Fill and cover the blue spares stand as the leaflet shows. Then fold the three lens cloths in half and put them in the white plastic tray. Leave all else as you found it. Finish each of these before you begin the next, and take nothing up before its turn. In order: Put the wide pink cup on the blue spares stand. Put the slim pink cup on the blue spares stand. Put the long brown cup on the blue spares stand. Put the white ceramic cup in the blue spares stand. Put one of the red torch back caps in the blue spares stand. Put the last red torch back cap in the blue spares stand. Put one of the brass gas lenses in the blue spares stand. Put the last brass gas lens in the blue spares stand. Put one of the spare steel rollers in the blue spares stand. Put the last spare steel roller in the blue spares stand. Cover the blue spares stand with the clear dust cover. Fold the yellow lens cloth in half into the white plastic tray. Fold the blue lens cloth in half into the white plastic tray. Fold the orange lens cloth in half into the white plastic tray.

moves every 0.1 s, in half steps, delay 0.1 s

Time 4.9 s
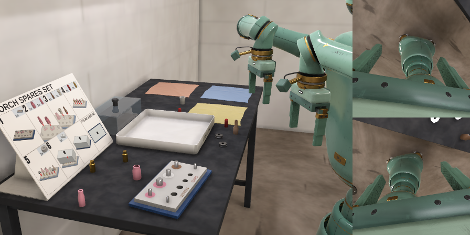C521 R567593545501600500482500598110e568543617 L579593470499600501482499598110e607544402

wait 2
Re500498500 Le502498499
Re503494500 Le502498499
Re503490500 Le503496500
R503502500e506488501 L503502500e503494500
Re506486501 Le504492502
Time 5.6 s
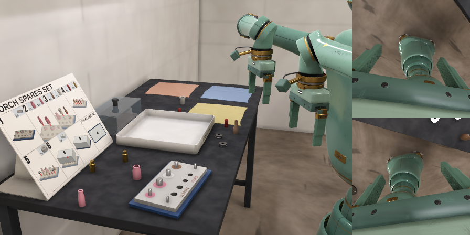C521 R567593545501600500482500598110e569542617 L579593470499600501482499598110e607543402

Re506484501 Le506490501
R498500501e507482500 Le506488501
Re506484501 Le506490501
Re506482498 Le506490501
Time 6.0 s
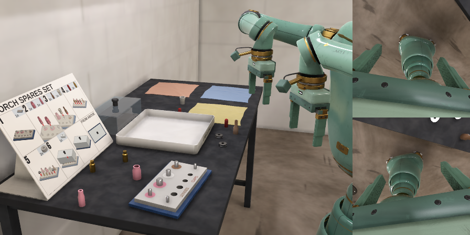C521 R567594545501600500482500598110e570538617 L579593470500600500482499598110e608541402

Re506484498 L503500500e507490503
Re506480498 Le507486503
Re506482498 Le507488503
Re506482498 Le507490503
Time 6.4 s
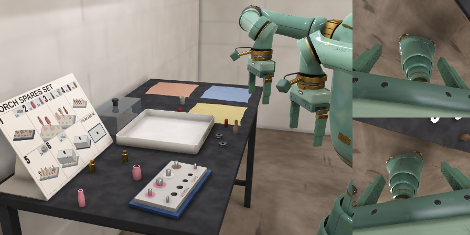C521 R567594545501600500482500598110e571534617 L580593470500600500482499598110e610538403

R500498500e506480498 L500498500e507486503
Re506482498 L502498499e507488503
Re505482497 Le507488503
R500498500e505482497 L503498500e507488503
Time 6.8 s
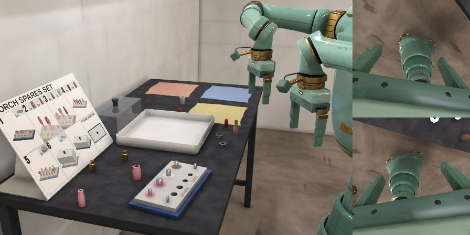C521 R567594545501600500482500598110e573530617 L579593470500600500482499598110e611536404

Re505484497 Le507488503
Re504488499 L500496500e507490503
R501498502 Le502492503
hold
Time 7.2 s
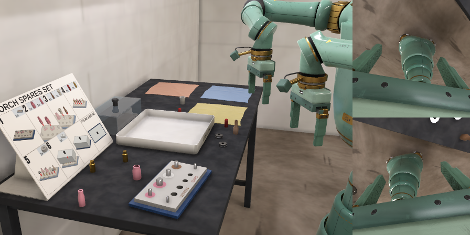C521 R567593545501600500482500598110e574526616 L579593470499600501482499598110e612533404

L500498500
hold
hold
hold
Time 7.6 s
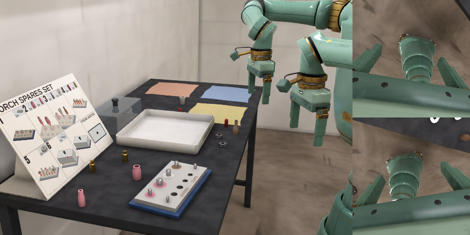C521 R567593545501600500482500598110e574526616 L579593470499600501482499598110e612533404

hold
B501501498
B504502495
B507504490
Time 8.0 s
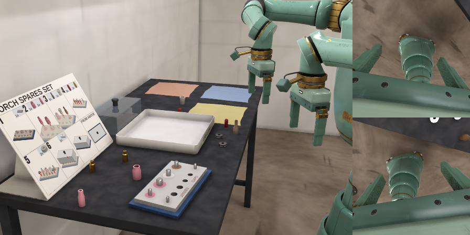C521 R567593545501600500482500598110e574526616 L579593470499600501482499598110e612533404

B510506485
B514508481
B517509477
B519510472
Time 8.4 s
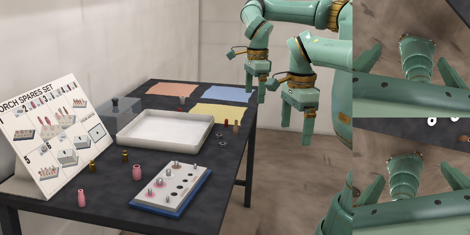C521 R563593546501600500487500599110e574526617 L572593470499600501487499599110e603533404

B521512469
B523513467
B525514464
B527515462
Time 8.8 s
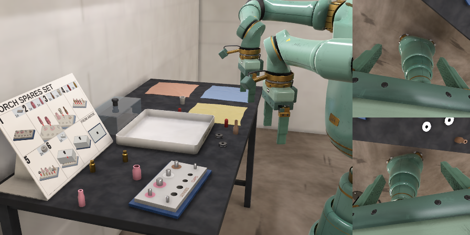C521 R557593549501600500497500600110e575526619 L558593473499600501497499600110e584533404

B527515462
B527515462
B527515461
B527514462
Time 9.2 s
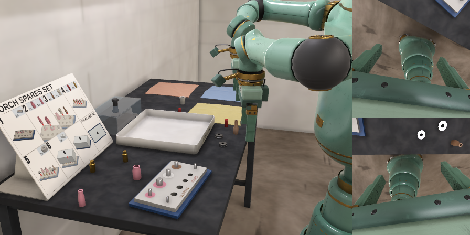C521 R550593554501600500509500600110e576526621 L542593478500600501509499600110e559533406

B526514464
B524513466
B522512468
B520511472
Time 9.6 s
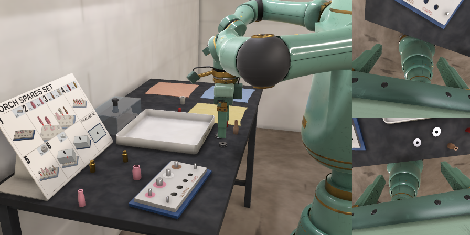C521 R544593559501600500520500598110e577526622 L528593484500600501519499598110e536533411

B517510475
B515509479
B512507484
B508504488
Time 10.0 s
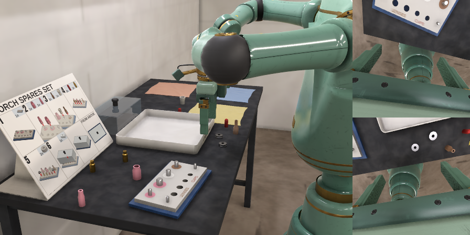C521 R540593562501600500527500596110e578526623 L519593489500600501526499596110e521533416

B505503493
hold
hold
hold
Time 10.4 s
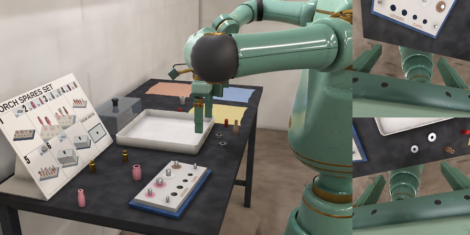C521 R539593563501600500528500596110e578526624 L516593490500600501528499596110e516533417

hold
hold
B501500500
B505500500
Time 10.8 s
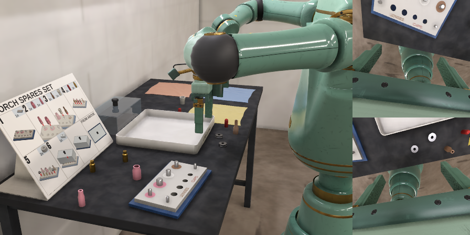C521 R539593563501600500528500596110e578526624 L517593490500600501528499596110e516533417

B509500500
B513500500
B517500500
B520500500
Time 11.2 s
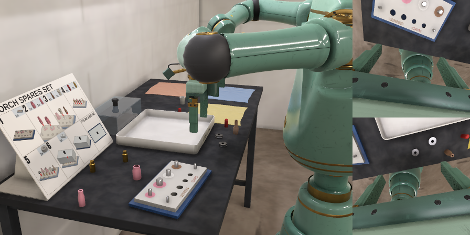C521 R535593564501600500528500596110e575526625 L512593492500600501528499596110e513533418

B523500500
B524500500
B525500500
B526500500
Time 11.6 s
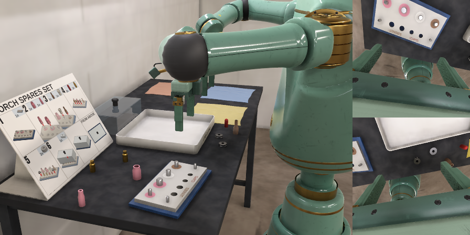C521 R527593567501600500528500596110e565526627 L504593494500600501528499596110e503533421

B525500500
B523500500
B521500500
B518500500
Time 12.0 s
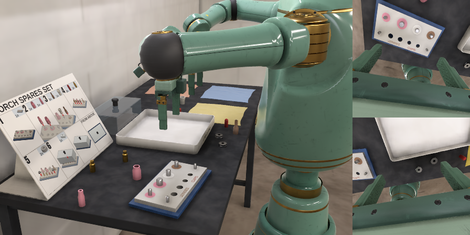C521 R516593570501600500528500596110e555526631 L493593497500600501528499596110e493533424

B515500500
B512500500
B507500500
hold
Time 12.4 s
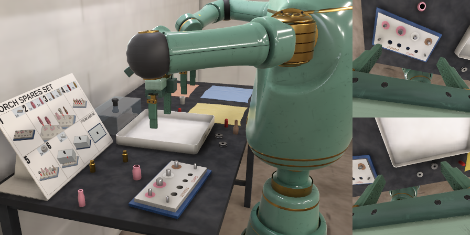C521 R509593572501600500528500596110e548526633 L486593499500600501528499596110e486533426

hold
hold
hold
L498502501500500500460
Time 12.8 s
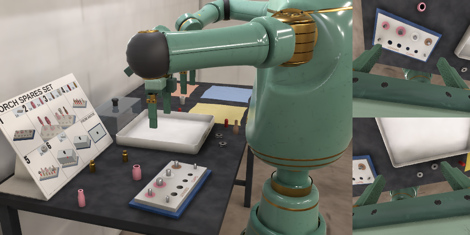C521 R509593572501600500528500596110e548526633 L486593499500600501528499596110e486533426

L491510504500502500460
L481522508500504500460
L472534515500506500473
L462546519500508500500
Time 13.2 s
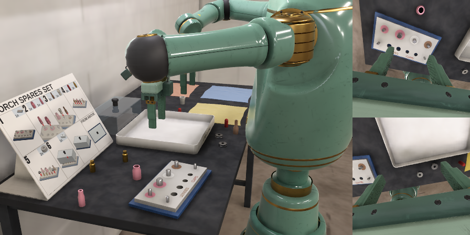C521 R509593572501600500528500596110e548526633 L483597501500600501530499595052e485534427

L454552522501508502500
L451556524500510503500
L451556524500510503500
L453558521501508502500
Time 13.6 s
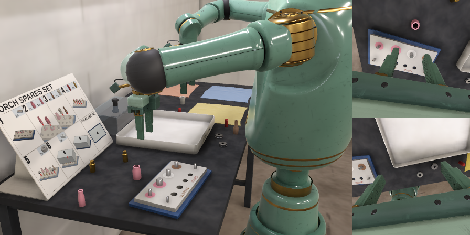C521 R509593572501600500528500596110e548526633 L473608506500600500537500593048e484542434

L464564515501506502500
L478568511501504502500
L490564507501502502500
L498556501
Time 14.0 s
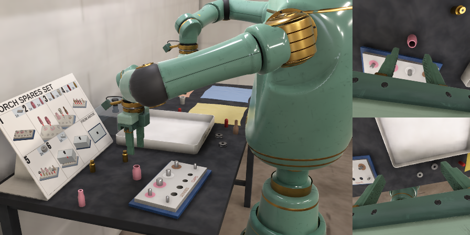C521 R509593572501600500528500596110e548526633 L466623509500600500540500592048e485551440

L500544500
L500530500
L502516499
hold
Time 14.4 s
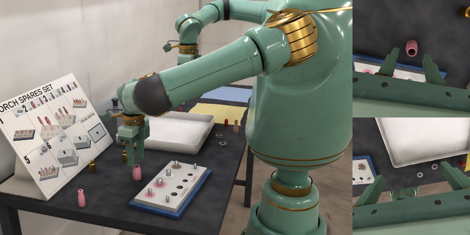C521 R509593572501600500528500596110e548526633 L466632509500600500540500591048e486557442

hold
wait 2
L501504502
L501512502
L501522502
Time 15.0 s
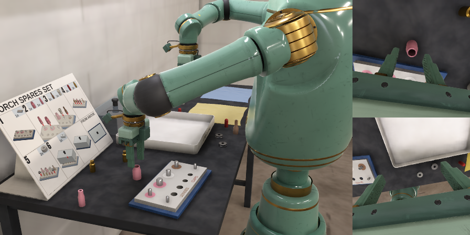C521 R509593572501600500528500596110e548526633 L466632509499600501540500591048e487558442

L500530503
L500532500
L502532499
L502524499
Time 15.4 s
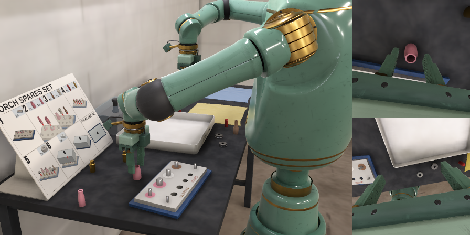C521 R509593572501600500528500596110e548526633 L466639510500600500540500591048e488561444

L500514500501502502500
hold
L500500500500500500500
hold
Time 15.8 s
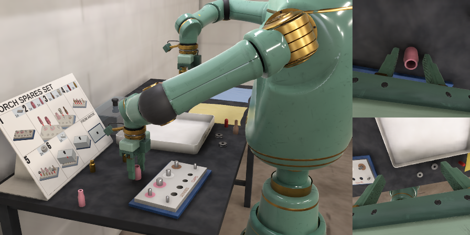C521 R509593572501600500528500596110e548526633 L466642510499600501541500591048e489563444

L500498500500500500467
hold
hold
L503500500
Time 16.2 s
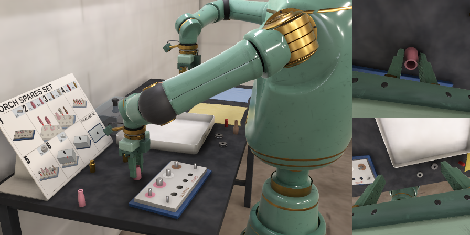C521 R509593572501600500528500596110e548526633 L465642510499600501541500591026e489563444

hold
hold
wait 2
L502486499
L500472500
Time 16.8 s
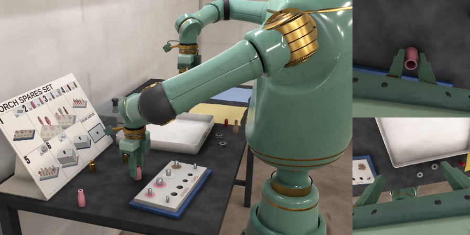C521 R509593572501600500528500596110e548526633 L466642510499600501541500591026e489563444

L500458500
L502448499
L505446494
L512452486
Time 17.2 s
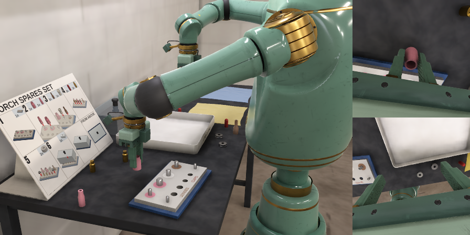C521 R509593572501600500528500596110e548526633 L466632510499600501541500591026e487559442

L525468473
L535484463
L542494456
L547498452
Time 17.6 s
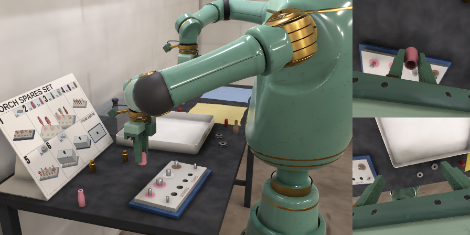C521 R509593572501600500528500596110e548526633 L472626503498600501541500591026e487554435

L549500451
L547500452
L538504461
L529508472
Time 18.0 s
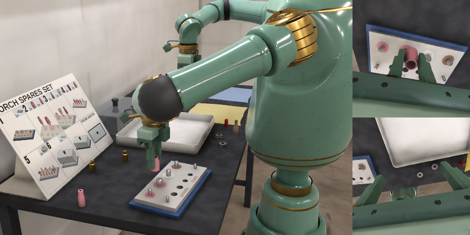C521 R509593572501600500528500596110e548526633 L482626493498600501541500591026e491554423

L518514485
L505518494
L502512499
hold
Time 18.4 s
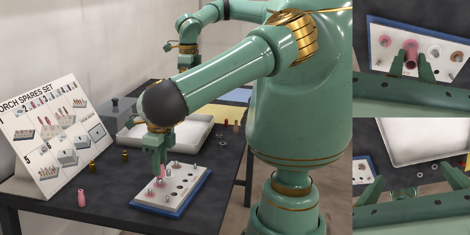C521 R509593572501600500528500596110e548526633 L485630490499600501541500591026e493555420

hold
hold
L497500500
L496504498
L497506500
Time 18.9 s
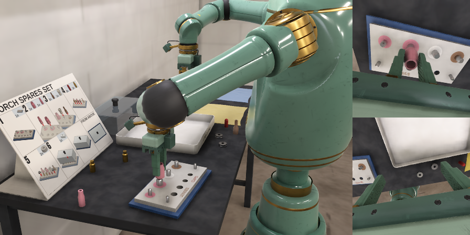C521 R509593572501600500528500596110e548526633 L484630490499600501541500591026e493555420

L499504498
L500502500
hold
hold
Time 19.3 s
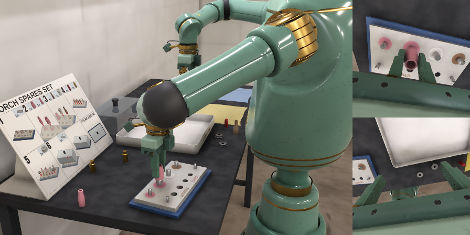C521 R509593572501600500528500596110e548526633 L484631490499600501541500591026e493556420

hold
L502500499
L502502499
L502506499
L502508499
L500510500
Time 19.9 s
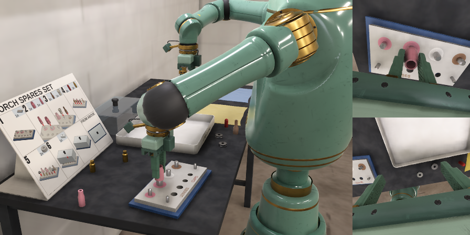C521 R509593572501600500528500596110e548526633 L484632489499600501541500591026e493556420

L500512500
L500514500
L500512500
L503508500
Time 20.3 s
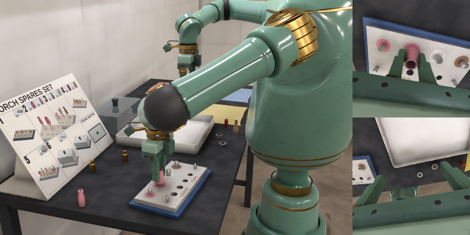C521 R509593572501600500528500596110e548526633 L484635489499600501541500591026e494558420

L503504500
L500502500
hold
hold
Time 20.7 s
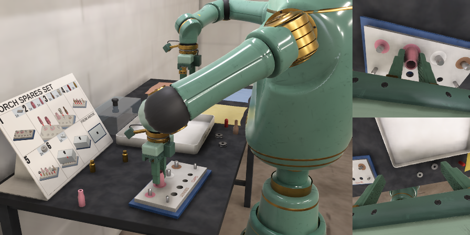C521 R509593572501600500528500596110e548526633 L484636489499600501541500591026e494558420

hold
hold
L500500500500498500515
L500500500500498500514
hold
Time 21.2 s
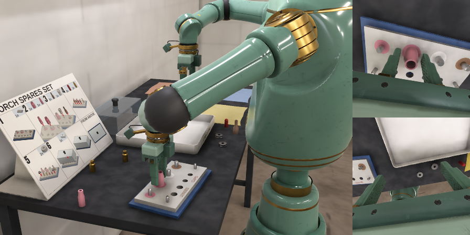C521 R509593572501600500528500596110e548526633 L484636489499600501541500591041e494558421

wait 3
L502496499
L502482499
L500464500
L497448500
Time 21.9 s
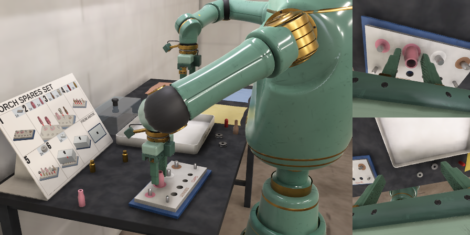C521 R509593572501600500528500596110e548526633 L484635489499600501540500592040e494558420

L488442496
L462460488
L436486479
L420500473
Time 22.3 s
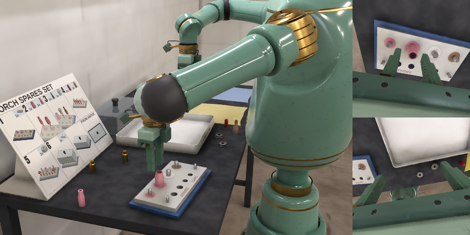C521 R509593572501600500528500596110e548526633 L480624488499600501540500591040e493552418

L416504474
L416506474
L414506472
L414504472
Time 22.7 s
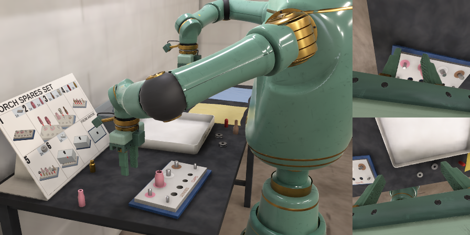C521 R509593572501600500528500596110e548526633 L464625483499600501540499591040e492551419

L414504472500500503500
L414506472
L418506474
L431508478
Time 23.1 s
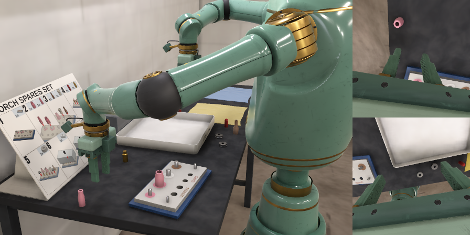C521 R509593572501600500528500596110e548526633 L442626476499600501540500591040e490552424

L447512484
L471520491
L490524497
L497516500
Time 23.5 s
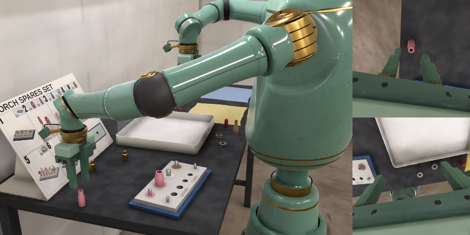C521 R509593572501600500528500596110e548526633 L431629472499600501540499592040e488554431

L500506500
hold
hold
L502506499
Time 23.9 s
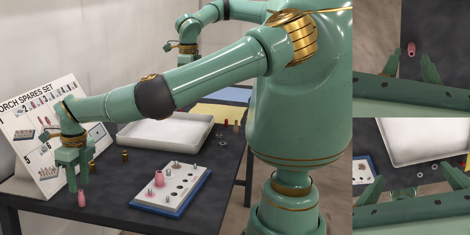C521 R509593572501600500528500596110e548526633 L430631473499600501540500592040e488555432

L503514500
L503522500
L503528500501500502500
L503532500
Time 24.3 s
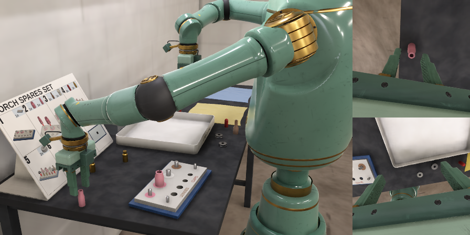C521 R509593572501600500528500596110e548526633 L431634473499600501540500592040e488557433

L501532502
L500524500
L500514500
L502506499
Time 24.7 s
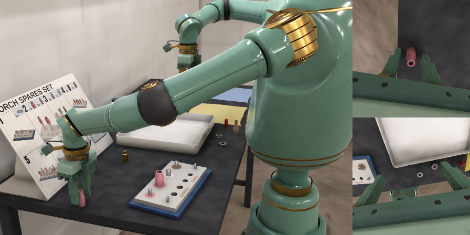C521 R509593572501600500528500596110e548526633 L431641473498600501540500592040e489560435

hold
hold
hold
L500498500500500500468
hold
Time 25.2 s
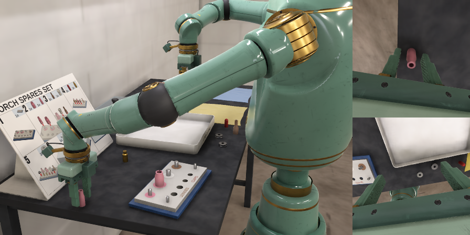C521 R509593572501600500528500596110e548526633 L431642473498600501540500592040e489561436

hold
hold
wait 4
L500484500
L500466500
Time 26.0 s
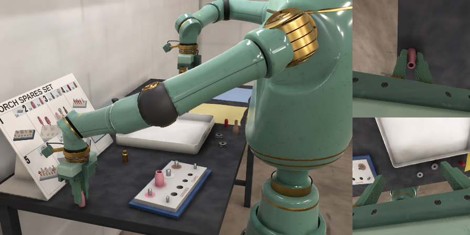C521 R509593572501600500528500596110e548526633 L431642473498600501540500592017e489561436

L502448499
L506438501
L521444502e499466467
L540458501
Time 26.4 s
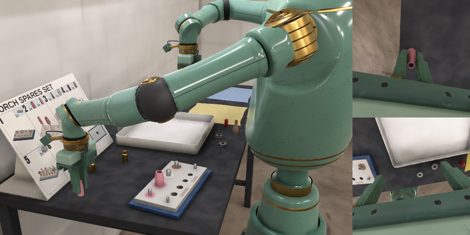C521 R509593572501600500528500596110e548526633 L431632473498600501540500592017e489556431

L561478504
L577494505
L585502506
L585502506
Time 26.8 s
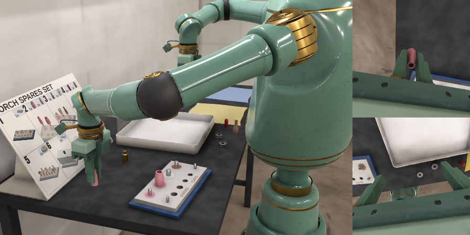C521 R509593572501600500528500596110e548526633 L443626473497600501540501592017e491552420

L585502506
L585502506
L584502505
L584502505
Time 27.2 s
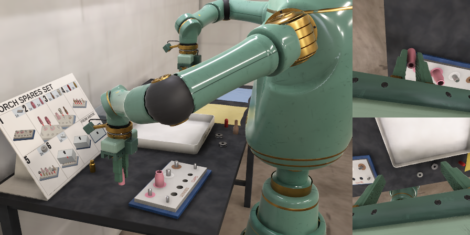C521 R509593572501600500528500596110e548526633 L461626475497600501540500592017e496551412

L572504505
L554508504
L533516501
L513520501
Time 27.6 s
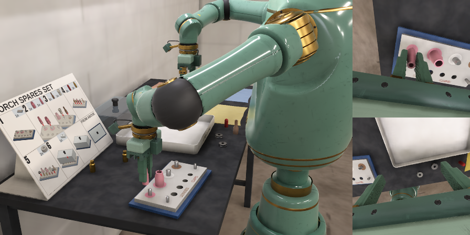C521 R509593572501600500528500596110e548526633 L476627476497600501540500592017e499552409

L503514500
hold
hold
hold
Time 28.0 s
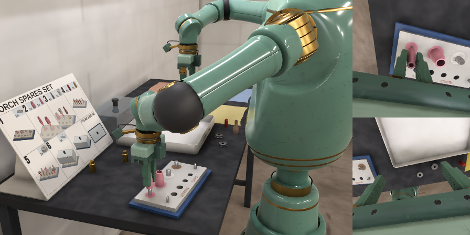C521 R509593572501600500528500596110e548526633 L478630476498600501540500592017e499553409

hold
L502500499
L503502500
L503504500
L502504499
L500506500
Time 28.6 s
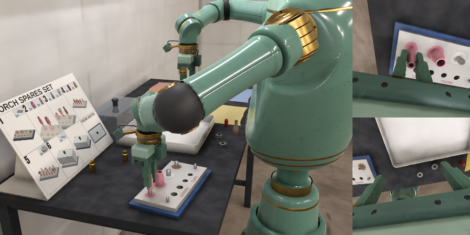C521 R509593572501600500528500596110e548526633 L478631476498600501540500592017e499553409

L500508500
L500510500
L500512500
L502514499
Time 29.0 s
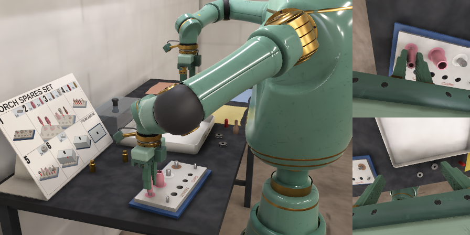C521 R509593572501600500528500596110e548526633 L478633476498600501540500591017e499554409

L502512499
L500508500
L500504500
hold
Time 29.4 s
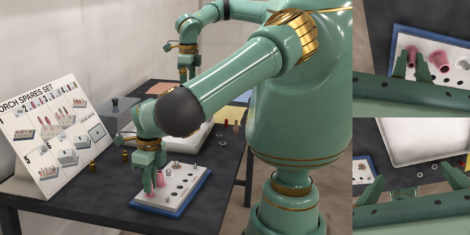C521 R509593572501600500528500596110e548526633 L478636476498600501540500592017e499556410

hold
hold
L500500500500500500519
hold
hold
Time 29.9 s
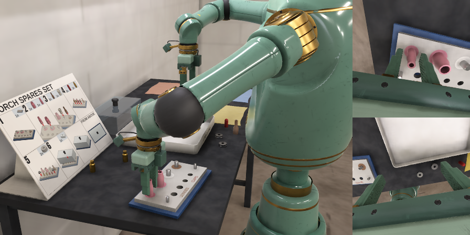C521 R509593572501600500528500596110e548526633 L478636476498600501540500592036e499556410

L503500500
hold
hold
R503500500500500500460 L500496500
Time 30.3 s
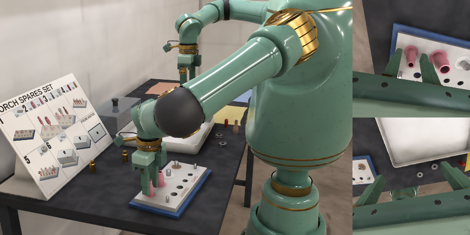C521 R509593572501600500528500596110e548526633 L478636476498600501540500592036e499556410

R510508508500500500460 L500482500
R521520517500500500460 L500464500
R534532525500498500467 L496446501
R545540532 L487438499
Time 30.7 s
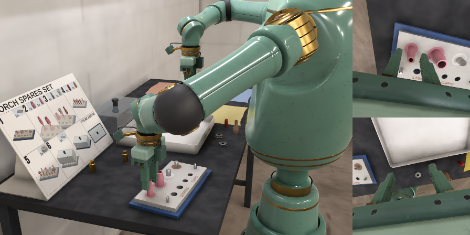C521 R512596575501600500528500596052e550527634 L478631476498600501540500591036e499554409

R551544538 L459456497
R552548539 L428480495
R553550541500498500500 L412492493
R553550541 L411496494
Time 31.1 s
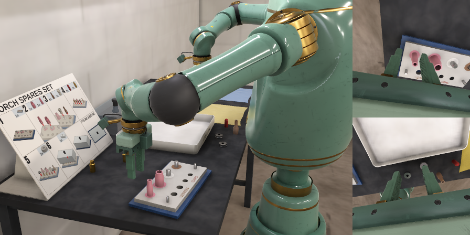C521 R522605582501600500528500596042e561532641 L469623475498600501540500591036e497550409

R555548540500498500500 L411496494500500500500
R555548540 L409496493
R555550540 L418498494
R555550540500498500500 L432498497
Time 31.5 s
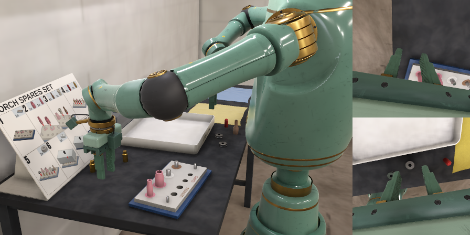C521 R535618592500600499526500597042e575536645 L447622474499600501540499591036e493550417

R557546533 L451498496
R559540522 L465498495
R558532506 L480498497
R553522495
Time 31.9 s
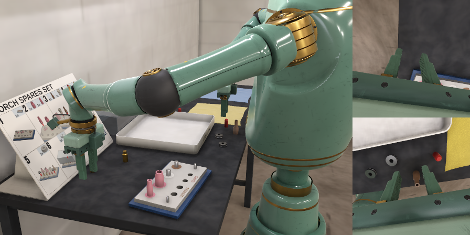C521 R548628598501600499525501597042e589539647 L437622473499600501540499591036e490551424

R543514492
R530510494
R517506496
hold
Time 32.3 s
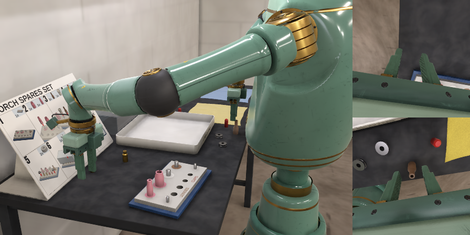C521 R556631597500600499525501597042e595540647 L437622473498600501540500591036e490551424

hold
hold
R503506498
R508516497501500502500
R508528497
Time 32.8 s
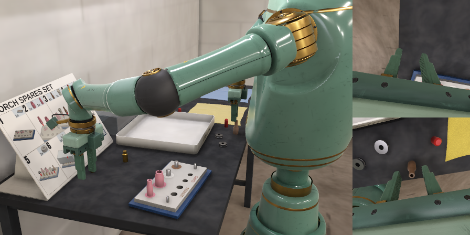C521 R556631596500600499525501597042e595541647 L437622473498600501540500591036e490551424

R506538498502500499500
R504542499
R503542500
R500532500
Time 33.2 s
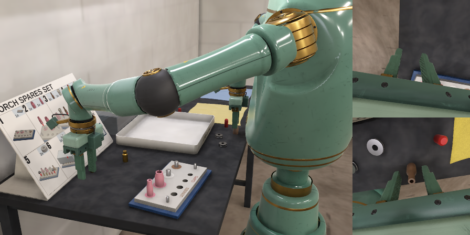C521 R558639596501600500525500597042e591544646 L437622473498600501540500591036e490551424

R500518500
R500506500
hold
hold
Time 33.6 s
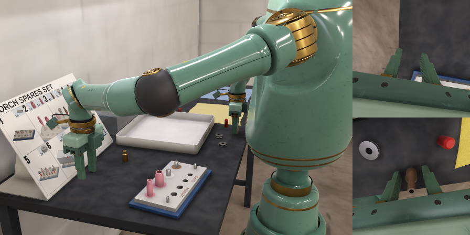C521 R558644596501600500525500597042e589547646 L437622473498600501540500591036e490551424

R502500499500498500468
hold
hold
hold
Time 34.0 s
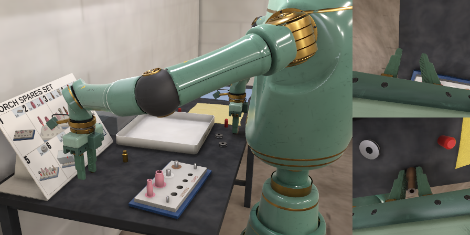C521 R558644596501600500524500597020e589547646 L437622473498600501540500591036e490551424

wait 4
R500482500
R500464500
R496450498
R487444492500502500500
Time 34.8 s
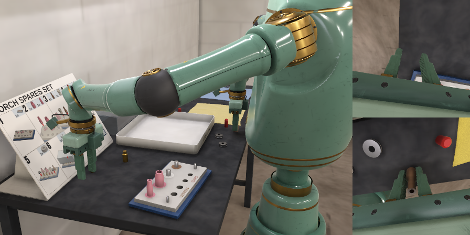C521 R557641596500600500524500597020e591545646 L437622473498600501540500591036e490551424

R463452482
R442464473e436496496
R432474462500500500500e414500489
R432482455
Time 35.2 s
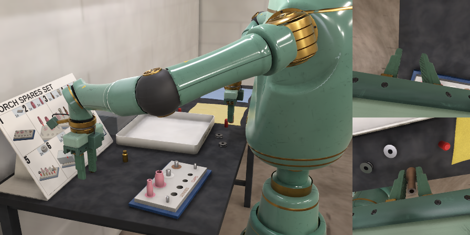C521 R550630592500600500525500597020e585542646 L437622473498600501540500591036e490551424

R441490444498502501500
R450494432498504501500
R454498427498506501500
R455500426501506502500
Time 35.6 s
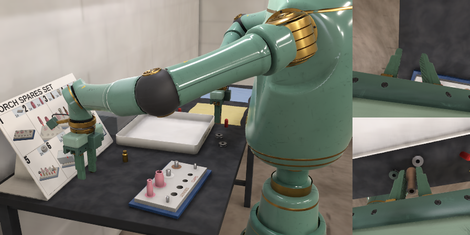C521 R537628580500600500527500596020e565545641 L437622473498600501540500591036e490551424

R455500426501504502500
R455498426498504501500
R455498426498504501500
R455498426498504501500
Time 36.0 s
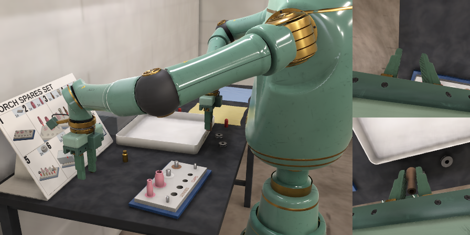C521 R527628563500600500531500595020e547550629 L437622473498600501540500591036e490551424

R455498426500504500500
R456498423500504500500
R455500426498506501500
R455500426
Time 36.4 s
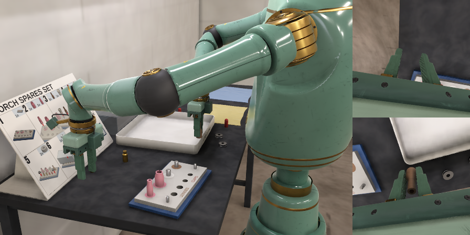C521 R517628547501600500534500594020e534553614 L437622473498600501540500591036e490551424

R455498426500504503500
R455498426500504503500e468512427
R454498427500504503500e474514428 Le497492502
R455498429498506501500
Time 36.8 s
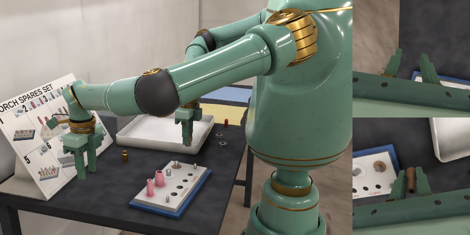C521 R507628530500600500538500593020e525555598 L437622473498600501540500591036e490551424

R462500439
R470504450500502503500
R483514473500502503500
R494520492
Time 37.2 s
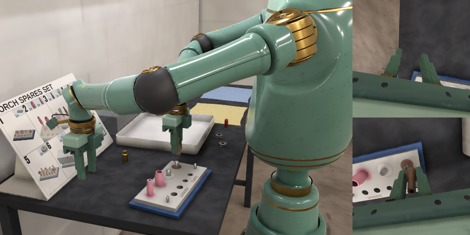C521 R498628516500600500541500591020e521556583 L437622473498600501540500591036e489550424

R498514501
hold
hold
hold
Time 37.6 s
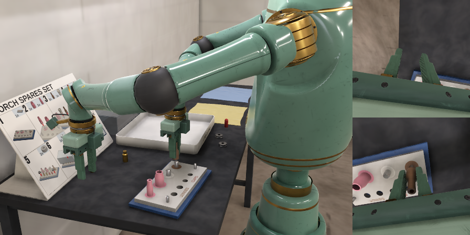C521 R498631515500600499541501591020e521558582 L437622473498600501540500591036e489550424

R503502500503500500500
R504506499504500502500
R503508498
R503506498
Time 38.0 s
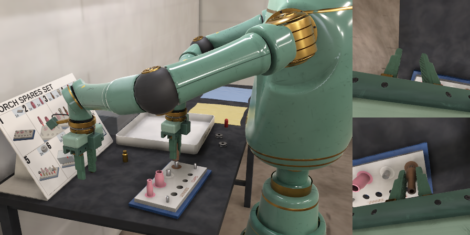C521 R498632515499600501541499591020e521558581 L437622473498600501540500591036e489550424

hold
R503500500
hold
R500500500
hold
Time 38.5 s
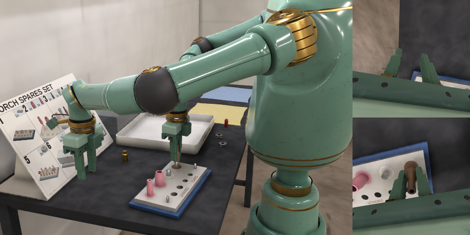C521 R498633514499600501541499591020e522559581 L437622473498600501540500591036e489550424

hold
R502500499
hold
R500502500
R500504500
R502506499
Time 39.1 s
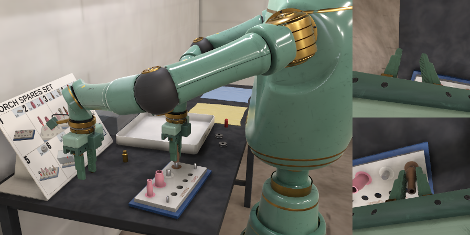C521 R498634514499600501541499591020e522559580 L437622473498600501540500591036e489550424

R503508500
R501512502
R500514500
R502512499
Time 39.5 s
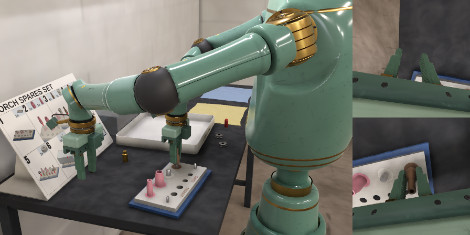C521 R498636514499600501541499591020e522560580 L437622473498600501540500591036e489550424

R500510500501500502500
R500508500
R501506502
hold
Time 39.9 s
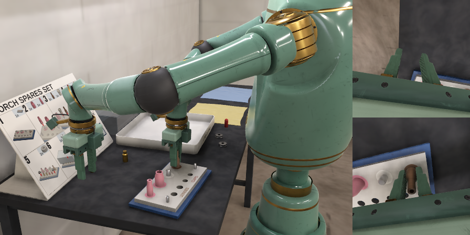C521 R498638514498600502541499591020e522561579 L437622473498600501540500591036e489550424

hold
hold
R502502499
R502502499500500500522
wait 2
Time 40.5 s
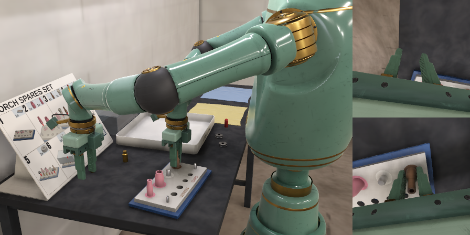C521 R498639514498600502541499591037e523562579 L437622473498600501540500591036e489550424

hold
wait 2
R500496500
R500480500
R501462502
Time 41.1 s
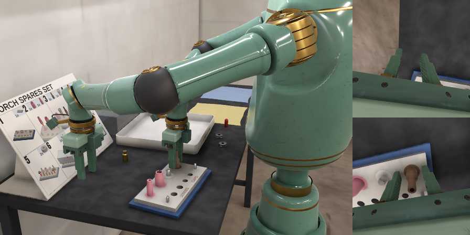C521 R498638514498600502541499591042e523562579 L437622473498600501540500591036e489550424

R501442502e491472511
R502432506e490466517
R503446535503504500500e496468537
R504472565504510502500
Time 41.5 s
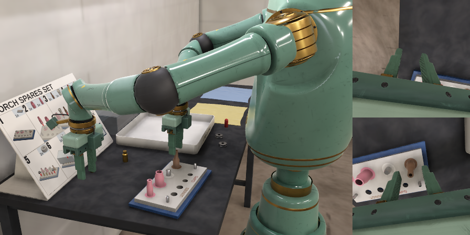C521 R498626516498600502541499591042e521555582 L437622473498600501540500591036e489550424

R505490584504514502500
R505498594504514502500
R506500596505514504500
R507502597505514504500
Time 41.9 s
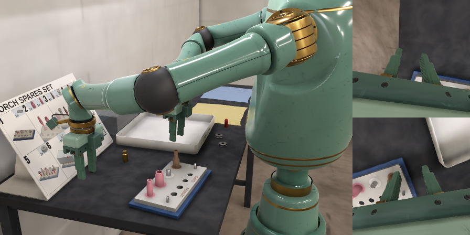C521 R499624532496600504549498587042e524551597 L437622473498600501540500591036e489550424

R507502597504514502500e537492574
R506500596505514504508e541494569
R506500596505512504500e542490563
R506500596507514503500e545488561
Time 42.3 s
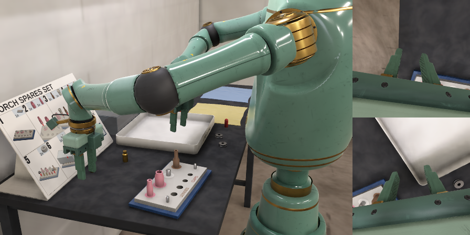C521 R500624556493599509559497581050e532549614 L437622473498600501540500591036e489550424

R506500596507514503500
R506500596505514504500
R506502596505514504500
R506500596505514504500
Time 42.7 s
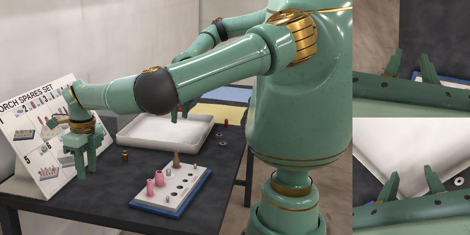C521 R501624578492599513568496574050e543547627 L437622473498600501540500591036e489550424

R506500596505514504500
R506500596505514504500
R507500597505514504500
R506500596505514504500
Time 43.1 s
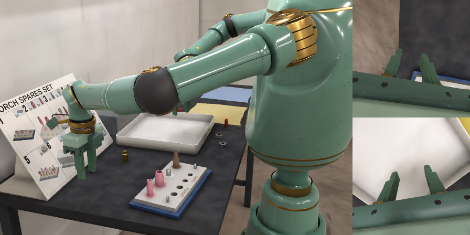C521 R502625599491598518575495566050e555544636 L437622473498600501540500591036e489550424

R506500596505512504500
R506500596505512504500
R506500596503514505500
R506500596503514505500
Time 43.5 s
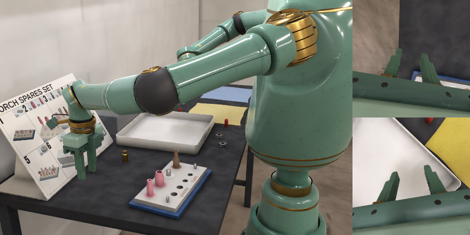C521 R503625621490597522581496558050e566542642 L437622473498600501540500591036e489550424

R506500596505514504500
R506500596506514505500
R506500596506514505500
R507500597505514504500
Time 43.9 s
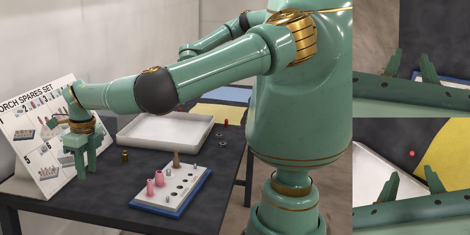C521 R505625643489596526587497549050e574541644 L437622473498600501540500591036e489550424

R506498596505514504500
R506498596506514505500
R508498595506514505500
R508498595505512504500
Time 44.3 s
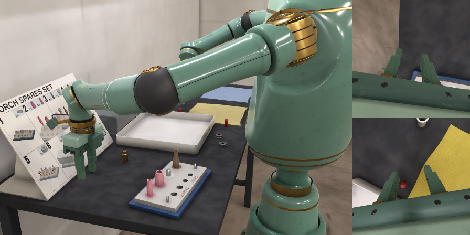C521 R506626664490595531592498539050e577541645 L437622473498600501540500591036e489550424

R506500596505512504500
R506502591505514504500
R501516570505510504500
R497530548
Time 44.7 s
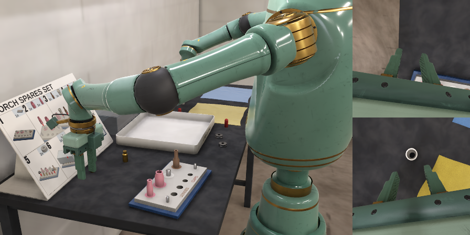C521 R507626683491594534595499530050e575543644 L437622473498600501540500591036e489550424

R497534527501502502500
R495528513
R496516505
hold
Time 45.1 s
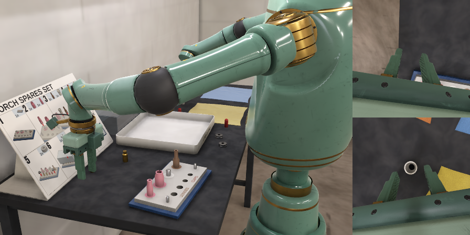C521 R506633690490593535596500528050e569548642 L437622473498600501540500591036e489550424

hold
hold
R500504500
R500512503
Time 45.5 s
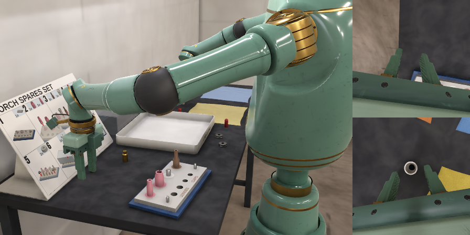C521 R506634690490593535596500528050e569549642 L437622473498600501540500591036e489550424

R496520505503498500500
R496524508
R497526510
R497524510
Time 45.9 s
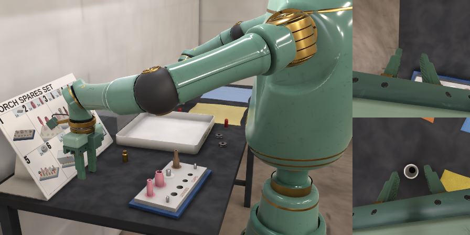C521 R506639692490593536596499529050e566552640 L437622473498600501540500591036e489550424

R497518507
R499510506
R501506502
hold
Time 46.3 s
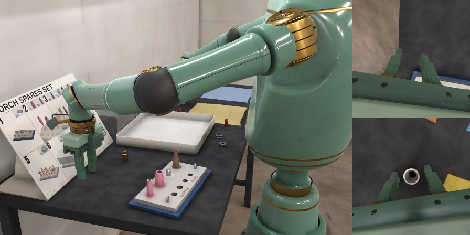C521 R505643693490593536596499529050e562556637 L437622473498600501540500591036e489550424

R500498500
hold
R500498500500500500466
hold
hold
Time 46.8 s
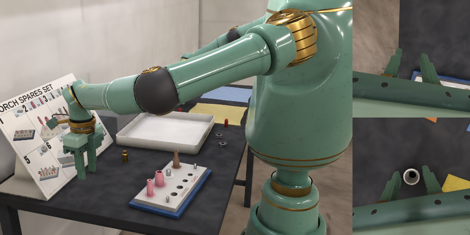C521 R505643693490593536596499529029e562556636 L437622473498600501540500591036e489550424

hold
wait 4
R502480499
R502460499
R504440499
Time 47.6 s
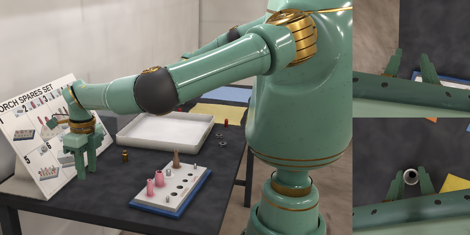C521 R505641693490593536596499529028e563555637 L437622473498600501540500591036e489550424

R503426498
R501416494
R501420487
R500446458497494500500
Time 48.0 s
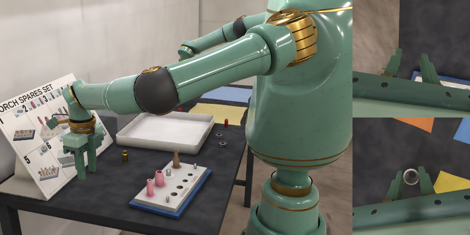C521 R505625693489593536596499529028e570545643 L437622473498600501540500591036e489550424

R497472429497488500500
R492490413500486500500
R492498405500484500500
R493500403499484498500
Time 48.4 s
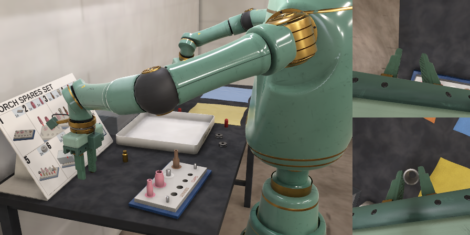C521 R504617682487593535594500535028e577539646 L437622473498600501540500591036e489550424

R493500403497484500500
R493502403497484500500
R493502403499486498500
R493500403500486500500
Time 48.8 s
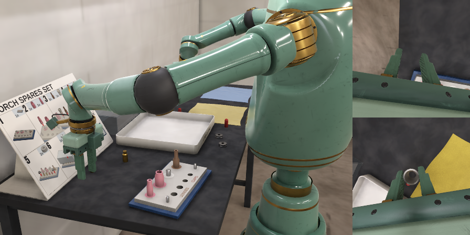C521 R502617658483593533588500547028e579539646 L437622473498600501540500591036e489550424

R493500403500484500500
R492500401499484498500
R493500403497484500500
R493500403498484501500
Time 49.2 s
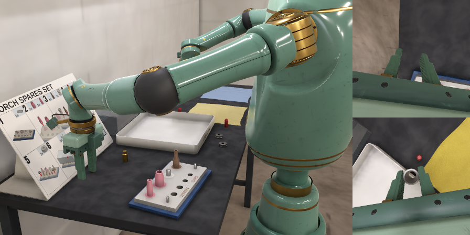C521 R501617637479593531582500557028e575539645 L437622473498600501540500591036e489550424

R494500404500484500500e455502485
R494500404500484500500e451500483
R493500403500484500500
R493498403499484498500
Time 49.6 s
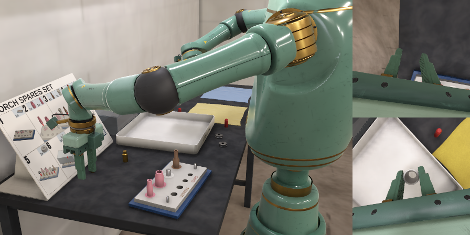C521 R499617615475593528575500566028e566540642 L437622473498600501540500591036e489550424

R493498403499484498500
R494500404500484500500
R494500404500484500500
R493498403498484501500
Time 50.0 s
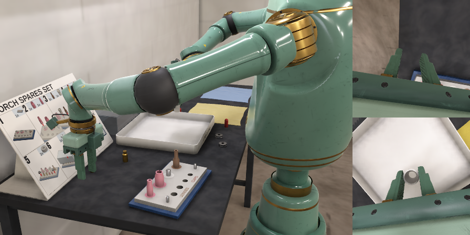C521 R498617593472593524566500575028e553542636 L437622473498600501540500591036e489550424

R493498403498484501500e432488448
R493500403500484500500e425474438
R494498404500486500500e434484434
R494498404499486498500e441490429
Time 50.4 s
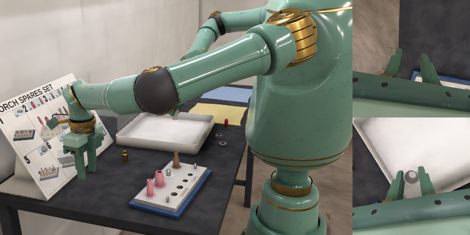C521 R496617572469593521556500583028e538540624 L437622473498600501540500591036e489550424

R494500404499484498500e444488427
R494500404498484501500e452496424
R493498403498484501500e459500424
R494498401498484501500e461490417
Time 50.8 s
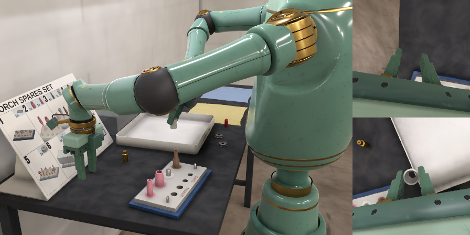C521 R494617550467593517547500588028e525538607 L437622473498600501540500591036e489550424

R495498403500484500500
R494498404500484500500
R493498403498484501500
R493498403498484501500
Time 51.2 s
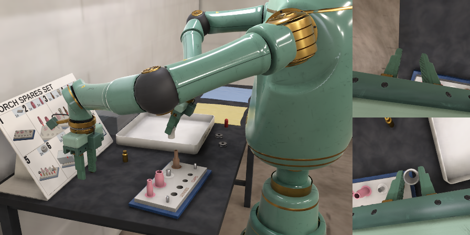C521 R493617529466593513536500593028e518537588 L437622473498600501540500591036e489550424

R495500403498484501500
R496504410498484501500
R495512420498486501500
R496532449500490500500e506534459
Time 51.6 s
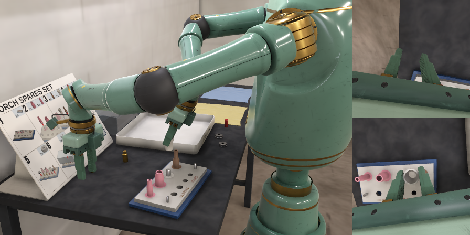C521 R492618507464593508524501597028e516539571 L437622473498600501540500591036e489550424

R498548480
R500546497
R501534502498500501500
R501518502
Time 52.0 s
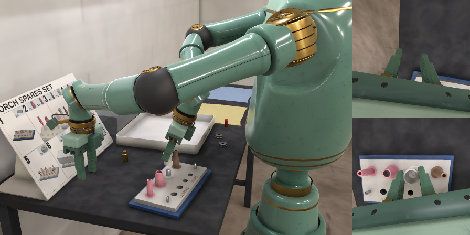C521 R491626500464593507520501598028e517546563 L437622473498600501540500591036e489550424

hold
R501500502
hold
hold
R501500502501500502500
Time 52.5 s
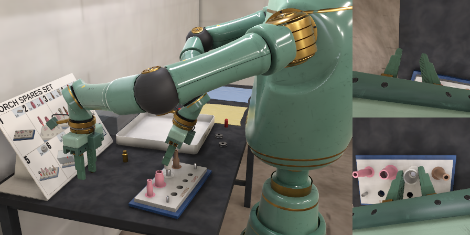C521 R491629500464593506520501598028e518548564 L437622473498600501540500591036e489550424

R502502503
R503504500500500503500
R503506500500500503500
hold
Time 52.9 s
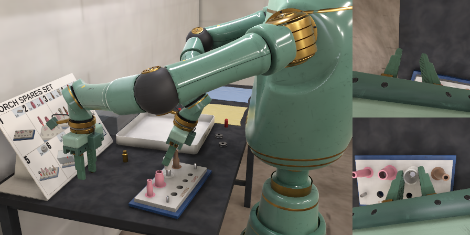C521 R492630501462592506520502598028e518548564 L437622473498600501540500591036e489550424

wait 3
R500500500
R500502500
R500504500
R500506500
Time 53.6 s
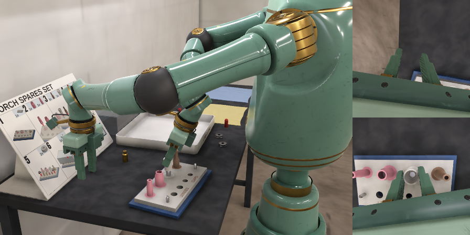C521 R492631501462592506520501598028e518549563 L437622473498600501540500591036e489550424

R501508502
R501510502
R500512500
R502512499
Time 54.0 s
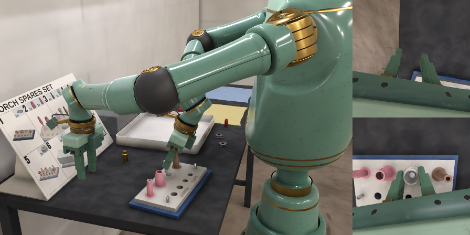C521 R492633501462592506520502598028e518550563 L437622473498600501540500591036e489550424

R502510499
R502508499
R500506500
hold
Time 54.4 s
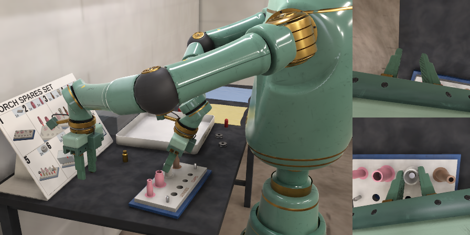C521 R492635501462592506520501598028e519552562 L437622473498600501540500591036e489550424

hold
hold
R501500502500500500515
hold
hold
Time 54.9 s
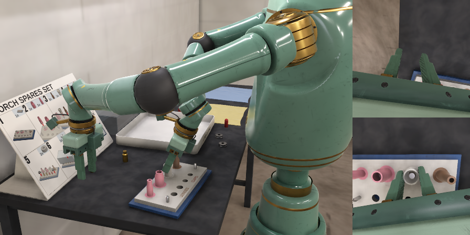C521 R491635501462592506520502598041e519552563 L437622473498600501540500591036e489550424

hold
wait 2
R502496499
R502482499
R502462499
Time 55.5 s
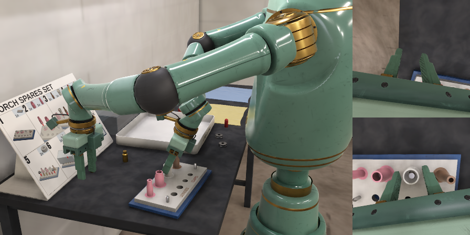C521 R492635501462592506520501598043e519552563 L437622473498600501540500591036e489550424

R501444502
R503436508
R516454533500502497500e493470542
R525478560500502493500
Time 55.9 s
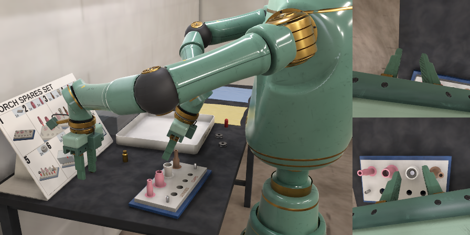C521 R492623502462592506520502598043e517544565 L437622473498600501540500591036e489550424

R531496579498502490500
R534504586498504490500
R535506588498504490500
R535506585498502490491
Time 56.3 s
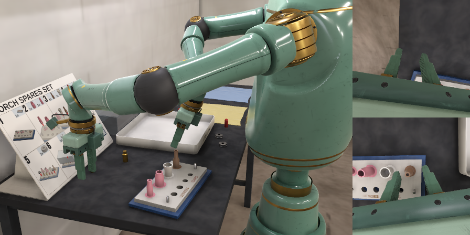C521 R499622520468595505522502598043e517541581 L437622473498600501540500591036e489550424

R536508587498502490500e526500586
R536508587499504488500e532500587
R536506587499504488500
R536504587499502491500
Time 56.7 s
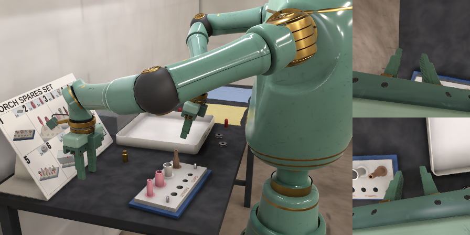C521 R506623539476597504524502597034e523540601 L437622473498600501540500591036e489550424

R536506587499502491500
R535506585498502490500
R535506585498504490500
R534504586498504490500
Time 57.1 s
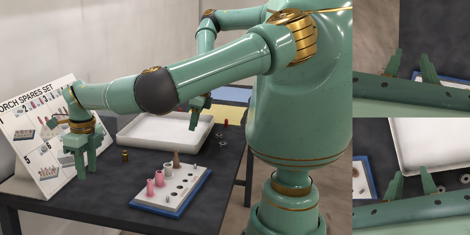C521 R513624555482598503525502597034e533538619 L437622473498600501540500591036e489550424

R535504585499502488500
R535504585500502490500
R535504585499504491500
R535504585498502490500
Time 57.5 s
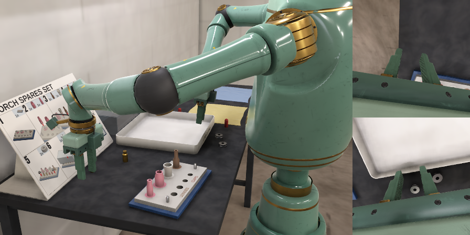C521 R521625575489599502527501596034e549535633 L437622473498600501540500591036e489550424

R535504585498502490500e587498544
R534504584498504490500e590506537
R541508579499502491500e590510530
R546512573500502493500e587512522
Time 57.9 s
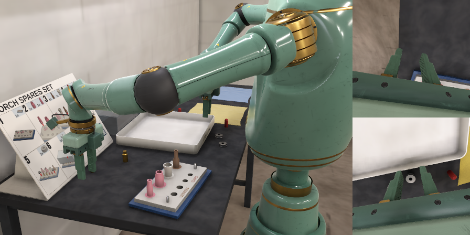C521 R529627596498600499530502595034e568534643 L437622473498600501540500591036e489550424

R560520561e585510516
R568528548e586514511
R565528537
R556522531
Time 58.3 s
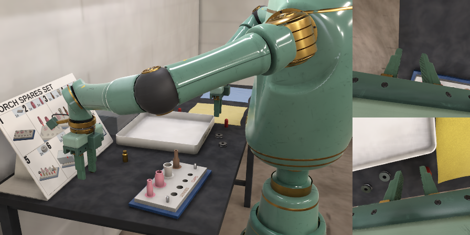C521 R542632609500600499530501595034e588537647 L437622473498600501540500591036e489550424

R542516525
R530512515
R516504508
hold
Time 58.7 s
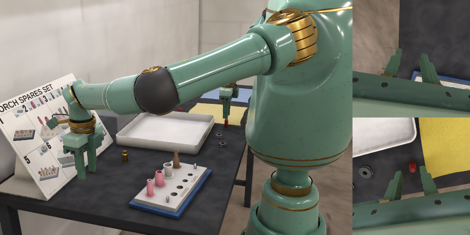C521 R550635613500600499530501595034e599537647 L437622473498600501540500591036e489550424

R500500500
hold
hold
R500504500
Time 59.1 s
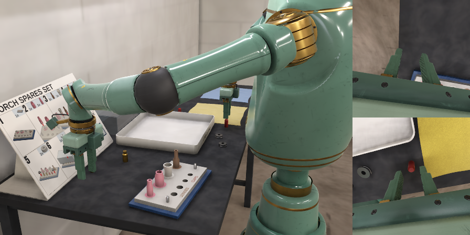C521 R551635614500600499530501595034e599537647 L437622473498600501540500591036e489550424

R498508501
R498516501499500498500e492512499
R498522501
R500524500
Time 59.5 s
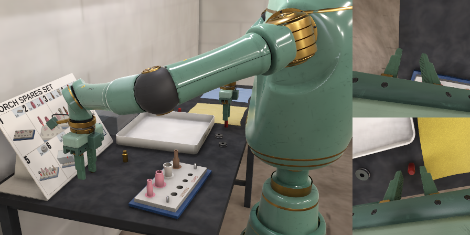C521 R551638614501600499530501595034e598538647 L437622473498600501540500591036e489550424

R500522500
R500516500
R501510502
R500504500
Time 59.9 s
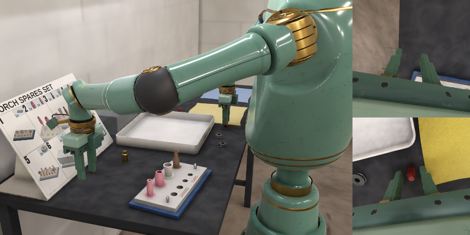C521 R550642614501600499530501595034e595540647 L437622473498600501540500591036e489550424

hold
hold
R500498500500500500473
hold
hold
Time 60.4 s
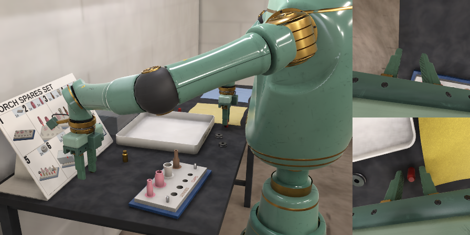C521 R550643614501600499530501595032e595541647 L437622473498600501540500591036e489550424

hold
R502500499
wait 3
R500482500
R502460499
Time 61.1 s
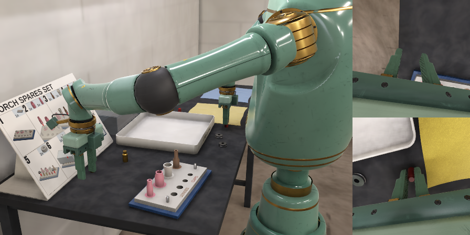C521 R550643614501600499530501595014e595541647 L437622473498600501540500591036e489550424

R501444494
R495438486
R486452463
R478474437
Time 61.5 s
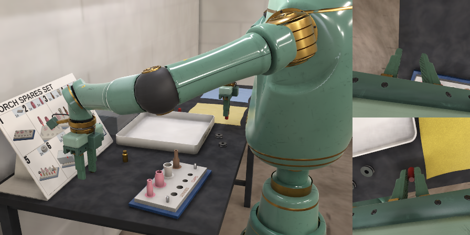C521 R550632612501600499530501595014e600537647 L437622473498600501540500591036e489550424

R469490421
R466498414500498500500e399516492
R468500410
R468498410
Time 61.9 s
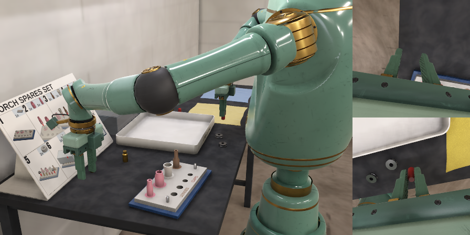C521 R544628596501600499530500595014e584540647 L437622473498600501540500591036e489550424

R468498410
R467500411
R467500411500498500500
R467500411
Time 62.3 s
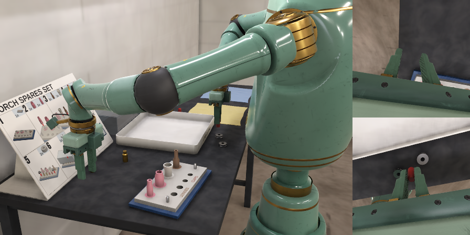C521 R537628576501600499530500595014e562545639 L437622473498600501540500591036e489550424

R467500411
R468498413
R468498413
R467500411
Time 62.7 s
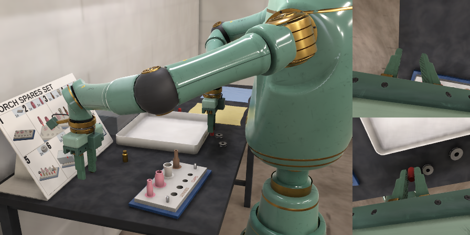C521 R529628556501600499529500596014e542551625 L437622473498600501540500591036e489550424

R467500411498498501500
R468500413
R467498411
R467498411e466516416
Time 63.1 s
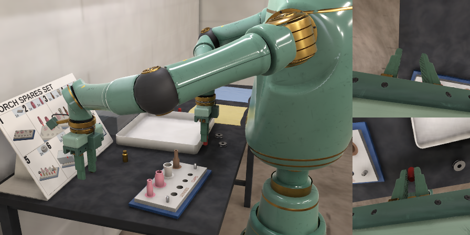C521 R522628537502600499528500596014e529554607 L437622473498600501540500591036e489550424

R467500411e473516416
R468500413500498503500e476510414
R468498413e481506413
R467498411
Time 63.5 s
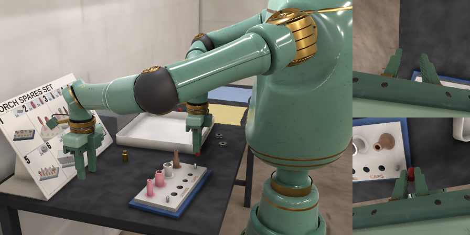C521 R515628517501600499528500596014e522557588 L437622473498600501540500591036e489550424

R467500411
R469502417
R475512437
R482524461
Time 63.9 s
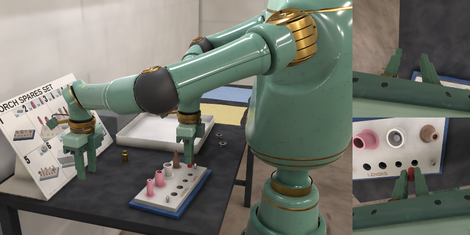C521 R508629497502600499528500596014e520557567 L437622473498600501540500591036e489550424

R490530482
R496530498
R500520503
hold
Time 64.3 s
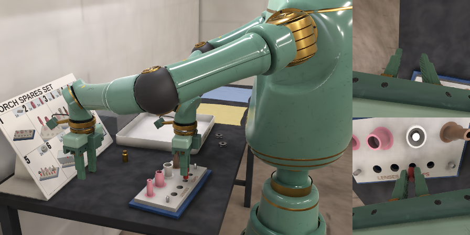C521 R505634491501600499528501596014e522560560 L437622473498600501540500591036e489550424

hold
hold
hold
R498500501501500502500
R498500504
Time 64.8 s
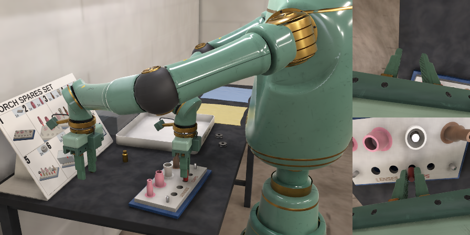C521 R505636492501600499528501596014e522561560 L437622473498600501540500591036e489550424

R500502503503500500500
R500502503
hold
hold
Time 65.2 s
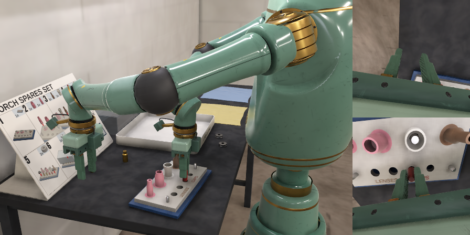C521 R505636492500600500528500596014e522561560 L437622473498600501540500591036e489550424

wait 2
R501502502
hold
R500504500
R502504499
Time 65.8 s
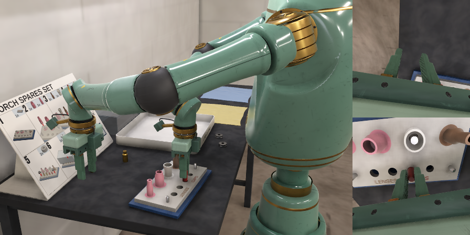C521 R505636492500600500528499596014e522561560 L437622473498600501540500591036e489550424

R502504499
hold
R500502500
hold
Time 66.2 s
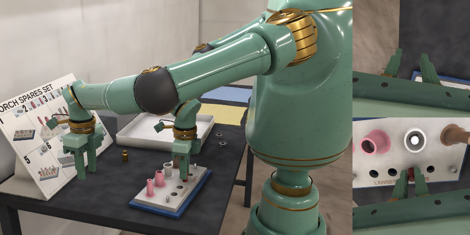C521 R505637492500600500528499596014e522561560 L437622473498600501540500591036e489550424

hold
hold
R501502502
R501506502
R500508500
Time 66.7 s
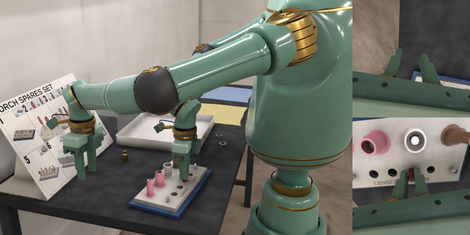C521 R505638492500600500528500596014e523562560 L437622473498600501540500591036e489550424

R500508500e504512499
R500508500
R500506500
hold
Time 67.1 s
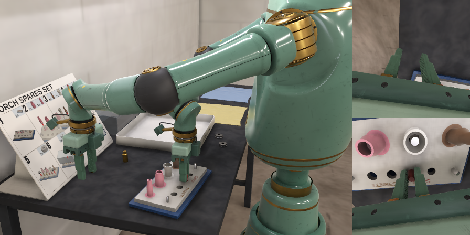C521 R505639492501600500528499596014e523563559 L437622473498600501540500591036e489550424

hold
hold
R500502500500500503516
hold
R500502500500500500500
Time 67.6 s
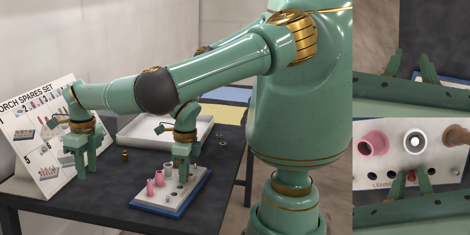C521 R505640492500600500528500596030e523563560 L437622473498600501540500591036e489550424

hold
R503498500
hold
R500496500
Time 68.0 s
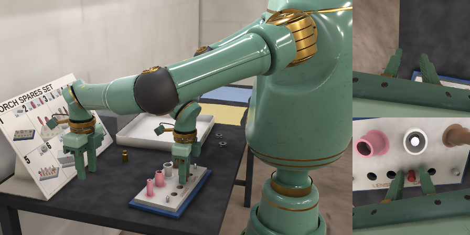C521 R505640492500600500528500596030e523564559 L437622473498600501540500591036e489550424

R500480500
R502460499
R503442500
R503432508
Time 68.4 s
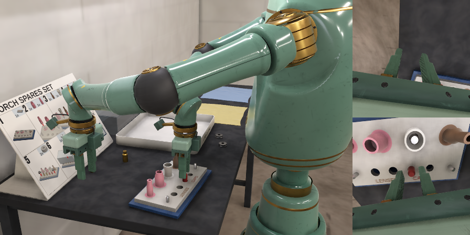C521 R505634492500600500528500596030e522561560 L437622473498600501540500591036e489550424

R502450538500504500500
R502476569500510500500e495492572
R503494588499514498500
R503502595500514497500
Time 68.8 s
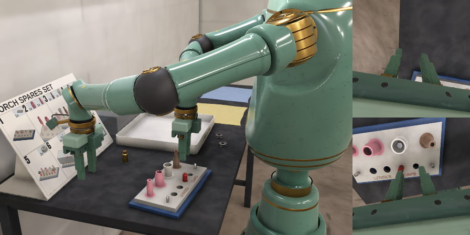C521 R505625503499600500532500595030e519555571 L437622473498600501540500591036e489550424

R503502598502514499500
R503502598500514500500
R502502597500514500500e528500588
R505502597502514499504e533500585
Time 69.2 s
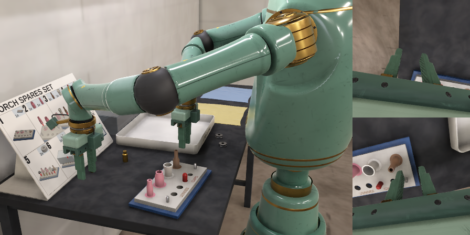C521 R505625524499600499542501591030e522554591 L437622473498600501540500591036e489550424

R505502597502514499500
R502502597500514500500
R502502597499514498500
R503502595500514497500
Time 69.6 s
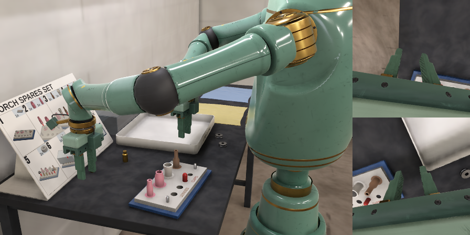C521 R506626543499600500551501586034e530553610 L437622473498600501540500591036e489550424

R502502594502514499500
R502500594500514500500
R503500595500514500500
R505502597500514500500e560492551
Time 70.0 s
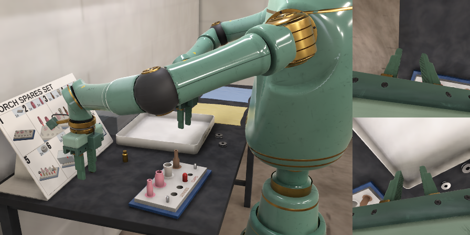C521 R506626564500600499560501580034e542550625 L437622473498600501540500591036e489550424

R503502595500514500500e557492543
R503502595500514500500e556492539
R502500597500514500500
R502500597500514500500
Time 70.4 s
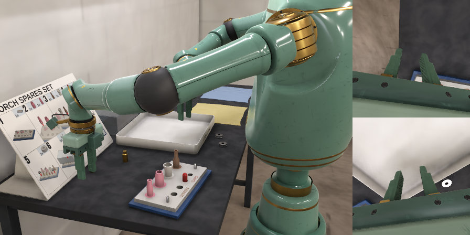C521 R506627588500600499569501572034e555548635 L437622473498600501540500591036e489550424

R501500595500514500500
R503502595502514499500
R503502595503514500500
R503500595501514502500
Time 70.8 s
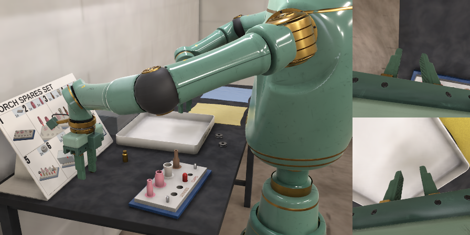C521 R507627610500600499576500565034e566545641 L437622473498600501540500591036e489550424

R503500595500514500500
R501502595500514500500
R497508593500512500500
R492514589500508500500
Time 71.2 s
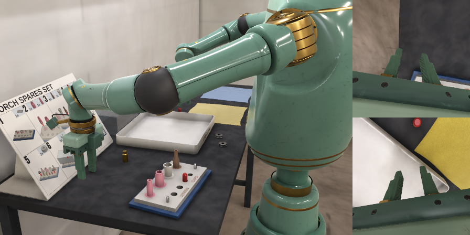C521 R507628631500600499583501556034e572544643 L437622473498600501540500591036e489550424

R485522572501504502500
R480528555
R480524541
R485518528
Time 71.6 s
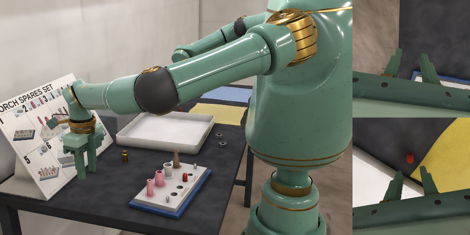C521 R503634646500600498584501554034e570546642 L437622473498600501540500591036e489550424

R492510513
hold
hold
hold
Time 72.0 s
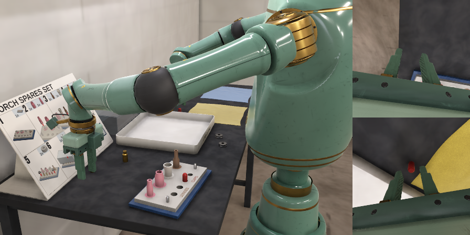C521 R502636649500600499584501554034e567548641 L437622473498600501540500591036e489550424

hold
R500506500502502499500
R502514499
R502524499
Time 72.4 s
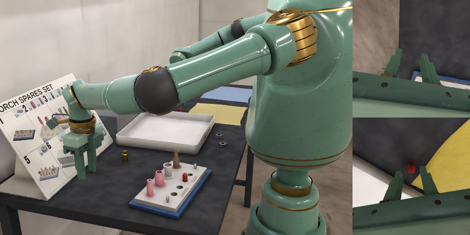C521 R502637649500600500585500553034e566548640 L437622473498600501540500591036e489550424

R500530500499500498500
R500524500
R502514499
R503506500
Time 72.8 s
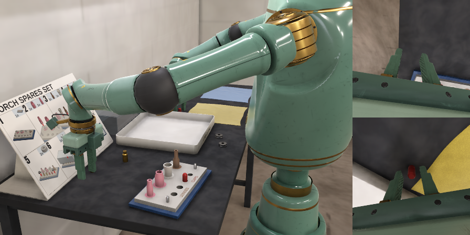C521 R502642649501600499585500553034e564552639 L437622473498600501540500591036e489550424

hold
hold
R500500500501500502473
hold
hold
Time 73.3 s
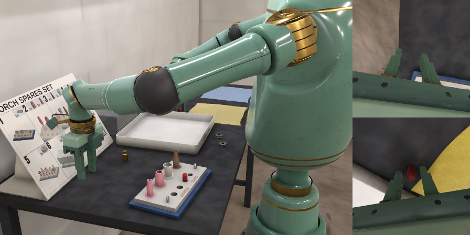C521 R502643649501600499585500553032e564552639 L437622473498600501540500591036e489550424

hold
R500498500
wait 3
R502480499
R502460499
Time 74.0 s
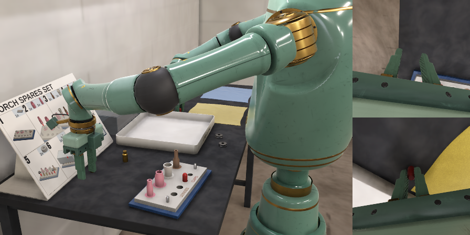C521 R502643649500600499585500553014e564552639 L437622473498600501540500591036e489550424

R502440499
R502424496499500498500
R502420489
R501428477499498498500
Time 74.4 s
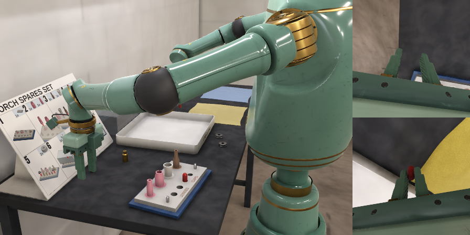C521 R502633649500600500585500553014e568545642 L437622473498600501540500591036e489550424

R503454449499492498500
R504482419499488498500
R505496406500486500500
R505500403500486500500
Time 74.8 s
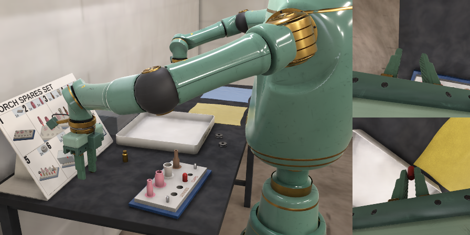C521 R502620638501600500582499557014e570541643 L437622473498600501540500591036e489550424

R505500403499486498500
R505500403497486500500
R504500402497486500500
R505500403499486498500
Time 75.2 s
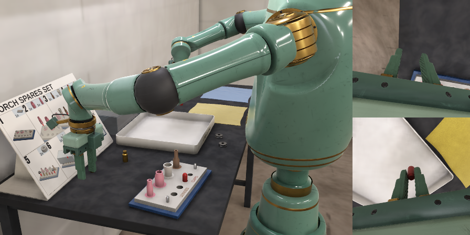C521 R503620617501600500575500566014e567541642 L437622473498600501540500591036e489550424

R505500403500486500500
R505500403500486500500
R505500403500486500500
R505500403498486501500
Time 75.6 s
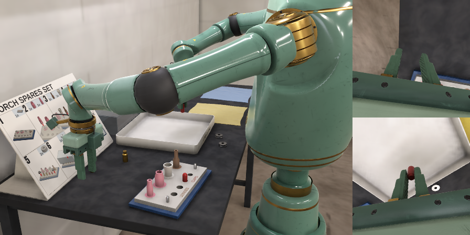C521 R504620595501600500568499574014e559543638 L437622473498600501540500591036e489550424

R505500403497486500500
R505500403499486498500
R505498403500486500500
R504498404500486500500
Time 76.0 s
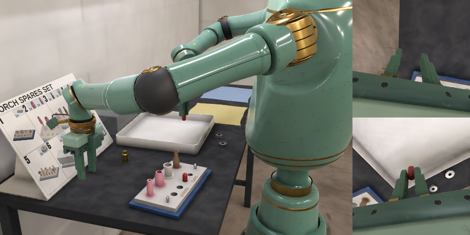C521 R505620576501600499560500580014e547546630 L437622473498600501540500591036e489550424

R504500404500486500500
R505500403498488501500
R505500403498488501500
R507500405500486500500
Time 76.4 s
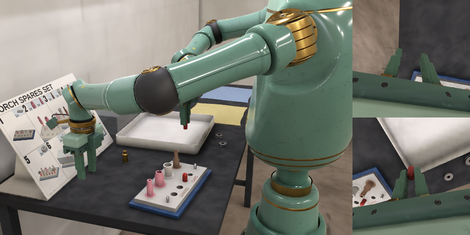C521 R507620552501600500551500586014e534548617 L437622473498600501540500591036e489550424

R507500405500486500500
R505498403498486501500
R504498404498486501500
R504500404498486501500e473514416
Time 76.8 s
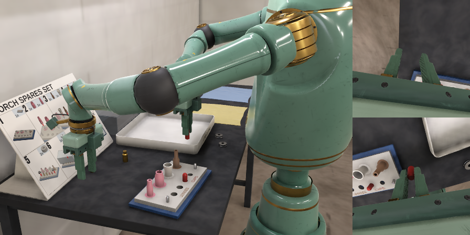C521 R508620531501600500541500591014e524550600 L437622473498600501540500591036e489550424

R505500403498486501500e479514415
R505502406498486501500e485508415
R505514421498488501500e493512424
R505532441498492501500e502524440
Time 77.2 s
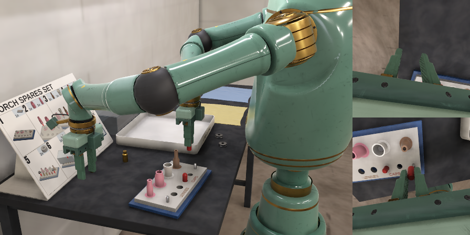C521 R509620509501600499531500595014e519552581 L436622473498600501540500591036e489550424

R503550469498496501500
R500560493
R500552503
R501536502
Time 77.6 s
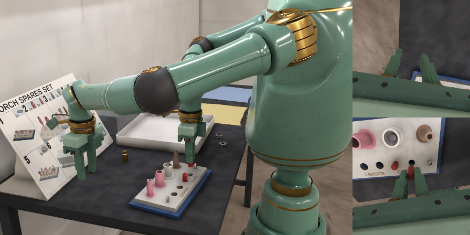C521 R510628501501600499528500596014e521558571 L437622473498600501540500591036e489550424

R501518502500500500500
R500506500
hold
hold
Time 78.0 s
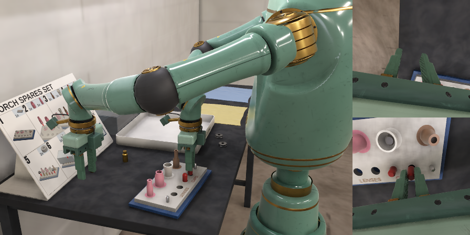C521 R509635501501600499528501596014e522561571 L437622473498600501540500591036e489550424

R501498502
R500500503
hold
R501502502
R501500502
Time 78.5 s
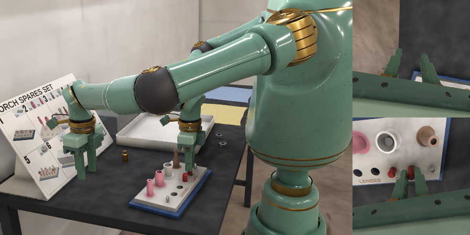C521 R509635501501600499528501596014e522561571 L437622473498600501540500591036e489550424

hold
hold
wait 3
R502502499
hold
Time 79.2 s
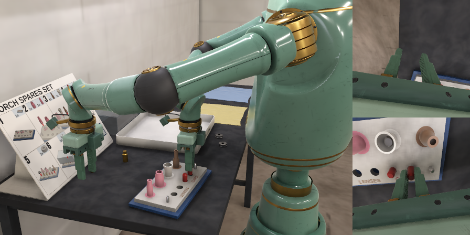C521 R509636501501600499528501596014e522561571 L437622473498600501540500591036e489550424

R500502500
R500504500
hold
R501504502
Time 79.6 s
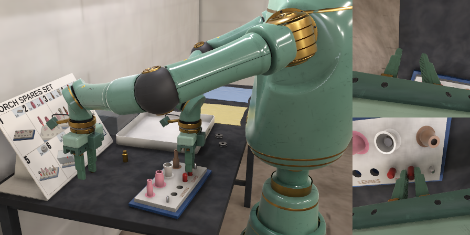C521 R509636501501600499528501596014e522561571 L437622473498600501540500591036e489550424

hold
hold
hold
R500502500
R500504500
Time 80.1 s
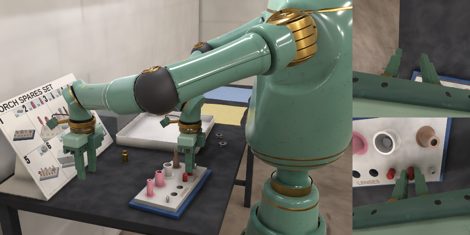C521 R509637501501600499528501596014e522562571 L437622473498600501540500591036e489550424

R500508500
R500508500
R500506500
R500504500
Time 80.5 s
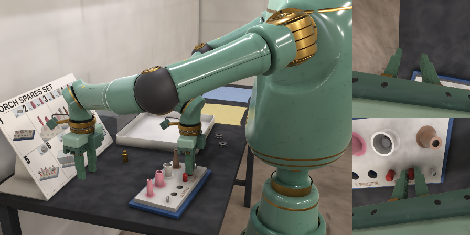C521 R509639501501600499528501596014e522563571 L437622473498600501540500591036e489550424

hold
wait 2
R500500500500500500515
R500500500500500500514
hold
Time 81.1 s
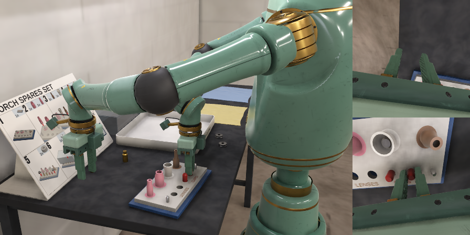C521 R509639501501600499528501596029e522563571 L437622473498600501540500591036e489550424

hold
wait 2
R500496500
R503482500
R503464500
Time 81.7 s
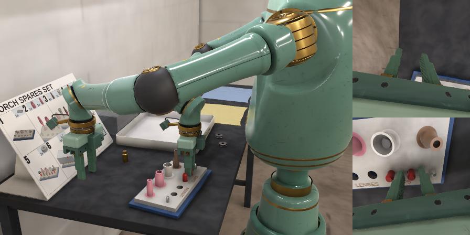C521 R509639501501600499528501596028e522563571 L437622473498600501540500591036e489550424

R502448503e489476512
R506442513 L502500503
R516462540 L504500517
R525488568 L507500534
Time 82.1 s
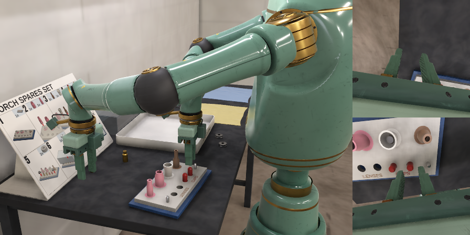C521 R510630502501600499528501596028e520557574 L437622473498600501540500591036e489550424

R531500583 L512502552
R534504586502502499522e520500584 L516502565
R534506586e527502584 L518502575
R534506586 L517504581
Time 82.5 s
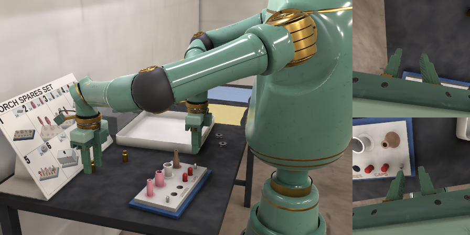C521 R516627519501600499528501596035e523556591 L439622484499600501540500591036e487551430

R534504586 L519504582
R535504585500502500500 L520504584
R535504585 L520504584
R534506586 L520504581
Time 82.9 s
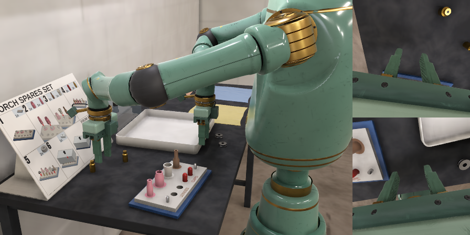C521 R523628538500600499529501596050e530554609 L443624502499600501540500592036e485552443

R533504585e558488572 L520502581
R533504585e564488570 L519504582
R535504585502502499500e569484567 L520510581
R533504585 L520518577
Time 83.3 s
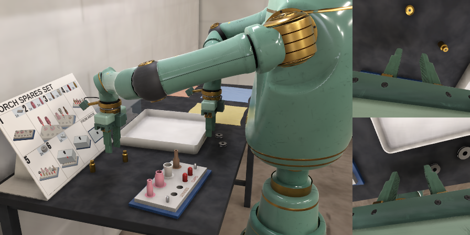C521 R530629557500600499529501596050e543551626 L448625520499600501540500592036e485554459

R531508583 L516524565
R531512579 L514528551
R525520568 L511526536
R520526557 L506518525
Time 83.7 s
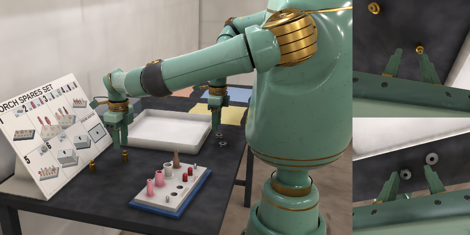C521 R537631576500600499530501595050e560547638 L451630535499600501540500592036e488557474

R513522542 L504508512
R509516530 L502502503
R506508515
hold
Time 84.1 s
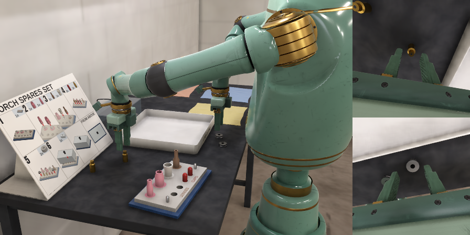C521 R540636586501600499530500595050e570546642 L452633538499600501540500592036e490558479

hold
hold
L500504500
L502512499500502503500
L503520500
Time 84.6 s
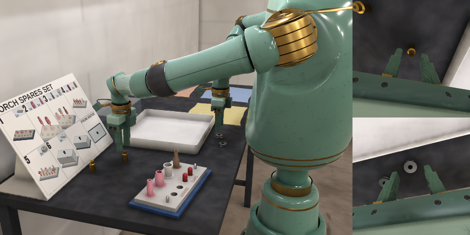C521 R540636586501600500530500595050e570546643 L452633538499600501540499592036e491558479

L503526500
L503530500
L502528499
L500520500
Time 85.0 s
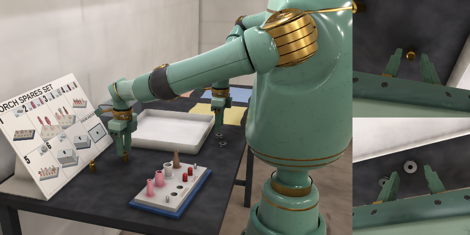C521 R540636586501600500530500595050e570546643 L453639538498600501541500591036e493561481

L500512500
hold
L500500500
L499500498500500500472
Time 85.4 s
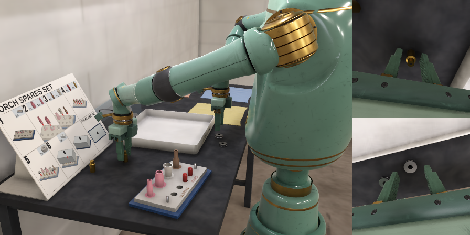C521 R540636586501600500530500595050e570546643 L453642539498600501541500591036e494563483

hold
hold
hold
hold
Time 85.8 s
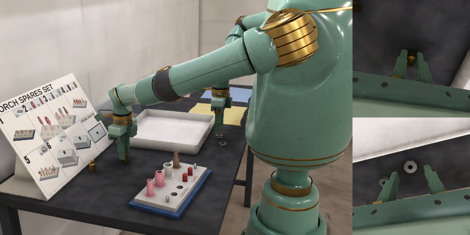C521 R540636586501600500530500595050e570546643 L453642538498600501541500591017e494563483

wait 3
L503482500
L503464500
L500446497
L502434499e474462474
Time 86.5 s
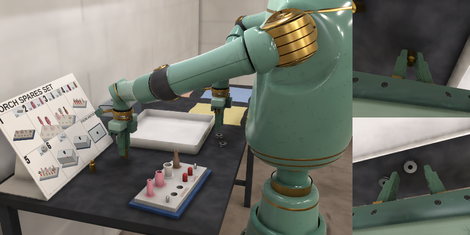C521 R540636586501600500530500595050e570546643 L453637539498600501541500591017e492561480

L502426496
L508430490
L525450473
L543474453
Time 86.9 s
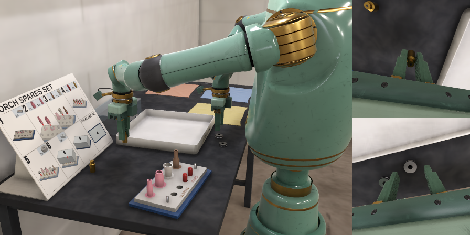C521 R540636586501600500530500595050e570546643 L454622537497600501541500591017e487553473

L551490440
L554498435
L559500434
L560500436
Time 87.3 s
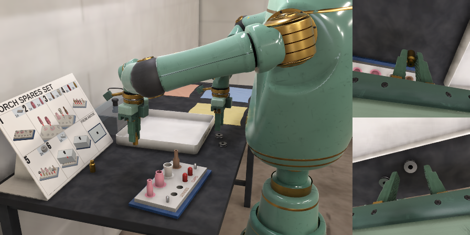C521 R540636586501600500530500595050e570546643 L465620524497600501541500591017e484551456

L559500434
L557500435
L557500435
L557502435499498498500
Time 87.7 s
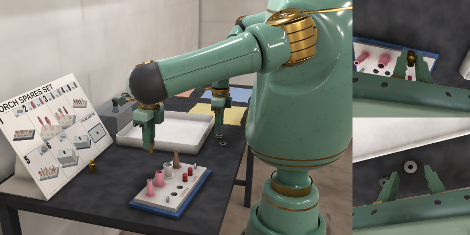C521 R540636586501600500530500595050e570546643 L478620510497600501541500591017e485550440

L557500435
L557500435
L557500435
L556504437500500497500
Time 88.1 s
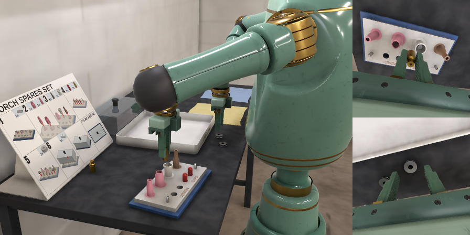C521 R540636586501600500530500595050e570546643 L490620496497600501540500591017e488549426

L546518448
L532534463499500498500
L518548480
L505554494
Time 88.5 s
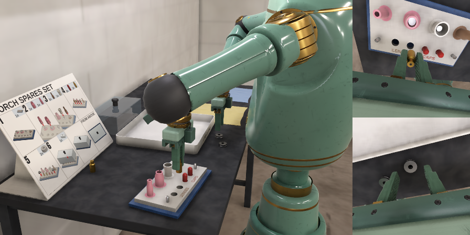C521 R540636586501600500530500595050e570546643 L498624486498600501540500591017e494551415

L502544499
L502530499
L500516500
hold
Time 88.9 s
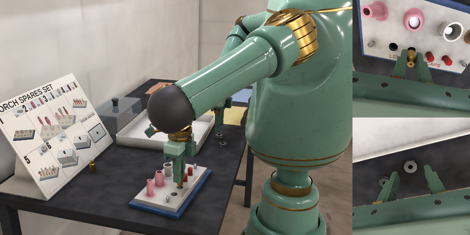C521 R540636586501600500530500595050e570546643 L499634485498600501540500592017e496557416

hold
hold
L501502502
L501504502
L500504500
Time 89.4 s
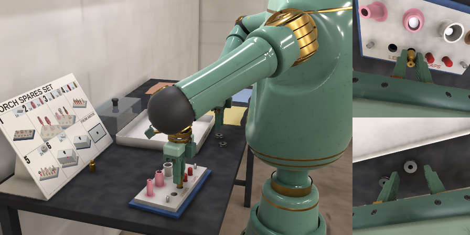C521 R540636586501600500530500595050e570546643 L498635486498600501540500591017e496557416

L500504500
hold
hold
L500500500
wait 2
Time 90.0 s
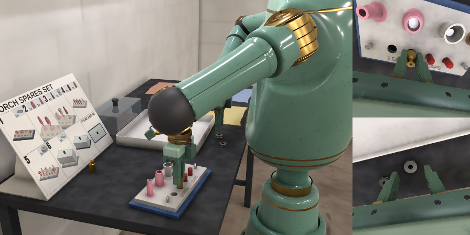C521 R540636586501600500530500595050e570546643 L498636486498600501540500591017e496558416

hold
L500500500
L500502500
hold
L500502500
L500504500
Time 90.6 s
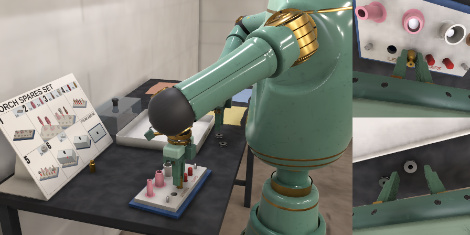C521 R540636586501600500530500595050e570546643 L498636486498600501540500592017e496558416

L502504499
L502502499
hold
hold
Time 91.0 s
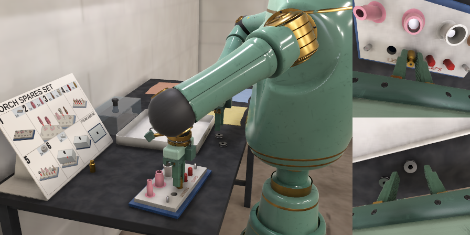C521 R540636586501600500530500595050e570546643 L498637486498600501540500591017e496558416

L500502500
L500506500
L500508500
L502508499
L502506499
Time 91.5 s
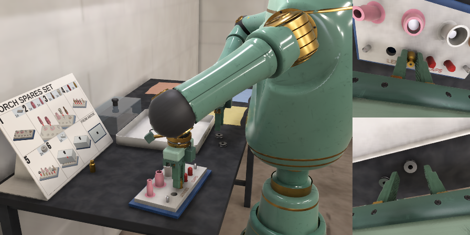C521 R540636586501600500530500595050e570546643 L498639486498600501540500591017e496559417

L500504500
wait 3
L500502500500500500515
L500502500500500500513
hold
hold
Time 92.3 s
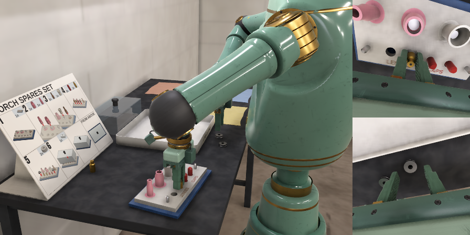C521 R540636586501600500530500595050e570546643 L498639486498600501540500591017e496559417

hold
hold
hold
hold
L500496500
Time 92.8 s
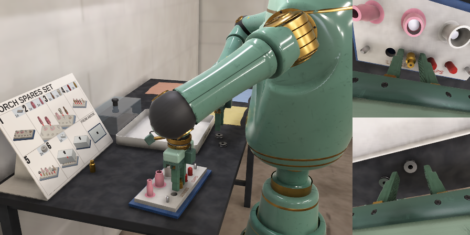C521 R540636586501600500530500595050e570546643 L498640486498600501540500591030e496560417

L500480500
L500462500
L500442500
L497430502
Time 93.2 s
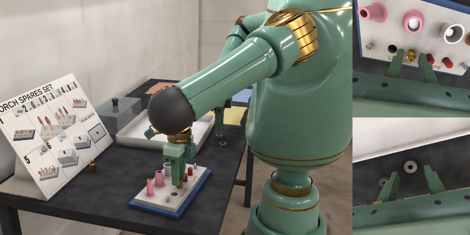C521 R540636586501600500530500595050e570546643 L498635486498600501540500591030e496557416

L476446514501498502500
L448468527502498506500
L428486536503496508500
L419498542503496508506
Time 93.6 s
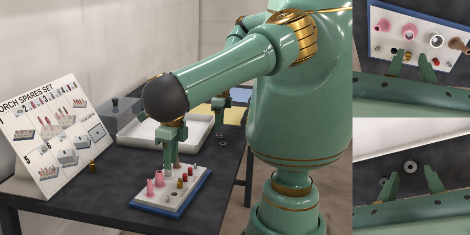C521 R540636586501600500530500595050e570546643 L493624489496600502540500592030e493551417

L415502543502496510500
L413502544502496510500
L415504543504496509500
L413504544505496511500
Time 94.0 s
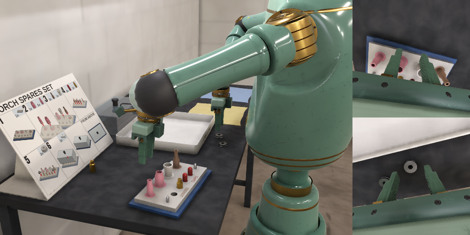C521 R540636586501600500530500595050e570546643 L474624498490599503537501593036e489552426

L413504544505496511500
L413502544505496511500
L415502545504496512500
L415502545504496512500
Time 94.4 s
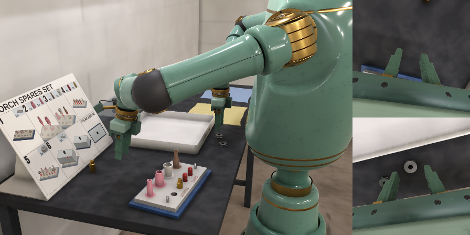C521 R540636586501600500530500595050e570546643 L453625509482598506533500594036e486554437

L415502543504496512500
L417504541505496511500
L436516530503498508500
L458530520502498506500
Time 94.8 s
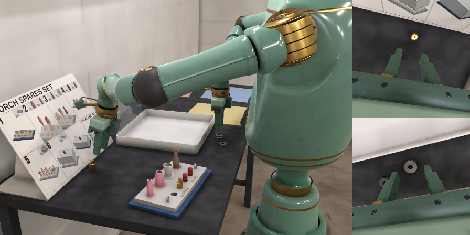C521 R540636586501600500530500595050e570546643 L436626517476597508530500595036e485556452

L475534510
L488532504
L496518501
hold
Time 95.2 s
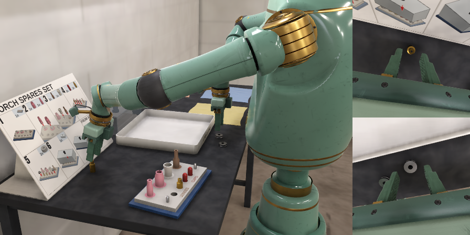C521 R540636586501600500530500595050e570546643 L430633520474596508530500596036e487559460

L502500499
hold
hold
L500504500
L497510500
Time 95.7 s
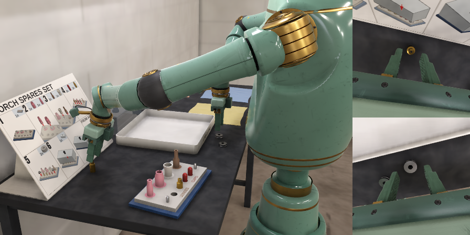C521 R540636586501600500530500595050e570546643 L430633520474596509530500596036e487560460

L496518501
L496522501
L494522502
L494522502
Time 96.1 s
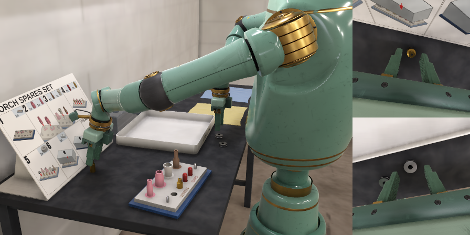C521 R540636586501600500530500595050e570546643 L429637521474596508530500596036e488562463

L496518501
L497510500
L500504500
hold
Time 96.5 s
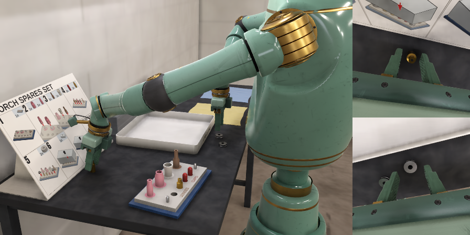C521 R540636586501600500530500595050e570546643 L428641521474596508530500596036e489564466

hold
L500498500500500500472
hold
hold
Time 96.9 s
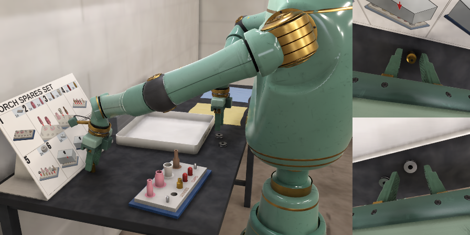C521 R540636586501600500530500595050e570546643 L428641521474596508530500596022e489564467

hold
hold
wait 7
L502480499e492484489
L502460499
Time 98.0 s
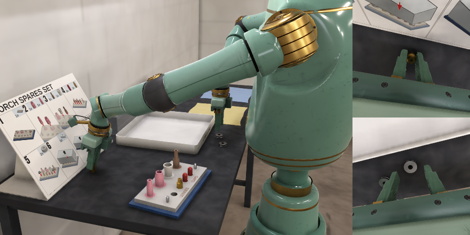C521 R540636586501600500530500595050e570546643 L428641521474596508530500596017e489564467

L502440499
L502428499
L508426494
L520434486
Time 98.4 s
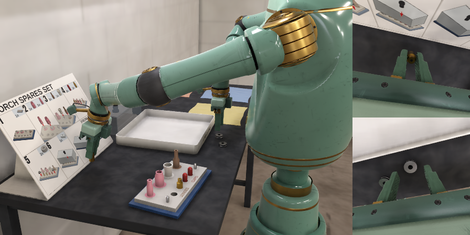C521 R540636586501600500530500595050e570546642 L428629521473596509530500596017e486557461

L541458471500502500500
L563482458499504498500
L575496450499504498500e504490419
L578500448499504498500
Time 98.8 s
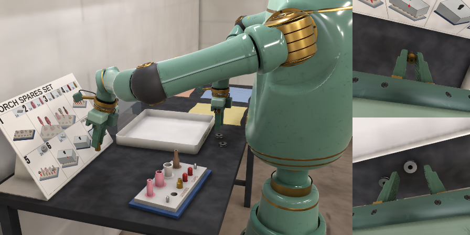C521 R540636586501600500530500595050e570546643 L437620515473596509531500595017e485553447

L579502449500504497500
L579502449500504497500
L580500446499504498500
L580500446499504498500
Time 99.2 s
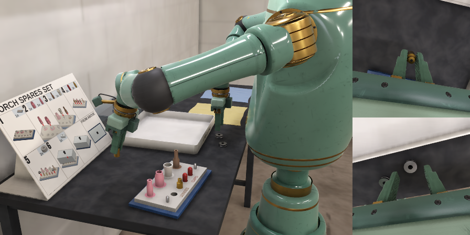C521 R540636586501600500530500595050e570546643 L453620504473596510534500594017e488552430

L578502448
L578502448499504498500
L579502449499504498500
L579500449499504498500
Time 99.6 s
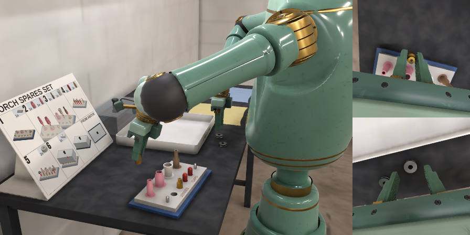C521 R540636586501600500530500595050e570546643 L470620492474596511537500593017e494551416

L576500449
L576504449500504500500
L567514456500504500500
L554526465
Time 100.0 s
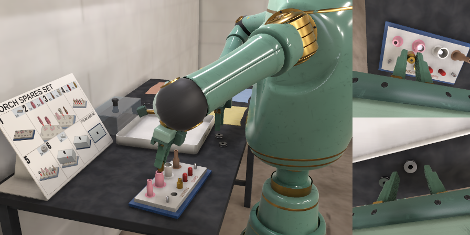C521 R540636586501600500530500595050e570546643 L487620481474596511539500592017e502551404

L532542480e515512490
L511554492
L502548499500502500500
L502534499
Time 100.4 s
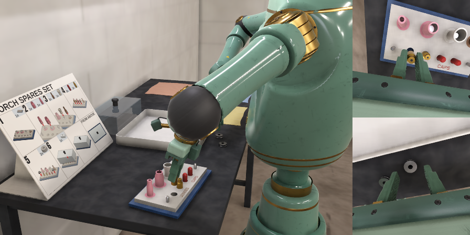C521 R540636586501600500530500595050e570546643 L495629476474596511540500592017e506554401

L502516499
hold
hold
L498502501
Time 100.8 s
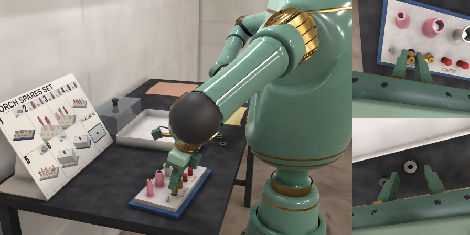C521 R540636586501600500530500595050e570546643 L495634476474596511541500591017e506556402

L498504501
L498504501
L498504501
hold
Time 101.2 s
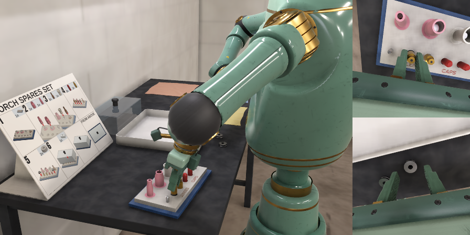C521 R540636586501600500530500595050e570546643 L494635476474596511541500591017e506556402

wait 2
L500500500
L500502500
hold
L502502499
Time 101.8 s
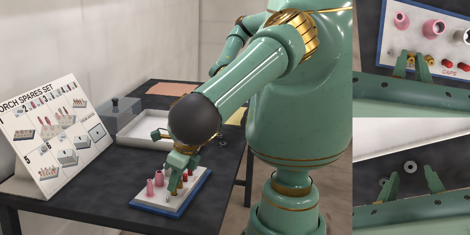C521 R540636586501600500530500595050e570546643 L494635477474596511541500591017e506557402

L502504499
L500504500
L501502502
L500502500
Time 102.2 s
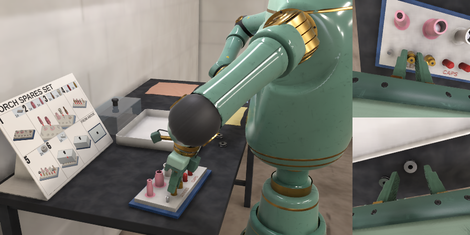C521 R540636586501600500530500595050e570546643 L494636476474596511541500591017e506557403

hold
hold
hold
L500502500
L502506499
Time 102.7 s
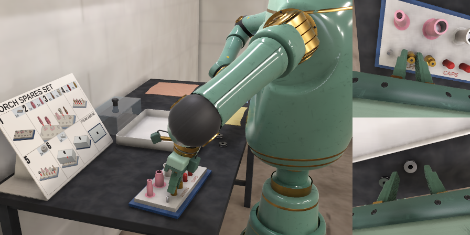C521 R540636586501600500530500595050e570546643 L494637477474596511541500591017e506557403

L500508500
L501508502
L501506502
hold
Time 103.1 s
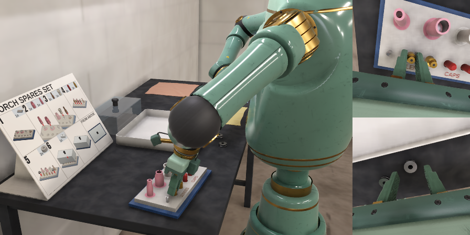C521 R540636586501600500530500595050e570546643 L494638477474596511541500591017e506558403

L502502499
hold
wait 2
L500500500499500498514
L500500500499500498513
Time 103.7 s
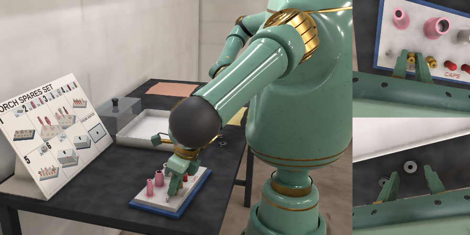C521 R540636586501600500530500595050e570546643 L494639477474596511541500591017e506558403

L500500500
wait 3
L502496499
L502482499
L500466500
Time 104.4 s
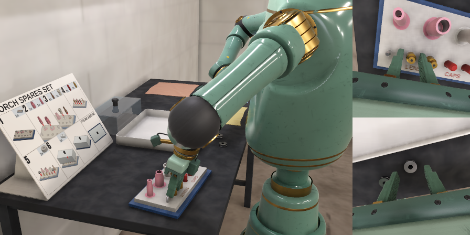C521 R540636586501600500530500595050e570546643 L494639477475596511541500591030e506558403

L500448500
L495438496
L484452474497500492500
L472472449494500485518
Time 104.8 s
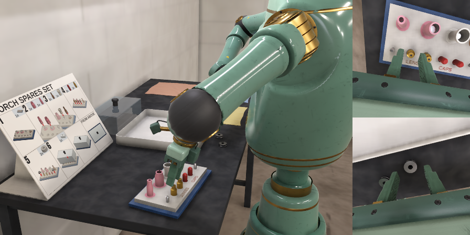C521 R540636586501600500530500595050e570546643 L494628476474596511541500591030e506553401

L463486433491498480500
L462492429489498478500
L465494436492500481500
L471494445493500483500
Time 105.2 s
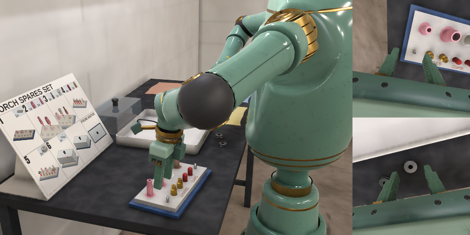C521 R540636586501600500530500595050e570546643 L486624463488599505540500591048e511545394

L478496459495500486500
L485498472496500491500
L491498484
hold
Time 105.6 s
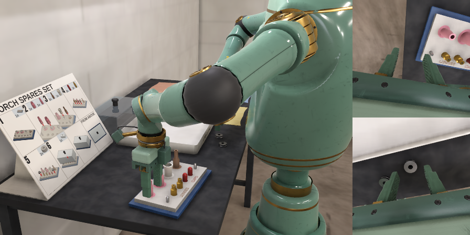C521 R540636586501600500530500595050e570546643 L481623453499600502541499591048e513542392

hold
hold
R499506498
R499514498
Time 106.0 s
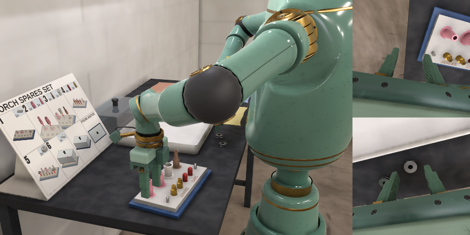C521 R540636586501600500530500595050e570546643 L481623453499600501541500591048e513542392

R500522497
R502530499498502501500
R500532500
R500530500500500500500
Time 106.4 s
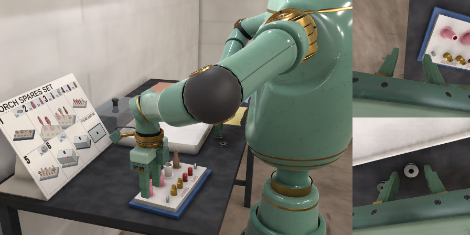C521 R540642586500600499531501595050e569549642 L481623453499600501541500591048e513542392

R500522500
R500514500
R502506499
hold
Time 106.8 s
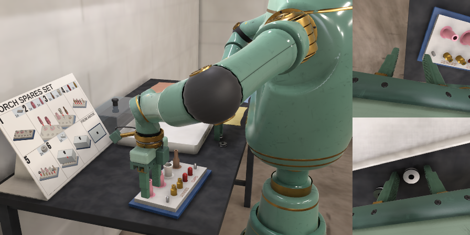C521 R540647586501600499531501595050e568552640 L481623453499600501541500591048e513542392

hold
R500500500500500500468
hold
hold
hold
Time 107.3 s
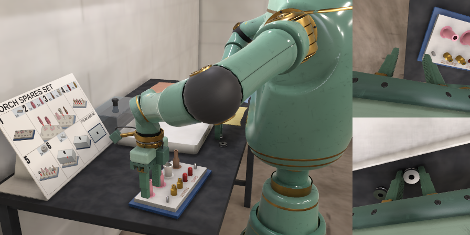C521 R540647586500600499530501595029e568552640 L481623453499600501541500591048e513542392

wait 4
R503484500
R502466499
R500446497
R498436494
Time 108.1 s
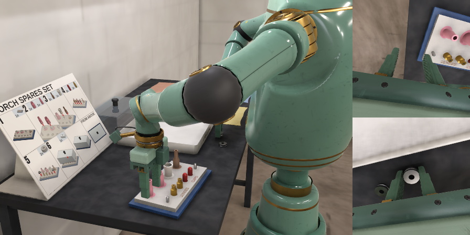C521 R540643586500600499531501595029e569550641 L481623453499600501541500591048e513542392

R493446476500504500500
R483464455500508500500
R475482437500512500500
R472494425500514500500
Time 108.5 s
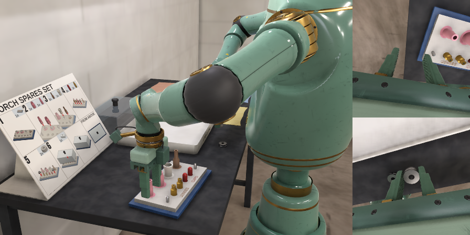C521 R539633582500600499533501594029e566546641 L481623453499600501541500591048e513542392

R473498419500516500500
R473498419500516500500
R471498420498514501500
R470500419498514501500
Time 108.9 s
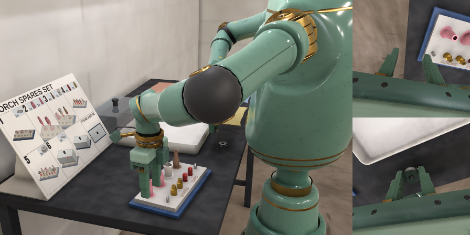C521 R532631563501600500545500590029e549552630 L481623453499600501541500591048e513542392

R471500420500516500500
R473498419500516500500
R473498419498514501500
R473498419498514501500
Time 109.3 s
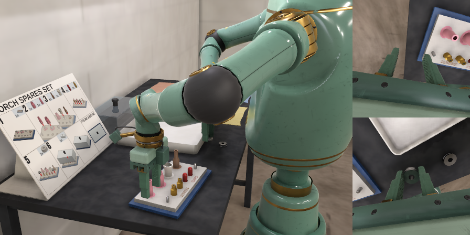C521 R526631548501600500554500584029e536557615 L481623453499600501541500591048e513542392

R471498420498514501500
R471498420498516501500
R471498420498516501500
R472498422500514500500e482516425
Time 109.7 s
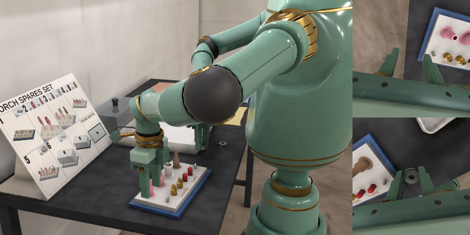C521 R520631530501600499563500578029e528561599 L481623453499600501541500591048e513542392

R476500431498512501500e487514433
R482504447500510503500e488504448
R489512471e493500469
R496520491e498500487
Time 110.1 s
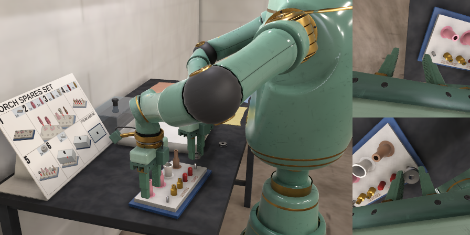C521 R514631512501600499572500570029e524563584 L481623453499600501541500591048e513542392

R500514500e500500497
hold
hold
hold
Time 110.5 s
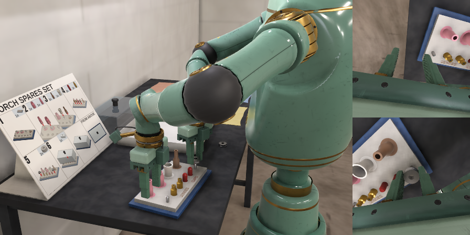C521 R513634511500600499572500569029e524563582 L481623453499600501541500591048e513542392

R500502503
R500504503
R500504503
R501504502
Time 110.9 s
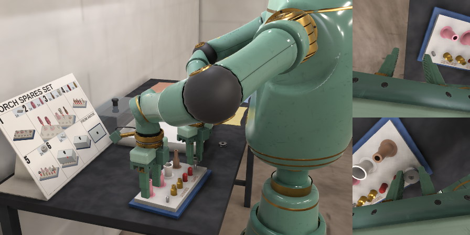C521 R513635511500600499572500569029e524563582 L481623453499600501541500591048e513542392

hold
R500500500500502500500
R500500500
hold
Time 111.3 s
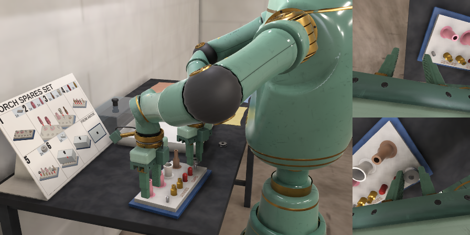C521 R513636511500600499573500569029e524564582 L481623453499600501541500591048e513542392

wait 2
R503500498
R503502498
R501504502
R501504502
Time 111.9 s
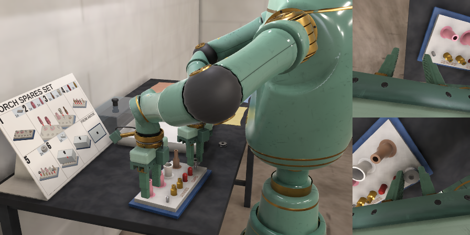C521 R513636511500600499572500569029e524564582 L481623453499600501541500591048e513542392

R500504500
R500502500
R500502500
hold
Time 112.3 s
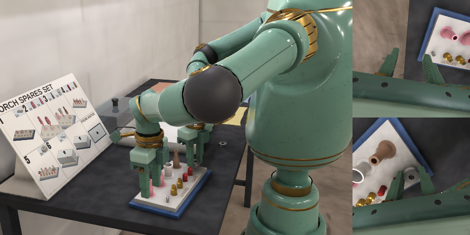C521 R513637511501600499572500569029e524565582 L481623453499600501541500591048e513542392

hold
hold
R502502499
R502506499
R501508502
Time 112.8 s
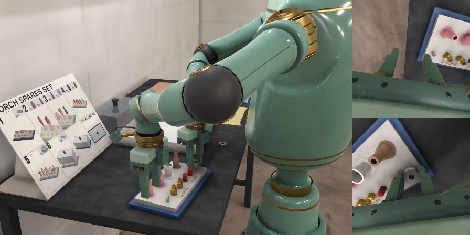C521 R513637511501600499572500569029e525565582 L481623453499600501541500591048e513542392

R501508502
R500508500
R500508500
hold
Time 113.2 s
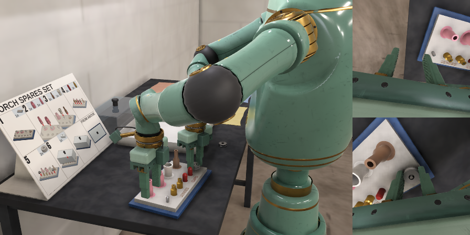C521 R513640511500600499573500569029e525566581 L481623453499600501541500591048e513542392

R503502500
hold
R500500500
R500500500
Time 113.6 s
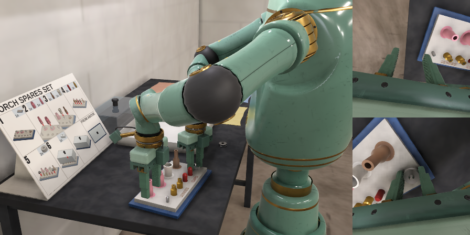C521 R513640511501600499573500569029e525567581 L481623453499600501541500591048e513542392

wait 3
R500500500500500500515
R500500500500500500507
hold
hold
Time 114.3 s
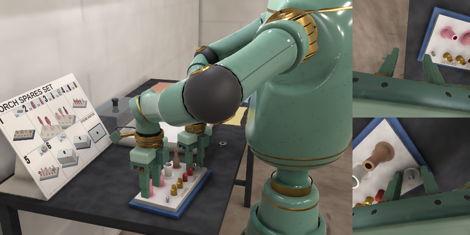C521 R513640511501600499573500569038e525566581 L481623453499600501541500591048e513542392

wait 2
R502496499
R502480499
R501462502
R501448512500498500500
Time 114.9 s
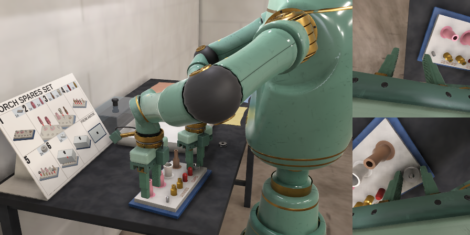C521 R514640511501600499572500569036e525565581 L481623453499600501541500591048e513542392

R500442524
R501452553500496500500
R497466580500492500514e512474580 L504500502
R498474592499492498500 L513498515500502500500e492496506
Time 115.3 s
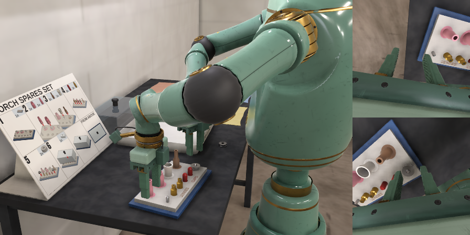C521 R513628515500600499571501570036e523558589 L481623453499600501541500591048e513542392

R499474596500492497500 L525494529498504501500
R499474596502492499500 L539490546498508501500
R499476593502492499500 L551488559500510500500
R498474594502492499500 L557486567500510500500
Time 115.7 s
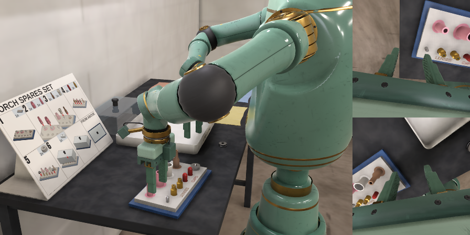C521 R513622538500600498566501575050e529551608 L486622459498600500544500590048e510542394

R499474596500492500500 L561488572500512500500
R499474596500492500500 L557494577500512500500
R498474594500492500500e558472562 L550500582500512500500
R498474592502492499500 L541504586500512500500
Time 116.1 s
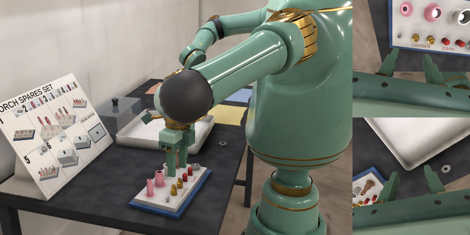C521 R512616559500600498561501579050e540543625 L499620475498600500551501586048e501547404

R499476593502492499500 L538508588500510500500
R503480595501494502500 L536510590500510500500
R509486596503496505500 L537510591500510500500
R513488596507498507500 L537510591502510499500
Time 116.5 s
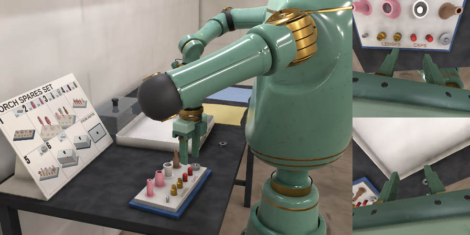C521 R512611580500600499557501582050e555537637 L508622494498600500558501581048e490553426

R515490595507500507500 L536510590503510500500
R513490596506500508500 L538510588501510502500
R513492596506498508500 L538510588500510500500
R513492596506498508500 L536510590502510499500
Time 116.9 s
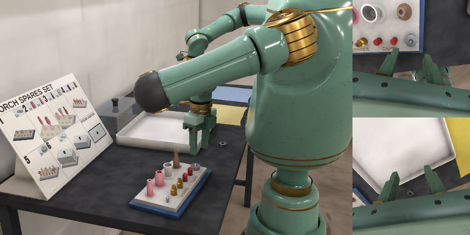C521 R514609602494600503556501583050e572533645 L516624515498600500564501577048e486558450

R513490596506500508500 L536510590502510499500
R515490595506500508500 L536510590501510502500
R515490595507498510500 L534510591501510502500
R513490596509498509500 L534510591502510499500
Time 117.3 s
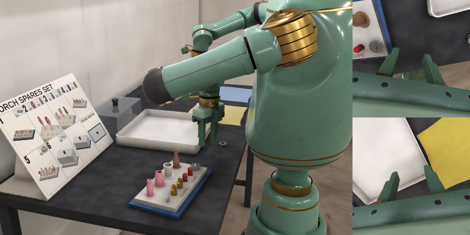C521 R517607623487599506555502584050e589532648 L524627535498600500570502572048e490561473

R513490596507500507500 L536512590502510499500
R513492584505500507500 L537520584503508500500e552524574
R512492570505500507500 L536528580503506500500e558530565
R507494551505500507500 L533536567503504500500
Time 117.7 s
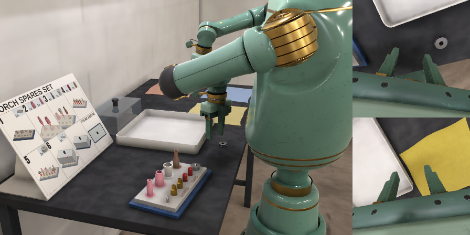C521 R520605644481598510553501584050e600532647 L533630555498600500575501567048e499564491

R505496535 L527536552
R503496518 L519530538
L513522525
L505512511
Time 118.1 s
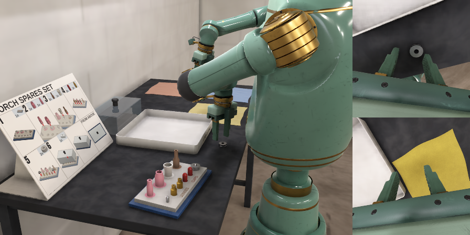C521 R521604652479597512553501585050e603532647 L539637567498600500576501565048e511569502

L501504502
hold
hold
hold
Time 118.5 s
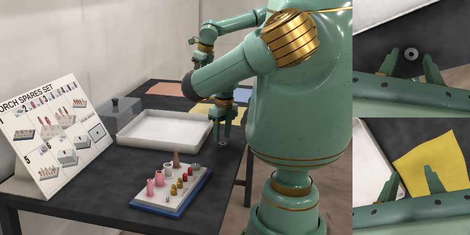C521 R521604652479597512553501585050e603532647 L540639569498600501576501565048e513570503

hold
hold
L499500498
hold
L500500500
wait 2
L502504499
L503508498
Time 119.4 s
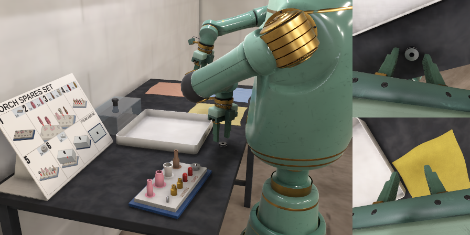C521 R521604652479597512553501585050e603532647 L540639569498600501576501565048e513570502

L506514498
L506518498
L503520498
L502518499
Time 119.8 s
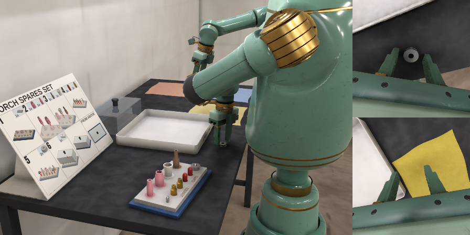C521 R521604652479597512553501585050e603532647 L541642568498600501576501565048e514572502

L502514499
L502510499
hold
hold
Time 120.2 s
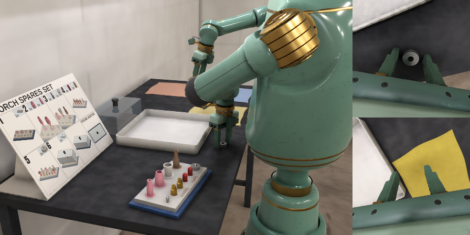C521 R521604652479597512553501585050e603532647 L541645568498600501576501565047e515573502

hold
L500500500498500501470
hold
hold
hold
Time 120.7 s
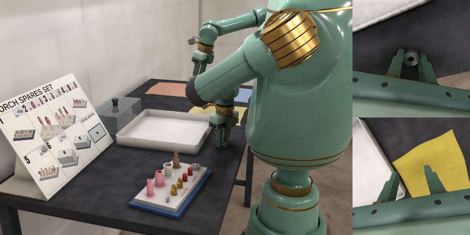C521 R521604652479597512553501585050e603532647 L541645568498600500576501565029e516573503

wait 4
L499482498
L499462498
L502442499
L499430496
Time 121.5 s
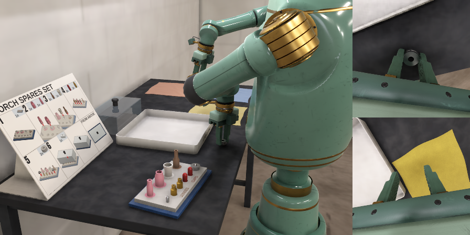C521 R521604652479597512553501585050e603532647 L541643568498600501576501565029e514571502

L492436479
L483452458
L472476436499502498500
L466492421
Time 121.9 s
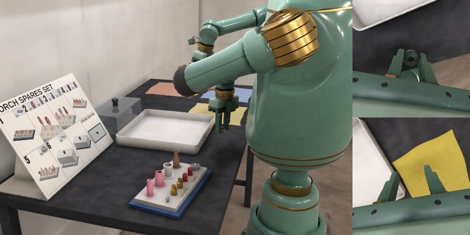C521 R521604652479597512553501585050e603532647 L539628564498600501576501565029e506565499

L465500412499502498500
L465500412
L465500412498502501500
L465500412498502501500e469498414
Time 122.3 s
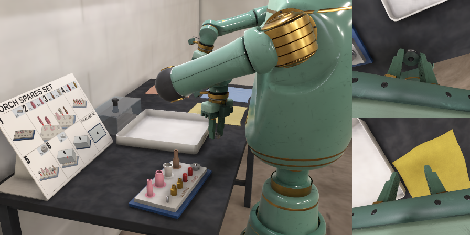C521 R521604652479597512553501585050e603532647 L531627546498600502577500564029e495563483

L465500412499502498500
L465500412499502498500
L465500412
L464500413498502501500
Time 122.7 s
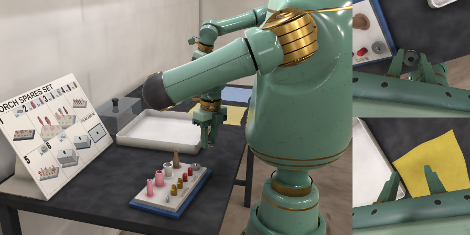C521 R521604652479597512553501585050e603532647 L523627527498600502578500563029e488562463

L464500413
L464500413499502498500
L462500414499504498500
L460500418500504500500
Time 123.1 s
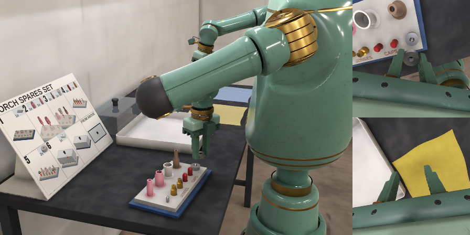C521 R521604652479597512553501585050e603532647 L515628507498600502579500562029e488559441

L456500421500504500500
L454500420498504501500
L452500421498504501500
L450500422500506500500
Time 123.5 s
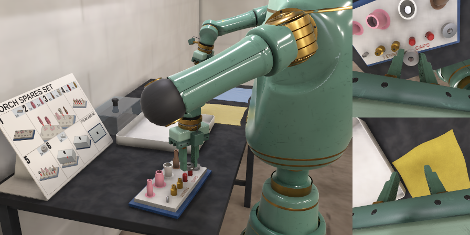C521 R521604652479597512553501585050e603532647 L505628489498600502581501559029e493554419

L450502422
L453502426500504500500
L462508439497504500500
L475516457498504501500
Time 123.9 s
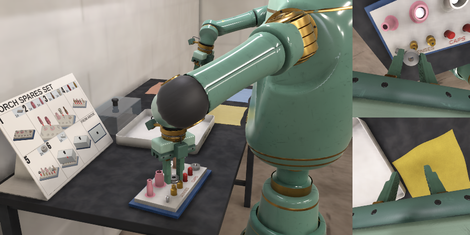C521 R521604652479597512553501585050e603532647 L493628472498600502583500556029e502548403

L487524478
L495526493500500500500
L500516500
hold
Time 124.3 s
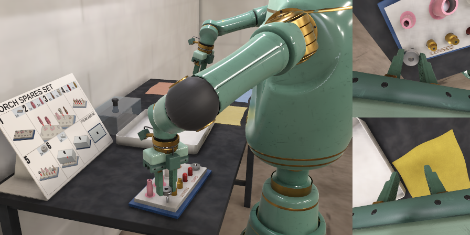C521 R521604652479597512553501584050e603532647 L490633466498600501584501554029e505549400

hold
hold
hold
L501502502
L504504502
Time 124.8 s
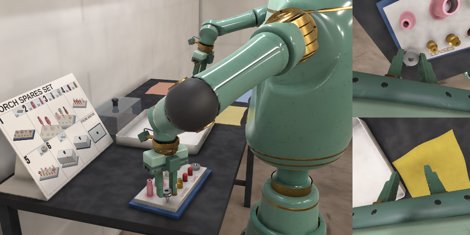C521 R521604652479597512553501585050e603532647 L490634467498600501584501554029e505549401

L504504502
L503504500
hold
hold
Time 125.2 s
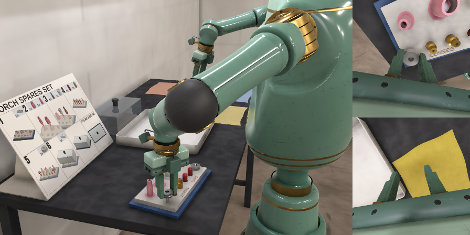C521 R521604652479597512553501585050e603532647 L490635467498600501584501554029e504550401

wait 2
L500500500
L500502500
hold
L502504499
L500504500
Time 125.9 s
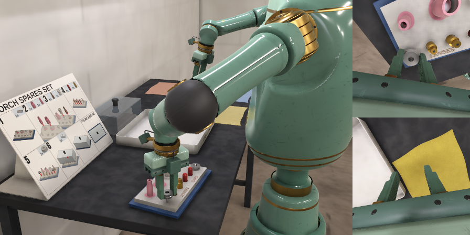C521 R521604652479597512553501585050e603532647 L490635467498600501584501554029e504550401

L500504500
hold
hold
L500500500
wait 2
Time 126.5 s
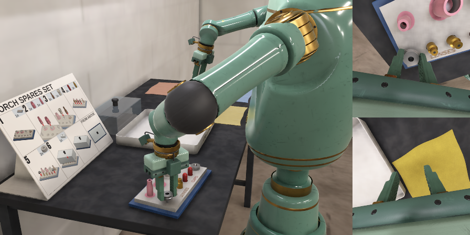C521 R521604652479597512553501585050e603532647 L490636467498600501584501554029e504551402

L500502500
L500506500
L503508500
L503508500
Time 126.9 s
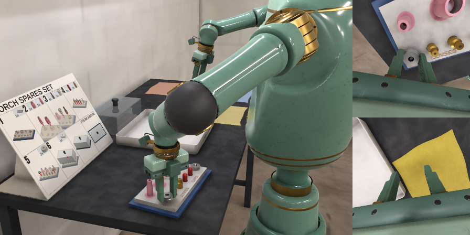C521 R521604652479597512553501585050e603532647 L490637467498600501584501555029e504551402

L500508500
L500506500
L500504500
L500504500
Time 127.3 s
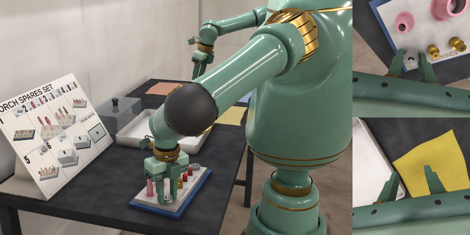C521 R521604652479597512553501585050e603532647 L490639467498600501584501554029e504552402

hold
hold
hold
L500500500500500500514
L500500500500500500508
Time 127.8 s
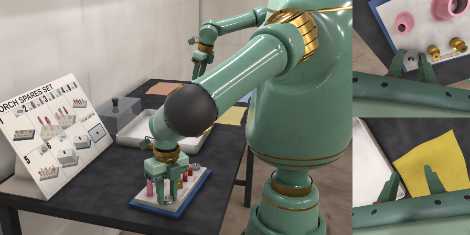C521 R521604652479597512553501585050e603532647 L490640467498600501584501554029e504552403

hold
L502498499
hold
hold
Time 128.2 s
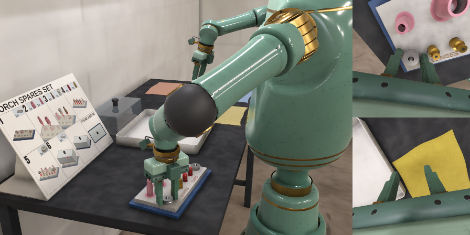C521 R521604652479597512553501585050e603532647 L490640467498600501584501554037e504552403

L500490500
L500474500
L500454500
L500434500
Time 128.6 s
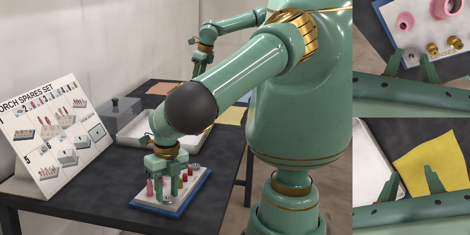C521 R521604652479597512553501585050e603532647 L490637467498600501584501554037e504551402

L498422497
L492416496
L487412492
L485410489499502498500
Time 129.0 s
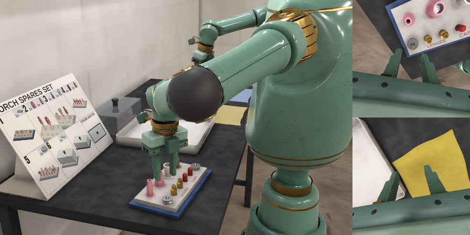C521 R521604652479597512553501585050e603532647 L489618466498600502584501554037e506544398

L485410489
L484410487500502500500
L484410487500502500500
L484412487499502498500
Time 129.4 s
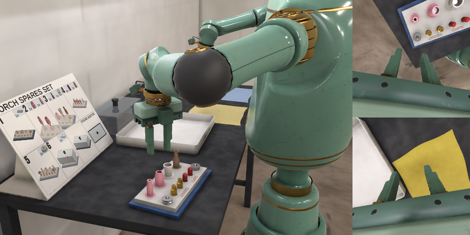C521 R521604652479597512553501585050e603532647 L485598463498600502585501553037e509535394

L482412488499502498500
L482410488
L485416489
L486428490499502498500
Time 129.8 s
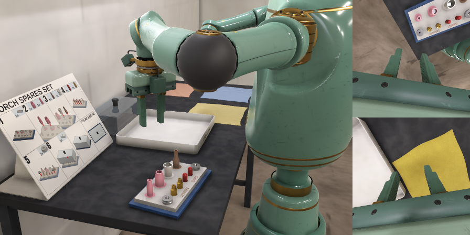C521 R521604652479597512553501585050e603532647 L482581461498600502585501552037e510529393

L490442492
L491458494
L495474496
L499488498
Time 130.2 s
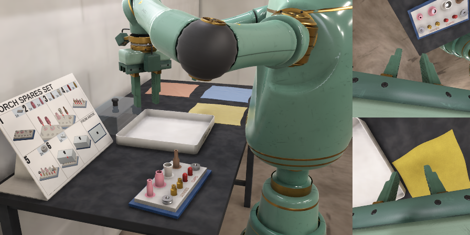C521 R521604652479597512553501585050e603532647 L480567459499600501586500551037e510524393

hold
hold
B500500501
B500500509
B500500524
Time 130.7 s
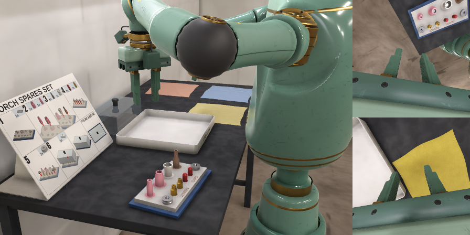C521 R521604652479597512553501585050e603532647 L480566459499600501586500551037e510524393

B500500540
B500500553
B500500561
B500500564
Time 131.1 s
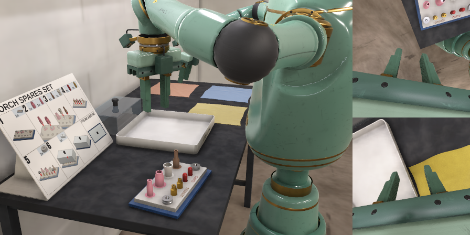C521 R502604641477597509541501591050e587532648 L487566444499600501578500563037e523524385

B500500563
B500500555
R501500502 B500500543
B500500528
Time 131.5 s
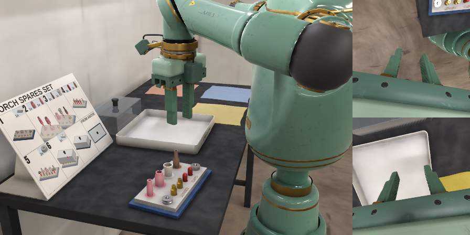C521 R480604624476597505524501597050e561532645 L500566427499600501566500575037e547524375

hold
hold
hold
hold
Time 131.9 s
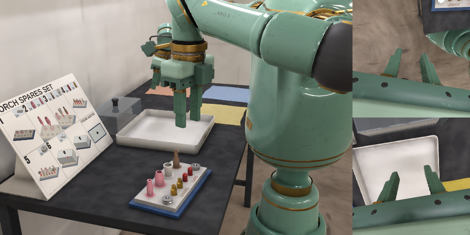C521 R476604620476597504521501598050e554532644 L503566425499600501563500578037e554524373

R497500500500500500505
R482500503501502502500
R463502506502504506497
R443504509503508508500
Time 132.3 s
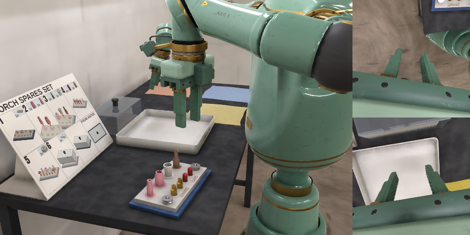C521 R473605621475597505522501597055e553532643 L503566425499600501563500578037e554524373

R426506510504510509500
R416506513504510512500
R410506514505510514500
R407506514506512515500
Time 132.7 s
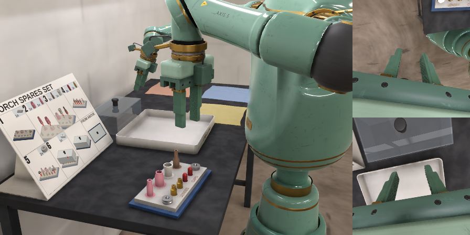C521 R456606623468594509529501596052e542533640 L503566425499600501563500578037e554524373

R412508513505512514500
R428518512504508509500
R451528510503504508500
R470530509
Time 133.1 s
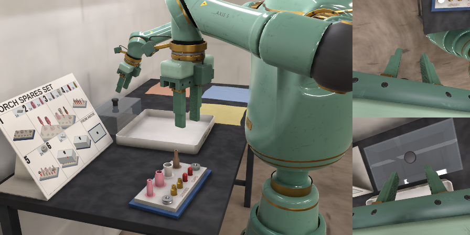C521 R439610626462592514536500593052e528536632 L503566425499600501563500578037e554524373

R483526507
R493516505
hold
hold
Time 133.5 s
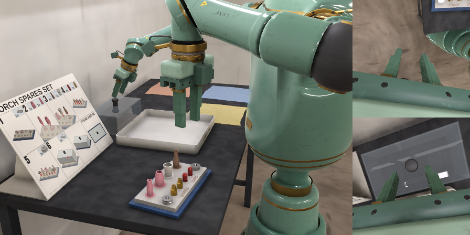C521 R435615627461591514536501593052e524539629 L503566425499600501563500578037e554524373

hold
hold
R498504501
R494512502
R491520504502500499500
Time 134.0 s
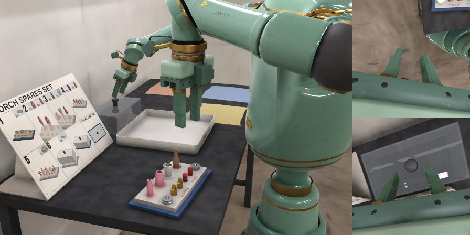C521 R435616627461591514536501593052e524540629 L503566425499600501563500578037e554524373

R487524506
R486526508
R486526505500500500500
R491520504
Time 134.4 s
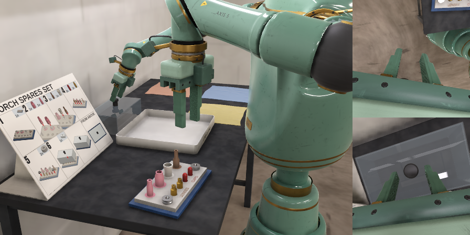C521 R433621628462591515536500593052e521543625 L503566425499600501563500578037e554524373

R495512503
hold
hold
R502498499500500500464
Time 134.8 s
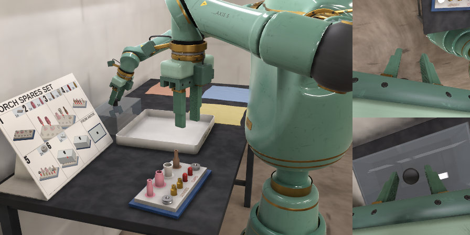C521 R431624629462591515536500593052e519545623 L503566425499600501563500578037e554524373

hold
R500500500
hold
hold
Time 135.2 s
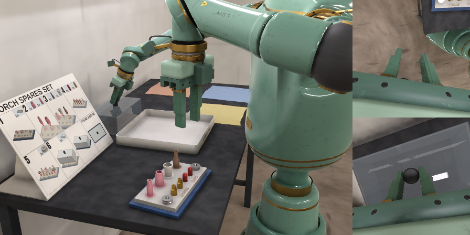C521 R431624629462591515536500593029e519545623 L503566425499600501563500578037e554524373

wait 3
R500492500
R500482500
R500470500
R502462499
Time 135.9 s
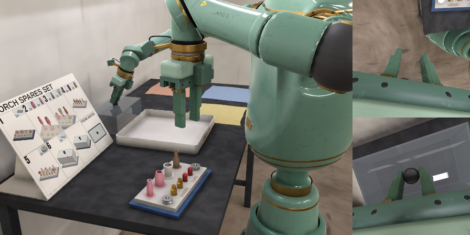C521 R431623629462591515536500593029e519544623 L503566425499600501563500578037e554524373

R502456499
R502454499
R502460499
R501468502
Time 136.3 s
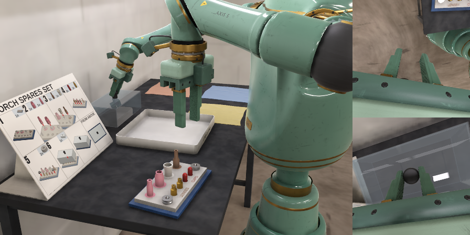C521 R431615629462591515536500593029e521540626 L503566425499600501563500578037e554524373

R500474500
R502480499
hold
hold
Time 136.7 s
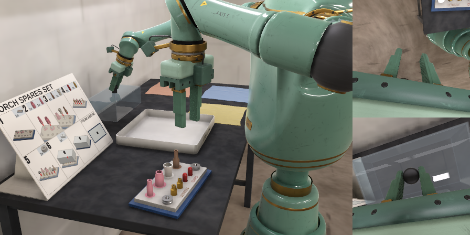C521 R431609629462591515536500593029e522537627 L503566425499600501563500578037e554524373

hold
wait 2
R500494497
hold
hold
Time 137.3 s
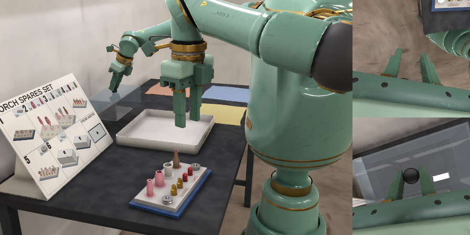C521 R431609628462591515536500593029e522537627 L503566425499600501563500578037e554524373

hold
R513494494
R527492486
R542490480
R550490474
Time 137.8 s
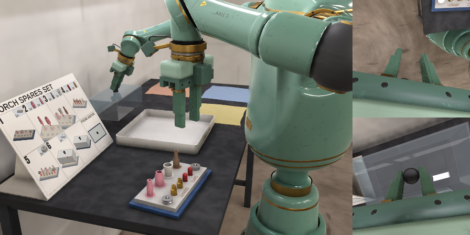C521 R434608627462591515536500593029e524536629 L503566425499600501563500578037e554524373

R557490470499502498500
R561488469
R563488468
R565488467498500501500
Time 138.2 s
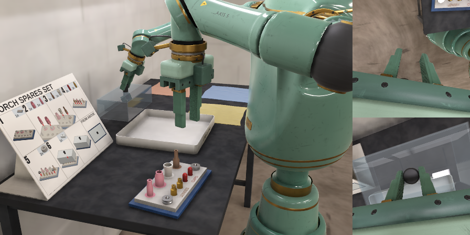C521 R446606621462591516537500593029e533534635 L503566425499600501563500578037e554524373

R562488466
R562488466
R562488466499500498500
R561488465499502498500
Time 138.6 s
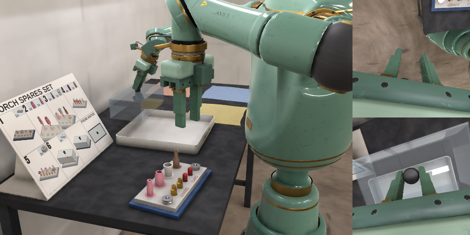C521 R459603614461591515537500593029e542533640 L503566425499600501563500578037e554524373

R553490458
R543492450
R533496443e487496495
R523496435499502498500e470494489
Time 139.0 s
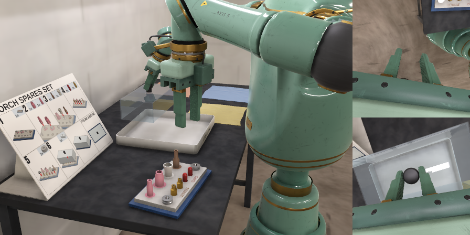C521 R471601605462591516538500592029e546533641 L503566425499600501563500578037e554524373

R519494433e462494485
R521494432
R522494433500500500500
R522496433500502500500
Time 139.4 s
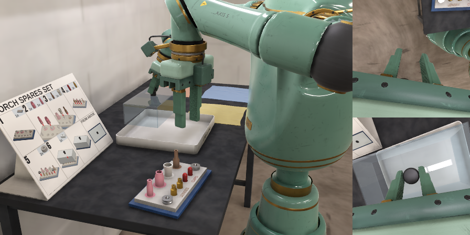C521 R475601590462591516540500592029e539532638 L503566425499600501563500578037e554524373

R521496432
R521496432500500500500
R521494432500502500500
R521494432
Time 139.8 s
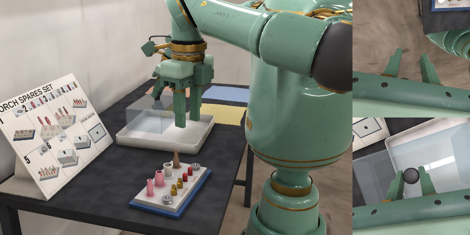C521 R480600576463591517541500591029e528532632 L503566425499600501563500578037e554524373

R522494433
R520494435500500500500
R519496433500502500500
R521496432e446484433
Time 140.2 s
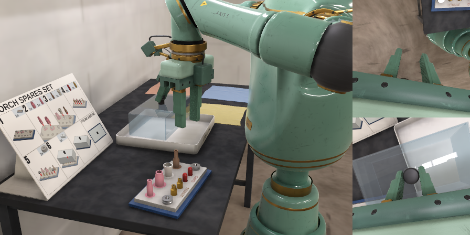C521 R485600561463591517542500591029e515532621 L503566425499600501563500578037e554524373

R522494433e449466431
R520494435500502500500e453464426
R520494435e458474419
R522494433e465486422
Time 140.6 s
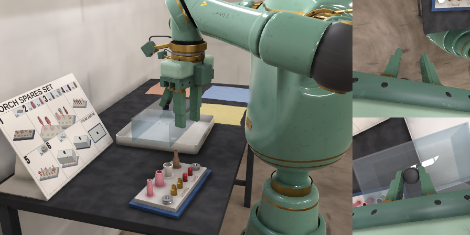C521 R489599546463591518544500590029e504527605 L503566425499600501563500578037e554524373

R520494435498500501500e472492422
R519494433498502501500e476486424
R522494433e481490421
R522494433e486500424
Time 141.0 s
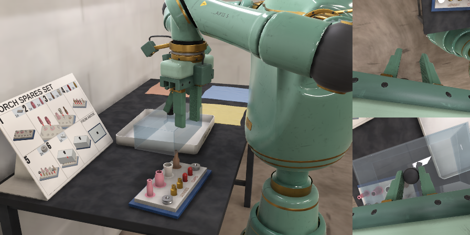C521 R493599531463591518545500589029e497524588 L503566425499600501563500578037e554524373

R520496435500500500500e488504428
R519496433500502500500
R519494433498502501500
R517494434
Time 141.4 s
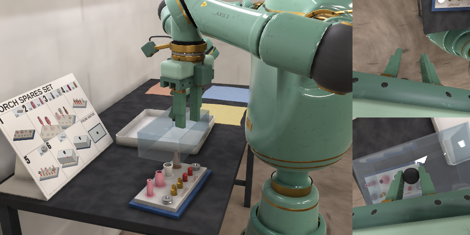C521 R498598516464591519547500589029e494525570 L503566425499600501563500578037e554524373

R508498435
R496498435500502500500
R484500438
R477506443498500501500
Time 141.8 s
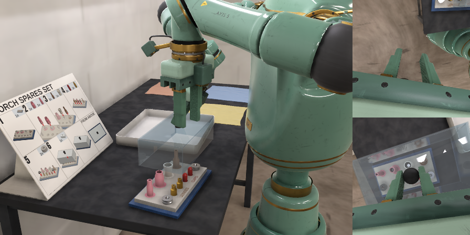C521 R499598501464591520548500588029e495525556 L503566425499600501563500578037e554524373

R482522457
R489536474e505536479
R494544487e503538490
R496544498e503524493
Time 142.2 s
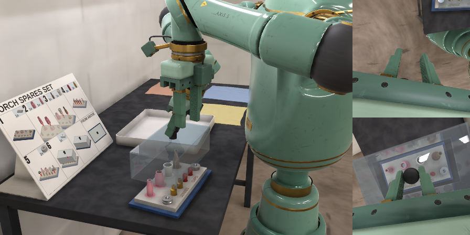C521 R495603491464591520548500588029e496530548 L503566425499600501563500578037e554524373

R500536503e503512493
R501524502e503506493
R503510500e500502497
Re500500497
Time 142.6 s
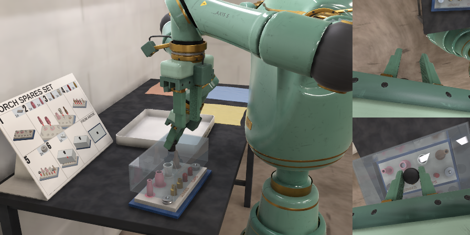C521 R495612491464591519548500588029e497534546 L503566425499600501563500578037e554524373

hold
R501498502
hold
hold
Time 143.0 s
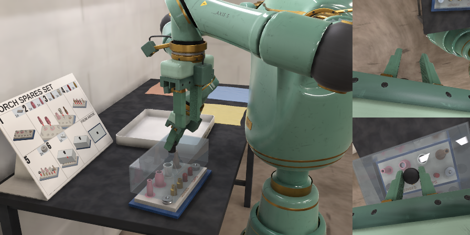C521 R495612491464591519548500588029e497534546 L503566425499600501563500578037e554524373

hold
R501498502
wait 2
R503496500
hold
R503498500
R503502500
R504506502
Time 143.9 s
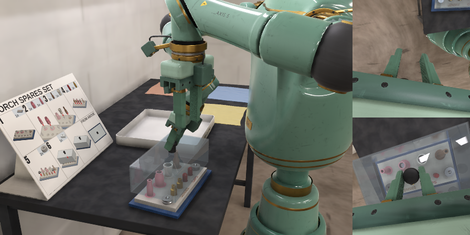C521 R495612491464591519548500588029e497534546 L503566425499600501563500578037e554524373

R504506502
R504506502
R503508500
R501510502
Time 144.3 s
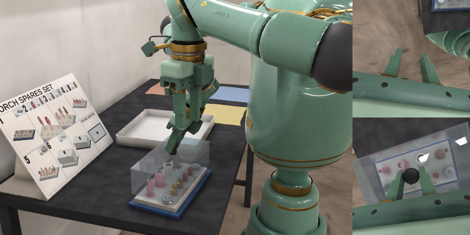C521 R496614492464591519548500588029e497536546 L503566425499600501563500578037e554524373

R501508502
R502504499
R502500499
hold
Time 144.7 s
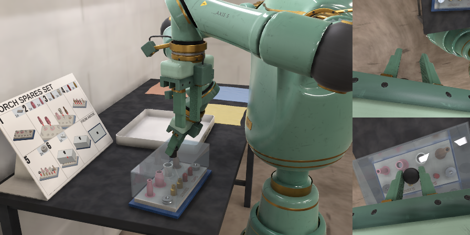C521 R496616492464591519548500588029e497537546 L503566425499600501563500578037e554524373

hold
R501498502501500502500
R501500502
hold
R502500499
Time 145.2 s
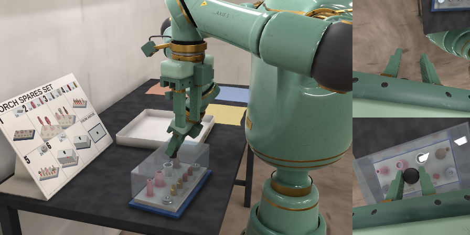C521 R496617492463591520548500588029e497537545 L503566425499600501563500578037e554524373

R502502499
R500504500
R501502502
R501500502
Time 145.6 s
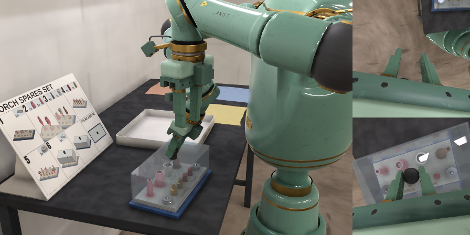C521 R496618492463591520548500588029e498538545 L503566425499600501563500578037e554524373

hold
R502498499
R502498499
hold
R501498502
R501500502
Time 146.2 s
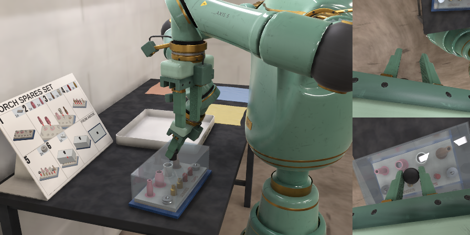C521 R496618492463591520548500588029e498538545 L503566425499600501563500578037e554524373

R501504502
R500504500
R502504499
R503504500
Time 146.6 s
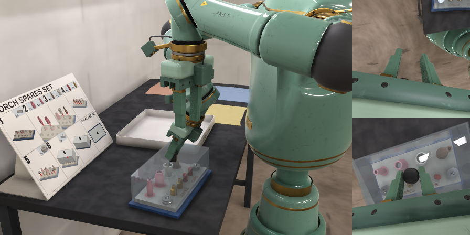C521 R496619492463591520548500588029e498539545 L503566425499600501563500578037e554524373

R501504502
hold
R500502500
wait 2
R500500500
R500502500500500500521
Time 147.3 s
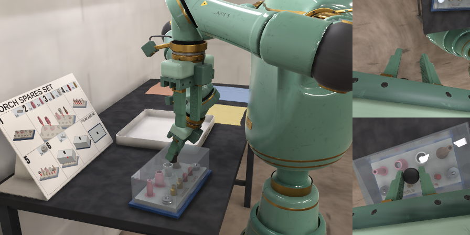C521 R496620492463591520548500588029e498540545 L503566425499600501563500578037e554524373

hold
hold
R501498502
hold
hold
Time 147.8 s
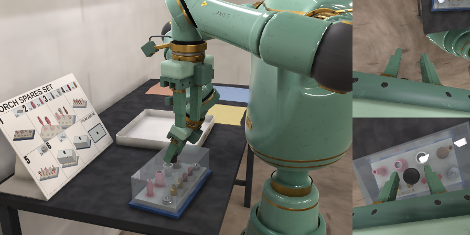C521 R496621492463591520548500588050e498540545 L503566425499600501563500578037e554524373

R502496499
R505484497
R511470495
R517456496
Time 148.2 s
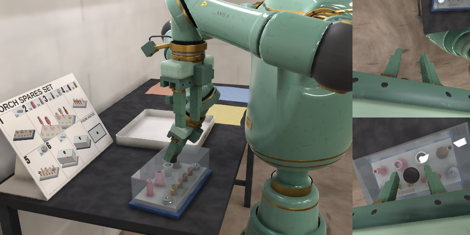C521 R496619491463591520548500588050e498539545 L503566425499600501563500578037e554524373

R516450499499502498500
R506462515495510493500
R499476533493520490500
R493484542490524490500
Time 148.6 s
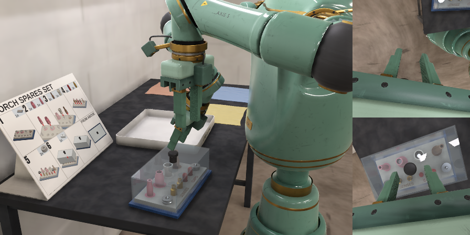C521 R499610492466592519551501586050e497533547 L503566424499600501563500578037e554524373

R492488545489522488500e488510567
R492488545489522488500e491512570
R492488545491522487500e494506565
R491488543492522489500e499508564
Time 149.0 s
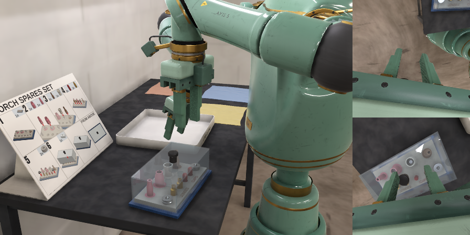C521 R497607502477596517565502576050e494534561 L503566425499600501563500578037e554524373

R490486541490522490500
R492488537492520489500
R494492533493518490500
R496494525495514493500
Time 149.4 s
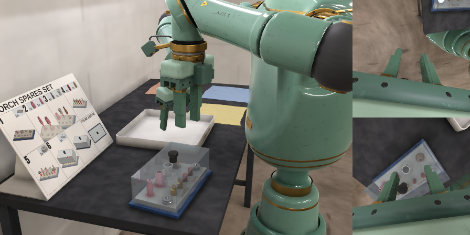C521 R495604511488598513577501564050e495535575 L503566425499600501563500578037e554524373

R497494517498508497500
R499496508499504498500
hold
hold
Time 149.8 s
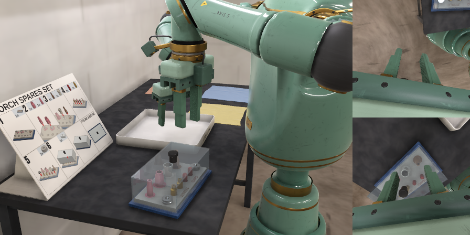C521 R494603515493599511581500558050e495536581 L503566425499600501563500578037e554524373

hold
B499496498
B498488492
B496480486
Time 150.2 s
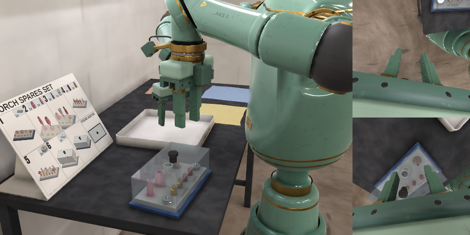C521 R494603516493599511582499558050e496536581 L503566426499600501564500577037e554524374

B494472481
B493465476
B492459471
B490454467
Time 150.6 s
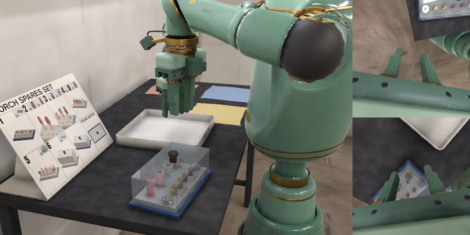C521 R497603536494599512585499552050e502536599 L500566446499600501568500573037e548524388

B489451465
B489448463
R502498499 B488446462
B488447463
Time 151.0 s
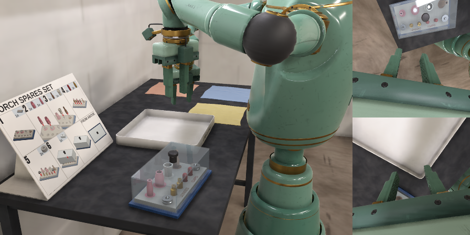C521 R503603564495599512590499544050e516536629 L497566474499600501575500566037e539524415

B489449464
B490451466
B490455469
B491461472
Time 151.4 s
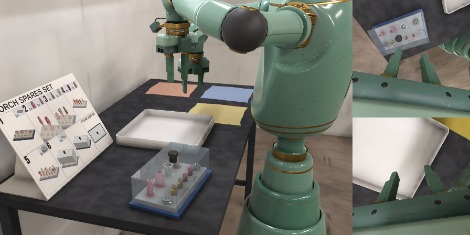C521 R515603600496599513595499533050e534536659 L499566511499600501583500556037e533524444

B493467476
B495474482
B497482488
B498491493
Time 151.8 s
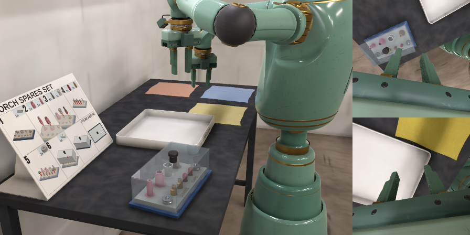C521 R524603618497599513596500526050e547536678 L501566531499600501586501551037e531524463

hold
hold
hold
hold
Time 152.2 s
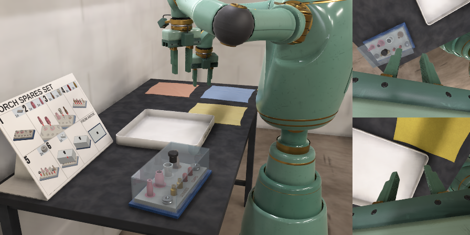C521 R525603620497599513597499526050e550536681 L502566532499600501587500550037e531524466

hold
hold
hold
R505502511500502500504 L506508515500504500518
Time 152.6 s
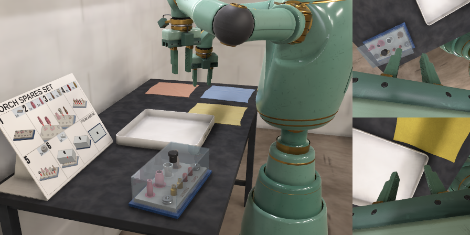C521 R525603620497599513597499526050e550536681 L502566532499600501587500550037e531524466

R511506522498506501500 L511516534500508500500
R517510532497510500500 L518526551500512500500
R520510539497512500500 L523532564500516500500
R523512547497514500500 L526538572500518500500
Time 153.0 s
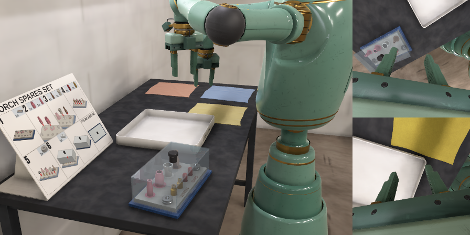C521 R527604624498599512598500521054e552537685 L504570539499600501589500545055e527524470

R526514550496514501500 L528542578500520500500
R526514550496514501500 L529542580501520502500
R526514550497514500500 L529542580501520502500
R524514549496516498500 L529542580501520502500
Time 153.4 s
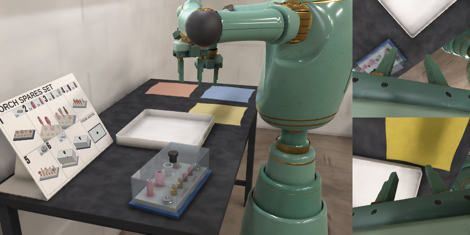C521 R533608636499600509600501509054e561539695 L510580558499600500595501530055e515527483

R524514549494516499500 L529542580501520502500
R526514550497514500500 L527542581502520499500
R526514550497514500500 L526542579502520499500
R526514550497514500500 L526542579501520502500
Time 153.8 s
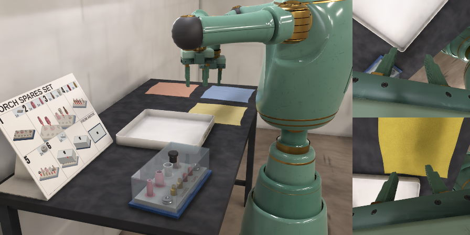C521 R538611647500600506600500498054e572541705 L517590576499600500599501515055e507533501

R526512550496514501500 L527542581501520502500
R526514550496516501500 L527542581501520502500e495542587
R524514549497516500500 L526542579501520502500e501546582
R524512549497514500500 L526542579501520502500
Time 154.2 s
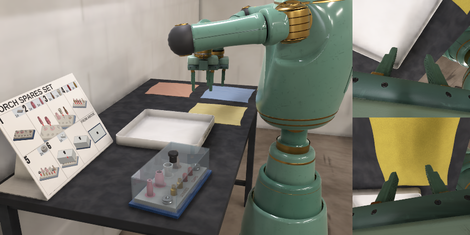C521 R543614659500600503599500486054e585541712 L523599594499600500600501499055e504540521

R524514549497514500500 L526542579501520502500
R523514550496514501500 L526542579503520500500
R523516547496514501500 L526544579503520500500
R520524539497512500500 L526544579501520502500
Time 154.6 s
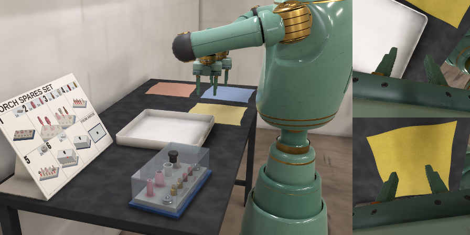C521 R548618670501600500597499475054e598541716 L529609611499600501599501484055e506549540

R516534533500508500500 L525544578501520502500
R510544525500504500500 L522554570501514502500
R505548518 L519564558501508502500
R505546514 L513564542
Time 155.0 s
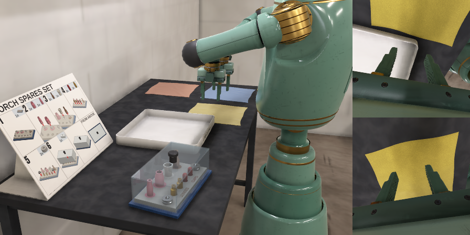C521 R551626676501600499596499470054e605543717 L535621628499600500596501472055e514557556

R504538512 L509558530503502500500
R503530508 L506546523
R502520503 L503532515
R501510502 L499518506
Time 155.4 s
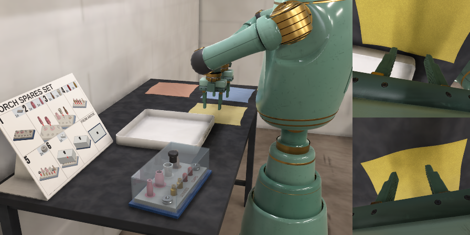C521 R552634679501600499596499471054e605546717 L537632634499600501596501471055e522565563

hold
hold
hold
R503508500 L503508500
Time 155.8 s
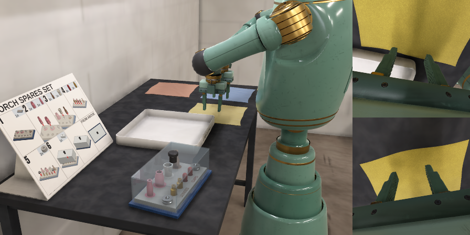C521 R552635679501600499596499471054e605547717 L537634635499600501596502471055e523566564

R503518500 L503520500
R503526500 L503528500
R501530502 L503530500
R503530500501500502500 L504530499
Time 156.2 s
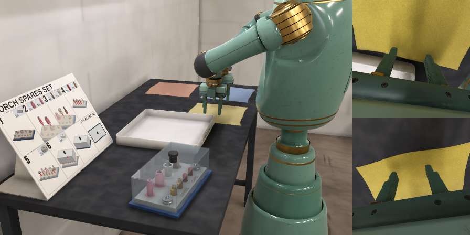C521 R552640679501600499596499470054e604548716 L537639635499600501596502471055e525568564

R503526500 L502526499
R502520499 L502522499
R500516500 L502516499
R500510500 L500510500
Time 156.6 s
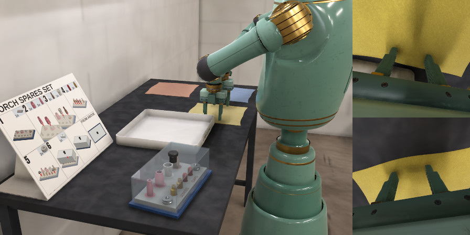C521 R553645679500600499596499470054e603551715 L538644635499600501596502471055e527571565

R500508500 L500508500
R500506500 L502506499
R500504500 L502508499498500501497
R500506500 L500508500498500501503
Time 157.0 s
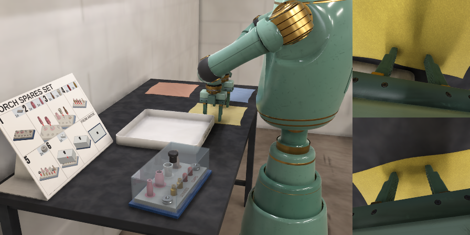C521 R553647679500600499595499470054e603552715 L537645635499600501596502471054e528572565

hold
hold
L502508499501500502497
hold
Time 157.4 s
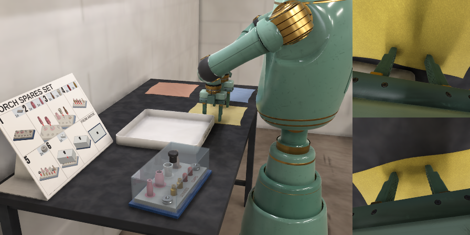C521 R553647679501600499595499470054e603552715 L537645635499600501596501471056e528572565

hold
hold
R500504500 L500506500
R500504500500500500493 L500506500500500503494
hold
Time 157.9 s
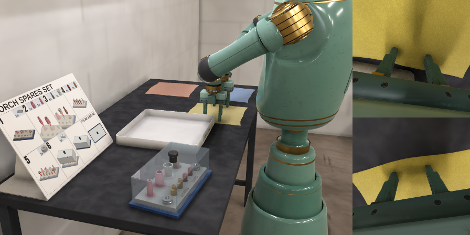C521 R553647679501600499596499470054e603552715 L538645635499600501596501471053e528572565

hold
L496504501501498502500
R500504500500500500493 L496504501501498502493
hold
L497504500
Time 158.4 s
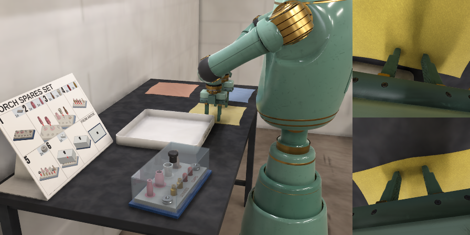C521 R553647679501600500595499470042e602552715 L538645635499600501596501471042e528572565

R500504500498500501493 L497504500501500502493
hold
hold
R500504500500500500493 L496504501500500503493
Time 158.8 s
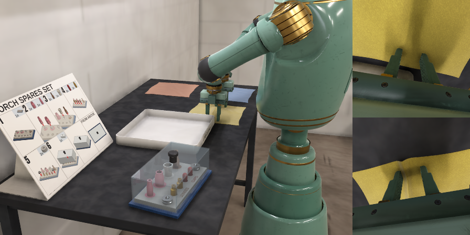C521 R553647679500600499595500470036e603552715 L538645635499600501596501471036e528572565

hold
hold
R500504500500500500493 L496504501501500502493
hold
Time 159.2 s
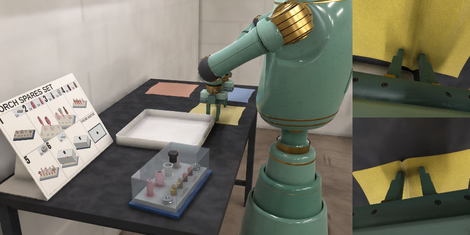C521 R553647679500600499595499470030e603552715 L538645635499600501596501471030e528572565

hold
R500504500500500500493 L497504500498500501494
hold
hold
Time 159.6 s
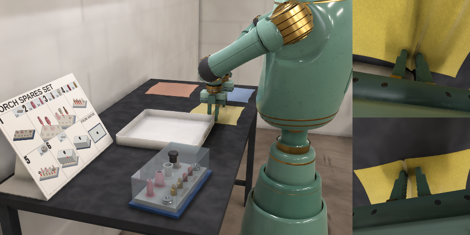C521 R553647679500600500595499470018e603552715 L538645635499600501596501471018e528572565

hold
R498504501500500500493 L497504500501500502492
hold
hold
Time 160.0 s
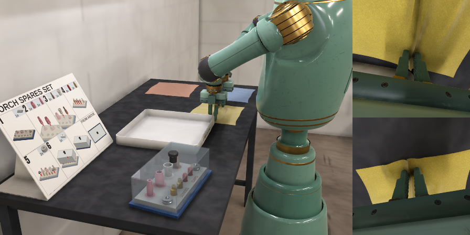C521 R553647679500600500595499470012e602552715 L538645635499600501596501470011e528572565

hold
R503504500500500500496 L496504498500498500497
L496504498500498500497
L497504500500500503500
R503504500
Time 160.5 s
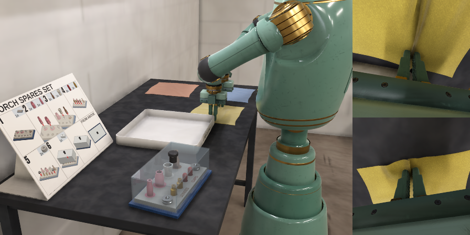C521 R552647679500600500595500470008e603552715 L538645635499600501596501471007e528572565

L496504498500500500495
L496504498500500500500
hold
hold
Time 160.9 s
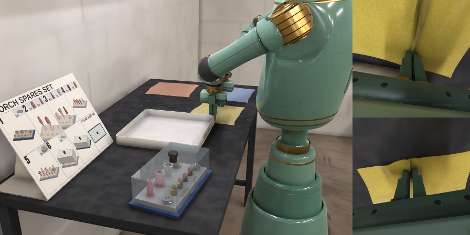C521 R552647679500600500595500470008e603552715 L538645635499600501596501471002e528572565

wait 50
L493504500501500504515
L488504501502500506520
L487504502501500504500
L490504502500500503511
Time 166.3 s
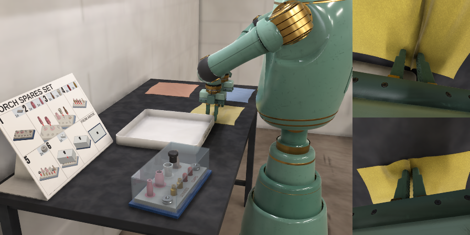C521 R552647679500600500595500470008e603552715 L536645635497600502596503471023e528572565

L485504503
L490504502
L490504502
hold
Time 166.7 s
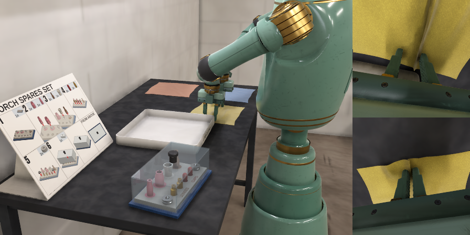C521 R552647679500600500595500470008e603552715 L535645636497600501595503471034e528572566

hold
hold
L494504499498500497500
L494504499497500492494
L499504498
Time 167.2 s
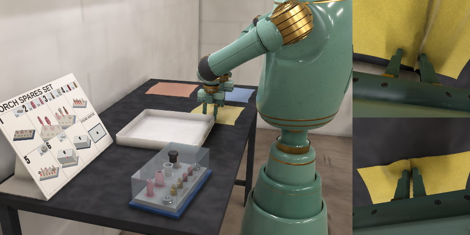C521 R552647679500600500595500470008e603552715 L534645636499600501596502470034e528571566

L503504498500498500493
L507504495
L509504496499500498495
L508504497
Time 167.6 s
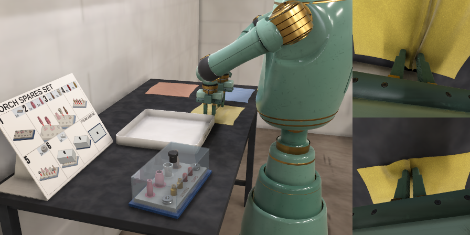C521 R552647679500600500595500470008e603552715 L534645636500600500596500471022e528572566

L508504497499500498494
L509504496
L509504496500500500496
L509504496
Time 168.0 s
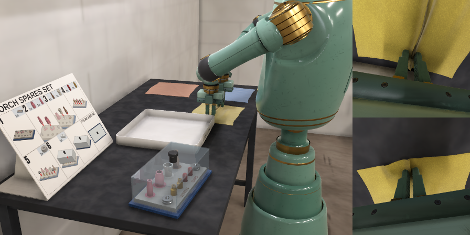C521 R552647679500600500595500470008e603552715 L535645636500600500596500471012e528572566

L509504496499500498497
L510504498
L510504498
hold
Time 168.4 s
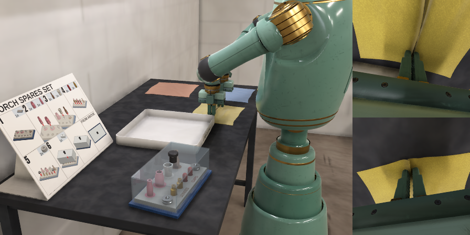C521 R552647679500600500595500470008e603552715 L536645635500600500596500471003e528572565

L506504498500500500500
L506504498500500500490
L506504498500500500500
hold
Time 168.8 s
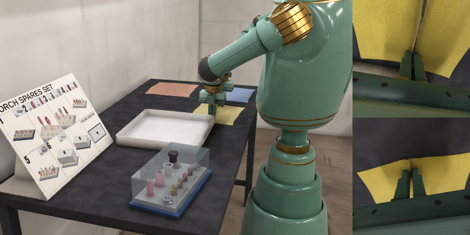C521 R552647679500600500595500470008e603552715 L537645635499600500596501471003e528572565

hold
R503494500 L506494498
R503482500 L506484498
R502468499500500500495 L502470499
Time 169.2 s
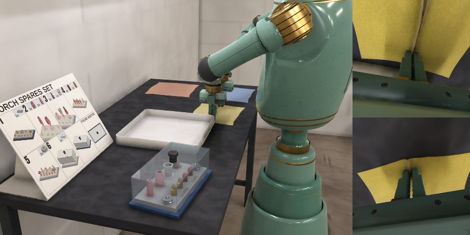C521 R553646679500600500595499470006e603552715 L538645635499600500596501471003e528572565

R500458497 L499460498
R500454500 L499452498
R502452499 L500450500500500500500
R502450499499500498500 L500450500
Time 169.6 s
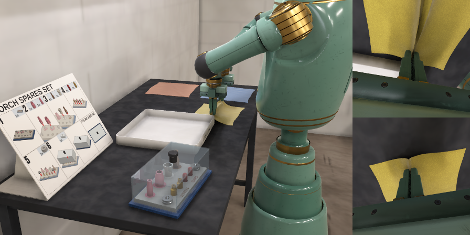C521 R553639679500600500595500470002e605548716 L538638635499600500596501471003e525568564

R500448497 L500450500
R500448500 L500450500500500500500
R498450501500498500500 L497450500
R496450501500498503500 L494450502502500503500
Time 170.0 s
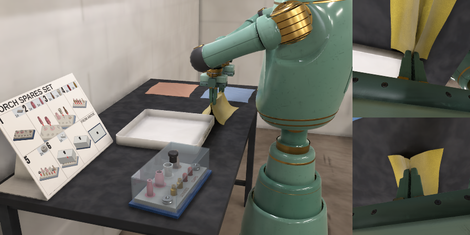C521 R553626679501600499595499470002e608543718 L538625635499600501596501471003e521562564

R491450501501500504500 L490450502502500506500
R490452502502502506500 L490452502500500507500
R488452504502500506500 L488452504502500506500
R488456504502500506500 L488456504502500506500
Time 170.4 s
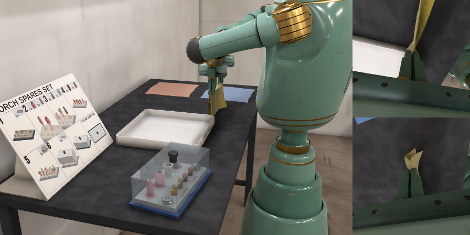C521 R551615680497600500595503470002e611539719 L536614635495600502596505471003e518555565

R491464501502500506500 L490464502502500506500
R493472500 L494474502
R496480501501500502500 L496480501500500503500
R497490500501500502500
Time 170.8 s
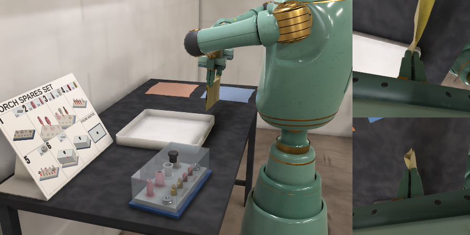C521 R549607681493600501595507470002e612537719 L534606636492600504595509471003e516549565

hold
R500500500
hold
hold
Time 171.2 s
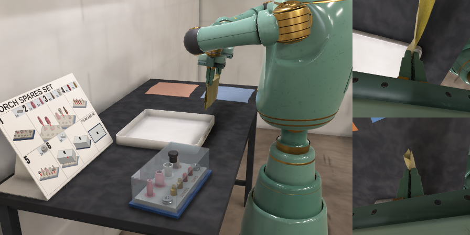C521 R548606681493600501595508470002e612536719 L533605636491600503595510471003e516548565

hold
hold
hold
L500498500
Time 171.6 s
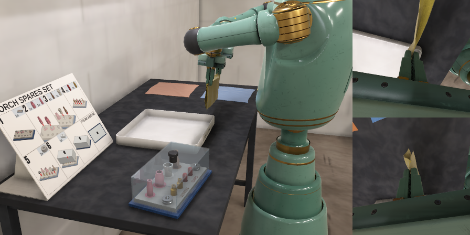C521 R548606681493600501595508470002e612536719 L533605636491600503595510471003e516548565

hold
hold
hold
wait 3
R494492495 L492496496501500502500
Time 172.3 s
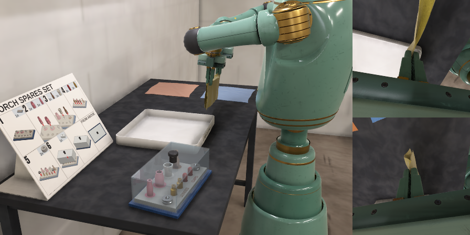C521 R548606681493600501595508470002e612536719 L533605636491600503595510471003e516548565

R484486492501500502500 L483490490
R476478487501500504500 L474484487502500503500e489498481
R471474483501500504500 L469482483501500504500
R465476478501500504500 L464484476501500504500
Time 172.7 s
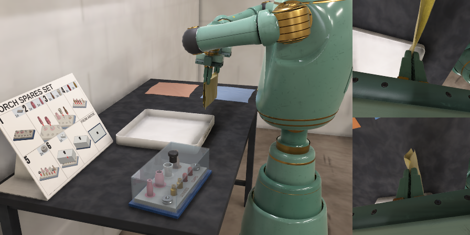C521 R545603679491600502595509470002e609536719 L530603635489599504595511471003e514547563

R463482475502500503500 L460486474501500504500
R460488472502500503500 L459492470501500504500
R460492467501500504500 L460498467501500504500
R459496465501500504500 L461500466
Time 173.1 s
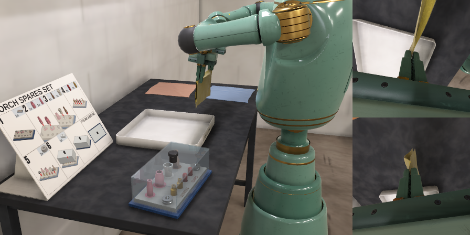C521 R537599674489599503595512471002e600536717 L521600629486599505595515471003e510546556

R459498465501500504500e451498486 L461500466500500503500
R461500466501500504500 L463500465501500504500
R461500466502500503500 L463500465
R460498464502500503500 L461498466500500503500
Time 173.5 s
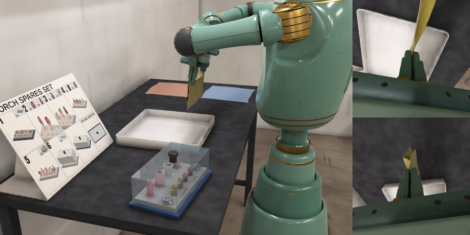C521 R528599666486599503594514471002e588536714 L512600622484598506594517471003e507546547

R460498464501500504500 L461498466501498504500
R459498465501500504500 L461500466
R460498467501500504500 L461500466501500502500
R461498466501500504500 L461500466501500504500e498510462
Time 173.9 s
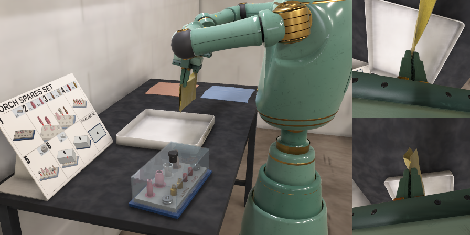C521 R519599658484599504594517470002e577537708 L503600614481598506594520472003e505546538

R461500466501500504500 L461500466501500504500
R461500466501500504500 L463500468
R460498464502498503500 L461498466501500504500
R459498465502498503500 L461498466
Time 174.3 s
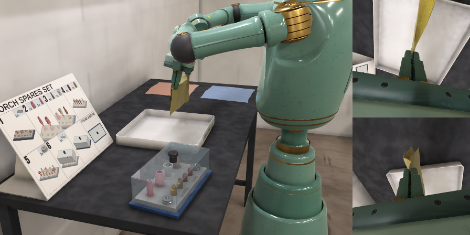C521 R510599651482598505594519470002e569538702 L495601607480598507593521472003e505548530

R459498465501500504500 L461498466502500503500
R461498466501500504500 L461500466
R461498466501500504500 L463500465501500504500
R460498467501500504500 L463500468
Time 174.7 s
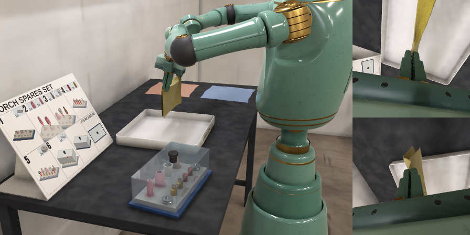C521 R501599643480598506593521471002e560538694 L486600599477597508593524472003e505548522

R460498464501500504500 L463498468
R460498464501500504500 L461498466501500504500
R461498466501500504500 L461498466
R460498467501500504500 L463500468502500503500
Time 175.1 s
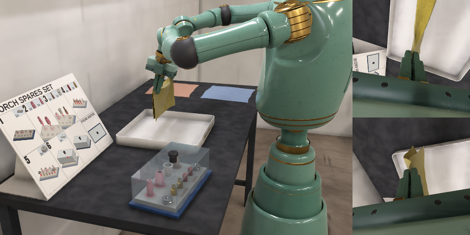C521 R491599635477597506593524471002e553538685 L477600592475596508592526472003e506549516

R459500470501500504500 L463500468502500503500
R458504475502500506500 L462502473501500504500
R456508482 L458506478
R454512491501500504500 L456510487501500504500
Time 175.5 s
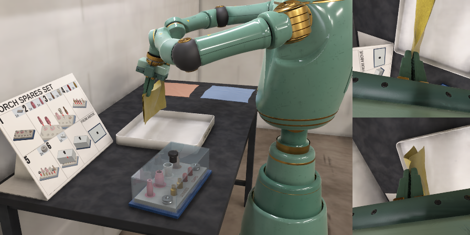C521 R482600629475596507592526471002e548539676 L468601585473596509592529472003e507549511

R454514498501500504500 L455514492
R457518501502500506500 L456516499501500504500
R460522502502500506500 L458518503502500506500
R476532500502500506500 L468526500502500506500
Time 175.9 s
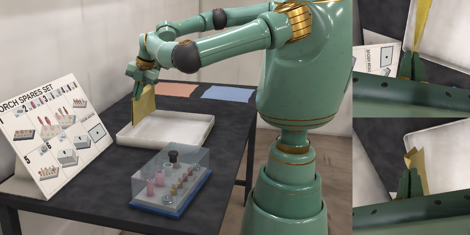C521 R472603627472596508591529471002e544541668 L458604583471595509591531472003e507551513

R494540499503500508500 L483534500502500506500
R512540496503500508500 L500536497503500508500
R527534493502500506500 L518538495503500508500
R536528489501500504500 L530534491
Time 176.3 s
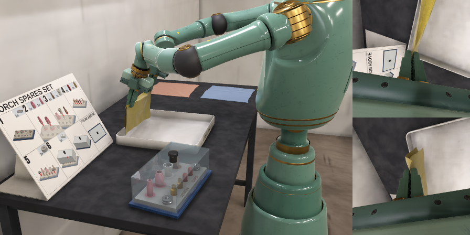C521 R470612627468594510590533472002e544546665 L453611583467594511590535473003e508555514

R542528487 L539528490502500503500
R541528488501500502500e508506519 L541526488502500503500
R541532488501500504500e505500514 L539528490501500504500
R536534489e504502509 L536532489
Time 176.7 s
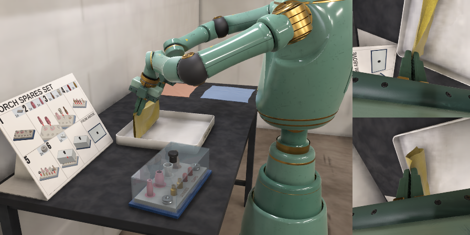C521 R478618624465593510589536472002e547549670 L461618581463592512588539473003e511560508

R535536490501500502500e503508505 L536534489501500502500
R533540491e503510500 L534536489501500502500
R532540490501500502500e502508499 L532538490501500502500
R532540490e503510498 L530538491500500503500
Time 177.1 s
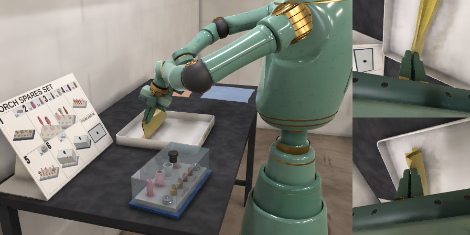C521 R486626622463592511588538472002e548550671 L468626578462592513588540474003e514564504

R532540490501500502500e502510496 L532538490501500504500
R530538491500500503500e501508494 L532538490
R532538490500500503500e502514496 L532538490501500502500
R529534492501500502500 L527532493501500502500
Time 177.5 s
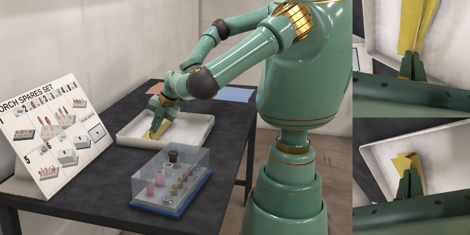C521 R493635620462592511588540472002e548552670 L475635576460591513587542474003e517568501

R524530496501500502500 L523528494
R518522495 L518520495500500503500
R512516496501500502500e498502494 L514514495
R508508497e497496495
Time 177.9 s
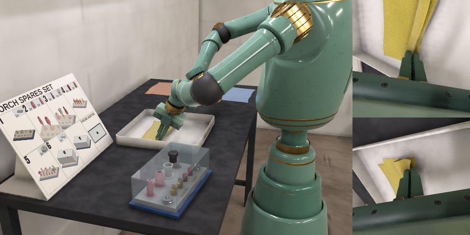C521 R498642618461591511587541473002e549556669 L480641575459590513586544474003e520572500

Re499496498 L502502499
hold
hold
hold
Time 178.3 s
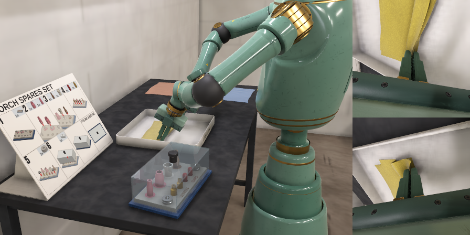C521 R499643618460591512587541473002e548556668 L481642575458590513586544474003e520572499

hold
R504500499501500502500 L506500498501500502500
R509500499501500504500 L513500498502500503500
R512500496501500504500 L518500495501502504500
R514502495501500504500 L520502493501502504500
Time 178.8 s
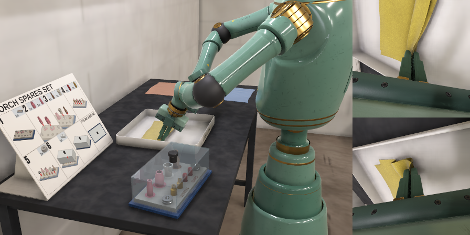C521 R500643618459590512586543473002e548556668 L482642574457589514585545475003e521572498

R514502495501500504500 L515504494502500503500
R512502496502500503500 L514502495502500503500
hold
L504498499
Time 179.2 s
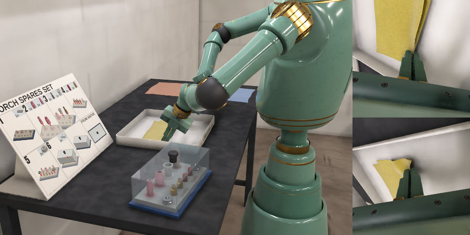C521 R503643617456589513585546473002e548556669 L486643573455588515584548475003e523573496

hold
hold
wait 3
L501500502
hold
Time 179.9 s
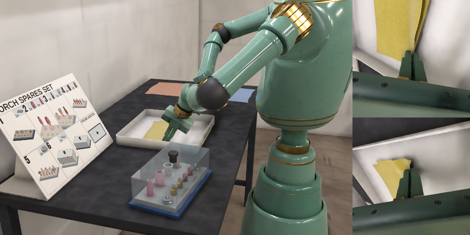C521 R503643617456589513585546473002e548556668 L486643573454588515584548474003e523573496

hold
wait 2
R503498500501500502514 L502496499498498501514
R504498499501500502518 L502494496498498501517
R506498498 L503496498
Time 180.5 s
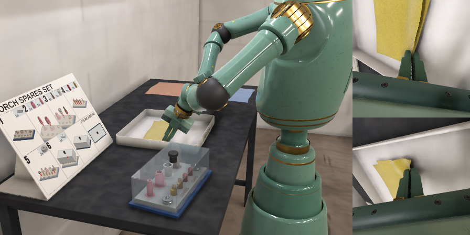C521 R503643617456589513585546473007e548556668 L486642573454588514584548475016e523574496

R508498497 L506498498
R512498496e496488498 L512496496
R517496496e493484497 L517496496
R518492495e493484497 L520494493
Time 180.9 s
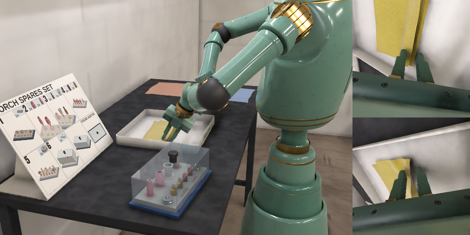C521 R505643616455589513584547474020e548555668 L488642572454588514584548475020e524573495

R523490494e493484497 L521490495
R518482495498500497500e494480502 L518482495499500498500
R514474495497500492500 L514472495498500494500
R508462497498500490500 L506462498498500490500
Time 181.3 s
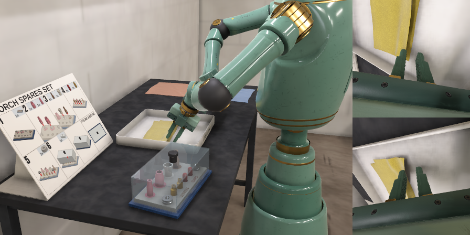C521 R509641615456589513585546473020e547551668 L492639571454588514584548475020e524573493

R504458499496500488500 L503458500496500488500
R502470499 L501472502497500492500
L500490500
L500498500
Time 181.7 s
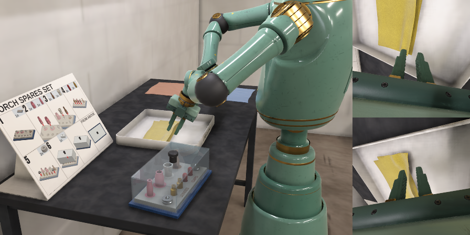C521 R510633615462592511588539473020e546546670 L493632571461591512587541474020e522569493

hold
R498500501499500498480
R492500506499500496500
R484498511498500494500
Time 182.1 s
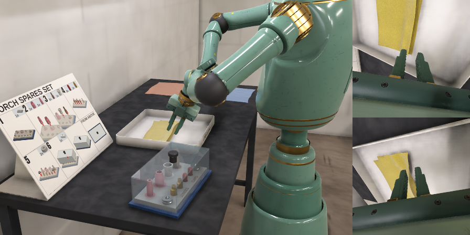C521 R510633615463592510588538472000e546546670 L493632571461591512587541474020e522569493

R473498517497502492500
R466500521496500488500
R461500525495500486500
R457498525495500486500
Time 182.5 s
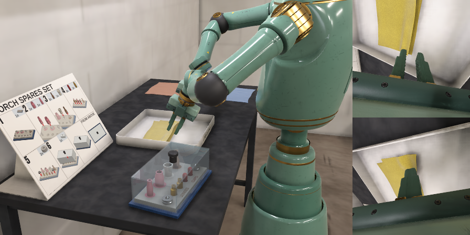C521 R505633618468594509590533472000e547545672 L493632571461591512587541474020e522569493

R457502525495500486500
R457506525495500486500
R458510524495500486500
R458512524496500488500
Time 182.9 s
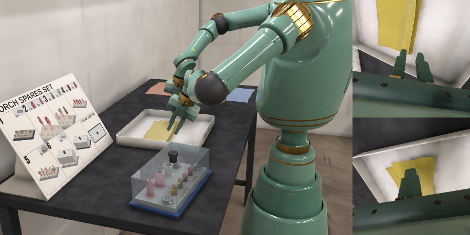C521 R494634624480598506593520471000e546546671 L493632571461591512587541474020e522569493

R458514524496500488500
R460514523496500488500
R473520517496500491500
R487524509497500495500
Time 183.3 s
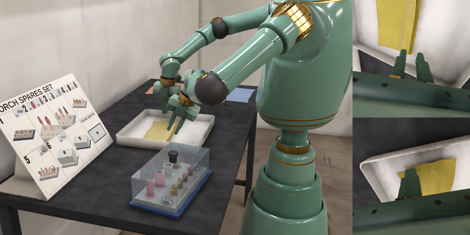C521 R485638629491600503595509470000e545550664 L493632571461591512587541474020e522569493

R495524503499500498500
R500520503
R500510500500500500500
R500502500
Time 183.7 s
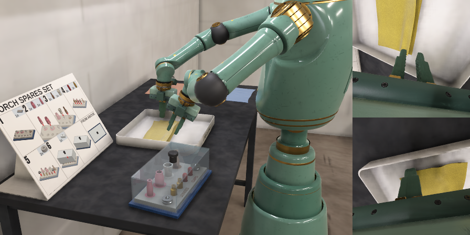C521 R483643630494600501595506470000e545555659 L493632571461591512587541474020e522569493

hold
hold
R499502496
R497506492
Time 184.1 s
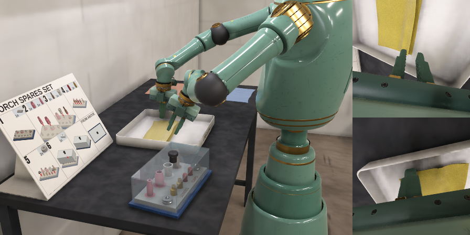C521 R483644630494600501595506470000e545555658 L493632571461591512587541474020e522569493

R500508493
R501508494
R499506498
R500504500
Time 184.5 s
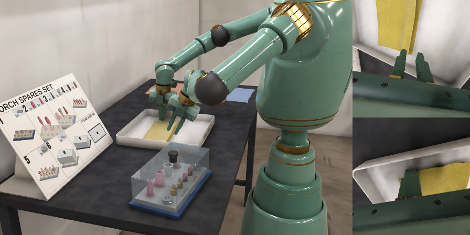C521 R483645629494600501595506470000e545557656 L493632571461591512587541474020e522569493

R500502500
R500502500
hold
hold
R500502500
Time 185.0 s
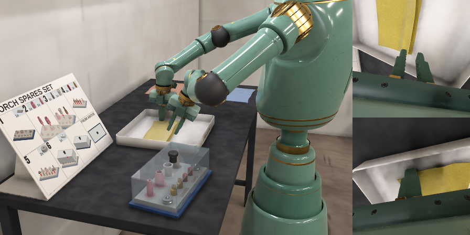C521 R483646629494600501595506470000e545557655 L493632571461591512587541474020e522569493

R500504500
R498504501
R495504503
R492504503
R490502502
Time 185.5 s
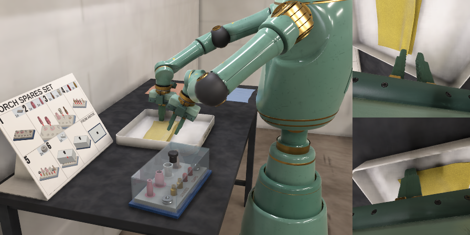C521 R482646629495600501595505470000e545558654 L493632571461591512587541474020e522569493

R490502502
R491504504
hold
hold
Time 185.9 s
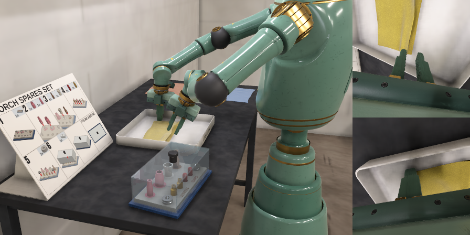C521 R481646630495600501595505470000e545559651 L493632571461591512587541474020e522569493

hold
R494502502
R490502502
R490502502
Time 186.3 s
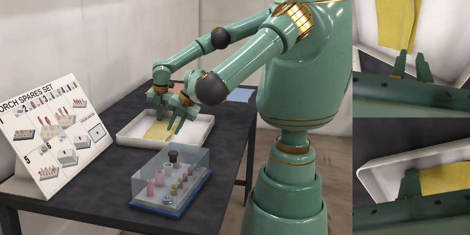C521 R480646630495600500595505470000e545559649 L493632571461591512587541474020e522569493

R490502502
R490502502
R491502501e505510448
R496498501e502504472
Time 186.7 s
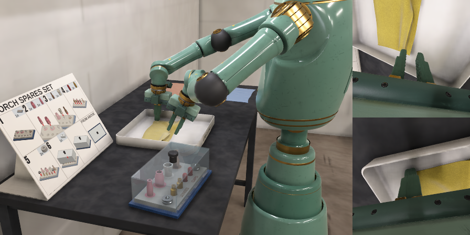C521 R478646630495600500595505470000e545560642 L493632571461591512587541474020e522569493

R499494498e499496508
R500486500e494486533
R501476502e492478545
R502462499e491470550
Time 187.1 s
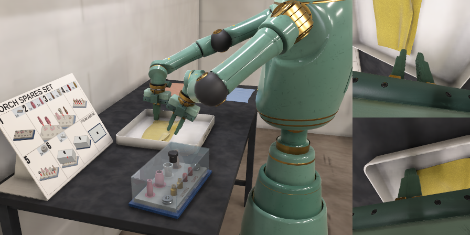C521 R477645630495600501595505470000e544559642 L493632571461591512587541474020e522569493

R502456499e492468547
R503472500
R501490502
hold
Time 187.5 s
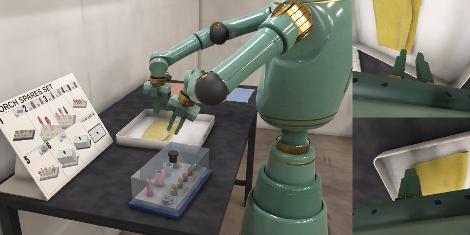C521 R477638630494600501595506470000e543553652 L493632571461591512587541474020e522569493

hold
R511486505500500500540 L509490506498500494524
R520472515500500500540 L519480516496500488500
R531462527500500500529 L526474530494500485500
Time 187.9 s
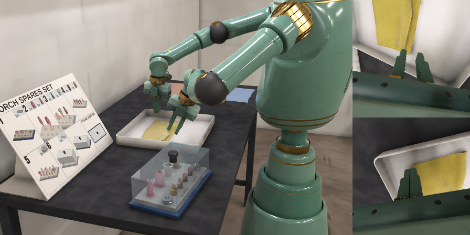C521 R478636631494600501595506470015e543552654 L493631571462592512588539473020e521569493

R545458532 L533474540493500483500
R558468540 L537482552495500486500
R568482548 L536490562498500490500
R573492552499500496500 L537496567497500492500
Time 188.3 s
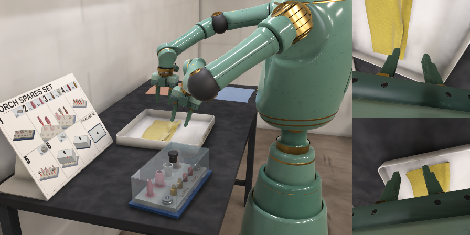C521 R485629636493600501595507470044e547544672 L499626578472596508592529472044e517568503

R574498553 L537498567497500492500
R576500552 L537500567497500492500
R577500554 L537498567499500491500
R577498554 L537498567499500491500
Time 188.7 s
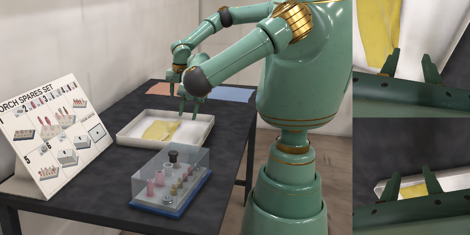C521 R502627649494600501595506470044e556540690 L508626595479598506593521471044e514570519

R578500552 L538500568497500492500
R576500552 L537500570498500494500
R576500552498500497500 L535498568500500493500
R576500552 L536500565499500491500
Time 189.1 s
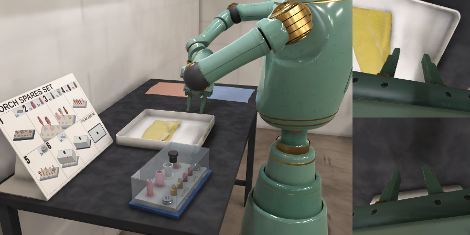C521 R517627659494600501595506470044e570537703 L516626608485599504594515471044e515571536

R576504552500500497500 L534504566497500492500
R574512553 L535510568498500494500
R570516551 L534514566500500493500
R564516543 L530516557500500493500
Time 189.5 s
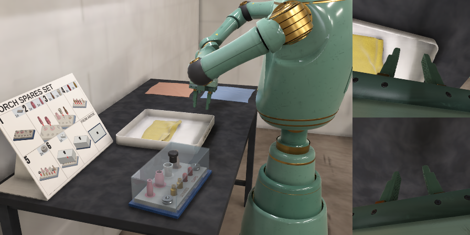C521 R535628673495600501595505470044e586536713 L525627625492600502595508471044e520571552

R554514535500500497500 L523514547499500496500
R540512528 L517510535500500497500
R528508519 L513506525
R514504510 L506504513502500499500
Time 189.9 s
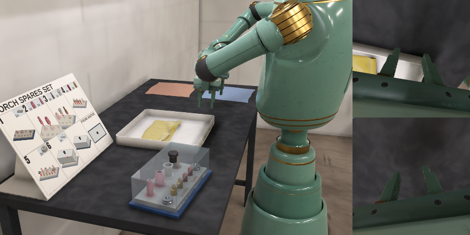C521 R546631680496600501596504471044e598536717 L530630635496600500596504471044e526571563

hold
hold
hold
hold
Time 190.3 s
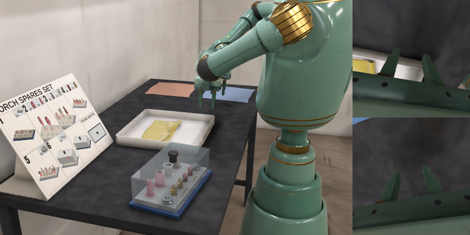C521 R548632682497600501596503471044e600536717 L531631638497600501596503471044e527571565

B500496500
B500490500
B500485500
B499479500
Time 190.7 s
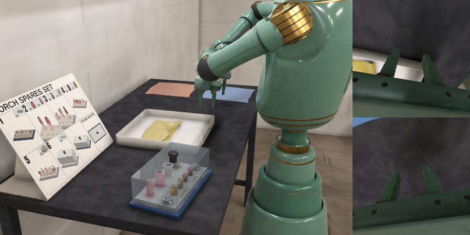C521 R549632684497600501596503471044e600536719 L531631639497600501596503471044e528571567

B499473500
L503498500 B499467501
B499462501
B499459500
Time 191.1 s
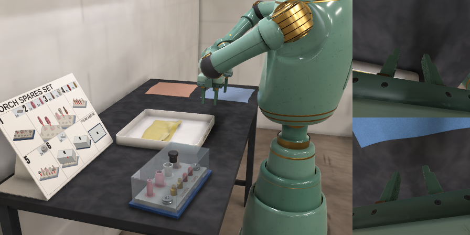C521 R553632695497600501596503471044e604536730 L535631650497600501596503471044e532571578

B499456500
B499453501
B499452501
B499451501
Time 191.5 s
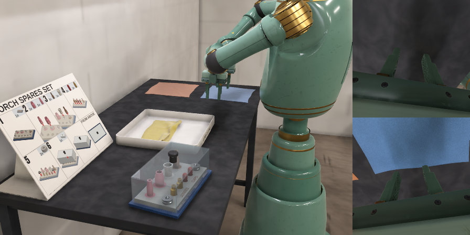C521 R559632713497600501596503471044e610536749 L542631669497600501596503471044e538571596

B499451501
B499453500
B499455500
B499458501
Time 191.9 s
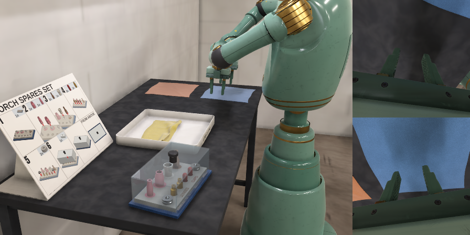C521 R564632732497600501596503471044e616536769 L547631687497600501596503472044e545571616

B499461501
B499465500
B499471500
B500477500
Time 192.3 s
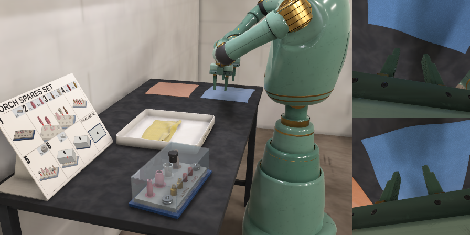C521 R570632749497600501596503471044e622536785 L553631704497600501596503472044e550571632

R500498497500500500500 B500483500
B500489500
hold
hold
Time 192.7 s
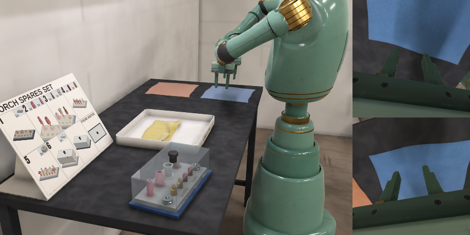C521 R573632758497600500596503471044e624536793 L556631713497600501596503472044e553571640

hold
hold
hold
hold
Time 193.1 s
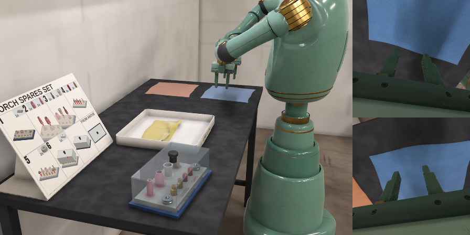C521 R573632758497600501596503471044e624536793 L556631713497600501596503472044e553571640

hold
R504510499 L503510500
R508524501 L507522503
R512534504 L511532505
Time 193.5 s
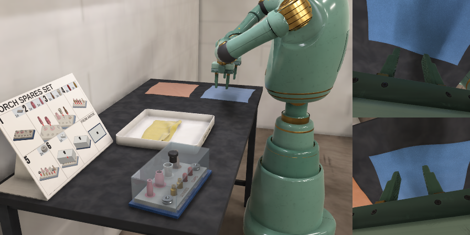C521 R573633758497600501596503471044e624537793 L556632713497600501596503472044e553572640

R514538502500502500500 L512538504500502500500
R513538501 L511538505
R510534500 L507534503
R506526501 L506526501
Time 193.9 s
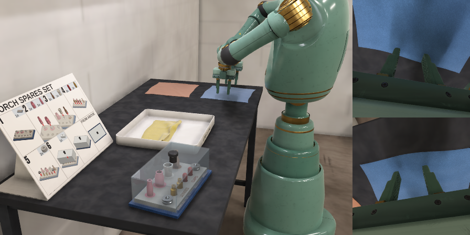C521 R576641759497600501595503470044e624541792 L558640714497600501596503471044e557575642

R503518500 L502518499
R500512500 L502512499
R500508500 L500508500
R500504500 L500504500
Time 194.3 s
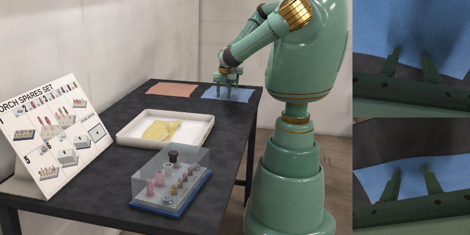C521 R577646759497600500595503470044e623543792 L559645714497600501596503471044e559577642

R502502499 L500502500
hold
R500502500
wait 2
R500502500500500500494 L498502501501500502494
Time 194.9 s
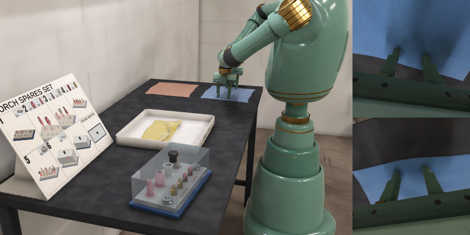C521 R577646759497600501595503470044e622543792 L559645715497600501596503471044e559577643

R499502498500500500488 L497502500501500502488
R497502500
R496502501500500503493 L496502501500500500494
L493502500
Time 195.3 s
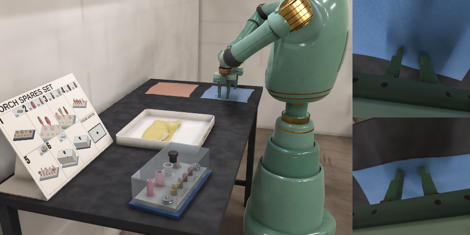C521 R577646759497600500595503470032e622544792 L559645715497600501596503471033e559577642

R496502501501500502493 L493502500501500502493
hold
R494502502501500502493 L496502501500500500492
L494502502
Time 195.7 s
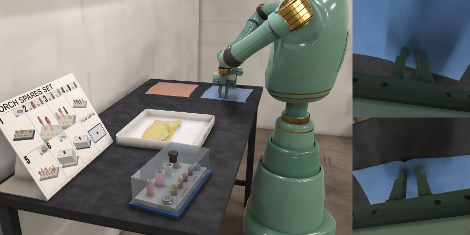C521 R577646759497600501595503470020e622544792 L558645715497600502596503471021e559577642

R497502502498500501495 L493502500500500503496
hold
R497502502 L496502501500500500495
L493502500
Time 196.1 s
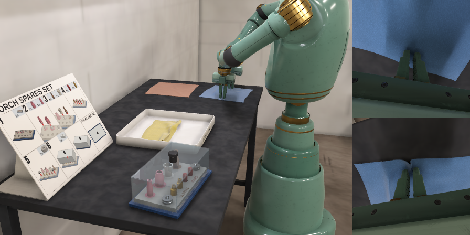C521 R576647759497600500595503470009e622544792 L558645715497600501595503470009e559577643

R496502501
hold
hold
R498500501
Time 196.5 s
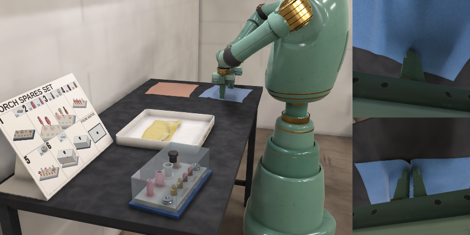C521 R576647759497600500595503470009e622544792 L557645715498600502596503471000e559576643

hold
hold
L497500500
R498502501500500500509 L497500500500500503511
R500502500 L500502500
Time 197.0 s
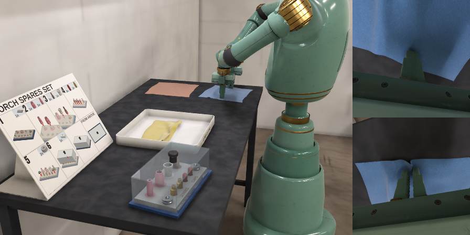C521 R575646759496600500595504470008e622544792 L557645715497600501596503471000e559576643

R500502500500500500518 L504502499500500500512
R504502499 L508502497
R506502498500500500509 L508502497500500500512
R506502498 L508502497
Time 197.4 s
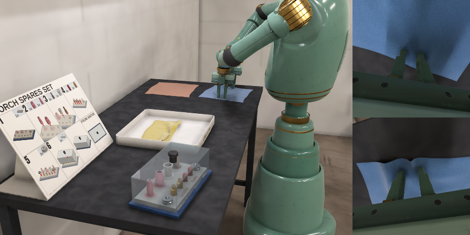C521 R575646759496600500595503470026e622544792 L557645715496600501596504471021e559576643

R506502498500500500510 L509504499500500500511
R508502497 L508502497
L509502496
R506502498 L506502498
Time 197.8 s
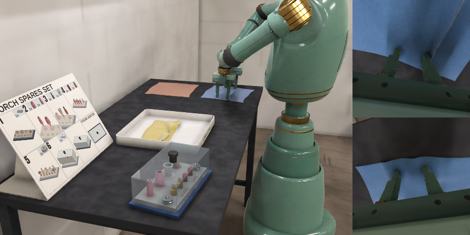C521 R576646759496600500595504470043e622544792 L558645715496600501596504471043e559577642

R504500499500500500515 L504500499499500498515
R506494498499500498500 L504496499
R508490497 L504490499499500496500
hold
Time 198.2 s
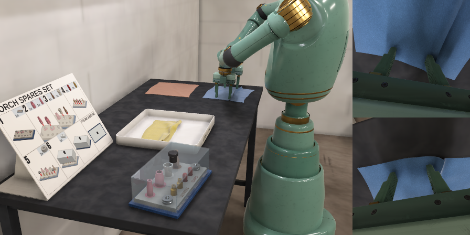C521 R576646759497600500595503470058e623543792 L559645715497600501596503471058e559577642

R500498500502500499500
hold
hold
hold
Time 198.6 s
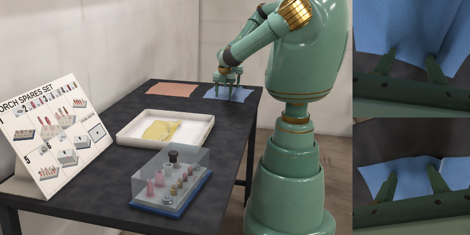C521 R577645759497600500595503470058e623543792 L559644715499600501596502471058e559576642

hold
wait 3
R506488498 L506488498
R511476495498498501522 L511478495501500502522
R524476486 L522478487
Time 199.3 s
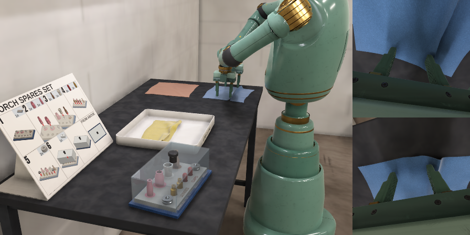C521 R577643759497600500595503470058e623542792 L560642714499600501596502471059e558576642

R537484476501500504532 L533486481500500503518
R539498475 L534498479500500503500
R536510478502500503500 L529508482501500502500
R524518486502500503500 L518516487501500502500
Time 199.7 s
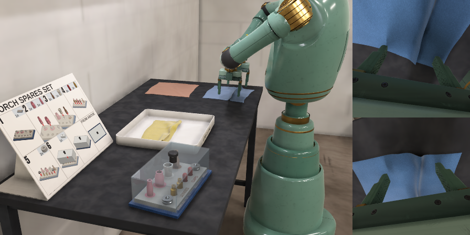C521 R585641754494600501595506471090e629541794 L566640711496600502596504471090e557577638

R511520495 L510520493
R504518499 L504518499
R502512499e489502498 L503512500
R502508499 L502508499
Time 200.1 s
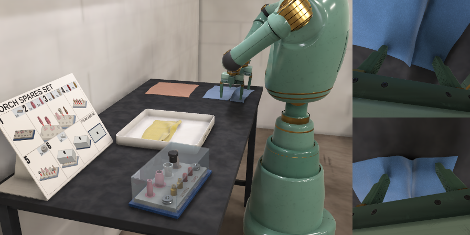C521 R587645753493600501595507471090e630544793 L568644710496600502596505471090e558580637

hold
R503504498 L506502498
R508504497 L514502495
R512504496 L520502493
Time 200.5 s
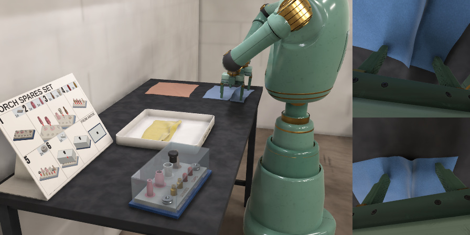C521 R587646753494600501595506471090e628544793 L569645709496600502596504471089e558580637

R515504494 L523502491
R518504495 L526502492
R518504495 L526502492
R517504496e517510500 L523502494
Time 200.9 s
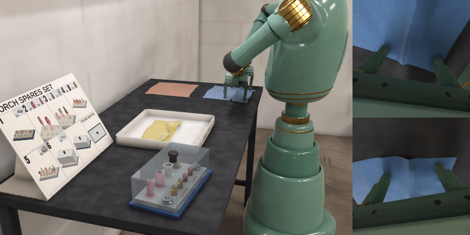C521 R589645752493600501595507471089e630544793 L573645708496600502596505471089e559581636

R515504497e517510500 L518502495
R512500499e513504501 L512498496
R506496501 L506494498
R497488502 L498486501
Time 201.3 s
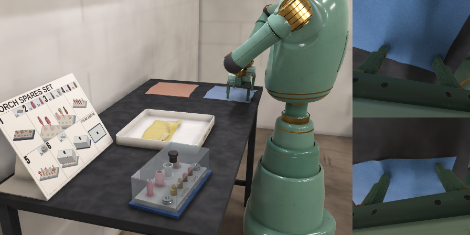C521 R592645751494600501595506471090e632545793 L576644707496600502596504471090e559582636

R490480502500500500472 L488480504500500500472
R480480509499500498500 L474482511499500498500
R472488515498500494471 L461490520498500494460
R468496520498500494500 L454498525497500492482
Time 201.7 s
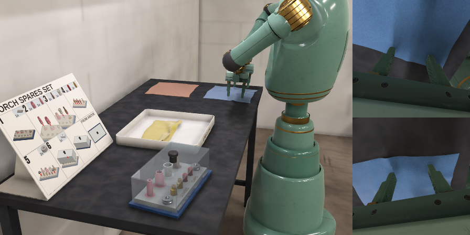C521 R588642753495600501595505471049e633543794 L572641709497600502596503471049e558580637

R468504520498500494500 L454504522498500494500
R476508512 L470508513
R486510505 L485510506
hold
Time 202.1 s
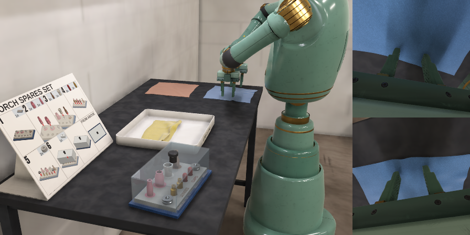C521 R582643756498600499596501471045e628543793 L564642713501600500596499471044e558578641

hold
hold
R502506499 L499506498
R502514499 L499512498
R500514500 L500512500
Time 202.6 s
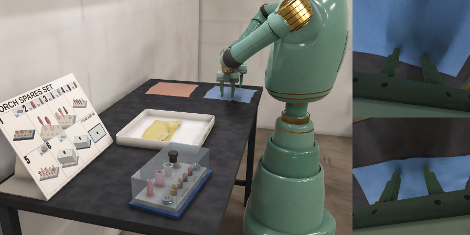C521 R582644757498600500596502471045e627544793 L564643713501600500596499471044e559578641

R500510500 L503510500
R500506500 L502508499
R500506500500500500497 L502506499
R500506500500500500496
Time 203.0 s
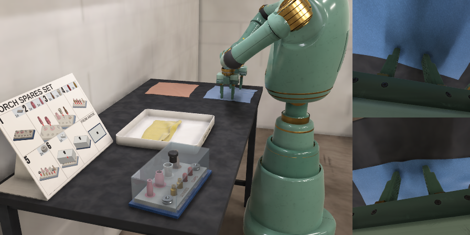C521 R582646756498600500596501471045e626545792 L564645713500600501596500471044e560579641

L502506499499500498496
R496506501500500503497 L500506500
R494506502500500503493 L498506501499500498493
R491506504 L496506501
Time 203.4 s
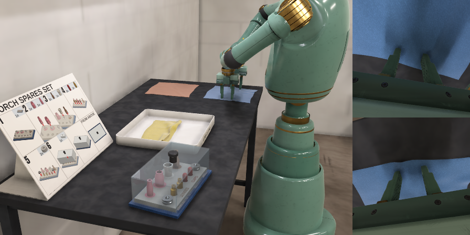C521 R583647756499600500596500471040e626545792 L564645713500600500596500470041e560578641

R488506504500500503493 L496506501502498499494
R486506505 L494506502
R486506505 L494506502499500498500
hold
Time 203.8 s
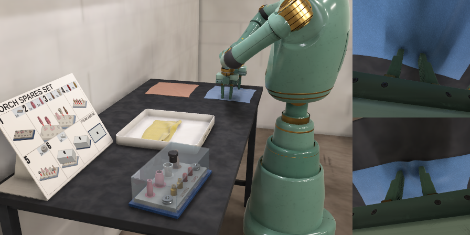C521 R582647756500600499595500470030e625545792 L563645713500600501596500471029e560578641

hold
hold
R492506503501500504494 L497504500
R494504502500500503490 L500500500500500500512
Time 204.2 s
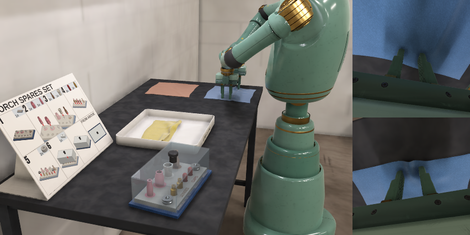C521 R582647757500600499595500470030e625545792 L563645713501600500596499471029e560578642

L497494500501500502500
R497504502501498502493 L494490502501500502521
R498504501 L488490504501500502500
R500504500500500503495 L483494504501500502512
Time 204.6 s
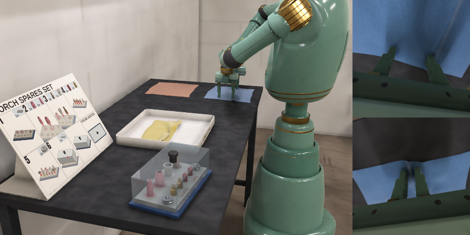C521 R581647757500600499596500471015e625545792 L562644713500600501596500471060e559578641

L483498504501500502500
R500504500501500502496 L489502505500500503500
L495506503
R501504502 L498508501501500502500
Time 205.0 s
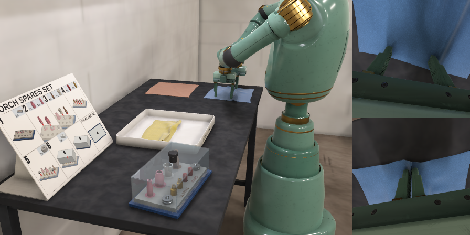C521 R581647757499600500595501470005e625545792 L559644714498600501596502471072e559577642

L500506500
R503504500 L499504498
hold
L500502500
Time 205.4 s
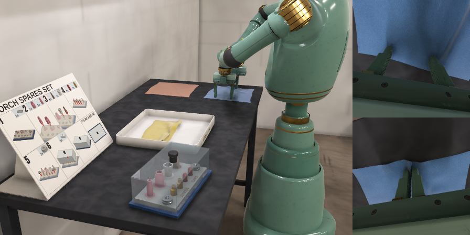C521 R581647757499600500596501470005e626545792 L559645714498600501596503471072e559577642

hold
hold
L500502500500500500494
hold
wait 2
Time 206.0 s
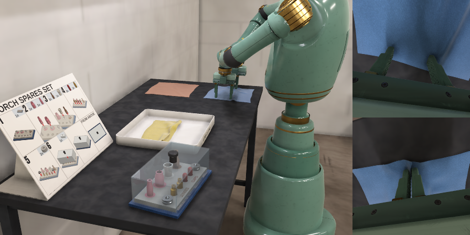C521 R581647757499600500596501470005e626545792 L559645714498600501596502471066e559577642

L499502498501500502494
L497502500
hold
hold
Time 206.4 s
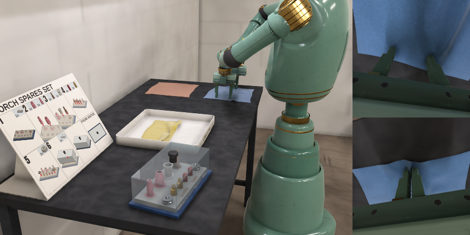C521 R581647757499600500596501470005e626545792 L559645714498600502596502471061e559577642

L497502500498500501493
hold
hold
hold
L498502501501500502494
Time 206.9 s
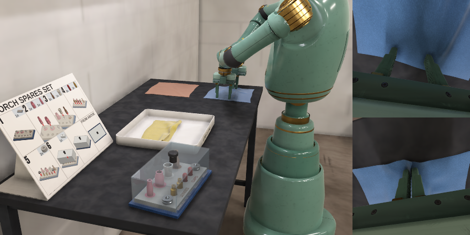C521 R581647757499600500596501470005e626545792 L559645714499600501596502471054e559577642

hold
L497502500
hold
L497502500501500502493
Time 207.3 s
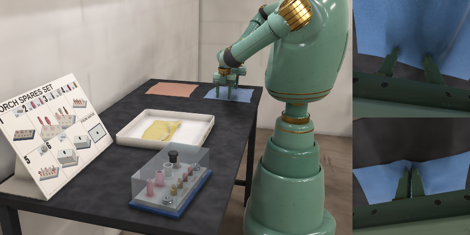C521 R581647757499600500596501470005e626545792 L559645714498600501596502471049e559577642

hold
hold
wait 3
L498498501
L500494500498500501504
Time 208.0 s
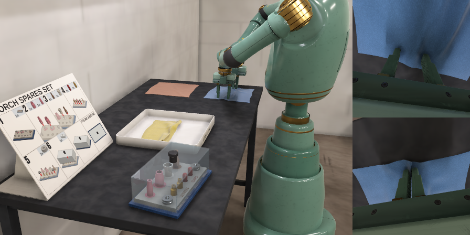C521 R581647757499600500596501470005e626545792 L559645714498600502596502471042e559577642

L504490499
L510488498500500500506
L518492495
L526496492
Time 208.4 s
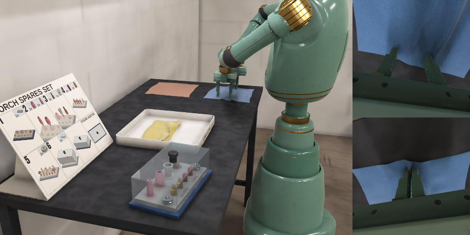C521 R581647757499600500596501470005e626545792 L560643714498600501596502471053e559577642

L523502494
L514508495
L506510498
L503510500
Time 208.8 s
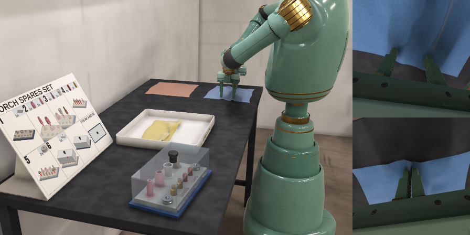C521 R581647757499600500596501470005e626545792 L564644713498600501596502471053e559578640

L501508502
L500506500
hold
L500504500500500500494
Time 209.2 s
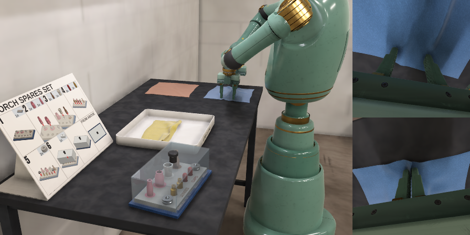C521 R581647757499600500596501470005e626545792 L564645713498600501596502471052e560579641

L497504500
L494504502500500500491
L490504502
L490504502501500502495
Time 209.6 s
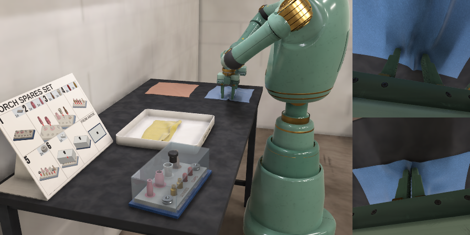C521 R581647757498600500596501470005e626545792 L564645713500600501596501471041e560579641

L490504502
L488504501500500503494
L488504501
L491504501500498503494
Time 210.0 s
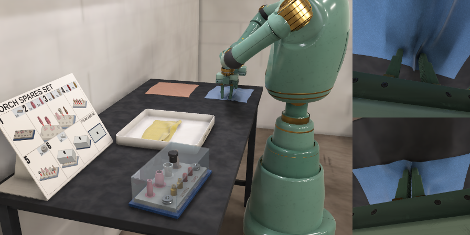C521 R581647757498600500596501470005e626545792 L563645713499600501596501471032e560578641

L490504502
L490504502501500502500
hold
hold
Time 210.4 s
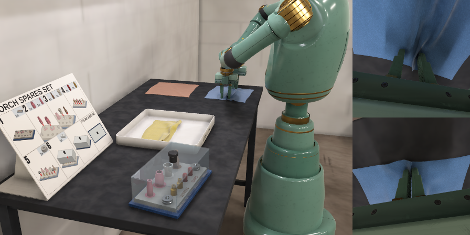C521 R581647757498600500596501470005e626545792 L562645714499600501596501471027e560578642

L494504499
L494504499500500503503
L494504499500500503494
hold
hold
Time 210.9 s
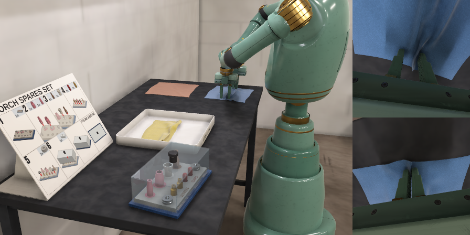C521 R581647757499600500596501470005e626545792 L561645714499600501596501471021e560578642

hold
L498504497500500500494
hold
hold
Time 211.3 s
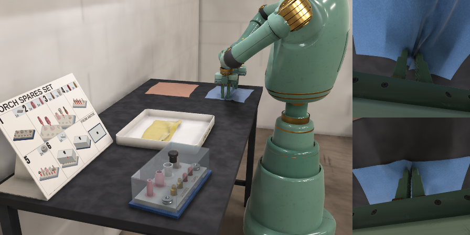C521 R581647757499600500596501470005e626545792 L561645714499600501596501471016e560578642

L499504498498500501494
hold
hold
L500506497500500500496
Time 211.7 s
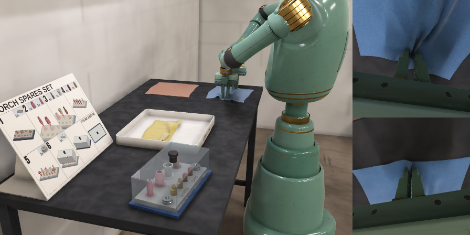C521 R581647757499600500596501470005e626545792 L561645714499600501596501471012e560578642

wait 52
L500504497
hold
hold
R503494500 L500494497
R501482502499500498500 L500482497
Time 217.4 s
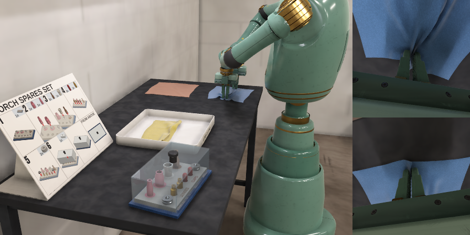C521 R581647757499600500596501470005e626545792 L561645714499600501596502471008e560578642

R497468500499500498495 L502470499
R497460500 L502460499500498500495
R496454501 L500454500
R496452501499500498500 L500452500500500500500
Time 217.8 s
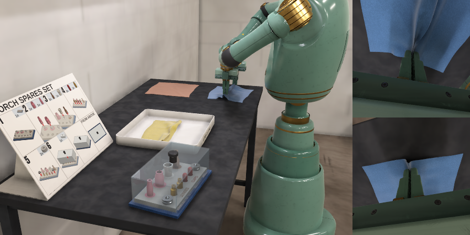C521 R581639757499600499596500470002e628542793 L561638714499600501596502471003e557576641

R497450500 L500452500
R496450501 L500452500
R496450501e507476503 L500450500
R494450502499500498500 L498450501
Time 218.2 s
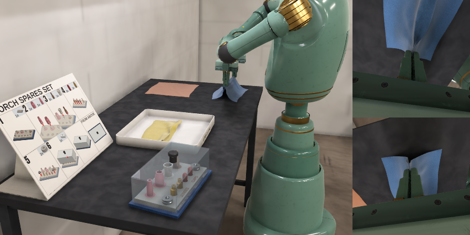C521 R580628757500600499596500470002e631538794 L561627714499600501596502471003e554572641

R490452502500500500500 L496452501500500503500
R485452503502500503500 L494452502501500504500
R485452503502500503500 L490452502501500504500
R483454504501500504500 L488452504502500506500
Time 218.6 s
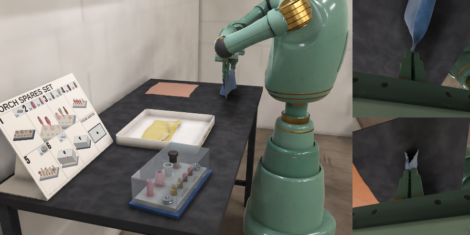C521 R577617758499600500595501470002e633533795 L560616714496600502596504471003e550567641

R482454505502500506500 L488452504502500506500
R485454506502500506500 L488454504501500504500
R486458505 L490458502501500504500
R487466502502500503500 L491464501501500504500
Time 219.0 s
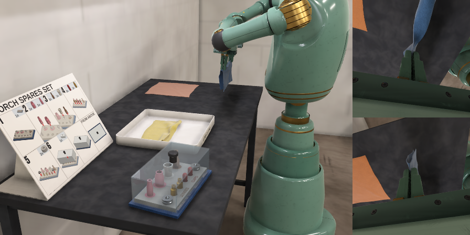C521 R573607760494600500595505470002e636530795 L557606715492600503595508471003e547560642

R490474502 L494474502
R494480502500500503500 L496482501501500502500
L497490500
hold
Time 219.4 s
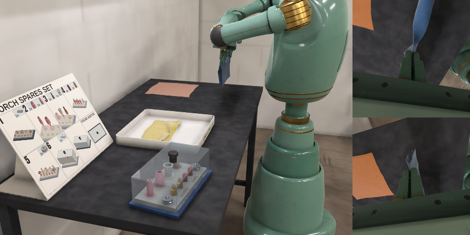C521 R571602760493600501595507470002e636529795 L556601715490599503595510471003e545555643

hold
hold
hold
hold
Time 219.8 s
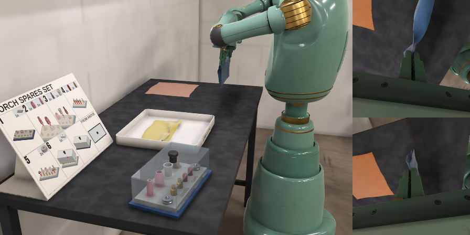C521 R571602760493600501595507470002e636529795 L556601715490599503595510471003e545555643

hold
hold
hold
hold
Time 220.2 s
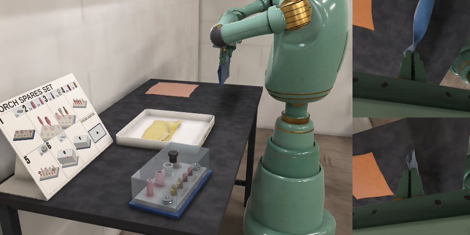C521 R571602760493600501595507470002e636529795 L556601715490599503595510471003e545555643

hold
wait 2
B500501500
B500507500
B500516500
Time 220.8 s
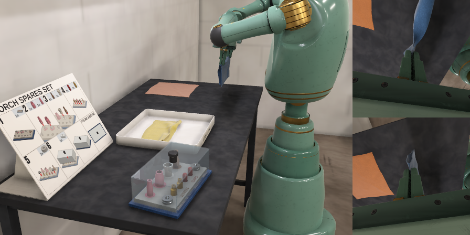C521 R571602760493600501595507470002e636529795 L556601715490599503595510471003e545555643

R498496494 L499498496 B501526500
B501536500
B501544500
B501551500
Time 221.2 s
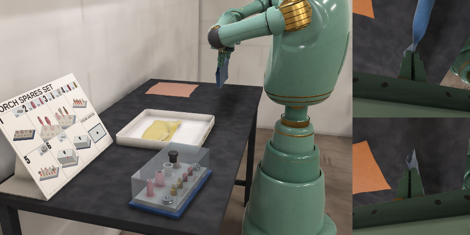C521 R567602747493600501595507470002e633529785 L552601702490599503595510471003e541555632

B501557499
B501560499
B501562500
B501563500
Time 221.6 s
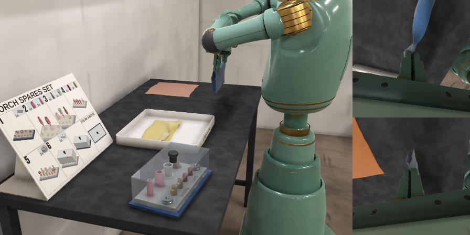C521 R559602723493600501595507470002e625529761 L544601678490599503595510471003e534555609

B501561500
B501558500
B501553500
B501546500
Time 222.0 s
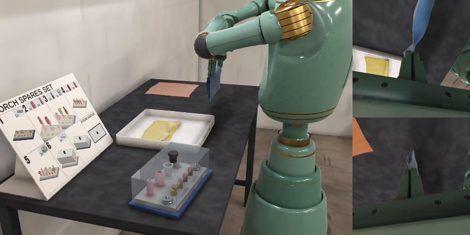C521 R551602698493600501595507470002e617529736 L536600653490599504595510471003e525555583

B501538500
B501529500
B500519500
B500509500
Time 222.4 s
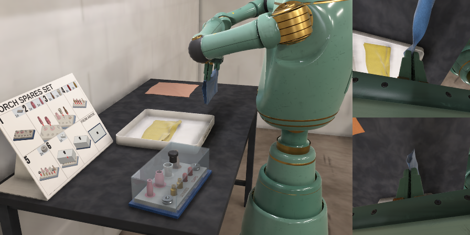C521 R546602683493600501595507470002e611528719 L531600638490599504595510471003e520555567

hold
hold
hold
hold
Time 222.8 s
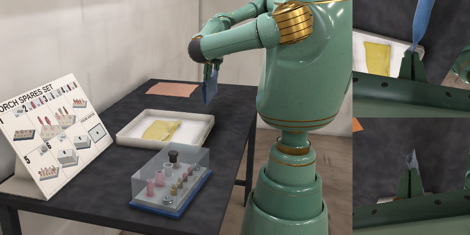C521 R546602682493600501595507470002e611529717 L530601637490599503595510471003e519555565

hold
hold
hold
hold
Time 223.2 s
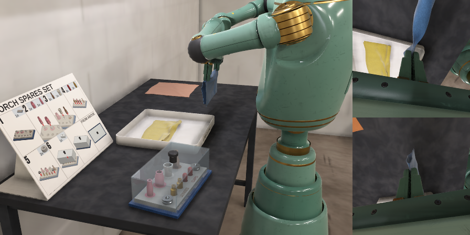C521 R546602682493600501595507470002e611529717 L530601637490599503595510471003e519555565

hold
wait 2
R493500493 L494500492
R486498483501500502500 L486498483501500502500
R476498476 L476498476
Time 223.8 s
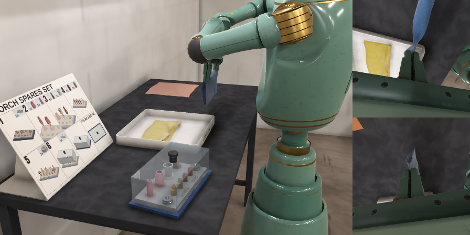C521 R545602681493600501595507470002e610528717 L530601636490599504595511471003e519555564

R469498470500500503500 L469500470500500503500
R467500467501500504500 L466500465500500503500
R465500464 L465500464500500503500
R464498462502500503500 L464500462501500504500
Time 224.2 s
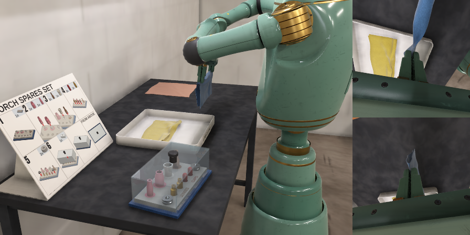C521 R538602674490600502595510470002e601528716 L523601630488599504595512471003e515555558

R464498462501500504500 L464500462
R462498463501500504500 L464498462501500502500e487510458
R462500463501500504500 L465498464500500503500
R462500463501500504500 L464500462501500504500
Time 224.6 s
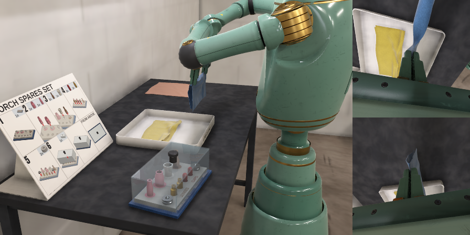C521 R529602666488599502595512470002e589528713 L514600621486599505595515471003e511556548

R464498462501500504500 L464500462
R464498462502500503500 L464500462500500503500
R465498464502500503500 L464500462501500504500
R463498465501500504500 L465500464
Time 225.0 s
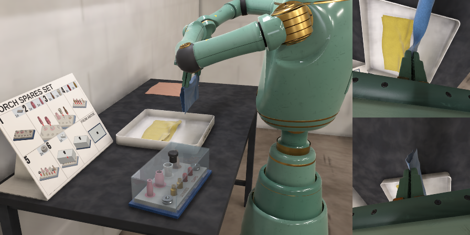C521 R521602658486599504594515470002e579528708 L506601613483598505594517471003e509557539

R462498463501500504500 L465500464500500503500
R464500462501500504500 L464500462501500504500
R464500462501498504500 L462498463
R462498463501498504500 L462498463501500504500e502510464
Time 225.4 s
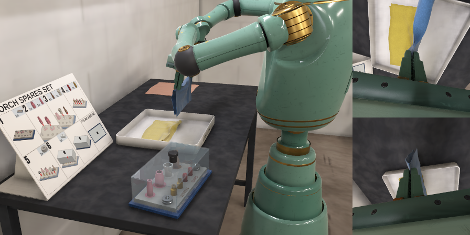C521 R514602651484599504594517470002e569529701 L498601606481598506594520471003e508558530

R462498463502500503500 L464500462
R464498462502500503500 L465500464501500504500
R464498462501500504500 L465500464
R463498465501500504500 L464498462502500503500
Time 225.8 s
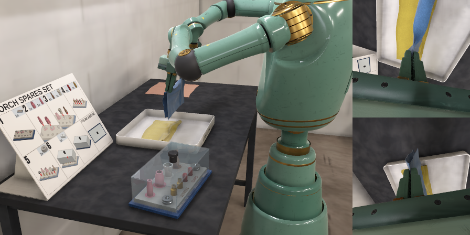C521 R505602642482598505594519471002e560530694 L490601598479597507593522471003e508559522

R463500465502500506500 L464500462
R462500463 L463500465501500504500
R461500466501500504500 L461502466
R459504470502500506500 L461506469501498504500
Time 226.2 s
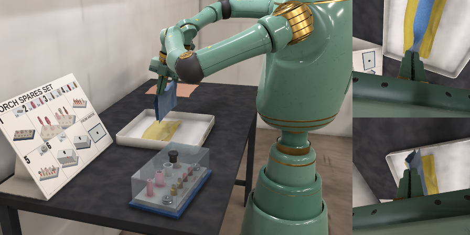C521 R496602633479598506593522471002e553530685 L480601589476597508592525471003e509559515

R457508474502500506500 L459508473502498506500
R457512477502500506500 L457512477503500508500
R456514479501500509500 L456514479503500508500
R460518482501500509500 L461518479501500509500
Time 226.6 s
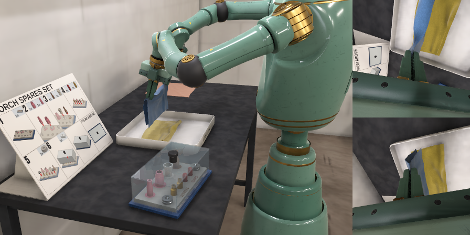C521 R486605627475597507592526471002e548533677 L471603583472596509592529472003e510561510

R469522483503500508500 L469520483501500509500
R486530488503498508500 L486528488503500508500
R509538491501500509500 L508536490503500508500
R526536492501500509500 L525536490502500506500
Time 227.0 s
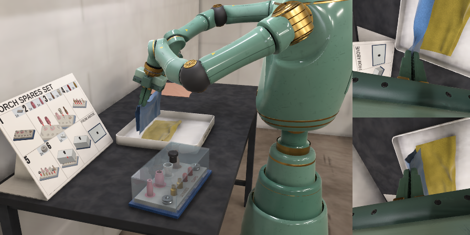C521 R481611624470595509591531472002e545537670 L465609579467594510590534473003e512564508

R535532490502500506500 L535532490502500506500
R538530488502500503500 L541530488
R540530487501500502500 L542530487501502504500
R541532488501500502500 L541530488
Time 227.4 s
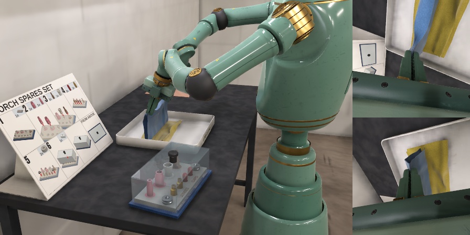C521 R488618621466593510589536472002e546541672 L473617577464592511589538473003e516569503

R539534490502500503500 L538530488501500502500
R536534489501500504500 L536532489502500503500
R538534488501500504500 L536536489501500504500
R536534489502500503500 L536536489501500504500
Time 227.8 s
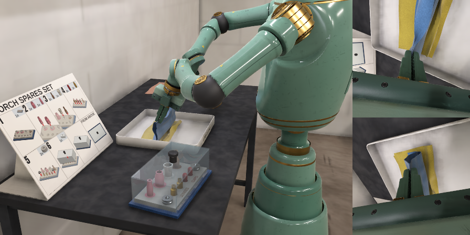C521 R497626619463592511588538472002e547545673 L481624574461591512587541473003e520573498

R536536489502500503500 L536534489
R536536489501500504500 L536536489502500503500
R536536489501500504500e498512490 L536536489501500504500
R534536489e493504483 L536534489501500504500
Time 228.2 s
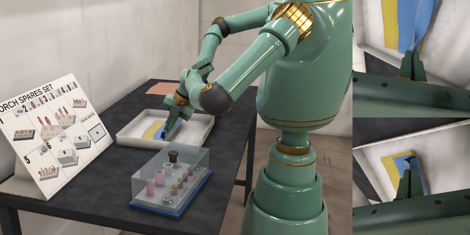C521 R505634617460591512587541472002e548550672 L489632572459590513586543474003e525577494

R534534489502500503500e496510483 L534534489502500503500
R530530491e498512487 L530530491502500503500
R526524492501500502500e493502483 L527526493
R520518493501500502500e491492480 L521520495500500503500
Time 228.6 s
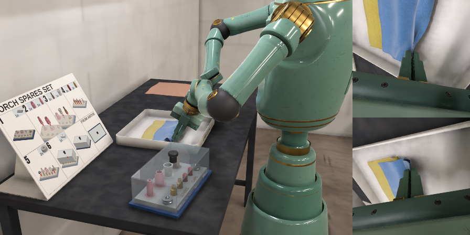C521 R512641614459590513586543473002e547552668 L496640570456589514585546474003e530580491

R515514497e491490484 L514512495
Re494494492 L508506497
hold
hold
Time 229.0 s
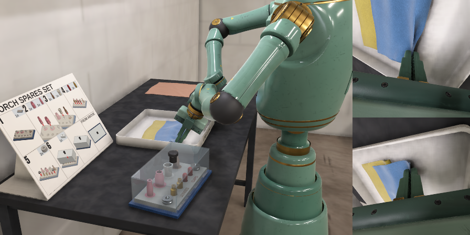C521 R514644614458590513586544473002e546551665 L498642569455588514585547474003e532582490

hold
R502500499500500503500
R502500499500500503514 L502500499500500500515
R503498500500500500510e498492497 L503500500502500499509
R504496499500500500503e495486493 L504500499502500499515
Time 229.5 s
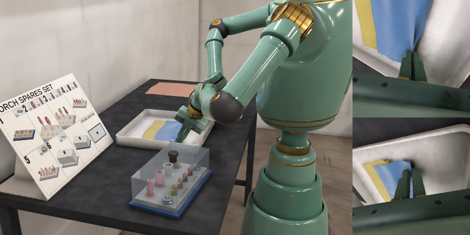C521 R514644613457589513585545473007e546551665 L498642569455588514585547474003e532582490

R506496498e495490493 L505498497
R506496498500500503500e497494495 L508496497
R509496496e495492493 L512496496
R515498494500500500500e493490490 L517496496
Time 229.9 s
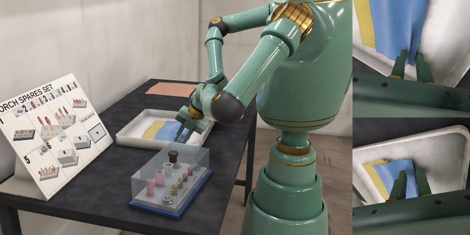C521 R515643613456589512585545473020e545549664 L500642569456588514585547475020e533581490

R520494493e493486490 L518492495
R518488495e494482492 L518488495
R515478497499500496500 L517478496499500498500
R510466498499500491500 L510466498497500492500
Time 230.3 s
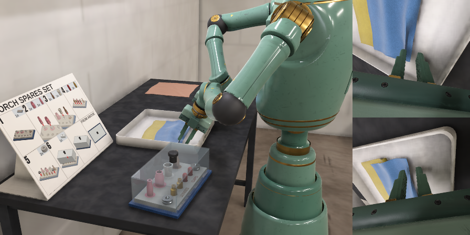C521 R519641612456589512585545473020e543546662 L503640568456588514585547475020e534581488

R503448500496500488500 L500450500496500488500
R497442500494500485500 L494440502495500486500
R497462500 L494460502496500491500
R500486500 L498486501
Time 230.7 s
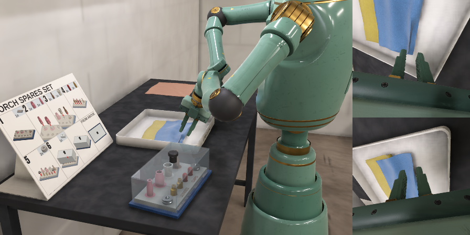C521 R520631612464593510589537472020e543537666 L504630567462592512588540473020e530578488

L500498500500500497500
hold
L500498500500500500500
R500498503499500498480 L500498503500500500480
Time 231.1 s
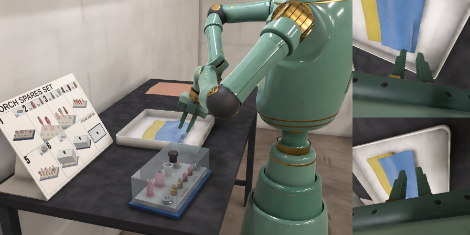C521 R520630612465593509589536472020e543536667 L504629567465593512589537473020e529577488

R492496513 L495496513499500498500
R482492527499500496500 L488492525498500497500
R474488543500500493500 L479488539497500495500
R467486555499500491500 L474486550497498492500
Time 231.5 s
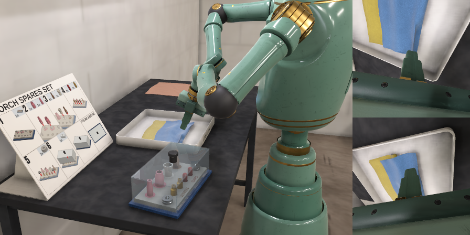C521 R518629615467594509590534472000e545535669 L502628570466593511589536473000e528578492

R464490564497498492500 L473490558497496492500
R462496568497494492500 L472498564498494494500
R460502572498492494500 L472502568498492494500
R458504573498492494500 L475504569500490493500
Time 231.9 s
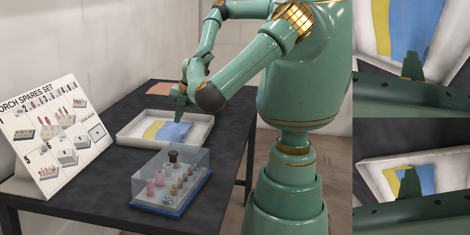C521 R510627628473596507592528474000e549532679 L496626583471595508592530475000e522578506

R460504572500490493500 L475506569500490493500
R460504572500490493500 L475506569500490493500
R460504572498492494500 L474504567500492493500
R462504571498492494500 L472504568500492493500
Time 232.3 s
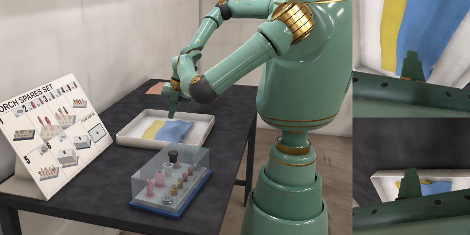C521 R502628642477597505595523480000e553532685 L491628596476597505595524480000e519578524

R462504571498490494500 L473506570500490493500
R462506571499490496500 L474506567500490493500
R466504563499492496500 L476504560499492496500
R471502552499494496500 L480502551500494497500
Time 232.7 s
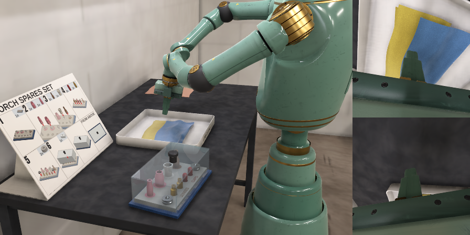C521 R492630660482598502597518486000e555535687 L485629613484599502598516488000e519574544

R479502539500494497500 L485500538500496497500
R485500528 L488500525502496499500
R492500513500498500500 L494500512
R498498504
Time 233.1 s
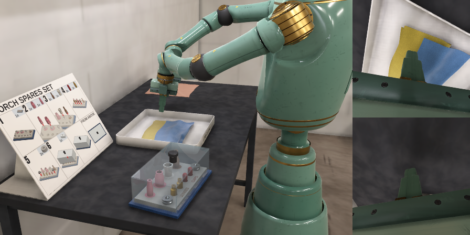C521 R486631670485599501598515490000e555538686 L481630622487599501599513492000e521568557

hold
L502500499500500500500
hold
hold
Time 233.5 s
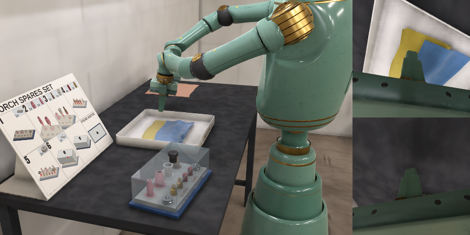C521 R486631670485599500598515491000e555539686 L481630623486599502599514492000e522568557

B501495498
B503486495
L501500504 B505476491
B506467488
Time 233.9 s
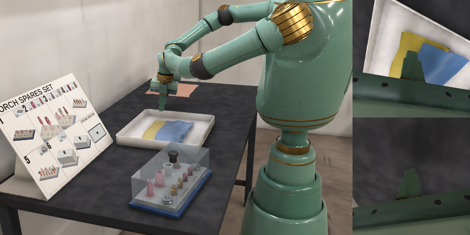C521 R487631673485599501598515490000e556539689 L482630626487599502599514491000e522568561

B508459485
B509451482
B510446480
B511442478
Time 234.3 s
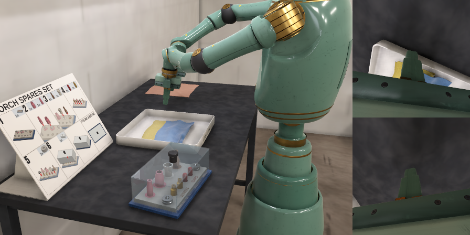C521 R494631697485599501598515485000e563539710 L486630650487599503598514487000e523568583

B511439477
B511438478
B511440478
B510443479
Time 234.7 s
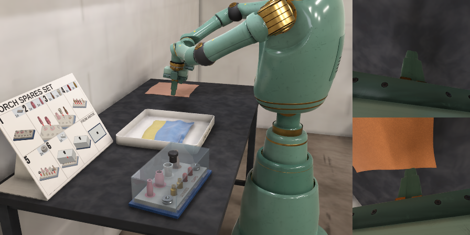C521 R504631728485599502597515479000e576539740 L494630681487599503597514481000e527568616

B509448481
B509454483
B508461485
B506470489
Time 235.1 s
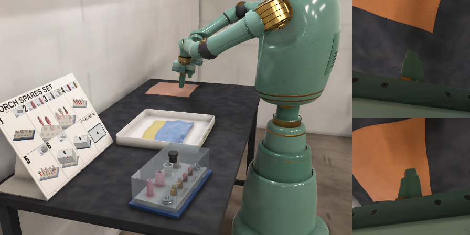C521 R518631762485599503595515473000e589539765 L505630716487599504596514474000e533568644

B504479492
B502489496
hold
hold
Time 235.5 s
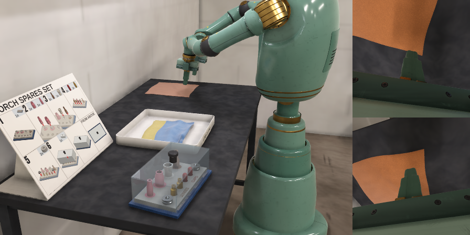C521 R524631774485599503594515470000e594539775 L510630729487599504595514472000e536568656

hold
hold
hold
hold
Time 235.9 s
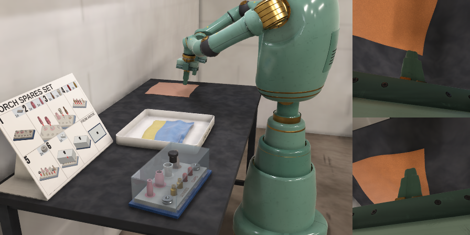C521 R524631774486599503594515471000e594539775 L509630729487599504595514472000e536568656

R500500497 L499500498
R500510500 L500510500
R498524501 L498522501
R497534500 L497534502
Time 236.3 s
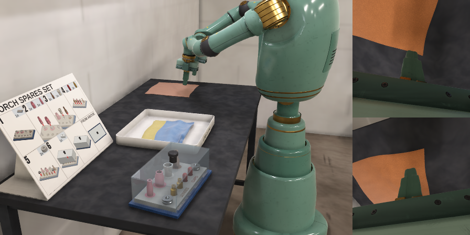C521 R524632774486599503594515471000e594539775 L509631728487599505595514472000e536568656

R496540498 L497540502
R497540500 L496538501500502500500
R498536501 L497534502
R499528498 L498526501
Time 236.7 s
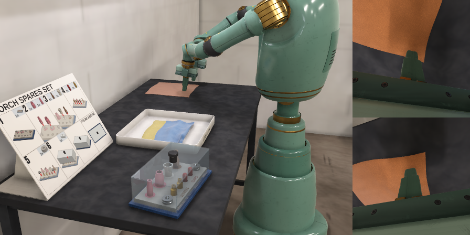C521 R523641774486599503594514470000e592546771 L508640729488599504595513471000e540568660

R502520499 L500520500
R500512500 L500514500
R500508500 L500508500
R500504500 L500504500
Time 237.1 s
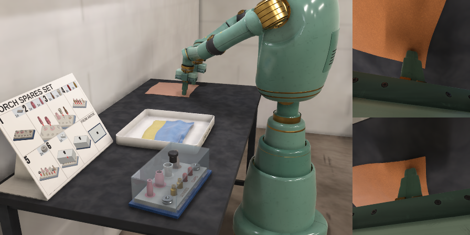C521 R523646774486599503594515470000e591550769 L508645729488599504595513471000e543567664

R500502500
L500502500
hold
hold
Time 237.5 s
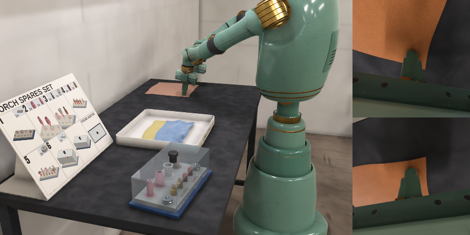C521 R523647774486599503594515470000e591551769 L508645729487599504595513471000e544567665

R502502499 L502502499
R503502498 L503502498
R508500497 L508504497
R515498497 L517504496
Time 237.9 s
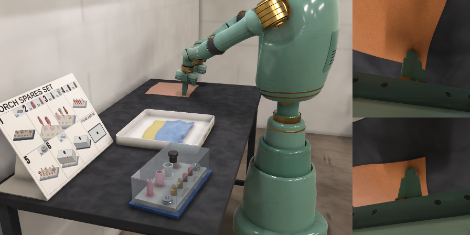C521 R523647773486599503594515470000e591551769 L508645729487599504595513471000e543568664

R523500494 L526504492
R528500490 L532504490
R531498488 L535504487
R534498489 L538506485
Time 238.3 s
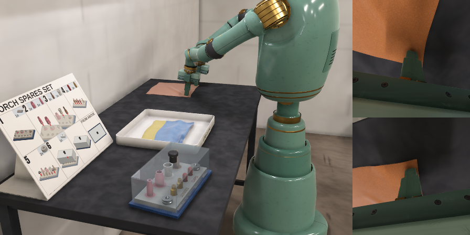C521 R527647772485599504594515471000e594549773 L512645728487599505595514471000e541572659

R532500490 L537506486
R528500490 L534506489
R517500496 L521506492
L511506495
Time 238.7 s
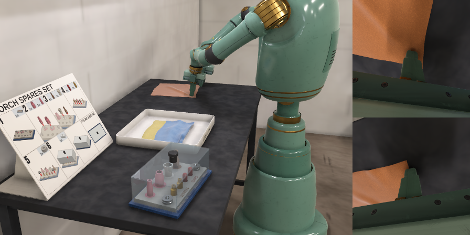C521 R534647770485599504594515470000e598546777 L519645726486599505595514471000e541577653

R502498499
hold
hold
R498496501
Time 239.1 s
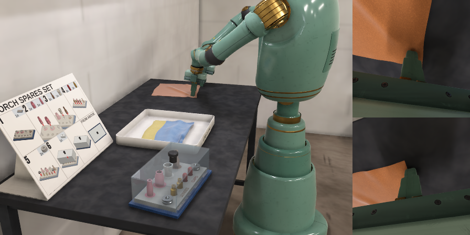C521 R535647770485599503594515471000e599546777 L519645726487599505595514471000e541577653

R492492503
R479490505
R469494507
R466498507
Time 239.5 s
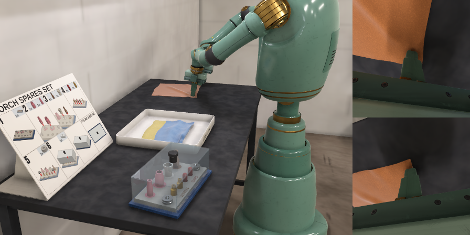C521 R532646771486599503594515471000e597546776 L519645726487599505595514471000e541577653

R470502506
R483506504
R494506502
R498506501
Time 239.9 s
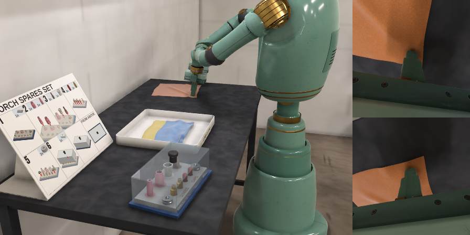C521 R527646772486599503594514471000e593549772 L519645726487599505595514471000e541577653

R500504500
R500504500
hold
hold
R505504497
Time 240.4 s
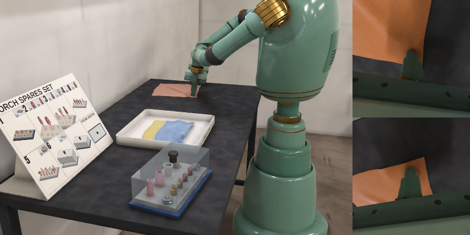C521 R526647772486599503594515470000e593550771 L520645726487599505595514471000e541577653

R511504495 L505506497
R518504495 L508506497
R527504493 L509506496
R533506491 L513506494
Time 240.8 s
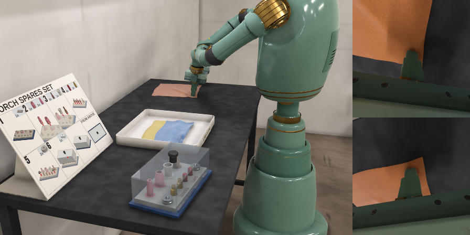C521 R528647771485599504594515471000e594549773 L520645726487599505595514471000e541577653

R536506492 L515506494
R540506491 L517506493
R540506491 L521506492
R539506490 L526506492
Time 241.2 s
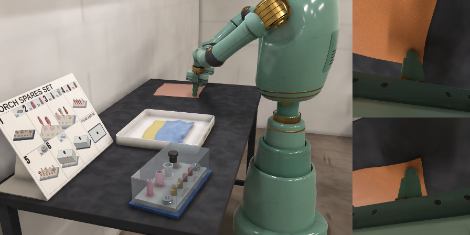C521 R535647770484599504594516471000e598546777 L522645725487599505595514471000e541578651

R539506490 L528506490e499508488
R535506490 L528506490
R530506494 L525506490
R521506495 L517506493
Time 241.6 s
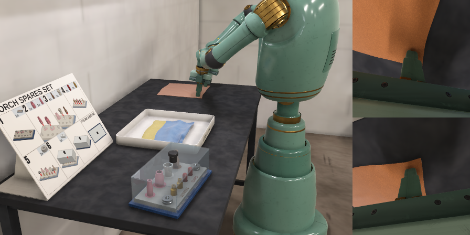C521 R541647768484599504594516471000e602544780 L526645724486599505595514471000e540580649

L509506496
hold
hold
R515506497 L514506495
R523506494 L521506492
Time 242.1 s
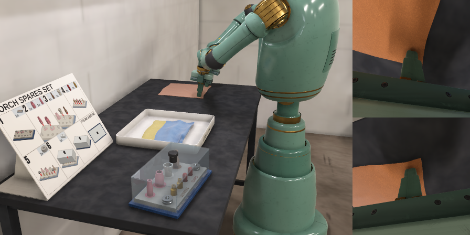C521 R542647768484599504594516471000e603544781 L528645723487599505595514471000e541580649

R535506490e524508513 L534506489
R544504486e534512517 L541508486
R553504485e534506517 L550508484
R556504483500500497500e531500517 L558508481
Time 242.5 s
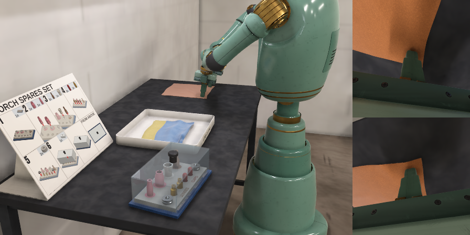C521 R547647766484599504594516471000e608544784 L532645722486599505595514471000e541583646

R561504482e531498517 L562508481
R562504481 L564508480
R562504481 L566508478
R562504481 L566508478
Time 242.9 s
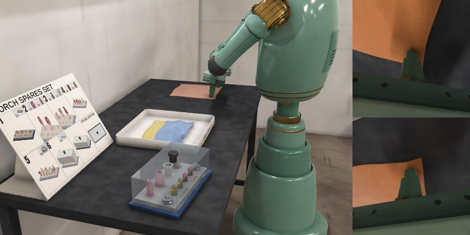C521 R559647762485599504594516471000e615543787 L545645718486599505595515471000e544587643

R564502480 L564508480
R563502482 L564508480
R559502483 L561508479
R553502482e543512509 L557508480
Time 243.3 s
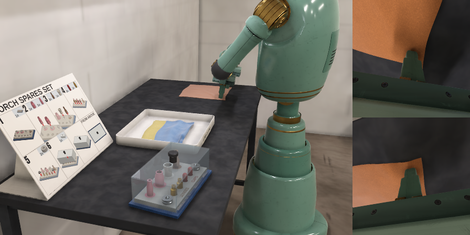C521 R572646758485599504594516471000e623543790 L557645714486599505595515471000e547591641

R546502485e538514505 L549510483
R536502489 L541510486
R526502492 L534510489
R520500493 L525508490
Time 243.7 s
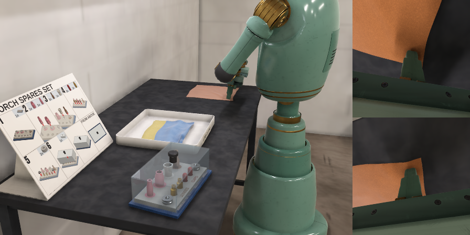C521 R581646756485599504594516471000e631545792 L566645712486599505595515472000e551593640

R512496496 L517506493
R504494499 L509502496
R500494500 L505502497
hold
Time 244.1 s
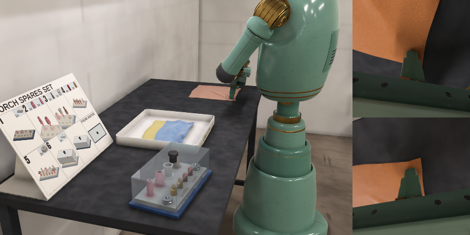C521 R584646755485599504594515471000e632545792 L569645711487599505595514471000e552594639

hold
hold
R494490502498500497540 L497490500499500498540
R486480505498500494540 L491478501499500496540
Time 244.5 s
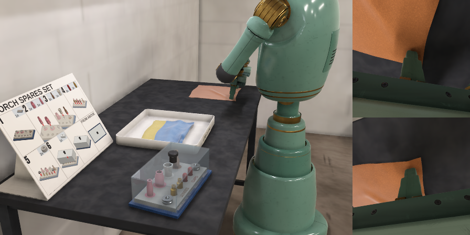C521 R583645755486599504594515471000e632545792 L569645711487599504595513471000e552594639

R474478508498500494540 L477474506498500494540
R462482512497500492500 L465476510498500494516
R452490514497500492500 L453486513498500494500
R444496517497500492500 L441494517497500492500
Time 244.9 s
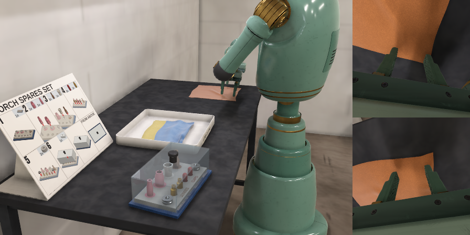C521 R577641757491600502595509470052e628541792 L563640712492600503595509471052e549591640

R441496520497500492500 L439498518497500492500
R442496519498500494500 L439498518498500494500
R452500514499500496500 L450500516499500496500
R462504512499500496500 L461506510499500496500
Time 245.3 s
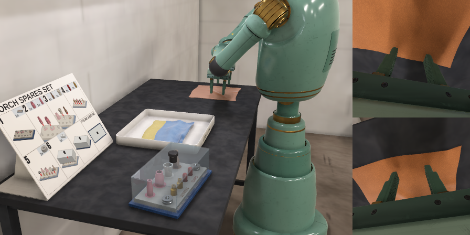C521 R564641761497600500595503470052e618541789 L550639716497600501596503471052e544587643

R474512508 L473512507
R485516506 L485514503
L494508502
R500502500
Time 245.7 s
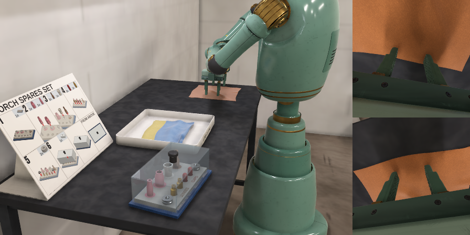C521 R559644763499600499595501470052e613543786 L544642718499600501596501471052e544585645

hold
hold
R501504502 L503506500
R504508502501500502500 L506510501
R504510502 L507510500501500502500
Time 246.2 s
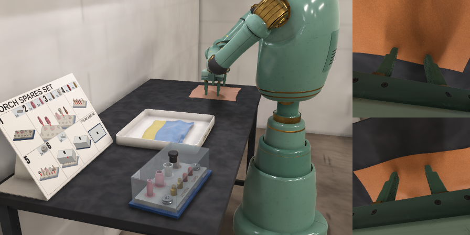C521 R559644763498600500595501470052e613544786 L544643718499600501596501471052e544585645

R504510502 L507510500
R503510500 L504510499
R502508499 L500506500
R500504500 L500504500
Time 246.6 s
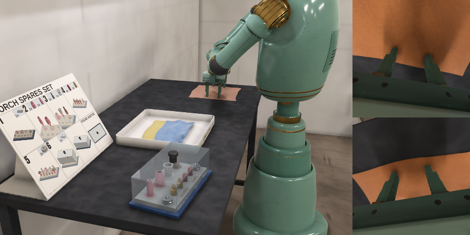C521 R560646764498600500595502470052e613545786 L546645718498600501596502471052e545586645

R500502500
R500504500
hold
L499504498
hold
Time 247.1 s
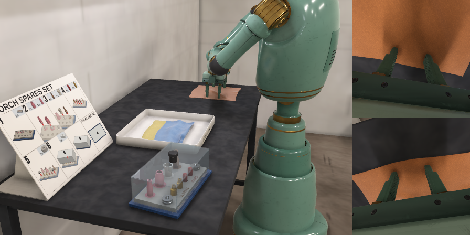C521 R560647764498600500595502470052e613545786 L546645718498600501596502471052e545586645

R500502500500500503495 L497504500498500501495
R497504500
R494504502501500502493 L493504500501500502494
R492504503 L490506502
R490504502501500502494 L487506502501498502493
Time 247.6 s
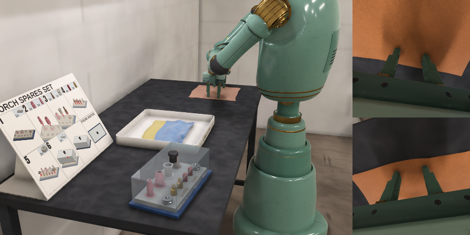C521 R560647764498600500595502470043e613545786 L546645718499600501595501470043e545586645

R488504504 L487504502
R488504504500500503494 L487504502500500503494
R489504505 L488504501
R491502504500500503493 L488504501500500503494
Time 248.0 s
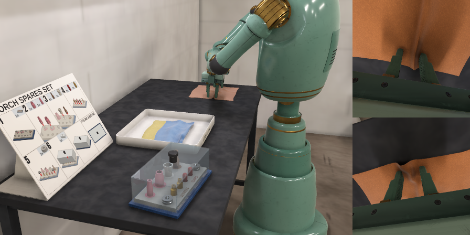C521 R558647764498600500595502470033e612546785 L545645719499600501596501471032e545586646

R491502504501500502494 L488504501
R491504504 L488504501
hold
hold
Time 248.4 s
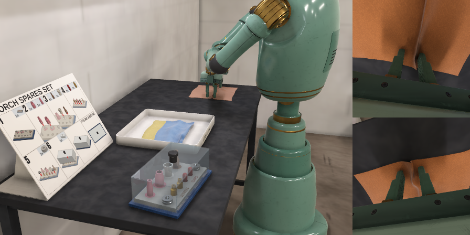C521 R557647764498600500595502470028e611546785 L543645719499600501596501471027e545585646

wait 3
R497502502500500503493 L497506500501500502493
R498502501498500501488 L499506498500500500490
R500504500500498500500
R500504500500498500494 L496504498500500500491
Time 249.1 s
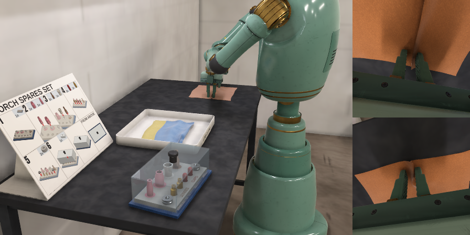C521 R557647764498600499595502470016e611546785 L543645719499600501596501470018e545585646

R502502499500500500500 L498506497
R500502500500500500497 L499506498498500501497
L500506497
R500502500500500500495
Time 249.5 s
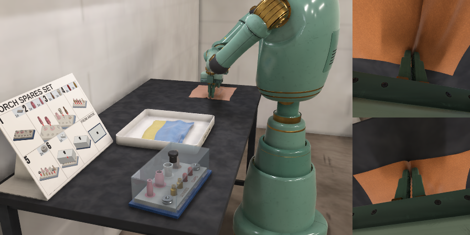C521 R557647764499600499596501470006e611546785 L544645719500600500596500470004e545585646

R503502500 L500504497
hold
L500504497501498502500
R502500499501500502500 L498504497
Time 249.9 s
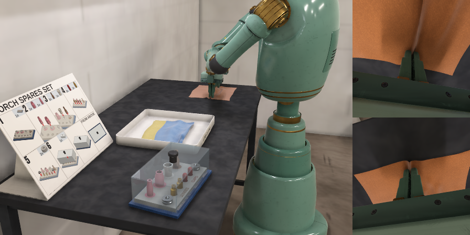C521 R557647764499600499596501470002e611546785 L544645719499600500595501470003e545585646

hold
hold
hold
R501492502 L499494498
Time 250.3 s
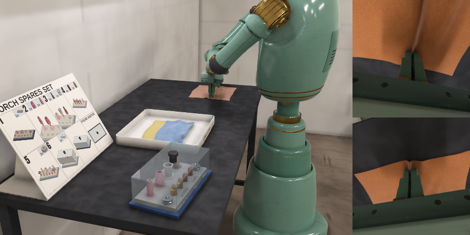C521 R557647764498600500596502471002e611546785 L544645719499600501596501471003e545585646

R501480502 L499482498
R502468499499500498500 L499470498
R502460496 L500460497
R500454497 L500454500
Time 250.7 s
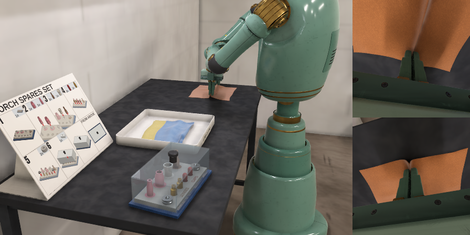C521 R558642764499600500596501470002e612543786 L544641719499600501596501471003e544585645

R502450499499500498500 L501452502
R503450498 L500452500
R503450498500500497500e503464505 L500450500
R502450499 L500450500
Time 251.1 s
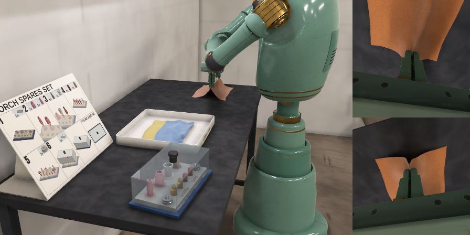C521 R558631764499600499596501471002e615537788 L543630719499600501596502471003e541582646

R502450499498500497500 L500450500
R503450498 L500450500498500501500
R503450498 L502452499
R503450498 L502452499
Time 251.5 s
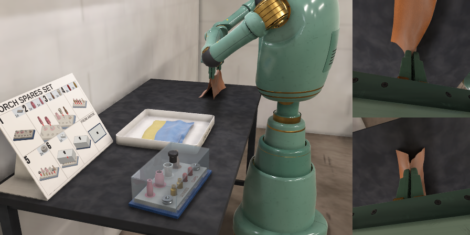C521 R558621764501600499596499470002e616529789 L544620719498600501596502471003e537578647

R503450498 L500450500
R503450498 L500450500
R503452498 L502452499
R503456498 L502458499
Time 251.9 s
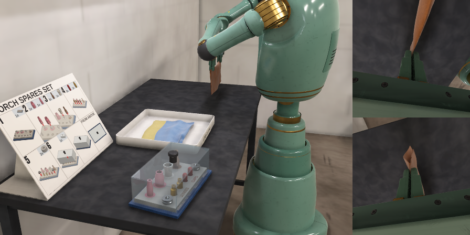C521 R559610764501600499596499471002e619523790 L544609719498600501596502471003e532571649

R502462499 L500464500
R502472499 L500472500
R502482499 L502480499
R502490499
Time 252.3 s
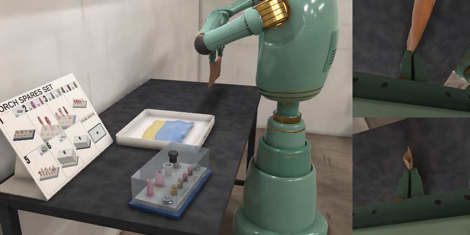C521 R559601764501600499596499471002e621519790 L544601719498600501596502471003e529564650

hold
L500498500
L500498500
hold
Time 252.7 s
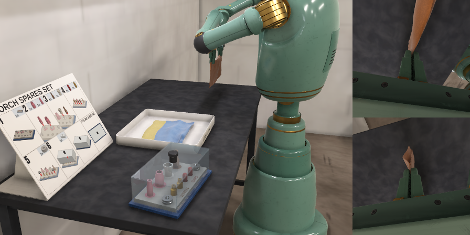C521 R559601764501600499596499471002e622519790 L544600719498600500596502471003e528563650

hold
hold
hold
hold
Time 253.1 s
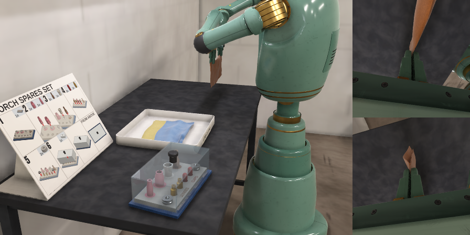C521 R559601764501600499596499471002e622519790 L544600719498600500596502471003e528563650

hold
hold
R500498500
hold
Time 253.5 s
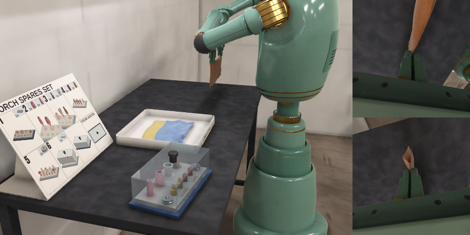C521 R559601764501600499596499471002e622519790 L544600719498600500596502471003e528563650

hold
hold
hold
hold
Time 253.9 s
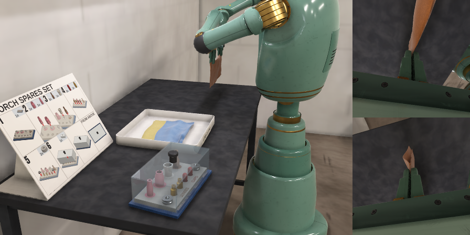C521 R559601764501600499596499471002e622519790 L544600719498600500596502471003e528563650

hold
hold
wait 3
B500504502
B499512505
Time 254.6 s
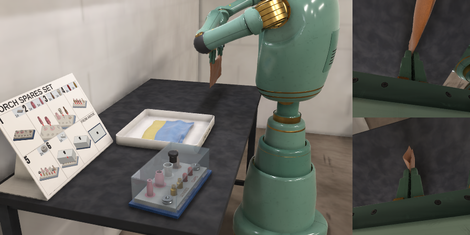C521 R559601764501600499596499471002e622519790 L544600719498600500596502471003e528563650

B499520509
B498529513
B497537517
B497544520
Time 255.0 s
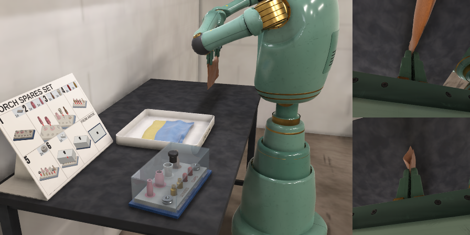C521 R553601754501600499596499473002e614519782 L539600709498600500596502473003e525563640

B497549522
B496554524
B495558526
B495559526
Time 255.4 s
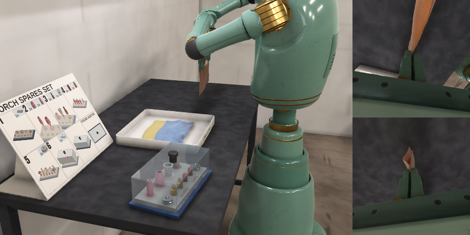C521 R538601730501600499598499480002e597519761 L526600683498600500598502480003e517563613

B495559527
B496559526
B496556525
B496552523
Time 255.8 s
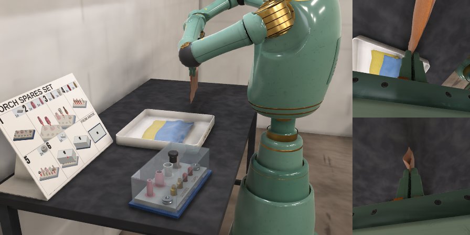C521 R522601698501600499599499488002e578519734 L514600651498600500599502488003e511563580

B497547521
B497540518
R501500502 L501500502 B497532515
B498525511
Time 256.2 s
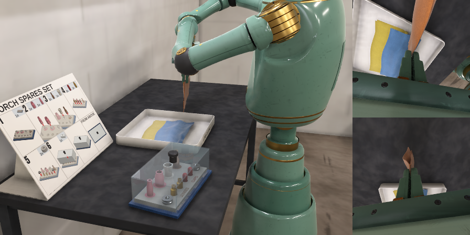C521 R511601671501600499600499494002e565519712 L506600624498600500600502494003e508563554

B499516507
B500507503
hold
hold
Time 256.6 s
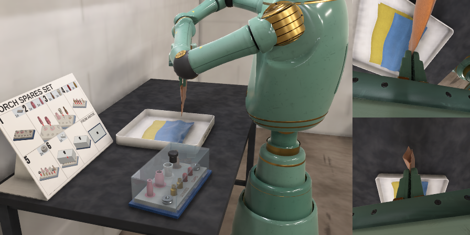C521 R507600661501600499600499497002e561519704 L504600614498600500600502497003e507563544

hold
hold
hold
hold
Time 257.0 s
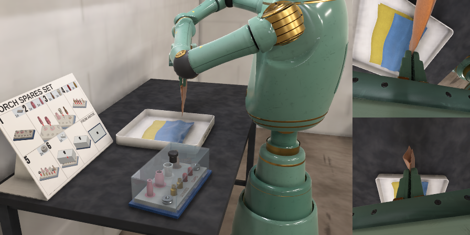C521 R507601662501600499600499497002e561519704 L504600614498600500600502497003e507563544

hold
hold
hold
R503500490500502500500 L500500490500502500500
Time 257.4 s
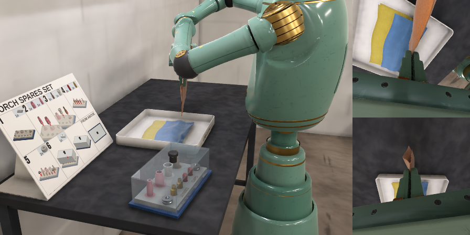C521 R507601662501600499600499497002e561519704 L504600615498600500600502497003e507563544

R505500479500504500500 L501500480500504500500
R507498465499504498500 L500500468499506498500
R509498457499506498500 L498498460500506497500
R509500454500508497500 L498498452500508497500
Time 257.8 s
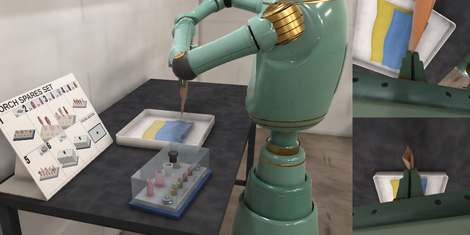C521 R508601658502600499600498494002e559519703 L504600611498600500600501494003e506564540

R512502450500508497500 L499500450498508497500
R510502449499508498500 L499500450498508497500e498508455
R510500449499508498500 L497500451500510497500
R512500448499508498500 L500500451500510497500
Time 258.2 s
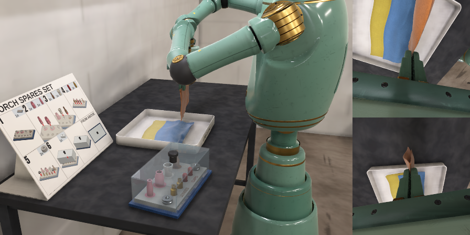C521 R511601646503600499599496487002e554519699 L503600599501600500599499487003e504564530

R510500449499508498500 L499500450498508497500
R512500450499508498500 L499500450498508497500
R512500450499508498500 L498500452499508496500
R510500449499508498500 L498500452499508496500
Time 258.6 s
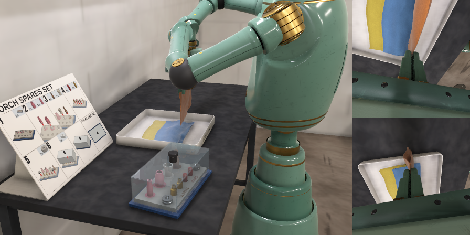C521 R513601634505600498598495481002e548520694 L503600587502600500598498480003e504565519

R510500449499508498500 L499500450499508498500e508506455
R510500449500510497500 L499500450499508498500
R512500450499510498500 L498502452498508497500
R510504451498508497500 L498508455499508496500
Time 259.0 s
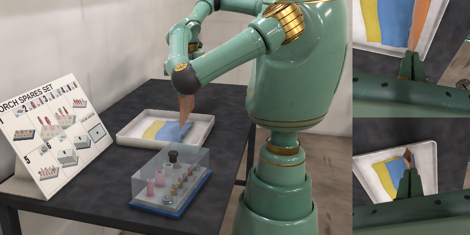C521 R515601624506600498597494475002e542522687 L502600578504600499597496475003e506566508

R508512455498506497500 L497516461498506494500
R502524464498502494500 L494528470497502492500
R496534473497500492500 L490536482496500491500e518528495
R489540488496500491500 L484540494495500489500e514528510
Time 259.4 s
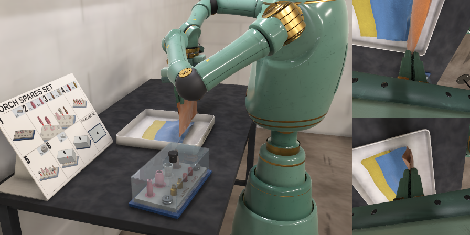C521 R516605614510599496595489471002e537525681 L501605569509600498595490471003e509568501

R481540501495500489500 L479538505498500490500e504514517
R474536508496500491500 L472532510497500492500e498504518
R468532510498500494500 L465528510498500494500e497506524
R465530513498500494500 L464526511499500496500
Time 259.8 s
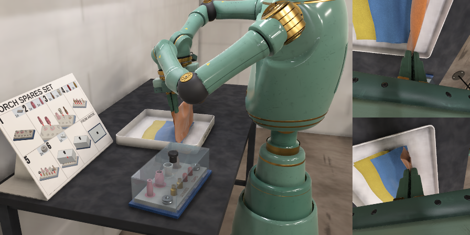C521 R512614614518598493594481471002e535532677 L495613570517598495594482471003e510572504

R462528512498500494500 L464528511498500497500
R462528512499500496500 L465528513498500497500
R463530514499500498500 L465530513500500497500
R466532511499500498500 L466530511500500497500
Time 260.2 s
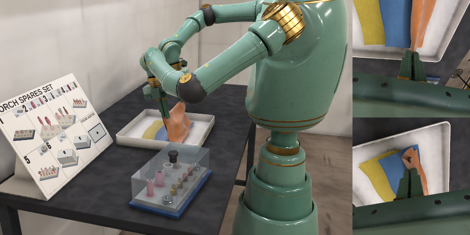C521 R504620616522597492593476472002e533537673 L488619572521598494593478471003e510574511

R466532511499500498500 L468532510
R465532510498500497500 L468534510499500498500
R464532511 L468534510
R465534513500500497500 L466532511499500498500
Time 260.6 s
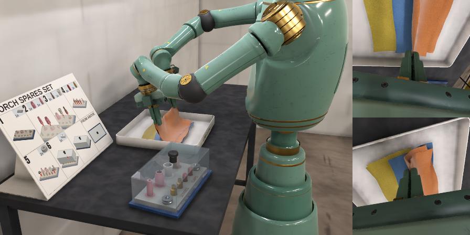C521 R495628619526596491592473472002e531542668 L480628575524597493592475471003e511576520

R466534511500500497500 L468532510
R465534510499500498500 L467532509499500498500
R465532510499500498500 L465532510
R470528509500500497500 L471528511500498500500e499484554
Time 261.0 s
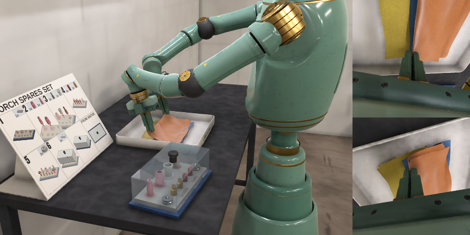C521 R488636621528595490591470472002e530549659 L473635577527596492592472472003e511575530

R474524508 L477522509500498500500e500480552
R480518507500500500500 L480516507500500500500e497476544
R488512504 L485512503e496478532
R494506502 L492506503e497488517
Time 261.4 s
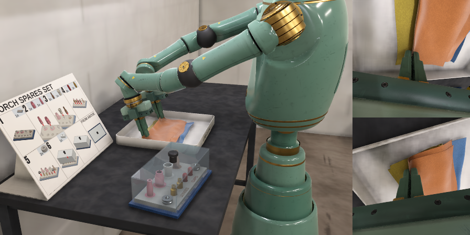C521 R483641623530595489591468472002e529556645 L468640578529595492591470472003e510570542

hold
hold
hold
hold
hold
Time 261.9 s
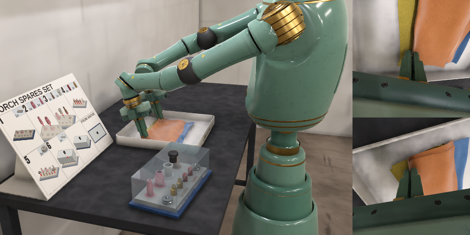C521 R482642623530595490591468472002e530558642 L467641579528596492591471472003e510569544

L500498497
hold
hold
hold
R498500501502500499514 L498498501500500500509
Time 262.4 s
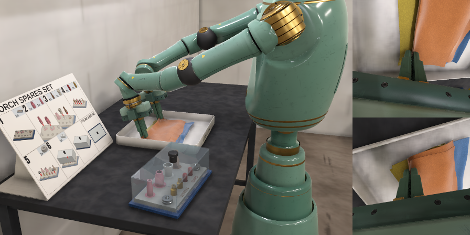C521 R482642623530595490591468472002e530558642 L467641578528596492591471472003e510569543

R498498501502500499518 L496498501500500500517
R497498500 L496498501
R493498505501500502500 L494498502500500503500
R490496502501500504500e499498498 L489496505502500506500
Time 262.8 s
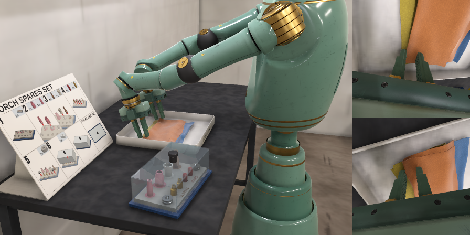C521 R481642623530595490591468472020e530559637 L466641578528596492591470472020e510567545

R488496504502500506500e496492512 L485494503503500508500
R483492504503500508500 L482492505503500508500
R480488507504500509500 L483488507503500508500
R485482506502500510500 L489482505502500510500
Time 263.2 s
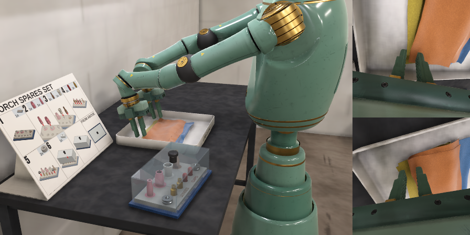C521 R478641624526596492592472472020e530558637 L463640579524597493593475472020e509567545

R491476501504500512500 L492476503504500512500
R498464501506500515500 L498466501504500517500
R504446499507500520500 L504448499507500520500
R508444497504500519500 L509446496505500518500
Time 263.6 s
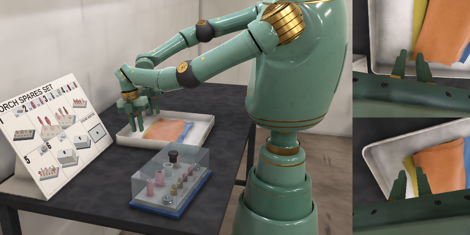C521 R476636625517598495594483471020e528549651 L461634580514599496595486471020e509571536

R508468497 L508470497502500510500
R504492499500500503500
hold
hold
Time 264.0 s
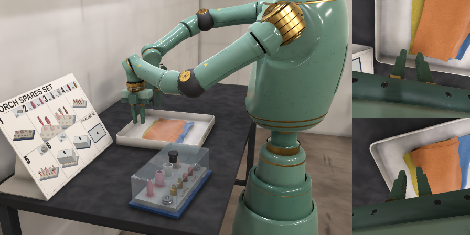C521 R477628625507600497595492471020e528541661 L462627580504600499596495471020e510575528

R508484497 L508484497501502502500
R515468497502500503540 L514468495502502503540
R522454497502502506540 L521456492502500506540
R529446497500502507540 L526446489502500506540
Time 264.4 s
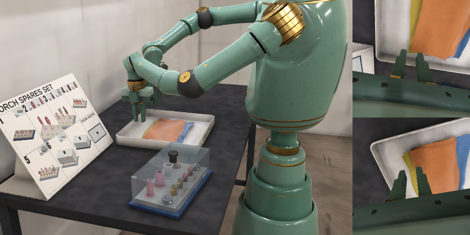C521 R478625625506600498595494471028e529538663 L463624579503600500595497470021e510575526

R540448498503500508540 L537446486502500506540
R552454498503500508540 L548452481503500508540
R565462498502500506514 L559462476502500506520
R573468500502500506500 L566470473502500506500
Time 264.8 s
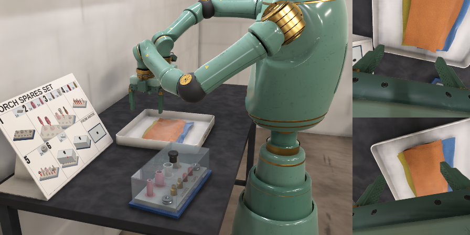C521 R486614624499600500595501470108e532527673 L471612576497600502595504471101e510575515

R574472502502500506500 L568472472502500506500
R574472502502500506500 L570472471502500503500
R574474502503500505500 L568472472502500503500e506486449
R574474502503500505500 L568472472502500506500e505484455
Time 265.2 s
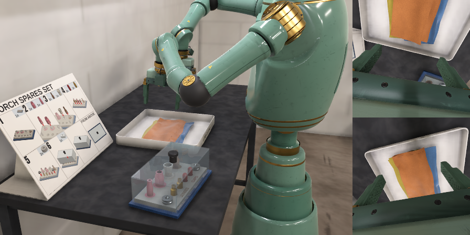C521 R502607625493600501595507470110e538520682 L485606570491600504595510471110e512573502

R574474502503500505500 L568472472502500506500e503478456
R574474502502500506500 L565472471501500504500e502474462
R564476501502500506500 L559476476501500504500e500476468
R554480501502500503500 L549480480501500504500e498478477
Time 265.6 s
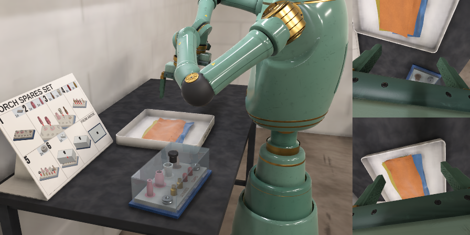C521 R518601625487599503595513470110e543514687 L500600564485599505594516471110e513569492

R540484501502500503500 L537484484501500502500e497482482
R527490500 L526488489500500500500e498486490
R516494501 L514494495
R506498501
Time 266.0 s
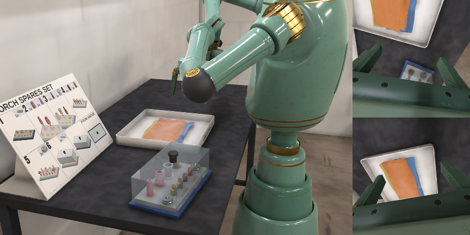C521 R527598625484599504594516471110e545511688 L508596560482598506594519471110e513565488

R502500499
hold
L502498499
hold
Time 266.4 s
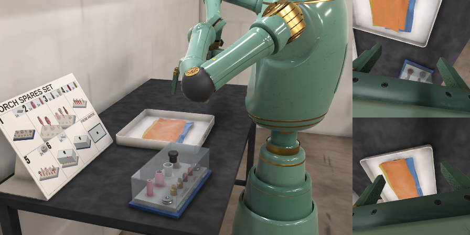C521 R528597625484599504594516471110e545511688 L509596560483598506594518471110e513565488

hold
R500500497 L500500500
hold
hold
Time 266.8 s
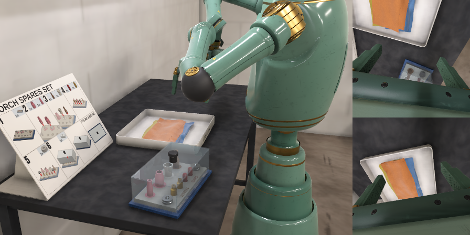C521 R528597625485599504594516471110e545511688 L509596560483598506594518471110e513565488

hold
L492512503500500500460
L481526508499500498460
L472540512499500496460
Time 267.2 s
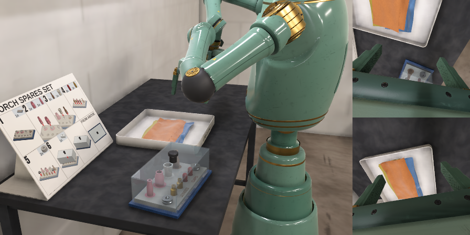C521 R528597625484599504594516471110e545511688 L508597560483598506594518471096e513566488

L465552517499500496460
L459560519499500496460e526554526
L455562519499500496470e528554529
L455564519498500497500e526548533
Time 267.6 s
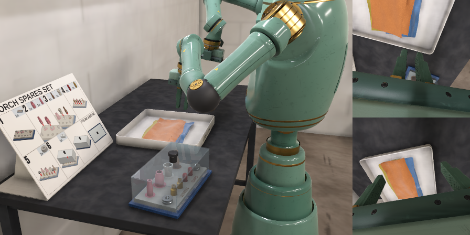C521 R528597625484599504594516471110e545511688 L501608564487599505595514471016e517575492

L457566518498500497500
L461568518499500496500
L464568515499500496500
L474564511
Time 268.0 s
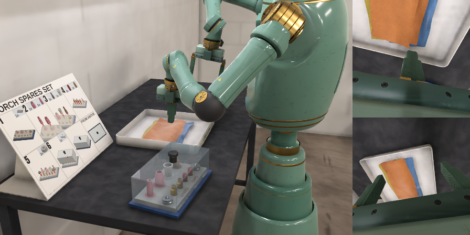C521 R528597625484599504594516471110e545511688 L492621567491600503595509471000e522584500

L484554509499500498500
L491542504499500498500
L492532503
L497526502
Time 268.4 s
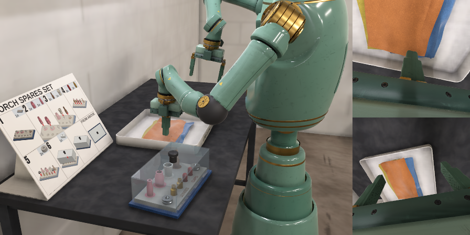C521 R528597625484599504594516471110e545511688 L487635570495600502595506471000e524588505

L501522502
L502516499
L500510500
L500506500
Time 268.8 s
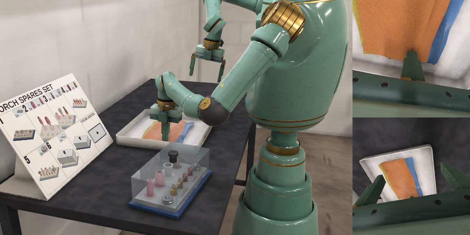C521 R528597625485599504594516471110e545511688 L486641570494600502595506471000e526589506

L503504500
L506502501
L508502501
L510500500
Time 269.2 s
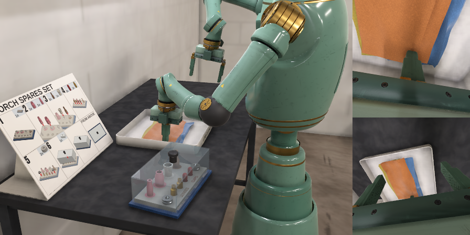C521 R528597625485599504594516471110e545511688 L487642570494600502595506471000e526590506

L510500500
hold
hold
hold
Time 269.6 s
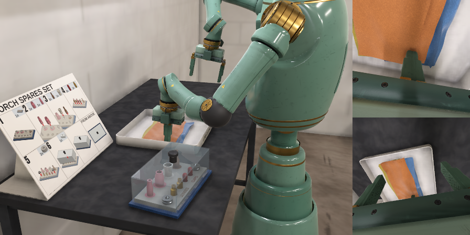C521 R528597625485599504594516471110e545511688 L488642570494600502595506471000e527590506

L499502498
L496504498
hold
L500502500
L504504499
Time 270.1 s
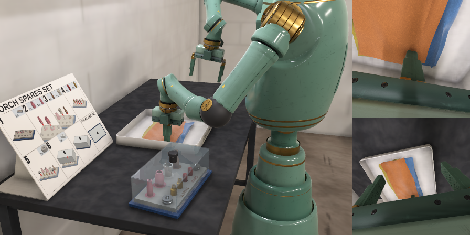C521 R528597625485599504594516471110e545511688 L488643570494600502595506471000e527590506

L508502501
L510502500e508508501
L511502502500500497500
L508500501
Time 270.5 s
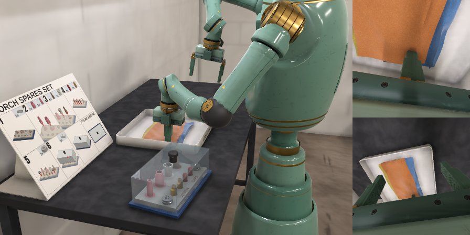C521 R528597625485599504594516471110e545511688 L489643570494600502595506471000e528591506

hold
hold
hold
L503498500
hold
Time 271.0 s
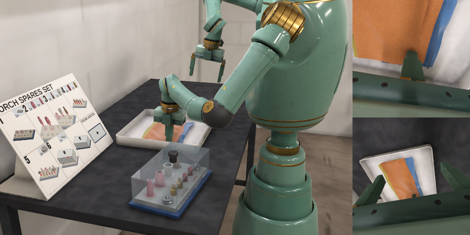C521 R528597625485599504594516471110e545511688 L490643570495600502595505471000e528591506

L504498499
L507498500
L510500503
L510500503
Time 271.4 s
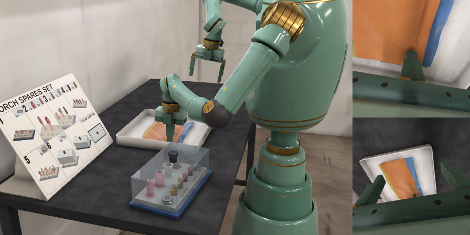C521 R528597625485599504594516471110e545511688 L491643570495600502595505471000e528591505

L510498503
L508498501
hold
hold
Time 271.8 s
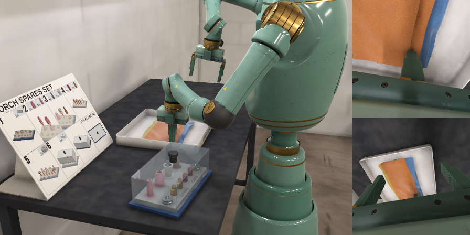C521 R528597625485599504594516471110e545511688 L493643571495600502595505471000e529592505

hold
L500486500
L500468500500500503500
L501452502
L502442499
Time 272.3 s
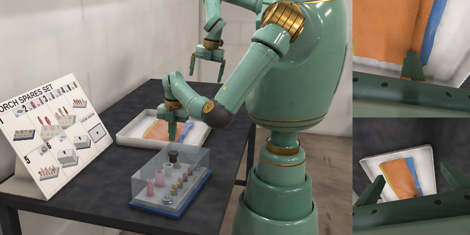C521 R528597625485599504594516471110e545511688 L493639571494600502595506471000e528591505

L507434495501500502500
L513432491501500504540
L521434485501498504540
L529436482501500504540
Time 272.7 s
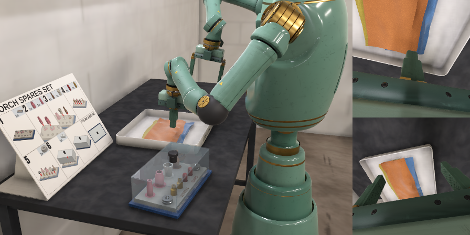C521 R528597625485599504594516471110e545511688 L494625570492600503595509471005e524586502

L534438479502500506540e484470470
L536440478502500506540e483466468
L536440478501500504536e477458470
L533440477501500504500
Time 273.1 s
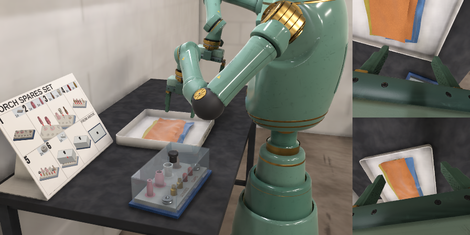C521 R528597625485599504594516471110e545511688 L501611566486599505595514471085e520579495

L529446479501500504500
L527454483502500503500
L521466488501500502500
L514476492
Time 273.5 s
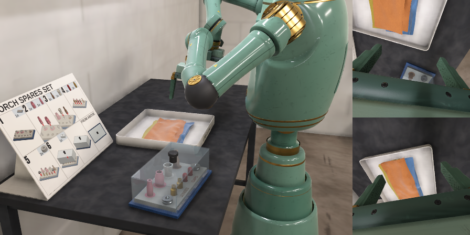C521 R528597625485599504594516471110e545511688 L507600561482598506594519471110e515569489

L508486494
L503496498500500500500
hold
hold
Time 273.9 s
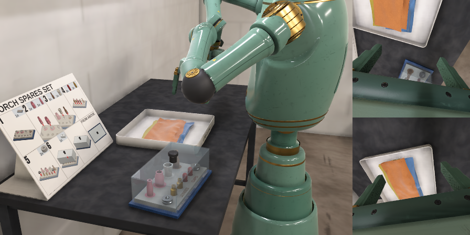C521 R528597625485599504594516471110e545511688 L509596560481598506594519471110e513566488

hold
hold
hold
hold
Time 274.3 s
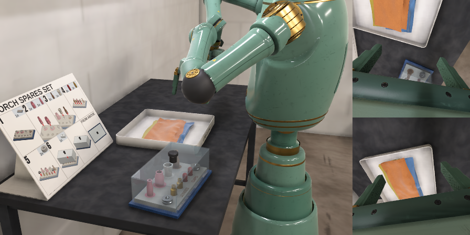C521 R528597625485599504594516471110e545511688 L509596560482598506594519471110e513566488

hold
hold
hold
hold
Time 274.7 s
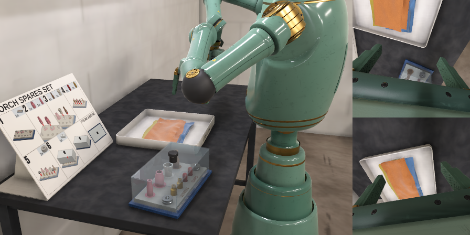C521 R528597625485599504594516471110e545511688 L509596560482598506594519471110e513566488

done
